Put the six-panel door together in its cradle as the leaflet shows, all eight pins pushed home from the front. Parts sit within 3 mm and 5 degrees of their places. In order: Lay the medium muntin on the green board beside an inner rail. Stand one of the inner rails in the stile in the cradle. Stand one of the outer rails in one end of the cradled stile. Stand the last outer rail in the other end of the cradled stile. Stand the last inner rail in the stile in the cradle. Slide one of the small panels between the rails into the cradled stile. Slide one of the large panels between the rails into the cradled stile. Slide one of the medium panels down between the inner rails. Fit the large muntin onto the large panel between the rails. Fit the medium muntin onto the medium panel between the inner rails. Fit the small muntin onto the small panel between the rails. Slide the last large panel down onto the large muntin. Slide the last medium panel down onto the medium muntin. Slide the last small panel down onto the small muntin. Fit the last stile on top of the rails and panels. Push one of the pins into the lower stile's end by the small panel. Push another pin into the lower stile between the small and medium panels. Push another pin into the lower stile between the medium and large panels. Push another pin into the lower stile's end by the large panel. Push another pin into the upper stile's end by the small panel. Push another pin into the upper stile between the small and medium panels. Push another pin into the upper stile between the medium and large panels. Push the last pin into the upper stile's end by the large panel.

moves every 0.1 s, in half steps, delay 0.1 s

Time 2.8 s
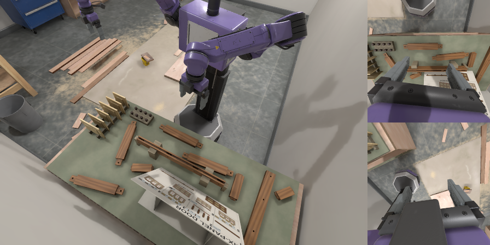C557 R373651499500600500423500564094e453570502 L512643367500600500577500436094e591579393

hold
B500500504
B500500514
B500500528
R501498496 L504500497 B500500542
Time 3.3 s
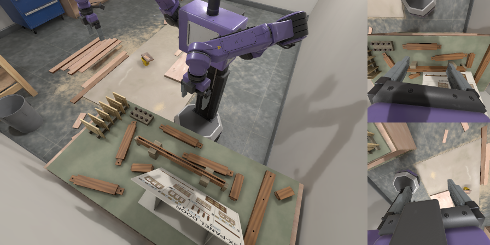C557 R373652493500600500421500561094e453570499 L516643366500600500579500439094e595579395

B500500554
R503498495 L506500497 B500500564
L504500499 B500500571
R502500498 B500500576
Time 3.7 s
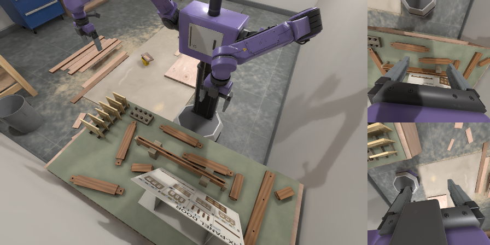C557 R377651462500600500411500546094e454570482 L541643363500600500589500454094e613579405

L502500502 B500500578
B500500578
B500500574
B500500567
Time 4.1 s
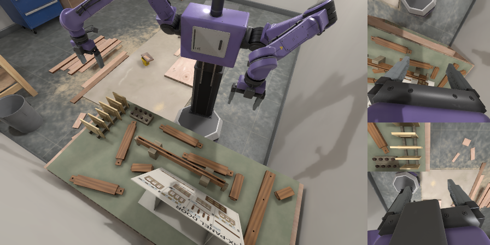C557 R389651424500600500403500525094e460570461 L571644365500600500597500475094e632579422

B500500558
R498500502 B500500548
L496498501 B500500536
R496500503 B500500522
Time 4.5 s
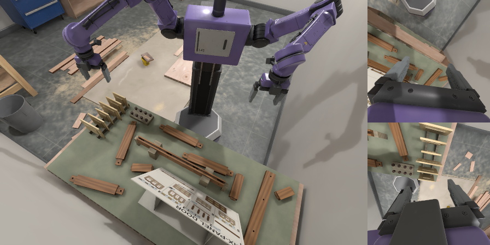C557 R402651402500600500401500511094e466570449 L590643370500600500599500489094e642579435

R496500503 B502500508
R495500505 L496500499 B510500500
B523500499
B538500500
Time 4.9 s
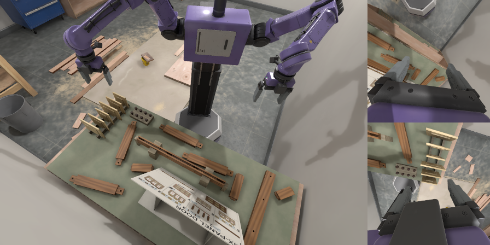C557 R402651398500600499400500509094e466570444 L591643367500600499600500491094e642579432

L500506488 B550500500
B558500500
B562500500
R500500500 B562500500
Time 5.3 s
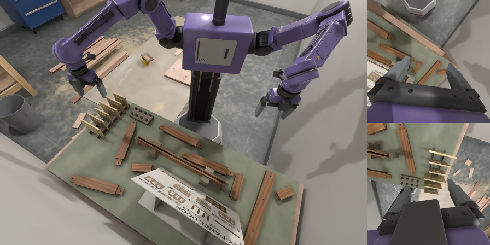C557 R400651373500600500400500509094e464570421 L589644343500600500600500491094e640579409

B558500500
B550500501
B539500501
B525500500
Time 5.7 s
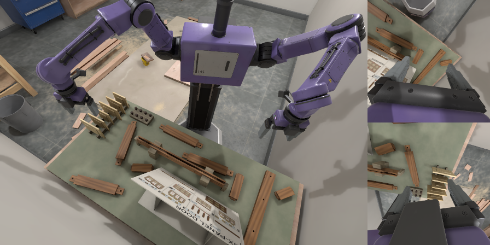C557 R398652352500600501400500509094e462570400 L587644321500600500600500491094e638579389

B511500502
B502500512
B499500528
R505498503 B499500541
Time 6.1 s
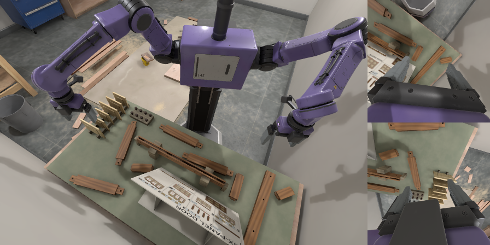C557 R401651346500600500400500506094e464570395 L591643322500600500600500494094e640579389

R507500493 B499500541
B500500527
R500500498
R491500506
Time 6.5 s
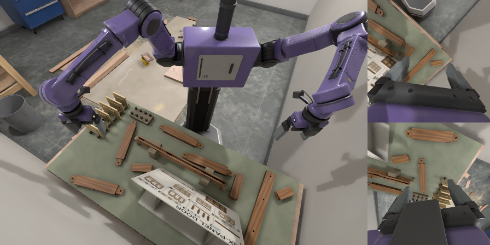C557 R412651333500600500400500497094e469570388 L603644325500600500600500503094e645579397

hold
hold
hold
hold
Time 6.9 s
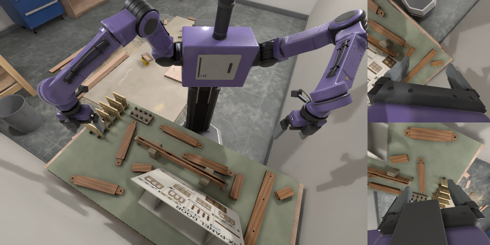C557 R410651334500600500400500498094e468570389 L601643326500600500600500502094e644579397

hold
hold
hold
R502506502500496498460
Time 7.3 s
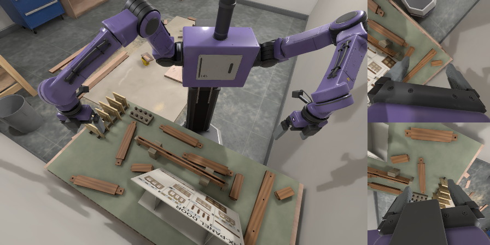C557 R410651334500600500400500498094e468570389 L601643325500600500600500502094e644579397

R510512498498490498500
R519522495495482497500
R525534492493474493500
R530544489492464491500
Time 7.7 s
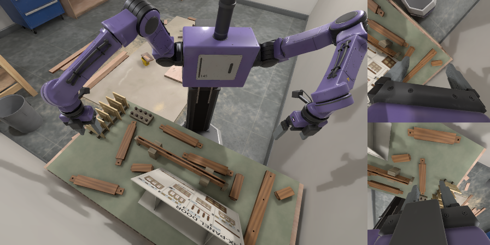C557 R413654333502600498401502489054e467570389 L602643325500600500600500502094e644579397

R534552486490458490500
R538556485490456490500
R540558485490456490500
R540556485490456490500
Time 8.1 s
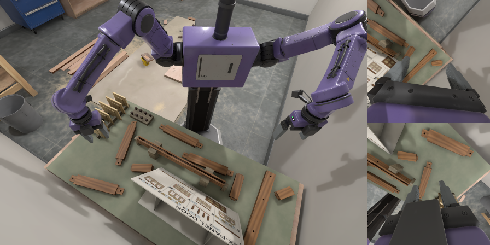C557 R419664331509599494407506464054e463571390 L601643325500600500600500502094e644579397

R540556485488454490500
R538556485488454490500
R538556485488454490500e466520492
R538556485490456490500
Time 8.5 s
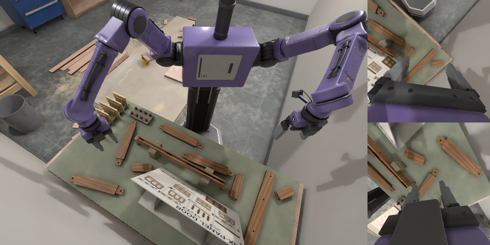C557 R425674328517598491421508439054e456573390 L601643325500600500600500502094e644579397

R540556487490456490500
R540556487490456490500
R540556487490454490500
R538556485488454490500
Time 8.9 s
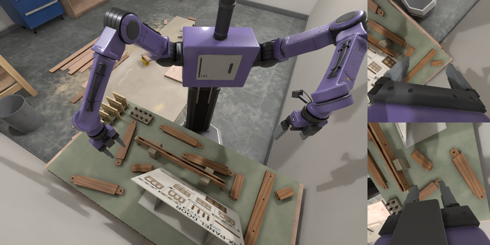C557 R432684325526596491441509420054e450578387 L602643325500600500600500502094e644579397

R538556485488456488500
R538556487488456488500
R538554487490456490500
R538554487490456490500
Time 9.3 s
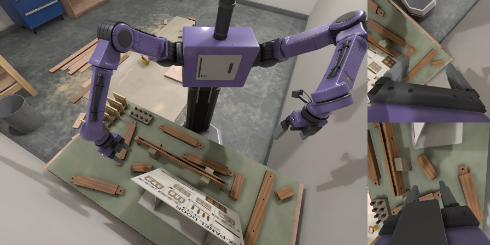C557 R439694323535594493465506406054e443586384 L601643325500600500600500502094e644579397

R539556489490456490500
R537556489490460490500
R535556492490466492500e491546473
R532550494493476495500e499538474
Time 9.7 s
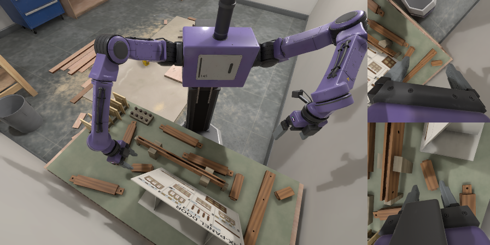C557 R445703321541591498490502401054e440595380 L601643325500600500600500502094e644579397

R526544497495486497500
R520532497
R512522498
R506512499
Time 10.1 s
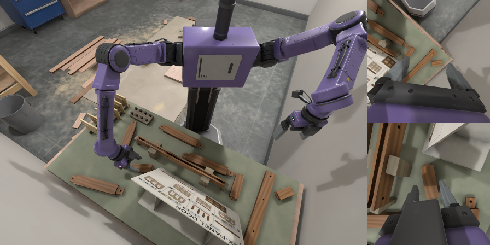C557 R449710320543590498496500400054e440599377 L602643325500600500600500502094e644579397

R502506502500500500500
hold
hold
R504510499
R510522498
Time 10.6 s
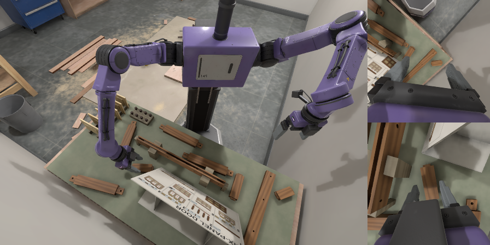C557 R450711320543590499497500400054e440600377 L601643325500600500600500502094e644579397

R516536497
R520542497
R516534499
R510522500
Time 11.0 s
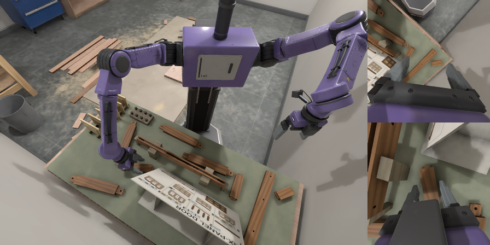C557 R452717319543590499497500400054e440604374 L601643325500600500600500502094e644579397

hold
hold
hold
R500500500500500500460
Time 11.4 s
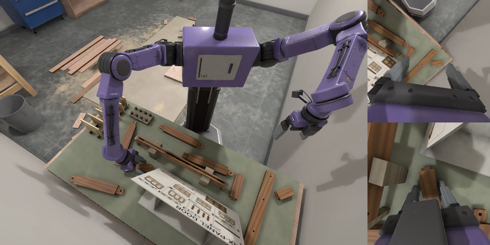C557 R453719320543590499497500400054e441605374 L601643325500600500600500502094e644579397

R500500500500500500460
R500500500500500500461
hold
R500498500
R500494500
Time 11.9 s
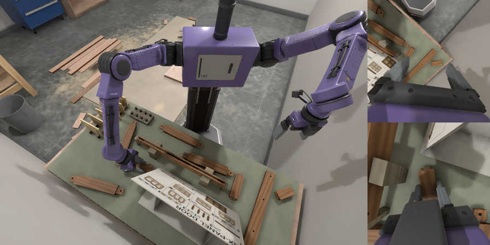C557 R453719320543590499497500400039e440605374 L601643325500600500600500502094e644579397

R500486500
R500474500
R500462500
R500454500
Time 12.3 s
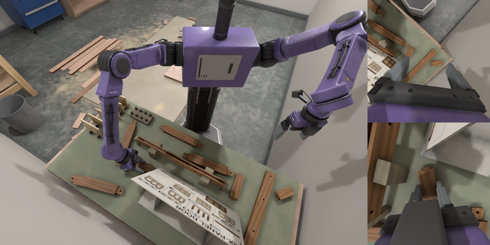C557 R453715319543590498496500400039e441602375 L601643325500600500600500502094e644579397

R500454502
R500462502
R500472500
hold
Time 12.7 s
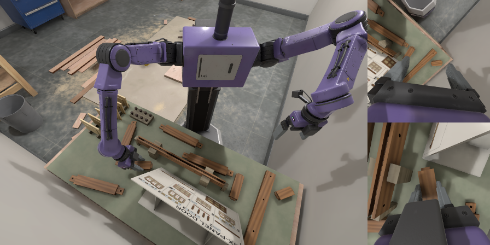C557 R453708320543590498496500400039e441597377 L601643325500600500600500502094e644579397

R500494500
hold
hold
R502488502
R504474501
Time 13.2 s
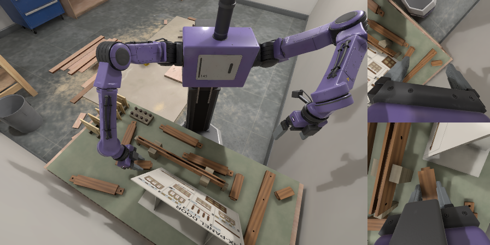C557 R453707319543590499497500400039e441597378 L601643325500600500600500502094e644579397

R517452505
R534438508e524448520
R560434516
R583440522
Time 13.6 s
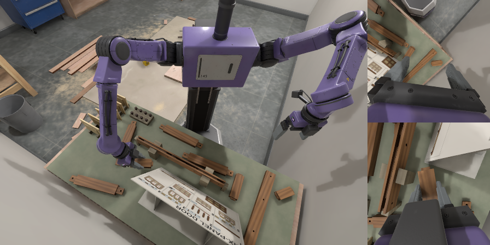C557 R457699320542591498496500400039e444589381 L601643325500600500600500502094e644579397

R604458526500498500500
R619476530
R625490531
R628498532e557472498
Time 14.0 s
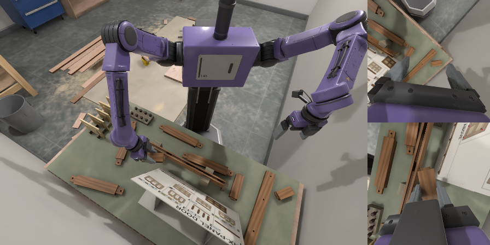C557 R475693324542591498497500400039e452581383 L601643325500600500600500502094e644579397

R628498532
R630500534
R630498534
R630500534
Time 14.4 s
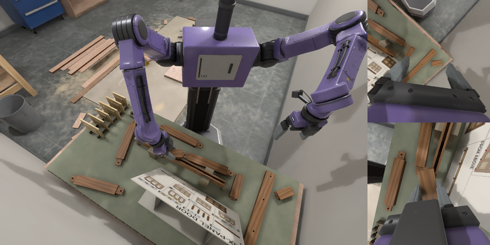C557 R497692329542591498497500400039e462577382 L601643325500600500600500502094e644579397

R628498532
R629500532e574490493
R629500532
R628506532
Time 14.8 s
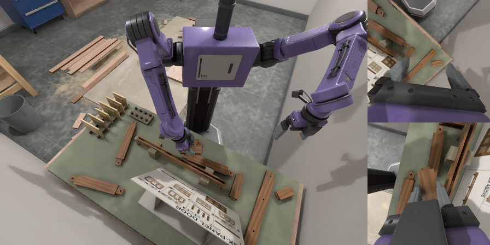C557 R519692335542591498497500400039e475575380 L601643325500600500600500502094e644579397

R621516530
R610532527
R589558521
R566582517
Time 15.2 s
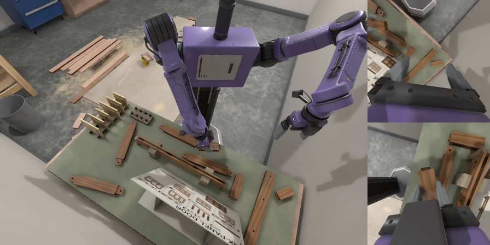C557 R540696339542591499497500400039e487579377 L602643325500600500600500502094e644579397

R540594509500500500500
R519594505
R506578499
R498558498
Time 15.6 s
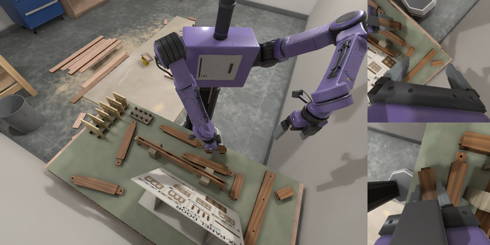C557 R547712341542591499498500400039e491591368 L602643325500600500600500502094e644579397

R498536498
R498520500
R500510500
hold
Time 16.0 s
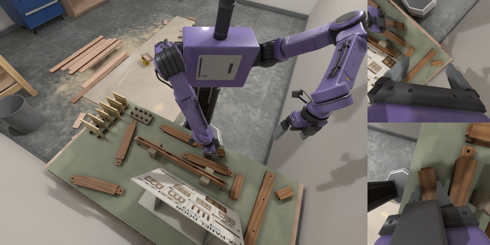C557 R547718341542591499497500400039e490595365 L601643325500600500600500502094e644579397

hold
hold
R498500500500500500512 L500500500500500500468
hold
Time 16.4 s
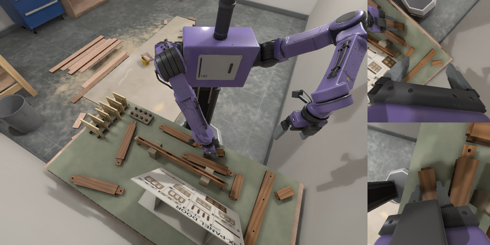C557 R547718341542591499497500400051e490595365 L601643325500600500600500502073e644579397

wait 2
R500498500
R498494500 L495508497500496500500
R494486501 L490518492500490500500
R482474501 L480538481500480500500
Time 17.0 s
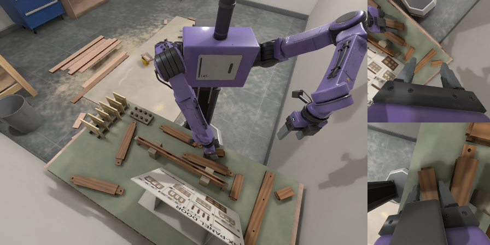C557 R547718341542591499497500400051e490595365 L601644325500600500600500503062e644579396

R468462502500500502500 L473554472500472500500
R446452503501500504500 L463574464500464500500
R422450508501500508500e472442537 L456584457500458500500e453514443
R398454512500500510500e463440543 L453590453498452500500e449520438
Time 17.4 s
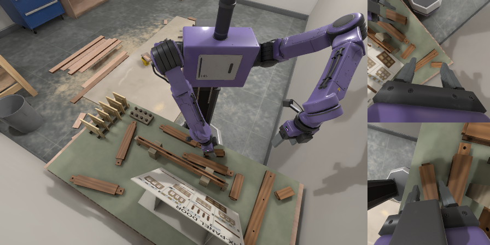C557 R541711342540591499497500400051e485587370 L596654320500600501598500520062e637580389

R382458513500500512500e460442548 L451594454498452500500e444526437
R373460514500500512500e456446548 L453594453498452500500e440530437
R369462515502500514500 L451594454498452500500e438536438
R367462515502500514500 L453592451498452500500
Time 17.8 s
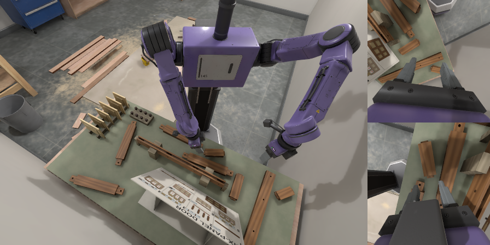C557 R521704344534594498497499400051e478577378 L588670312500600501588499547062e626585378

R365462516501500516500 L453594453498452500500
R364462514501500516500 L453594451498452500500
R364462514501500516500 L453594453498450500500
R366462509501500516500 L453594453498450500500
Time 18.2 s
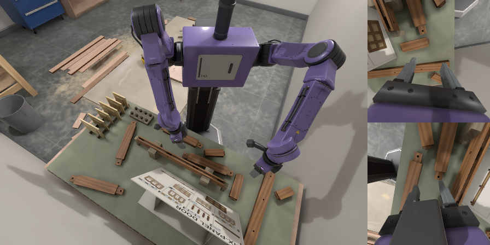C557 R498697347526596499497499400051e471570388 L580686304501600501571499570062e614594368

R366462509501500516500e484474547 L453592453498452500500
R366462511501498516500e488478545 L456586455498456500500
R367462515501500516500e489480543 L461576460498462500500
R378464519500500514500e490484538 L470558471498470500500
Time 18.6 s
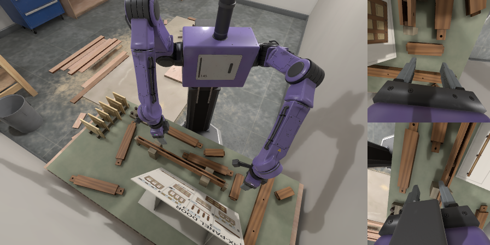C557 R475690349518598499497499400051e468566397 L572702296501600501549499587062e603608362

R392468519502500512500 L480538481496480501500
R418476516502500510500 L490518490
R445484510501500508500 L495508497498496500500
R470490505 L500502498
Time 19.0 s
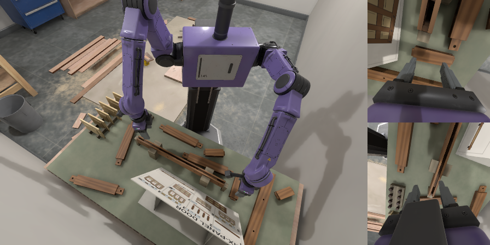C557 R457685353513599500497500400051e466564401 L569708293500600500538500592062e599613360

hold
R496498501
hold
hold
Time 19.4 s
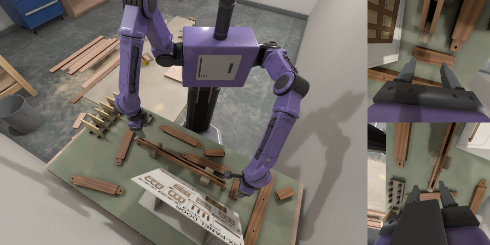C557 R455684353511599500497500400051e466564402 L569708293500600500538500592062e599614360

L498500513
L495500527
L487500555500502500500e512454512
L480498581500506500500e516438520
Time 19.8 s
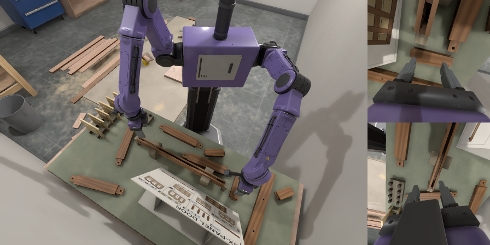C557 R455685353511599500497500400051e466564402 L568708297500600500538500592062e600610361

L472498606500516500500
L469498623500524500500
L464500632500534500500
L462500633502542500500
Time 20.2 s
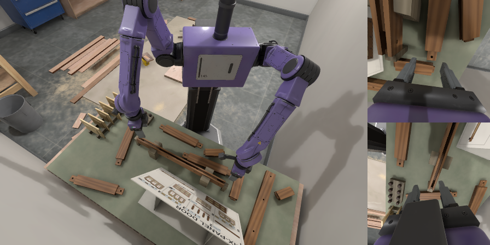C557 R455685353511599500497500400051e466564402 L563708317500600499549501587062e601597366

L453500628502548500500e485450529
L444500621502548502500
L431500616502548502500
L422500609502548500500
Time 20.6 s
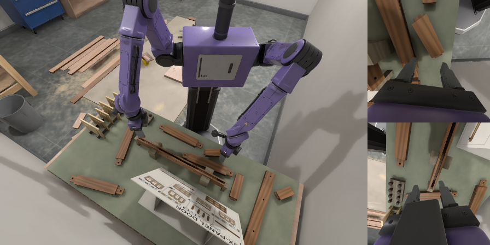C557 R455684353511599500497500400051e466563402 L555708338500600499572501570062e597589372

L422500599502546500500
L428500586502540500500e454490516
L446500564500528500500e470496511
L463500543500518502500e479498508
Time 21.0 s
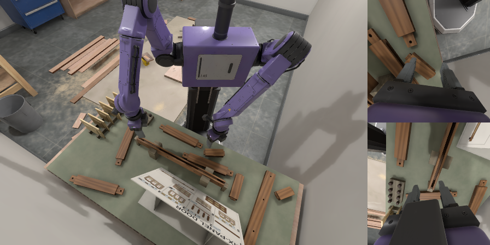C557 R455685353511599500497500400051e466563402 L542708354500600500587500550062e588586375

L482500523500510502500
hold
hold
hold
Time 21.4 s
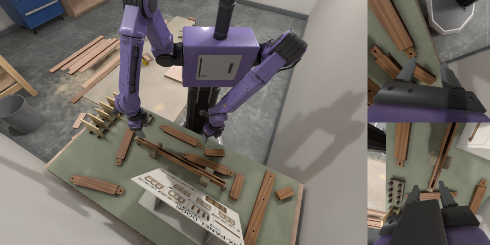C557 R455685353511599500497500400051e466564402 L540708357500600500589500546062e586586376

L503500491502496500500
L507498481500490500500
L512496461500480500500
L519494446500472500500
L524492429500462500500
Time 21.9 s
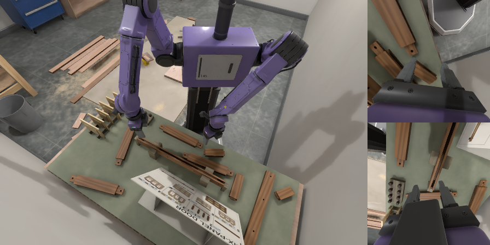C557 R455685353511599500497500400051e466564402 L541708353500600500585500553062e588587375

L526490418500458500500e521518482
L527490412500454500500e521520482
L529490412500452500500e519522480
L529490412500452500500e511522484
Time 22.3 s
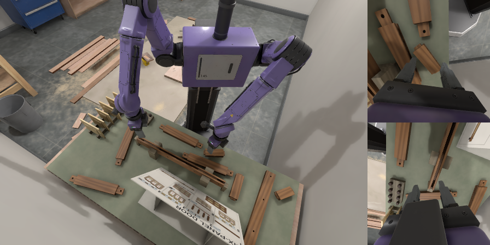C557 R455685353511599500497500400051e466564402 L545706339500600500569500572062e592590372

L529490412500454500500e509524482
L525498421500458498500e503528483
L522506431498464498500
L516518453498474500500
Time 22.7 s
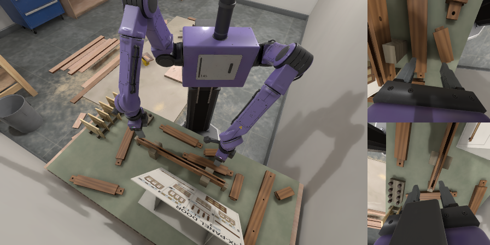C557 R455684353511599500497500400051e466563402 L550705324500600501547499588062e593595368

L511526470498484500500
L503526485
L501520496
L500512500
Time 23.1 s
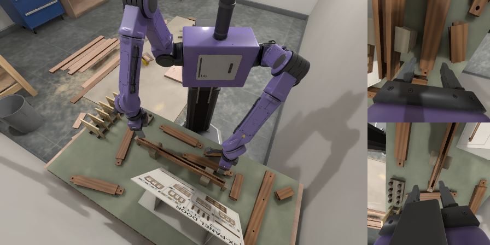C557 R455685353511599500497500400051e466564402 L551709319500600500538500592062e592599367

L500506500500500500500
hold
hold
hold
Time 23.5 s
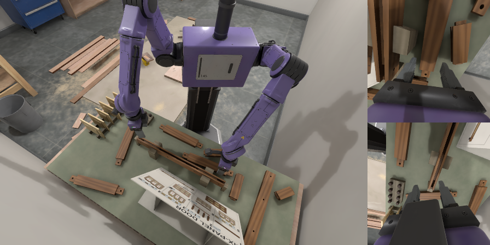C557 R455685353511599500497500400051e466564402 L551711319500600500538500592062e591599366

L500508500
L500520500
L500534500
L500542500
L500544500
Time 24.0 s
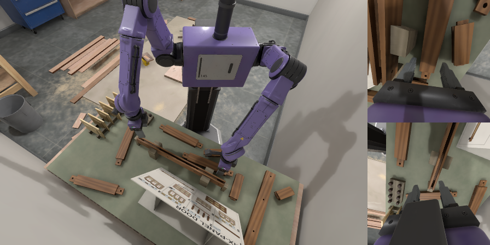C557 R455685353511599500497500400051e466564402 L551714319500600500538500592062e590602365

L500538500
L500526500
L500514502
L500506502
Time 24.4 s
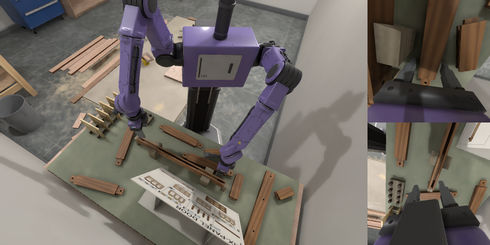C557 R455685353511599500497500400051e466564402 L551720319500600500538500592062e589606364

hold
hold
L500500500500500500460
L500500500500500500460
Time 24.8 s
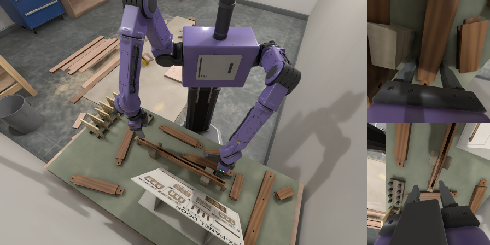C557 R455685353511599500497500400051e466564402 L551721319500600500538500592062e589606364

L500500500500500500460
L500500500500500500490
L500498500500500500490
L500494500500500500490
L500486500
L500472500
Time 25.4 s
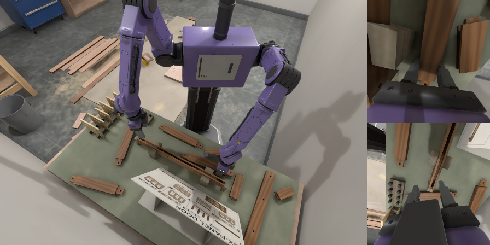C557 R455685353511599500497500400051e466564402 L551721319500600500538500592044e589606364

L500462500
L500454500e516472507
L500452500
L500460500
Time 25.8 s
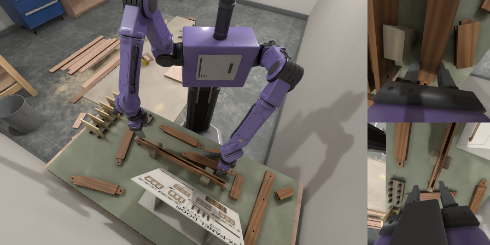C557 R455685353511599500497500400051e466563402 L551714319500600500538500592044e591601366

L500472500
hold
L500494500
hold
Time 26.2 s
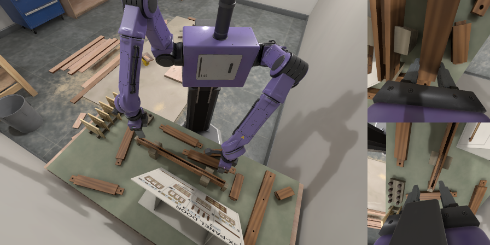C557 R455685353511599500497500400051e466563402 L551710319500600500538500592044e591599366

hold
L501498504499498504500
L504498510497496509500
L507498517495490515500
L511500527492484522500
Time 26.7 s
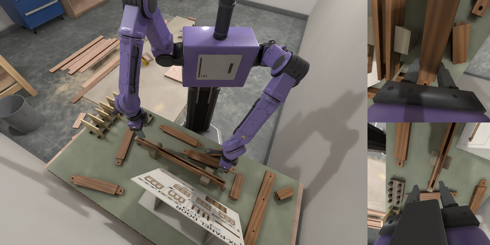C557 R455685353511599500497500400051e466563402 L551710319497600499537502593044e593597367

L512498534491480528500
L515498540489478532500
L515496542488476535500
L515496540488474537500
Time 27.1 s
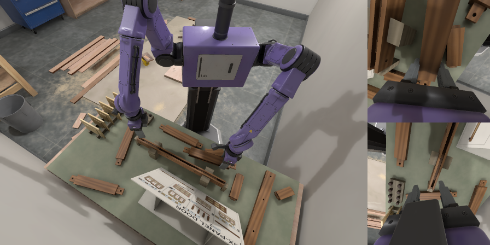C557 R455685353511599500497500400051e466563402 L554710325482598492524512596044e602591370

L508492533486474537500
L498488525486474537500
L486480511486476537500
L473476497488476537500
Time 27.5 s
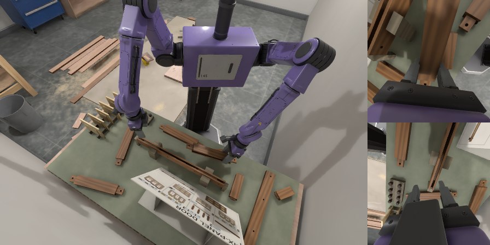C557 R455685353511599500497500400051e466563402 L555708330463591480505523597044e611588372

L461472487488476537500
L456470481488474535500
L454466480486474535500e511512496
L453464478486474537500e509514494
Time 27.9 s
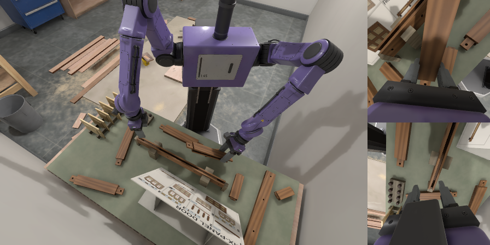C557 R455685353511599500497500400051e466563402 L548703328449579467485529594044e616590371

L455464477486476537500e508522490
L455464477486476537500e510524488
L457464477486474537500e508526486
L457464477486474537500e503530483
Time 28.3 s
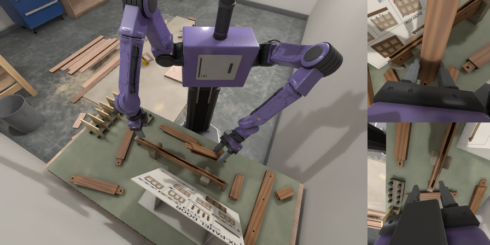C557 R455685353511599500497500400051e466564402 L540697324439564453464530588044e617593369

L457464477486474535500e499534482
L458464479486476535500e495536481
L460464479486476535500
L460464479484474537500
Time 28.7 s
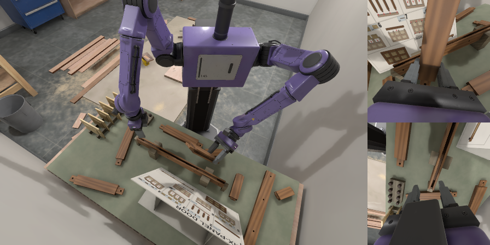C557 R455685353511599500497500400051e466564402 L533691321436546439445527579044e616599366

L462464478486474537500
L462464478486474537500
L462462478486474535500
L462464480486474535500
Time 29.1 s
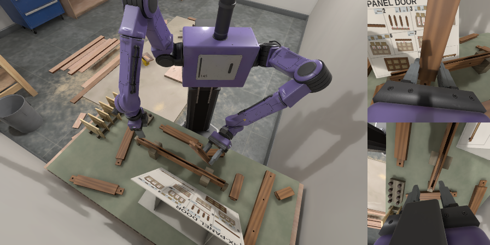C557 R455685353511599500497500400051e466564402 L526685317438527426428519567044e613606363

L462464480486476535500
L464468482486476535500
L471476485487478531500
L476488488490482526500
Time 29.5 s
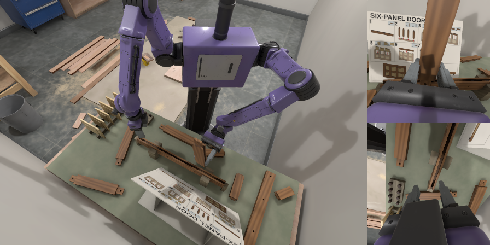C557 R455685353511599500497500400051e467564402 L519679313446509416416507554044e605614360

L484502493493488517500
L491512495496494511500
L496516499
L500514500
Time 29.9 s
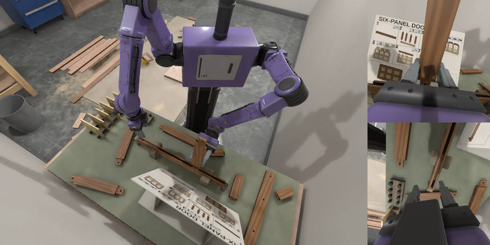C557 R455685353511599500497500400051e466564402 L517679312452500412412500548044e601619359

L500508500
hold
hold
hold
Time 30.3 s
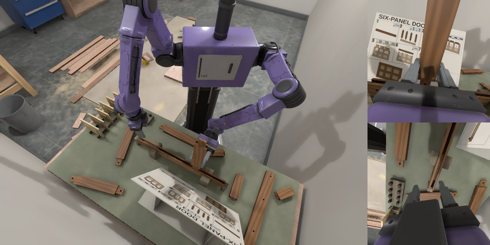C557 R455685353511599500497500400051e466564402 L517681312452500412412500548044e601620359

L500502502
L500506502498498500500
L500512502
L500516500
L500520500
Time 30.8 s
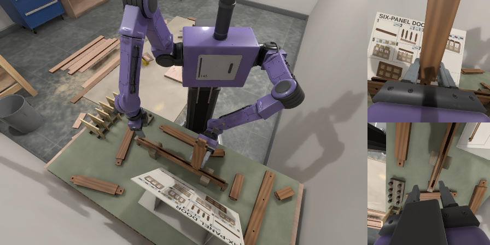C557 R455685353511599500497500400051e466564402 L517683312452499412412500548044e600622359

L500524500
L502528500
L502532500e488516500
Re500500500 L500530500
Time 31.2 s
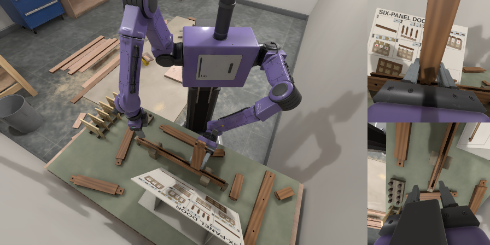C557 R455685353511599500497500400051e467564402 L517688312452499412412500548044e598625359

L498522500
L500512502
hold
hold
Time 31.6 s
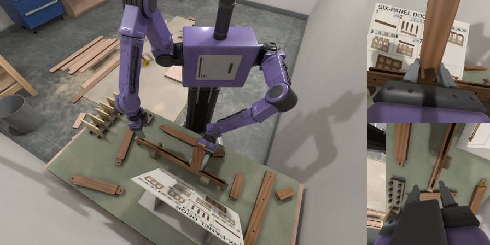C557 R455685353511599500497500400051e466564402 L517690312453499412412500547044e596626359

R500500500500500500511 L500502500500500500515
hold
L500502500
hold
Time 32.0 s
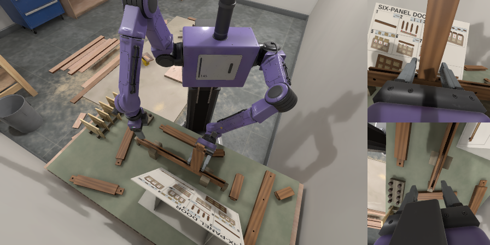C557 R455685353511599500497500400062e466564402 L517691312453499412412500547059e596627359

R500500500
R497500494500504500500 L503500506
R493500485500508502500 L506500511
R484500468500518502500 L512500520
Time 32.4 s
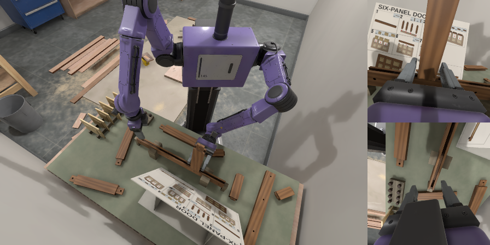C557 R454685352511599500495500400062e466564401 L517691313452499412412500548059e596627359

R475500452501528504500 L517498529
R467500437501538504500 L521498537
R463500427503542504500 L519498537
R463504425503546504500 L515500530
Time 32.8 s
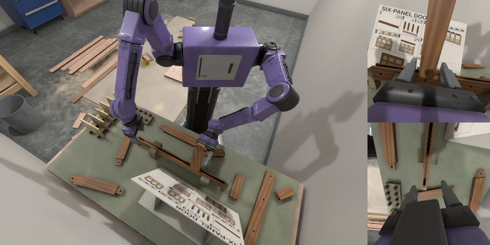C557 R449685343508600499476501403062e467567394 L520690319452499412412500548059e598625359

R467510427503546506500 L510500521500500500500
R478524433501548506500 L506500511
R491536439501548506500
R505552446501548506500e529548436
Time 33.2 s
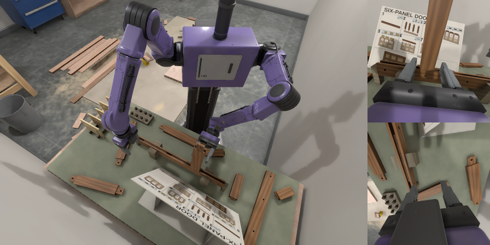C557 R444688331505600499449502414062e470574384 L522690321452499412412500548059e598624359

R513562449501546506500e533554435
R520568452501546506500e536560437
R522570453501546504500e533562443
R521566458501544504500
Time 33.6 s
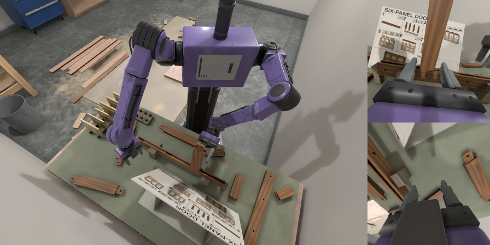C557 R447699322502600500427501431062e475584372 L522691321452499412412500548059e598624359

R518558464501538504500
R512542474500528502500
R507528483500518502500
R505514491
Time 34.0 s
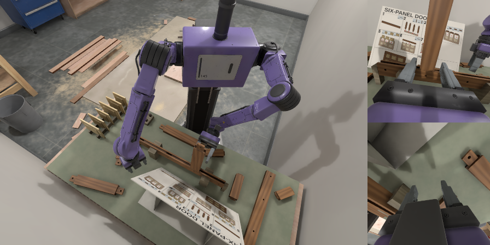C557 R449708317500600500415500447062e479592366 L522691321452499412412500548059e598624359

R503506495498504500500
hold
R500500500
R500498500500500500500
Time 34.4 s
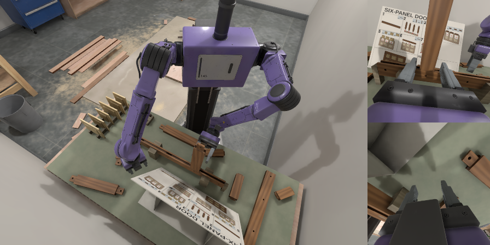C557 R450708316500600500414500448062e479592366 L522690321452499412412500548059e598624359

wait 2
R493498507502502502500
R486498515507506503500
R470496528513512504500
R458494540519518505500
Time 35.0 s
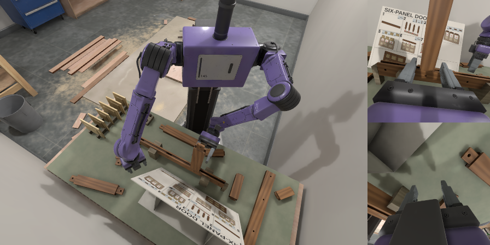C557 R448708318499600503413501451062e479593366 L522690321452499412412500548059e598624359

R445492554525522504500
R438490562529526505500
R433488567532528507500
R433486567532528507500
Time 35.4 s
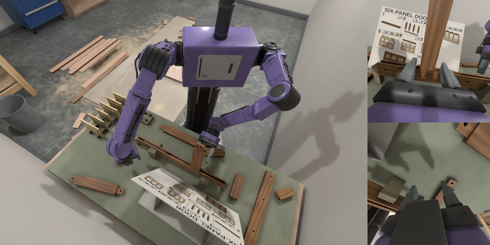C557 R438706328498598519407505465062e477594365 L522690321452499412412500548059e598624359

R433486569532528507500
R433486569532528507500e480524489
R435488570532528509500
R441488569532528509500
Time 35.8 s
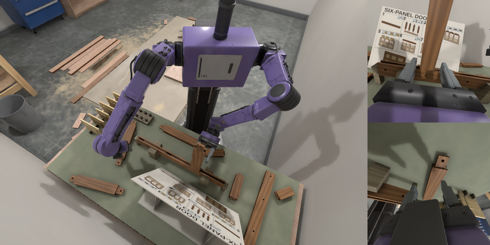C557 R426704340499593537402507482062e473598363 L522690321452499412412500548059e598624359

R458488570532528509500
R474488574532528507500
R500492579532528507500
R520494582530528507500
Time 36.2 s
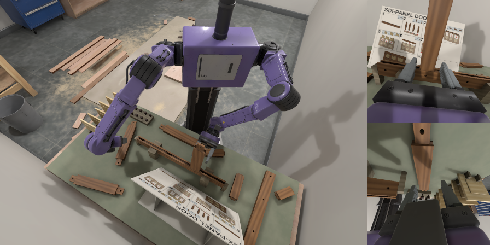C557 R421702353504584554400504500062e470602362 L522691321452499412412500548059e598624359

R531502574527524505500
R531510562523520506500
R522522543517514503500
R512528524511510502500e504528489
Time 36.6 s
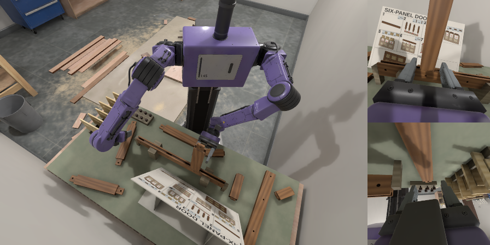C557 R426704364509576565401500513062e472603361 L522690321452499412412500548059e598624359

R506526511
R503520504
hold
hold
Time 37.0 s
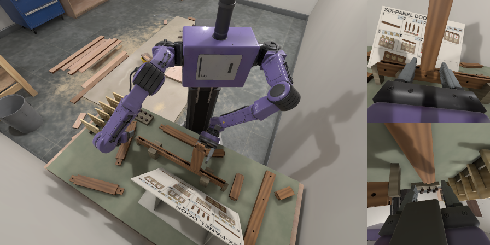C557 R427708366510574566401500516062e472607360 L522690321452499412412500548059e598624359

hold
R500512500
R500522500
R500536500
R500544500
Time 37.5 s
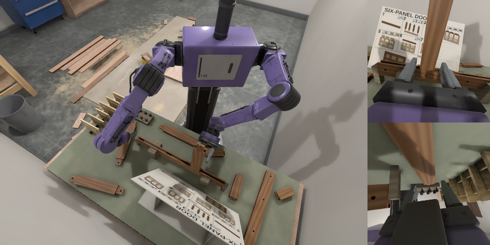C557 R427710366510574566401500516062e471609359 L522690321452499412412500548059e598624359

R500544500
R500538500
R500526500
R500516500
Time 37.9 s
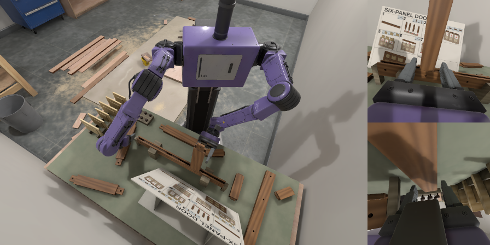C557 R427717366510574566401500516062e469614358 L522690321452499412412500548059e598624359

hold
hold
hold
R500500500500498500460
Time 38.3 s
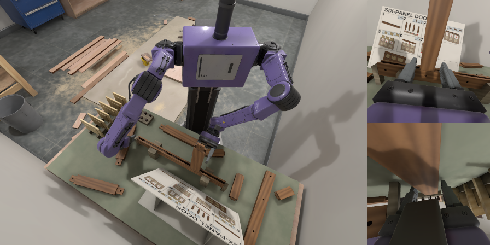C557 R427718366510574566401500516062e469615358 L522690321452499412412500548059e598624359

R500500500500498500460
R500500500500500500460
R500500500500500500490
R500496500500500500490
R500490500500500500490
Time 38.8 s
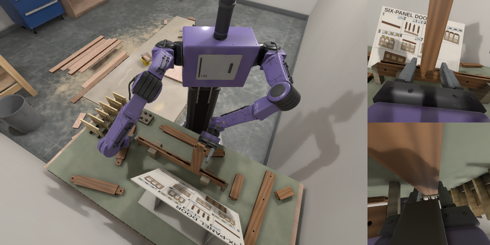C557 R427718365510574566401500515044e469615358 L522690321452499412412500548059e598624359

R500480500
R500466502
R502456502
R502452500
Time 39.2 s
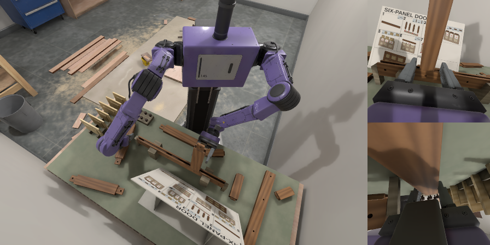C557 R427714366510574566401500515045e470611359 L522690321452499412412500548059e598624359

R502456500
R500466500e509482505
R500480500
R500490500
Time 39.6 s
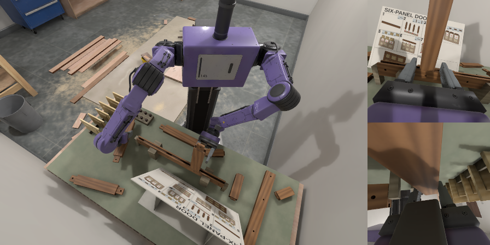C557 R427708366510574566401500515045e472607360 L522691321452499412412500548059e598624359

hold
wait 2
R500496500499498496500
R502492498497494494500
R504486497496486487500
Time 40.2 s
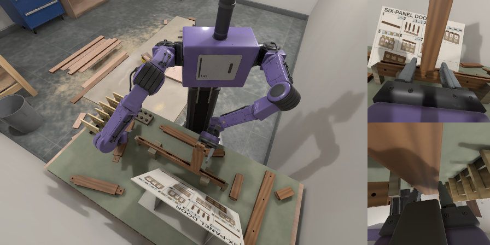C557 R427707366510574566401501515045e471606360 L522690321452499412412500548059e598624359

R506480497495480481500
R508474497492474475500
R509470494491472471500
R509466494491470469500
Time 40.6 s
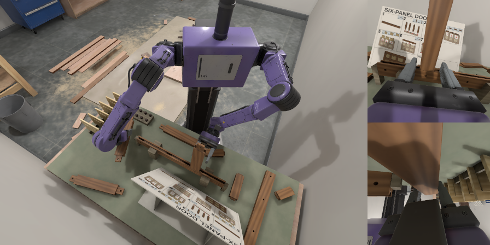C557 R428704365511576564401513502045e470601363 L522691321452499412412500548059e598624359

R509466494491468469500
R509466494491468469500
R509468494491468469500
R509466494491468469500
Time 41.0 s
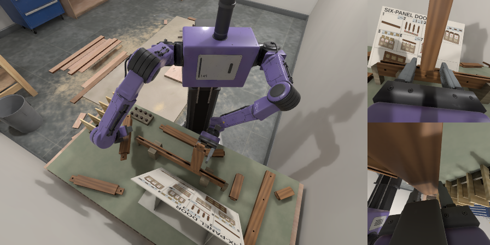C557 R429698364513578562406530482045e468594366 L522690321452499412412500548059e598624359

R509468494491468469500e487470520
R509466492491468469500e487470520
R509466492490468467500e486472523
R509466494490468467500e480472526
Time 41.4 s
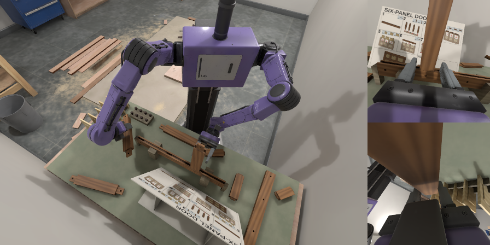C557 R431692363516579560419545463045e466589370 L522690321452499412412500548059e598624359

R509468494491468469500
R509466494491468469500
R509466494491468469500
R510466496490468467500
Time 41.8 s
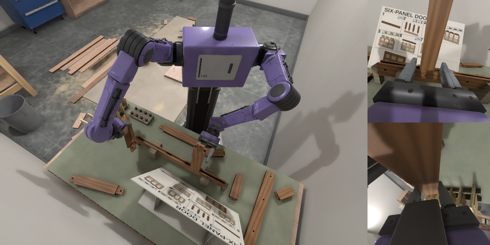C557 R432687361519579558437556445045e462585375 L522690321452499412412500548059e598624359

R509466494490468467500
R509466494490468467500
R509466494491468469500
R510466496491468469500
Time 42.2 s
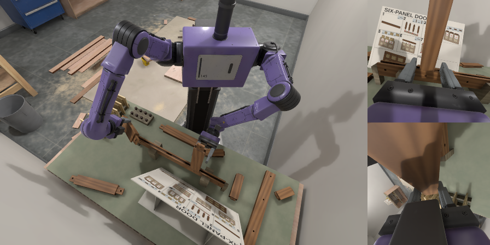C557 R434681361523579557461561431045e458581380 L522690321452499412412500548059e598624359

R511466494491468469500
R509466494491468469500
R509466494491468469500
R510466496490468467500
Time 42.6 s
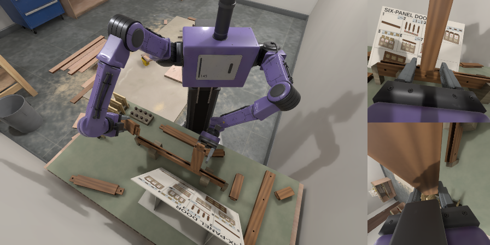C557 R435675359526578557487562422045e454579384 L522690321452499412412500548059e598624359

R510466496490468467500
R510466496490468467500
R510466496491468469500
R511466494491468469500e482496515
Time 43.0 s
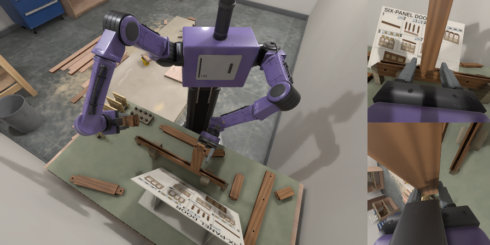C557 R437669359530576558514556419045e449578389 L522690321452499412412500548059e598624359

R511468494491468469500e484498513
R513474494490468467500
R513480494490468467500
R517488491490468467500
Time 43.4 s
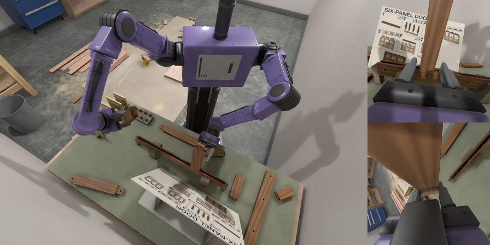C557 R439664358532574559540546421045e446578391 L522691321452499412412500548059e598624359

R518494487491468469500
R522502486491468469500
R524508486491468469500
R526512483491468469500
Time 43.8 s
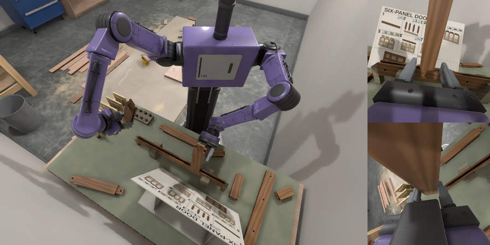C557 R442664355534571561562532428045e443581390 L522690321452499412412500548059e598624359

R526512483490468467500
R526512483490468467500
R526514485491470469500
R524518488491474473500
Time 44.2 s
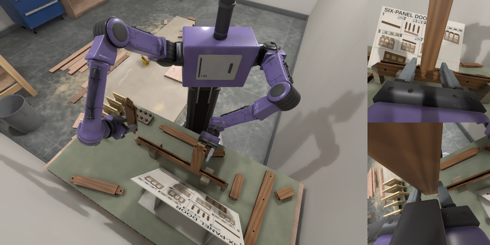C557 R446666352535568564580514441045e440586388 L522690321452499412412500548059e598624359

R519522491494478477500
R513526494495484485500
R507526495
R504522497499496496500
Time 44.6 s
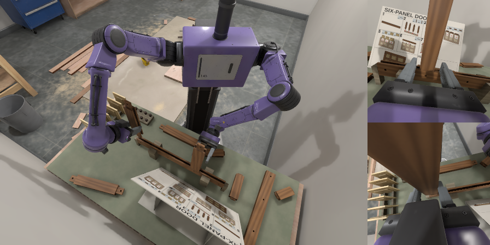C557 R449670351536566566587501451045e438590385 L522690321452499412412500548059e598624359

R502516500
hold
hold
hold
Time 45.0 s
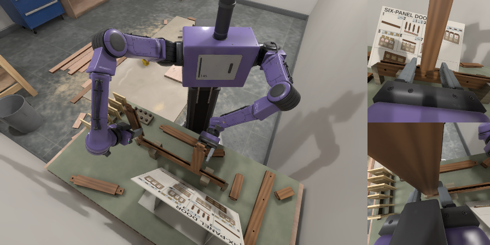C557 R449673350536566566588500452045e438591385 L522690321452499412412500548059e598624359

hold
R500502500
R500506500502500500500
R500512500
R500516502
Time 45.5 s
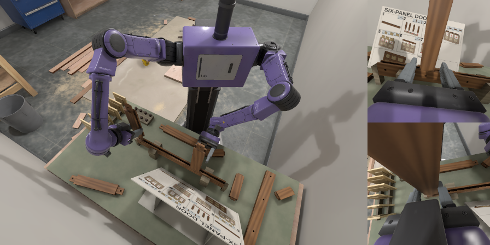C557 R449674350536565567588500452045e438592384 L522690321452499412412500548059e598624359

R500520500
R500524502
R500528502
R500532502
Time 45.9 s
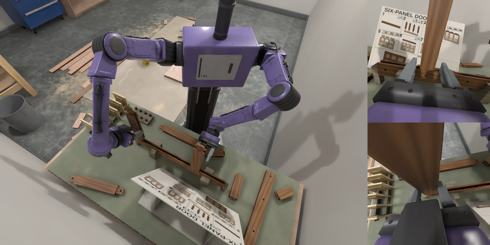C557 R449678350536566566588500452045e437594383 L522690321452499412412500548059e598624359

R500528502
R500524502
hold
R500506502
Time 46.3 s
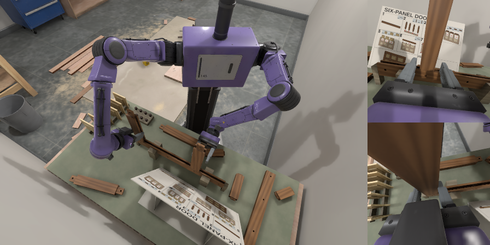C557 R449682350536566566588500452045e437596381 L522690321452499412412500548059e598624359

hold
R500504502502500500500
hold
hold
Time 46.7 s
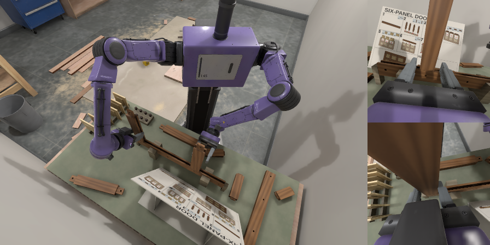C557 R449682350536565566588500452045e437597381 L522690321452499412412500548059e598624359

R500504502500500500515 L500500500500500500503
hold
hold
R502500500
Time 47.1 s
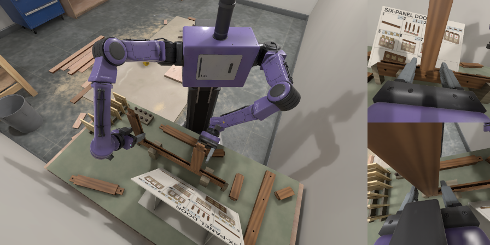C557 R449682350536565566588500452060e437597381 L522691321452499412412500548059e598624359

R502498500
R499496496 L500500502499498496500
R497492492 L499500504501496492500
R491484483 L495502509501492484500
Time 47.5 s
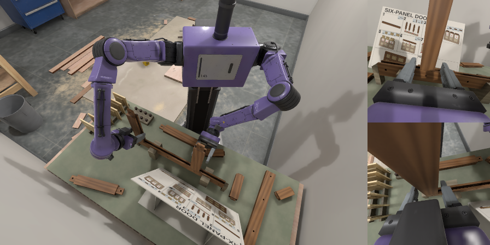C557 R449682350536565566588500452060e437597381 L522691321453500412412502547062e597624359

R488476478 L494504513500488476500
R485470472 L495508515500482467500
R485470472 L495508517501480461500
R488476476 L493508519505480459500
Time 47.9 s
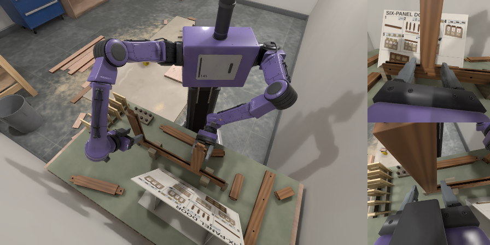C557 R447677346536565566588500452060e438597380 L521692324462507408409517539062e592622360

R493484483 L494508521507482458500
L494508521509484458500
R500496498 L494510523511486457500
R500498500 L492508522513488457500
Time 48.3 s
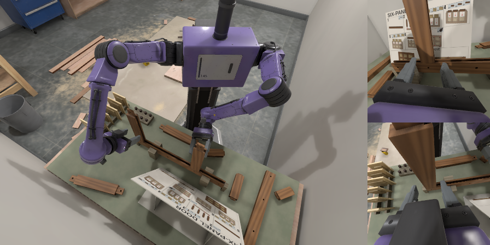C557 R446675343536565566588500452060e439597378 L520693327475519405413539531062e586620361

L492510522517490456500
L492510522519492458500
L492510524521496458500
L492510526521498460500
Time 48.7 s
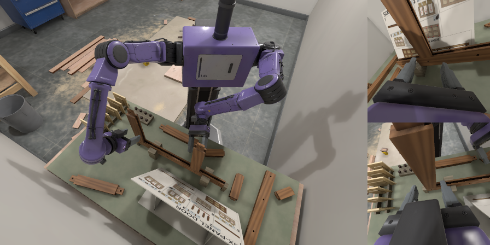C557 R445675343536565566588500452060e439597378 L518695331487533407424557531062e583618363

L492510526524500461500
L490510526526502461500
L490508524528504463500
L490510524528508465500
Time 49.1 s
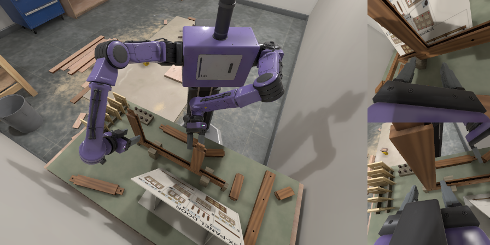C557 R445675343536565566588500452060e439597378 L517697336496549413440569541062e581617363

L490510526531510466500
L490510526531512468500
L490510526531514468500
L490510526531516470500
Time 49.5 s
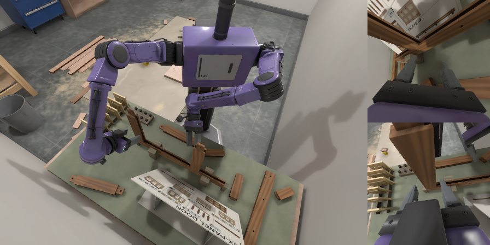C557 R446675343536565566588500452060e439597378 L515698340502563423458571557062e581616364

L491508528534518472500
L489508528534520474500
L489508528534522476500
L489508528533524480500
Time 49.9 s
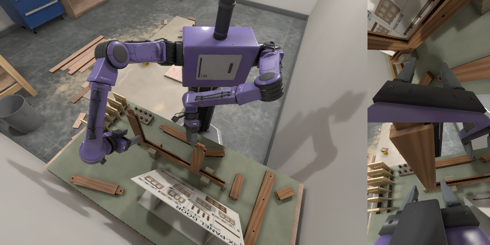C557 R445675343536565566588500452060e439597378 L513700345505577436477563574062e582617363

L489508528533524482500
L487508529534526484500
L487508529536528484500
L487508529534530486500
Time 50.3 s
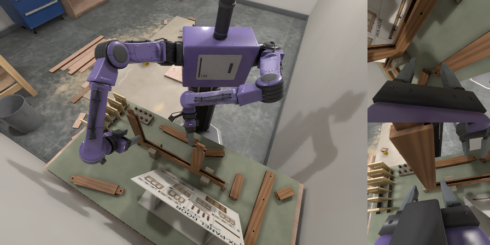C557 R445675343536565566588500452060e439597378 L511701350506587452496549587062e583618363

L489508528534530488500
L487508529533530492500
L487506529533532494500
L487506529534532496500
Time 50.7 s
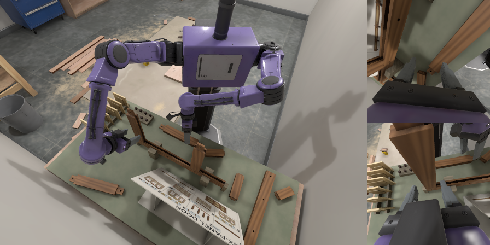C557 R445675343536565566588500452060e439597378 L509703355505595469516530594062e584620362

L487504529532534496500
L487504529532534498500
L487506529531534501500
L488512526529530503500
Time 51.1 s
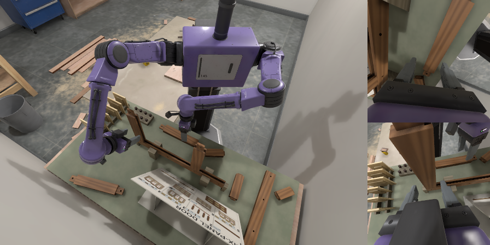C557 R445675343536565566588500452060e439597378 L507704360502599487536511593062e585624361

L490518524525526504500
L493526517517518503500
L496530511511512502500
L497528505
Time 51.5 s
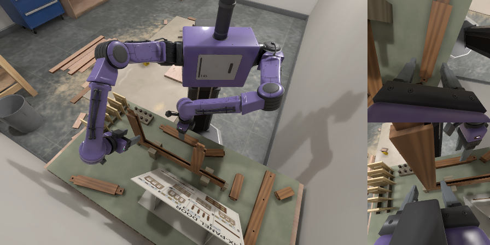C557 R446675343536565566588500452060e439597378 L505708363500600499547501588062e586628361

L498520502502502500500
L500512502
hold
hold
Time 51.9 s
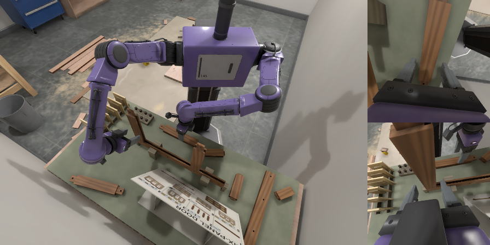C557 R445675343536565566588500452060e439597378 L505710364500600500548500588062e585630361

hold
L500510500
L500520500
L502536500
L502542500
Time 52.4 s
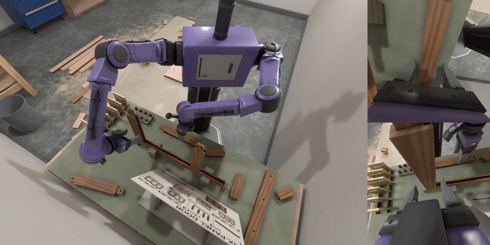C557 R445675343536565566588500452060e439597378 L505713364500600500548500588062e585632361

L502544500
L500538500
L500526500
L500514500
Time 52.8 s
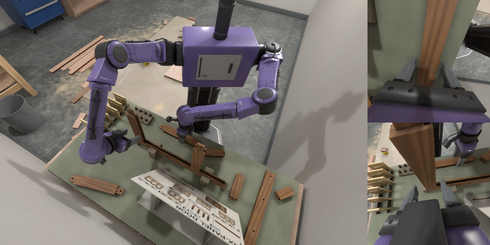C557 R445675343536565566588500452060e439597378 L506720364500600500548500588062e584635362

hold
hold
hold
L500500500500500500460
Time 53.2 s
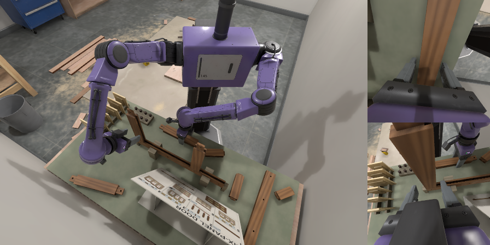C557 R445675343536565566588500452060e439597378 L505721364500600500548500588062e584636362

L500500500500500500460
L500500500500500500460
L500500500500500500490
L500496500500500500490
L500492500500500500490
L500480500
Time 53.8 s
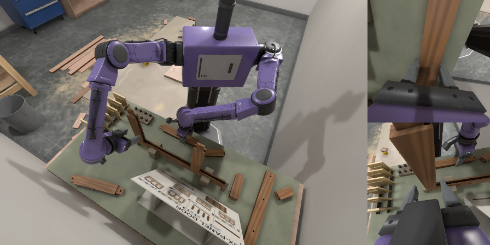C557 R445675343536565566588500452060e439597378 L505721364500600500548500588044e584636362

L500468500
L500456500
L502450500
L502456502
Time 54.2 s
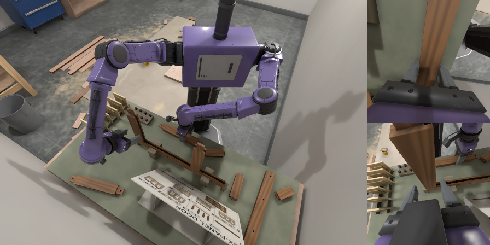C557 R445675343536565566588500452060e439597378 L505715364500600500548500588044e585632361

L500466500
L500480500
L500490500
hold
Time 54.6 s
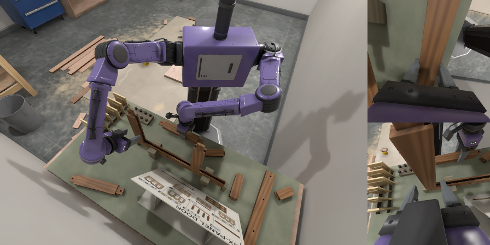C557 R445675343536565566588500452060e439597378 L505710363500600500548500588044e585629361

hold
L506496497499498504500
L511490494497494509500
L522482486497488515500
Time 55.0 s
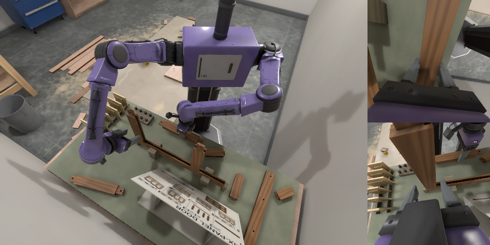C557 R445675343536565566588500452060e439597378 L506709363498600499547502588044e587629360

L535474478494484521500
L545466470491478528500
L553460466489476532500
L555456464490474536500
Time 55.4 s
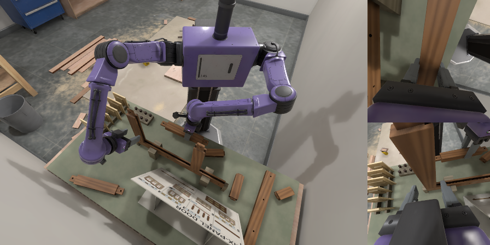C557 R445675343536565566588500452060e439597378 L513704358483598493535512593044e603628358

L556456462490474536500
L556456462490472536500
L558454461488472537500
L558454461488472537500
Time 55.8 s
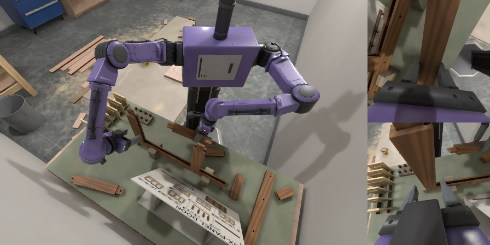C557 R445675343536565566588500452060e439597378 L522696351464592483516523596044e625629361

L558454461488474537500
L558454457488474537500
L557456453488474535500e594532559
L553456446488472535500e586530560
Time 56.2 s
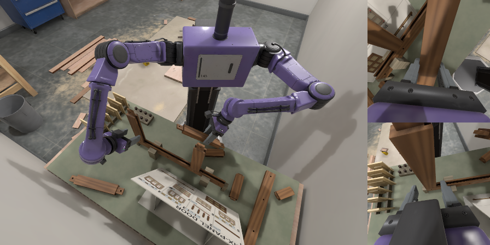C557 R446675343536565566588500452060e439597378 L532688344448580471494531595044e643633370

L552458440488472537500
L554458436488472537500
L555456433488474537500
L558456435488474537500
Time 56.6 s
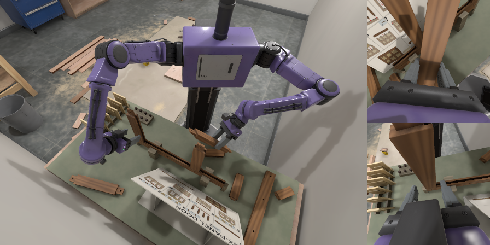C557 R446675343536565566588500452060e439597378 L541681333438566456472533590044e656637380

L560456437488472537500
L560456439488472537500
L557458443488472537500
L544462452488472537500
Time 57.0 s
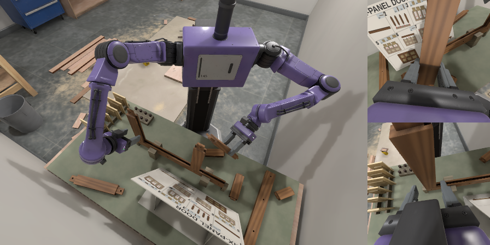C557 R446675343536565566588500452060e439597378 L551673322434548442450530582044e663641390

L525466459488472537500
L503472461486472537500
L485476460486472537500
L474480454486472537500e456596491
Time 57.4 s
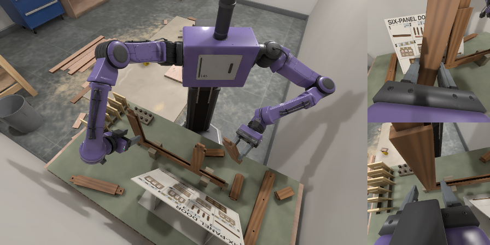C557 R446675343536565566588500452060e439597379 L553668315436530429432522570044e663650393

L469484449488472537500e441604488
L469488440488472537500e429606488
L469490436488472537500
L471496438489476532500
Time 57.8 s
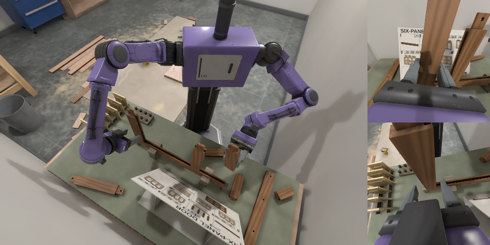C557 R446675343536565566588500452060e439597379 L548666305444511418418510557044e652667391

L475506448491480528500
L484514464493486519500
L490522479496490511500
L494520491
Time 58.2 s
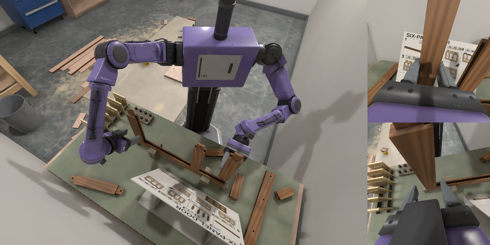C557 R445675343536565566588500452060e439597378 L545668297451501413413500549044e641678391

L498516498
hold
hold
hold
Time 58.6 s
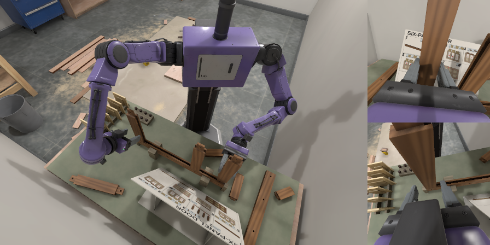C557 R446675343536565566588500452060e439597378 L544670297452501412412500548044e640680392

L498502500
L500506502
L500512502
L500518502
L500522502
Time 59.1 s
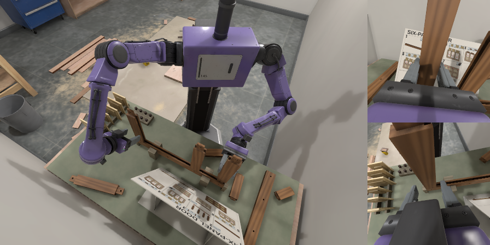C557 R446675343536565566588500452060e439597378 L544671297452500412412500548044e639681393

L500526502
L500528502
L500530502
L500528502
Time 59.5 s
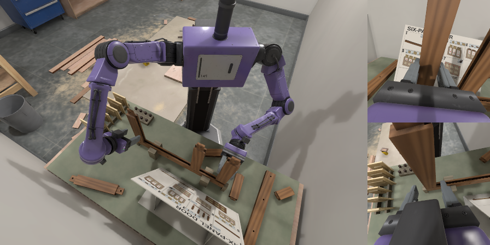C557 R445675343536565566588500452060e439597378 L544676297452500412412500548044e638683395

L500524502
L500514502
hold
hold
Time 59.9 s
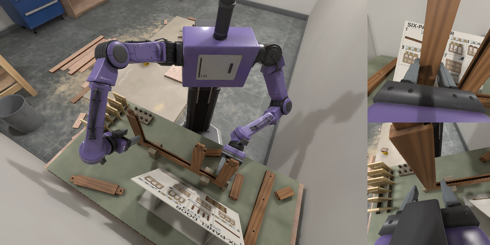C557 R445675343536565566588500452060e439597378 L544679297452500412412500548044e637685397

R500500502500500500503 L500504502500500500515
hold
R500500500
hold
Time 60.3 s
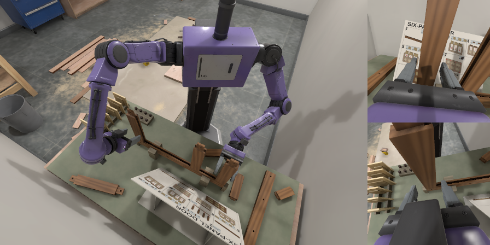C557 R445675343536565566588500452063e439597379 L544680298452500412412500548059e637685397

hold
R499498492 L503498506
R499496484498500498500 L508498513
R511490472493500495500 L515498526
R529482467488500492500 L525498536500500498500
R559470465484500491500 L544498545501500494500
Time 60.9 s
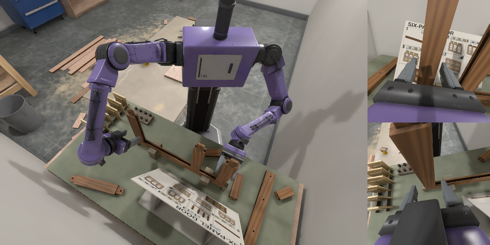C557 R446674340537566565588497452063e440598377 L546680300452500412412500548059e640684399

R582460469482500491500 L565500545500500488500
R595456477482500491500e519460513 L590500539499498480500
R590458482482500491500e519460515 L609502530499492474500
R571468488486500492500 L624502523499482474500
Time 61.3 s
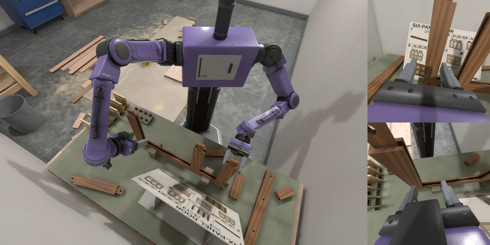C557 R459668335541571558588488453063e443592379 L558680307453504412412508547059e653677406

R547478492491500494500 L633502517500474478500e576424541
R524488496 L637504515499466484500e567420537
L640502510498462490500e557424535
L639504508498460498500e546430532
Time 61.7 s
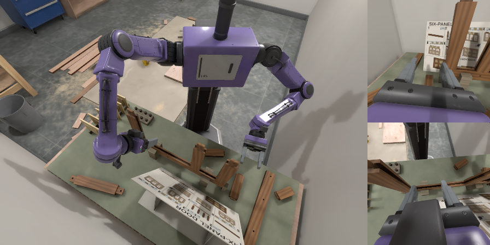C557 R467664333543572554587483454063e444590380 L580680310468509406408519533059e666664413

L641506508497458505500
L642504510494458509500
L642502514492460514500
L641498518491462516500
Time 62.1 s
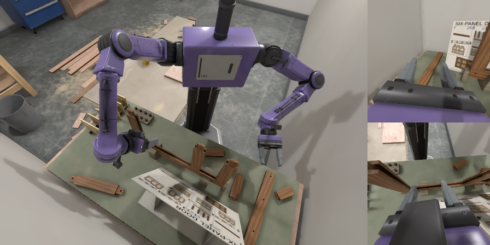C557 R468664333543572554587482454063e444590380 L604681311491507401402517510059e672653419

L638494523491462518500
L628492524491466520500
L612492525493470517500
L585494522495478515500
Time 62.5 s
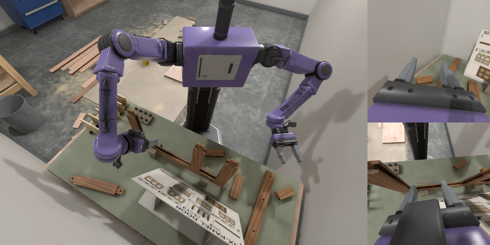C557 R468664333543572554587482454063e444590380 L627680315511502401401506489059e676643424

L557494514495484509500
L532496509497490507500
hold
hold
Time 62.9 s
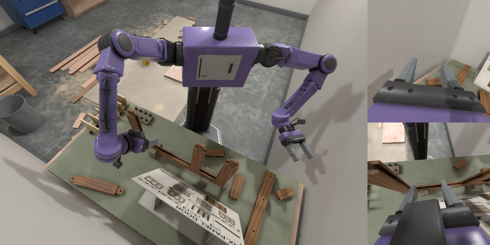C557 R468664333543572554587482454063e444590380 L637679317519501402402500481059e676639425

hold
R500500500
R500502500
R500510500e500510500 L500510500e500510500
R500526500e500526500 L500526500e500526500
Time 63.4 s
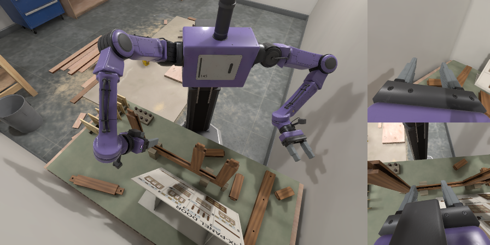C557 R468664333543572554587482454063e444590380 L637679317520501402402500480059e676639425

R500544500e500544500 L500546500e500544498
R500558500e500554498 L500558498e500556498
R500564500e500558498 L500564498e500560498
R500560500e500556498 L500560500e500558500
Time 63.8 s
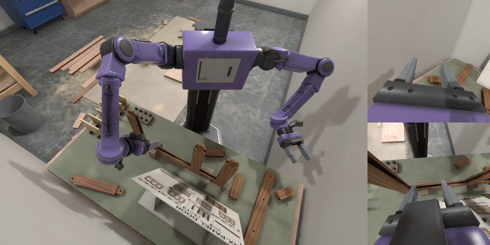C557 R468672333543572554587482454063e444599380 L637687317520501402402500480059e676648425

R500548500e500552502 L500548502e500550502
R500528500e501536504 L500528502e501534504
Le500516502
hold
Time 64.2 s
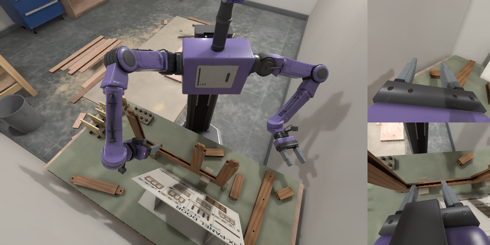C557 R468680333543572554587482454063e444606380 L637695317520501402402500480059e676655425

hold
hold
hold
R500504498500504500500
R499508496498508500500
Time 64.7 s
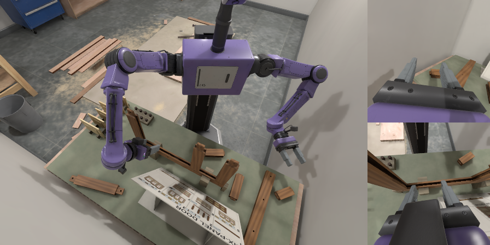C557 R468680333543572554587482454063e444606380 L637695317520501402402500480059e676655425

R492514491496518501500
R487516486494526499500
R480520481494536499500
R476522478493542497500
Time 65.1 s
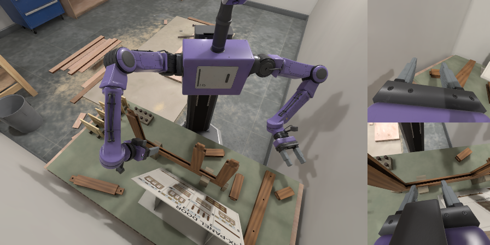C557 R466682331549573547581481445063e441606382 L637695317520501402402500480059e676655425

R475524474493546497500
R475524472493548497500
R475524472493548497500
R473524472495548497500
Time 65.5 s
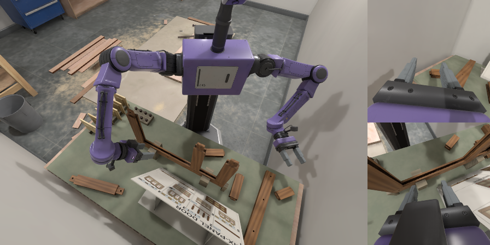C557 R462686327561574530563478426063e436608386 L637695317520501402402500480059e676655425

R472522470495546497500
R472522468495546497500
R472522466495548497500
R474522466497548494500
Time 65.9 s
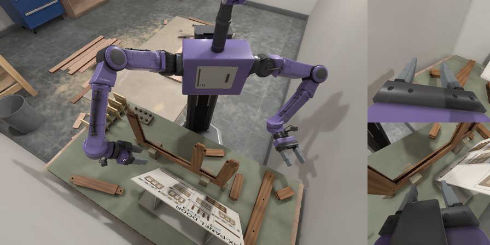C557 R457690322568573510540475412063e431610390 L637695317520501402402500480059e676655425

R474522466497548494500
R475522464497546494500e486506515
R475522462497548494500e488506512
R477522459497548494500
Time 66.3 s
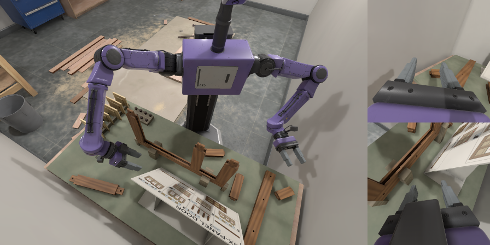C557 R453694316570571489513472405063e428611392 L637695317520501402402500480059e676655425

R479522459497548492500
R479520461497546492500 L500500500
R479520461497546492500
R477520459499546492500
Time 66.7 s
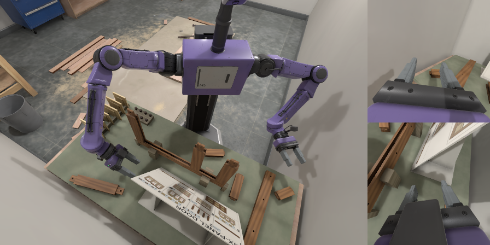C557 R449698309567567468484471406063e426613394 L637695317520501402402500480059e676655425

R479520459498548490500
R479520459498548490500
R477520461496548490500
R475518462496546490500
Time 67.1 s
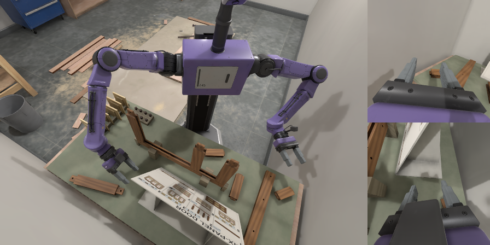C557 R445701302559563450457472414063e423616396 L637695317520501402402500480059e676655425

R475518464498546490500
R475518462498546490500e489520504
R473518464498546490500
R474516466498546488500
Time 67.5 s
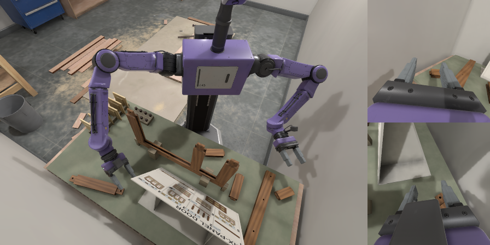C557 R440705295546559434434474430063e421620397 L637695317520501402402500480059e676655425

R470514469498546488500
R470512469498546488500
R469512471498546488500
R469510473500546486500
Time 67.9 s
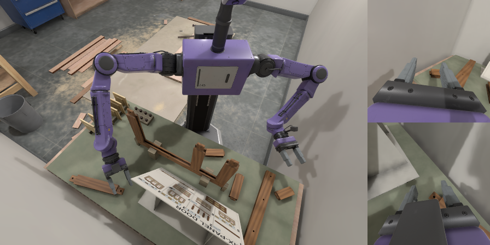C557 R435707290530556423415479451063e417627399 L637695317520501402402500480059e676655425

R467510475500546486500
R464506478502546486500
R458506481503546485500
R454502484503546485500
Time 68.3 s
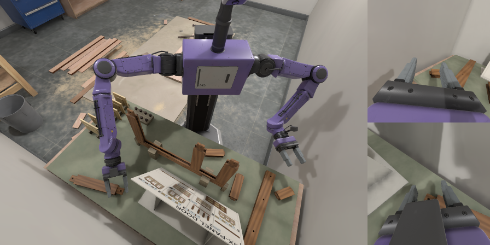C557 R430709285513555417404487476063e413639403 L637695317520501402402500480059e676655425

R457502487503544485500
R460500491503544485500
R463498496505544485500
R464498500506546487500
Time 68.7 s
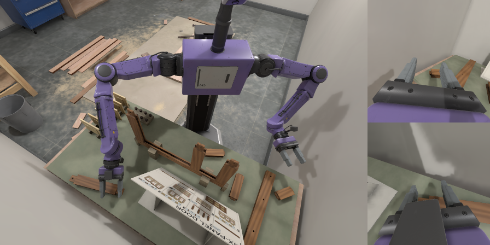C557 R422710283496556417400496502063e413643404 L637695317520501402402500480059e676655425

R466498504508546486500
R467498506508546488500
R469496507508546486500
R469494509508546488500
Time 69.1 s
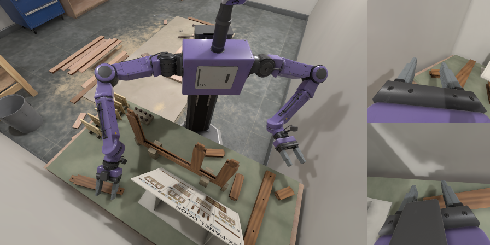C557 R416710284479561423405504529063e414642401 L637695317520501402402500480059e676655425

R470494511508544488500
R470494513510544488500
R470494513510544486500
R472494513510546486500e512492478
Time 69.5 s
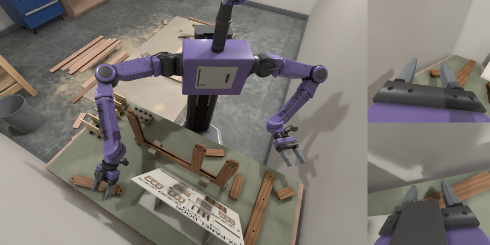C557 R411709286464566434416509554063e415640398 L637695317520501402402500480059e676655425

R472494513510544486500
R472494513512544486500
R472494515512544486500
R474492515512544486500
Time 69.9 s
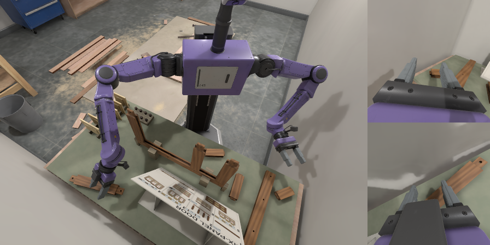C557 R406708289455574449434511575063e418638394 L637695317520501402402500480059e676655425

R476492516511544484500
R476492516511544484500
R476492516511542484500
R476492516511542484500
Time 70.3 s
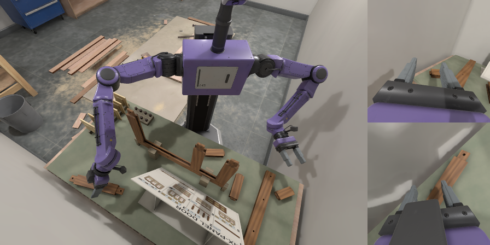C557 R401706292451581467458511590063e421636389 L637695317520501402402500480059e676655425

R477492518511542482500
R479494518509544482500
R479494520511544482500
R479494520511542482500
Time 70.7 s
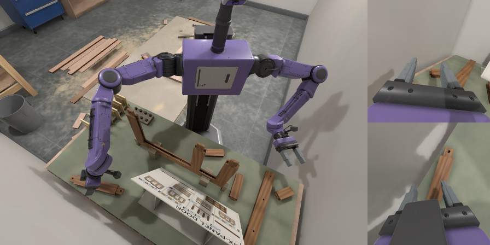C557 R398705295454587484483509598063e425636384 L637695317520501402402500480059e676655425

R481492520509542480500
R481494522509540480500
R483500521507538483500
R487508517507532484500
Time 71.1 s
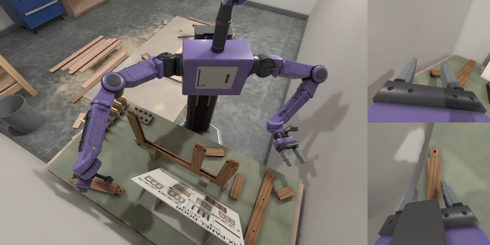C557 R394704298463593500509504600063e429637379 L637695317520501402402500480059e676655425

R490520512504522489500
R495526507503514493500
R497526505
R498520502
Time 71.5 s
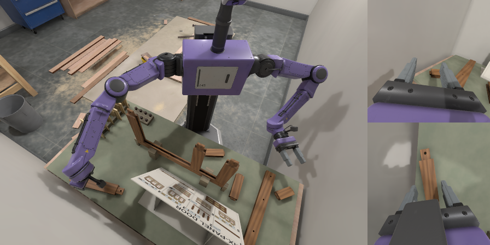C557 R393707300470595507522500598063e431640376 L637695317520501402402500480059e676655425

hold
hold
R500502500
hold
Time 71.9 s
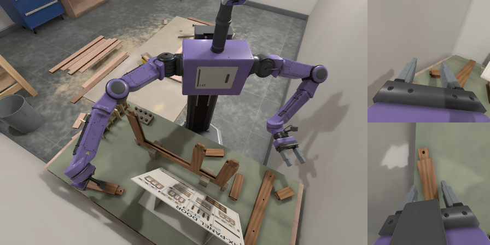C557 R393709300470595507523500597063e431640376 L637695317520501402402500480059e676655425

hold
R500510500
R500520500
R502534498
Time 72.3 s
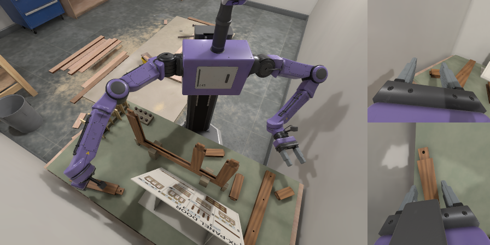C557 R393710300470595507523500597063e431641376 L637695317520501402402500480059e676655425

R500542498
R500544500
R500538500500500500500
R502524500
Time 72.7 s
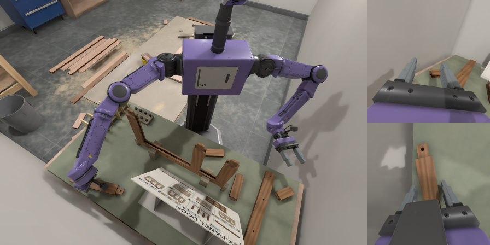C557 R393717300470595507523500597063e433645374 L637695317520501402402500480059e676655425

R502514500
hold
hold
hold
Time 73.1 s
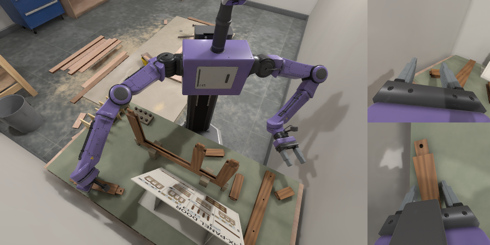C557 R393720300470595507523500597063e433646374 L637695317520501402402500480059e676655425

R498500500500500500460
R498500500500500500460
R500500500500500500460
R500500500500500500490
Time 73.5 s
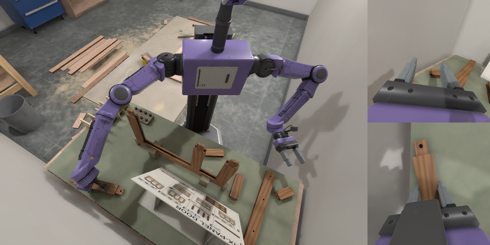C557 R393720300470595507523500597044e433646374 L637695317520501402402500480059e676655425

R500498500500500500490
R500492500500500500490
R500480500
R500466502
R500456502
R502452502
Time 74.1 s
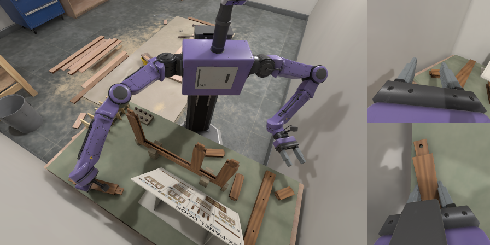C557 R393716300470595507523500597044e432643375 L637695317520501402402500480059e676655425

R502456500
R500466500
R500478500
hold
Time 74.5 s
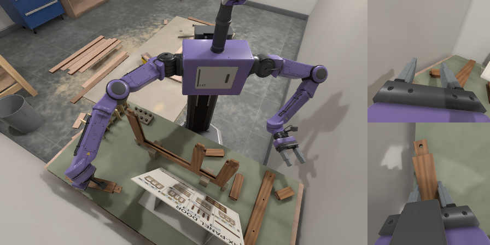C557 R393710300470595507523500597044e431640376 L637695317520501402402500480059e676655425

hold
hold
R500498500
R500490500e500496500 L500492500e500492498
R500478500e500482500 L500478500e500478500
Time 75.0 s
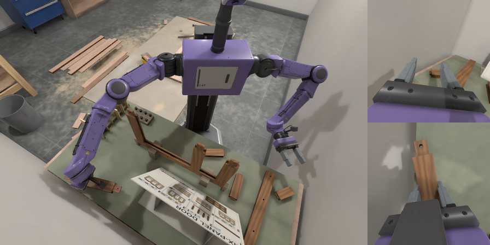C557 R393708300470595507523500597044e432640376 L637695317520501402402500480059e676655425

R500460502e498466500 L500458500e500460500
R500444502e498452502 L500444502e500448502
R500444502e498452502 L500446502e500450502
R500454500e500458500 L500456502e500458500
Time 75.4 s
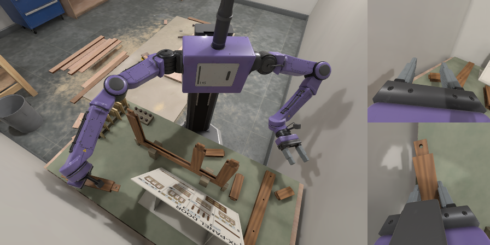C557 R393700300470595507523500597044e431633376 L637686317520501402402500480059e677647426

R500458500e500460498 L500460500e500460500
R500456500e500456498 L500458500e500456500
R500452500e500452500 L500452500e500454500
R500454502e500456500 L500456502e498454498
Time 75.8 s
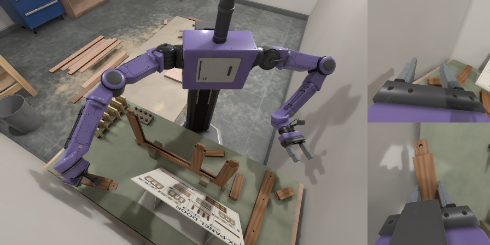C557 R393693300470595507523500597044e431626376 L637679317520501402402500480059e677639426

R500452502e500452500 L500452500e500452500
R500452500e500452500 L502452500e500452500
R500452500e502452500 L502452500e498452502
R502458500e502456498 L500460500e500458500
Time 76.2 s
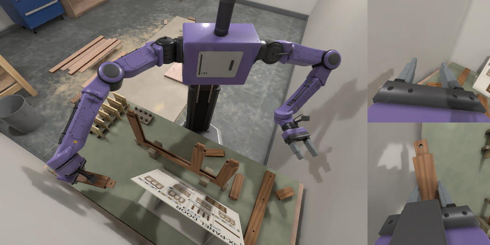C557 R393685300470595507523500597044e431617376 L637671317520501402402500480059e676631426

R502470500e502464498 L500472500e500468498
hold
hold
hold
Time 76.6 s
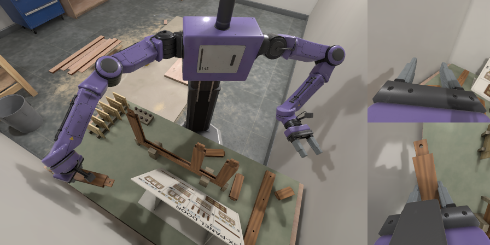C557 R393681300470595507523500597044e432613376 L637668317520501402402500480059e676627425

hold
hold
R500490502498502500500 L500498502
R500482500494506501500
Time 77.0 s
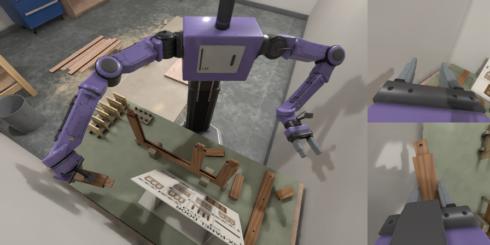C557 R393681300470595507523500597044e431613376 L637668317520501402402500480059e676627425

R500464498486512502500
R500450498480518503500
R504436499472524505500
R511432502468528506500
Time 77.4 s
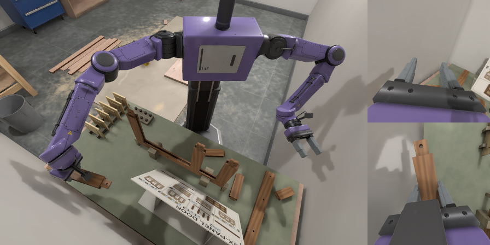C557 R393674300468595500532511594044e427609381 L637667317520501402402500480059e676627425

R523440506467532506500
R538450510466532504500
R554466517464530504500
R565474521464530502500
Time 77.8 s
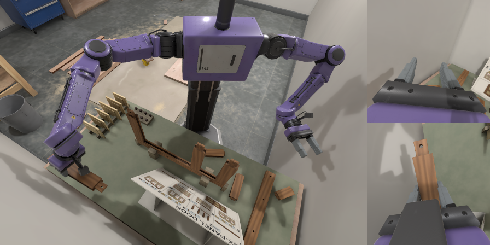C557 R398665301463592487548531582044e420605392 L637667317520501402402500480059e676627425

R572480526464530500500
R574480526463530498500
R574480526463528496500
R574480526463528496500
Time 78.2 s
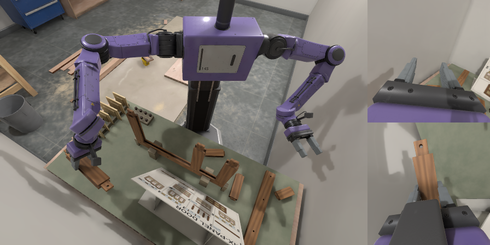C557 R411661305459587474560548564044e415607401 L637667317520501402402500480059e676627425

R574482526464528494500
R574482526464528494500
R574482526462526492500
R574480526462524490500
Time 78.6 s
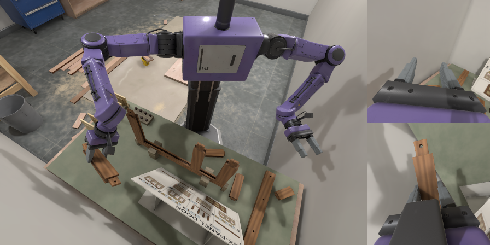C557 R424658309456581462571558541044e413609406 L637667317520501402402500480059e676627425

R574482528462524490500
R572484528461524488500
R573490524461524488500
R572498518461522487500
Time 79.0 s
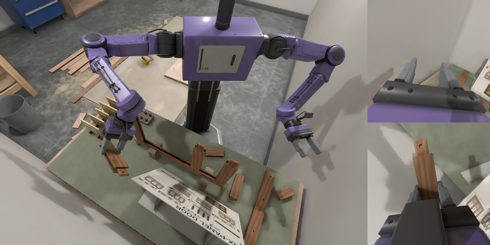C557 R436655314454573450578560516044e412610409 L637667317520501402402500480059e676627425

R574508507461522487500
R573516497461520485500e515496461
R575522489460518483500e518496452
R577526487460518483500
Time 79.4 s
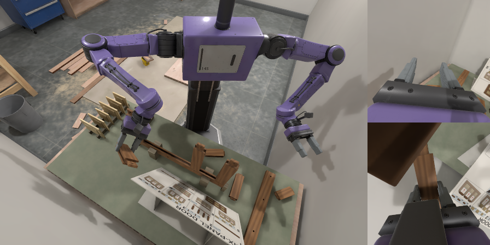C557 R449657314453564439584554492044e414609403 L637667317520501402402500480059e676627425

R581528488460516481500
R582530492460516481500
R584528504462514478500
R584526518462514478500
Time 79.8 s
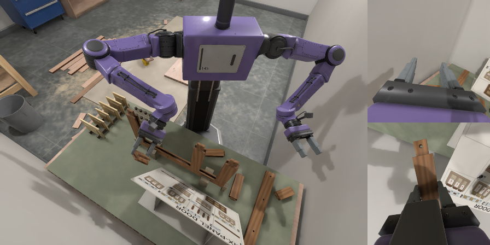C557 R463662312452553430587540471044e420608391 L637667317520501402402500480059e676627425

R581522534462512478500
R576520550460512479500
R570514563461510476500
R563508568461508476500
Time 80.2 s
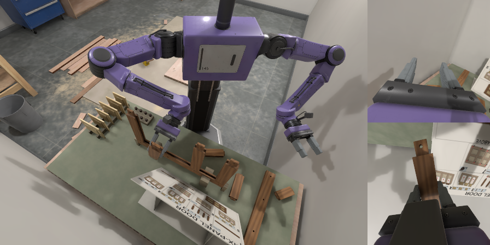C557 R477666319453541422588520458044e428608380 L637667317520501402402500480059e676627425

R550508566468506479500
R539512558473506482500
R526518542482504489500
R515522526489504494500
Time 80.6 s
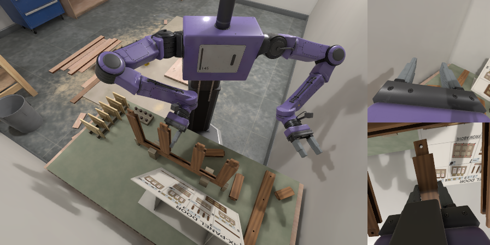C557 R485668329455532417588502453044e438606371 L637667317520501402402500480059e676627425

R506520511
R501514504
R500508500
hold
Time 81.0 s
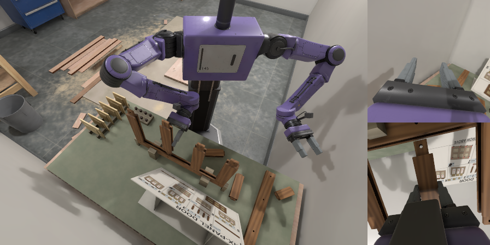C557 R485671331454531416588500452044e441607369 L637667317520501402402500480059e676627425

R500500500
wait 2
R500502500
R500506500
R500512500
R500516500e504518497
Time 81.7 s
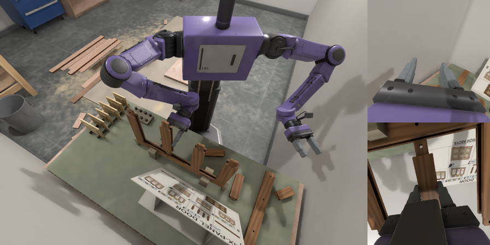C557 R485672330454531416588500452044e442608368 L637667317520501402402500480059e676627425

R500520500e503516495
R500524500e505520495
R500528500
R500532500
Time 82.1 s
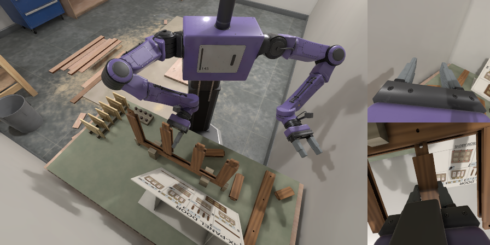C557 R485675330454531416588500452044e442611367 L637667317520501402402500480059e676627425

R500528500
R500522500
R500514500
hold
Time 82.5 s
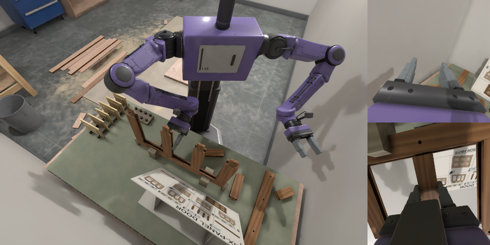C557 R485680330454531416588500452044e444614366 L637667317520501402402500480059e676627425

hold
hold
R500500500500500500500
R500502500500500500515
hold
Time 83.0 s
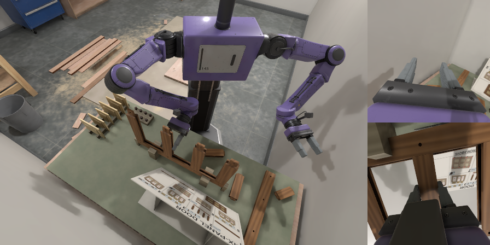C557 R485680330454530416588500452044e444614366 L637667317520501402402500480059e676627425

hold
hold
R500498502
R503496506
R506494513
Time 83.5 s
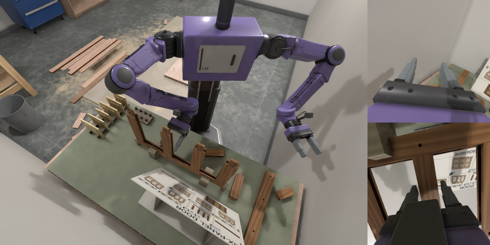C557 R486681330454531416588500452059e444614366 L637667317520501402402500480059e676627425

R513492526
R518490535502500502500
R521498541507498505500
R521514539514498508467
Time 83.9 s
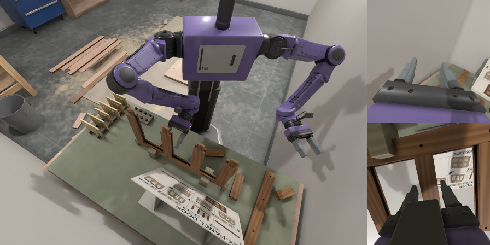C557 R488679335455531416588501453059e449611364 L637667317520501402402500480059e676627425

R518538533523496514500
R512556524530494519500
R503564520534494522500
R495562519535494526500
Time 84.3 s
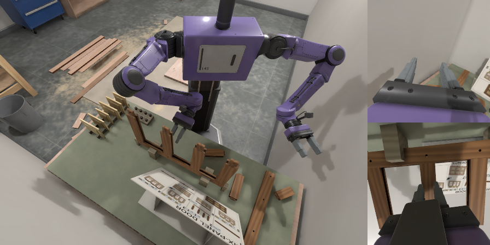C557 R491686340454538420589515456026e453615361 L637667317520501402402500480059e676627425

R486554525535496528500
R481546530536496530500
R473538533534496531500
R470534538534496533500
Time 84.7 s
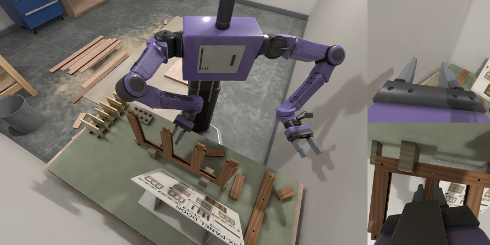C557 R489695344449546428585538464026e454620361 L637667317520501402402500480059e676627425

R468530540534496533500
R467528542534496533500
R465524543534496533500
R461522543534496531500
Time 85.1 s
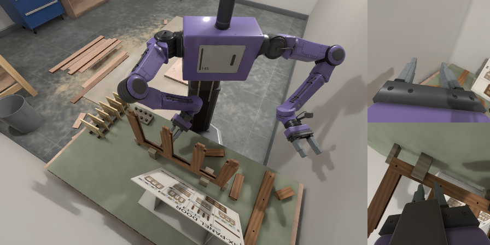C557 R483700351441550436576560476026e456621360 L637667317520501402402500480059e676627425

R454520541534494531500
R448520540534494531500
R441520533534494531500
R434520528535492528500
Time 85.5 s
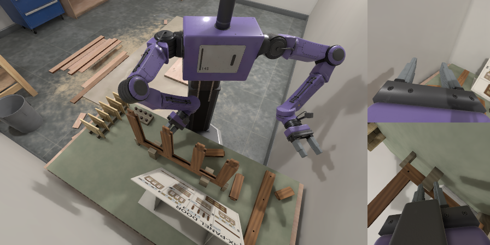C557 R476704359434550444564576493026e455621361 L637667317520501402402500480059e676627425

R425518521537492526500
R418516520539492524500
R414512521540492519500e424484540
R413510523541490515500
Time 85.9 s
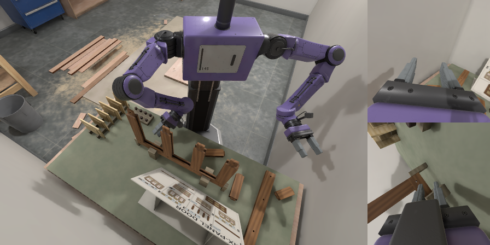C557 R463707363429551452551585514026e445620365 L637667317520501402402500480059e676627425

R411508526542490507500
R409506524543488503500
R406506521542486497500
R407506514541484493500
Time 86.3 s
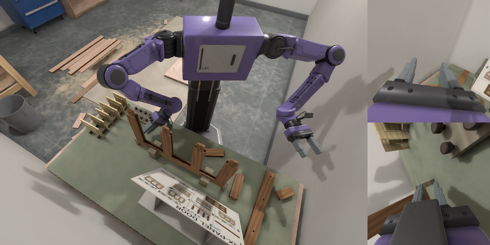C557 R447708367429559462546580539026e428613380 L637667317520501402402500480059e676627425

R410508508538480487500e408446644
R418510504536476486500e441432618
R429512502533472482500e476422583
R438510505531474482500
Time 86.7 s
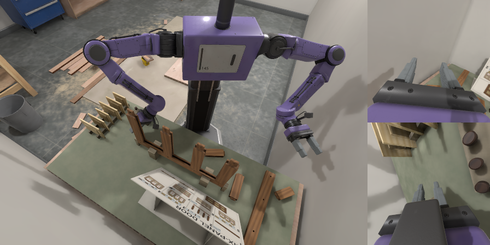C557 R431710369439573469545565562026e416602401 L637667317520501402402500480059e676627425

R451508509533476480500
R464506516533478480500
R476502523535480478500e533426500
R482498527534480476500e544426486
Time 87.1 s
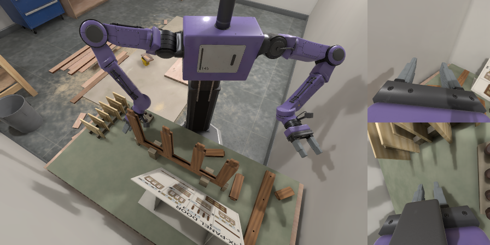C557 R423712371452585476541546579026e419589405 L637667317520501402402500480059e676627425

R487492531534484474500e555424476
R492486534533486470500e562426473
R497474539533490466500e582424459
R495464540528492465500e624426421
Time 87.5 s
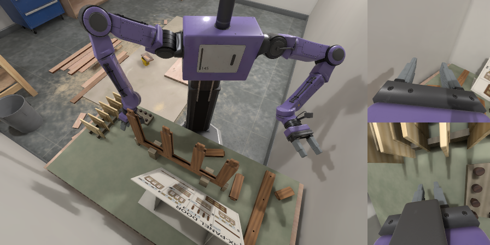C557 R421710377469595490538522590026e429576400 L637667317520501402402500480059e676627425

R494454538520496466500e674444378
R495448531513498469500e684476368
R494440536509500472500e649494403
R487430553507502472500e590494458
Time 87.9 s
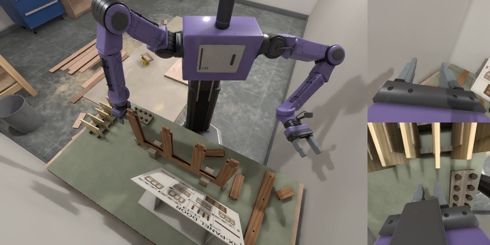C557 R420702383488599500538504592026e456568382 L637667317520501402402500480059e676627425

R473428576504506475500e535484500
R460434594500508480500e494480525
R454448606500510488500e473486529
R457462615499510494500e461490533
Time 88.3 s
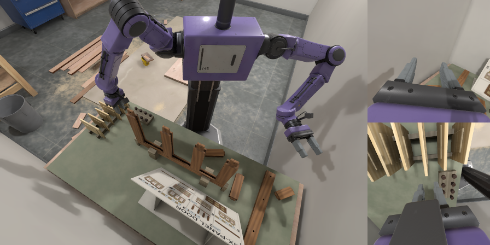C557 R415690395502600501541499591026e459565384 L637667317520501402402500480059e676627425

R466474618500510500500
R479486609501508504500
R490500591501506504500
R497514565503504504500
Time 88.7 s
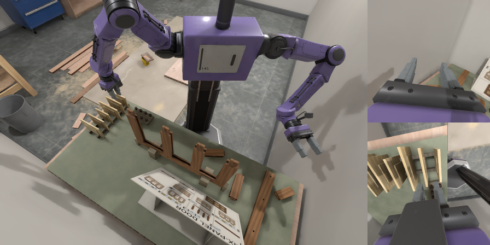C557 R410686414502600499546500589026e452563391 L637667317520501402402500480059e676627425

R501522538
R503522516502502502500
R503516506
hold
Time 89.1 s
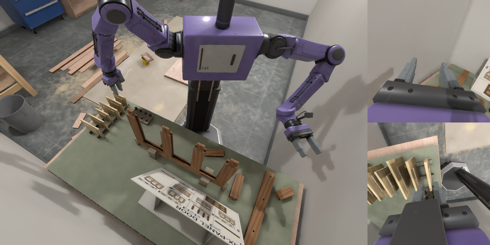C557 R410689421501600500548500588026e447564394 L637667317520501402402500480059e676627425

hold
hold
hold
hold
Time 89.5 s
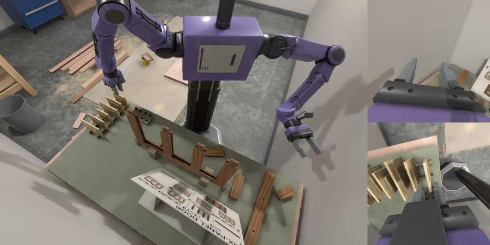C557 R410689421501600500548500588026e447564394 L637667317520501402402500480059e676627425

R500514500
R500528500
R500542500
R500546500
R500536500
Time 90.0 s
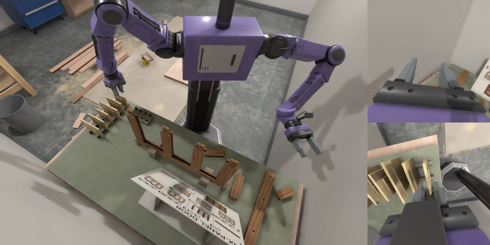C557 R410694421501600500548500588026e441566397 L637667317520501402402500480059e676627425

R500522500
hold
R500502500500500502500
hold
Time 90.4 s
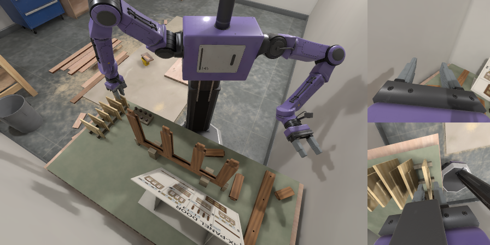C557 R410698421501600500548500588026e438567398 L637667317520501402402500480059e676627425

R500502500500500500474
hold
R500500500
hold
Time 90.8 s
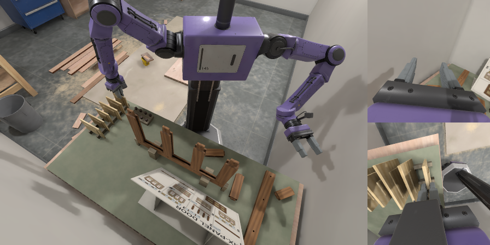C557 R410698421500600500548500588006e438567398 L637667317520501402402500480059e676627425

hold
R500494500
R500486500
R500474502
R500462500
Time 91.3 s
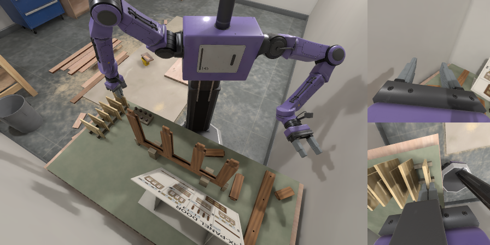C557 R410696421500600500548500588006e440566398 L637667317520501402402500480059e676627425

R502454500e545482476
R500454500
R500462500
R500474500
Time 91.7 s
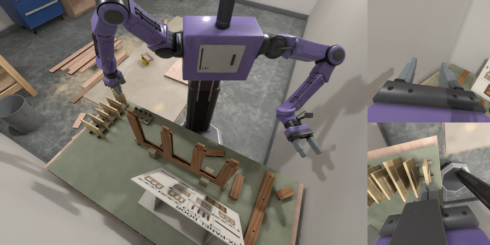C557 R410689421500600500548500588006e447563394 L637667317520501402402500480059e676627425

hold
hold
hold
R503494495502498498500
R508490490501494494500
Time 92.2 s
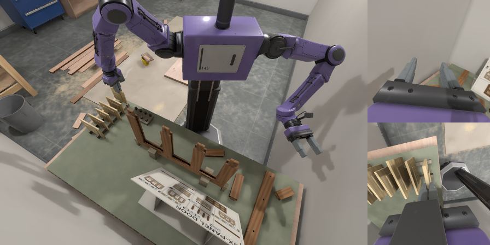C557 R410687421500600500548500588006e449563393 L637667317520501402402500480059e676627425

R519482480502488486500
R531476470504484477500
R542470462507480470500
R553466456508476464500
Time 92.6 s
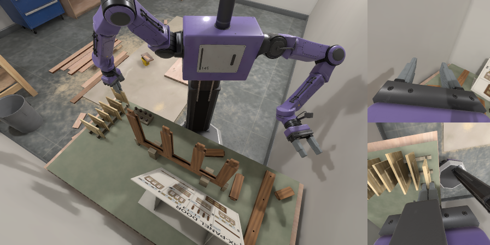C557 R414684417509600502541494591006e454563388 L637667317520501402402500480059e676627425

R561462453510474462500
R565460454510474462500
R567458454510472462500
R567456454510472462500e542498486
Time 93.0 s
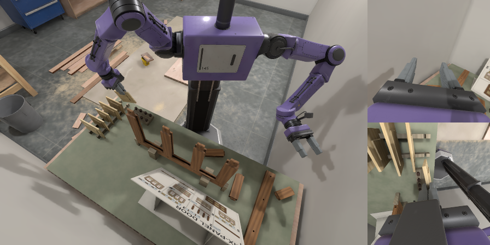C557 R424678409530595510525482595006e462563384 L637667317520501402402500480059e676627425

R567454454512470463500
R567452456512470463500
R568450458512470465500
R566448458512470465500
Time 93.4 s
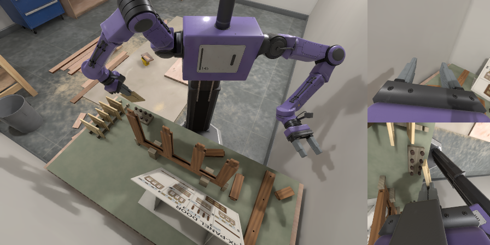C557 R435670401546586523503473596006e469562383 L637667317520501402402500480059e676627425

R562444463515468467500
R561442465515468467500
R557440468515466467500
R556438470513466469500
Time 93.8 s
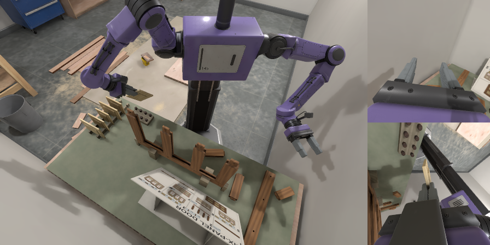C557 R446660394556573539479467592006e474561384 L637667317520501402402500480059e676627425

R552436473513464471500e524490510
R550436475513464471500e526490510
R546436474512462474500
R544436474512462474500
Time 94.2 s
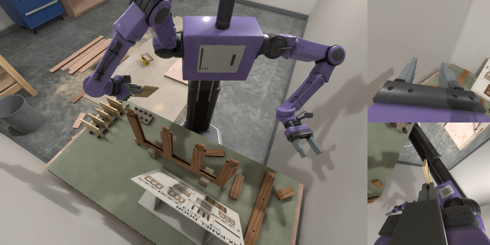C557 R455649389556560557454466582006e479559386 L637667317520501402402500480059e676627425

R540438471510460476500
R535444469508460476500
R533452470508460478500
R532462472506460479500
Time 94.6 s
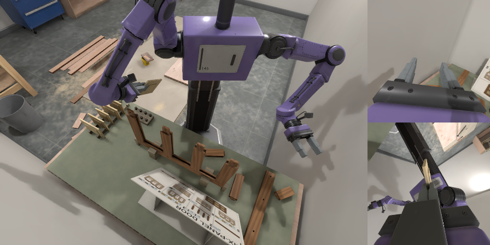C557 R461639384548549572432469566006e482558388 L637667317520501402402500480059e676627425

R530472476506458479500
R527482479504458479500
R526488483502458479500
R524494484500458480500
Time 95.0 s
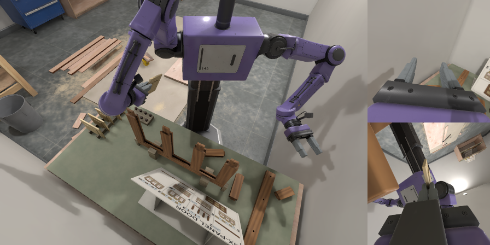C557 R466634380534542584414477546006e484558387 L637667317520501402402500480059e676627425

R521496482499458480500e522504496
R521496480497458480500
R520496474495458481500
R521496468493458481500
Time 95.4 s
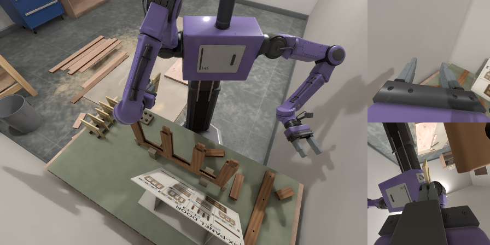C557 R470634377516540590403488522006e488559387 L637667317520501402402500480059e676627425

R520496462491458481500
R521496458489460482500
R522496451489460482500
R523496447487460482500
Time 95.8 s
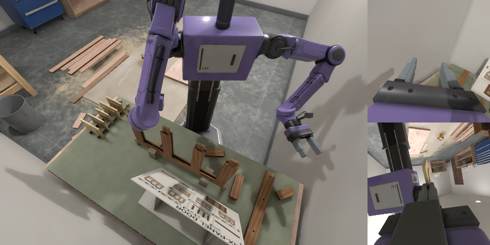C557 R473633370498545589400500497006e490559387 L637667317520501402402500480059e676627425

R527494445487460482500
R530492442485460482500
R537490443483460483500
R541490442480462481500
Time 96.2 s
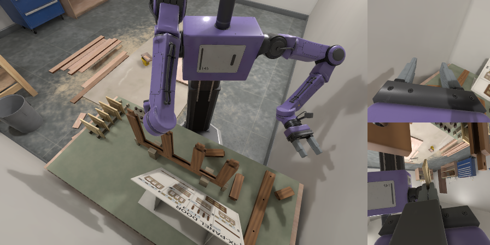C557 R478632360482553583404509473006e491559386 L637667317520501402402500480059e676627425

R547488441478462481500
R550486440478464479500
R557484441476466478500
R561482443475468476500
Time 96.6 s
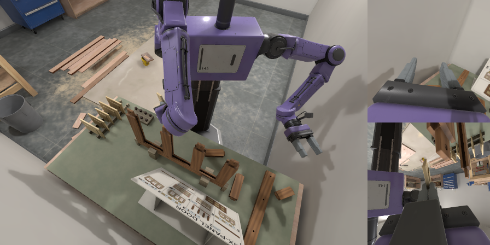C557 R486630349471566570414514450006e492559387 L637667317520501402402500480059e676627425

R565478444473470476500
R570476445473472474500
R574472446471474475500
R576470446471476473500
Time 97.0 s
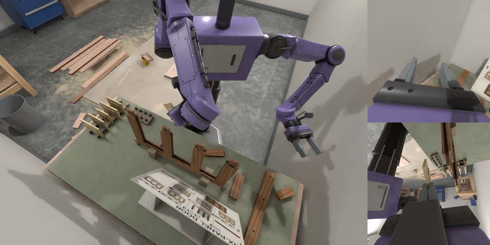C557 R497626339470580552427516434006e492558388 L637667317520501402402500480059e676627425

R578466446469478471500
R580462445469478471500
R581458443468480469500
R580456437469482471500
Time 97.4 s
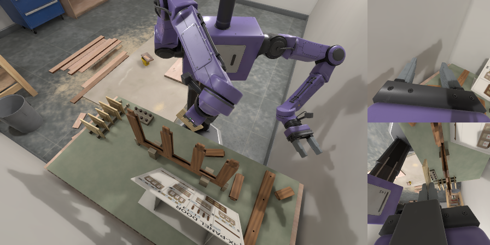C557 R511620329478592533440514421006e492558389 L637667317520501402402500480059e676627425

R577458430467486471500
R571464420467488471500
R561476422467490475500
R550488428472492481500
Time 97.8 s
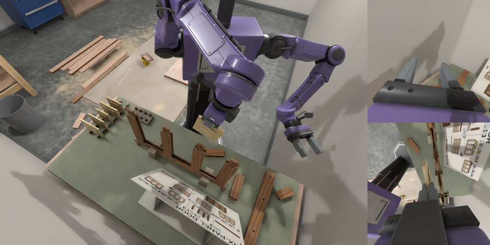C557 R524613317492599513449507414006e494560386 L637667317520501402402500480059e676627425

R533504447480496487500
R518514466486498492500
R507518484
R501516496
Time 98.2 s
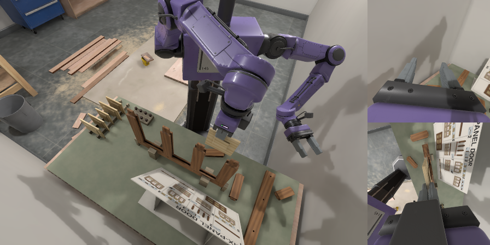C557 R529614308499600501452500412006e495562384 L637667317520501402402500480059e676627425

hold
hold
hold
R498504500
R498508500
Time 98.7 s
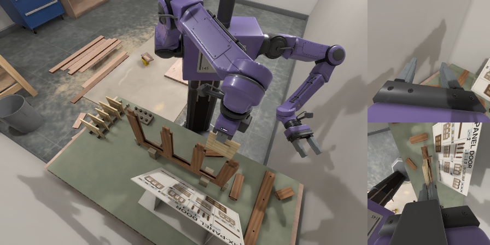C557 R530615308499600500452500412006e495562384 L637667317520501402402500480059e676627425

R498520500
R500530500
R500542500
R500546500
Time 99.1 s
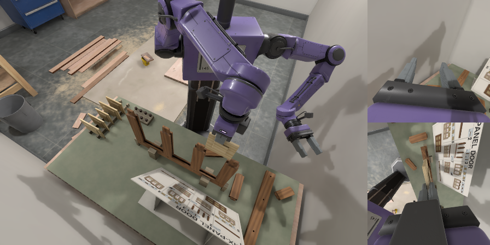C557 R529619308499600500452500412006e495562384 L637667317520501402402500480059e676627425

R498556500
R500564502
R500580502
R500590502
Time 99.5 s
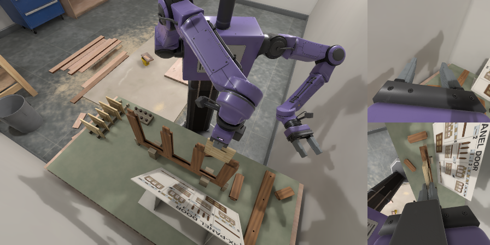C557 R529629308499600500452500412006e495563383 L637667317520501402402500480059e676627425

R498598500
R500600500
R500600500
R500600500
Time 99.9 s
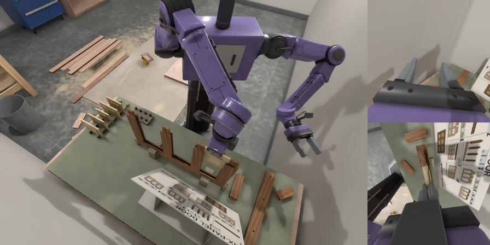C557 R529646308499600500452500412006e496566380 L637667317520501402402500480059e676627425

R500600502
R500600502
R498598500
R498594500
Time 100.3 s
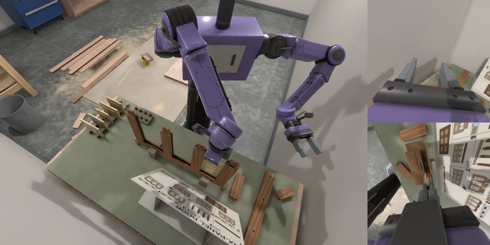C557 R529664308499600500452500412006e498572375 L637667317520501402402500480059e676627425

R498580500
R500560500
R500538500
R500522500
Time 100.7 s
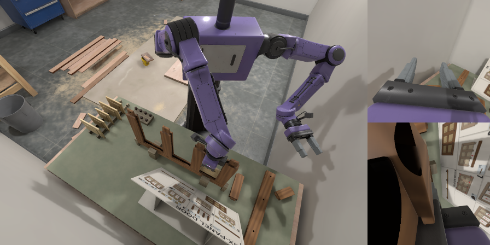C557 R529677308499600500452500412006e500577371 L637667317520501402402500480059e676627425

R500512502
hold
hold
hold
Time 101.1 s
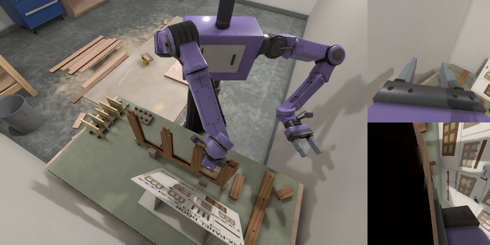C557 R529679308499600499452499412006e500577371 L637667317520501402402500480059e676627425

R500504500502500500514
hold
hold
hold
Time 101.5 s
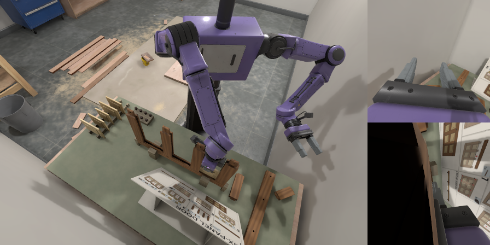C557 R529680308500600500452500412020e500578371 L637668317520501402402500480059e676627425

R500498500 L498498500
R500490500 L495492495500502498500
R500480500 L487482486500506500500
R500460500 L476464470500510500500
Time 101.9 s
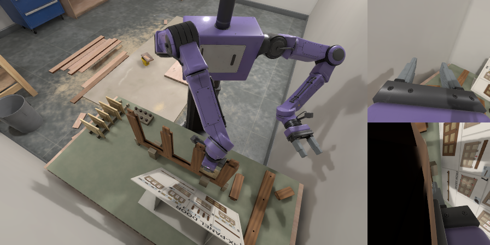C557 R529678308500600500452500412020e500577371 L636666316519501402402500481059e676627425

R498442500 L464444456500514500500
R498424500 L452424445500518500500
R498412500 L445410441500522500500
R500406502 L439400444500522500500
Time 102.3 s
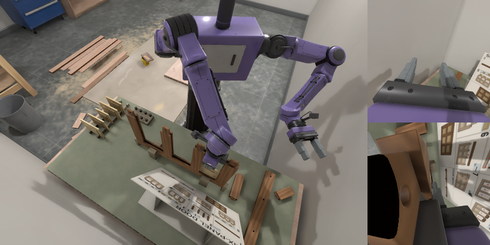C557 R529666308500600500452500412020e498572375 L629655308510501400400500490059e676628423

R500404502 L440392448500522500500
R500404500 L440388458500520500500
R500404500 L439386464500520500500
R496406503 L437384475500518500500e496488464
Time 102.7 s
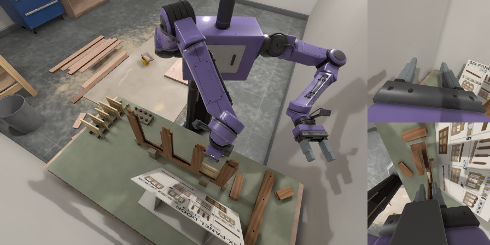C557 R529650308500600500452500412020e496566379 L619636300498501400400500502059e675628418

R491408506502500498500 L436384481500518500500e495482462
R482420513503500493500 L435384491500518500500
R476432516506502491506 L435384497500518500500
R475454519506502491500 L434386505500518500500
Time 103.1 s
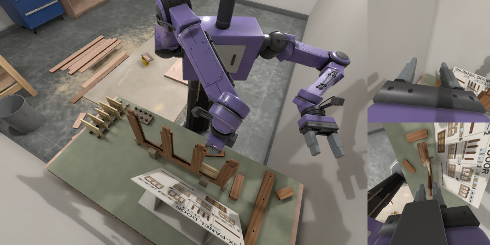C557 R527635310503600501452502412026e492561384 L608617297487501401401500513059e674626411

R478472514505502491500 L433386514500518498500
R487488508503500493500 L433388522500518500500
R495496505 L432390530498518500500
L431394536498518500500
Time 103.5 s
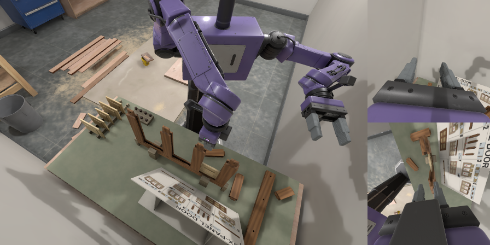C557 R524632311507600503451506413026e488560385 L596597301477501403403500523059e672622404

L430398543500516500500
L429400549500512500500
L428404553500510500500
L432414553
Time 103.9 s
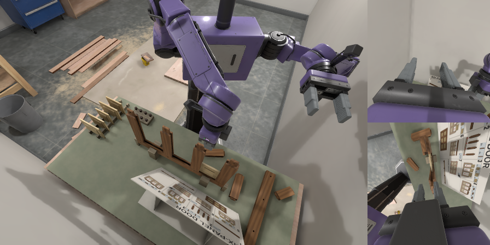C557 R524632312507600503451506413026e488560385 L584580309469501405405500531059e668616396

L442424549
L456444536
L470462526
hold
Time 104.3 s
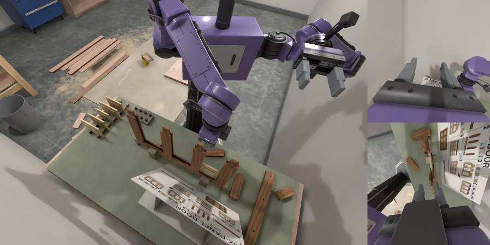C557 R524632312507600503451506413026e488560385 L576569316468501405405500532059e663610390

L495492505
hold
hold
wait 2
B500500496
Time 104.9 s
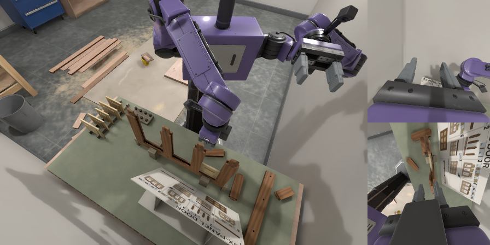C557 R524632312507600503451506413026e488560385 L575568317468500405405500532059e663609389

B500500489
B500500480
R496500501 B500500471
B500500463
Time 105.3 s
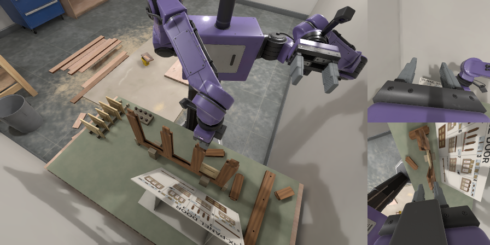C557 R518632313507600503447506415026e485560388 L569568315463500407407500537059e660609383

L496500499 B500500456
B500500449
R498500500 L496498501 B500500442
B500500436
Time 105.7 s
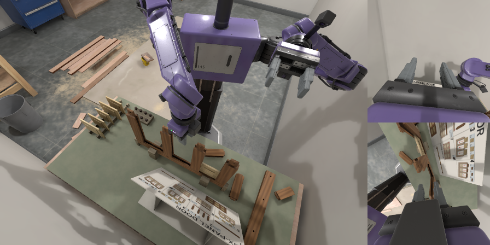C557 R498632318507600502436506424026e476560397 L549568313450500413413500550059e649609367

B500500431
B500500426
R498500502500502500500 L498500500 B500500421
B500500418
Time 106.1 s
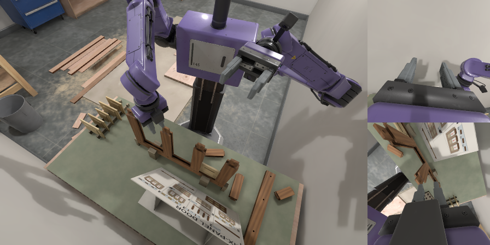C557 R472632330508600500421506439026e467560412 L520568314433501426426500567059e630609346

R498498502 B500500416
B500500415
B500500413
B500500413
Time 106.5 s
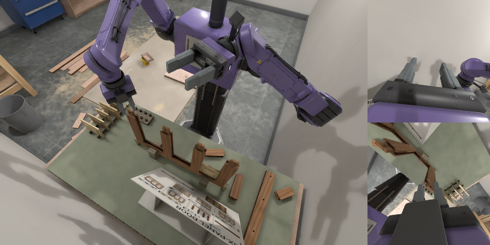C557 R445632351508600499408506461026e461559432 L488568324417501444444500583059e602609328

B500500414
B500500415
B500500418
B500500421
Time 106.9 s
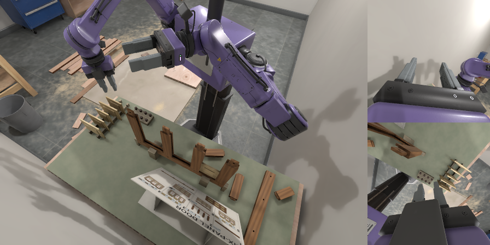C557 R424632378507600497401506485026e460559452 L460568341406501466466500594059e571609317

B500500425
R502500500 B500500430
B500500436
B500500442
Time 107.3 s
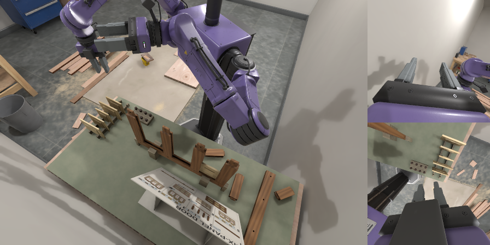C557 R413632403506600495400506505026e462559469 L440568360401501486486500599059e544609314

B500500448
B500500455
R502500498 B500500463
L504500497 B500500471
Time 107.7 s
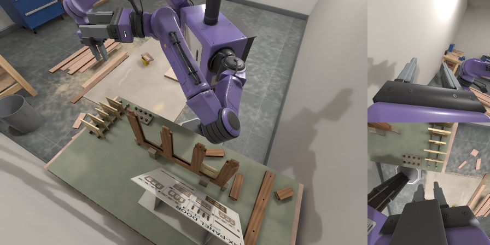C557 R408632421505600494402506519026e466559479 L429568375400501500500500600059e526609315

B500500480
B500500488
R501498496500498500500 B498500495
L502500498 B488500499
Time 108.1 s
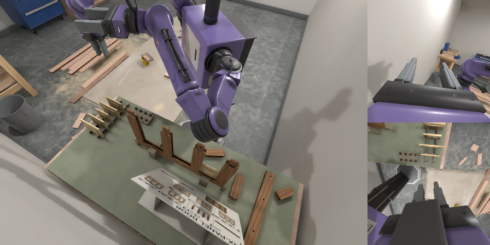C557 R407632427505600494403506523026e468560483 L426568379400501504504500600059e521609315

B472500501
B458500501
R517492507500500502500 B452500501
B453500500
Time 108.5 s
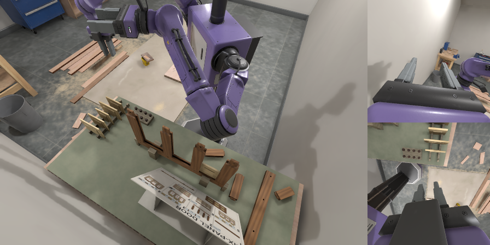C557 R421632431506600494403507522026e481560487 L440568383400501504504500600059e535609320

B462500500
B478500500
B493500503
B501500509
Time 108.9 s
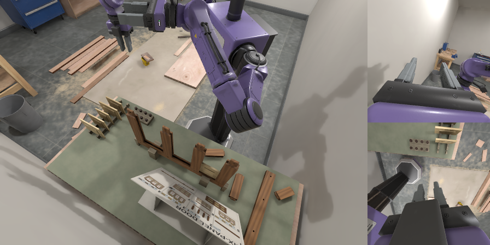C557 R433631434505600495403506522026e492560490 L453567387400500503503500600059e546609323

B502500519
L504498499 B500500530
R512494500 B499500540
R510494498 L514494500 B500500548
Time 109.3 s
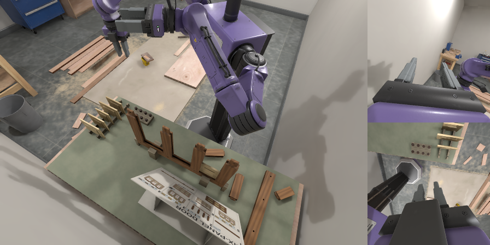C557 R433632424506600495401507514026e489560484 L456568378400501496496500600059e556609322

B500500556
R495502495 L495504495 B500500563
B500500569
B501500575
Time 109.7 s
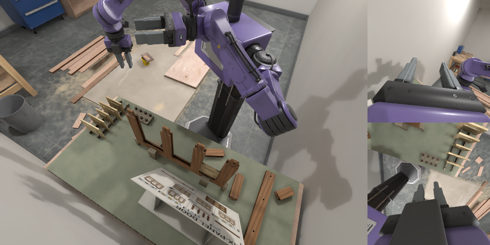C557 R441632400507600496400507496026e485560469 L471568359402501478478500598059e580609322

B500500579
L506498501500498500500 B500500582
R502500500 B500500584
B500500585
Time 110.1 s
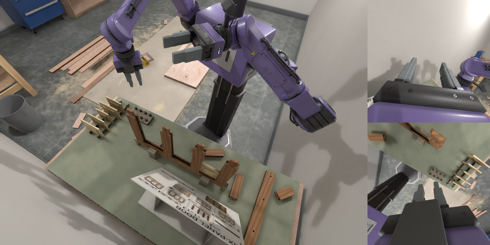C557 R458631372507600498404506473026e484560450 L498568339410501455455500590059e610609328

B500500584
B500500583
L502498502 B500500580
B500500576
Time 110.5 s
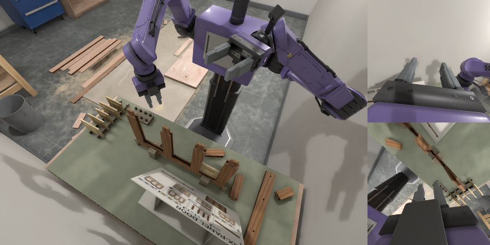C557 R481632348507600500413506451026e488560430 L527568326424501435435500576059e639609342

B500500570
B500500564
R496500501 B500500557
L496500501 B500500550
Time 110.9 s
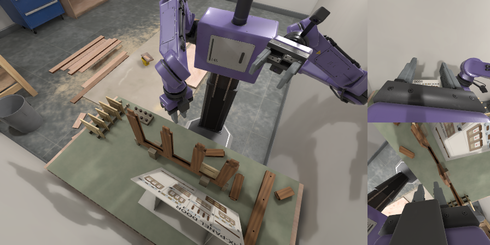C557 R503632334507600501424506435026e494560416 L552568321437501422422500563059e659609358

B500500541
R498500502 B500500531
R496500503 B500500521
L494498501 B500500512
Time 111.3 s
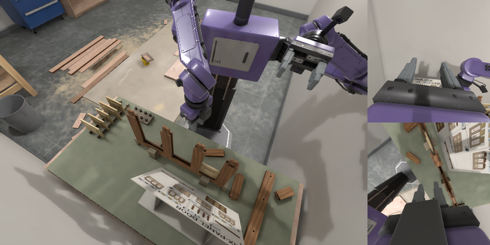C557 R515632328507600502431506428026e498560409 L565568320445501416416500555059e668609368

R494500501 L494498501500502500500
hold
L498500500
hold
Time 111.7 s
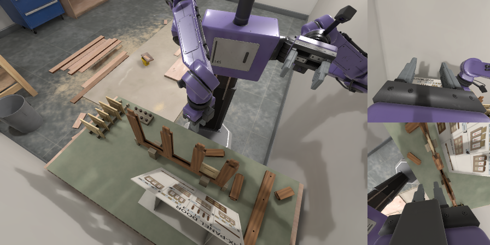C557 R515632328507600502431506428026e498560408 L565568320445501416416500555059e669609368

hold
R492502510502498500500
R477504520504498499500
R456510540510494496500
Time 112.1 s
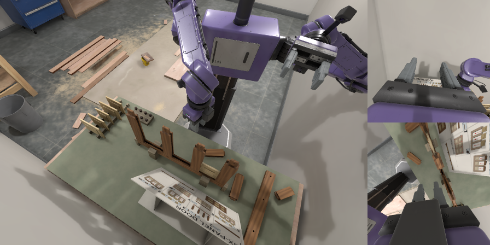C557 R514632329507600503432507427026e497559409 L566568320445501416416500555059e669609368

R439516559515490495500
R420524575521486494500
R405530582523484492500
R394532581525482492500
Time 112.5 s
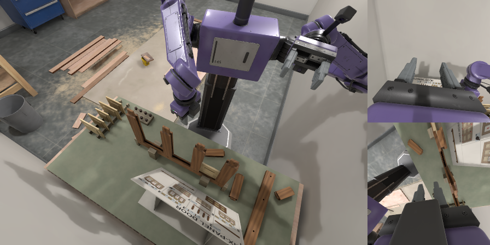C557 R502635341510599513437517424026e488558414 L565568320445501416416500555059e669609368

R390530580527484489500
R386526579527486489500
R384520577527488489500
R383512575526490487500
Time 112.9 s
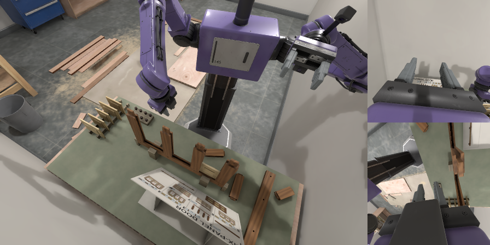C557 R483640355516595529446532422026e475560418 L565568320445501416416500555059e669609368

R383504573528492485500
R382498569527496481500
R381494563526500477500
R383496549524506473500
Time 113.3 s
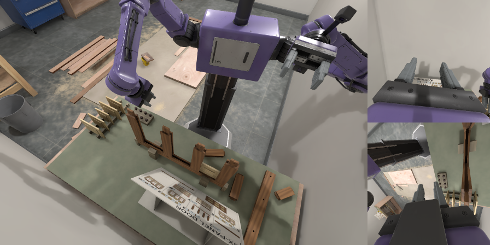C557 R463640367525587543453550427026e464564421 L566568320445501416416500555059e669609368

R386502532521512472500
R392518509515520471500
R400532487507528472500
R407550470498532476500
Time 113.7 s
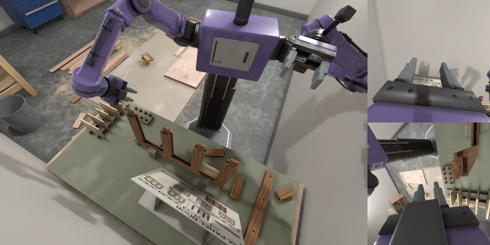C557 R444642371544576547456564437026e456575417 L565568320445501416416500555059e669609368

R413566458489534484500
R415582458480530491500
R414594462473526499500
R413602477467518508500
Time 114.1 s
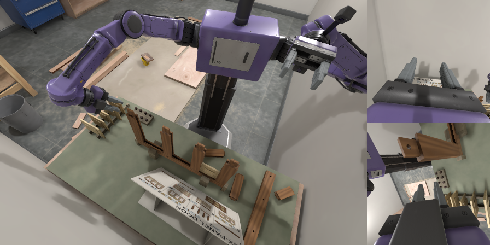C557 R430655364558576531450562440026e448592411 L565568320445501416416500555059e669609368

R411606491464512516500
R411604514464504525500
R412598534465498531500
R414584556467492534500
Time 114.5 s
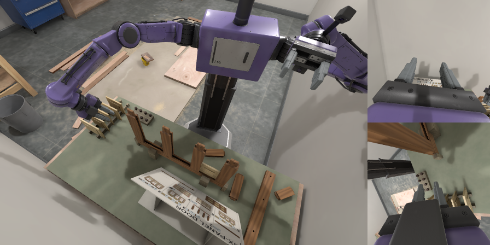C557 R415673366550586512442544431026e443598415 L565568320445501416416500555059e669609368

R418572575472486537500
R421554593477482541500
R427540604481480542500
R433522613485480541500e499434586
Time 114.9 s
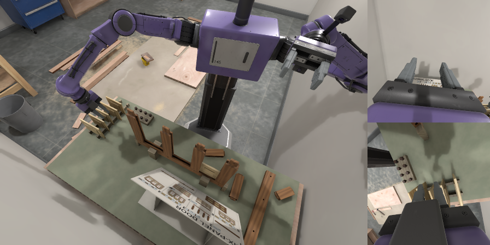C557 R401684381529596503442520421026e440590429 L565568320445501416416500555059e669609368

R439510616489478541500
R448504609492480538500
R457504593496482533500
R469512566500488524500
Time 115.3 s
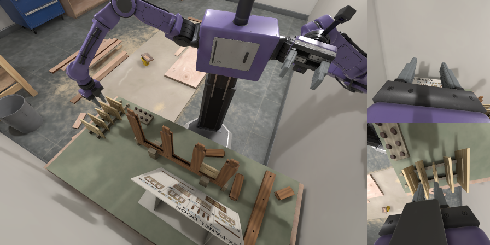C557 R392685399507600499449503414026e441580441 L565568321445501416416500555059e669609368

R481520542501492516500
R489524520
R497520507
R498512502
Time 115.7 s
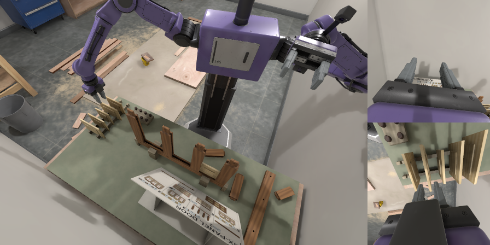C557 R390689405500600500452500412026e441579443 L565568320445501416416500555059e669609368

R500504500
hold
hold
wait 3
R500512500
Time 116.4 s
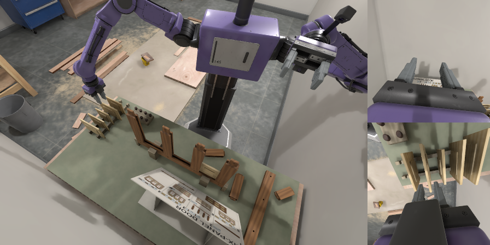C557 R390690405500600500452500412026e441580443 L565568320445501416416500555059e669609368

R500526500
R500542500
R500546500
R500538500
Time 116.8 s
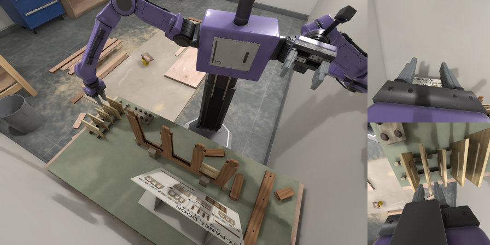C557 R390694405500600500452500412026e439583442 L566568320445501416416500555059e669609368

R500524500
hold
R500502500500498500500
hold
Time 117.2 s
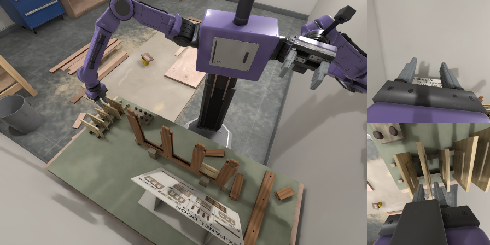C557 R390698405500600500452500412026e439585441 L565568320445501416416500555059e669609368

R500500500500500500474
hold
hold
hold
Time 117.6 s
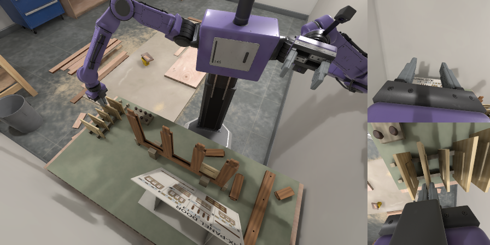C557 R390698405500600500452500412007e438585441 L565568320445501416416500555059e669609368

R502498500
R500494500
R500486500
R500472500
R502460500
R500454502
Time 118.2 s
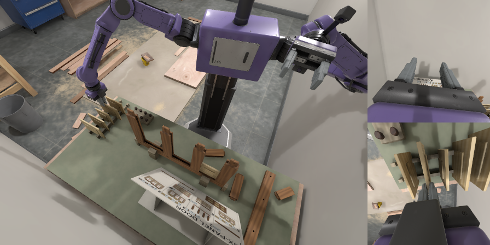C557 R390696405500600500452500412007e440583442 L565568320445501416416500555059e669609368

R500452502
R500462500
R500472500
hold
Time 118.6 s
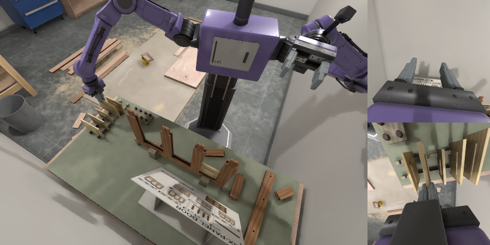C557 R390688405500600500452500412007e442579443 L565568320445501416416500555059e669609368

hold
hold
R507492495504500499500
R514482487506498499500
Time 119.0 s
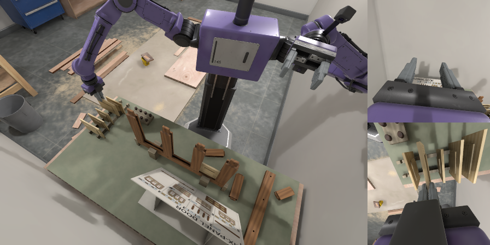C557 R390687405500600500452500412007e442578443 L565568320445501416416500555059e669609368

R528462475512498498500
R540444463518498497500
R550424451521498494500
R559412443523498494500
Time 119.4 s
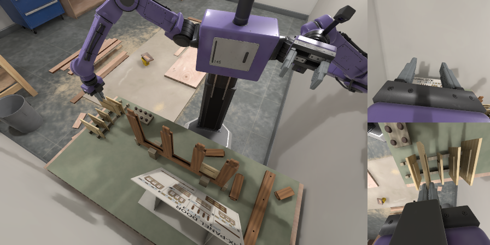C557 R394680400501600507453507412007e447574436 L565568320445501416416500555059e669609368

R563406440521498494500
R565402442520498497500
R565402444517498495500
R565402444517498495500
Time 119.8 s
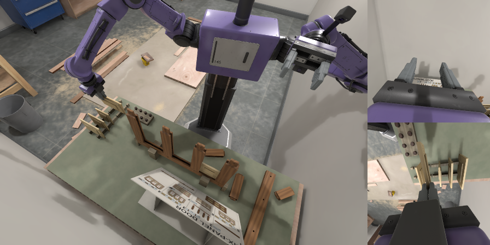C557 R405664390503598520454519413007e456567429 L565568320445501416416500555059e669609368

R567402444515498495500
R569402443513496496500
R571404443511496496500
R572404445510498496500
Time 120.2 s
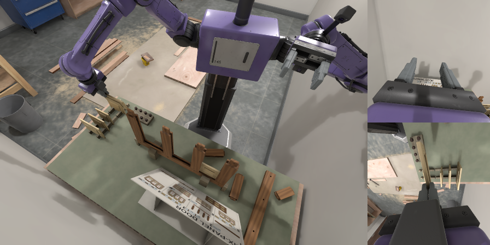C557 R416648380505596528457528414007e464563423 L565568320445501416416500555059e669609368

R574406444508498497500
R575406444506500497500
R577410442
R579412441500500498500
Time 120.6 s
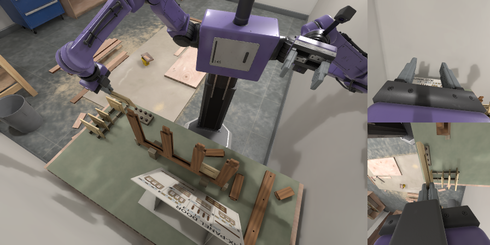C557 R429632370506594533458532415007e472560419 L565568320445501416416500555059e669609368

R580418437496500499500
R584422435490502500500
R583432431482502503500
R583444429476504504500
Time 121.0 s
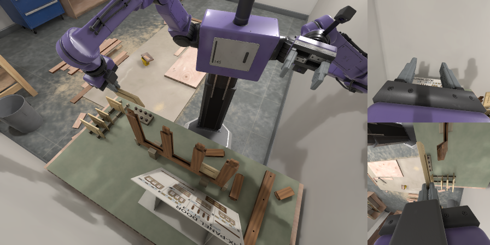C557 R442618359506595529457529414007e480559416 L565568320445501416416500555059e669609368

R580460433468504506500
R575472442465506506500
R562490461467504508500
R548504475471504507500
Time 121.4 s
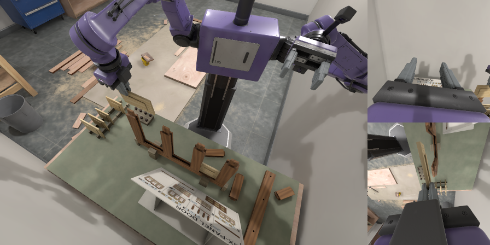C557 R456611347503599512454512412007e488555419 L565568320445501416416500555059e669609368

R530516489480502503500
R515522493488502502500
R506520497
R502516498
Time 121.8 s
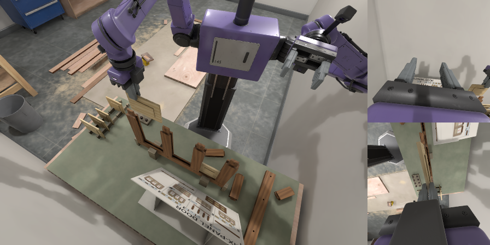C557 R461614345500600500453500412007e491552423 L566568321445501416416500555059e669609368

hold
hold
hold
hold
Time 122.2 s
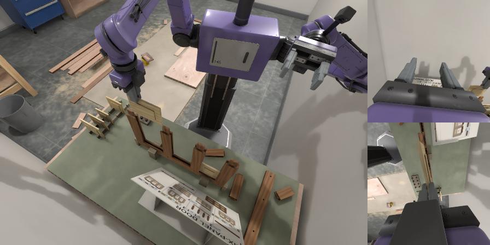C557 R461615344500600500453500412007e491552423 L565568320445501416416500555059e669609368

hold
R498504500
R500508500e506500499
R500520502498500498500e506500497
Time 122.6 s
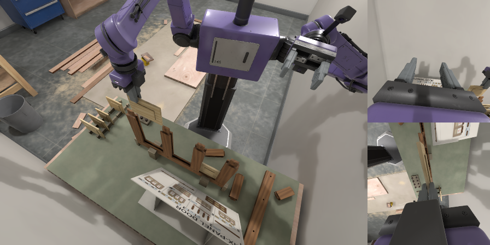C557 R461616344500600500453500412007e491552422 L565568320445501416416500555059e669609368

R500530502
R500540502
R500546500
R500554500
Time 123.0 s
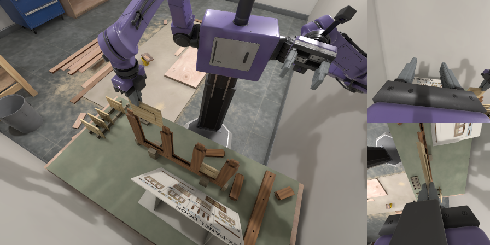C557 R461622345500600499453500412007e492552422 L565568320445501416416500555059e669609368

R500564500
R502578500
R500590502
R500596500
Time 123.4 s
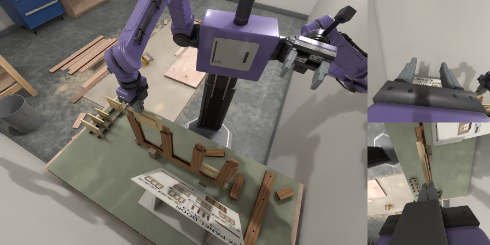C557 R461635345500600500453500412007e491554419 L565568320445501416416500555059e669609368

R500600500
R500600500
R500602502
R500600502e495528460
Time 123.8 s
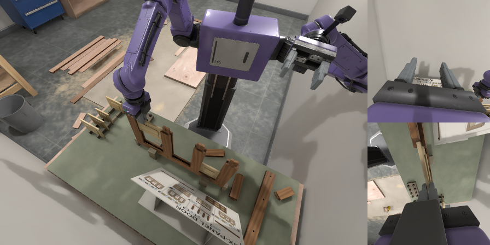C557 R461653345500600500453500412007e489558413 L565568320445501416416500555059e669609368

R502600502
R500598500
R500594500
R500578500
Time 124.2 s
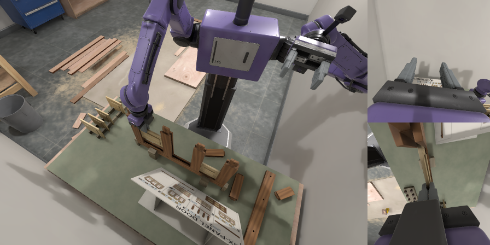C557 R461670345500600500453500412007e487564406 L565568320445501416416500555059e669609368

R500560502
R500538502
R500524502
R502512500
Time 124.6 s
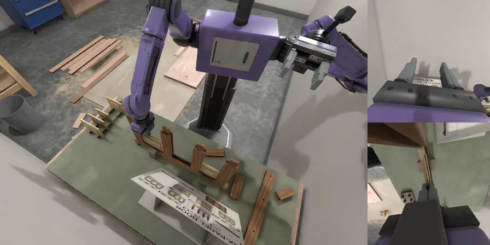C557 R461679345500600499453500412007e485567402 L565568320445501416416500555059e669609368

hold
hold
hold
R500504500500500500514
hold
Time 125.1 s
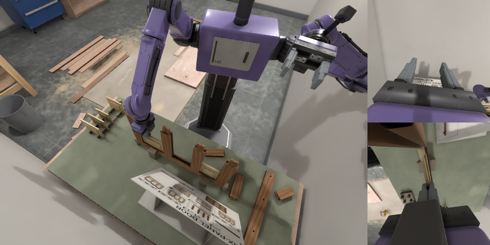C557 R461679345500600499453499412007e486568402 L566568320445501416416500555059e669609368

hold
hold
R500496500
R500488500
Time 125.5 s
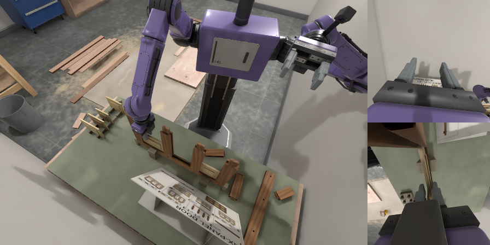C557 R461680345500600499453499412021e486568402 L565568320445501416416500555059e669609368

R500476500
R500456500
R500432500
R500410502
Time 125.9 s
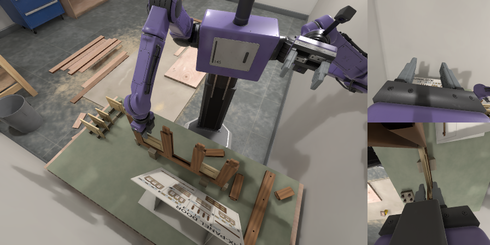C557 R461675344500600499453499412021e487565405 L565568320445501416416500555059e669609368

R500396502
R500390502e517464542
R500388500e517468540
R497388496e512474536
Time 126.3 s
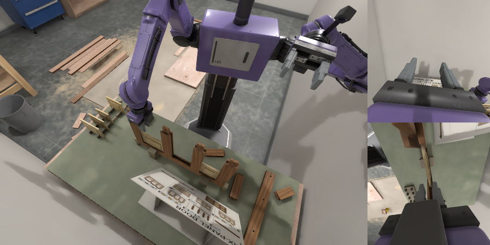C557 R461657345500600499453499412021e489558413 L565568320445501416416500555059e669609368

R491392494e503480530
R473408486502500498500e491492516
R454428482501500496506
R426458481499500494500
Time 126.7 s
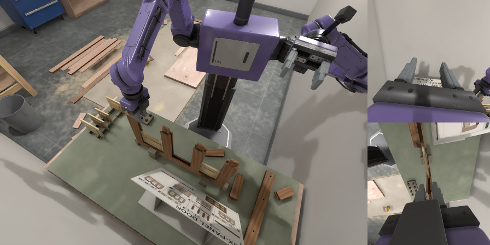C557 R459639343500600499453499412021e489556416 L566568320445501416416500555059e669609368

R402486487497500492500
R390516507497500492500
R391538529496500490500
R403560551496500490500
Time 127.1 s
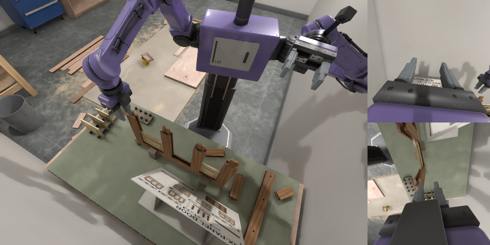C557 R443637342505600498453500412027e477560416 L565568320445501416416500555059e669609368

R415574562497500492500
R425586570499500494500
R432590575499502496500
R435592580
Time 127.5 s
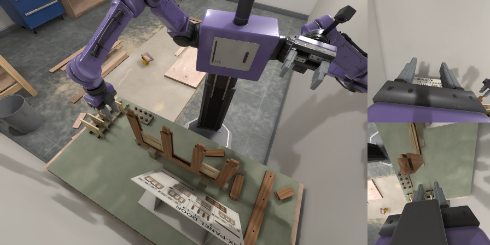C557 R428650353510599496453501412027e466564420 L565568321445501416416500555059e669609368

R436588584502502500500e459520521
R437584590e461520521
R439580594504502501500
R440576600505500503500
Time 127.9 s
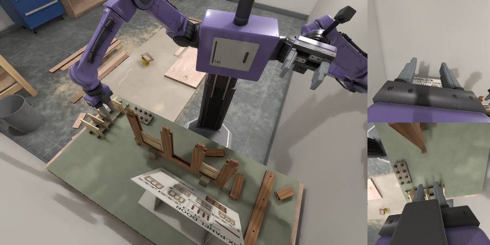C557 R417665368511599497452503412027e458568424 L565568320445501416416500555059e669609368

R441570604505500507500
R440564608506500509500
R442558612506500509500
R445548617506500509500
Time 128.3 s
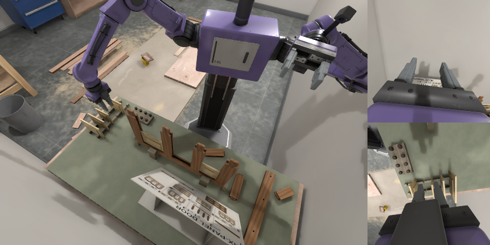C557 R407677386507600500452504412027e452570430 L565568320445501416416500555059e669609368

R452540618506500509500
R460530610502500510500
R472524594499498508500
R483524568497498507500
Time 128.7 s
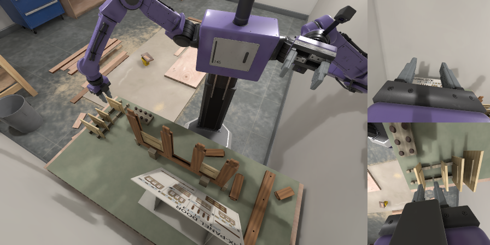C557 R399684406502600502452503413027e449571438 L565568320445501416416500555059e669609368

R491526544497498505500
R498526521
R499520508
R500512502500500500500
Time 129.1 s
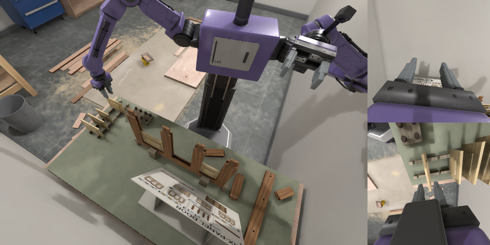C557 R398689414500600500453500412027e447572441 L565568320445501416416500555059e669609368

hold
hold
hold
hold
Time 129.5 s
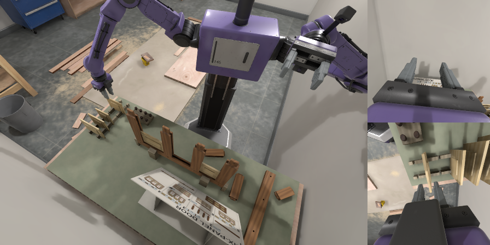C557 R398690414500600500453500412027e447572441 L565568320445501416416500555059e669609368

hold
R500498498
hold
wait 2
R500512500
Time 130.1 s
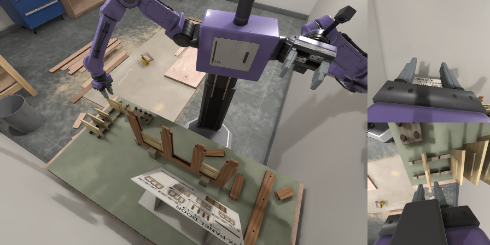C557 R398690414500600500452500412027e447572441 L565568320445501416416500555059e669609368

R500526500
R500542500
R500546500
R500538500
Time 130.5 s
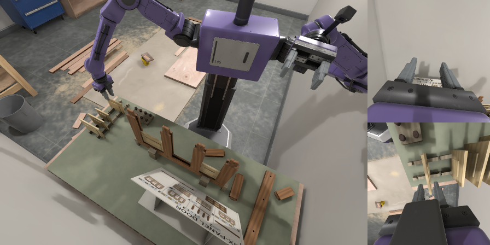C557 R398694414500600500452500412027e445576439 L565568320445501416416500555059e669609368

R500524500
hold
hold
hold
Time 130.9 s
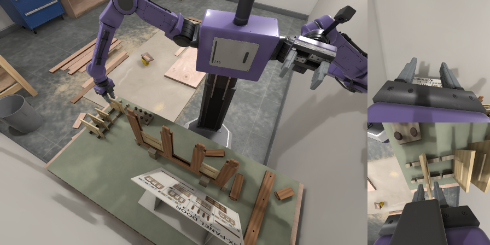C557 R398698414500600500452500412027e443578439 L565568320445501416416500555059e669609368

R500500500500500500473
R500500500
hold
hold
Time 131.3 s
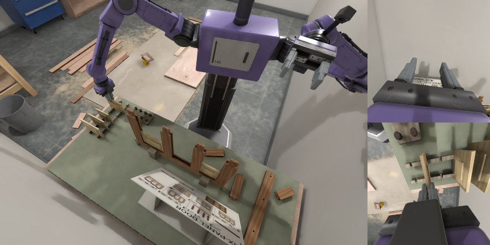C557 R398698414500600500452500412006e443578439 L565568320445501416416500555059e669609368

hold
R500494500
R500486500
R500472500
R502462500
R502454500
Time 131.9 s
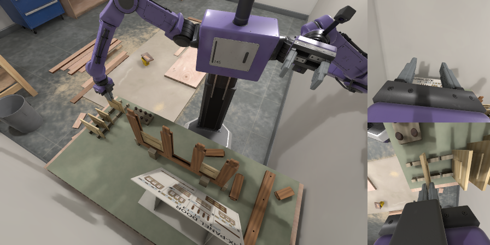C557 R398695414500600500452500412006e445575440 L565568320445501416416500555059e669609368

R502452500
R500460500
R500472500
hold
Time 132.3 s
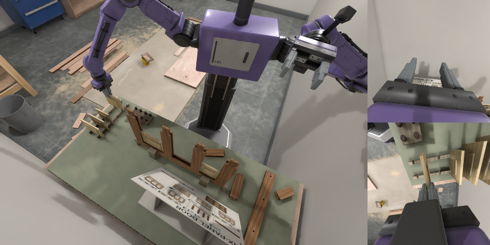C557 R398688414500600500452500412006e448571441 L565568320445501416416500555059e669609368

hold
hold
R505498491500502498500
R512496478501504494500e501502482
R528492452502506486500
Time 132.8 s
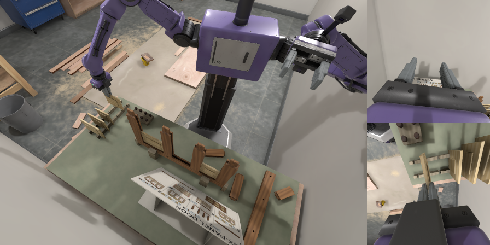C557 R398687413501600500452500412006e448571440 L565568320445501416416500555059e669609368

R544488429502510477500
R565482409503512469500
R582476400504514465500
R595468404504512463500
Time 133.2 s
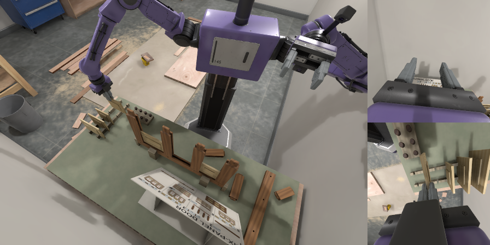C557 R406685401515599501448509415006e448573434 L565568320445501416416500555059e669609368

R604458411504510463500
R610448420506508462500
R609438428508506466500
R609428436511502468500
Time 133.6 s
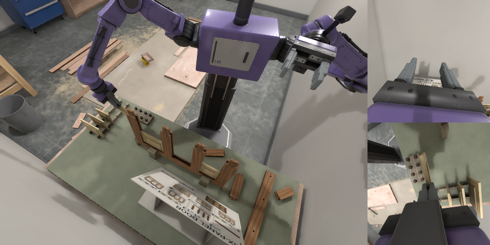C557 R423678385535593502446523419006e450573430 L565568320445501416416500555059e669609368

R606420443513500471500
R601412448514498475500
R593406453515496481500e541474477
R590400456516492487500
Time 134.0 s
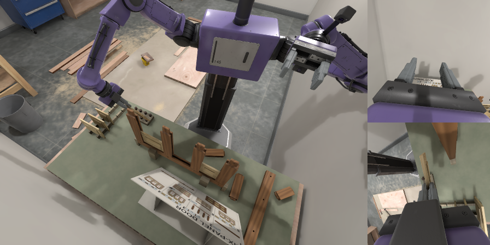C557 R441664375550586509450537421006e455569426 L565568320445501416416500555059e669609368

R588400456515490493500
R587402452512490500500
R586408446509488505500
R587418438504488510500
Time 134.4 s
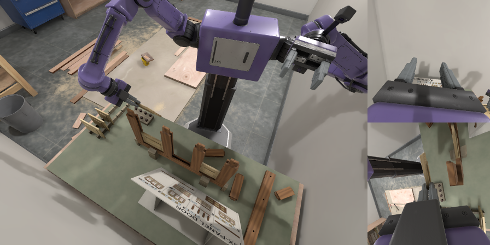C557 R456647366551584519456545422006e464564422 L565568320445501416416500555059e669609368

R588426432500488514500
R589434428495490519500
R588436424492490522500
R588434424488490524500e580484472
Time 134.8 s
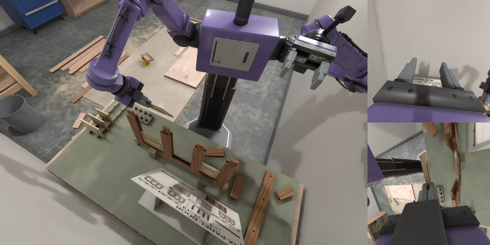C557 R470635354542588522457541419006e476560417 L565568320445501416416500555059e669609368

R584430424486492525500e583488473
R583426427484494527500
R579424427483494529500
R571428429479496532500
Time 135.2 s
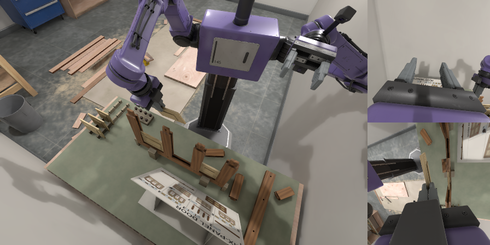C557 R485622341526595517456527414006e490558412 L565568320445501416416500555059e669609368

R563436430477498532500
R550456438477500530500
R540476448480502526500
R524498465485502519500
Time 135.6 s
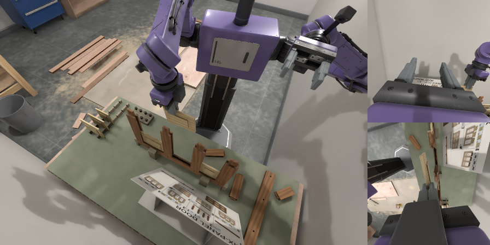C557 R495612329507600505454508412006e501559409 L566568320445501416416500555059e669609368

R512512478
R503518491495500505500
R499516496
hold
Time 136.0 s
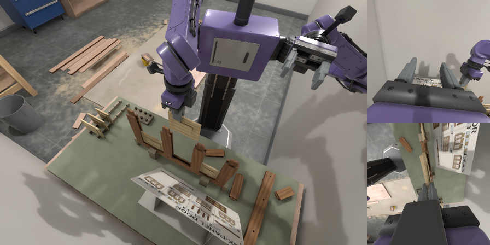C557 R497614325500600500453500412006e505559409 L565568320445501416416500555059e669609368

hold
R500500502
hold
hold
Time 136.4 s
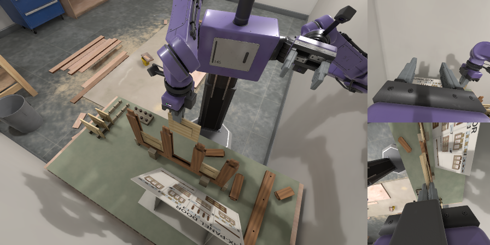C557 R497615325500600500453500412006e505559409 L565568320445501416416500555059e669609368

hold
hold
hold
R500500502
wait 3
R500502502
R500508500
R500520500
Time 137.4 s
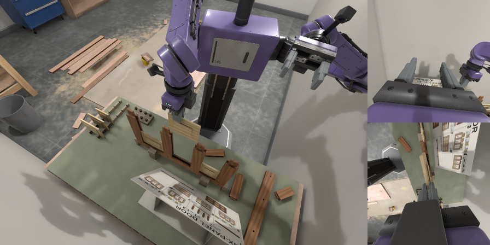C557 R497615325500600500453500412006e505559409 L565568320445501416416500555059e669609368

R500530500
R500540500
R500546500
R500556500
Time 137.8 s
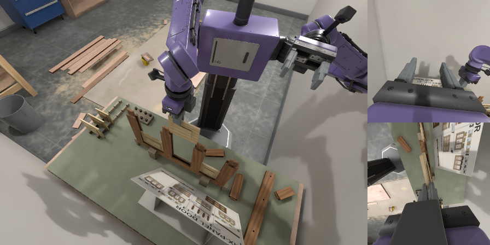C557 R497621325500600500453500412006e505560408 L565568320445501416416500555059e669609368

R500566502
R500580502
R500590502e513512483
R500596500e507516481
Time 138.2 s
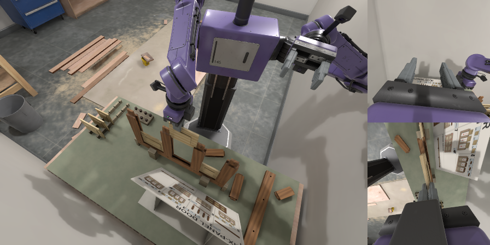C557 R497633325500600500453500412006e506561407 L565568320445501416416500555059e669609368

R500598500e492518477
R500600500e485522474
R500600502
R500600502
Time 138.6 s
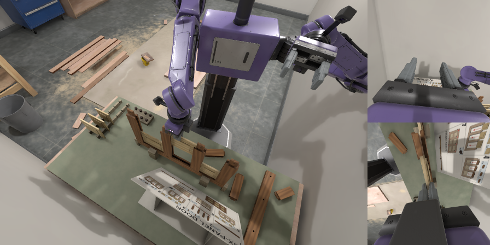C557 R498650325500600500453500412006e505565402 L566568320445501416416500555059e669609368

R500600500
R500598500
R500594500
R500578500
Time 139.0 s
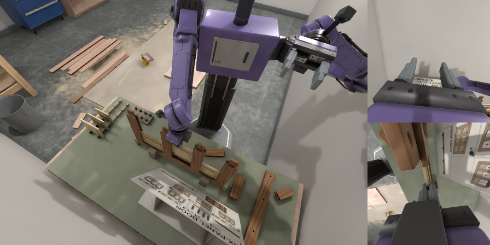C557 R497668325500600500453500412006e504571396 L566568320445501416416500555059e669609368

R500560502
R500538502
R500524502
hold
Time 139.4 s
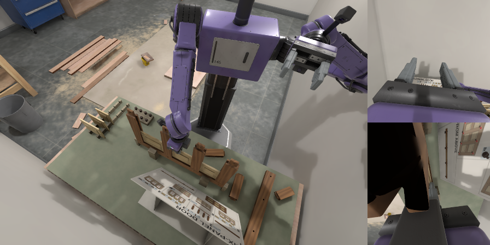C557 R497678325500600500453500412006e504575393 L565568320445501416416500555059e669609368

hold
hold
R500502500500502500514 L500500500500500500495
hold
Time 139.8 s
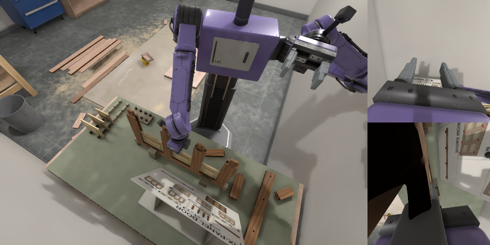C557 R497679325500600499453499412009e504575393 L565568320445501416416500555059e669609368

hold
hold
R500498500 L500500500
R500490500 L500512498502500498500
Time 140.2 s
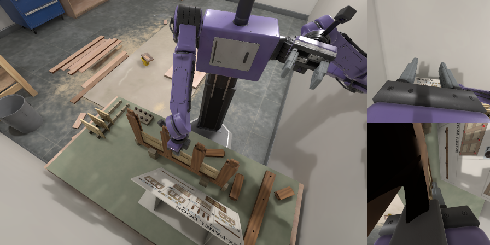C557 R497679325500600499452499412020e504575393 L566568320445501416416500555054e669609368

R500478500 L501528494508498497500
R500454500 L502558486513496492500
R500434502 L502584479520496488500
R500412502 L503612473526494483500
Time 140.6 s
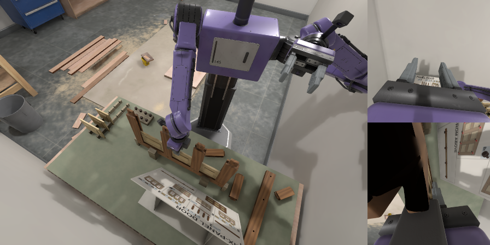C557 R497674325500600499452499412020e504572396 L566574319446506416416500554054e669610369

R500400502e506462533 L505630471531494480500
R500392500 L507642468533492480500
R500390500 L507646468535492478500
R498390498 L507646468535492478500e492524491
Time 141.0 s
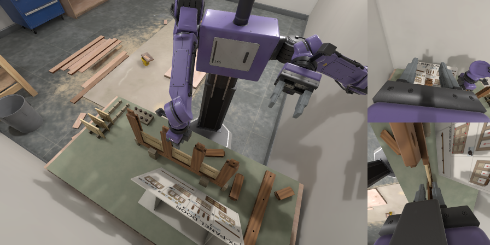C557 R498657325500600499452499412020e505565402 L566596313451527417414500550054e670613369

R494394499 L505644471537494477500e488528488
R476402502502502500500 L505644473537494477500
R456414504500504500500 L506644475537494477500
R426434507498508500500 L506644475537494477500
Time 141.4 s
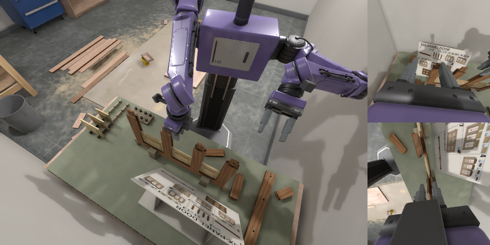C557 R496639325499600499452499413020e503561407 L567621308460550423412502547054e668618367

R402458509498512500500 L506644477537494479500
R382482513498514500500 L506644477537494479500
R373500514498516498500 L504644479535496482500e470534481
R371516517498518498500 L504642479535496482500
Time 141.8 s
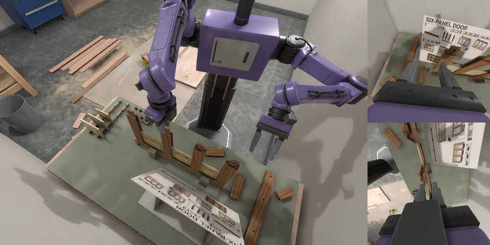C557 R479632327499600498446498416020e494560409 L568646304471570435411504545054e663622364

R372526520498518498500e447510501 L507642481536496484500
R375534526498518500500 L505640481534498484500
R378540532498518500500 L505640483534498486500
R381544537498518498500 L501640484532500488500
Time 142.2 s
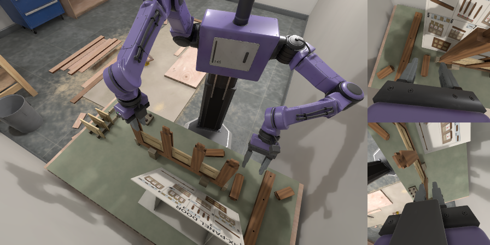C557 R457636331500600496437497423020e485561409 L569671300480585451410504544054e656628360

R386548544498518498500 L497636484533500490500
R392556554500518498500 L496630487529500491500e447548487
R401560562500516498500 L494618489523500494500
R412570566502516498500 L497598494516500497500
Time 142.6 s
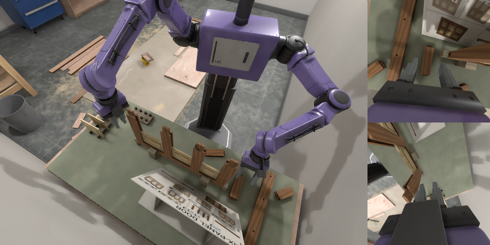C557 R437645339501600496429498430020e475564412 L569695297486594468410502545054e647635358

R425578570502514500500 L499576496510500498500
R437590570504514501500 L500548498
R445598569504514501500 L500530500
R451604566504514501500
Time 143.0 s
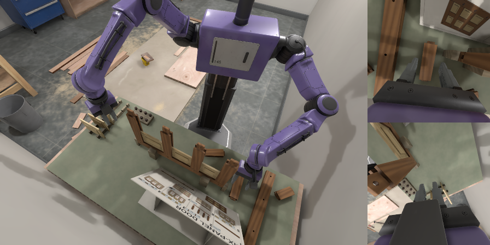C557 R424659352502600497423499436020e467567414 L568708297487596474411500545054e643640358

R452606563505514503500e470534489
R457598558503512504500e473534486
R462588551503512504500
R474564537
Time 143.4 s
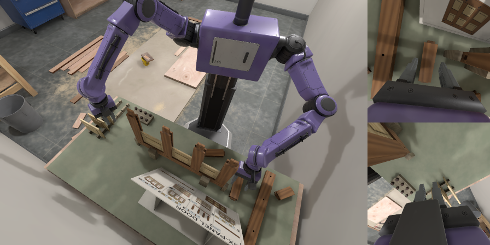C557 R417677362501600499418500443020e462573412 L568709297487596474410500545054e643640358

R482544527502506502500
R492522514
hold
hold
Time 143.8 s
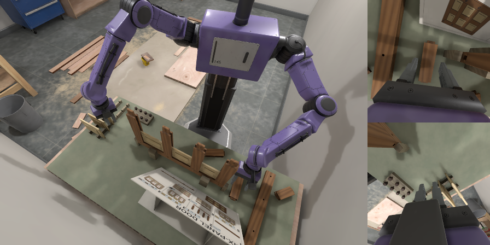C557 R414685367500600500416500445020e460576411 L568709297487596474411500545054e643640358

R500498500
hold
L500502500
L500512500
L500524500
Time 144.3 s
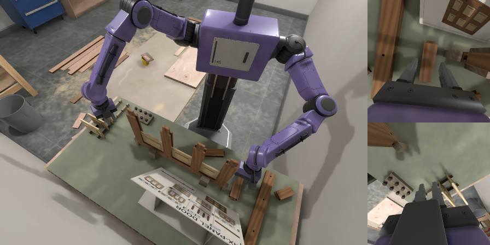C557 R413685367500600500416500445020e460576411 L568709297487596474410500545054e643640358

L502536498
L502542498
L500534500
L500522500
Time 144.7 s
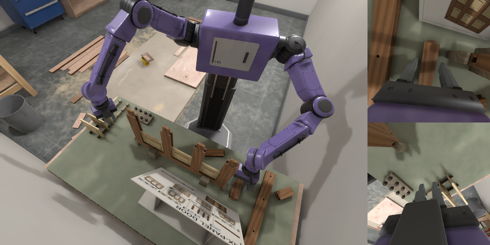C557 R414685367500600500416500445020e460576411 L568716296487596474411500545054e642643358

hold
hold
hold
L500500500500500500460
L500500500500500500460
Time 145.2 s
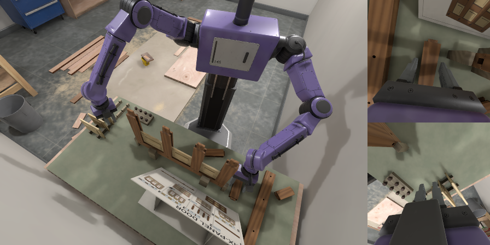C557 R414685367500600500416500445020e460576411 L568717296487596474411500545054e641643358

L500500500500500500460
L500498500500500500490
L500494500500500500490
L500488500500500500490
L500476500
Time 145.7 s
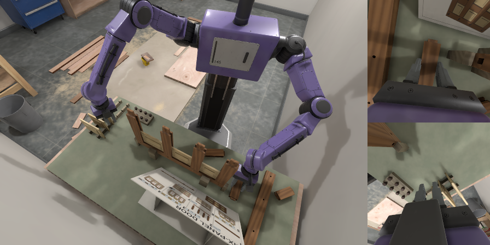C557 R414685367500600500416500445020e460576411 L568716296487596474411500545039e641643358

L500460502
L500456502
L502462502
L500474500
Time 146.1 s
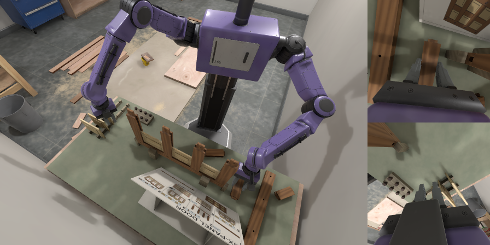C557 R414685367500600500416500445020e460576411 L568710296487596474411500545039e643640358

hold
hold
hold
hold
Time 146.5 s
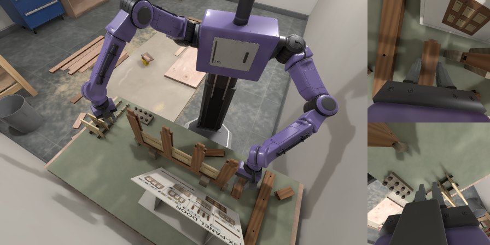C557 R414685367500600500416500445020e460576411 L568708296487596474411500545039e643639358

L502496502496502501500
L505490505492506501500
L510482512487512504500
L515474518483520505500
L519466525477526506500
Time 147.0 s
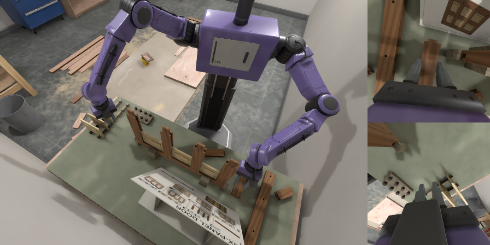C557 R413685367500600500416500445020e460576411 L569706297485594470413501549039e649638359

L515462530472530505500
L509462537470532505500
L501462540470534503500e557496535
L493464544470534503500
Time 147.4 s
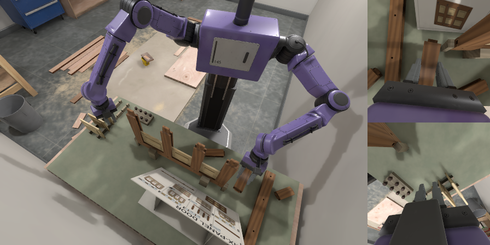C557 R414685367500600500416500445020e460576411 L572700303475587458422508563039e660637364

L486464545468532502500
L476464547468532502500
L470464548468532502500
L461462545465532500500
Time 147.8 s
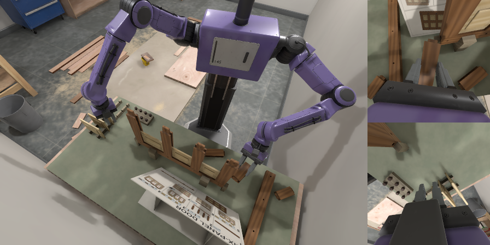C557 R414685367500600500416500445020e460575411 L569693310465578448436520574039e666636369

L457464544465530500500
L450462539465528500500
L445460534464528500500
L438458531463526498500
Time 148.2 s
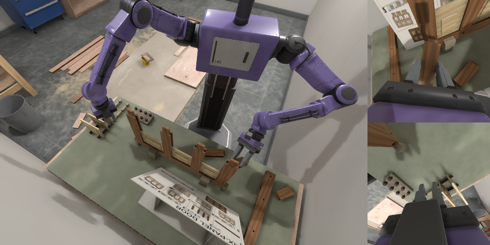C557 R414685367500600500416500445020e460575411 L562687318454566440450536579039e667636370

L434458530461524499500e478520488
L432456526461522499500
L429456525459522499500
L425452525459520499500
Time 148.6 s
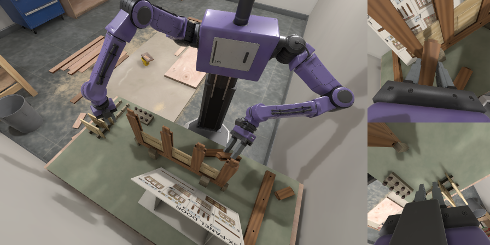C557 R414685367500600500416500445020e460576411 L551680323446552434461554575039e663640367

L420450528457520499500
L416448531457518497500e441522474
L412446534457516495500
L409442536457512495500
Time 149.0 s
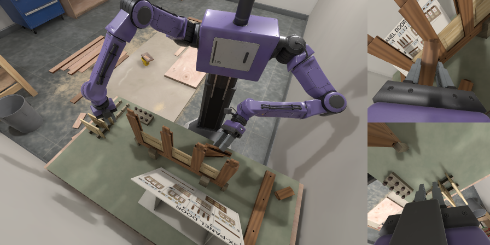C557 R414685367500600500416500445020e460575411 L537671328438535430470572563039e653643363

L405438537457510495500
L401434540456510493500e403508470
L397430540458508493500
L395426541460508491500
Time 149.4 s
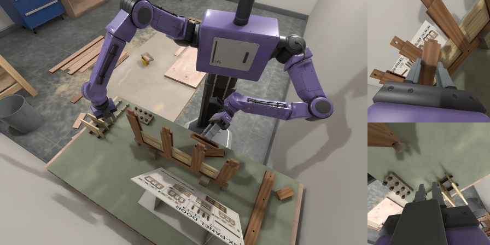C557 R414685367500600500416500445020e460576411 L520660335434518427476587543039e636644357

L395424541464506490500
L395422539465506488500
L395422537469506487500e389462491
L393424529471506485500e391464501
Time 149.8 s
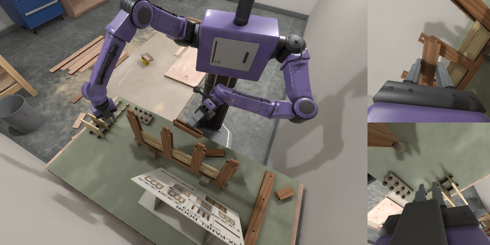C557 R414685367500600500416500445020e460575411 L502647342432506427483596524039e616639355

L392426521475506484500
L388434509477506484500
L386444498479506483500
L397462490483506485500
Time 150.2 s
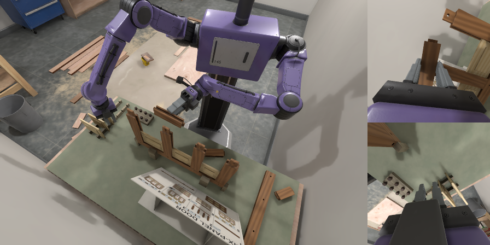C557 R414685367500600500416500445020e460575411 L483635345431501428492599508039e598632357

L414480487486506488500e435486524
L443500490490506492500e459504519
L468514493e478508512
L489518496e491508506
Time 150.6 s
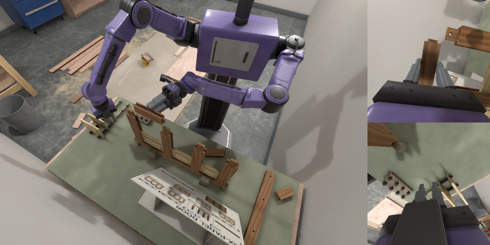C557 R413685367500600500416500445020e460575411 L468632344429500430499600500039e589630361

L498516498e498506502
Le500508502
L500504500
hold
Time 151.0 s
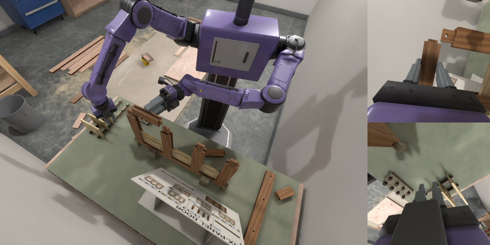C557 R414685367500600500416500445020e460575411 L468634344428500431500600500039e588631361

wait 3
L502498500
hold
L502498500
hold
hold
L502504500
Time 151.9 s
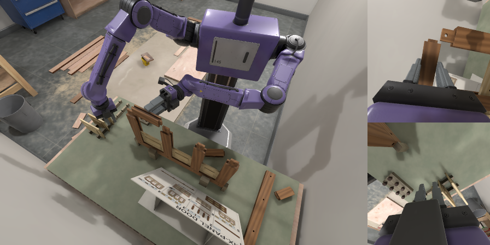C557 R413685367500600500416500445020e460575411 L468634343428500431500600500039e589631361

L502510500
L502522500500502500500
L502530500
L502540500
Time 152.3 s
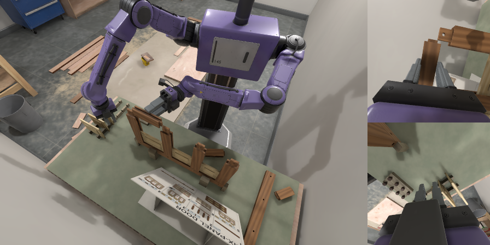C557 R413685367500600500416500445020e460575411 L468637343428500431500600500039e589633361

L500548500
L500560500
L500568500
L500584502
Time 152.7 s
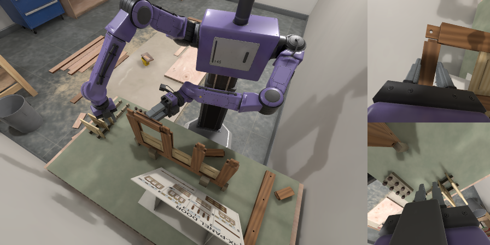C557 R413685367500600500416500445020e460575411 L468647343427500431500600500039e589637362

L500592500e497544517
L502600502e496550521
L502598500e494548523
L502584502
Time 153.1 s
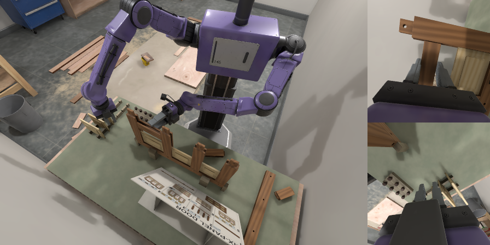C557 R413685367500600500416500445020e460575411 L468663343428500431500600500039e588644366

L500564502
L500542502
L502526500
L502514500
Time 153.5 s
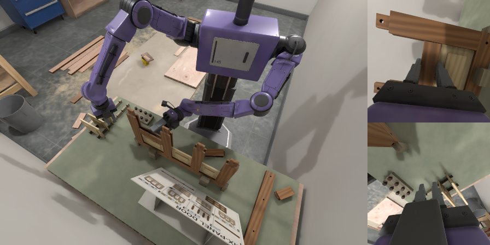C557 R413685367500600500416500445020e460575411 L468673343428500431499600500039e587648368

hold
hold
hold
hold
L500502498502500502510
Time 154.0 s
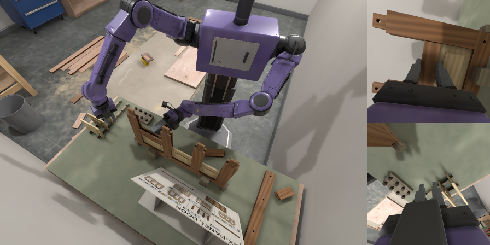C557 R414685367500600500416500445020e460575411 L468673343427499431500600499039e587648368

L500502500502500502506
hold
hold
L503498504
L507498507
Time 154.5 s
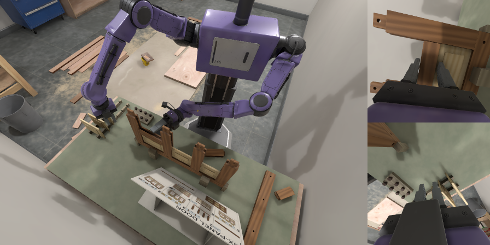C557 R413685367500600500416500445020e460575411 L468673343427499431499600500045e587648368

L519500513502498500500
L529502517504496497500
L542506519508492497510
L553510515513486494500
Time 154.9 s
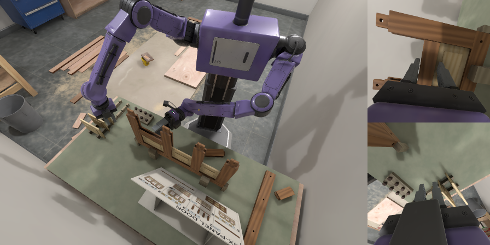C557 R413685367500600500416500445020e460575411 L471674346428501430500600502045e590648367

L562518507521480492500e530510489
L564522497527474489500e527510491
L565528491530472489500e523510494
L567530486532470486500e521504494
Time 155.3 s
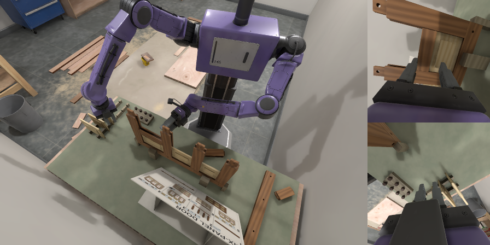C557 R414685367500600500416500445020e460576411 L482677346437514423504599514055e595650365

L569530488534470486500
L569530488534470486500
L569530490536472486500
L569530490536474486500
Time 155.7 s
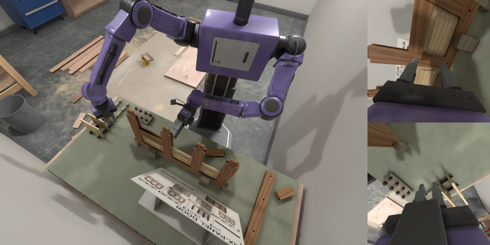C557 R413685367500600500416500445020e460575411 L493682344453534419508594534055e599650363

L569530490538474485500
L568530492538476485500e525500492
L568530494540476485500e527502493
L568530494540478485500e531504493
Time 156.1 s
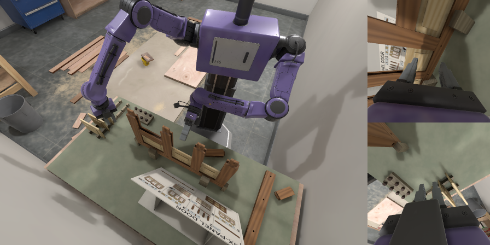C557 R414685367500600500416500445020e460575411 L505687343468555423510583555055e603649361

L568528494540480485500
L568528494540482487500
L566528496542484486500
L565528499543484488500
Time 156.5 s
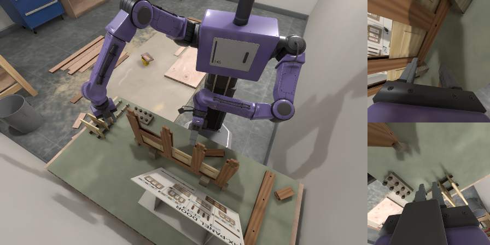C557 R413685367500600500416500445020e460576411 L517692341482574436509566574055e610650360

L565528499545486488500
L565526499545488490500
L565526501545490490500e543512503
L565524501545492492500e543514505
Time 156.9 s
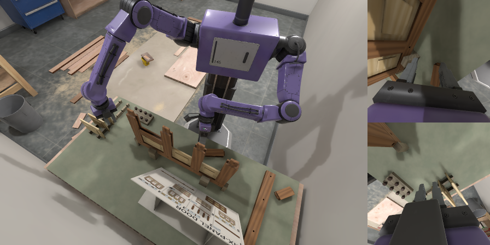C557 R413685367500600500416500445020e460576411 L528697341492590457506544590055e617651359

L563524501545494492500e542514507
L563524501546494494500
L559524502542496495500
L551528501538496497500
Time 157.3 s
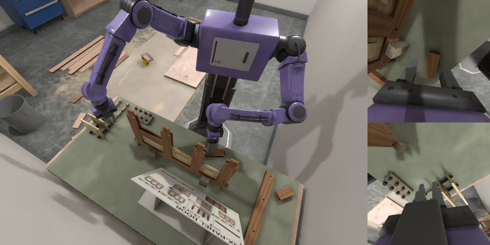C557 R414685367500600500416500445020e460575411 L539701341498598482504518598055e624653360

L539532501530498499500
L527538501520498499500
L514534502
L506526501504500499500
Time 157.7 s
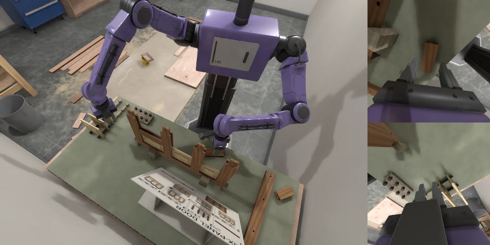C557 R414685367500600500416500445020e460575411 L545707341500600499503501600055e627655362

L502516502
hold
L500504500
hold
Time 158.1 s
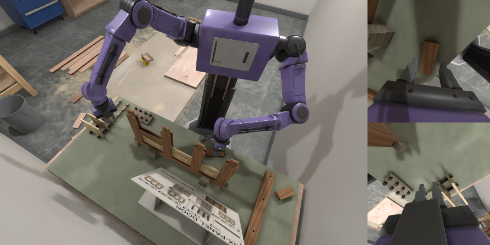C557 R414685367500600500416500445020e460575411 L546710341500600500503500600055e627656362

hold
hold
L500510500
L500524500
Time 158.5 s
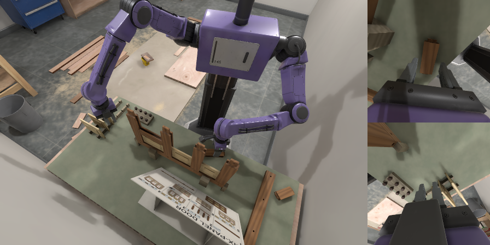C557 R414685367500600500416500445020e460575411 L546710341500600500503500600055e627656362

L500538498
L500542500
L500534500
L500520500
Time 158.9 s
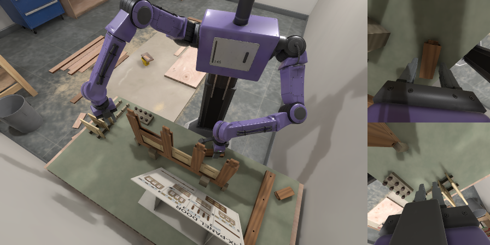C557 R414685367500600500416500445020e460575411 L546717341500600500503500600055e627658364

hold
hold
hold
L500500500500500500460
L500500500500500500460
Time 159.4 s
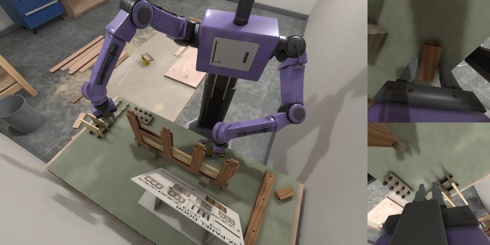C557 R414685367500600500416500445020e460575411 L546718341500600500503500600055e626659364

L500500500500500500460
L500500502500500500490
L500496502500500500490
L500488500500500500490
L502476500
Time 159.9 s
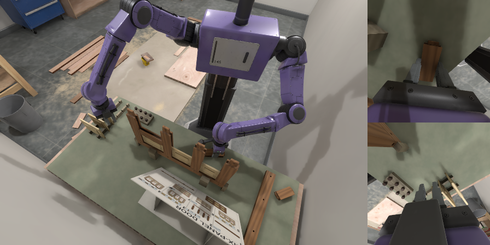C557 R414685367500600500416500445020e460575411 L546718341500600500503500600039e627659364

L502460500e503488491
L500456500
L500460500
L500474500
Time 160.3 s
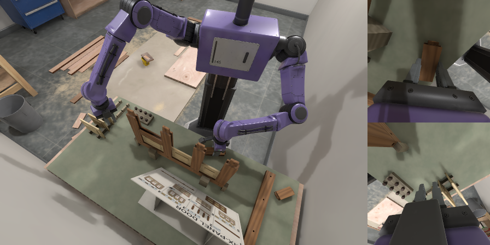C557 R414685367500600500416500445020e460576411 L546711341500600500503500600039e627656362

hold
hold
hold
hold
L496494501496500501500
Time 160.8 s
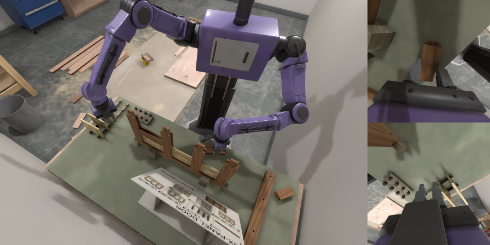C557 R414685367500600500416500445020e460576411 L546709341500600500503500600039e627656362

L491484497492502501500
L483466495483504505500
L476452492475506506500
L468436489465508508500
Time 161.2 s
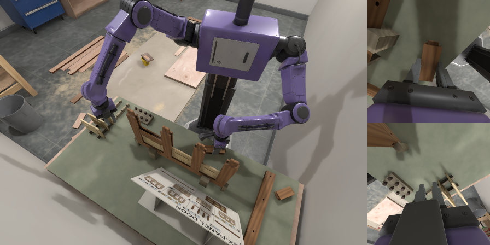C557 R414685367500600500416500445020e460576411 L543704340497600491505509600039e627654361

L463424488461510509500e492476487
L459418489457510512500
L457416487457510512500
L457416487457510512500
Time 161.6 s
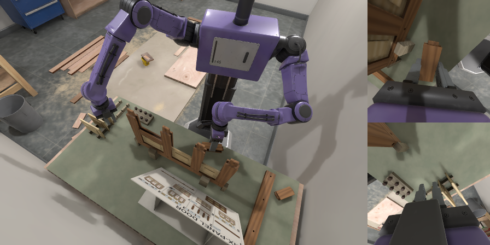C557 R414685367500600500416500445020e460575411 L537691338490594468509533594039e626649358

L457414487457510510500
L457414487455510510500
L457414489455510512500e479466485
L457414489455510512500e480468487
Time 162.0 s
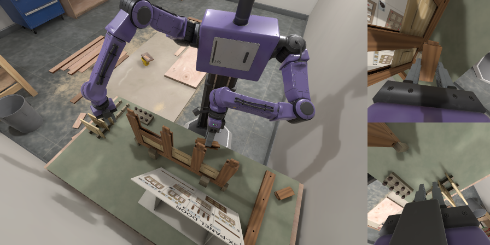C557 R413685367500600500416500445020e460575411 L529676336481582446512557582039e622642355

L457412489457510512500e478468490
L459410489457510510500
L458410491457512510500
L458410491455512512500
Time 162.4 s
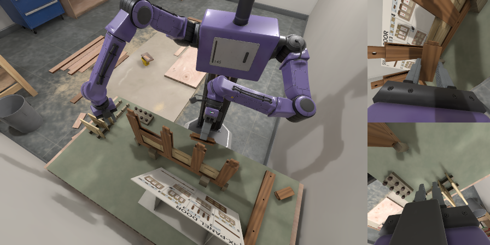C557 R414685367500600500416500445020e460575411 L522661334472564428512576564039e618636354

L458412493455510512500
L458410491455510512500e475472496
L460412491457510510500
L459414487457510512500
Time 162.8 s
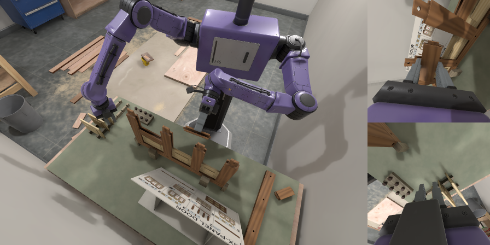C557 R414685367500600500416500445020e460575411 L514646333464541416509591541039e614630353

L458420483455510512500
L459432475455510512500
L460446468457512510500
L465466463463510509500
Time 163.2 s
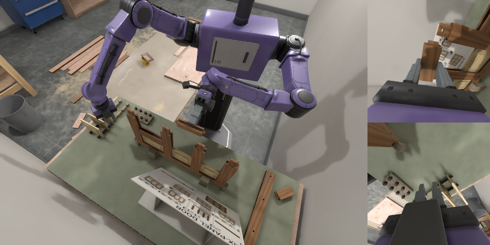C557 R413685367500600500416500445020e460575411 L507633329456516411504599516039e611627353

L471486464469508507500
L481506473479506506500e501526504
L489518484
L497520492494502503500
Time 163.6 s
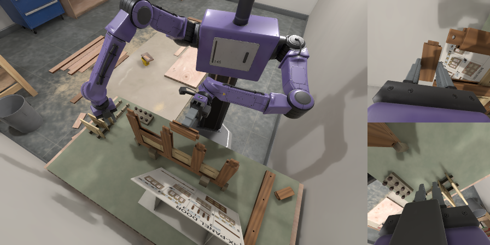C557 R413685367500600500416500445020e460575411 L503632324453501412501600501039e610630353

L499514496
hold
hold
hold
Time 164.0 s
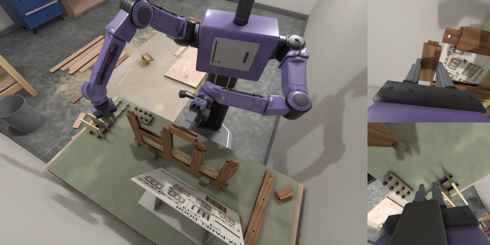C557 R413685367500600500416500445020e460575411 L502634323452500412500600500039e611631353

hold
L500504502500502500500
L500510502
L500522502
L502532500500502500500
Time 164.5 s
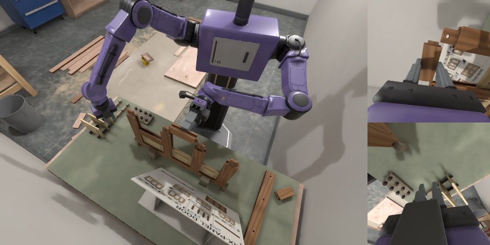C557 R414685367500600500416500445020e460575411 L502636324452500412500600500039e611632354

L502540500
L502548500
L500558500
L500568500e497534509
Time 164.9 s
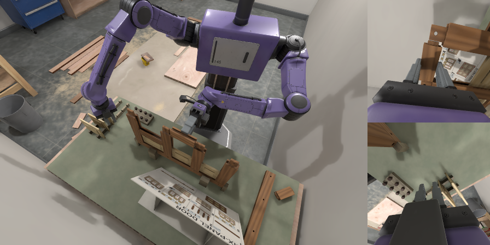C557 R414685367500600500416500445020e460575411 L503644324451500413499600500039e611635354

L500584500e496542513
L500594502e495546515
L500600502e493544517
L500598502e491542518
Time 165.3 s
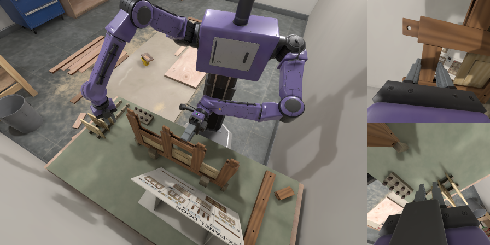C557 R414685367500600500416500445020e460575411 L502659324451500413499600500039e610642357

L500584502
L502564502
L500542502
L502526500
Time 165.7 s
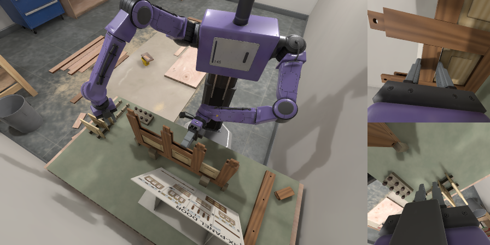C557 R413685367500600500416500445020e460575411 L502672324451500413499600500039e609647359

L500514500
hold
hold
hold
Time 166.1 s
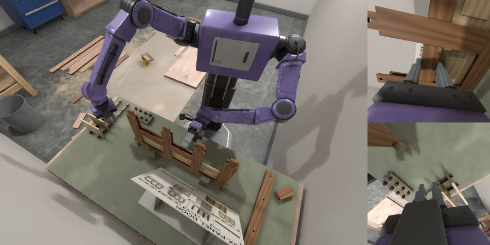C557 R414685367500600500416500445020e460575411 L502673324451499413500600499039e608648359

L500502500502500500510
L500502500502500500506
hold
hold
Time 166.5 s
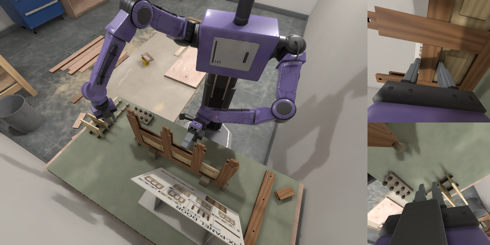C557 R413685367500600500416500445020e460575411 L502673324451500413500600500045e608648359

L502500502
L505500505
L508500513
L520500519502498500500
L532502523506498499510
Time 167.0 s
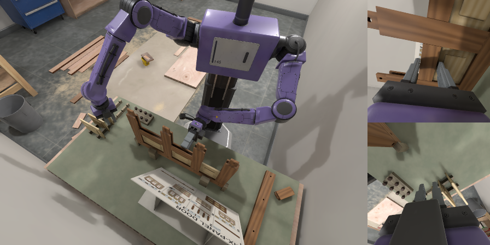C557 R413685367500600500416500445020e460575411 L503674325451500413500600500045e609648359

L554508517514494500500
L572514504522492498500e560500494
L591522484532488498500e578498494
L602526470538484497500e586492495
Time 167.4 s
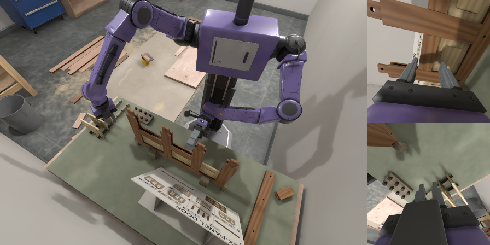C557 R413685367500600500416500445020e460576411 L513675327454509412501600509055e619648358

L609530463540482497500e591486498
L611530460542482497500e590482503
L611530460542482497500e590480506
L611530460542484497500e589476511
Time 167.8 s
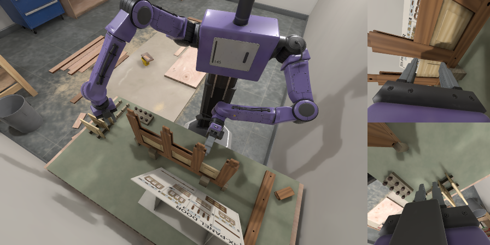C557 R414685367500600500416500445020e460576411 L531680321463531412501594533055e635645358

L611530462542484495500e586476515
L611530462542484495500e583476520
L610530465542482497500e577478523
L610530467542482497500e572478526
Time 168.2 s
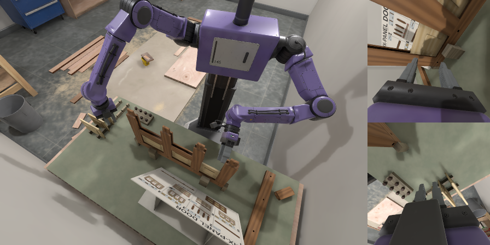C557 R414685367500600500416500445020e460576411 L550686314473553420499583555055e650641360

L610528467542482497500e566476527
L610528467542484497500e557476526
L610528467542484497500e553474525
L610526467542484497500e545476523
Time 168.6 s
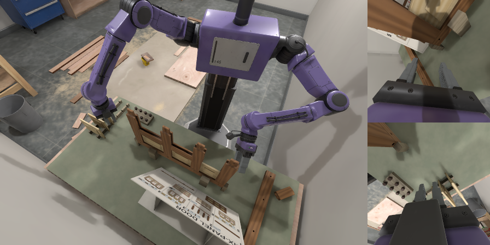C557 R414685367500600500416500445020e460576411 L569691307482572433494567574055e661637365

L610526467542482497500e536480520
L608526469542482497500e529482517
L609526471544484496500e520486513
L608524469544484496500
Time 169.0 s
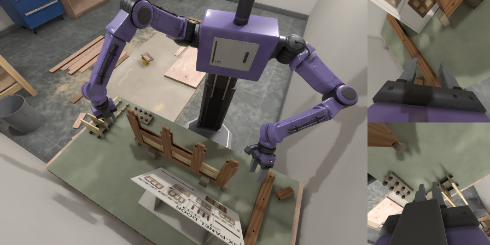C557 R414685367500600500416500445020e460575411 L588695301490587452488547587055e666634368

L608524469542484497500
L609524471542484495500
L609522471542484495500
L605524471542484495500
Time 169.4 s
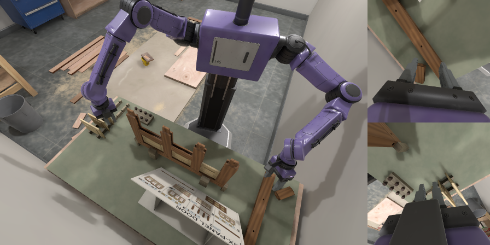C557 R414685367500600500416500445020e460575411 L607700296496597475480524595055e667631368

L593526474536484498500
L578530480530486497500
L554532486520490499500
L535534492514496498500
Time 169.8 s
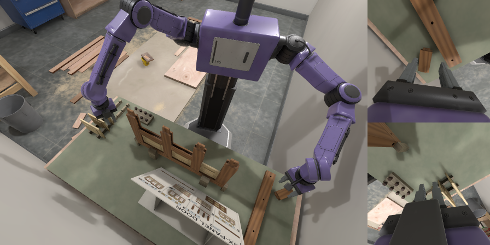C557 R414685367500600500416500445020e460575411 L622704291499600496472504596055e662631364

L515530495506498499500
L506522497
L500512500
hold
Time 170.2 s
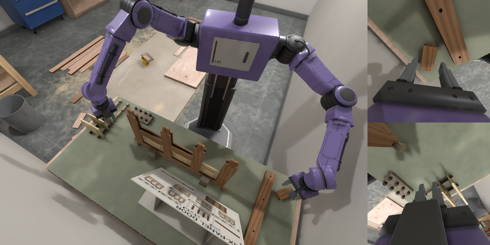C557 R414685367500600500416500445020e460575411 L625709290500600500470500596055e660633363

hold
hold
L502512500
L502524500
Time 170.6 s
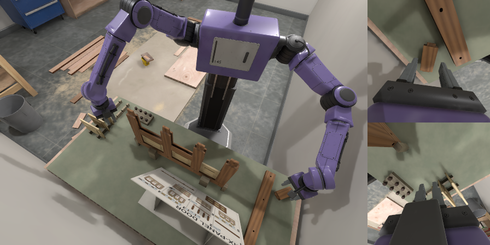C557 R414685367500600500416500445020e460575411 L625710290500600500470500595055e660633363

L500538500
L500542500e487526498
L500534500
L500522500
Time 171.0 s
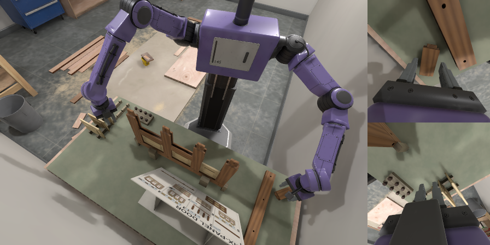C557 R414685367500600500416500445020e460576411 L625717290500600500470500595055e658637363

hold
hold
hold
L500500500500500500460
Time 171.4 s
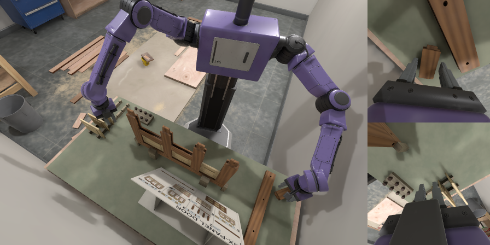C557 R414685367500600500416500445020e460575411 L625718290500600500470500595055e658637363

L500500500500500500460
L500500500500500500461
hold
L500498500
L500492500
L500482500
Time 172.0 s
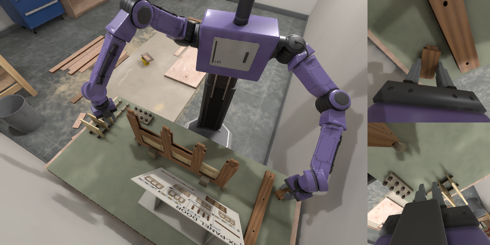C557 R414685367500600500416500445020e460576411 L625718290500600500470500595039e658637363

L502468500
L502456500
L500458502
L500466500
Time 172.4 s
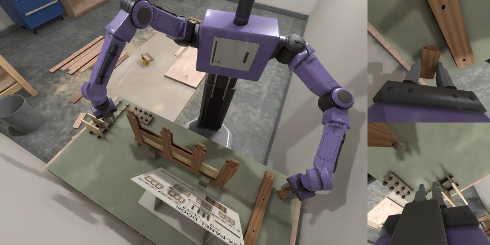C557 R414685367500600500416500445020e460576411 L625711290500600499470500595039e660634364

hold
L500492500
hold
hold
hold
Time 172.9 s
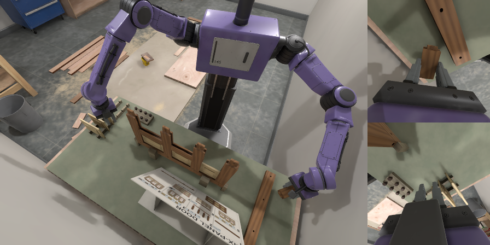C557 R414685367500600500416500445020e460576411 L625709290500600500470500595039e660633364

hold
L492494501496502501500
L483484505492504499500
L465470508484506501500
L449456513476510502500
L434442516468512504500
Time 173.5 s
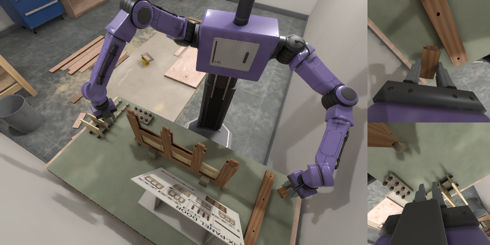C557 R414685367500600500416500445020e460576411 L622706291500600494473506596039e664632366

L420432520462516505500
L414426521460516503500
L412426521458516503500e521492517
L412426521458516503500e514496512
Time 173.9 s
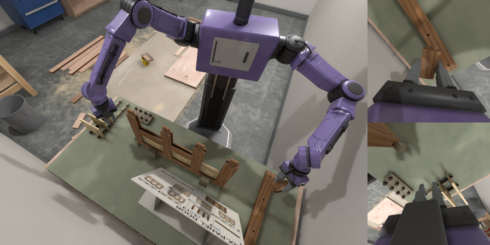C557 R414685367500600500416500445020e460576411 L608694294496596472481527594039e669629369

L412426521460516505500
L412424521460518505500
L412422521458518503500
L413424523458516503500
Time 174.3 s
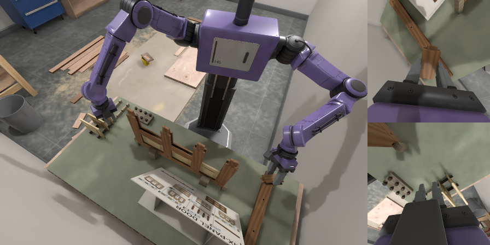C557 R414685367500600500416500445020e460576411 L593681298489586450489549586039e670628370

L411422524458516503500
L411422524458516503500e481502483
L411420524458518503500
L411420524458518503500
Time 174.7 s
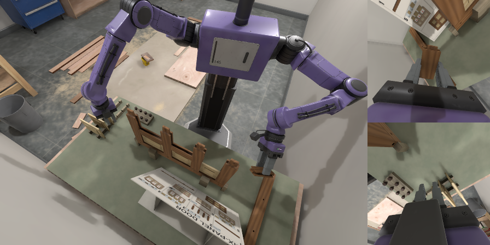C557 R414685367500600500416500445020e460575411 L578668303482570431495569572039e667627367

L413420525458516505500
L411420526458516505500
L411420528458516503500
L411418528458516503500
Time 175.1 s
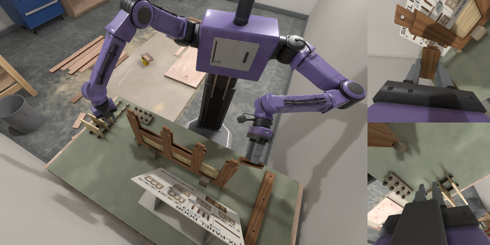C557 R414685367500600500416500445020e460576411 L563654307473551418499585553039e660626362

L411420528458516503500e446496469
L413422523458516503500
L416426517458518503500
L419434502458518503500
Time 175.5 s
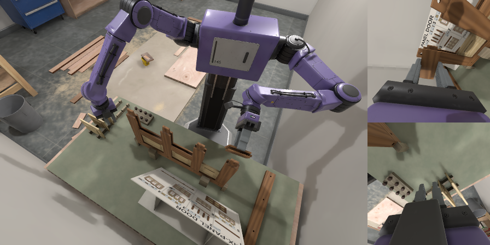C557 R414685367500600500416500445020e460576411 L548640312464529411501595530039e650624357

L425446491458516503500
L437464478464514504500
L453484474470512503500
L472504477480510501500
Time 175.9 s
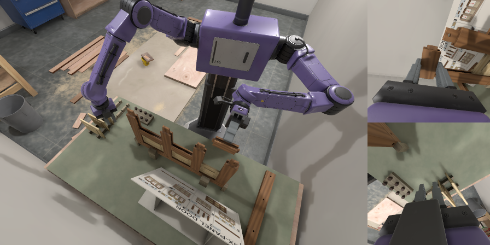C557 R413685367500600500416500445020e460576411 L535632310455507411501600507039e643625354

L485516484488506502500e492526501
L495520493
L500516498
hold
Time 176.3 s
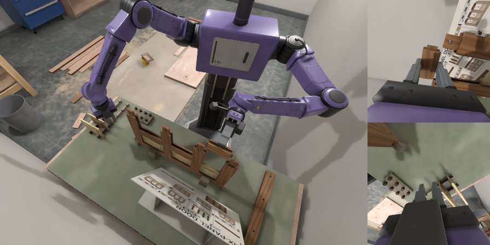C557 R414685367500600500416500445020e460576411 L532634308452500412500600500039e642629355

hold
hold
L500504500
L500510500
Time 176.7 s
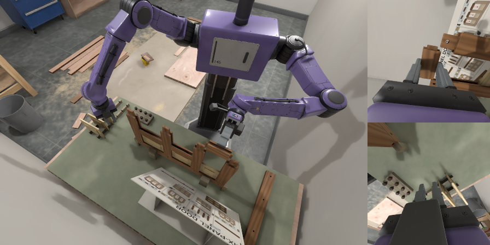C557 R414685367500600500416500445020e460576411 L532634308452500412500600500039e642629355

L500522500500502500500
L500532500
L502542500
L500548500
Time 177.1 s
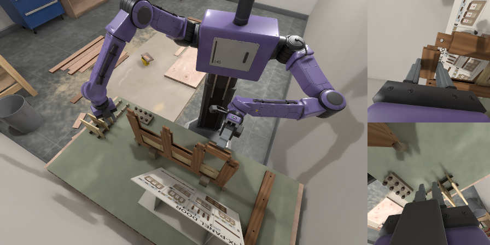C557 R414685367500600500416500445020e460576411 L532639308451500413500600500039e642631355

L500558500
L500570502
L500582502e494542509
L500594502e492548512
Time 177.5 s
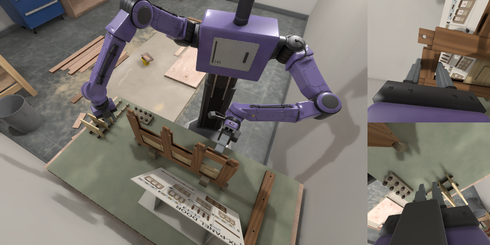C557 R413685367500600500416500445020e460576411 L532651308451500413500600500039e642636356

L500600500e488550512
L500598500e488544512
L500584502e488536510
L500564502e494528509
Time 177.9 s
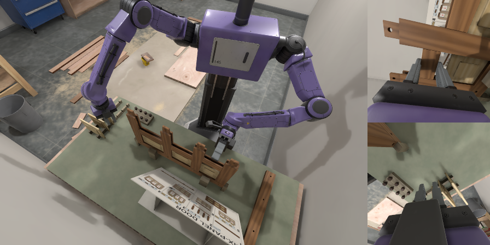C557 R414685367500600500416500445020e460575411 L532667308451500413500600500039e639644358

L502544502
L500528502
hold
hold
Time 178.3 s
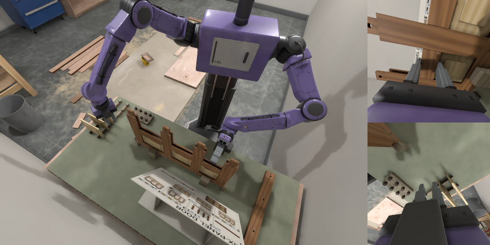C557 R414685367500600500416500445020e460576411 L532673308451499413500600500039e638647359

hold
L500504500
hold
R500500500500500500506 L500504500502500500510
L500504500502500500506
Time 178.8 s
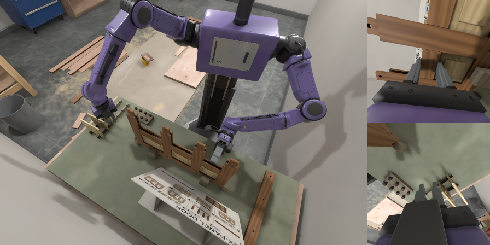C557 R414685367500600500416500445020e460576411 L532673308451499413500600500049e638647359

hold
hold
R498500500 L502500502
R492500501500498500500 L503500504
R480500501500492500500 L505500507
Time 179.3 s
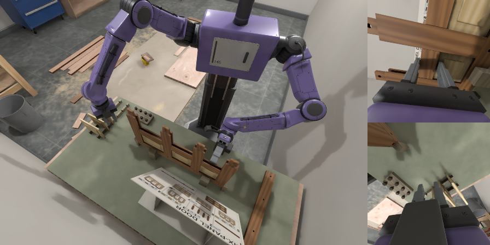C557 R413685367500600500416500445026e460576411 L532674308451500413500600500045e638647359

R460500503500482500500 L509498515
R438502505500474500500 L512498522
R420502508500466500500 L513498528
R406502508500460500500 L513498528
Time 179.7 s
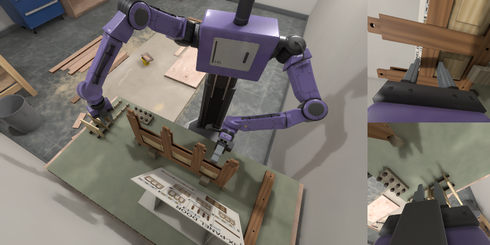C557 R406685367500600500423500437026e454580413 L534673311451500413500600500045e640647359

R398502510498458500500 L510498523
R400504509498458500500 L509498515
R410510510498462502500
R424516507500468502500
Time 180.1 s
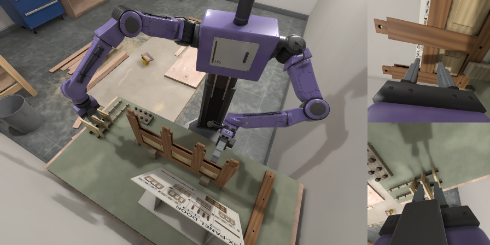C557 R389685369501600500441500419026e445592417 L536673314451500413500600500045e642647360

R448524505500478502500
R468530504500488500500
R486528500
R494520499
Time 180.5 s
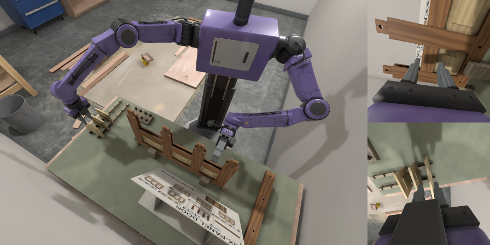C557 R380690371501600500452501413026e442601416 L536673314451500413500600500045e642647360

R500510498
hold
hold
hold
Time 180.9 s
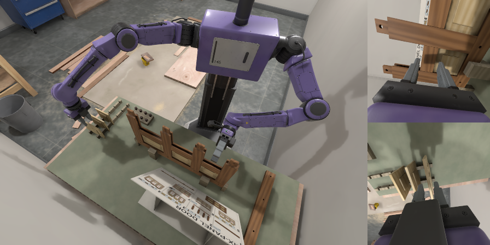C557 R380692370500600500452500412026e442603416 L536673314451500413500600500045e642647360

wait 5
R500512500
R500526500
R500542500
R500546500
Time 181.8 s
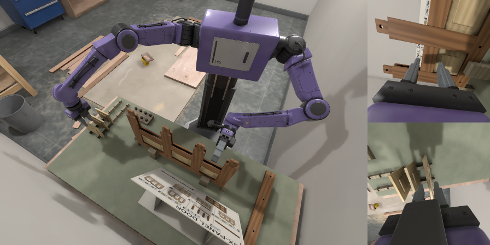C557 R380694370500600500452500412026e441605415 L536673314451500413500600500045e642647360

R500538500
R500522500
R500508498
hold
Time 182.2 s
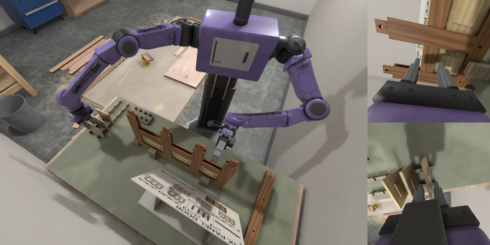C557 R380700370501600500452500413026e441609414 L536673314451500413500600500045e642647360

hold
R500500500500498502474
hold
hold
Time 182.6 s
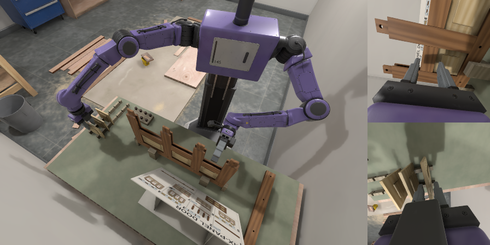C557 R380700370500600500452500412007e441609414 L536673314451500413500600500045e642647360

hold
hold
R500494502
R500486502
R502472500
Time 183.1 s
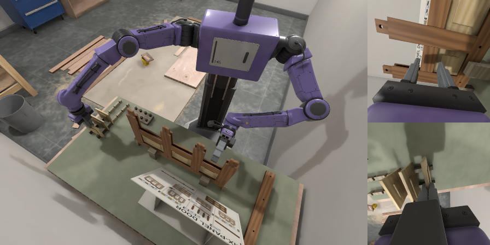C557 R380700370500600500452500412007e441608414 L536673314451500413500600500045e642647360

R502460500
R502454500
R500452500
R500462500
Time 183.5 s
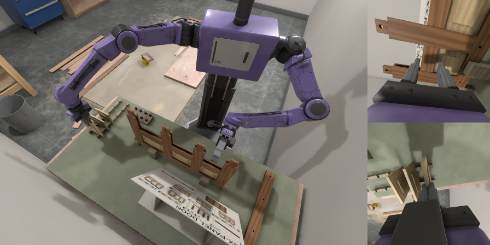C557 R380693370500600500452500412007e442603416 L536673314451500413500600500045e642647360

R500472500
hold
R502492500
hold
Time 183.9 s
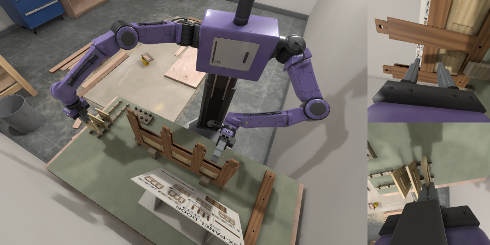C557 R380689370500600500452500412007e442601416 L536673314451500413500600500045e642647360

hold
hold
R508492497
R517482491
R535464480
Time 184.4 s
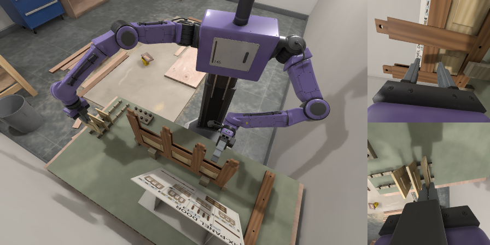C557 R380689370500600500452500412007e442599416 L536673314451500413500600500045e642647360

R554446470
R570430461
R581420455500500498500
R587416452
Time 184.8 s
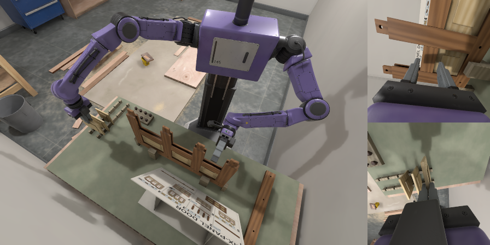C557 R389680364499600500452500412007e447588416 L536673314451500413500600500045e642647360

R589414452e553430491
R589414452
R589412452
R591414450
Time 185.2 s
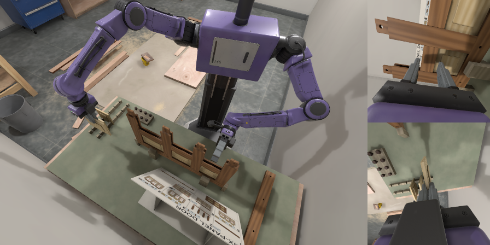C557 R404665356500600500452500412007e457576414 L536673314451500413500600500045e642647360

R589414450
R589414450
R589414450
R591414450
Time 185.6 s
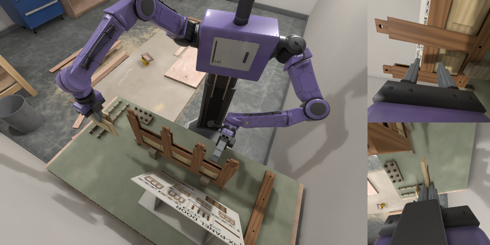C557 R419650347500600500452500412007e466569413 L536673314451500413500600500045e642647360

R589414450
R589414450
R589414450
R589414452
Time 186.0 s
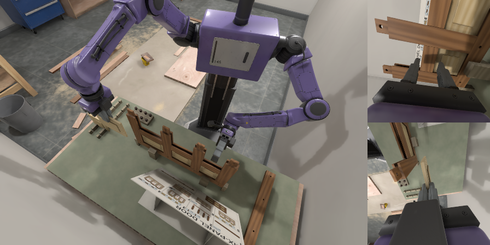C557 R434636338500600500452500412007e474565411 L536673314451500413500600500045e642647360

R590416456
R592420468
R591426484
R590438513
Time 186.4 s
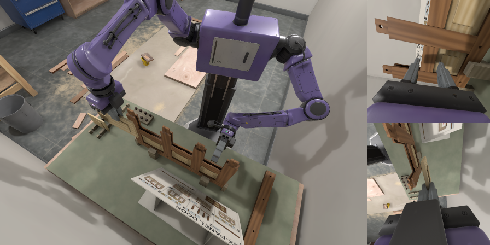C557 R450621330500600500452500412007e481563409 L536673314451500413500600500045e642647360

R586450540 L500500502
R573472558
R557490561e541456560
R537508546
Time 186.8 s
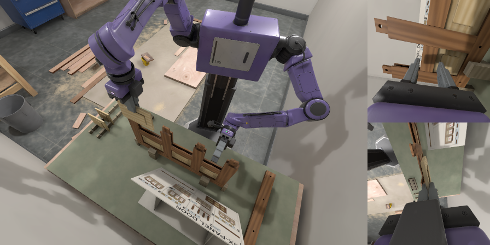C557 R464614336500600499452499412007e489555418 L536673314451500413500600500045e642647360

R519520527
R508520511
R503516504
R500508502
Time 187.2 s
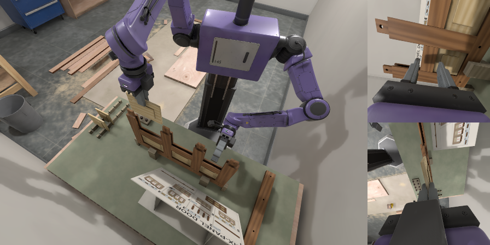C557 R468616341500600500452500412007e492553421 L536673314451500413500600500045e642647360

hold
hold
hold
hold
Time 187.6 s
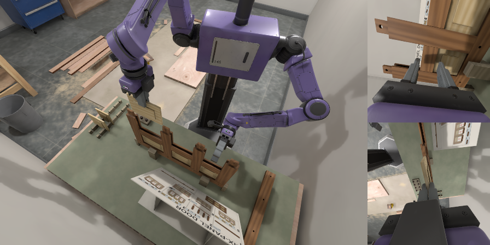C557 R468617341500600500452500412007e491553421 L536673314451500413500600500045e642647360

R500504500500500502500
R500508500
R500516500
R500526502
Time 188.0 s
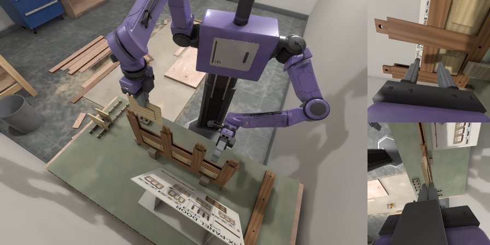C557 R468618341500600500452500412007e492553421 L536673314451500413500600500045e642647360

R500536502
R500544500
R500548500
R500554500
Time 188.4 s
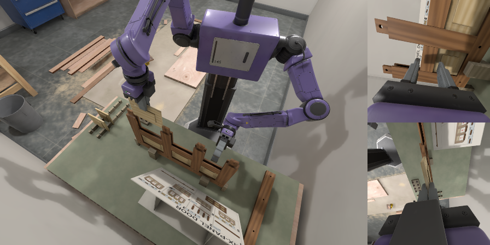C557 R468624341500600500452500412007e491553420 L536673314451500413500600500045e642647360

R500564500
R500576500
R500586500
R500584500
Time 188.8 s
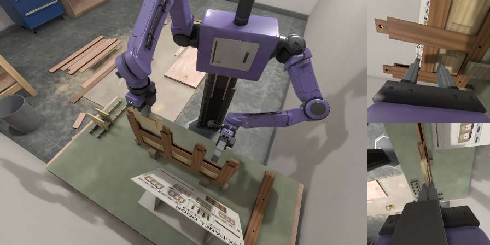C557 R468636341500600500452500412007e490555417 L536673314451500413500600500045e642647360

R500572502
R500552502
R500534502
R500520502
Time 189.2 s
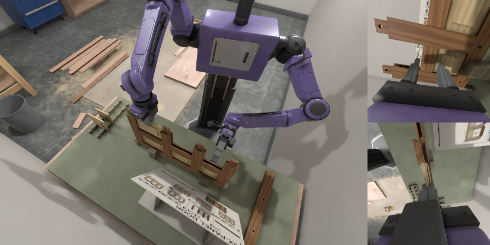C557 R468648341500600500452500412007e489557414 L536673314451500413500600500045e642647360

R500510502
R500504500
hold
hold
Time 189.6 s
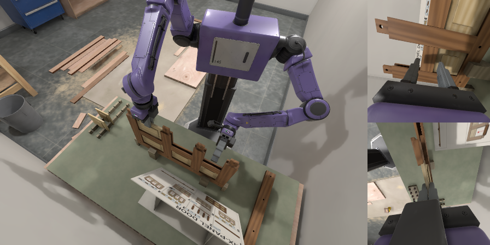C557 R468650341500600500452499412007e489558413 L536673314451500413500600500045e642647360

R500504500500500500514
hold
hold
hold
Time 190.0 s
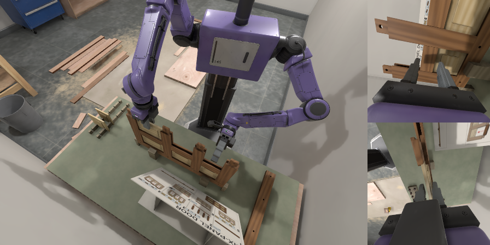C557 R468650341500600499452499412021e489558413 L536673314451500413500600500045e642647360

R500498500
R502492500
R502484500
R500468500
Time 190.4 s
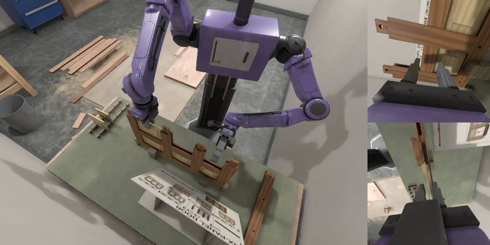C557 R468649341500600500452500412021e489557414 L536673314451500413500600500045e642647360

R498452500
R494438499502500500500e506490513
R486434498504498499500
R465438498508498499500
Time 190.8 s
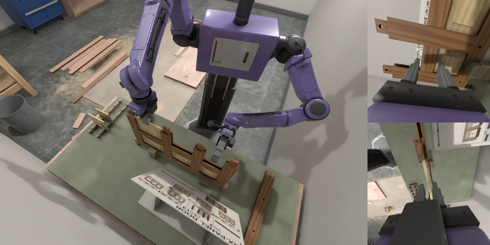C557 R467640341500600500452500412021e490556416 L536673314451500413500600500045e642647360

R441446500512498500506
R413462511516498499500
R393480527516498501500
R384502545514498502500
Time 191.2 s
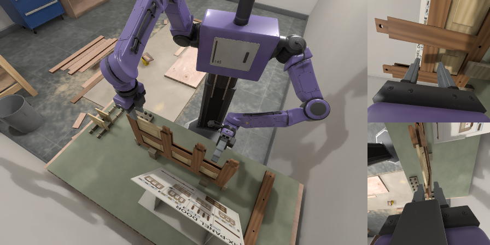C557 R454632343500600508454507412027e484558414 L536673314451500413500600500045e642647360

R384520557513498502500
R391540564509498503500
R395554563506498501500
R399566562504498501500
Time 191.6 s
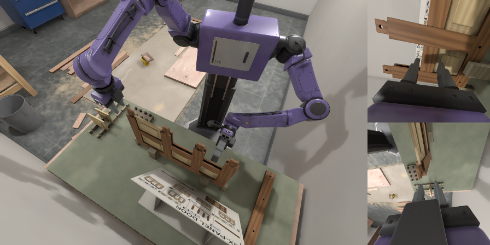C557 R435638353500599514455512412027e474561416 L536673314451500413500600500045e642647360

R401572560502498502500
R403578558498498502500
R406580555494500503500
R408584553492500503500
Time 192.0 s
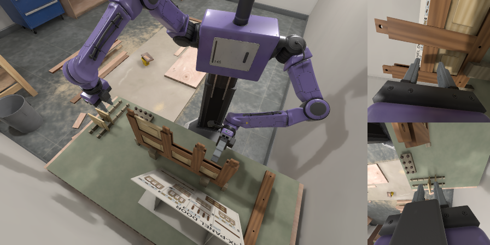C557 R418651363499599514456512411027e464565419 L536673314451500413500600500045e642647360

R409586550492500501500e447536511
R411590548490502502500
R412592544488502500500
R412594542488504500500
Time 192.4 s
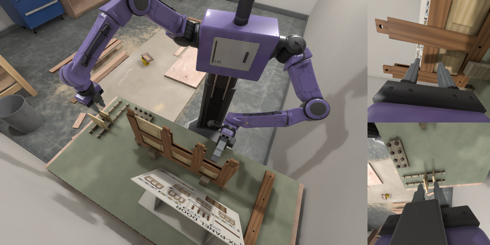C557 R403666372499600509455508411027e455573421 L536673314451500413500600500045e642646360

R414594540486504500500
R423590534488504500500
R434586528488504500500
R454574518
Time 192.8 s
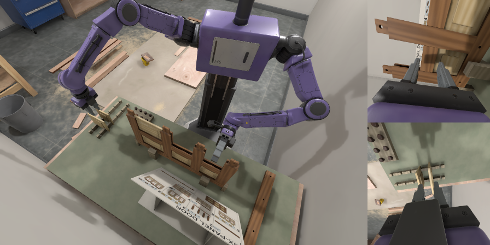C557 R389682379500600503453502412027e444584424 L536673314451500413500600500045e642647360

R471560509494502501500
R488540502
R496524499
R500512500
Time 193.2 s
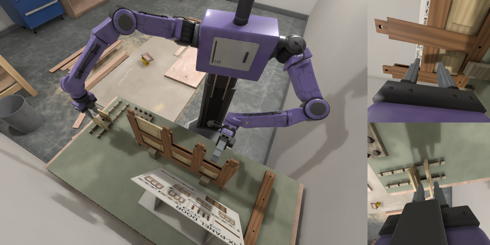C557 R385691381500600500452500412027e441591424 L536673314451500413500600500045e642647360

hold
hold
hold
hold
R500512498
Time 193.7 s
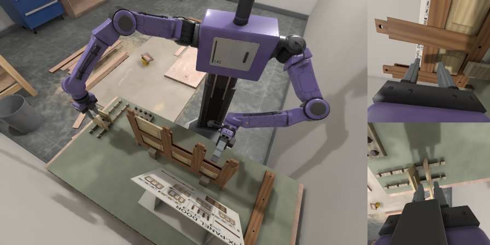C557 R385692381500600500452500412027e441591424 L536673314451500413500600500045e642647360

R500526498
R500542500
R500546500
R500536500
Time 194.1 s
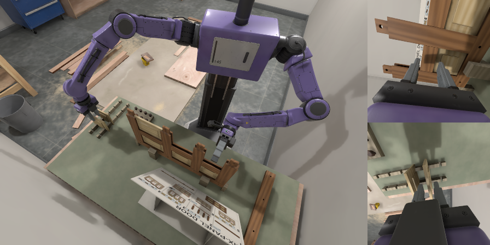C557 R385697380500600500452500412027e440595423 L536673314451500413500600500045e642647360

R500522500
hold
hold
hold
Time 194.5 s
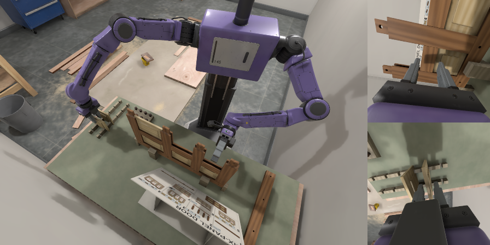C557 R385700380500600500452500412027e440597422 L536673314451500413500600500045e642647360

R500500500500500500473
hold
hold
hold
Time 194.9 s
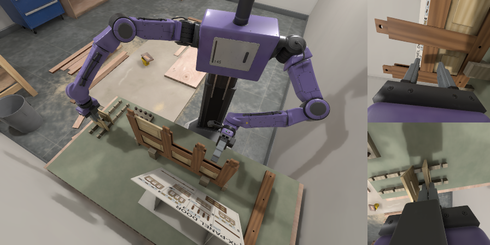C557 R385700380500600500452500412006e440597422 L536673314451500413500600500045e642647360

hold
R500494500
R500486500
R500474500
R502462500
R502454500
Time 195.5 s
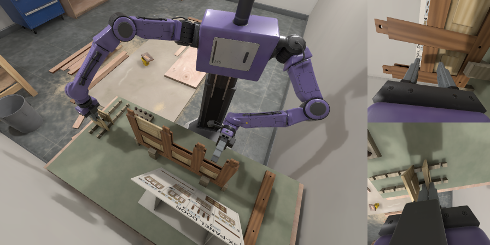C557 R385698380500600500452500412006e440594423 L536673314451500413500600500045e642647360

R500452502
R500460500
R500472502
hold
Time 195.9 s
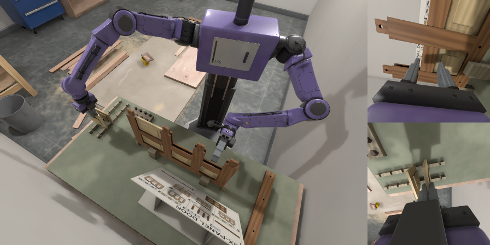C557 R385690380500600500452500412006e441590425 L536673314451500413500600500045e642647360

R500494500
hold
hold
hold
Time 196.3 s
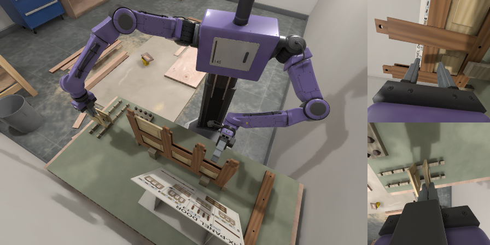C557 R385689380500600500452500412006e441590425 L536673314451500413500600500045e642647360

R509494492
R517488483500500498500
R534476464499500496500
R552464448501502492500
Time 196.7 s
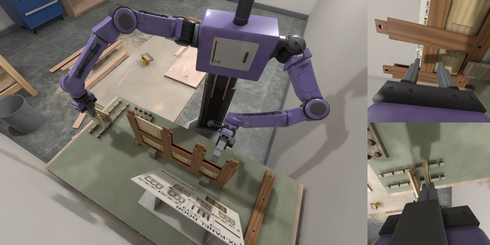C557 R388688378501600500452500412006e442589424 L536673314451500413500600500045e642647360

R567452431500502490500
R578444423502502489500
R585440420500502490500
R588438422501502492500
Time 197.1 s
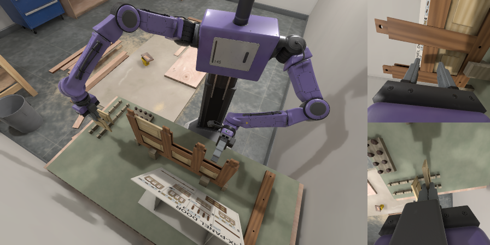C557 R400679365506600500451503413006e447584419 L536673314451500413500600500045e642647360

R590436425501502492500
R591432427501500492500
R593430431501500494500
R594430435501500496500
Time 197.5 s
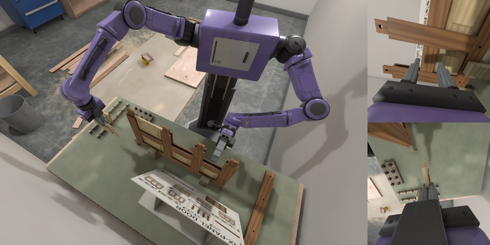C557 R415667352511599500451506413006e454579414 L536673314451500413500600500045e642647360

R595430439
R597430440499500496500
R598428444
R598430446
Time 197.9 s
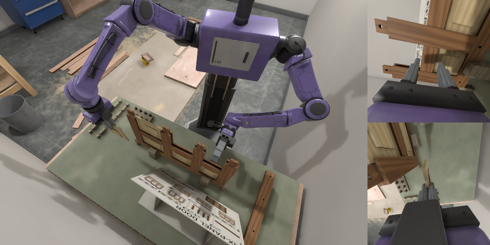C557 R432655341512599501451507413006e462573411 L536673314451500413500600500045e642647360

R599428450498500500500
R599428452498500502500
R602428456
R602428458499498504500e563476489
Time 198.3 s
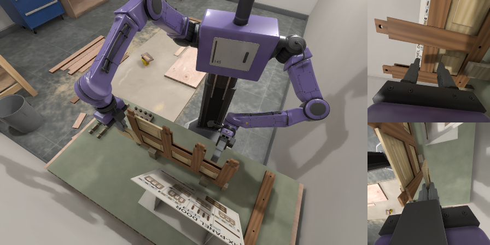C557 R449643332511599500451505413006e472568408 L536673314451500413500600500045e642647360

R603428462497498505500e565476491
R603426464495498505500
R604424466495498505500
R602426470497498507500
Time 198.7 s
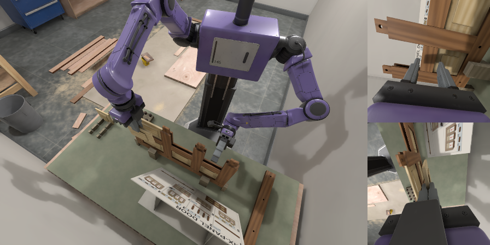C557 R466630325508600498451502413006e483564407 L536673314451500413500600500045e642647360

R605428475497498509500
R607432483499498508500
R610440493501500508500
R612448501503500506500
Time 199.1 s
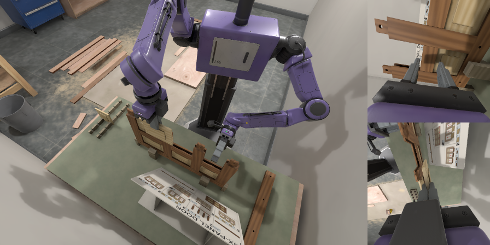C557 R485618321503600497452499412006e493562406 L536673314451500413500600500045e642647360

R601466507503500504500
R585484509503498504500
R556502508502500502500
R532512507502500502500
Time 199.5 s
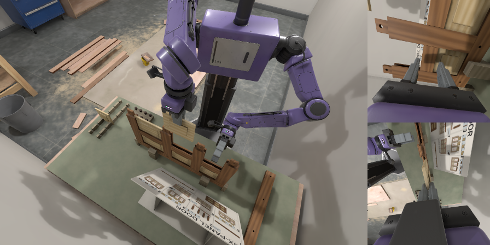C557 R500614322500600499453499412006e501561407 L536673314451500413500600500045e642647360

R513516504502500500500
R504514501
hold
R500504500
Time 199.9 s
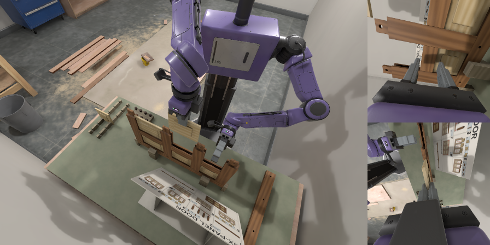C557 R502617322500600500452500412006e502561407 L536673314451500413500600500045e642647360

hold
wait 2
R500502500
R500508500
R500518502
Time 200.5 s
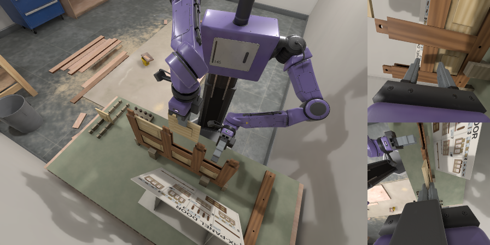C557 R502618322500600500453500412006e502561407 L536673314451500413500600500045e642647360

R500526502
R500536502
R500542500
R500548500
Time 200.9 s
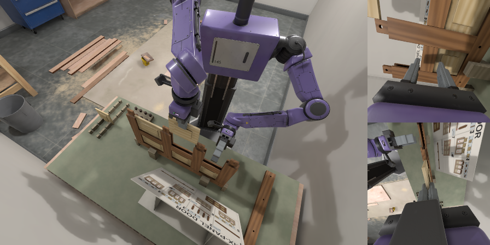C557 R502623322500600500453500412006e502561406 L536673314451500413500600500045e642647360

R500552500
R500566500
R500578500e512510488
R500586500e513514483
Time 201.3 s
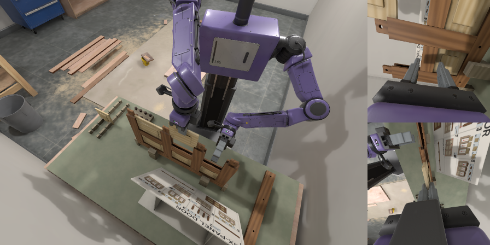C557 R502634322500600500453500412006e503562405 L536673314451500413500600500045e642647360

R500584500e511516484
R500570500e503514485
R500554502
R500534502
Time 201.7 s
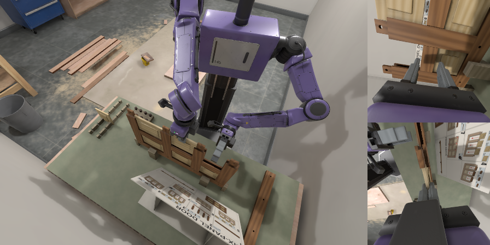C557 R502647322500600500453500412006e504565402 L536673314451500413500600500045e642647360

R500522502
hold
hold
hold
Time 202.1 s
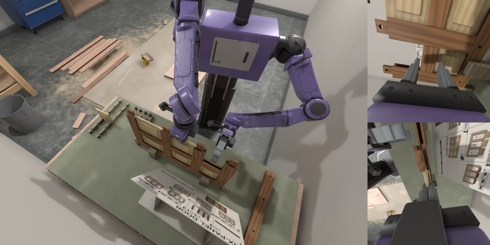C557 R502650323500600500453499412006e504566401 L536673314451500413500600500045e642647360

R500504500500500500500
hold
R500504500500500500514
hold
hold
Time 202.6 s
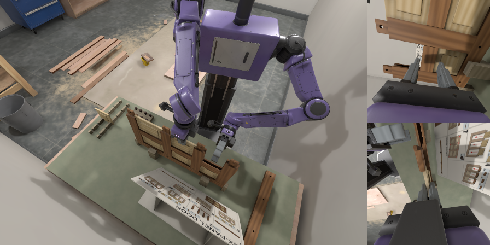C557 R502650323499600499453499412020e504566401 L536673314451500413500600500045e642647360

hold
R500498500 L502500500
R500492500 L510500496501500496500
R500484500 L521502492503502493500
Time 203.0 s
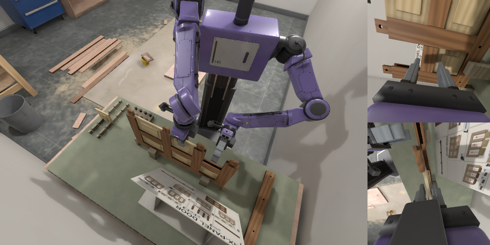C557 R502650322499600500453499412020e504566401 L536673314451500413500600500045e642646360

R500468500 L543506480508504486500
R500452500 L566512470511506480500e567462513
R494438503 L588514460515506471500e583450520
R487432508502500498506 L602516456516508467500e590444529
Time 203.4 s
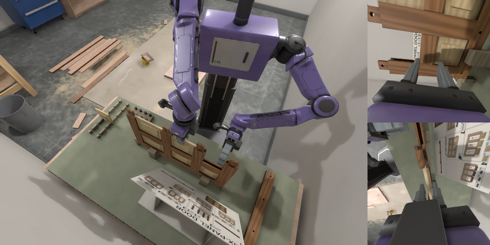C557 R502643322500600499453499412020e504564403 L546675309450511414511599505045e652641362

R465436518505500495500 L609516452518508466500
R440442527508500490500 L611518450518508466500
R411458538510498488500 L609518450518508464500
R392468545512498486500 L605516449518508464500
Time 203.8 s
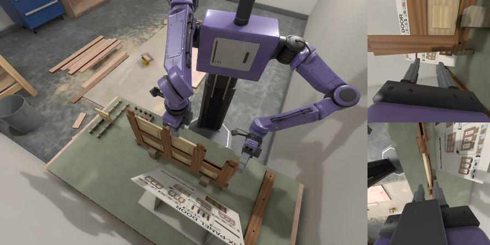C557 R493633326504600503453504412026e497561407 L565678301450530419532594514045e667630367

R381480553512498486500 L588516444520508464500
R378488556512498486500 L566516436520508464500
R376496558510498486500 L529514422520508464500
R376500558508498486500e448502517 L497510413518508464500e431436445
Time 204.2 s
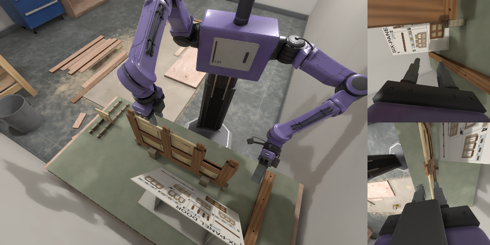C557 R473630336513599509455514412026e483560412 L577681290454548425552582521045e669620368

R376504558506498489500e432506530 L472506411518508466500e408436437
R379510560504498489500e428510531 L465504419515506471500e398438441
R383520561502498489500e421518534 L471502438513504480500e411450457
R385534563500498490500 L479498459508502486500
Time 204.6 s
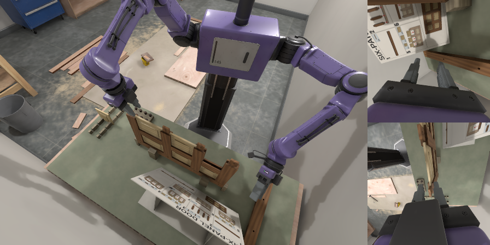C557 R452631347520597511457519412026e471562417 L572682275461562432567570525045e653610358

R393548561499498492500 L490498479
R401560560497498492500 L497500492501500496500
R407570559494500491500
R407576559492502491500
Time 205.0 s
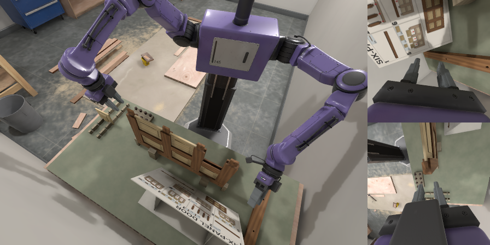C557 R434641358526596510459520411026e460567423 L571682272463565433570567526045e648607356

R407580559490502492500
R409582561488502492500
R413584560486504492500
R417584561484504493500
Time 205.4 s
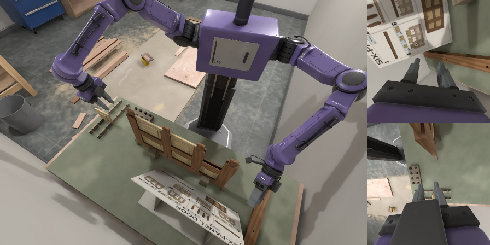C557 R418655368531595503459517410026e449574430 L570682272463565433570567526045e648607356

R419586561484506493500
R420586563483506495500
R420586563481506495500
R424586564481508495500
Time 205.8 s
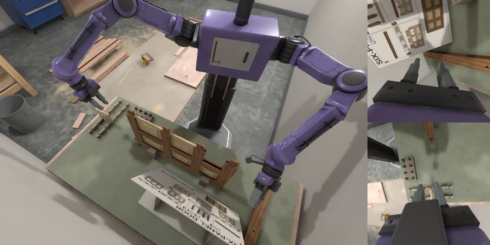C557 R405670379535593492456509410026e440585438 L570682272463565433570567526045e648607356

R431584559481508495500
R442582551483508497500
R460572536487504498500
R476558523
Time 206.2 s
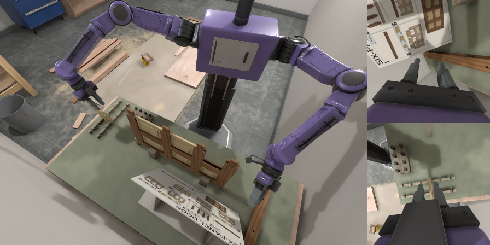C557 R394684389537591481453501412026e434597444 L570682273463565433570567526045e648607356

R490540510496502501500
R497526505
R500512500
R500504500500500500500
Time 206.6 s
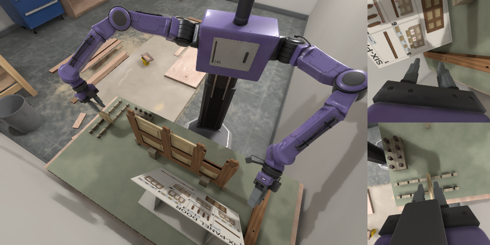C557 R393690390537591479452500412026e432600445 L570682272463565433570567526045e648607356

hold
R500500500
hold
R500502500
R500512500
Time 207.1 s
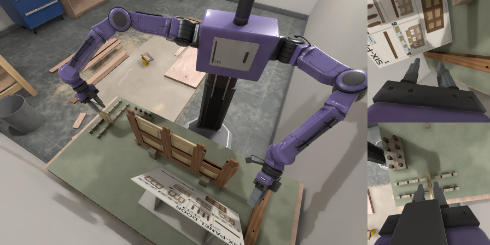C557 R393690390537591480452500412026e432601444 L570682272463565433570567526045e648607356

R500526500
R498540500
R498546500
R498536500
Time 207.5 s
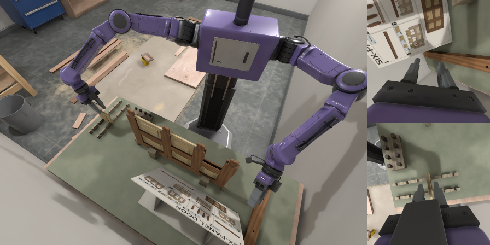C557 R393695390537591480453500412026e432604443 L570682273463565433570567526045e648607356

R500522500
R500508500
hold
hold
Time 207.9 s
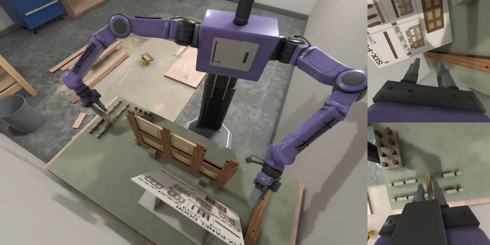C557 R392699390537591480452500412026e432606442 L570682273463565433570567526045e648607356

R500500500500500500474
hold
hold
hold
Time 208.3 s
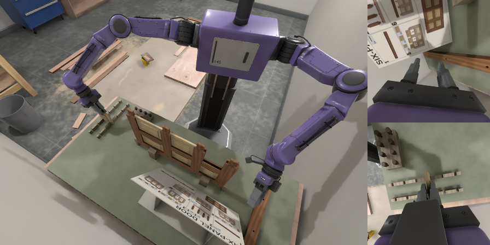C557 R392699390537591480452500412007e432606442 L570682273463565433570567526045e648607356

hold
R500494500
R500486500
R500474500
R502462500
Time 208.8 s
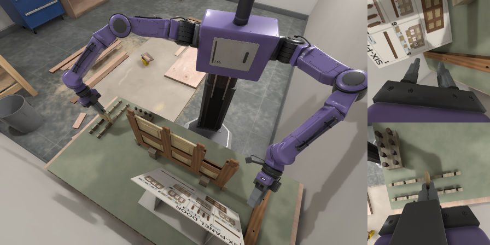C557 R392697390537591480452500412006e432605442 L570682272463565433570567526045e648607356

R500454502
R500452502
R500460502
R500472500
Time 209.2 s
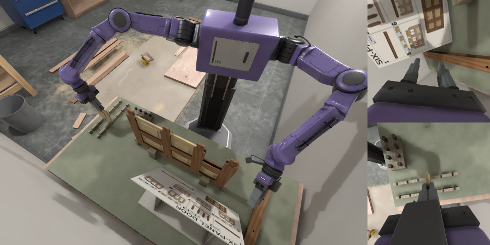C557 R392689390537591480452500412006e432601445 L570682273463565433570567526045e648607356

R502486500
hold
hold
hold
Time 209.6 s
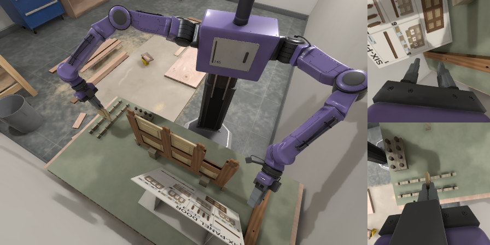C557 R392688390537591480452500412006e433600445 L570682273463565433570567526045e648607356

R507492495502500500500
R518484487504498497500
R536466473507496493500
R554450460510496488500 L502500500
R572434449512494486500
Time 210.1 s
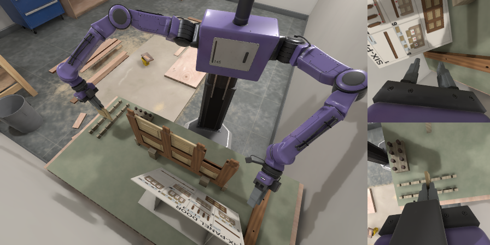C557 R396684387540590482454503412006e434596443 L570682273463565433570567526045e648607356

R586422444515494483500
R594414445515492483500
R596412447515492483500
R597412452514490485500
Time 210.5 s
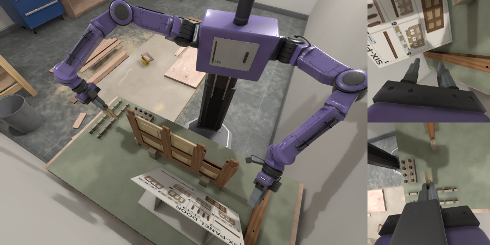C557 R410671378548587492458515411006e438588437 L571682272463565433570567526045e648607356

R598412456514490487500
R601410460514490489500
R601410464513490492500
R602410466513490492500
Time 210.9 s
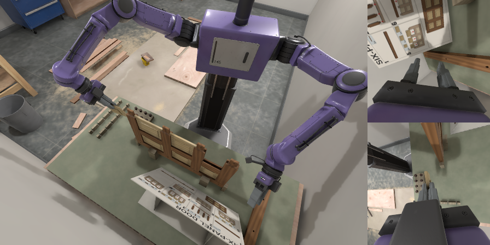C557 R427656370554584502464525410006e444580432 L570682272463565433570567526045e648607356

R604412466511490494500
R606416465510490496500
R607422461508492499500
R610432456506494499500
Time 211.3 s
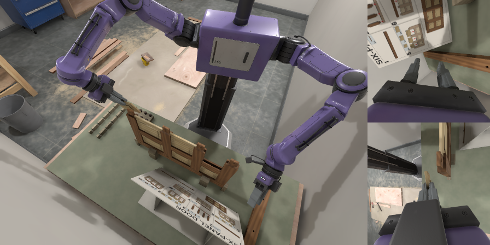C557 R444642363556582510470532410006e451572429 L571682272463565433570567526045e648607356

R611440450504496501500e554462470
R612450446501498504500e558464470
R613456440497500507500
R615462437493502507500
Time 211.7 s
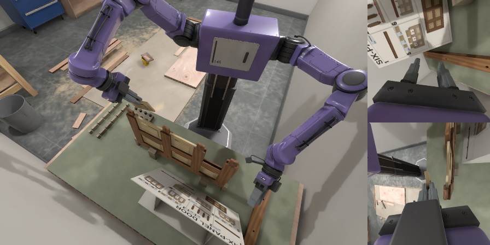C557 R463632354554583514472533410006e461565424 L571682272463565433570567526045e648607356

R615462435492506510500
R613462436490508510500
R613460438490508510500
R613458438489508508500
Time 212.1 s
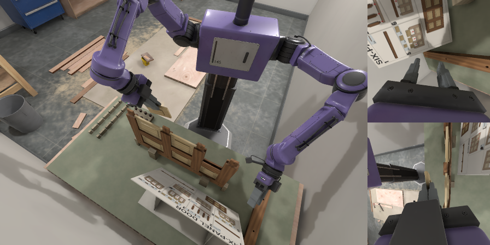C557 R483625343549587508467527410006e471561419 L571682272463565433570567526045e648607356

R613456438487508508500
R613454436487508506500
R612456432485508507500
R609458428483510507500e577500466
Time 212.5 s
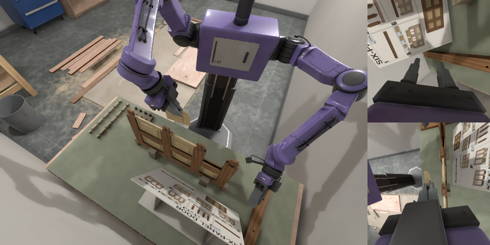C557 R502618331545589500462520410006e482559414 L571682272463565433570567526045e648607356

R606464422483510507500e579506464
R605472417481510507500
R601482413481510507500
R588494422481510507500
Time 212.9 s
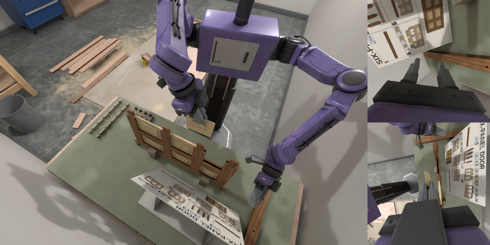C557 R521612318540591490456509410006e496562406 L571682273463565433570567526045e648607356

R571506433485508505500
R547514453488506502500
R525520471492504501500
R510518486
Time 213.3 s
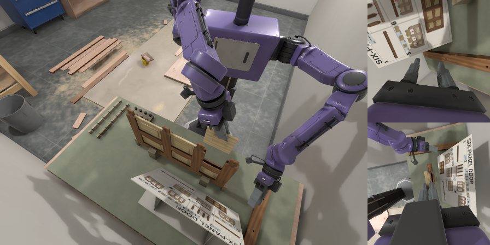C557 R533613307537591481452501412006e503566401 L571682272463565433570567526045e648607356

R501514496
R498508500
hold
hold
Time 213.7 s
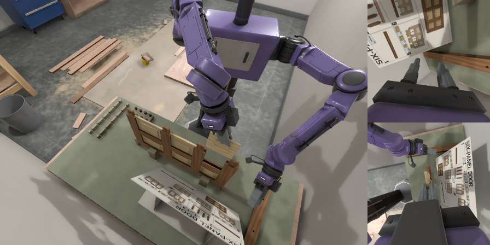C557 R533616306536591479452499412006e503566400 L571682272463565433570567526045e648607356

hold
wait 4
R498504500
R498510500
R498522500
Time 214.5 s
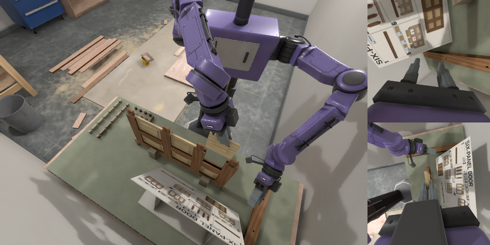C557 R533616305536591479452499412006e503566400 L571682272463565433570567526045e648607356

R500534502
R500544502
R500552502
R500564500
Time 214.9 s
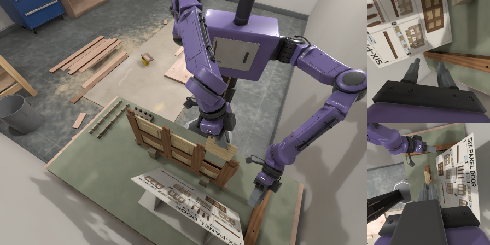C557 R533623306536591479452499412006e503567400 L571682272463565433570567526045e648607356

R500578500
R500592500
R500596500
R500586500e505518485
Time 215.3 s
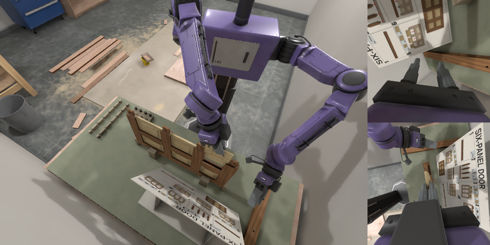C557 R533638305536591479452499412006e503569398 L571682272463565433570567526045e648607356

R500568502
R500546502
R498528502
R498514500
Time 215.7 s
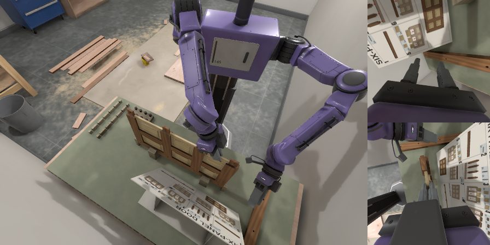C557 R533648306536591479452499412006e503571396 L571682272463565433570567526045e648607356

hold
hold
hold
R500502500500500502514 L500500500502500500517
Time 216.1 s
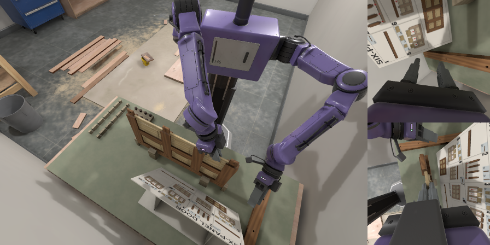C557 R533648306537591479452499412006e503571396 L571682273463565433570567526045e648607356

hold
L500500498500500500500
R500500500500500500500 L500500500
R500496500 L500502502500500502500
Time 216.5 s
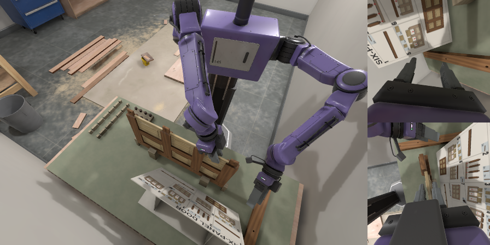C557 R533649305536591479452499412020e503571396 L571682272463565434570567527062e648607356

R500490502 L505502503501498506500
R500478500 L509508505500494512500
R500464500 L513514506500490520500
R500450502 L519520507501488530500
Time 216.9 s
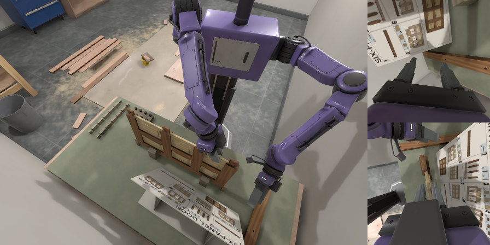C557 R533646305536591479452499412020e503571397 L572684273461563433565570529062e651610357

R499440504 L523524506503488538500
R494438513502500500500 L527526505505490542500
R487438529506500499500 L529528503508494543500
R474444549510500498500 L531528501510496543500
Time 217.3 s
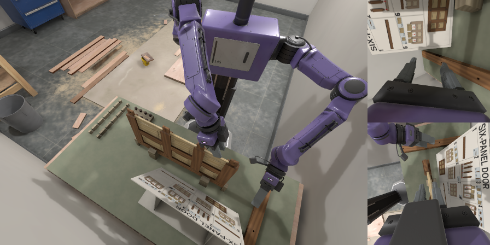C557 R532635307536591480452500412020e502567400 L576688274452555432545582535062e659621361

R462448572514500500500 L532526498514498542500
R453452590516500499500e474450561 L532524496517500540500
R449454600518500499500e474450570 L532520494521502539500
R447456605520500499500 L529518493525502536500
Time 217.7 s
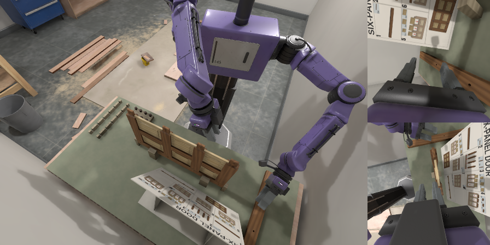C557 R525627321537592487451507413020e498558410 L581693273439549437524586544062e663626364

R446458607520500499500 L527514489530498531500
R449460600520500499500 L524510484535494526500
R451464594518500499500 L521510482538490520500
R461470576516498499500 L517508481537486516500
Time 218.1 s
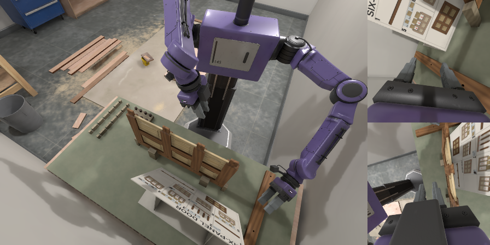C557 R517619339538592496451517414020e492552423 L586695271432549445508579561062e658620360

R471478556512498500500 L513508480539484513500
R484488533 L511510480539480512500
R493494516504500501500 L509510480538478510500
R497500505 L507510483538474506500
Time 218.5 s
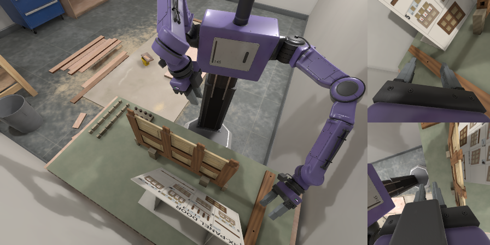C557 R513616346538592501452521415020e490550428 L588697267434557450495563578062e649614356

L505508483538472506500
L503508485535472504500
L502508487533470502500
L500506490533468502500
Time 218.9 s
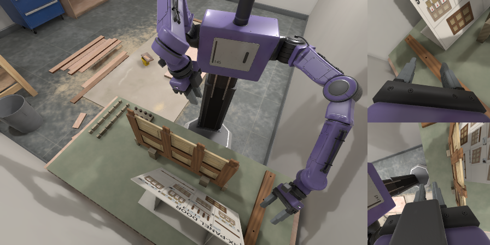C557 R513617346538593502452521415020e490550428 L588698265440565453480544587062e640610354

L501506492533466502500
L501508494531466501500
L499508494529466501500
L498508498529464501500
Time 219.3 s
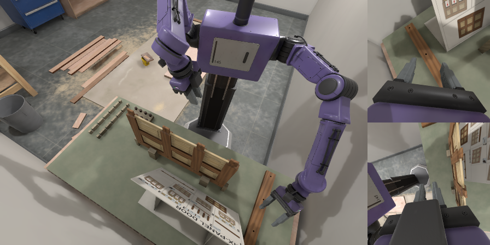C557 R513617346538593502452521415020e490550428 L588699263449574455462527588062e630607352

L498506498528464499500
L498506500526462499500
L496506503526462497500
L497508507524462498500
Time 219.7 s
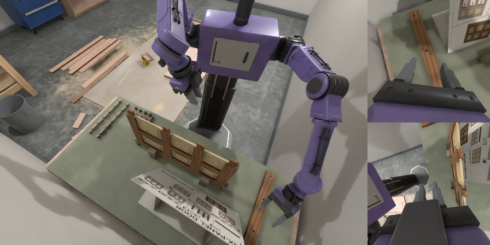C557 R513617346538593502452521415020e490550428 L588701263459581458443513581062e620605352

L497506509524462498500
L498508511522460498500
L496506513520460499500
L496510513518462497500
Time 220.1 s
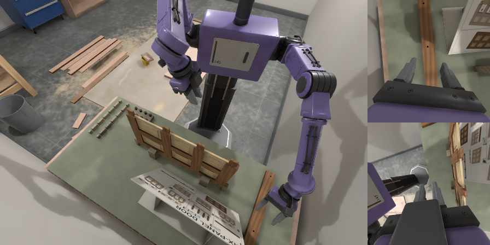C557 R513617346538593502452521415020e490550428 L587702265469587461426504567062e610604353

L498516513516466497500
L498524511511472496500
L499530508508482499500
L501530504504490499500
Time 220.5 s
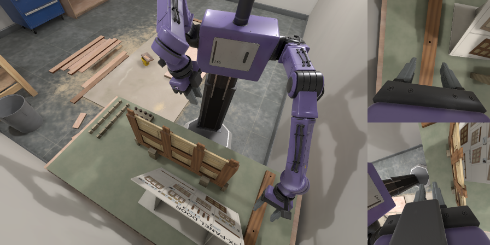C557 R513617346538593502452521415020e490550428 L587705267477590463415500553062e604606355

L502526502
L500516502
L500508500
hold
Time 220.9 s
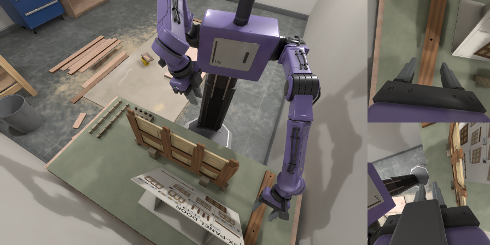C557 R513617346538593502452521415020e490550428 L587709267478590464414500551062e603609354

hold
hold
hold
L500508500
L500520500
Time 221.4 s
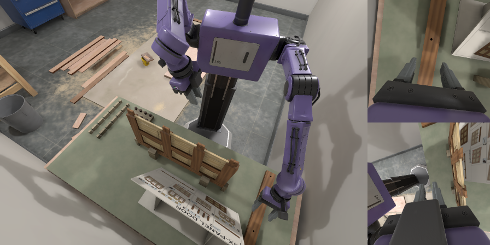C557 R513617346538593502452521415020e490550428 L587709267478590464414500552062e603609354

L498534500
L500542500
L500544500
L500536500
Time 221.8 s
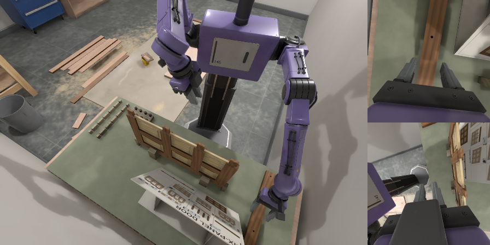C557 R513617346538593502452521415020e490550428 L587716267478591464414500552062e604615354

L500524500
L500514500
hold
hold
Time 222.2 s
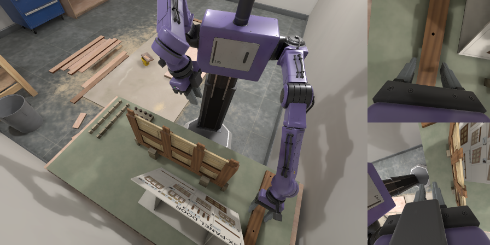C557 R513617346538593502452521415020e490550428 L587719267478591464414500552062e604618353

hold
L500500502500500500460
L500500502500500500460
L500500500500500500460
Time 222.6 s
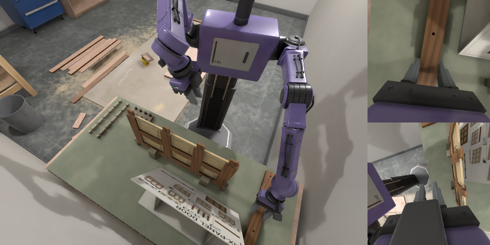C557 R513617346538593502452521415020e490550428 L587719267478590464414500552044e604618353

L500498500500500500490
L500498500500500500490
L500494500500500500490
L500486500
L500472500
L500458500
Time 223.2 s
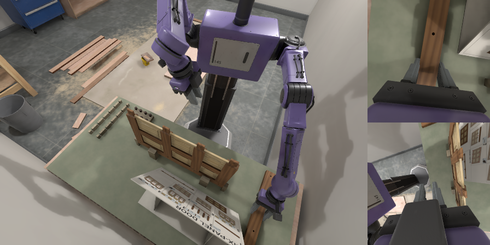C557 R513617346538593502452521415020e490550428 L587718267478591464414500552045e604617353

L500450500500500500500
L500450502
L500460500
L500470500
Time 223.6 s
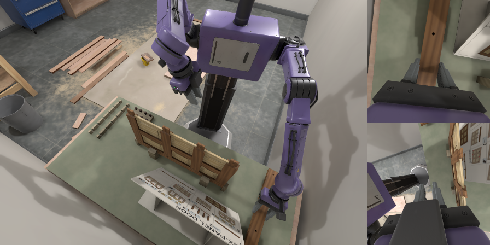C557 R513617346538593502452521415020e490550428 L587711267478591464414500551045e603610354

hold
hold
hold
hold
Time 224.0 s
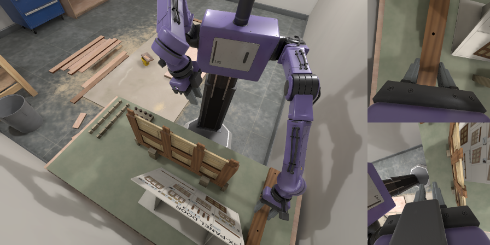C557 R513617346538593502452521415020e490550428 L587708267478591464414500551045e603608354

hold
hold
L498498502
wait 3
R500500502500500500520 L503492504498502502500
L508488509497502507500
L516476522493504516500
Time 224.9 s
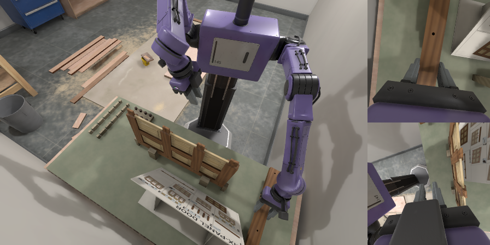C557 R513617346538593502452521415035e490550428 L587708267478591464415500552045e604607354

L522464535490506524500
L523452549483506531500
L519444560480504534500
L505442564477496528500
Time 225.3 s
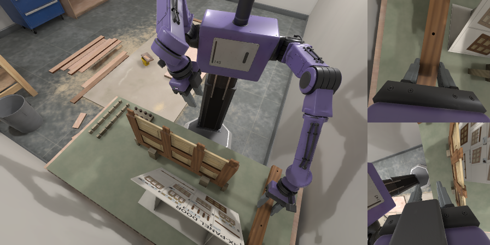C557 R513617346538593502452522415040e490550428 L591702273464584458417492555045e625595355

L490438569477488520500
L475426567483478509500
L465410567490474500500
L459396566503476491500
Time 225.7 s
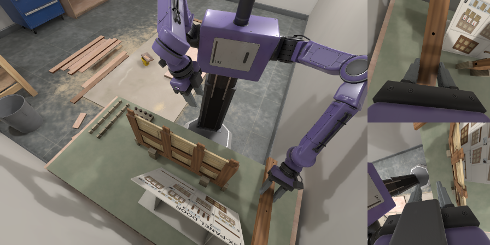C557 R513617346538593502452521415040e490550428 L590691284460574445413489548045e655594363

L459392566514484487500e466390538
L470394560523494490500e467396542
L479400552526504496500e510440545
L488404545527514503500e550488540
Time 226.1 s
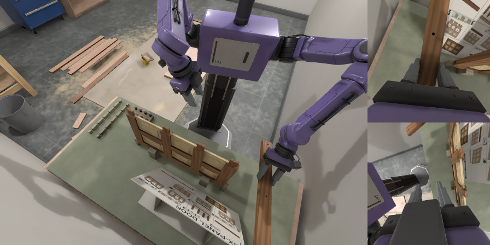C557 R513617346538592502452522415040e490550428 L584673296470580448409491540045e652579370

L493404540528524511500
R510498498498498500500 L496408537529530515500
R512496498496496499500 L498414533528532519500
R521494494489490498500 L495418529526534520500
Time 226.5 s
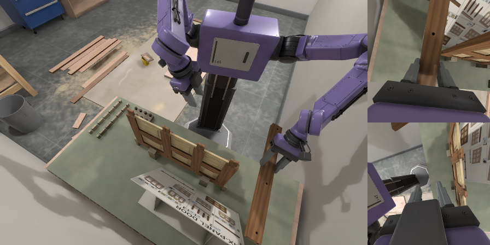C557 R514617346538593502452521415040e490550428 L583658303460586468416479550045e664583375

R535492492483486497500 L495422527526534520500
R553490489475480498500 L498424525526534520500
R567486486469476497500e517492517 L502426524526532522500
R575484485465472498500e519492517 L504428524526532522500
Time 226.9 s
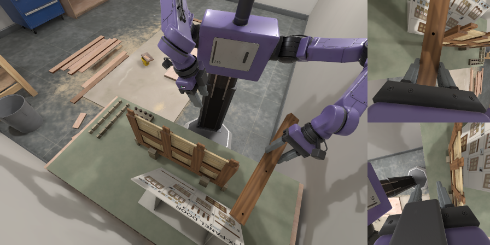C557 R520615344539592495460512409040e492549430 L582644309447584493431462562045e667587375

R576484485465472498500e519492515 L504428526526532522500
R575484485464472500500e517494513 L503432526526532522500
R572484483464472500500e510496510 L501436526526532520500
R572484483464472500500e497500505 L497446529526532520500
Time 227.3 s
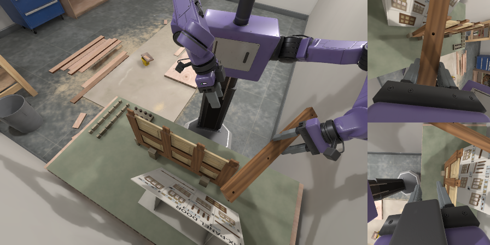C557 R533613341541590483476492403040e495548432 L583632314438576517450444566045e665588373

R574484483464472502500e483502497 L491454532527534518500
R574484483462472505500e476506490 L486464535527534516500
R575484485462474505500e477506486 L482470536527534514500
R575482485463474507500e483508483 L480476534526532512500
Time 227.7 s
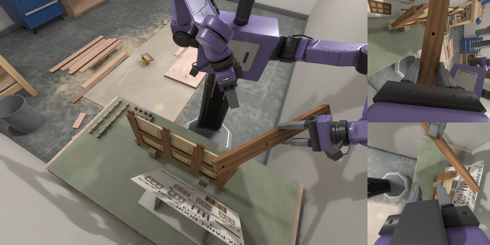C557 R546610338542586471494471405040e492549431 L582624320437565542471430565045e659588368

R575482485463476507500e488508480 L481478532524530512500
R572484483465476508500e502508479 L484484527520524509500
R568490482469480507500 L491488520516516507500
R558500482475484506500 L496494513509510505500
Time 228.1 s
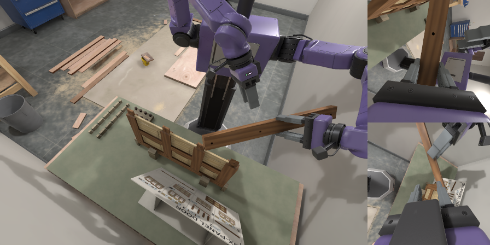C557 R559607334543580459509451413040e492550427 L579621325443555561486420558045e653589364

R546510484482490503500 L499496506
R532516486488494502500
R518514489
R507510493
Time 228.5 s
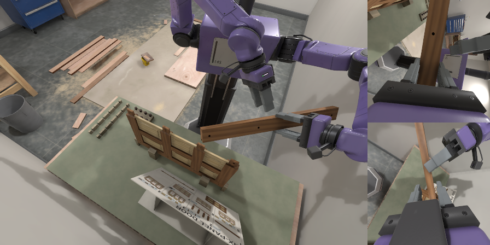C557 R567609331544577454516443419040e496551425 L579620326444552564489418556045e652590364

hold
R500502500
hold
hold
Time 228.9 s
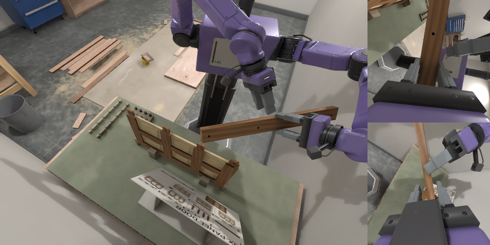C557 R567610331544577454516443420040e497551424 L579620326444552564489418556045e652590364

R506508497
R509518492
R516530485
R521538480
R522538478500500498500
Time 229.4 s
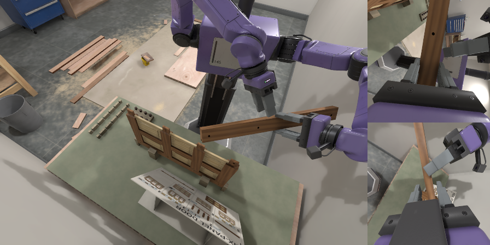C557 R569613329544577454516443420040e499552421 L579620326444552564489418556045e652590364

R519534480
R512522486
R507514493
hold
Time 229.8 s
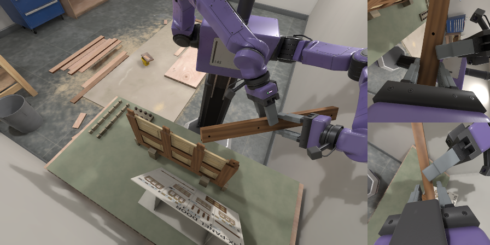C557 R572619325545577454516443420040e501554417 L579620326444552564489418556045e652590364

hold
hold
R500500502500500500460
hold
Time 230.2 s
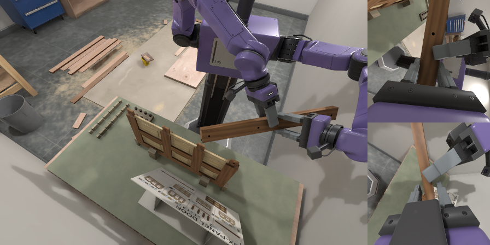C557 R572619325545577454516442420028e501554417 L579620326444552564489418556045e652590364

hold
hold
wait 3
L500498500500500500516
hold
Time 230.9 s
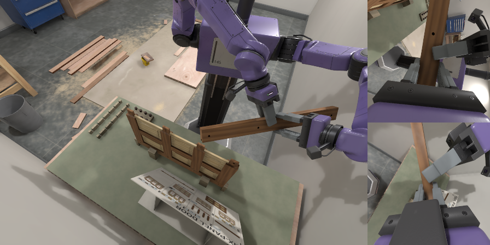C557 R572620325545577454516442420022e501554417 L579620326444552564489418556050e652590364

hold
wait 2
L504498497
L508492490
L517484481
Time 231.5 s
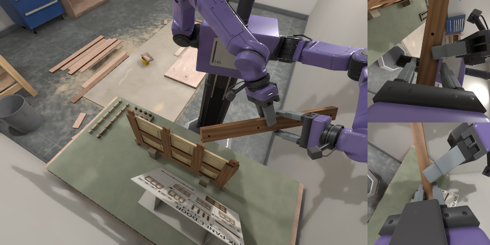C557 R572620325544577454516443420022e501554417 L580620325444552564489418557061e652590363

L526474473
L532464472
R498498500 L535452480
R490498500502502500500 L533436502
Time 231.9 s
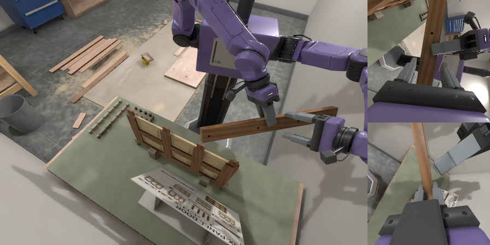C557 R572620325544577454516443420022e501554417 L585614321444552564489418556061e649589363

R476498500506506501500 L530422529
R447500501512512500500 L526412556
R421504502518520499500 L524412577
R394508500524526496500 L524430593
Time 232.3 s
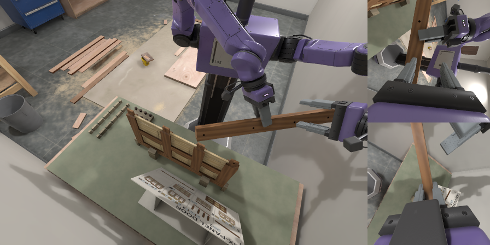C557 R565620325542580456511448415022e498554417 L590600328444552564489418557061e655584368

R378510499528530495500 L524456599
R368510499530532497500 L524488599
R366510499530534497500 L522510594
R366510499530534497500 L519518574
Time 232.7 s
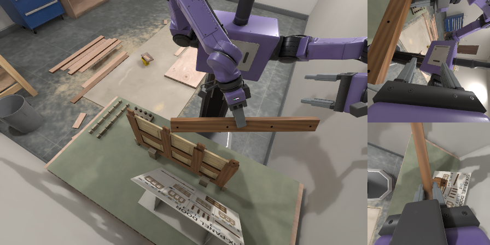C557 R543622325537585463492463408022e490554420 L594596344444552564488418557061e669584379

R368510499530534497500 L515516550
R366510499532532496500 L507510527
R365510497532532496500
R365512497532532496500e470514491
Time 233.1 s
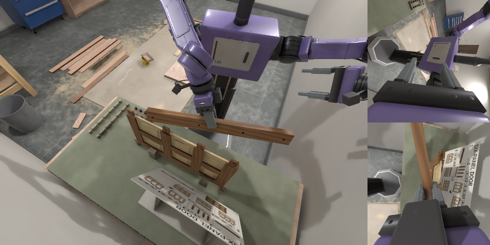C557 R521624325532590472473481406022e482556420 L596598351444552564489418557061e674587383

R372512498530532497500
R388514499526530497500
R409518502520524499500
R439524501514516500500
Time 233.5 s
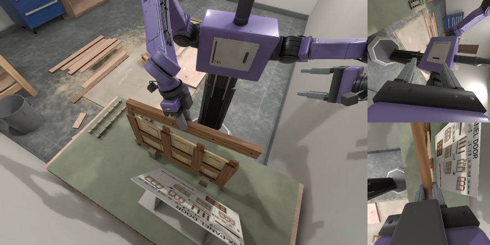C557 R500627326530593481456497410022e478558418 L596598351444552564489418556061e674587383

R464524500508508499500
R486520500504504499500
R494514501
hold
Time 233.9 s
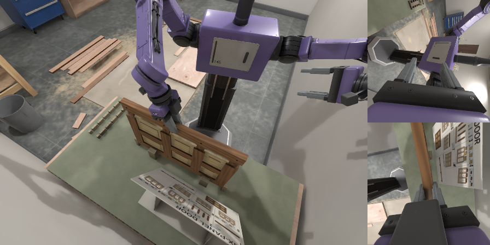C557 R496631326530594484452500412022e476560417 L596598351444552564489418556061e674587383

R500502502
hold
hold
R500500500
R500504500
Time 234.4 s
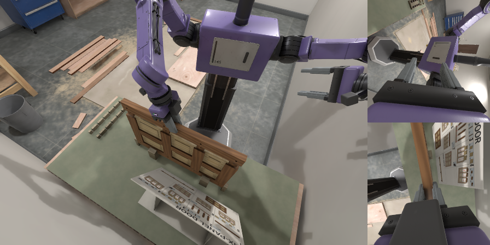C557 R496631326530594484452500412022e476560416 L596598351444552564489418556061e674587383

R500508502
R500514502
R500516502
R500516500
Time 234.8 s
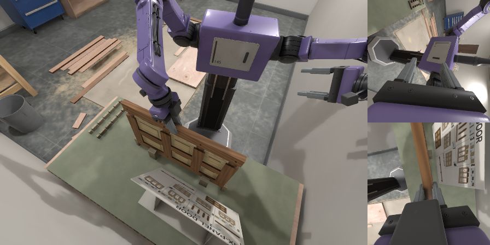C557 R496634326530594484452500412022e476561416 L596598351444552564489418556061e674587383

R500514500
R500510500
hold
hold
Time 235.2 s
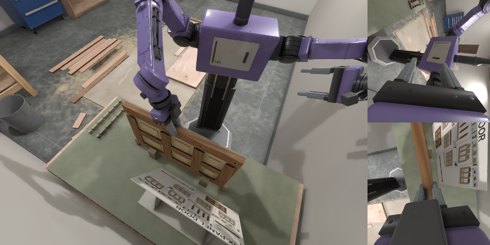C557 R496636326530594484452500412022e475561415 L596598351444552564489418556061e674587383

R500498502
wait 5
R502496500
hold
hold
R500498502
hold
hold
R500502500
R500508500
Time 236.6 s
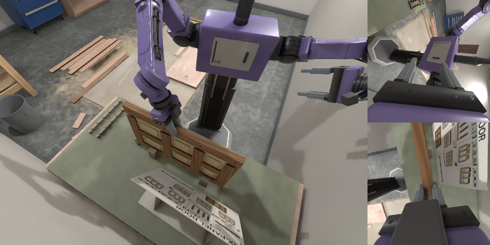C557 R496636326530594484452500412022e475561415 L596598351444552564489418556061e674587383

R500516500
R500522502
R500522502
R500518502
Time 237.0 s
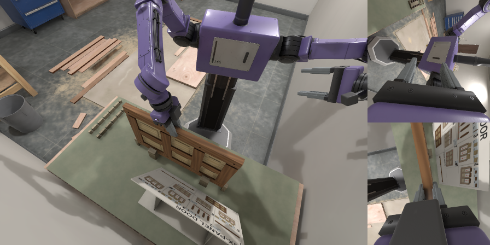C557 R496639326530594484452500412022e475562415 L596598351444552564489418556061e674587383

hold
hold
hold
hold
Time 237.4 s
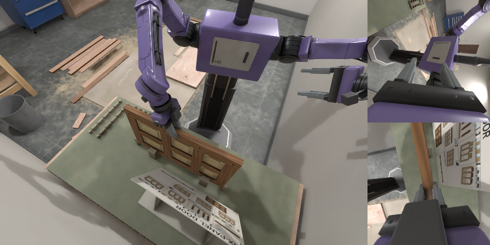C557 R496640326530594483452500412022e475562414 L596598351444552564489418556061e674587383

hold
R500502500500500500516
hold
hold
hold
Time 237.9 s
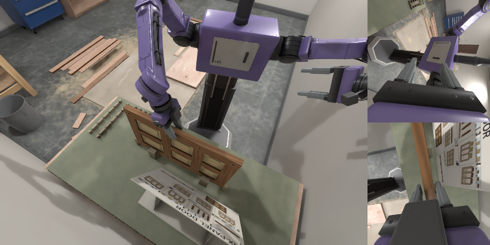C557 R496641326530594483452500412038e475562414 L596598351444552564489418556061e674587383

R500496500
R498490500
R494478503
R489462506
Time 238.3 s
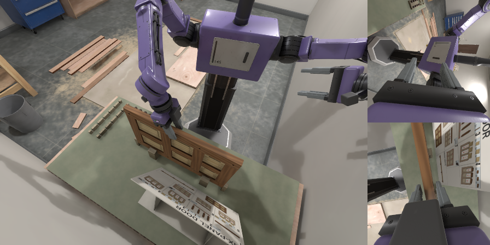C557 R496639326530594483452500412038e475562415 L596598351444552564489418556061e674587383

R486450511502500498500
R489444516505498495500
R499452527513494492488
R515462538520490484500
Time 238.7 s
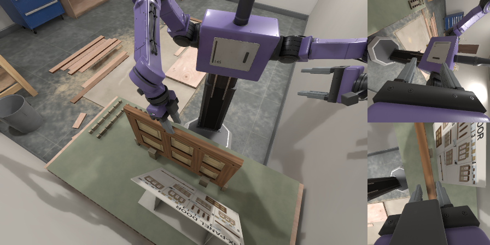C557 R494630329532594486453503412026e474560418 L596598351444552564489418556061e674587383

R533480549524490477500
R549496558525490469500
R564512564524492465500
R573526568524496461500
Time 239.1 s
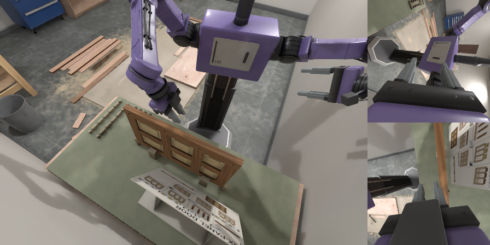C557 R501628338547588501460522411026e469562419 L596598351444552564489418556061e674587383

R575544570517500460500
R569562571513504461500
R556582567506508466500
R538598564501510473500e451530519
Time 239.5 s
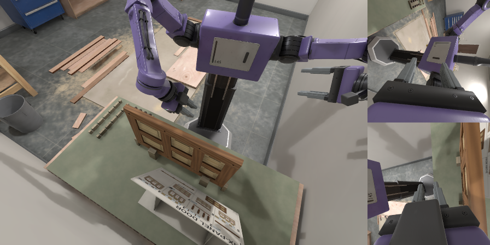C557 R514638349566575507466537414026e462566422 L596598351444552564489418556061e674587383

R514612558495512481500e450534517 Le498494502
R491618552492512489500
R468618546489512496500
R448616542488510500500
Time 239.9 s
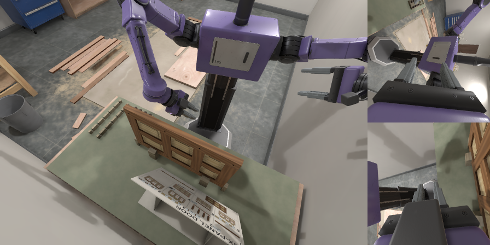C557 R514657358572569499463537415026e453572425 L596598351444552564489418556061e674587383

R434612538487508504500
R421606534487506508500
R411600534490504512500
R403592535490504514500
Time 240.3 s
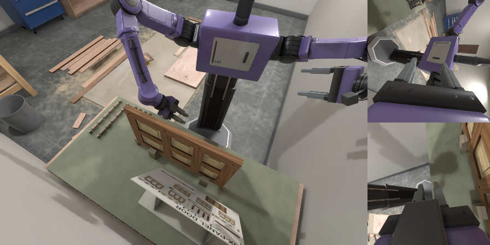C557 R501676365570571491459529414026e445580429 L596598351444552564489418556061e674587383

R397586538490502514500
R393578541489502516500
R388570544489500518500
R385562549489500520500e481514544
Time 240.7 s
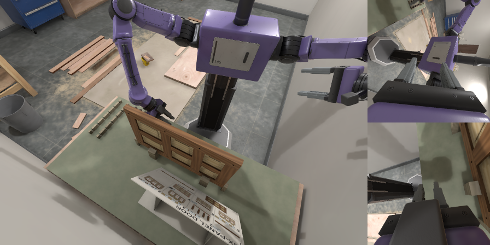C557 R483690372563576485456520413026e439586436 L596598351444552564489418556061e674587383

R381552551490500522500e488506545
R380540556490502524500e493496550
R388528554490502524500e496490549
R399520552490502524500
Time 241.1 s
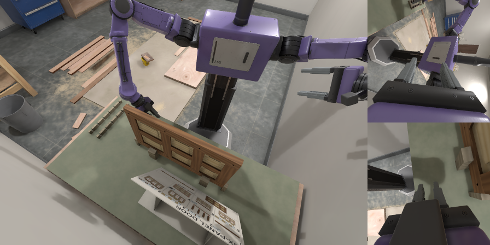C557 R463698382553582480453508412026e437587445 L596598351444552564489418556061e674587383

R422520542491500520500
R446522530495500515500
R470524515
R487520506
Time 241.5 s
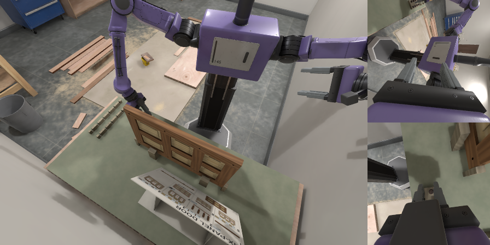C557 R452702388545586476453500412026e437587449 L596598351444552564489418556061e674587383

R496516503
hold
hold
hold
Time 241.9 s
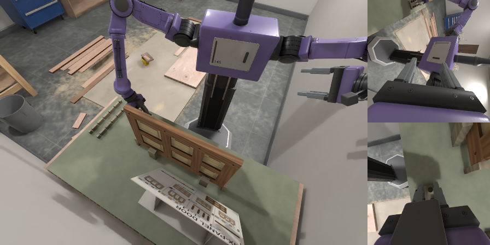C557 R452704388544586476452500412026e436588449 L596598351444552564489418556061e674587383

hold
hold
hold
R500500498
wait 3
R498512500
R498524500
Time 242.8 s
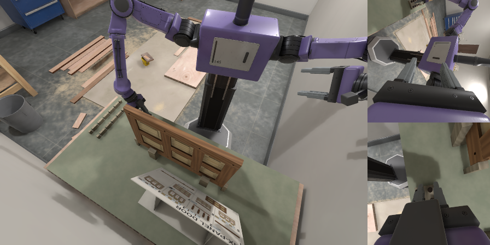C557 R452705388544586476452500412026e436589449 L596598351444552564489418556061e674587383

R498536500
R500540500
R500532500
R500520500
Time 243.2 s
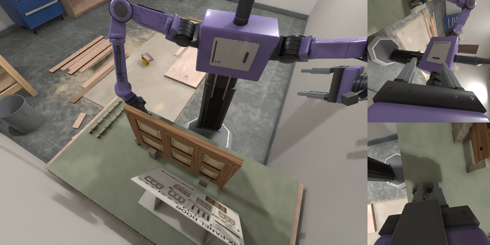C557 R452711388545586477453501412026e434594448 L596598351444552564489418556061e674587383

R500506500498502502500
hold
hold
R500500500500500500474
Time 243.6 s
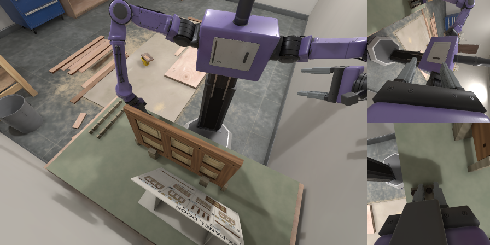C557 R452712388544587476452500412026e434594448 L596598351444552564489418556061e674587383

hold
hold
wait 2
R500494502
R500486502
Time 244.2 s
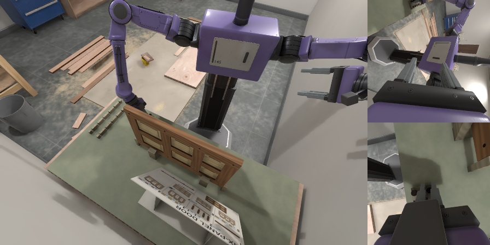C557 R451712388544587476452500412014e434594448 L596598351444552564489418556061e674587383

R500472500
R500462500
R500464500
R502472500
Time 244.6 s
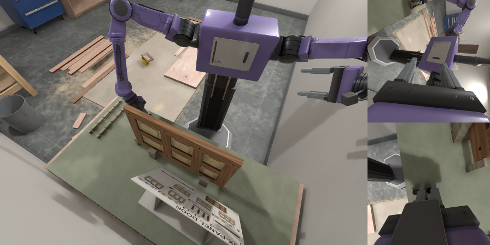C557 R451707388544587476452499412014e436590449 L596598351444552564489418556061e674587383

hold
R500494500
hold
hold
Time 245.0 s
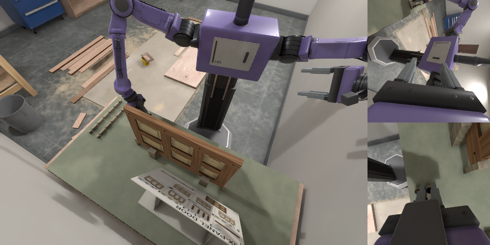C557 R452704388544587476452500412014e436588449 L596598351444552564489418556061e674587383

hold
R509500494496500503500
R522500488492500503500
R546502474485500509500
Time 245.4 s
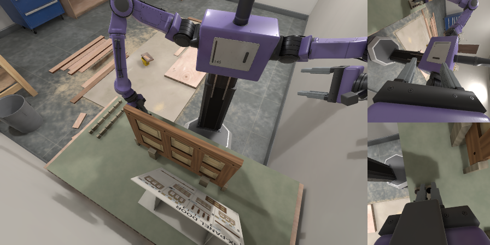C557 R453704387543587474452498412014e436588449 L596598351444552564489418556061e674587383

R566504462476500512500
R586508448468500516500
R599510438463500519500
R606512431461500519500
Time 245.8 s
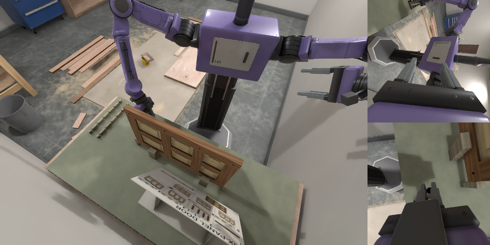C557 R466706379535585461453480414014e436590446 L596598351444552564489418556061e674587383

R605514425459500521500
R604516423459500521500
R605516425459500519500e516560394
R610512430459500519500e525564388
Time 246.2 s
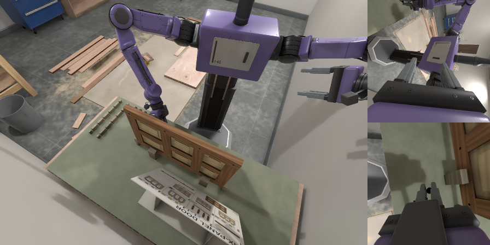C557 R483709365525578442458455421014e437596429 L596598351444552564489418556061e674587383

R613506436459500519500e538564384
R616498441459500519500e559562376
R616492443459500519500e576560377
R614484443459500519500e589558385
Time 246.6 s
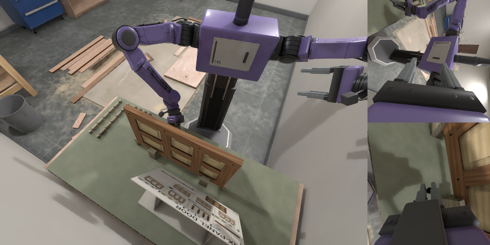C557 R502709354516564425465433435014e446606409 L596598351444552564489418557061e674587383

R612480442459500519500e597554396
R607482439459500519500e607554406
R604484433459500519500e613554417
R601488427459500521500e620556430 Le500500498
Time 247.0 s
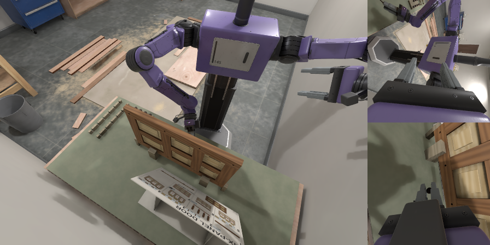C557 R520706343509546412475415453014e463615391 L596598351444552564489418556061e674587383

R602490421459500521500e620558444
R602494419459500521500
R601496417459500519500
R599496418461500519500
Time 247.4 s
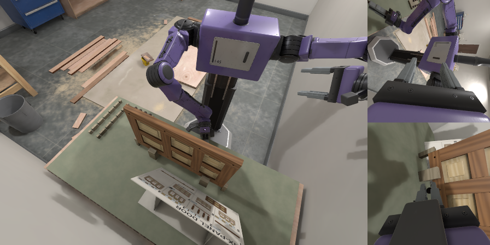C557 R537705329504525403487404475014e484625382 L596598351444552564489418556061e674586383

R596494420461500519500e612562492
R583494427467502518500e594556502
R564496434472502515500e573552510
R537496445482500511500
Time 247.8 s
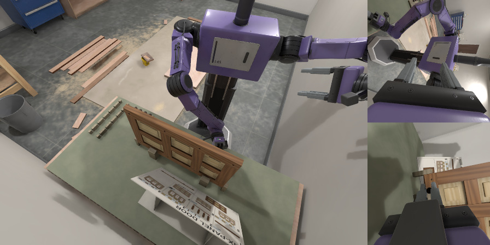C557 R552705315502505400497400495014e501635382 L596598351444552564489418556061e674587383

R515496459
R499498472
R495500483498500500500
R496500490
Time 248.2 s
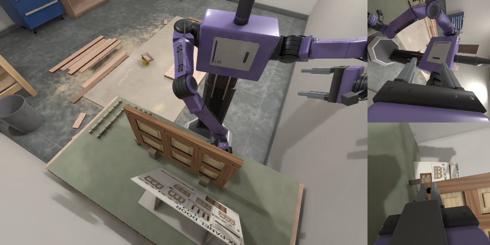C557 R553704309502500400500400500014e504638382 L596598351444552564489418556061e674587383

hold
hold
hold
R498500500
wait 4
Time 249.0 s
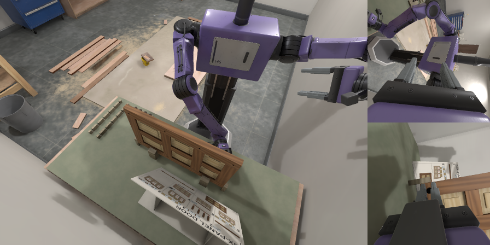C557 R553704309502500400500400500014e504638382 L596598351444552564489418556061e674587383

R498500500
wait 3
R498500498
R497500492
R492500487
R489500482
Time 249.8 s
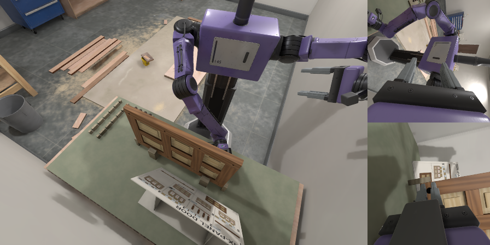C557 R553704308502500400500400500014e504638382 L596598351444552564489418556061e674587383

R486500476
R483500471
R485500472
R488500480
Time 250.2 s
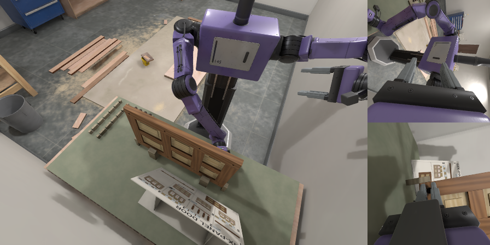C557 R550704304502500400500400500014e503639383 L596598351444552564489418556061e674587383

R494500487
R497500494
hold
hold
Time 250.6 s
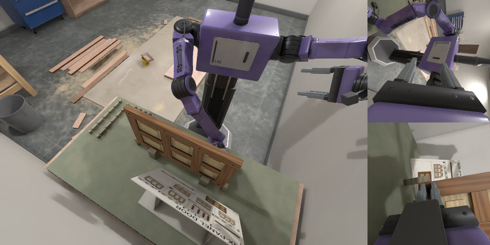C557 R549704302502500400500400500014e503639383 L596598351444552564489418557061e674587383

hold
R498500498500500500512
hold
hold
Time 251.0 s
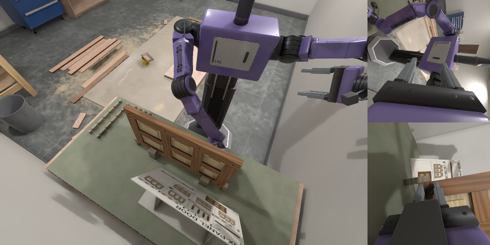C557 R549704302502500400500400500026e502639383 L596598351444552564489418556061e674587383

hold
R501498504
R500498510
R498500523
R496500537500498500500e487492496
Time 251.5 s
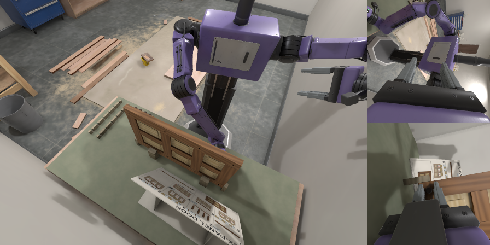C557 R549704303502500400500400500026e502638382 L596598351444552564489418556061e674587383

R489496553500492498500e475482494
R480490560499484496500
R464482563499476492500
R454478561498466490500
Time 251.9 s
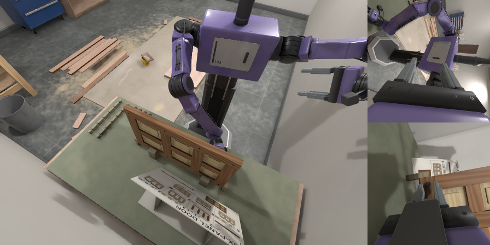C557 R547703312508500400499400500026e496633381 L596598351444552564489418556061e674587383

R444474561502460487500
R439474559506458487500e420434506
R438474562512458488500
R438474562516458489500
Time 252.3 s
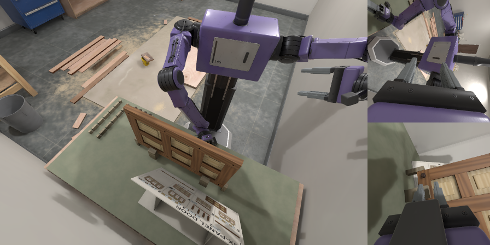C557 R538699323530500405492400497026e484622382 L596598351444552564489418556061e674587383

R438476562523460490500
R436476562527464491500
R436478562531468493500
R434478562535470494500
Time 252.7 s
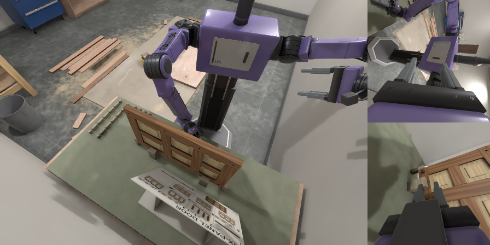C557 R527695334551510415488402481026e474607386 L596598351444552564489418556061e674587383

R434480562540474495500
R432480563542478497500
R430482563544484498500
R430482563545488500500
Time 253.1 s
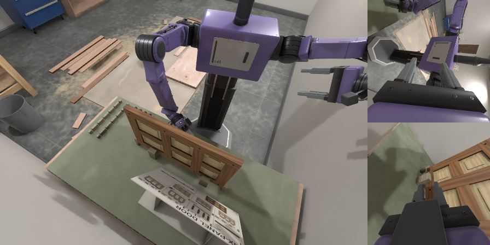C557 R516691345563527427489410458026e471592392 L596598351444552564489418556061e674587383

R428488563547492500500
R428494561547496500500
R426504564547500502500
R424510562547504504500
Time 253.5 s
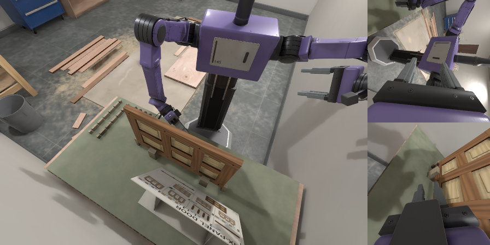C557 R504689356566544440491425435026e474581397 L596598351444552564489418556061e674587383

R424514564547508504500
R422516562547512504500
R422516564545514504500
R422516564543516505500
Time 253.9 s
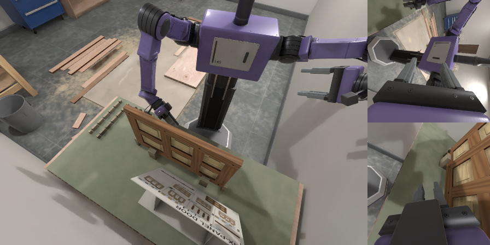C557 R491692367563560451488445417026e478577397 L596598351444552564489418556061e674587383

R422516564543518505500
R422516562543522505500
R422516562542524507500
R422514562540526507500
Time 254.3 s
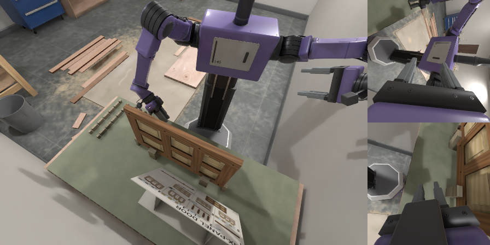C557 R478694378557573461478467408026e480577396 L596598351444552564489418556061e674587383

R420514563540528505500
R420514563538530506500
R425516560535528504500
R434522554529524505500
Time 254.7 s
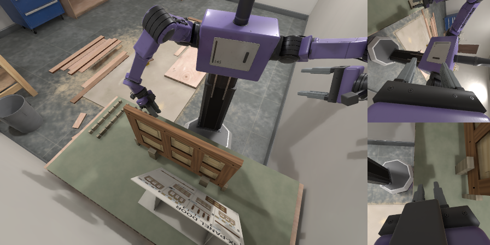C557 R465697389549582470463488408026e480580394 L596598351444552564489418556061e674587383

R450528541523520504500
R466534528515514503500
R480532516509508503500
R491526508
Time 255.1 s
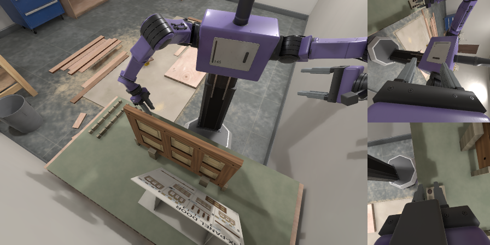C557 R457701396544586475453499412026e477586392 L596598351444552564489418556061e674587383

R496516503
R500508500
hold
hold
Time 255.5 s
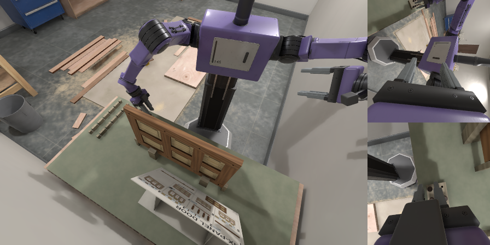C557 R456704397544587476452500412026e476588391 L596598351444552564489418556061e674587383

hold
hold
R500512500
R500524500
R500536500502500500500
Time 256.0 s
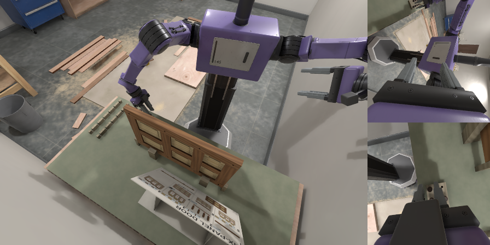C557 R456706397544587476452500412026e476589391 L596598351444552564489418556061e674587383

R498538500
R500530502
R500518502
R500508500
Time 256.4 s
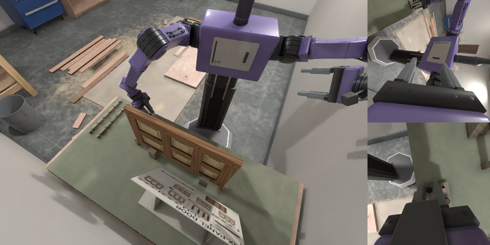C557 R456711397544587477453500412026e474594390 L596598351444552564489418556061e674587383

hold
hold
R500500500500500500474
hold
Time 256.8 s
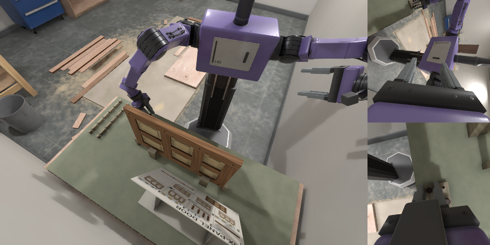C557 R456712397544587477452500412021e474594390 L596598351444552564489418556061e674587383

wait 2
R500498500
R500492500
R500486500
R500472500
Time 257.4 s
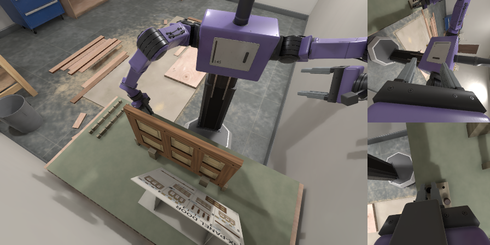C557 R456711397544587477452500412014e474593390 L596598351444552564489418556061e674587383

R500464500
R500464500
R500472502
R500484502
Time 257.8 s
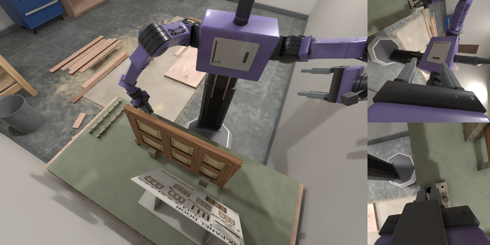C557 R456706397544587476452500412014e476589391 L596598351444552564489418556061e674587383

hold
hold
hold
R507500493496500501500
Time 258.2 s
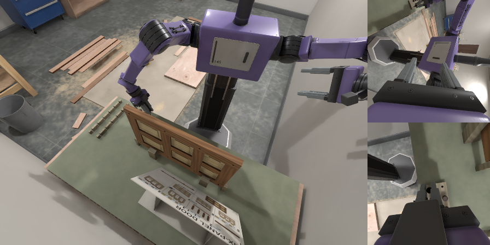C557 R456704397544587477452500412014e477588391 L596598351444552564489418556061e674587383

R516500485490500502500
R530502472482498503500
R544502460474498504500
R557504445465496506500
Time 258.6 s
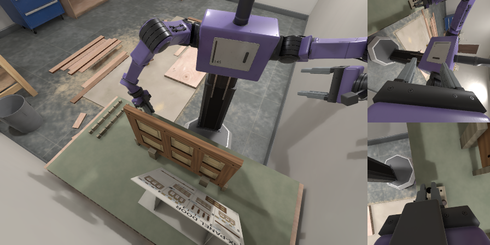C557 R460705393543585469453492412014e477586392 L596598351444552564489418556061e674587383

R566504436459496507500e497488509
R569504431455496510500
R568504427455496510500
R568506427455498512500
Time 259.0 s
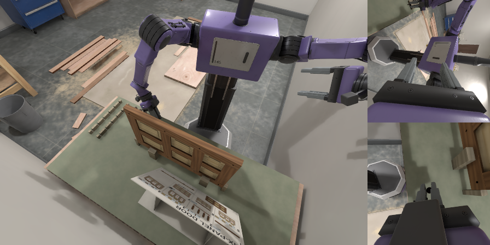C557 R472705381539577450457467416014e476585393 L596598351444552564489418556061e674587383

R570506427456498514500
R571506429456498514500
R571502431456500516500
R573500432456500516500
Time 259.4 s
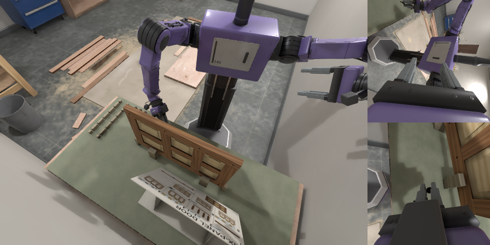C557 R484707368534565432462443427014e475588392 L596598351444552564489418556061e674587383

R574496436456502518500
R574494438459502519500
R575494440459504519500
R574494438459504521500
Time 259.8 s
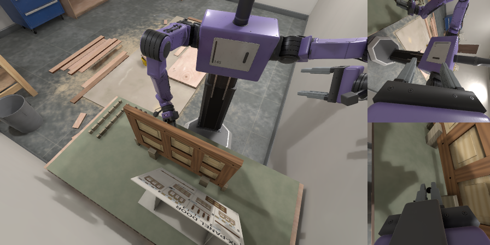C557 R496706357526550418469423444014e478596388 L596598351444552564489418556061e674587383

R574494438459506521500
R574494438459508521500
R574496436459508521500
R574498436459508523500
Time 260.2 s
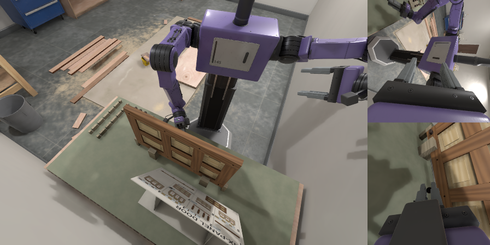C557 R509705346517532407479409465014e486606382 L596598351444552564489418556061e674587383

R572498437461510523500
R571498439462512525500
R569496439463514523500
R559496443469512520500e559552498
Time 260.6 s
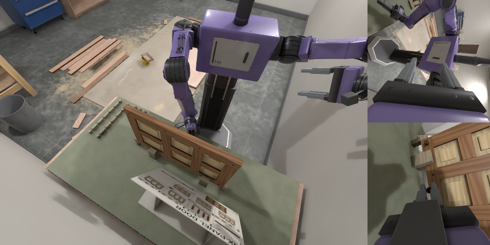C557 R520705334508512401492401487014e499616380 L596598351444552564489418556061e674587383

R546498447474510517500e529550501
R525498455484508511500e502536502
R506500464491504506500e484524501
R497500474496502503500e484512501
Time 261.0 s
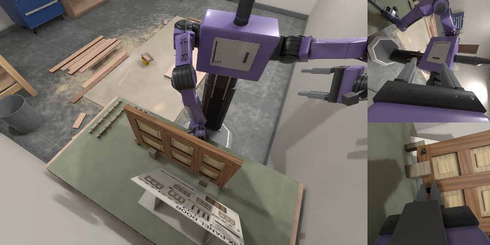C557 R526704326502501400499400499014e502623380 L596598351444552564489418556061e674587383

R495500483
hold
hold
hold
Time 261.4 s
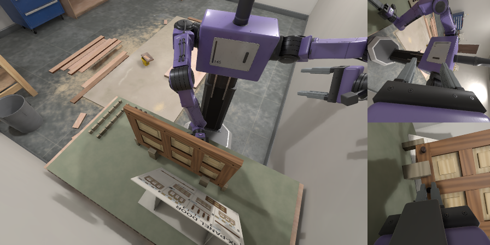C557 R525704324502500400500400500014e500624380 L596598351444552564489418556061e674587383

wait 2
R497500496
R495498493
R492498487
R491498481
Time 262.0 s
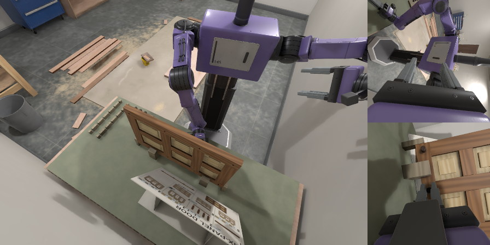C557 R525704323502500400500400500014e500624380 L596598351444552564489418556061e674587383

R487500474
R485500470
R485500474
R488500480
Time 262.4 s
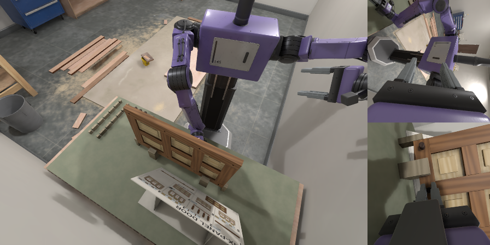C557 R522704318502500400500400500014e498624380 L596598351444552564489418556061e674587383

hold
R497500494
hold
hold
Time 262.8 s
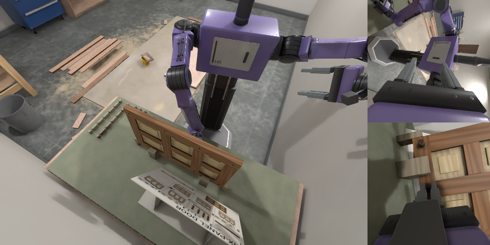C557 R522704317502500400500400500014e497624380 L596598351444552564489418557061e674587383

hold
R497500496498500500512
hold
R500500498500500500500
R500500498
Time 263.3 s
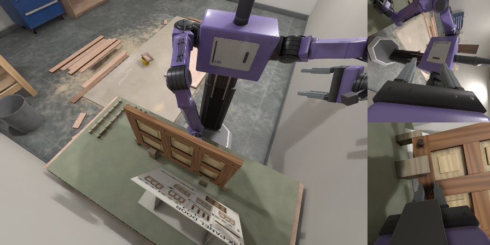C557 R521704317502499400500400501026e497624380 L596598351444552564489418556061e674587383

R500500502
R499500508
R498500521
R494500538502498498500e500494500
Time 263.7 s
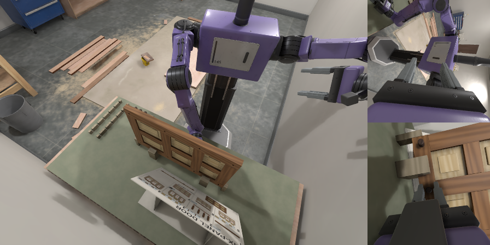C557 R521704318502500400500400500026e498624380 L596598351444552564489418556061e674587383

R487498551505498495500e492484499
R472498562513496492500e478472500
R455498565520492486500e458460501
R440498563527488481500e436444507
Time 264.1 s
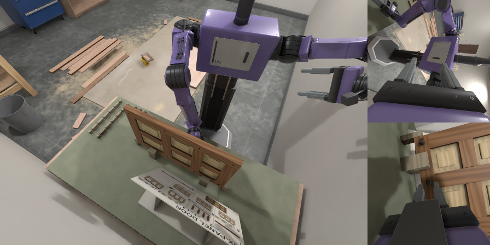C557 R518704328505506400496400494026e494619380 L596598351444552564489418556061e674587383

R428498561533488478500
R424496562536488475500
R422496562536488475500
R422496562538490475500
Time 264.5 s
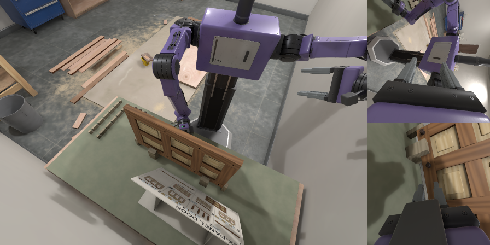C557 R505703339514524404483405473026e482608383 L596598351444552564489418556061e674586383

R422496564541492477500e436428540
R420496565541494477500e441426545
R420496565541494477500e453428545
R420494565541494479500
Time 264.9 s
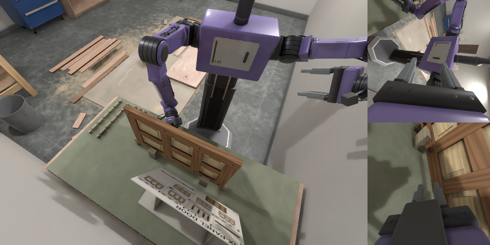C557 R492703350523543413472417452026e472596390 L596598351444552564489418556061e674587383

R420494565543496480500
R418494567543496480500
R418494565544498482500
R418496567544500482500
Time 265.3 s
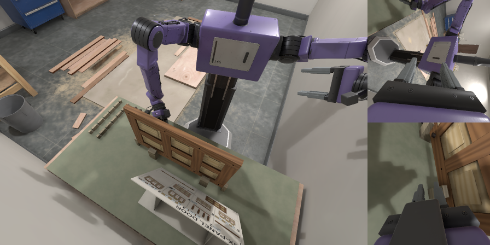C557 R479701362532560426464436433026e469585397 L596598351444552564489418556061e674587383

R418494567546500484500
R416494567546502486500
R416492567547502488500
R416492567547502488500
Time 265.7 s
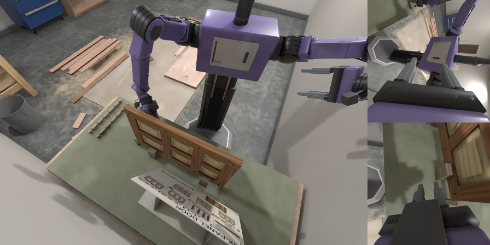C557 R465700374538573443458459419026e470580399 L596598351444552564489418556061e674587383

R416492567547502488500
R416492567547504490500
R422496564543504492500
R431504557540504495500
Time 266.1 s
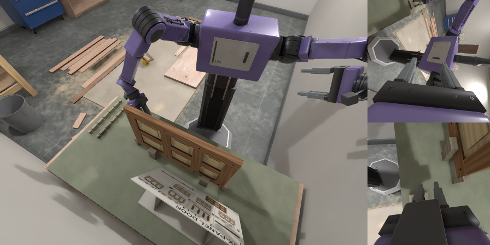C557 R451699386542583464454485413026e471582397 L596598351444552564489418556061e674587383

R447514544532502496500
R465524531522502498500
R481526518
R491524508
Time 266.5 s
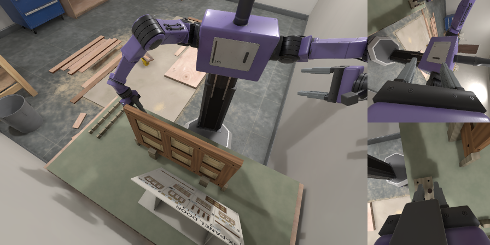C557 R444702392544587476452499412026e470588395 L596598351444552564489418556061e674587383

R496516503
R498508500500500500500
R500502500
hold
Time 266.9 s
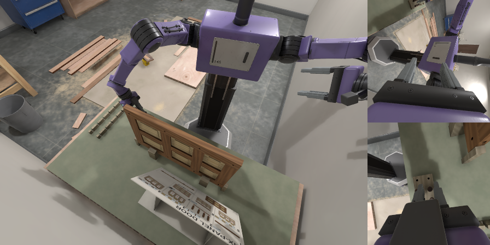C557 R444704392544587476452500412026e468589395 L596598351444552564489418556061e674587383

hold
R500500500
R500502500
R500512500
R500522500
R500534500
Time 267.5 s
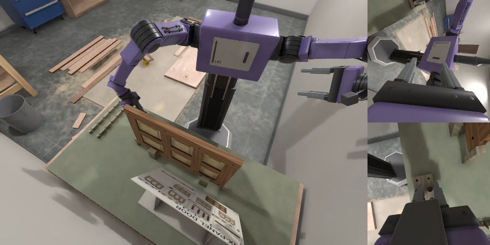C557 R444706392544587476452500412026e468590394 L596598351444552564489418556061e674587383

R500538500
R498532502
R498520500
hold
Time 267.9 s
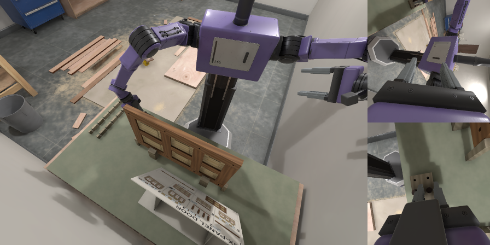C557 R444712392544587476452500412026e466595394 L596598351444552564489418556061e674587383

hold
hold
R500500500500500500474
hold
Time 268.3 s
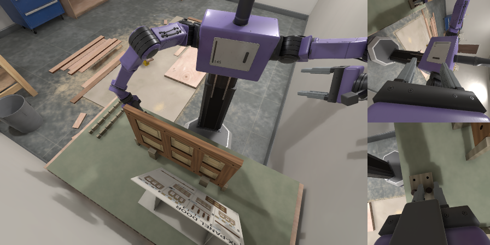C557 R444712392544587476452500412015e466595394 L596598351444552564489418556061e674587383

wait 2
R500496502
R500490502
R500480500
R502466500
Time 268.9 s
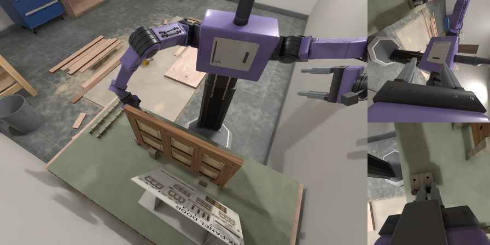C557 R444711392544587476452500412014e466594394 L596598351444552564489418556061e674587383

R502462500
R500466500
R500478500
hold
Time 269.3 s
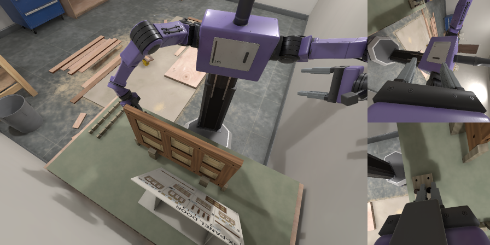C557 R444705392544587476452500412014e468590394 L596598351444552564489418556061e674587383

hold
hold
hold
hold
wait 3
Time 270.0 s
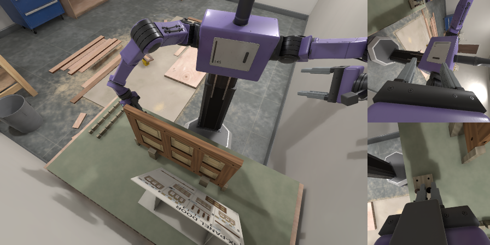C557 R444704392544587476452500412014e469589394 L596598351444552564489418556061e674587383

R502500500
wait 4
R506500497498500502500
R513500492492500503500
R527500483485500509500
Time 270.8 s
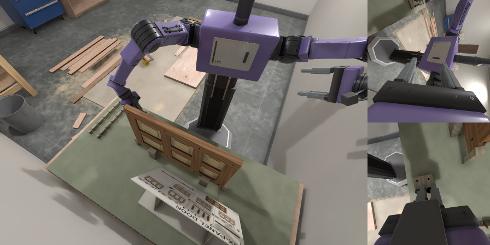C557 R444704392543587475452499412014e469589394 L596598351444552564489418556061e674587383

R542498474476500512500
R555498468468500516500
R564498460465500518500
R565500456463500521500
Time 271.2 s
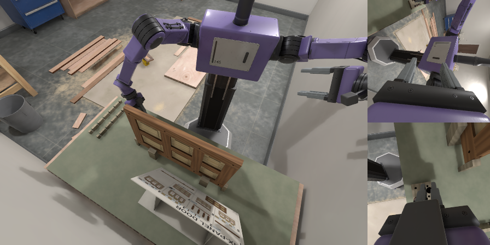C557 R452704387537585463453482413014e471583397 L596598351444552564489418556061e674587383

R563504452461500521500
R558508449461500521500
R555514444459500519500
R554518440459500519500
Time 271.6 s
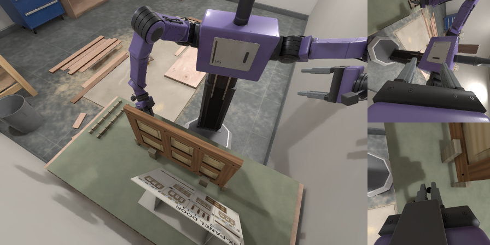C557 R462705378526579444457458420014e469582398 L596598351444552564489418556061e674587383

R554520440459502519500
R559518443459502521500
R566512446459502521500
R575506452459500521500
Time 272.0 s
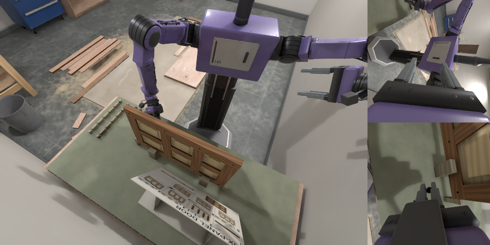C557 R472708368517566427464435433014e467591395 L596598351444552564489418556061e674587383

R580500460459500521500
R584490467459500521500
R584482471459500519500
R585472477459500519500
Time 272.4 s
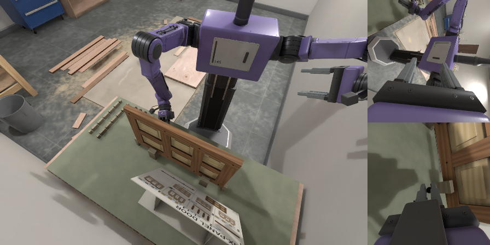C557 R486708360509549413474417451014e469601389 L596598351444552564489418556061e674587383

R580468480459500519500
R563468477459500521500
R542476470459500521500
R515490459459500519500
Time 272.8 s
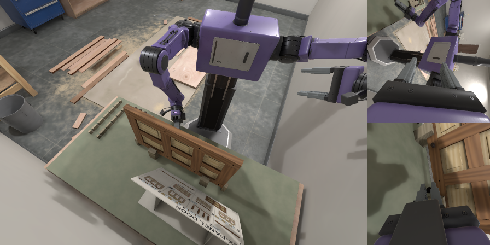C557 R498703356504528404486405472014e477611384 L596598351444552564489418556061e674587383

R493502450461500519500
R480510447466500516500
R475512448474500513500
R476510455483502509500
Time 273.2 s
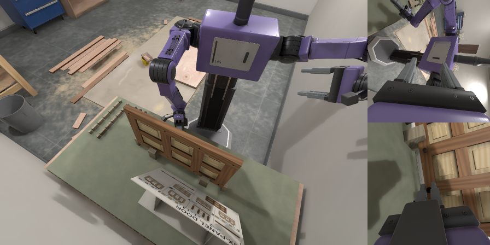C557 R497703348502506400497400494014e482620382 L596598351444552564489418556061e674587383

R479506463491500506500
R486502476496500503500
R491500485
R497500492
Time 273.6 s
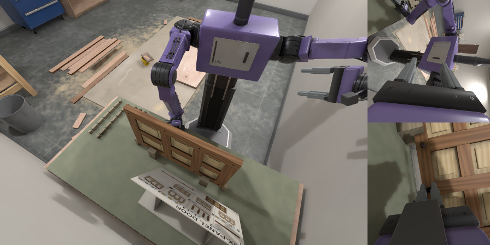C557 R494704342502500400500400500014e482622383 L596598351444552564489418556061e674587383

hold
hold
hold
R497500496
R495500493
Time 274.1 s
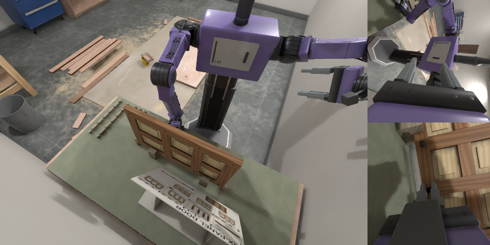C557 R494704341502500400500400500014e482622383 L596598351444552564489418556061e674587383

R491500485
R489498482
R485498474
R485500470
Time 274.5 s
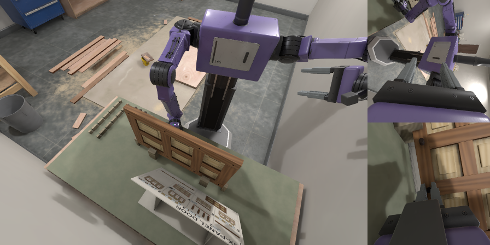C557 R492704338502500400500400500014e481621383 L596598351444552564489418556061e674587383

R487500472
R490500477
hold
hold
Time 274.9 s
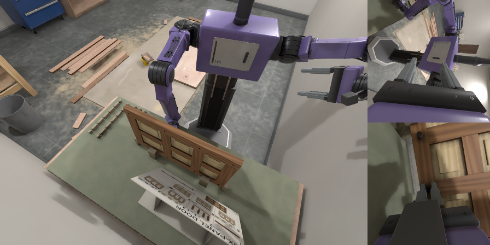C557 R490704334502500400500400500014e480621383 L596598351444552564489418557061e674587383

R497500494
R497500494498502500500
hold
hold
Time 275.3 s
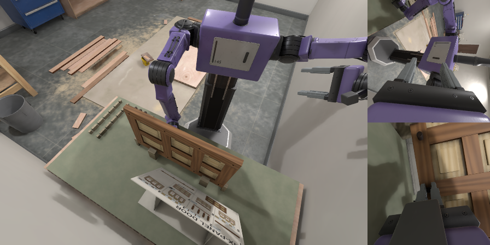C557 R490704334502500400500400500014e480621383 L596598351444552564489418557061e674587383

hold
R499500494500500500512
hold
hold
hold
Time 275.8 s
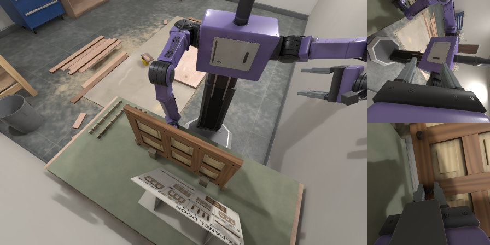C557 R490704334502500400500400500026e480621383 L596598351444552564489418556061e674587383

hold
R499500504
R498500513
R497500529502500500500e496498501
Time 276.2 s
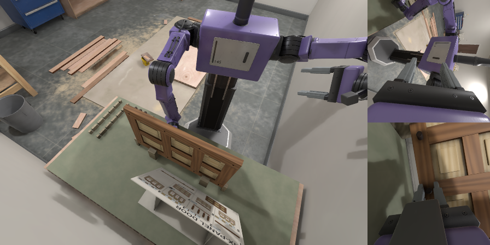C557 R490704334502500400500400500026e480621383 L596598351444552564489418556061e674587383

R496500545504498497500e490500504
R488498557509496492500
R480498562514494489500
R472500560524490484500
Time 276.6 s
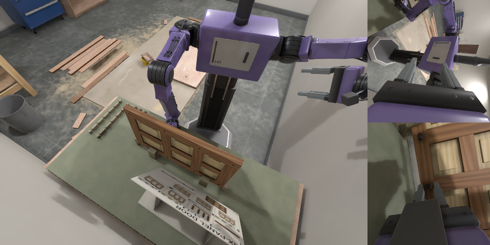C557 R489704342503503400498400497026e478619384 L596598351444552564489418556061e674586383

R465496557529488481500
R461496554534488476500
R459496554536488475500
R459496554538490475500
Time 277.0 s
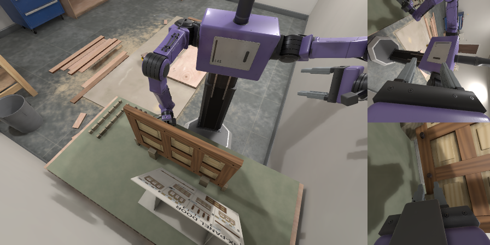C557 R483704352511519403486403479026e473610386 L596598351444552564489418556061e674586383

R459494556539490477500
R459494556541492477500
R459496556541494479500
R457496554541494479500
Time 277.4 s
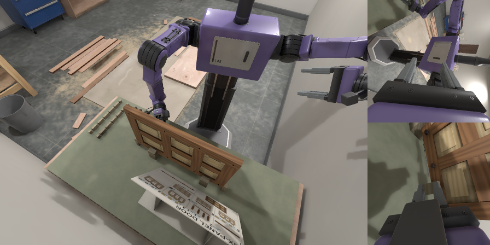C557 R476703362521539410474414457026e473600388 L596598351444552564489418556061e674586383

R457496556541496479500
R457494556543496480500
R457494558543498480500
R457494556544498482500
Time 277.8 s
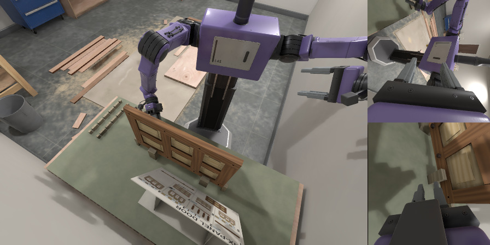C557 R469702372529556423465431437026e476593389 L596598351444552564489418556061e674586383

R457494558544500482500
R457492556544500484500
R457492558544500486500
R457492558545502488500e523506494
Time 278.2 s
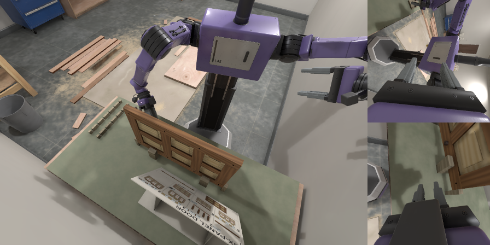C557 R462701382536571439459454422026e479591388 L596598351444552564489418556061e674586383

R458494560545502488500e521512492
R458494560545504490500
R457492558545504490500
R460498552541504493500
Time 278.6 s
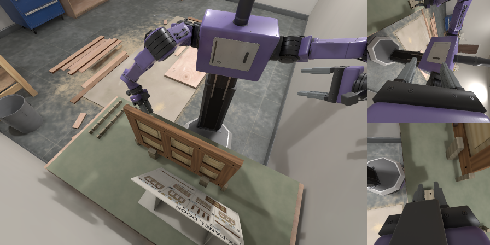C557 R454699393541582459455479413026e482593387 L596598351444552564489418556061e674587383

R467508544535504494500
R477520532524502496500
R485528521514502498500
R494526509508500499500
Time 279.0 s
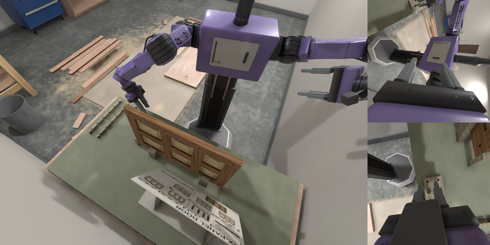C557 R449701400544586474452498412026e480598386 L596598351444552564489418556061e674587383

R498520502
R500512500
hold
hold
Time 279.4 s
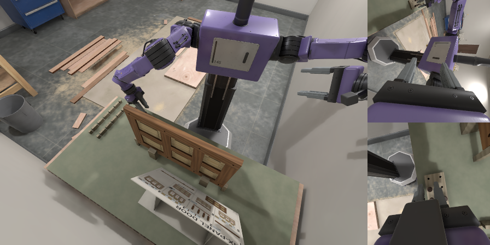C557 R449704401544587476452500412026e480600385 L596598351444552564489418556061e674587383

hold
R500510502
R500522502
R500536502
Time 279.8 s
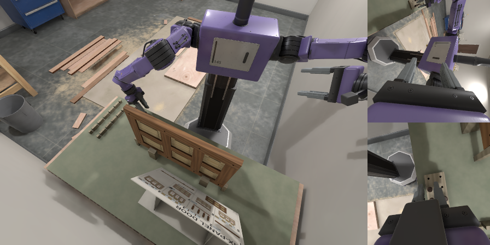C557 R449706401544587476452500412026e479601385 L596598351444552564489418556061e674587383

R498540500
R500532500
R500518498
hold
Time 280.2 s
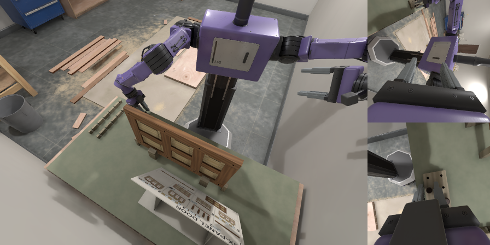C557 R449712401544587476452500412026e478606385 L596598351444552564489418556061e674587383

R500502500
hold
R500500500498500500474
hold
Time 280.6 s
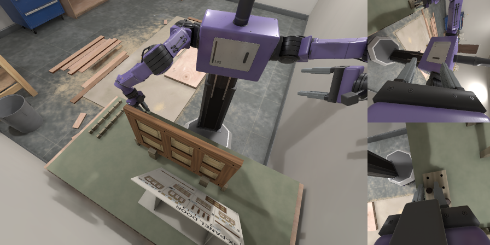C557 R449712401544587476452500412015e477606385 L596598351444552564489418556061e674587383

hold
hold
R500496502
R500490502
R500480500
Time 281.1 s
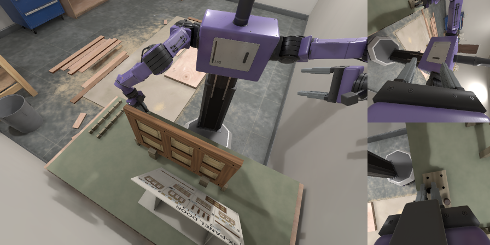C557 R449711401544587476452499412014e477605385 L596598351444552564489418556061e674587383

R500468500
R500462500
R500466500
R500478500
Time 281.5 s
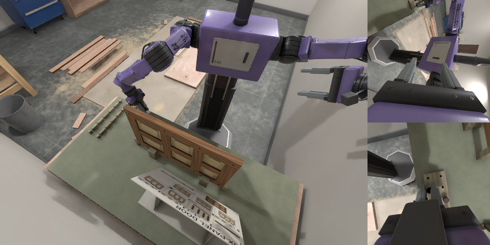C557 R449706401543587476452499412014e479601386 L596598351444552564489418556061e674587383

R500490500
hold
hold
R502500498498498502500
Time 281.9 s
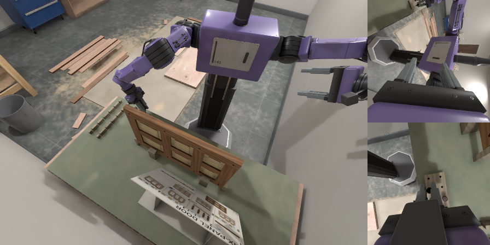C557 R449704401544587476452500412014e479600386 L596598351444552564489418556061e674587383

R503500493495498507500
R503500485490494514500
R506500479485492519500
R507500472480488524500e537488491
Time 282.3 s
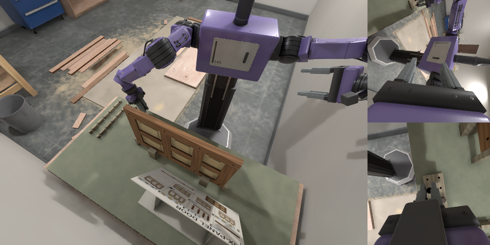C557 R449704399539588473455492411014e482599385 L596598351444552564489418556061e674587383

R510500466475486529500e537488493
R510500464473484531500
R510500464473484533500
R508502462473484533500
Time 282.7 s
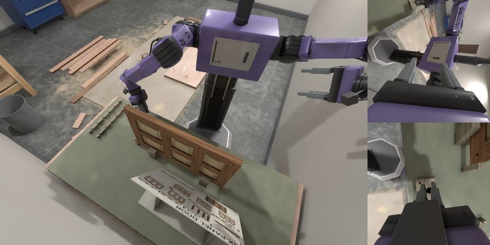C557 R451704393526589463466472410014e488596384 L596598351444552564489418556061e674587383

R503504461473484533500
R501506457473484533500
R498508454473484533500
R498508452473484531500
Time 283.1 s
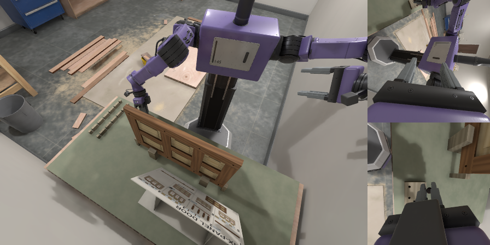C557 R451705385512586451483453413014e493596383 L596598351444552564489418556061e674587383

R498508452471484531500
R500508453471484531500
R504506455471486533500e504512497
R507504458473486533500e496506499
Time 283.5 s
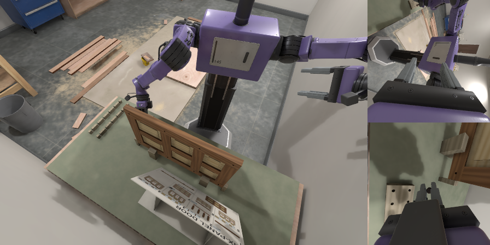C557 R451707377502578438502438422014e494599382 L596598351444552564489418556061e674587383

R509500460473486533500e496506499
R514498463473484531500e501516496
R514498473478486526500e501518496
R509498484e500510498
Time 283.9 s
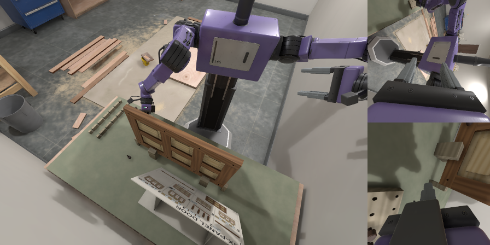C557 R453707371494568427521429433000e494601382 L596598351444552564489418556061e674587383

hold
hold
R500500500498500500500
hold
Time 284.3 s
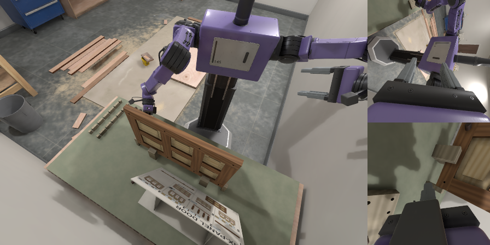C557 R453707370493566425524428435000e494601382 L596598351444552564489418556061e674587383

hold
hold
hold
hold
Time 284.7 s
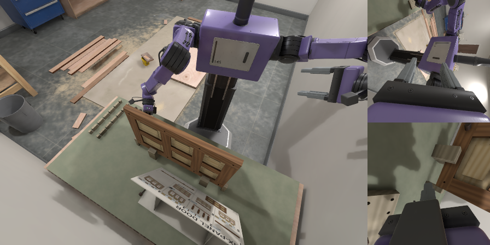C557 R453707370493565425524428435000e494601382 L596598351444552564489418556061e674587383

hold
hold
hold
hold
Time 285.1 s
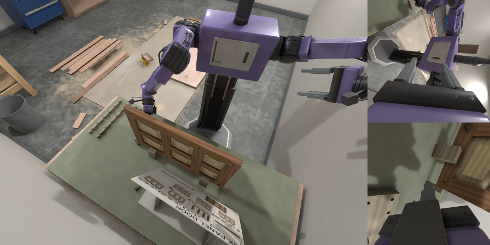C557 R453707370493565425524428435000e494601382 L596598351444552564489418556061e674587383

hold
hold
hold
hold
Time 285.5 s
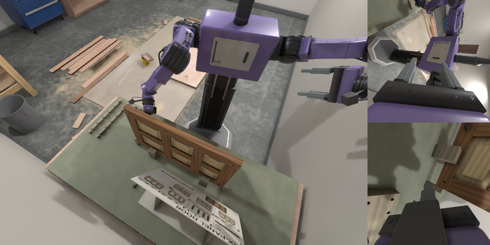C557 R453707370493565425524428435000e494601382 L596598351444552564489418556061e674587383

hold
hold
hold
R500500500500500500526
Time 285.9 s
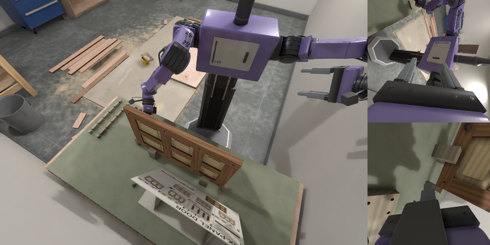C557 R453707370493565425524428435000e494601382 L596598351444552564489418556061e674587383

R498500502502500498500
R495498507505502493500
R490496514507504484500
R485494521512506476500
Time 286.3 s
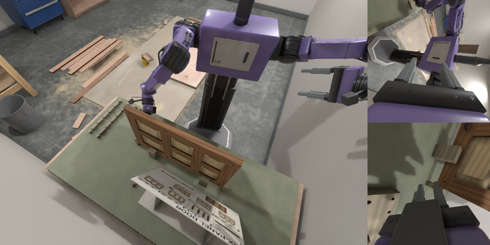C557 R452707371494567426521428433026e493600382 L596598351444552564489418556061e674587383

R482492525517508469500
R479490530520510464500
R478490534522510464500
R478490534524512463500
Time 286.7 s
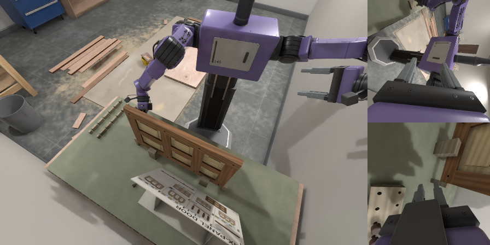C557 R449705376505574433503433426026e487596384 L596598351444552564489418556061e674587383

R478490534526512465500
R478488534526512465500
R478488534527512467500
R476488535529514467500
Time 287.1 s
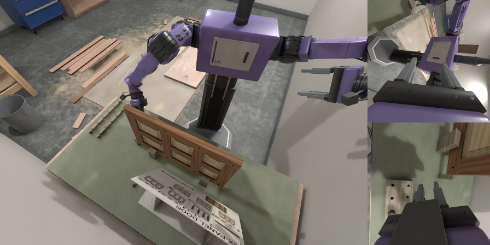C557 R446703382517581444484446417026e483594386 L596598351444552564489418556061e674587383

R476488535529514469500
R478488534531516468500
R478488536531516470500
R478488536532516472500
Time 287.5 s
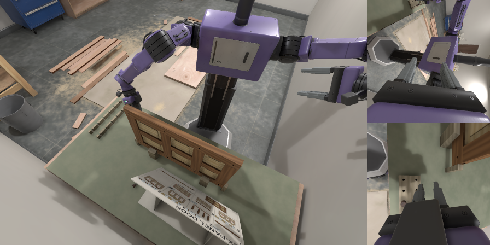C557 R442701388529585457467466412026e479594387 L596598351444552564489418556061e674587383

R476488535532514474500
R478490534532514474500
R479496530530512476500
R482504525527512481500
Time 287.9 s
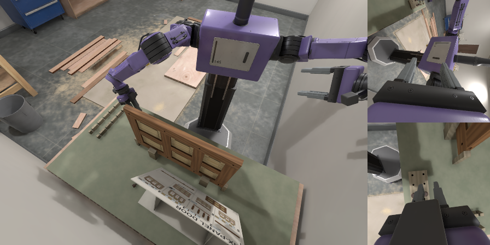C557 R438699394539587470456489411026e476597388 L596598351444552564489418556061e674587383

R489516518518508487500
R494526511511506494500
R497526505506502497500
R498520502
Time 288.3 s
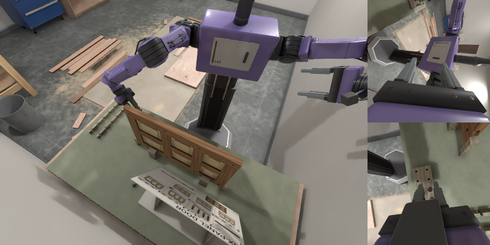C557 R436703396544587476452500412026e473601388 L596598351444552564489418556061e674587383

R500512500
hold
hold
hold
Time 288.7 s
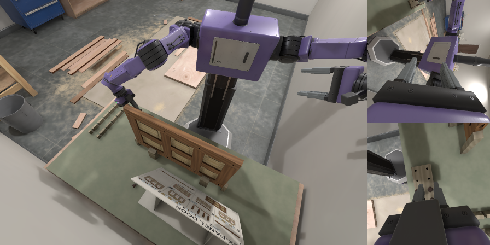C557 R436704396544587476452500412026e473603388 L596598351444552564489418556061e674587383

R500510500
R500522500
R498534502
R498538502
R498532500
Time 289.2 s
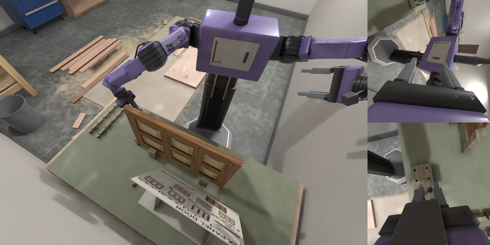C557 R436708397544587476452500412026e471606388 L596598351444552564489418556061e674587383

R500520500
hold
hold
hold
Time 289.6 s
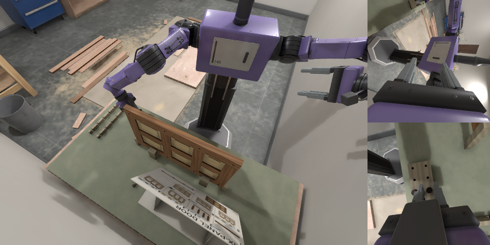C557 R436712396544587476452500412026e471608388 L596598351444552564489418556061e674587383

R500500500498500500474
R500500500
hold
hold
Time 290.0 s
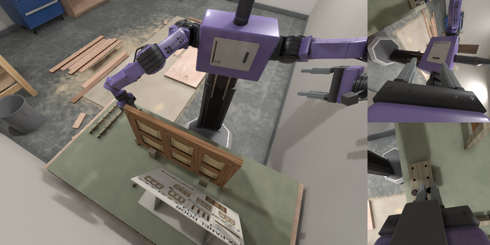C557 R436712396544586476452499412014e470608388 L596598351444552564489418556061e674587383

hold
R500494500
R500486500
R500472500
R500462500
R500464502
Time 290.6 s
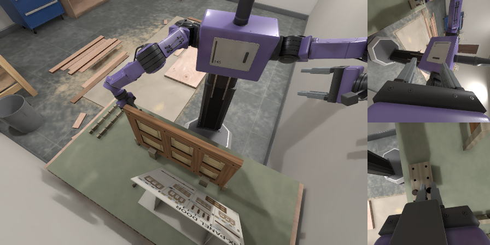C557 R436709396544587476452499412014e471605388 L596598351444552564489418556061e674587383

R500472500
R500484500
hold
hold
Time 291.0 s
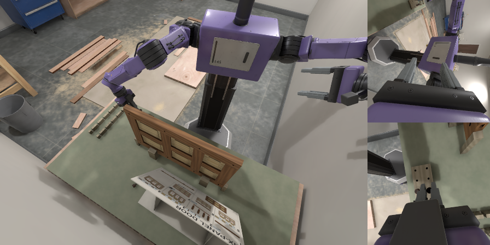C557 R436704396544587476452499412014e472602388 L596598351444552564489418556061e674587383

hold
R502500498498498502500
R505500495495496507500
R510502488490494514500
R515502481485492519500e531488491
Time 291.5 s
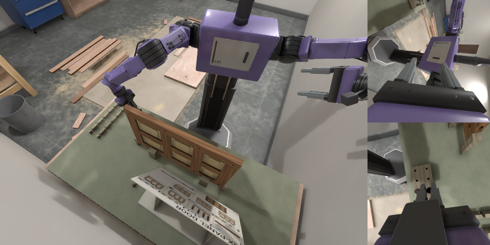C557 R436704396542587475454497411014e474601387 L596598351444552564489418556061e674587383

R518502477480488524500e539484489
R521500472475486529500
R523500470473484531500
R523498470473484533500
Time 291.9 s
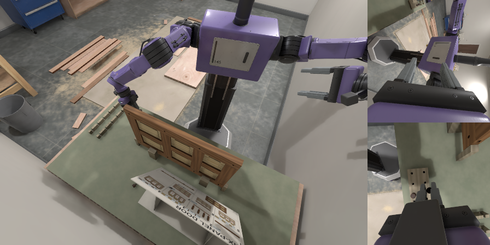C557 R440705392531589467462480410014e480598386 L596598351444552564489418556061e674587383

R523498470473484533500
R525498469473484533500
R525498467473484531500
R523498468473484531500
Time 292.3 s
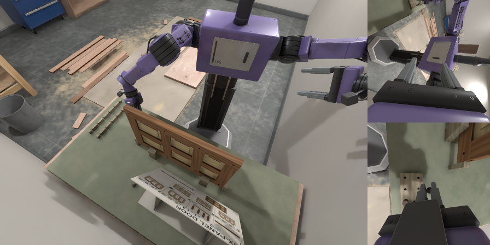C557 R444704386517588455477459412014e487595385 L596598351444552564489418556061e674587383

R520500466473484531500
R518502466473484531500
R516502465473484533500
R516504463473486533500
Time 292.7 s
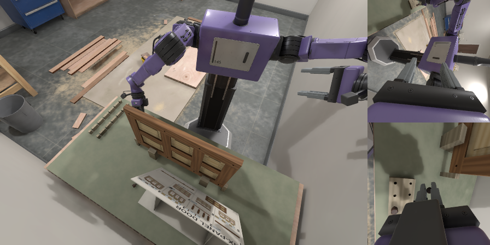C557 R447704380506582443495443418014e490595384 L596598351444552564489418556061e674587383

R516504463471486533500
R517506460471484531500
R520504462473484531500
R522502464473484531500
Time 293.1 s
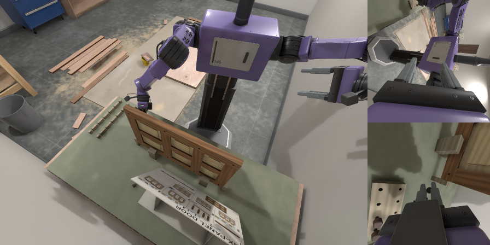C557 R450705373496572430515432429014e493599383 L596598351444552564489418556061e674587383

R527498469473484533500e513526492
R529496470471484533500e499520494
R530494476471484531500e497526494
R529494481471484531500e505540493
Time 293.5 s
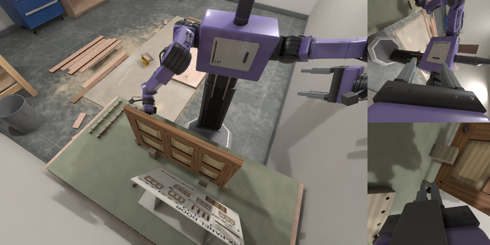C557 R454705367490559420535426442014e494603381 L596598351444552564489418556061e674587383

R526496487473484531500
R521502492473484531500
R513506494476486527500
R505510491481488522500
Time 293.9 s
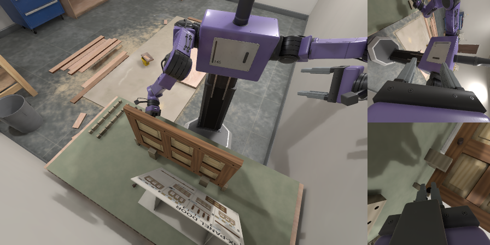C557 R458705365489543410554427458014e497613380 L596598351444552564489418556061e674587383

R495508485486492515500
R491506481492496510500
R491502483
R492500487
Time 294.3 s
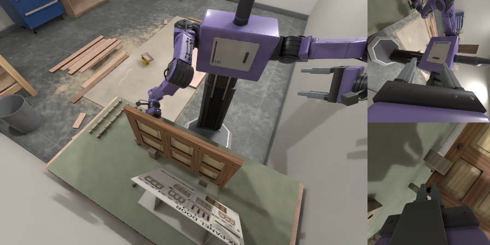C557 R458706363490535407562429467014e498618380 L596598351444552564489418556061e674587383

hold
R497498496
hold
hold
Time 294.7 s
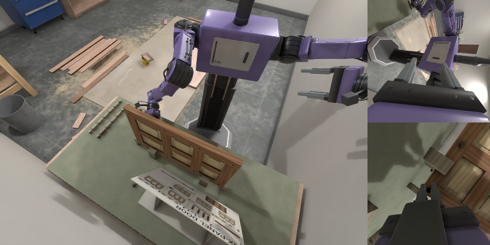C557 R457706361489535407562429467014e498618380 L596598351444552564489418556061e674587383

hold
R499500496
R497500492502500500500
R494500487
R489500482
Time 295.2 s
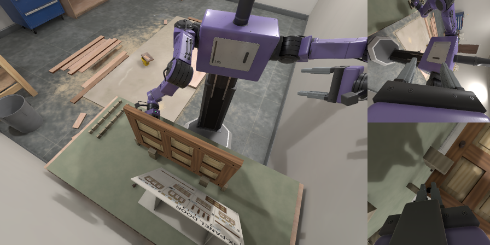C557 R457706360489535407562430466014e497617380 L596598351444552564489418556061e674587383

R485500474
R485498470
R485498472
R488498478
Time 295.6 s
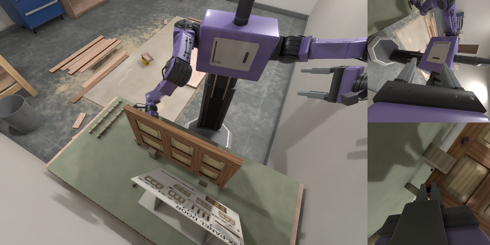C557 R454706356489535407562429466014e496615380 L596598351444552564489418556061e674587383

hold
hold
hold
hold
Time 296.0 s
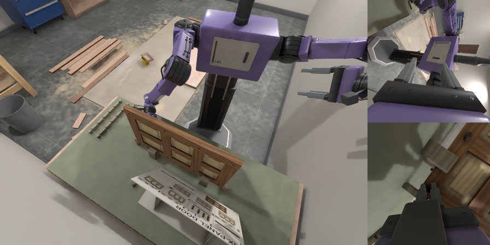C557 R453706354490536407562430466014e495615380 L596598351444552564489418556061e674587383

R497500496500500500512
hold
hold
hold
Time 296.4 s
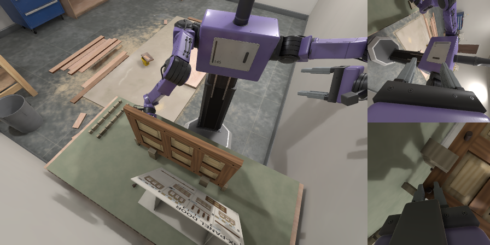C557 R453706354490536407562430466026e495615380 L596598351444552564489418556061e674587383

hold
R501498506
R502496514
R503490528500500498500
R503486540501500496500e498498500
R503486550506500489500
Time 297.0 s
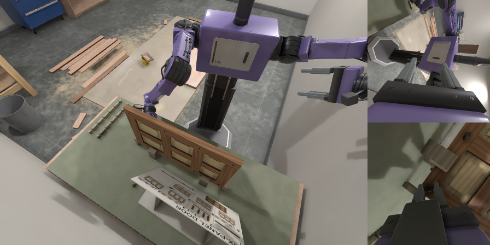C557 R453705357490536407562429466026e496615380 L596598351444552564489418556061e674587383

R499486551509500482500
R494490548513500471500
R489494543518502464500
R487496539522504462500
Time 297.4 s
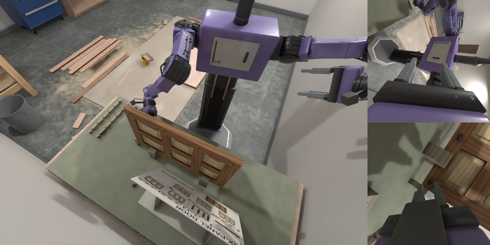C557 R453702365494542410553424461026e493612380 L596598351444552564489418556061e674587383

R486498537524504461500
R488498537524504461500
R486498537526506461500
R487496539526508461500
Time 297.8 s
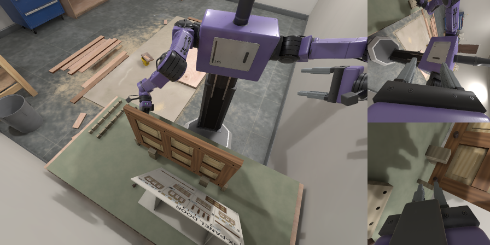C557 R451702372504554416533420450026e490608381 L596598351444552564489418556061e674587383

R487496539528508463500
R488496539528508465500
R488496537530510464500
R487496539531512466500
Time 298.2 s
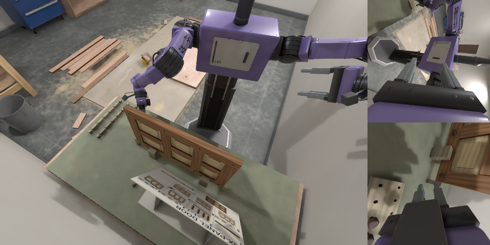C557 R449701379513565425512424436026e487606382 L596598351444552564489418556061e674587383

R487496539531512466500
R487496539531512468500
R487496539531514468500
R487496539533514470500
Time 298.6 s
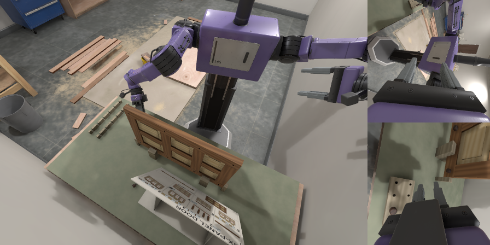C557 R447701385522574436492436423026e485605383 L596598351444552564489418556061e674587383

R487496541534516472500e498510498
R487494541536516473500e500514498
R487494541536516473500
R487496539536516475500
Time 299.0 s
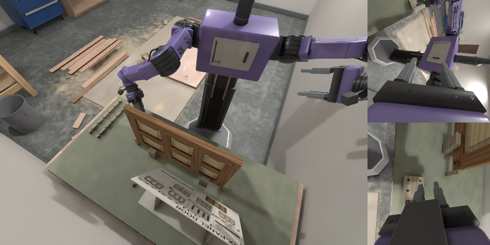C557 R445700393531581450475456414026e484607383 L596598351444552564489418556061e674587383

R487496539537516477500
R487494541537516479500
R487494541537518479500
R488500537533516482500
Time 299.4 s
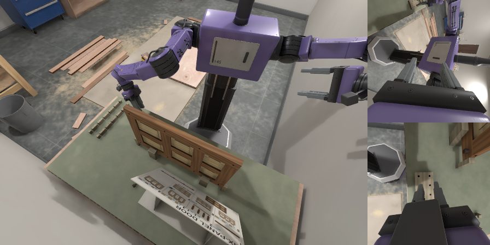C557 R443699400538585464461480410026e483609383 L596598351444552564489418556061e674587383

R489510532530514485500
R494522521521510490500
R496528513513506494500e496536499
R499526506
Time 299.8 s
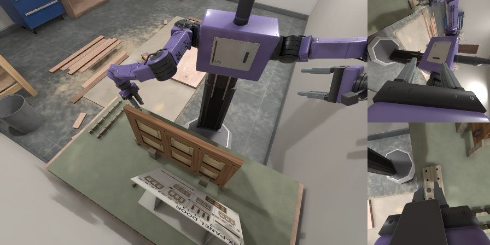C557 R441701405543586475453498412026e481613383 L596598351444552564489418556061e674587383

R498520502
hold
hold
hold
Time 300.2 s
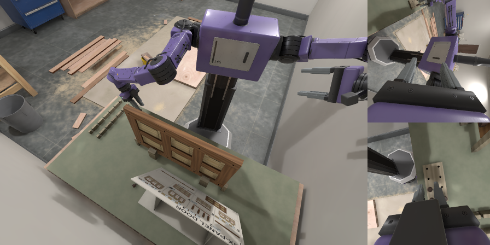C557 R441704405544586476452500412026e481616383 L596598351444552564489418556061e674587383

hold
R500512500
R500524500
R500536502
R500540500
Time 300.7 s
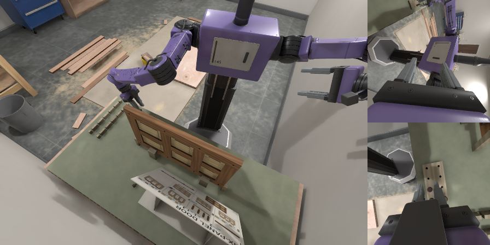C557 R441707405544586476452500412026e480618383 L596598351444552564489418556061e674587383

R498532500
R500520500
hold
hold
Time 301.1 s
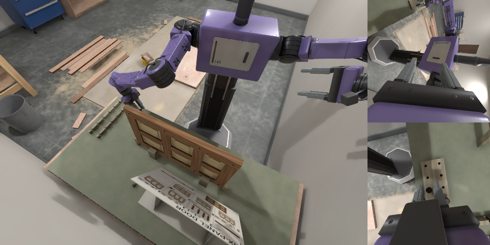C557 R441712405544586476452500412026e480621383 L596598351444552564489418556061e674587383

hold
R500500500500500502474
hold
hold
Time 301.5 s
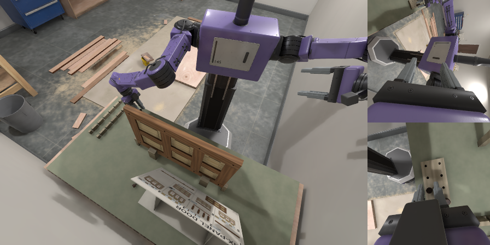C557 R441712405544587476452500412015e480621383 L596598351444552564489418556061e674587383

hold
hold
R500494500
R500486500
R500472500
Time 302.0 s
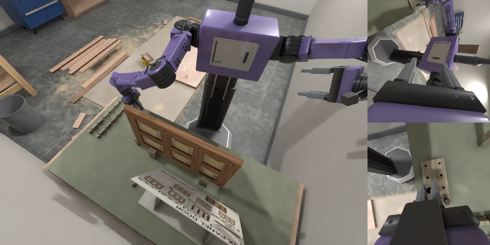C557 R441711405543587476452499412014e480621383 L596598351444552564489418556061e674587383

R500462502
R500464502
R500472502
R500484500
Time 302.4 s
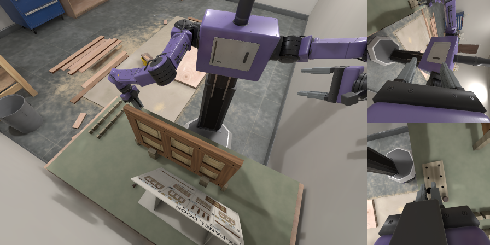C557 R441705405543587476452499412014e481616383 L596598351444552564489418556061e674587383

hold
hold
hold
R507496495498498498500
R518492487493496497500e506490499
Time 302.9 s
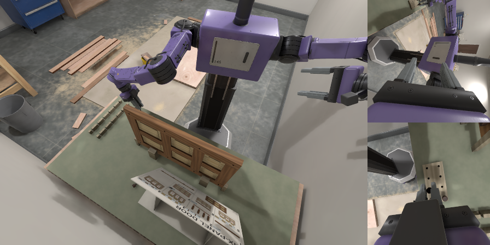C557 R441704405544587476453499412014e481615383 L596598351444552564489418556061e674587383

R538482471484494493500e514478498
R554474458474490490500
R572464447466486490500
R583458439461484488500
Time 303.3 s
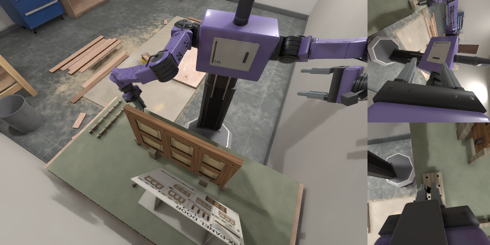C557 R449700399549581468457490410014e484609382 L596598351444552564489418556061e674587383

R590454435459484487500
R592452433457486485500e520436509
R592452433455486486500
R591452431455488486500
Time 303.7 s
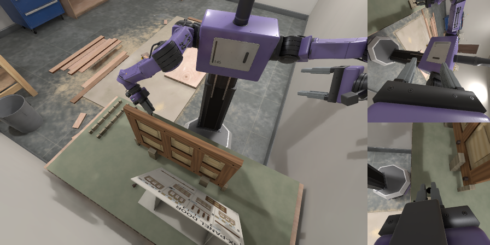C557 R464692387557568453464470412014e488598384 L596598351444552564489418556061e674587383

R591450431455490488500
R590450432453492488500e515452514
R588450432453494488500
R588452432453496488500
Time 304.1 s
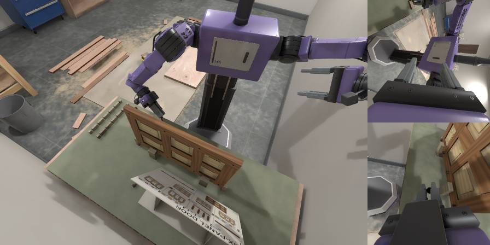C557 R480684375564549441466449421014e490590386 L596598351444552564489418556061e674587383

R585454428453500488500
R585454428453502488500
R583454429453506488500e501482508
R585452428453508488500e503488506
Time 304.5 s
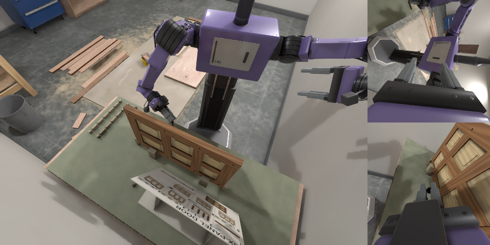C557 R494676362566527430462432438014e491585388 L596598351444552564489418556061e674587383

R586450432455512488500e505492503
R588448434455514488500e502496502
R587446438457518487500
R587446440459520489500
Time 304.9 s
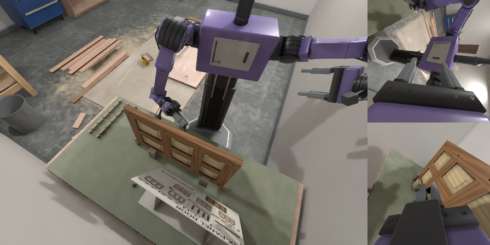C557 R509668350561503421453421461014e492584389 L596598351444552564489418556061e674587383

R585444440461524488500
R585444442463526488500
R583444441465530488500
R581448441469534487500
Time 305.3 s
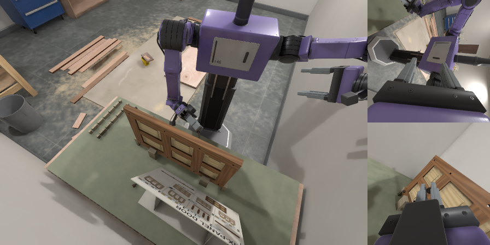C557 R524658340548481415444418487014e493585388 L596598351444552564489418556061e674587383

R578450438473536486500
R578454438477540486500
R576454438483542487500
R578456438489544486500
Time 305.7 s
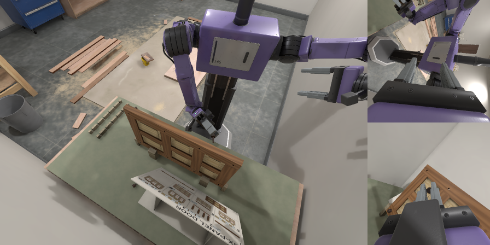C557 R537650329526465410438423512014e498589385 L596598351444552564489418556061e674587383

R576458438498544486500
R574460438502542486500
R561466441506538487500
R547474445506532489500
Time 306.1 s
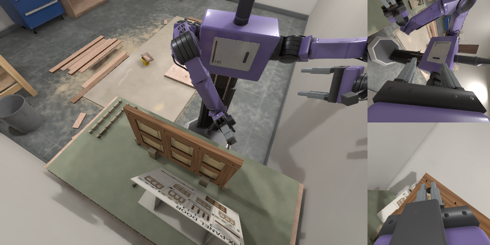C557 R550643318500462407437428529014e505594383 L596598351444552564489418556061e674587383

R528482452507522493500
R512490461505514495500
R499494472
R493498481e487512496
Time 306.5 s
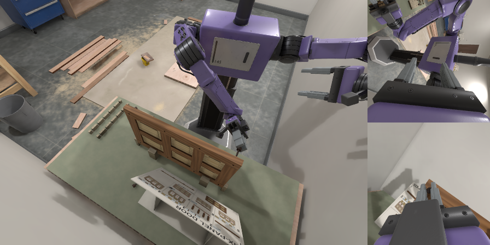C557 R553640310489465407438429534014e506597382 L596598351444552564489418556061e674587383

R494500491
hold
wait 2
R497500496
R495500493
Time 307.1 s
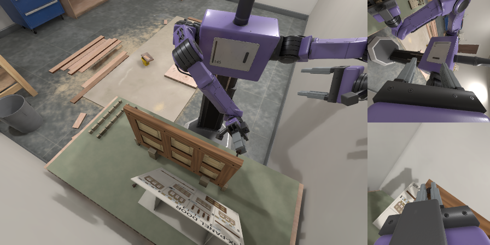C557 R553640309489465407438429534014e505598382 L596598351444552564489418556061e674587383

R492500487
R489502482
R486502476
R483500473
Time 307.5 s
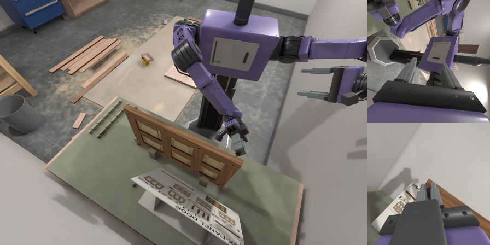C557 R551640307489465407438429534014e504599382 L596598351444552564489418556061e674587383

R485500472
R488500478
hold
hold
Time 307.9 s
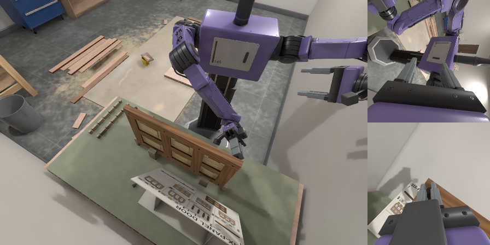C557 R549640302489465407438429534014e502601381 L596598351444552564489418556061e674587383

hold
R500500500
hold
hold
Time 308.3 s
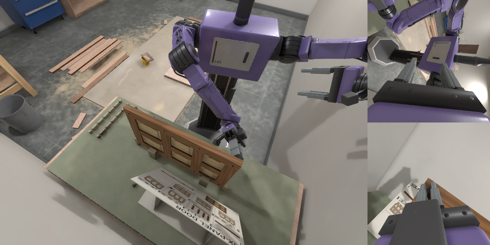C557 R549640302489465407438429534014e502601381 L596598351444552564489418556061e674587383

hold
R500500500500500500512
hold
hold
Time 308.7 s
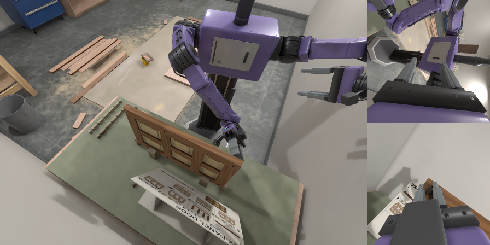C557 R549640302489465407438429534026e502601381 L596598351444552564489418556061e674587383

hold
R498500502
R499502508
R499504518
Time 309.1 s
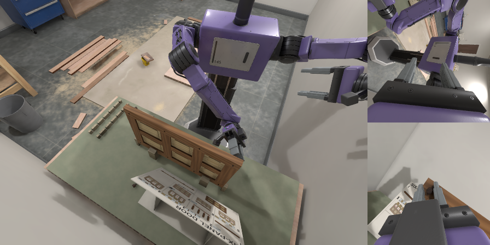C557 R548641302489465407438429534026e502601381 L596598351444552564489418556061e674587383

R500512533e504494501
R492518548e507490503
R475526563e505482505
R454530575e507476507
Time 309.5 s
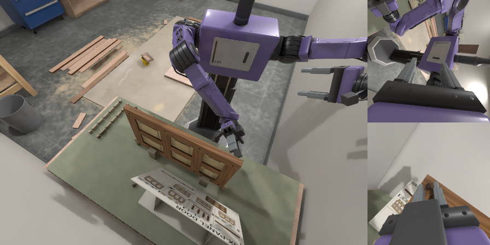C557 R547643310489466407438429533026e502599382 L596598351444552564489418556061e674587383

R431532583e506470509
R415536584500500500500
R405538584502500500500
R404542580508498499500
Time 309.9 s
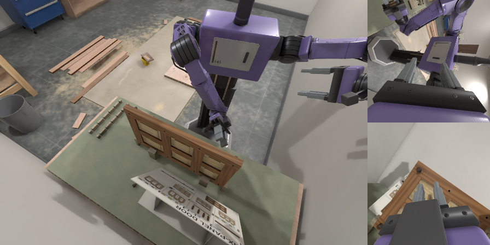C557 R535650324490466406438429532026e503593384 L596598351444552564489418556061e674587383

R407548571518494499500e475482506
R411558560526490497500e436492503
R415572545534488496500e403506503
R416586533540486495500e392514509
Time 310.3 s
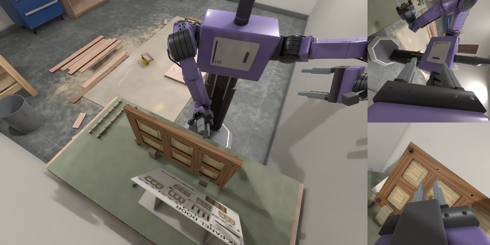C557 R520659336495479402435426519026e495591385 L596598351444552564489418556061e674587383

R416596521542486497500e393516515
R414600517542484497500
R406598521542484497500
R399588528540484495500
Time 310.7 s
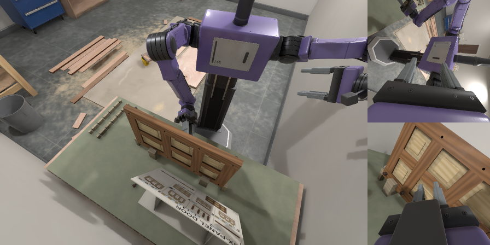C557 R505676339504503400433426495026e479594388 L596598351444552564489418556061e674587383

R393574537540486495500
R386562544538486497500
R383546551538488497500
R384532559536486498500
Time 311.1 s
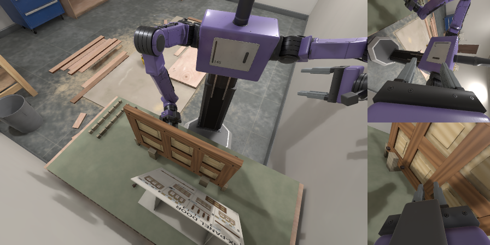C557 R486687347513525404432432473026e470590394 L596598351444552564489418556061e674587383

R388516568538486497500
R394506578538486497500
R401498586540486497500
R413494592542484497500
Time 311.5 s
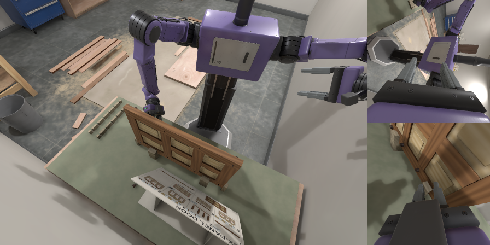C557 R467690360522546414434442453026e468582400 L596598351444552564489418556061e674587383

R426494596544484496500
R436496599544484496500
R442500596544484496500
R443506589544482496500
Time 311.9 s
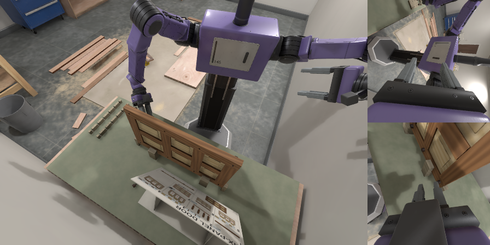C557 R455689378530565431438459434026e470576402 L596598351444552564489418556061e674587383

R435516580544482496500
R426524574544482496500
R414532566544482496500
R411536558542482497500
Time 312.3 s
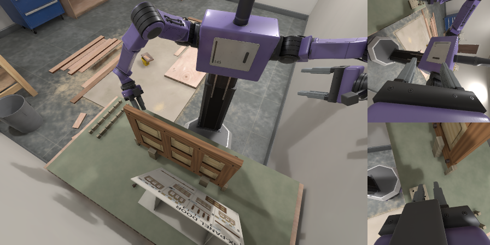C557 R443692391538580453444480419026e469581399 L596598351444552564489418556061e674587383

R416542551538484495500
R430544541530486497500
R450544527522490498500
R472540515512494500500
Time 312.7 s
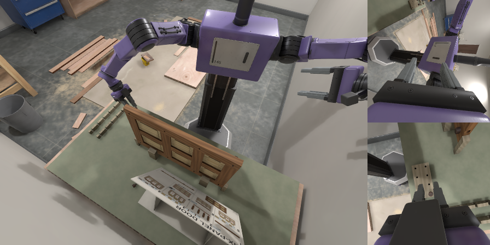C557 R430700400544586473451498413026e462592397 L596598351444552564489418556061e674587383

R489532504
R496522501
R500510500500500500500
hold
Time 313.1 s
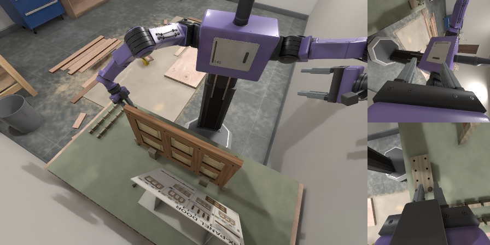C557 R428704401544587476452500412026e461597397 L596598351444552564489418556061e674587383

hold
R502512500
R500524498
R500536500
R498540500
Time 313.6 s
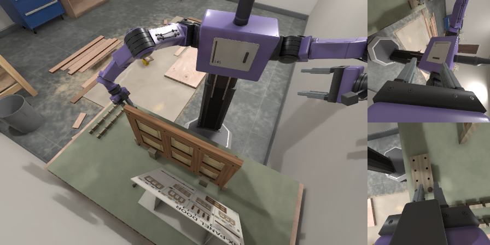C557 R429707400544586476452500412026e460599397 L596598351444552564489418556061e674587383

R500532500
R500520500
hold
hold
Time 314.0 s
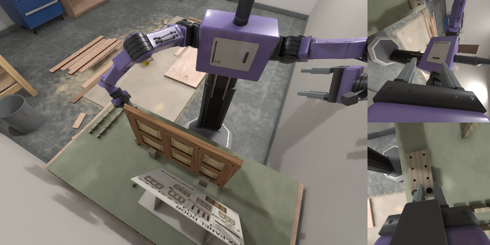C557 R428712400544586476452500412026e458602397 L596598351444552564489418556061e674587383

hold
R500500500500500500474
hold
hold
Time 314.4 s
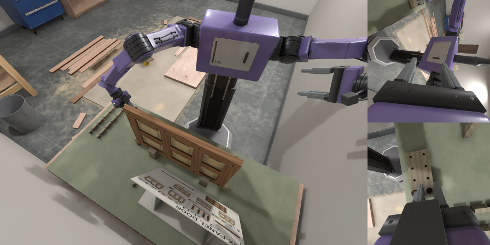C557 R428712400544587476452500412015e458602397 L596598351444552564489418556061e674587383

hold
R500496500
R500490500
R500478500
R500466500
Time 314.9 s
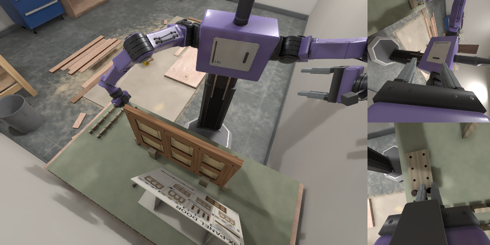C557 R428711400544587476452500412014e459601396 L596598351444552564489418556061e674587383

R500462500
R502468500
R500480502
R500490500
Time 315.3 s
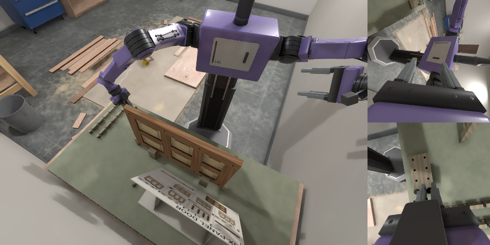C557 R428705400544587476452500412014e461597397 L596598351444552564489418556061e674587383

hold
hold
hold
hold
R508496497496502501500
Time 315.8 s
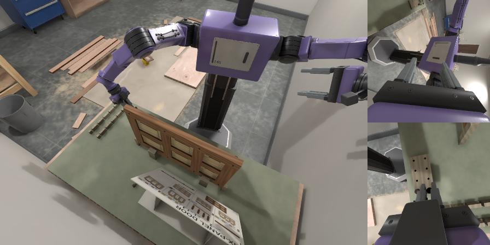C557 R428704400544586476452500412014e461597397 L596598351444552564489418556061e674587383

R517492491492504501500
R533482480484506501500
R550472471476510502500
R566464462466512504500
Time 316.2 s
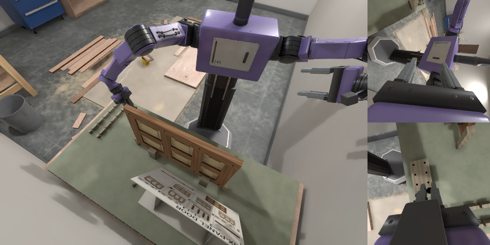C557 R433702397542585468449492414014e462592397 L596598351444552564489418556061e674587383

R576458458460514503500
R577456454458516503500
R575456450458516501500
R566462446456516504500
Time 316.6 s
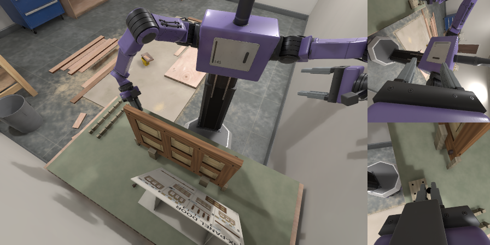C557 R446695389536575445442471424014e465581402 L596598351444552564489418556061e674587383

R558468439456516504500
R547476433456516504500
R538484426458516501500
R537492422456518502500
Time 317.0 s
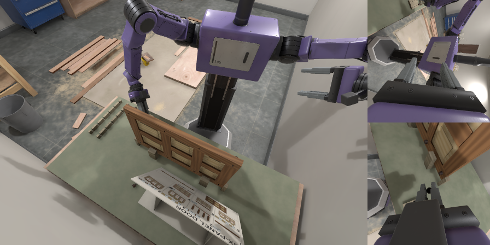C557 R455690378528559424437452439014e462578407 L596598351444552564489418556061e674587383

R541496422456518504500e452536515
R551498422456518504500
R564496424458516503500
R578490425458516503500
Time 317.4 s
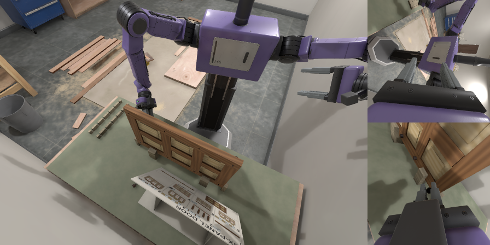C557 R463689364518538409433437461014e454585410 L596598351444552564489418556061e674587383

R587482428458516503500
R596468432458518503500
R599456438458516503500
R602442446458516503500
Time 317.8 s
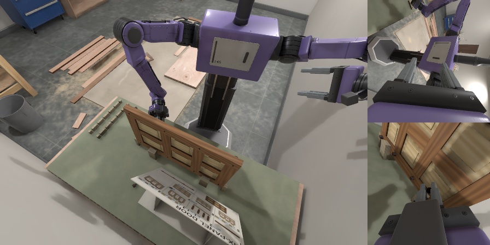C557 R479685351507514401432428485014e448597409 L596598351444552564489418556061e674587383

R604430453458516503500
R601418462458516503500
R596410471458516503500
R588402481458516503500
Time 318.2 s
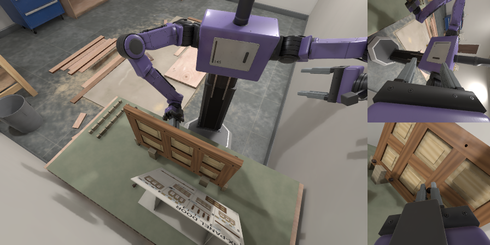C557 R496671344498490401434425509014e450608403 L596598351444552564489418556061e674587383

R585398485458514503500
R582400482464512502500
R582406471472510501500
R584414459482506501500
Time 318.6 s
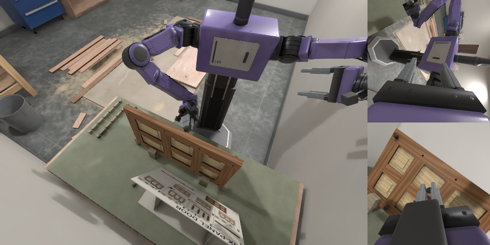C557 R510654340490469405437428530014e455614397 L596598351444552564489418556061e674587383

R586424448
R577438442
R563452444
R536468451
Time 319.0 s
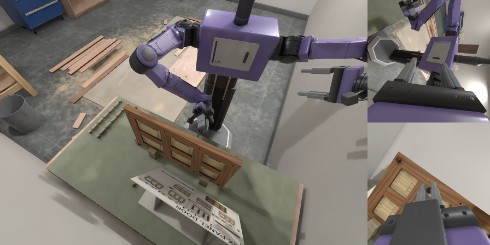C557 R524643330489465407438429534014e464610391 L596598351444552564489418556061e674587383

R515480461
R499492474
R495498485
R497500492
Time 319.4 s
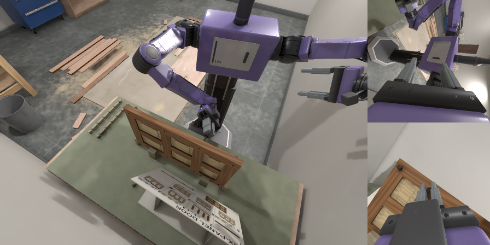C557 R525640325489465407438429534014e466609390 L596598351444552564489418556061e674587383

hold
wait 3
R498500500
hold
R498500498
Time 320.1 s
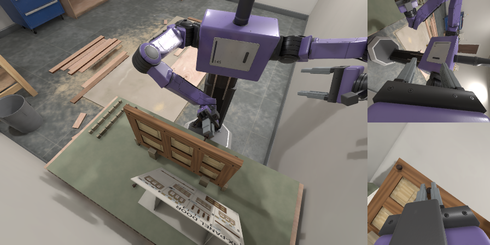C557 R525640324489465407438429533014e466608390 L596598351444552564489418556061e674587383

R497500494
R494500489500502500500
R491502483
R488502480
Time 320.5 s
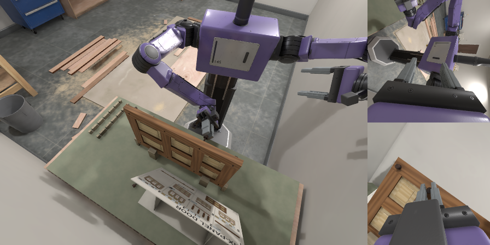C557 R524640323489465407438429534014e466608390 L596598351444552564489418556061e674587383

R485500474
R483500473
R485500474
R489502482
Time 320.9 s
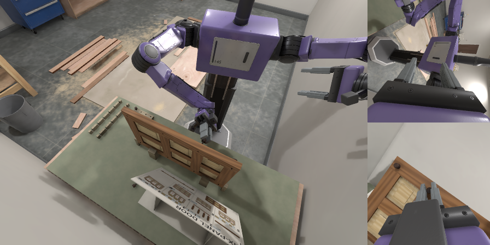C557 R522640318489465407438429534014e465608391 L596598351444552564489418556061e674587383

hold
hold
hold
hold
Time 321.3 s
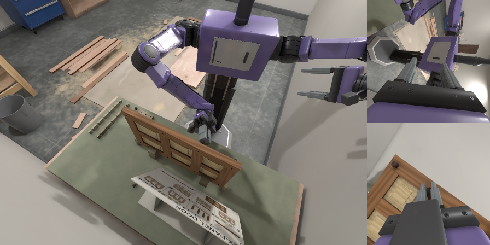C557 R521640317489465407438429534014e465608391 L596598351444552564489418556061e674587383

hold
R497500496
R495500493
R491500485
R491500483
R493500485
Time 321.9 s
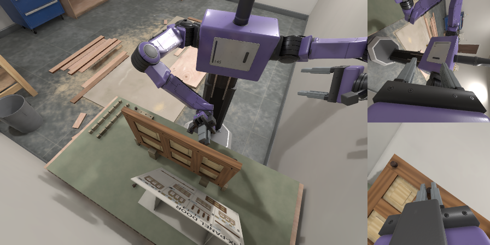C557 R520640316488465407438429534014e465608391 L596598351444552564489418556061e674587383

R496500490e492504503
R500500498
R503500504
R506500509
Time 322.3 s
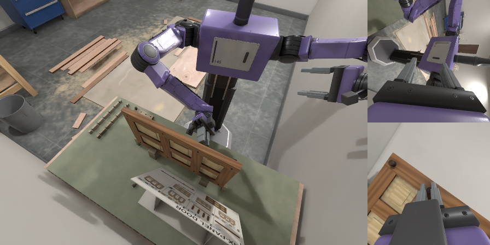C557 R520640315489465407438429534014e464609391 L596598351444552564489418557061e674587383

R506500513
R506500513
R506500511
hold
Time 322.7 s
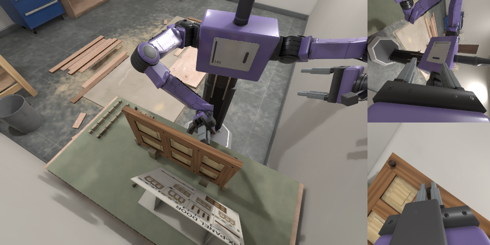C557 R521640317489465407438429534014e464609391 L596598351444552564489418556061e674587383

hold
hold
R500500500
hold
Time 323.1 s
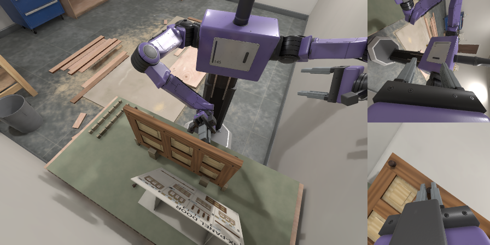C557 R521640317489465407438429534014e464609391 L596598351444552564489418556061e674587383

R500500502500500500512
hold
hold
hold
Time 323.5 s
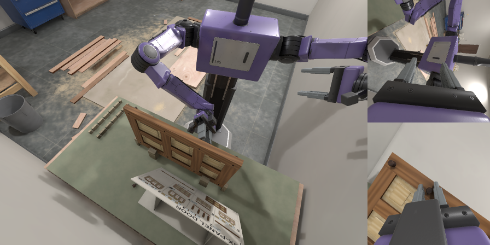C557 R521640317489465407438429534026e464609391 L596598351444552564489418556061e674587383

R500500502
R501502508
R501506518
R500514533500498500500
R494520546500492500500
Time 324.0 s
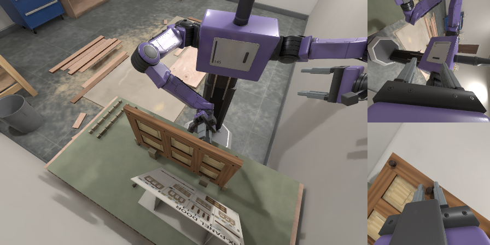C557 R521641319489465407438429534026e464609391 L596598351444552564489418556061e674587383

R482526558500484502500
R468530562501476504500
R454534561503468506500
R443540557507460505500
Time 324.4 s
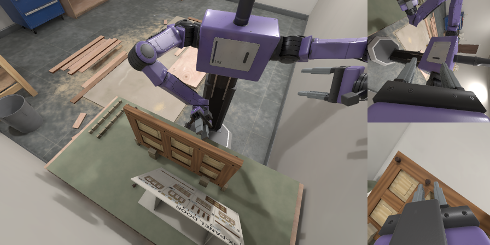C557 R518646329499466406436428527026e457607396 L596598351444552564489418556061e674587383

R436544554511456506500
R432550553515456505500
R430552553521458504500
R428552553525462506500
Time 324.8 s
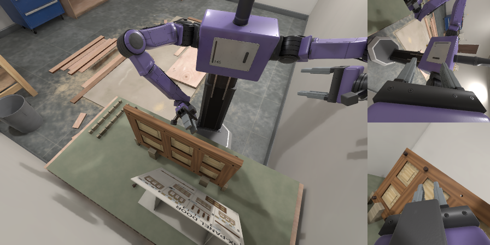C557 R508653338524472407434425506026e447600409 L596598351444552564489418556061e674587383

R428550555529464505500
R429546559532466507500
R428544565536468506500
R429540569538472508500
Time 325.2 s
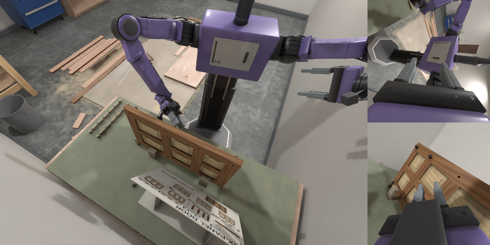C557 R496662349544489411438424479026e446589417 L596598351444552564489418556061e674587383

R432538573540474507500
R434538573542478507500
R434538573542480509500
R431540571544484509500
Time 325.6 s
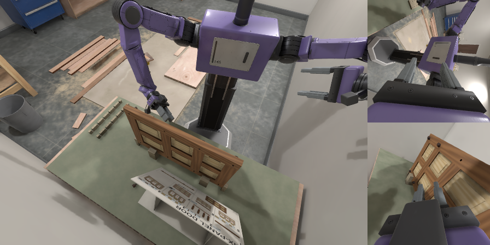C557 R484668362557511419446431452026e451578419 L596598351444552564489418556061e674587383

R429542569544486509500
R427544568546488510500
R424546566546490510500
R424546566547494512500
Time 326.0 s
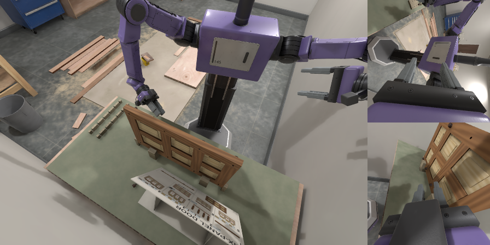C557 R473676374562534430453444432026e457575415 L596598351444552564489418556061e674587383

R422546564547496512500
R422546566545498512500
R420544567545500514500
R420544567545504514500
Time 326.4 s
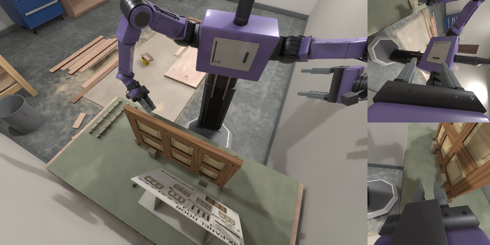C557 R460683386561555443458462418026e460577409 L596598351444552564489418556061e674587383

R420544567546506516500
R420544567546506516500
R420544567546508516500
R422544564544510517500
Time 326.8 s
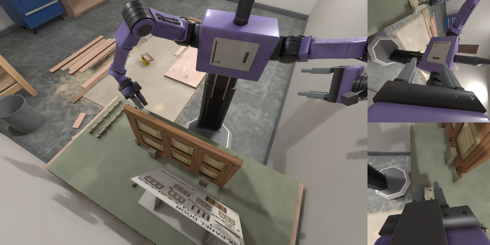C557 R447691398554573459457482411026e462583403 L596598351444552564489418556061e674587383

R429546559537510516500
R441548547531508515500
R461546531520506511500
R477542518514504508500
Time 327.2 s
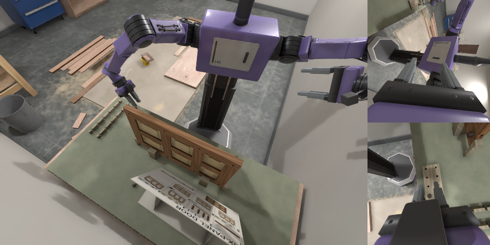C557 R435699408546585473453498412026e461591399 L596598351444552564489418556061e674587383

R489532508
R494520503502500502500
R498510500
hold
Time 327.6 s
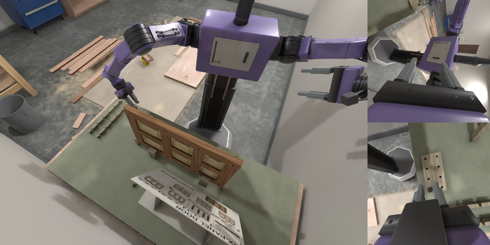C557 R433704409544587476452500412026e460595398 L596598351444552564489418556061e674587383

hold
hold
R500510500
R500522500
R500536502
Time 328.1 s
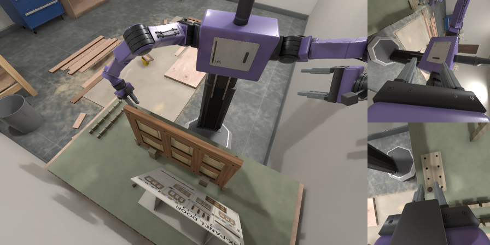C557 R433705409544587476452500412026e460596398 L596598351444552564489418556061e674587383

R500540502
R500532500
R500520500
hold
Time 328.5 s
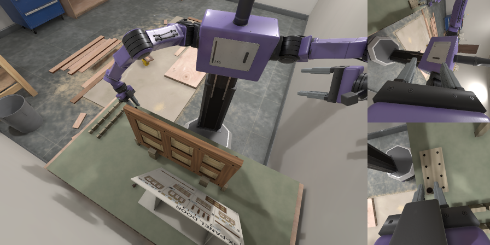C557 R433711409544586476452500412026e458600398 L596598351444552564489418556061e674587383

hold
hold
R500500500500500500474
hold
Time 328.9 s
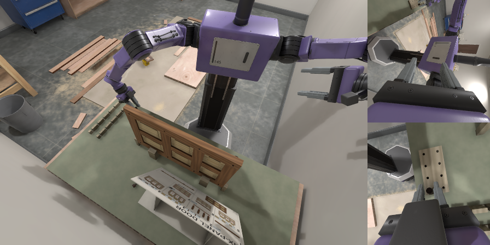C557 R433712409544587476452500412024e458600398 L596598351444552564489418556061e674587383

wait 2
R500498500
R500492500
R500484500
R500472500
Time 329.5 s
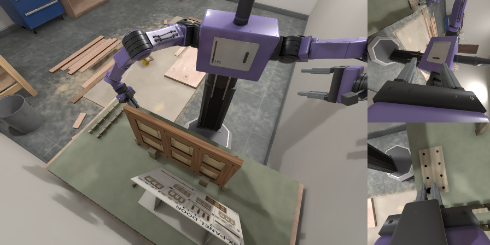C557 R433711409544587476452500412014e458599398 L596598351444552564489418556061e674587383

R500464500
R500464500
R500472502
hold
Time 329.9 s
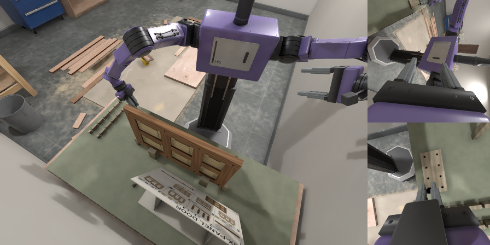C557 R433706409544587476452500412014e460595398 L596598351444552564489418556061e674587383

hold
hold
hold
R507494495496502499500
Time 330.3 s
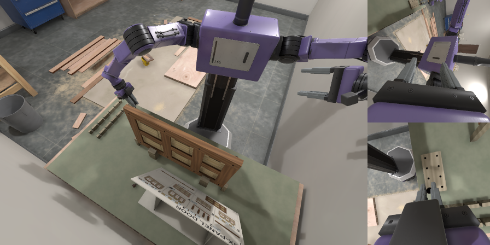C557 R433704409544587476452500412014e460595398 L596598351444552564489418556061e674587383

R514488489494506499500
R529478479485512497500
R539468469479516494500
R554458460470522489500
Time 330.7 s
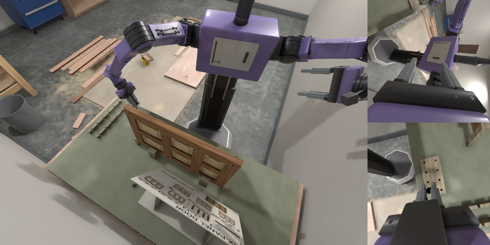C557 R437701406544584467447495415014e461591399 L596598351444552564489418556061e674587383

R561450453465524488500
R562448450463526488500
R558448447463526488500
R551452444463528486500
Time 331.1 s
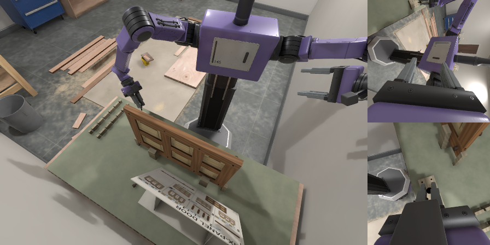C557 R447693398542572444434481427014e461581405 L596598351444552564489418556061e674587383

R545456441461528487500
R534462437461528487500
R525470435461528488500
R518476432463528488500
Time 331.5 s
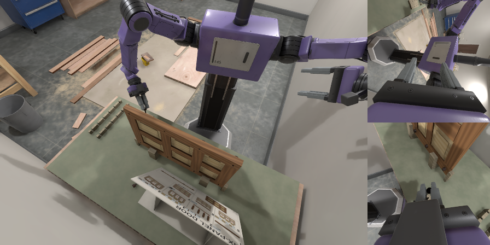C557 R454686387535554423422472444014e458577412 L596598351444552564489418556061e674587383

R518482430463528488500
R519486426461528488500
R527490424461528488500
R539492422463528488500
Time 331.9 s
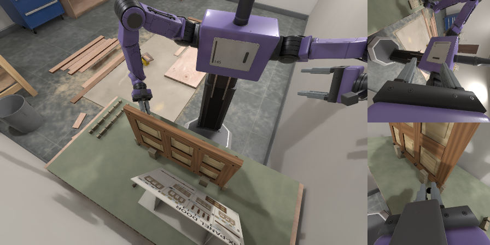C557 R457683374524532409412467465014e450582417 L596598351444552564489418556061e674587383

R549490422463528488500
R566486423463526488500
R578480425463526488500e454592514
R591470429463526488500e465602500
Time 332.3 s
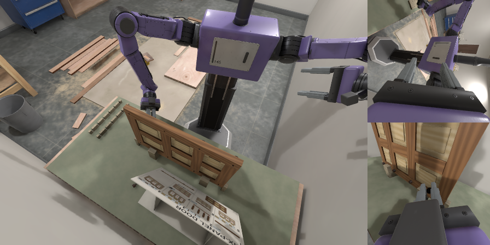C557 R467681360510510401406468488014e441595422 L596598351444552564489418556061e674587383

R598462436464526490500e482608481
R604450445466526490500e502604463
R606440455466526490500e519594446
R608428465465526488500
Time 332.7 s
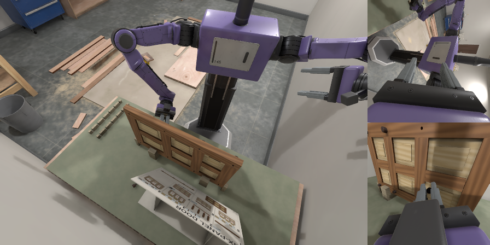C557 R484673349493488401404473510014e439612417 L596598351444552564489418556061e674587383

R603418476465526488500
R587408485465526488500
R566402493465526488500
R529402501463526488500
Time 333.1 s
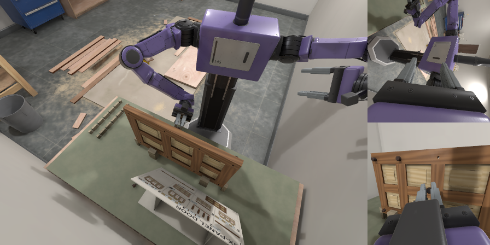C557 R500658345477469408406484529014e446625407 L596598351444552564489418556061e674587383

R497406505463524488500e496564521
R468420502466522492500e483556540
R453434496472520493500e481540540
R454456490479514496500
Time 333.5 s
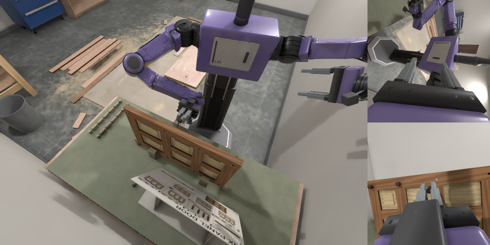C557 R497643345462455419410496544014e444634412 L596598351444552564489418556061e674587383

R465472484487508498500
R481488483494504499500
R489494486
hold
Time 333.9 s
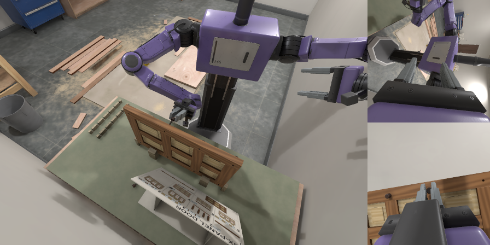C557 R492640342458451424412500548014e443633413 L596598351444552564489418556061e674587383

hold
hold
hold
hold
R499502496
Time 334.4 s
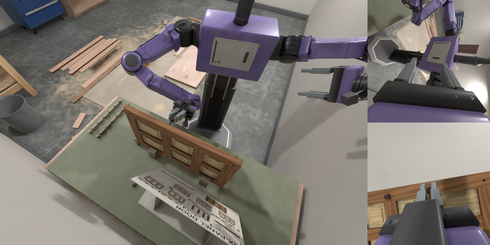C557 R492640342458451424412500548014e443633413 L596598351444552564489418556061e674587383

R497502492
R491502485502500500500
R489500482
R486500476
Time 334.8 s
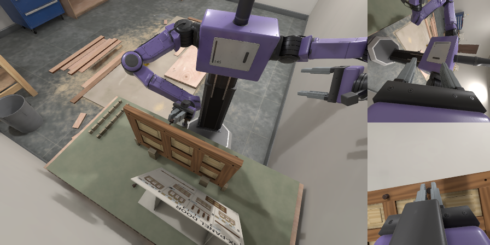C557 R491640340458451424412500548014e444632412 L596598351444552564489418556061e674587383

R485500472
R487502472
R488502478
R494500487
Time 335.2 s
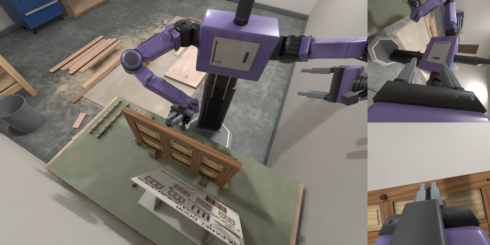C557 R488640336458451424412500548014e444629411 L596598351444552564489418556061e674587383

hold
hold
hold
R497500496
R497500492
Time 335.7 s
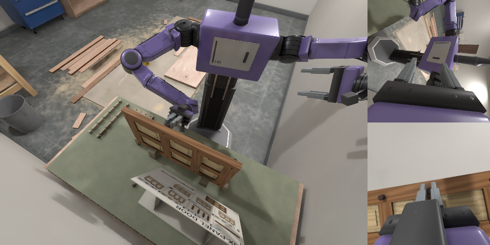C557 R488640335458451423412500548014e444629411 L596598351444552564489418556061e674587383

R494502487
R491502483
R491502485
hold
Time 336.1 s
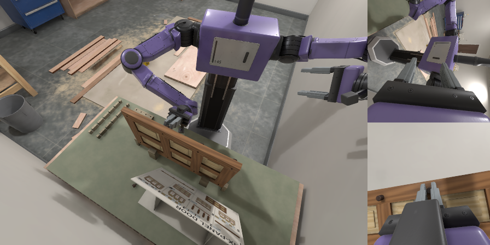C557 R487640333458451423412500548014e444628410 L596598351444552564489418557061e674587383

R497502494
R500502502
R503502508
R506502511
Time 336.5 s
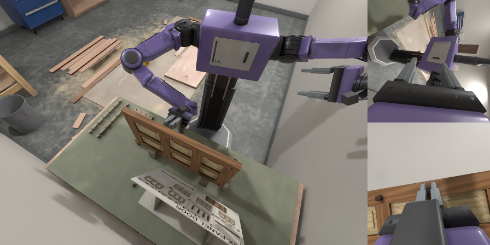C557 R487640333458451423412500548014e444628410 L596598351444552564489418556061e674587383

R506502513
R506502511
hold
R500500502
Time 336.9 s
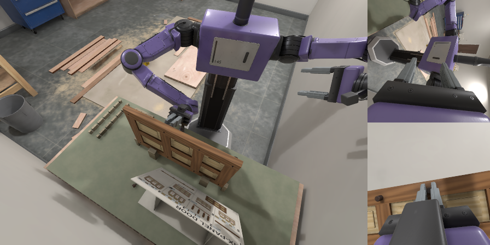C557 R488640335458451423412500548014e444629411 L596598351444552564489418556061e674587383

hold
hold
hold
R500500500500500500512
hold
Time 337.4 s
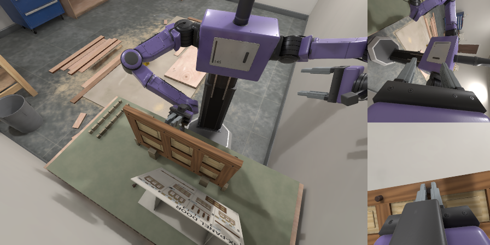C557 R488640335458451423412500548014e444629411 L596598351444552564489418556061e674587383

R500500500
hold
R500500502
R503504506 L496504503498502498500
R506506513 L489510506495504497500
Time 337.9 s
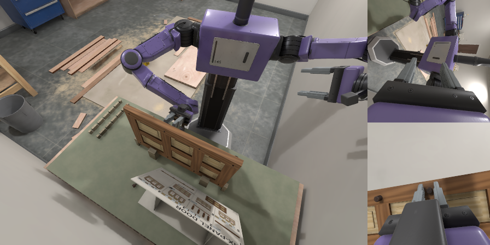C557 R488640335458451423412500548026e444629411 L596598351444552564489418556061e674587383

R512512522500498500500 L478520512489508496500
R517514529500494500500 L467528518484512493500
R523506528498486502500 L461534523482514491500
R528494521498478502503 L461534521480514491500
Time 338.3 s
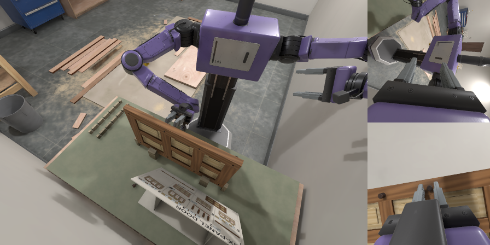C557 R490642339460451422411500546026e444631412 L592602353449558564489422562061e672585382

R528472507499468504500 L469528518484510493500
R527456491503460504500 L480518512489508496500
R522440476507456503500 L489510506
R516434465513456502500
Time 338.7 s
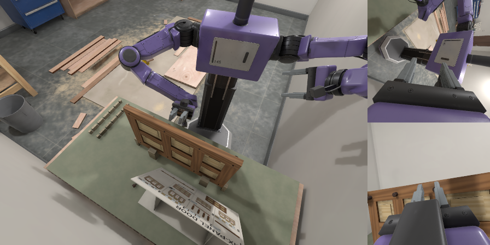C557 R495637339477451416404498528029e440620415 L587606356456565561491428569061e670583381

R504432453520462500500
R490438445528466499500
R479448441536472498500
R471462440540478497500
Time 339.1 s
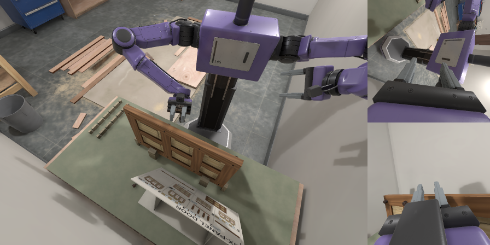C557 R495626331497461408400496506029e436606425 L587607356456565561491429570061e670583381

R466474443544484496500
R464482447546488494500
R463492452547490492500
R462502456549492491500
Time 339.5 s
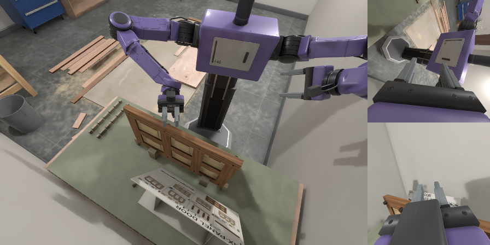C557 R490621321505486401400499495029e434599435 L587606356456565561491429570061e670583381

R460514458547494490500
R459524463547496490500
R460534466547500490500
R460536470547502488500
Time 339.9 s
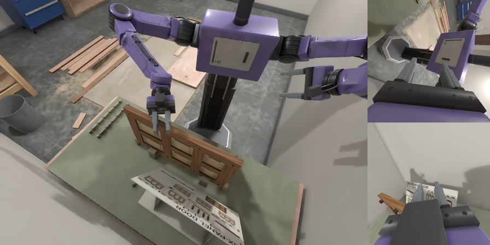C557 R483624314508513401401507493029e436592437 L587606356456565561491429570061e670583381

R461540476547506488500
R462542482547508488500
R460544491547512490500
R457544497545514490500
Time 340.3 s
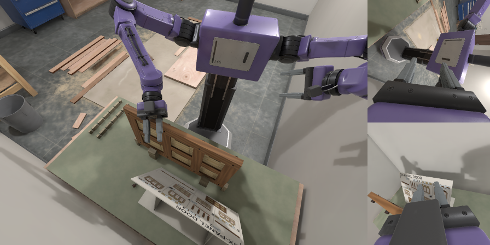C557 R476631311508539408401516498029e445577433 L587606356456565561491429570061e670583381

R450544507545516490500
R446540516543518490500
R433532524541520491500
R424526532541522491500
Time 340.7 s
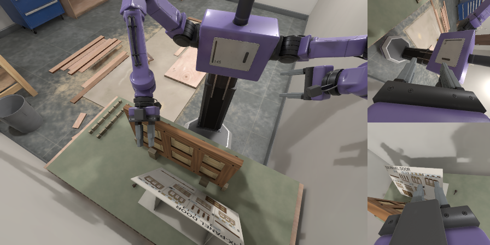C557 R467639312504561421403521512029e472558424 L587606356456566561491429570061e670583381

R414522542539524491500
R405524551539526491500
R397522563537528491500
R391518574537532491500
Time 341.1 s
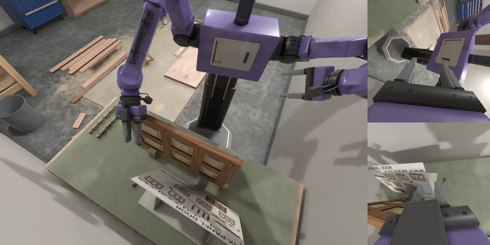C557 R453643319498577436407522531029e492556415 L587607356456565561491429570061e670583381

R393510586535534490500e520514474
R399500595533534490500
R405492604532534488500
R408486610530536489500
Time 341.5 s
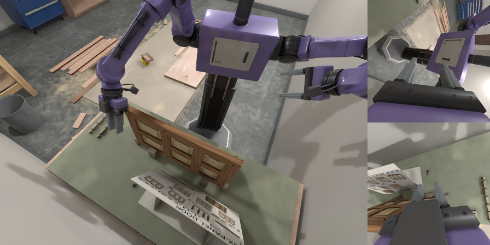C557 R435643334492588454417520552029e493558412 L587606356456565561491429570061e670583381

R411482615530536489500
R415480616529536489500
R419478620526536487500e476502504
R424474621526536487500
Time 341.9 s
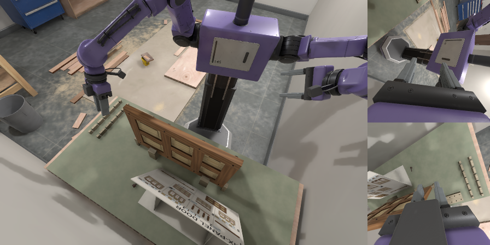C557 R420639354491595471432515571029e490558413 L587606356456565561491429570061e670583381

R430470622524536488500
R434468621524536486500
R438466623520534486500
R443462624518534487500
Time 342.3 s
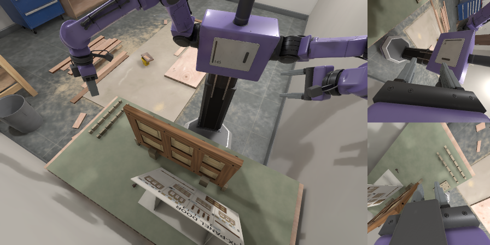C557 R408633375494599485450510586029e485557416 L587607356456565561491429570061e670583381

R451462616514530487500e466496526
R461464604510528488500
R473472578506520491500
R483482554505514493500
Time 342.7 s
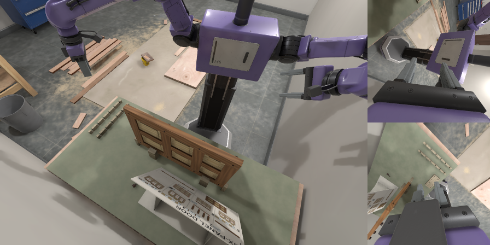C557 R400626394499600493467506594029e480556421 L587606356456565561491429570061e670583381

R493492528
hold
R500500502
hold
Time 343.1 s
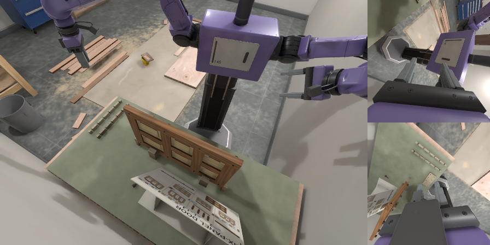C557 R399624399501600495471505596029e479556422 L587606356456565561491429570061e670583381

hold
hold
B500500491
B500500475
R496500503 B500500456
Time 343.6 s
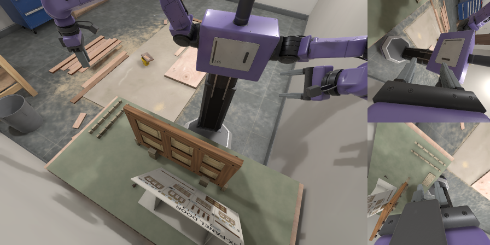C557 R398624404501600495474505596029e478556425 L584607356457565563493429570061e668583378

R495502505 B500500443
B500500436
R497502505 L494498503 B500500438
B500500448
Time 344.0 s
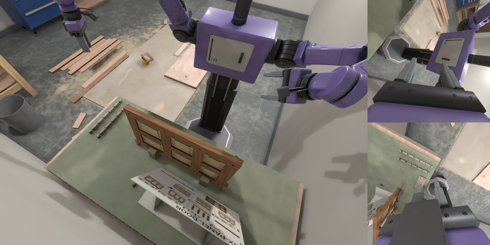C557 R391625434500600495491505599029e474556441 L566606354469566569505429570061e653583362

L504500499 B500500464
B501500483
R505498495 B509500497
R503498493 B523500502
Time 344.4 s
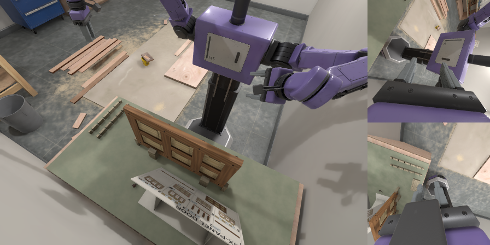C557 R390624446500600494498506600029e472556446 L560606354474566571510429570061e646583355

B536500501
B541500500
L492504487 B536500500
R498502498 B521500500
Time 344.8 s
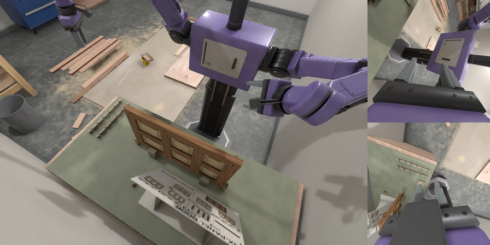C557 R381625430500600495497505600029e465556432 L551607339474565571509428569061e639583342

L508496513498500500500 B506500503
B499500512
B499500525
R507494505 B499500537
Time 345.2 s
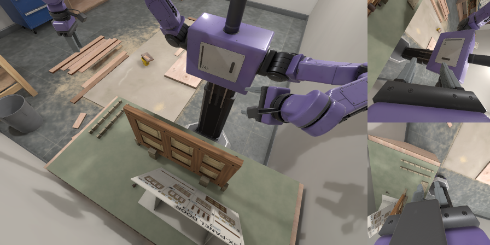C557 R382624426500600494494506600029e465556428 L555606340471566569507429570061e642583344

B500500548
L494508479 B500500558
B501500566
R505496503 B500500572
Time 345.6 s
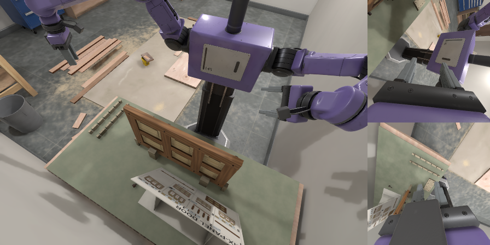C557 R386625394501600495478505598029e468556413 L570607338461566565496429570061e656583358

L508494513 B500500577
B499500580
L500500500500498500500 B500500582
R499504494 B500500582
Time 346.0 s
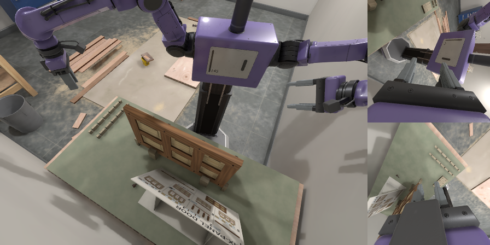C557 R401624358502600495457505590029e476556393 L594606345447566553480429568061e672583383

B500500580
B500500576
R501496506 B500500570
R499498504 B500500563
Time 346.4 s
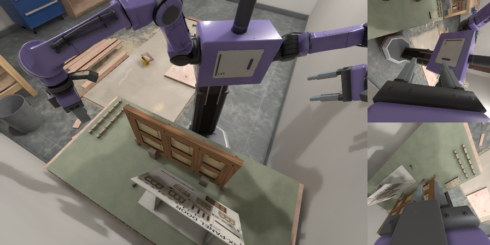C557 R424624325503600496438505578029e489556376 L614606355436566540465429561061e682583409

B500500554
L495500497 B500500544
R496502501 B500500533
L498500498500502500500 B500500521
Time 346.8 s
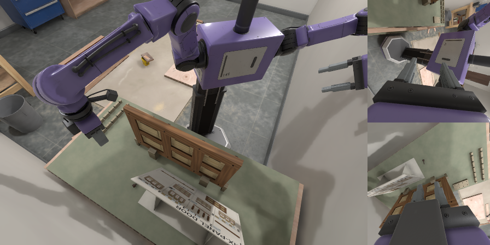C557 R440625308504600496428505569029e498556368 L624607363431566531457429556061e685583426

R496500503 B500500510
R494500503
L496498499
hold
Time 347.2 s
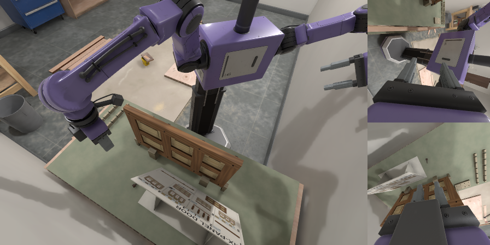C557 R442624306504600496427505568029e499556367 L626606365431566530457429556061e685583428

hold
hold
hold
R496512503
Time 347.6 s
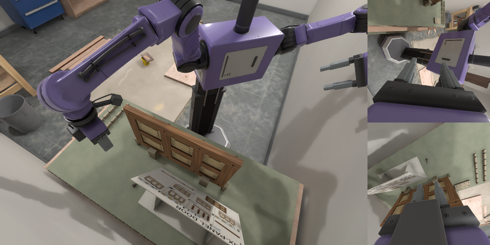C557 R441624307504600496427505568029e498556367 L626606364431566530457429556061e685583428

R492528503500502500500
R492558499
R495584493
R498610488
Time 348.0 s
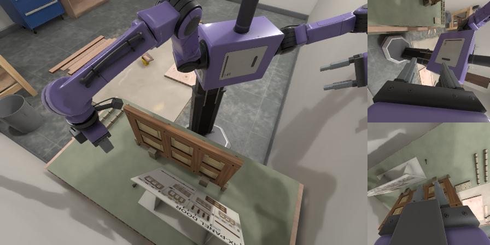C557 R440633307504600496427505569029e497557364 L625606364431566530457429556061e685583428

R500628486e490536453
R500636486e487544448
R497638484
R497638484
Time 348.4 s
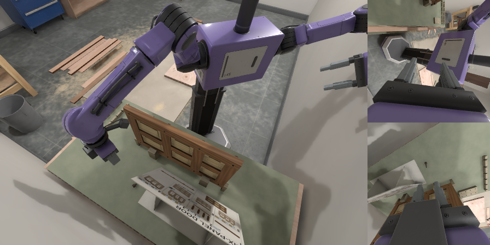C557 R440655304504600497427505569029e495564356 L625606364431566530457429556061e685583428

R499640484
R499640484
R501638484e473574448
R499638484
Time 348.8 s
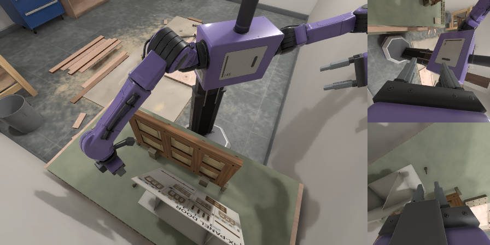C557 R440680301504600497427505569029e489575347 L625606364431566530457429556061e685583428

R501638482
R501632484
R503620485
R506596489
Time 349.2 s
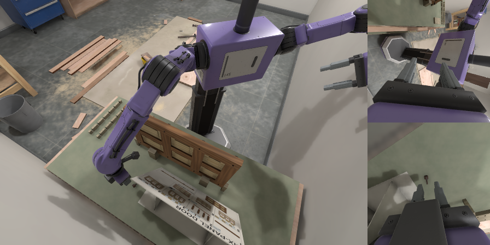C557 R440703298504600497427505569029e484590340 L625606364431566530457429556061e685583428

R508574490
R509548492
R507528495
R504512497
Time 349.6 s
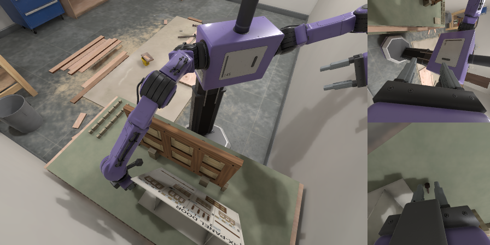C557 R441713297504600497427505569029e482598338 L625606364431566530457429556061e685583428

hold
hold
hold
R502510500500506500500
R504522499500510500500
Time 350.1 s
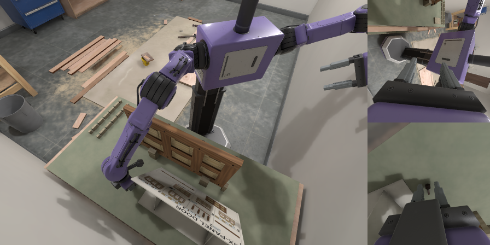C557 R441714297504600496428505569029e482598338 L625606364431566530457429556061e685583428

R508536499500510500500
R508538497500508500500
R508530497
R504518497
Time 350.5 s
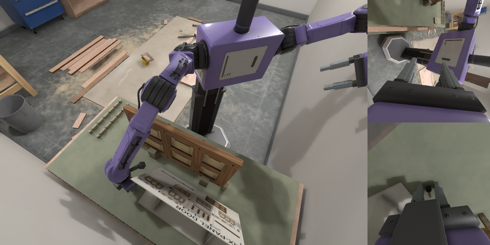C557 R442719297503600496431505573029e482603337 L625606364431566530457429556061e685583428

hold
hold
hold
R500500500500500500471
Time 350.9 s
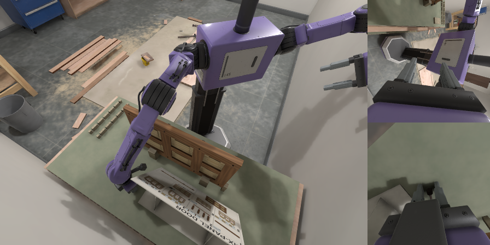C557 R443721296503600496432505573029e482604337 L625606364431566530457429556061e685583428

hold
hold
hold
R500498502
R498492502e506496499
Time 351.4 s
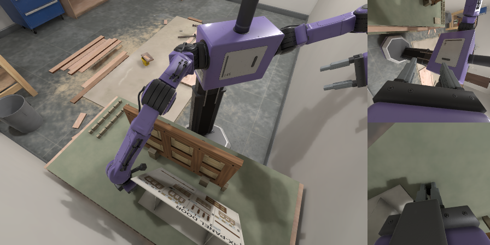C557 R443721296503600496432505573014e482604337 L625606364431566530457429556061e685583428

R493484505
R489472508
R486464511
R484460511
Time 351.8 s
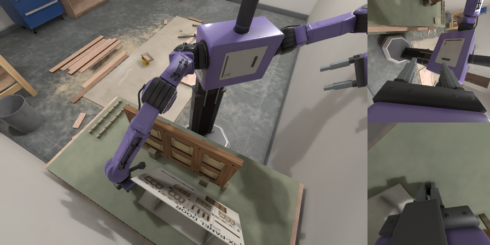C557 R441717297503600496432505573014e483600337 L625606364431566530457429556061e685583428

R484464513
R487472508
R493482505
hold
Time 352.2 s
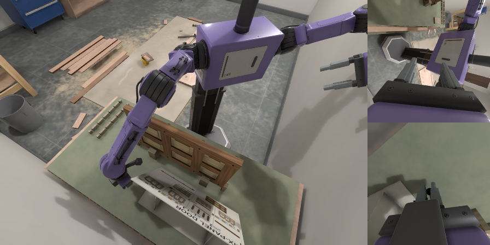C557 R439712299503600496432505573014e482596339 L625606364431566530457429556061e685583428

hold
hold
R501490504502504498500
R503478508503508495500
R506458513507516493500
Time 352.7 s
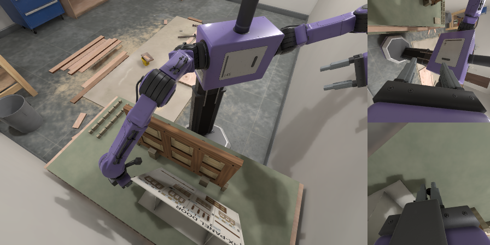C557 R439711300504600496433505574014e482595339 L625606364431566530457429556061e685583428

R510440521508524490500
R511428527510534488500
R510420533512540486500
R510420533514542485500e512452520
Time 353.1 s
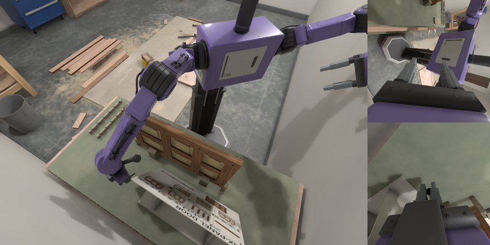C557 R441700303509600500445505583014e483587342 L625606364431566530457429556061e685583428

R510420533514542485500e512454520
R510422533514542485500e510456523
R510422533514544485500e506456525
R510422533514544485500
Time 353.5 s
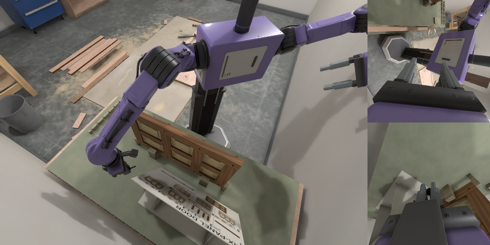C557 R442687308518598503468503595014e485579346 L625606364431566530457429556061e685583428

R510420533514544485500
R510420533514544485500
R509420531514542485500
R509422531514542485500
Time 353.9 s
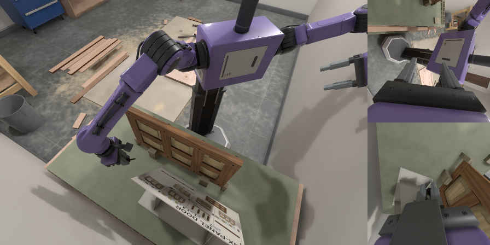C557 R444673314527596504494497600014e486571352 L625606364431566530457429556061e685583428

R509422531514542485500
R511422530513542483500e502466534
R509420531515542483500
R509420531515542483500
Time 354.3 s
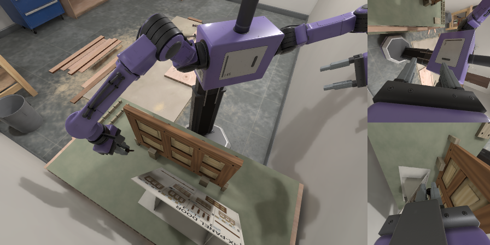C557 R446659319537593503519489598014e487565358 L625606364431566530457429556061e685583428

R509420531515542483500
R511420529515542483500
R509420531515542483500
R509420529515540481500e501476538
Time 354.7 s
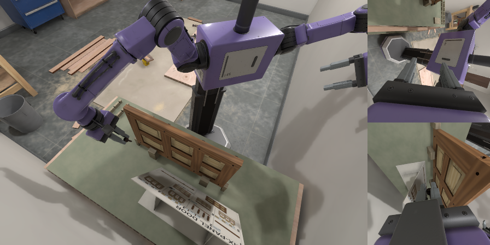C557 R448645324546589500541478588014e486559365 L625606364431566530457429556061e685583428

R509420529515540481500e510482525
R509422529517540481500e517488513
R511424529517540481500e520488511
R512432532517538479500e518490509
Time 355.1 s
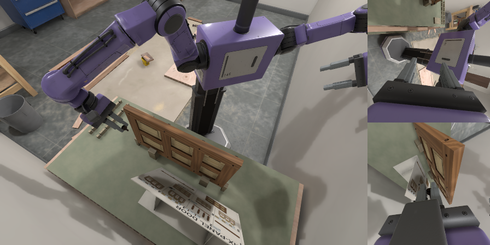C557 R449631329555583495559465573014e489556369 L625606364431566530457429556061e685583428

R513440538517538479500e514490512
R512454547516538477500e508488521
R513470552516538477500e506488521
R515488560516536477500e505490517
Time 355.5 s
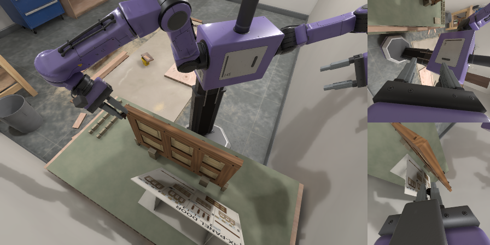C557 R452621336563577489568451554014e491554372 L625606364431566530457429556061e685583428

R516500566516536475500e501490518
R517510572518536475500e496490523
R517514574518536475500e492490524
R517516576518534475500e494498509
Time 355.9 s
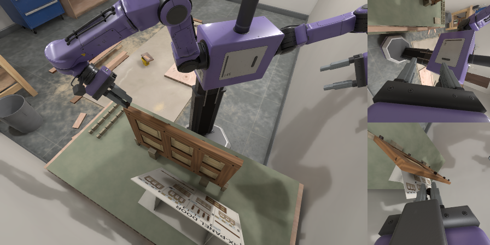C557 R455621348571568481570437533014e491552376 L625606364431566530457429556061e685583428

R517518574518534475500e490502502
R516522570518532473500e482504501
R515528562519532470500
R513536552519530470500
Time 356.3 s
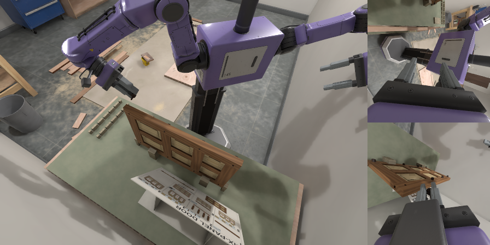C557 R458625360576558471563423513014e489552377 L626606364431566530457429556061e685583428

R509544541519530470500
R507554527517528471500
R502562514517528471500e434530485
R498560500516524473500e436534483
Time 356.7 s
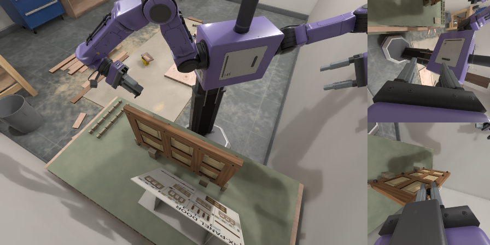C557 R460633367580547463548413494014e479555377 L625606364431566530457429556061e685583428

R494552491514520477500e445534485
R491538483509514484500e459526489
R488522480505508491500e476520488
R491510481e489514486
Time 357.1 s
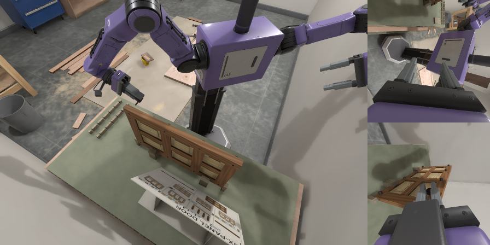C557 R459641365581539457534408482014e471560375 L625606364431566530457429556061e685583428

R493502485e499510484
hold
hold
hold
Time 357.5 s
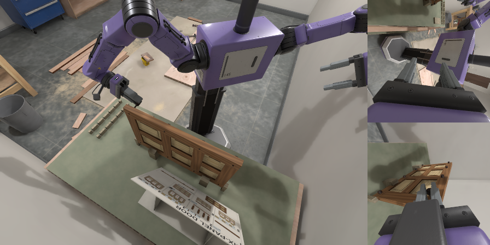C557 R457642363581538456534408482014e471562373 L625606364431566530457429556061e685583428

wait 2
R497500496
R497502492
R494502487
R491500481
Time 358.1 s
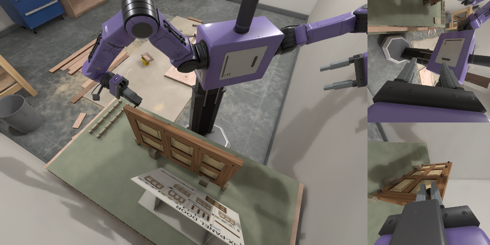C557 R457642362581538456534408482014e470562373 L625606364431566530457429556061e685583428

R488500476
R485500472
R485500474
R488500478
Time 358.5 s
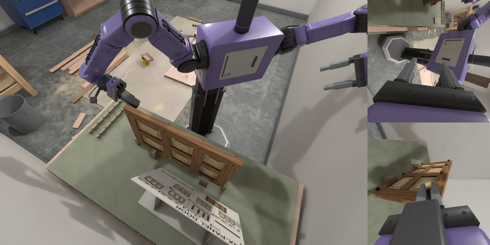C557 R455642358582538457534408482014e469562374 L625606364431566530457429556061e685583428

hold
R497500494
hold
hold
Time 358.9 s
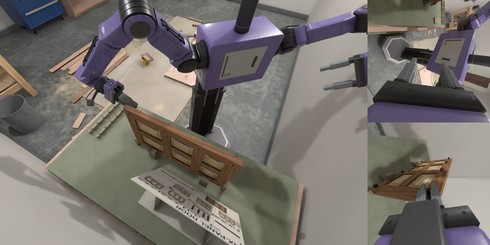C557 R453642356581538456534408482014e468562374 L625606364431566530457429556061e685583428

R500498500500500500512
hold
hold
R500500500
R503500504
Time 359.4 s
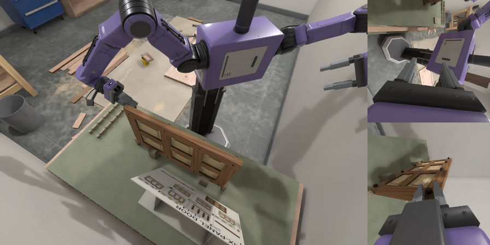C557 R453642356581538456534408482026e468562374 L625606364431566530457429556061e685583428

R503500508
R507500515
R510498525
R511498527e507498495
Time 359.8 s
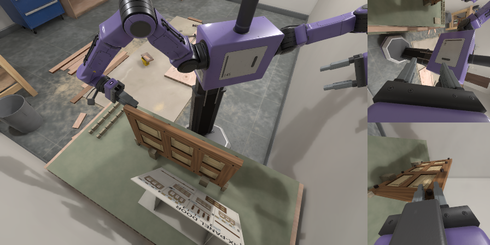C557 R454642358581538456534408482026e469562374 L625606364431566530457429556061e685583428

R508498525500502500500
R503498518
hold
hold
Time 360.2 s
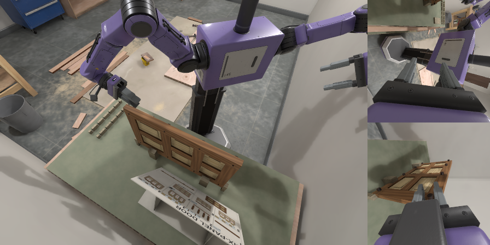C557 R455642361581538455534408482026e470562374 L625606364431566530457429556061e685583428

hold
R500500500500500500474
hold
hold
hold
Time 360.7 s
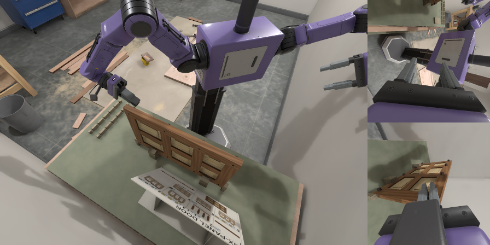C557 R455642361581538455534408482000e470562374 L625606364431566530457429556061e685583428

R500500498
R497500492
R494500487
R491500483
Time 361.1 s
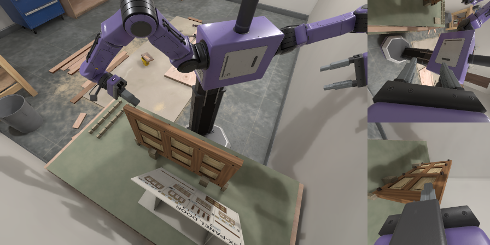C557 R455642360581538455534408482000e469562374 L625606364431566530457429556061e685583428

R491500481
R491500481
R491500481
R491500481
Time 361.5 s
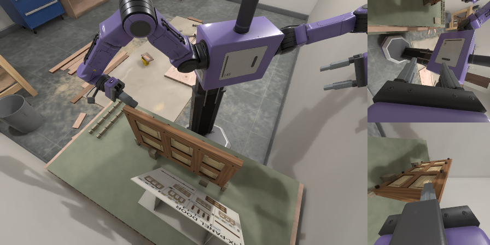C557 R453642357581538456534408482000e468562374 L625606364431566530457429556061e685583428

R491500485
hold
R498500498500500500500
R501500504
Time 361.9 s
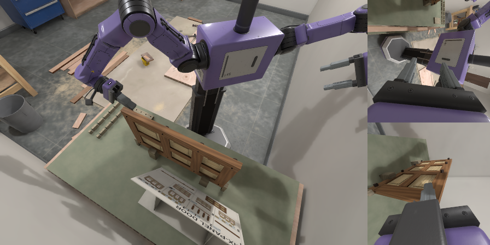C557 R452642356581538456534408482000e468562375 L626606365431566530457429556061e685583428

R503500508
R506500511
R506500513
R509500515e507500493
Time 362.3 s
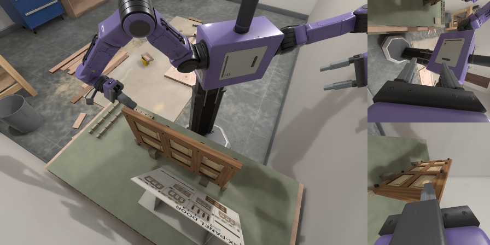C557 R453642357581538456533408482000e468562375 L625606364431566530457429556061e685583428

R506500513
hold
R500500502
hold
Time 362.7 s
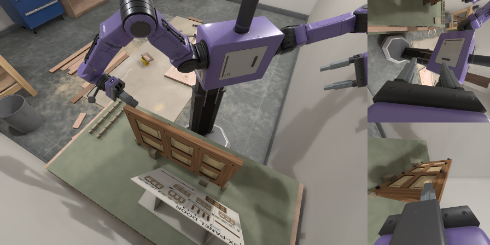C557 R454642359581538456533408482000e469562374 L625606364431566530457429556061e685583428

hold
hold
R501498506
R500496514
R503492530
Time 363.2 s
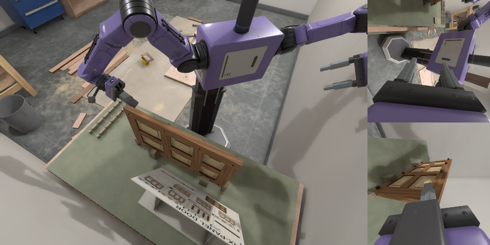C557 R454642359581538456533408482000e469562374 L625606364431566530457429556061e685583428

R506488548500500500540
R519482572500500500540e511490506
R532478590500500500540e516488501
R542476598500498500526e520490497
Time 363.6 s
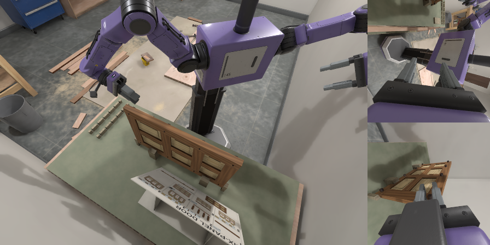C557 R456639368581538455534408482043e471560376 L625606364431566530457429556061e685583428

R545476592e518492497
R537480573e513496496
R527486550
R515494526
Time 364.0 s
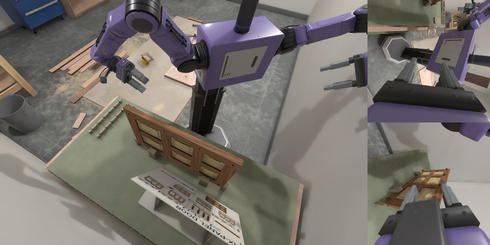C557 R463635383581539455534408482060e473559375 L626606364431566530457429556061e685583428

R506498511
hold
hold
hold
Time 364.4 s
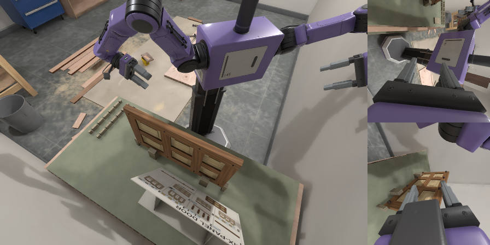C557 R464635385581538456534408482060e473559375 L625606364431566530457429556061e685583428

hold
hold
hold
hold
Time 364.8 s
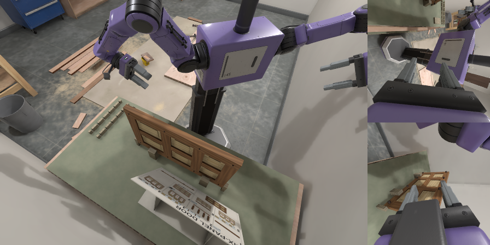C557 R464635385581538456534408482060e473559375 L625606364431566530457429556061e685583428

hold
hold
hold
hold
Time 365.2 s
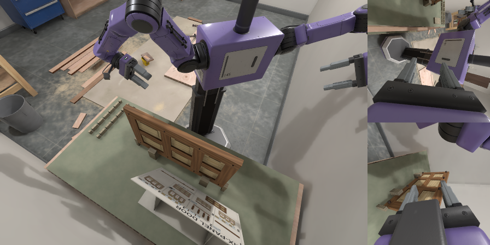C557 R464635385581538456534408482060e473559375 L625606364431566530457429556061e685583428

done
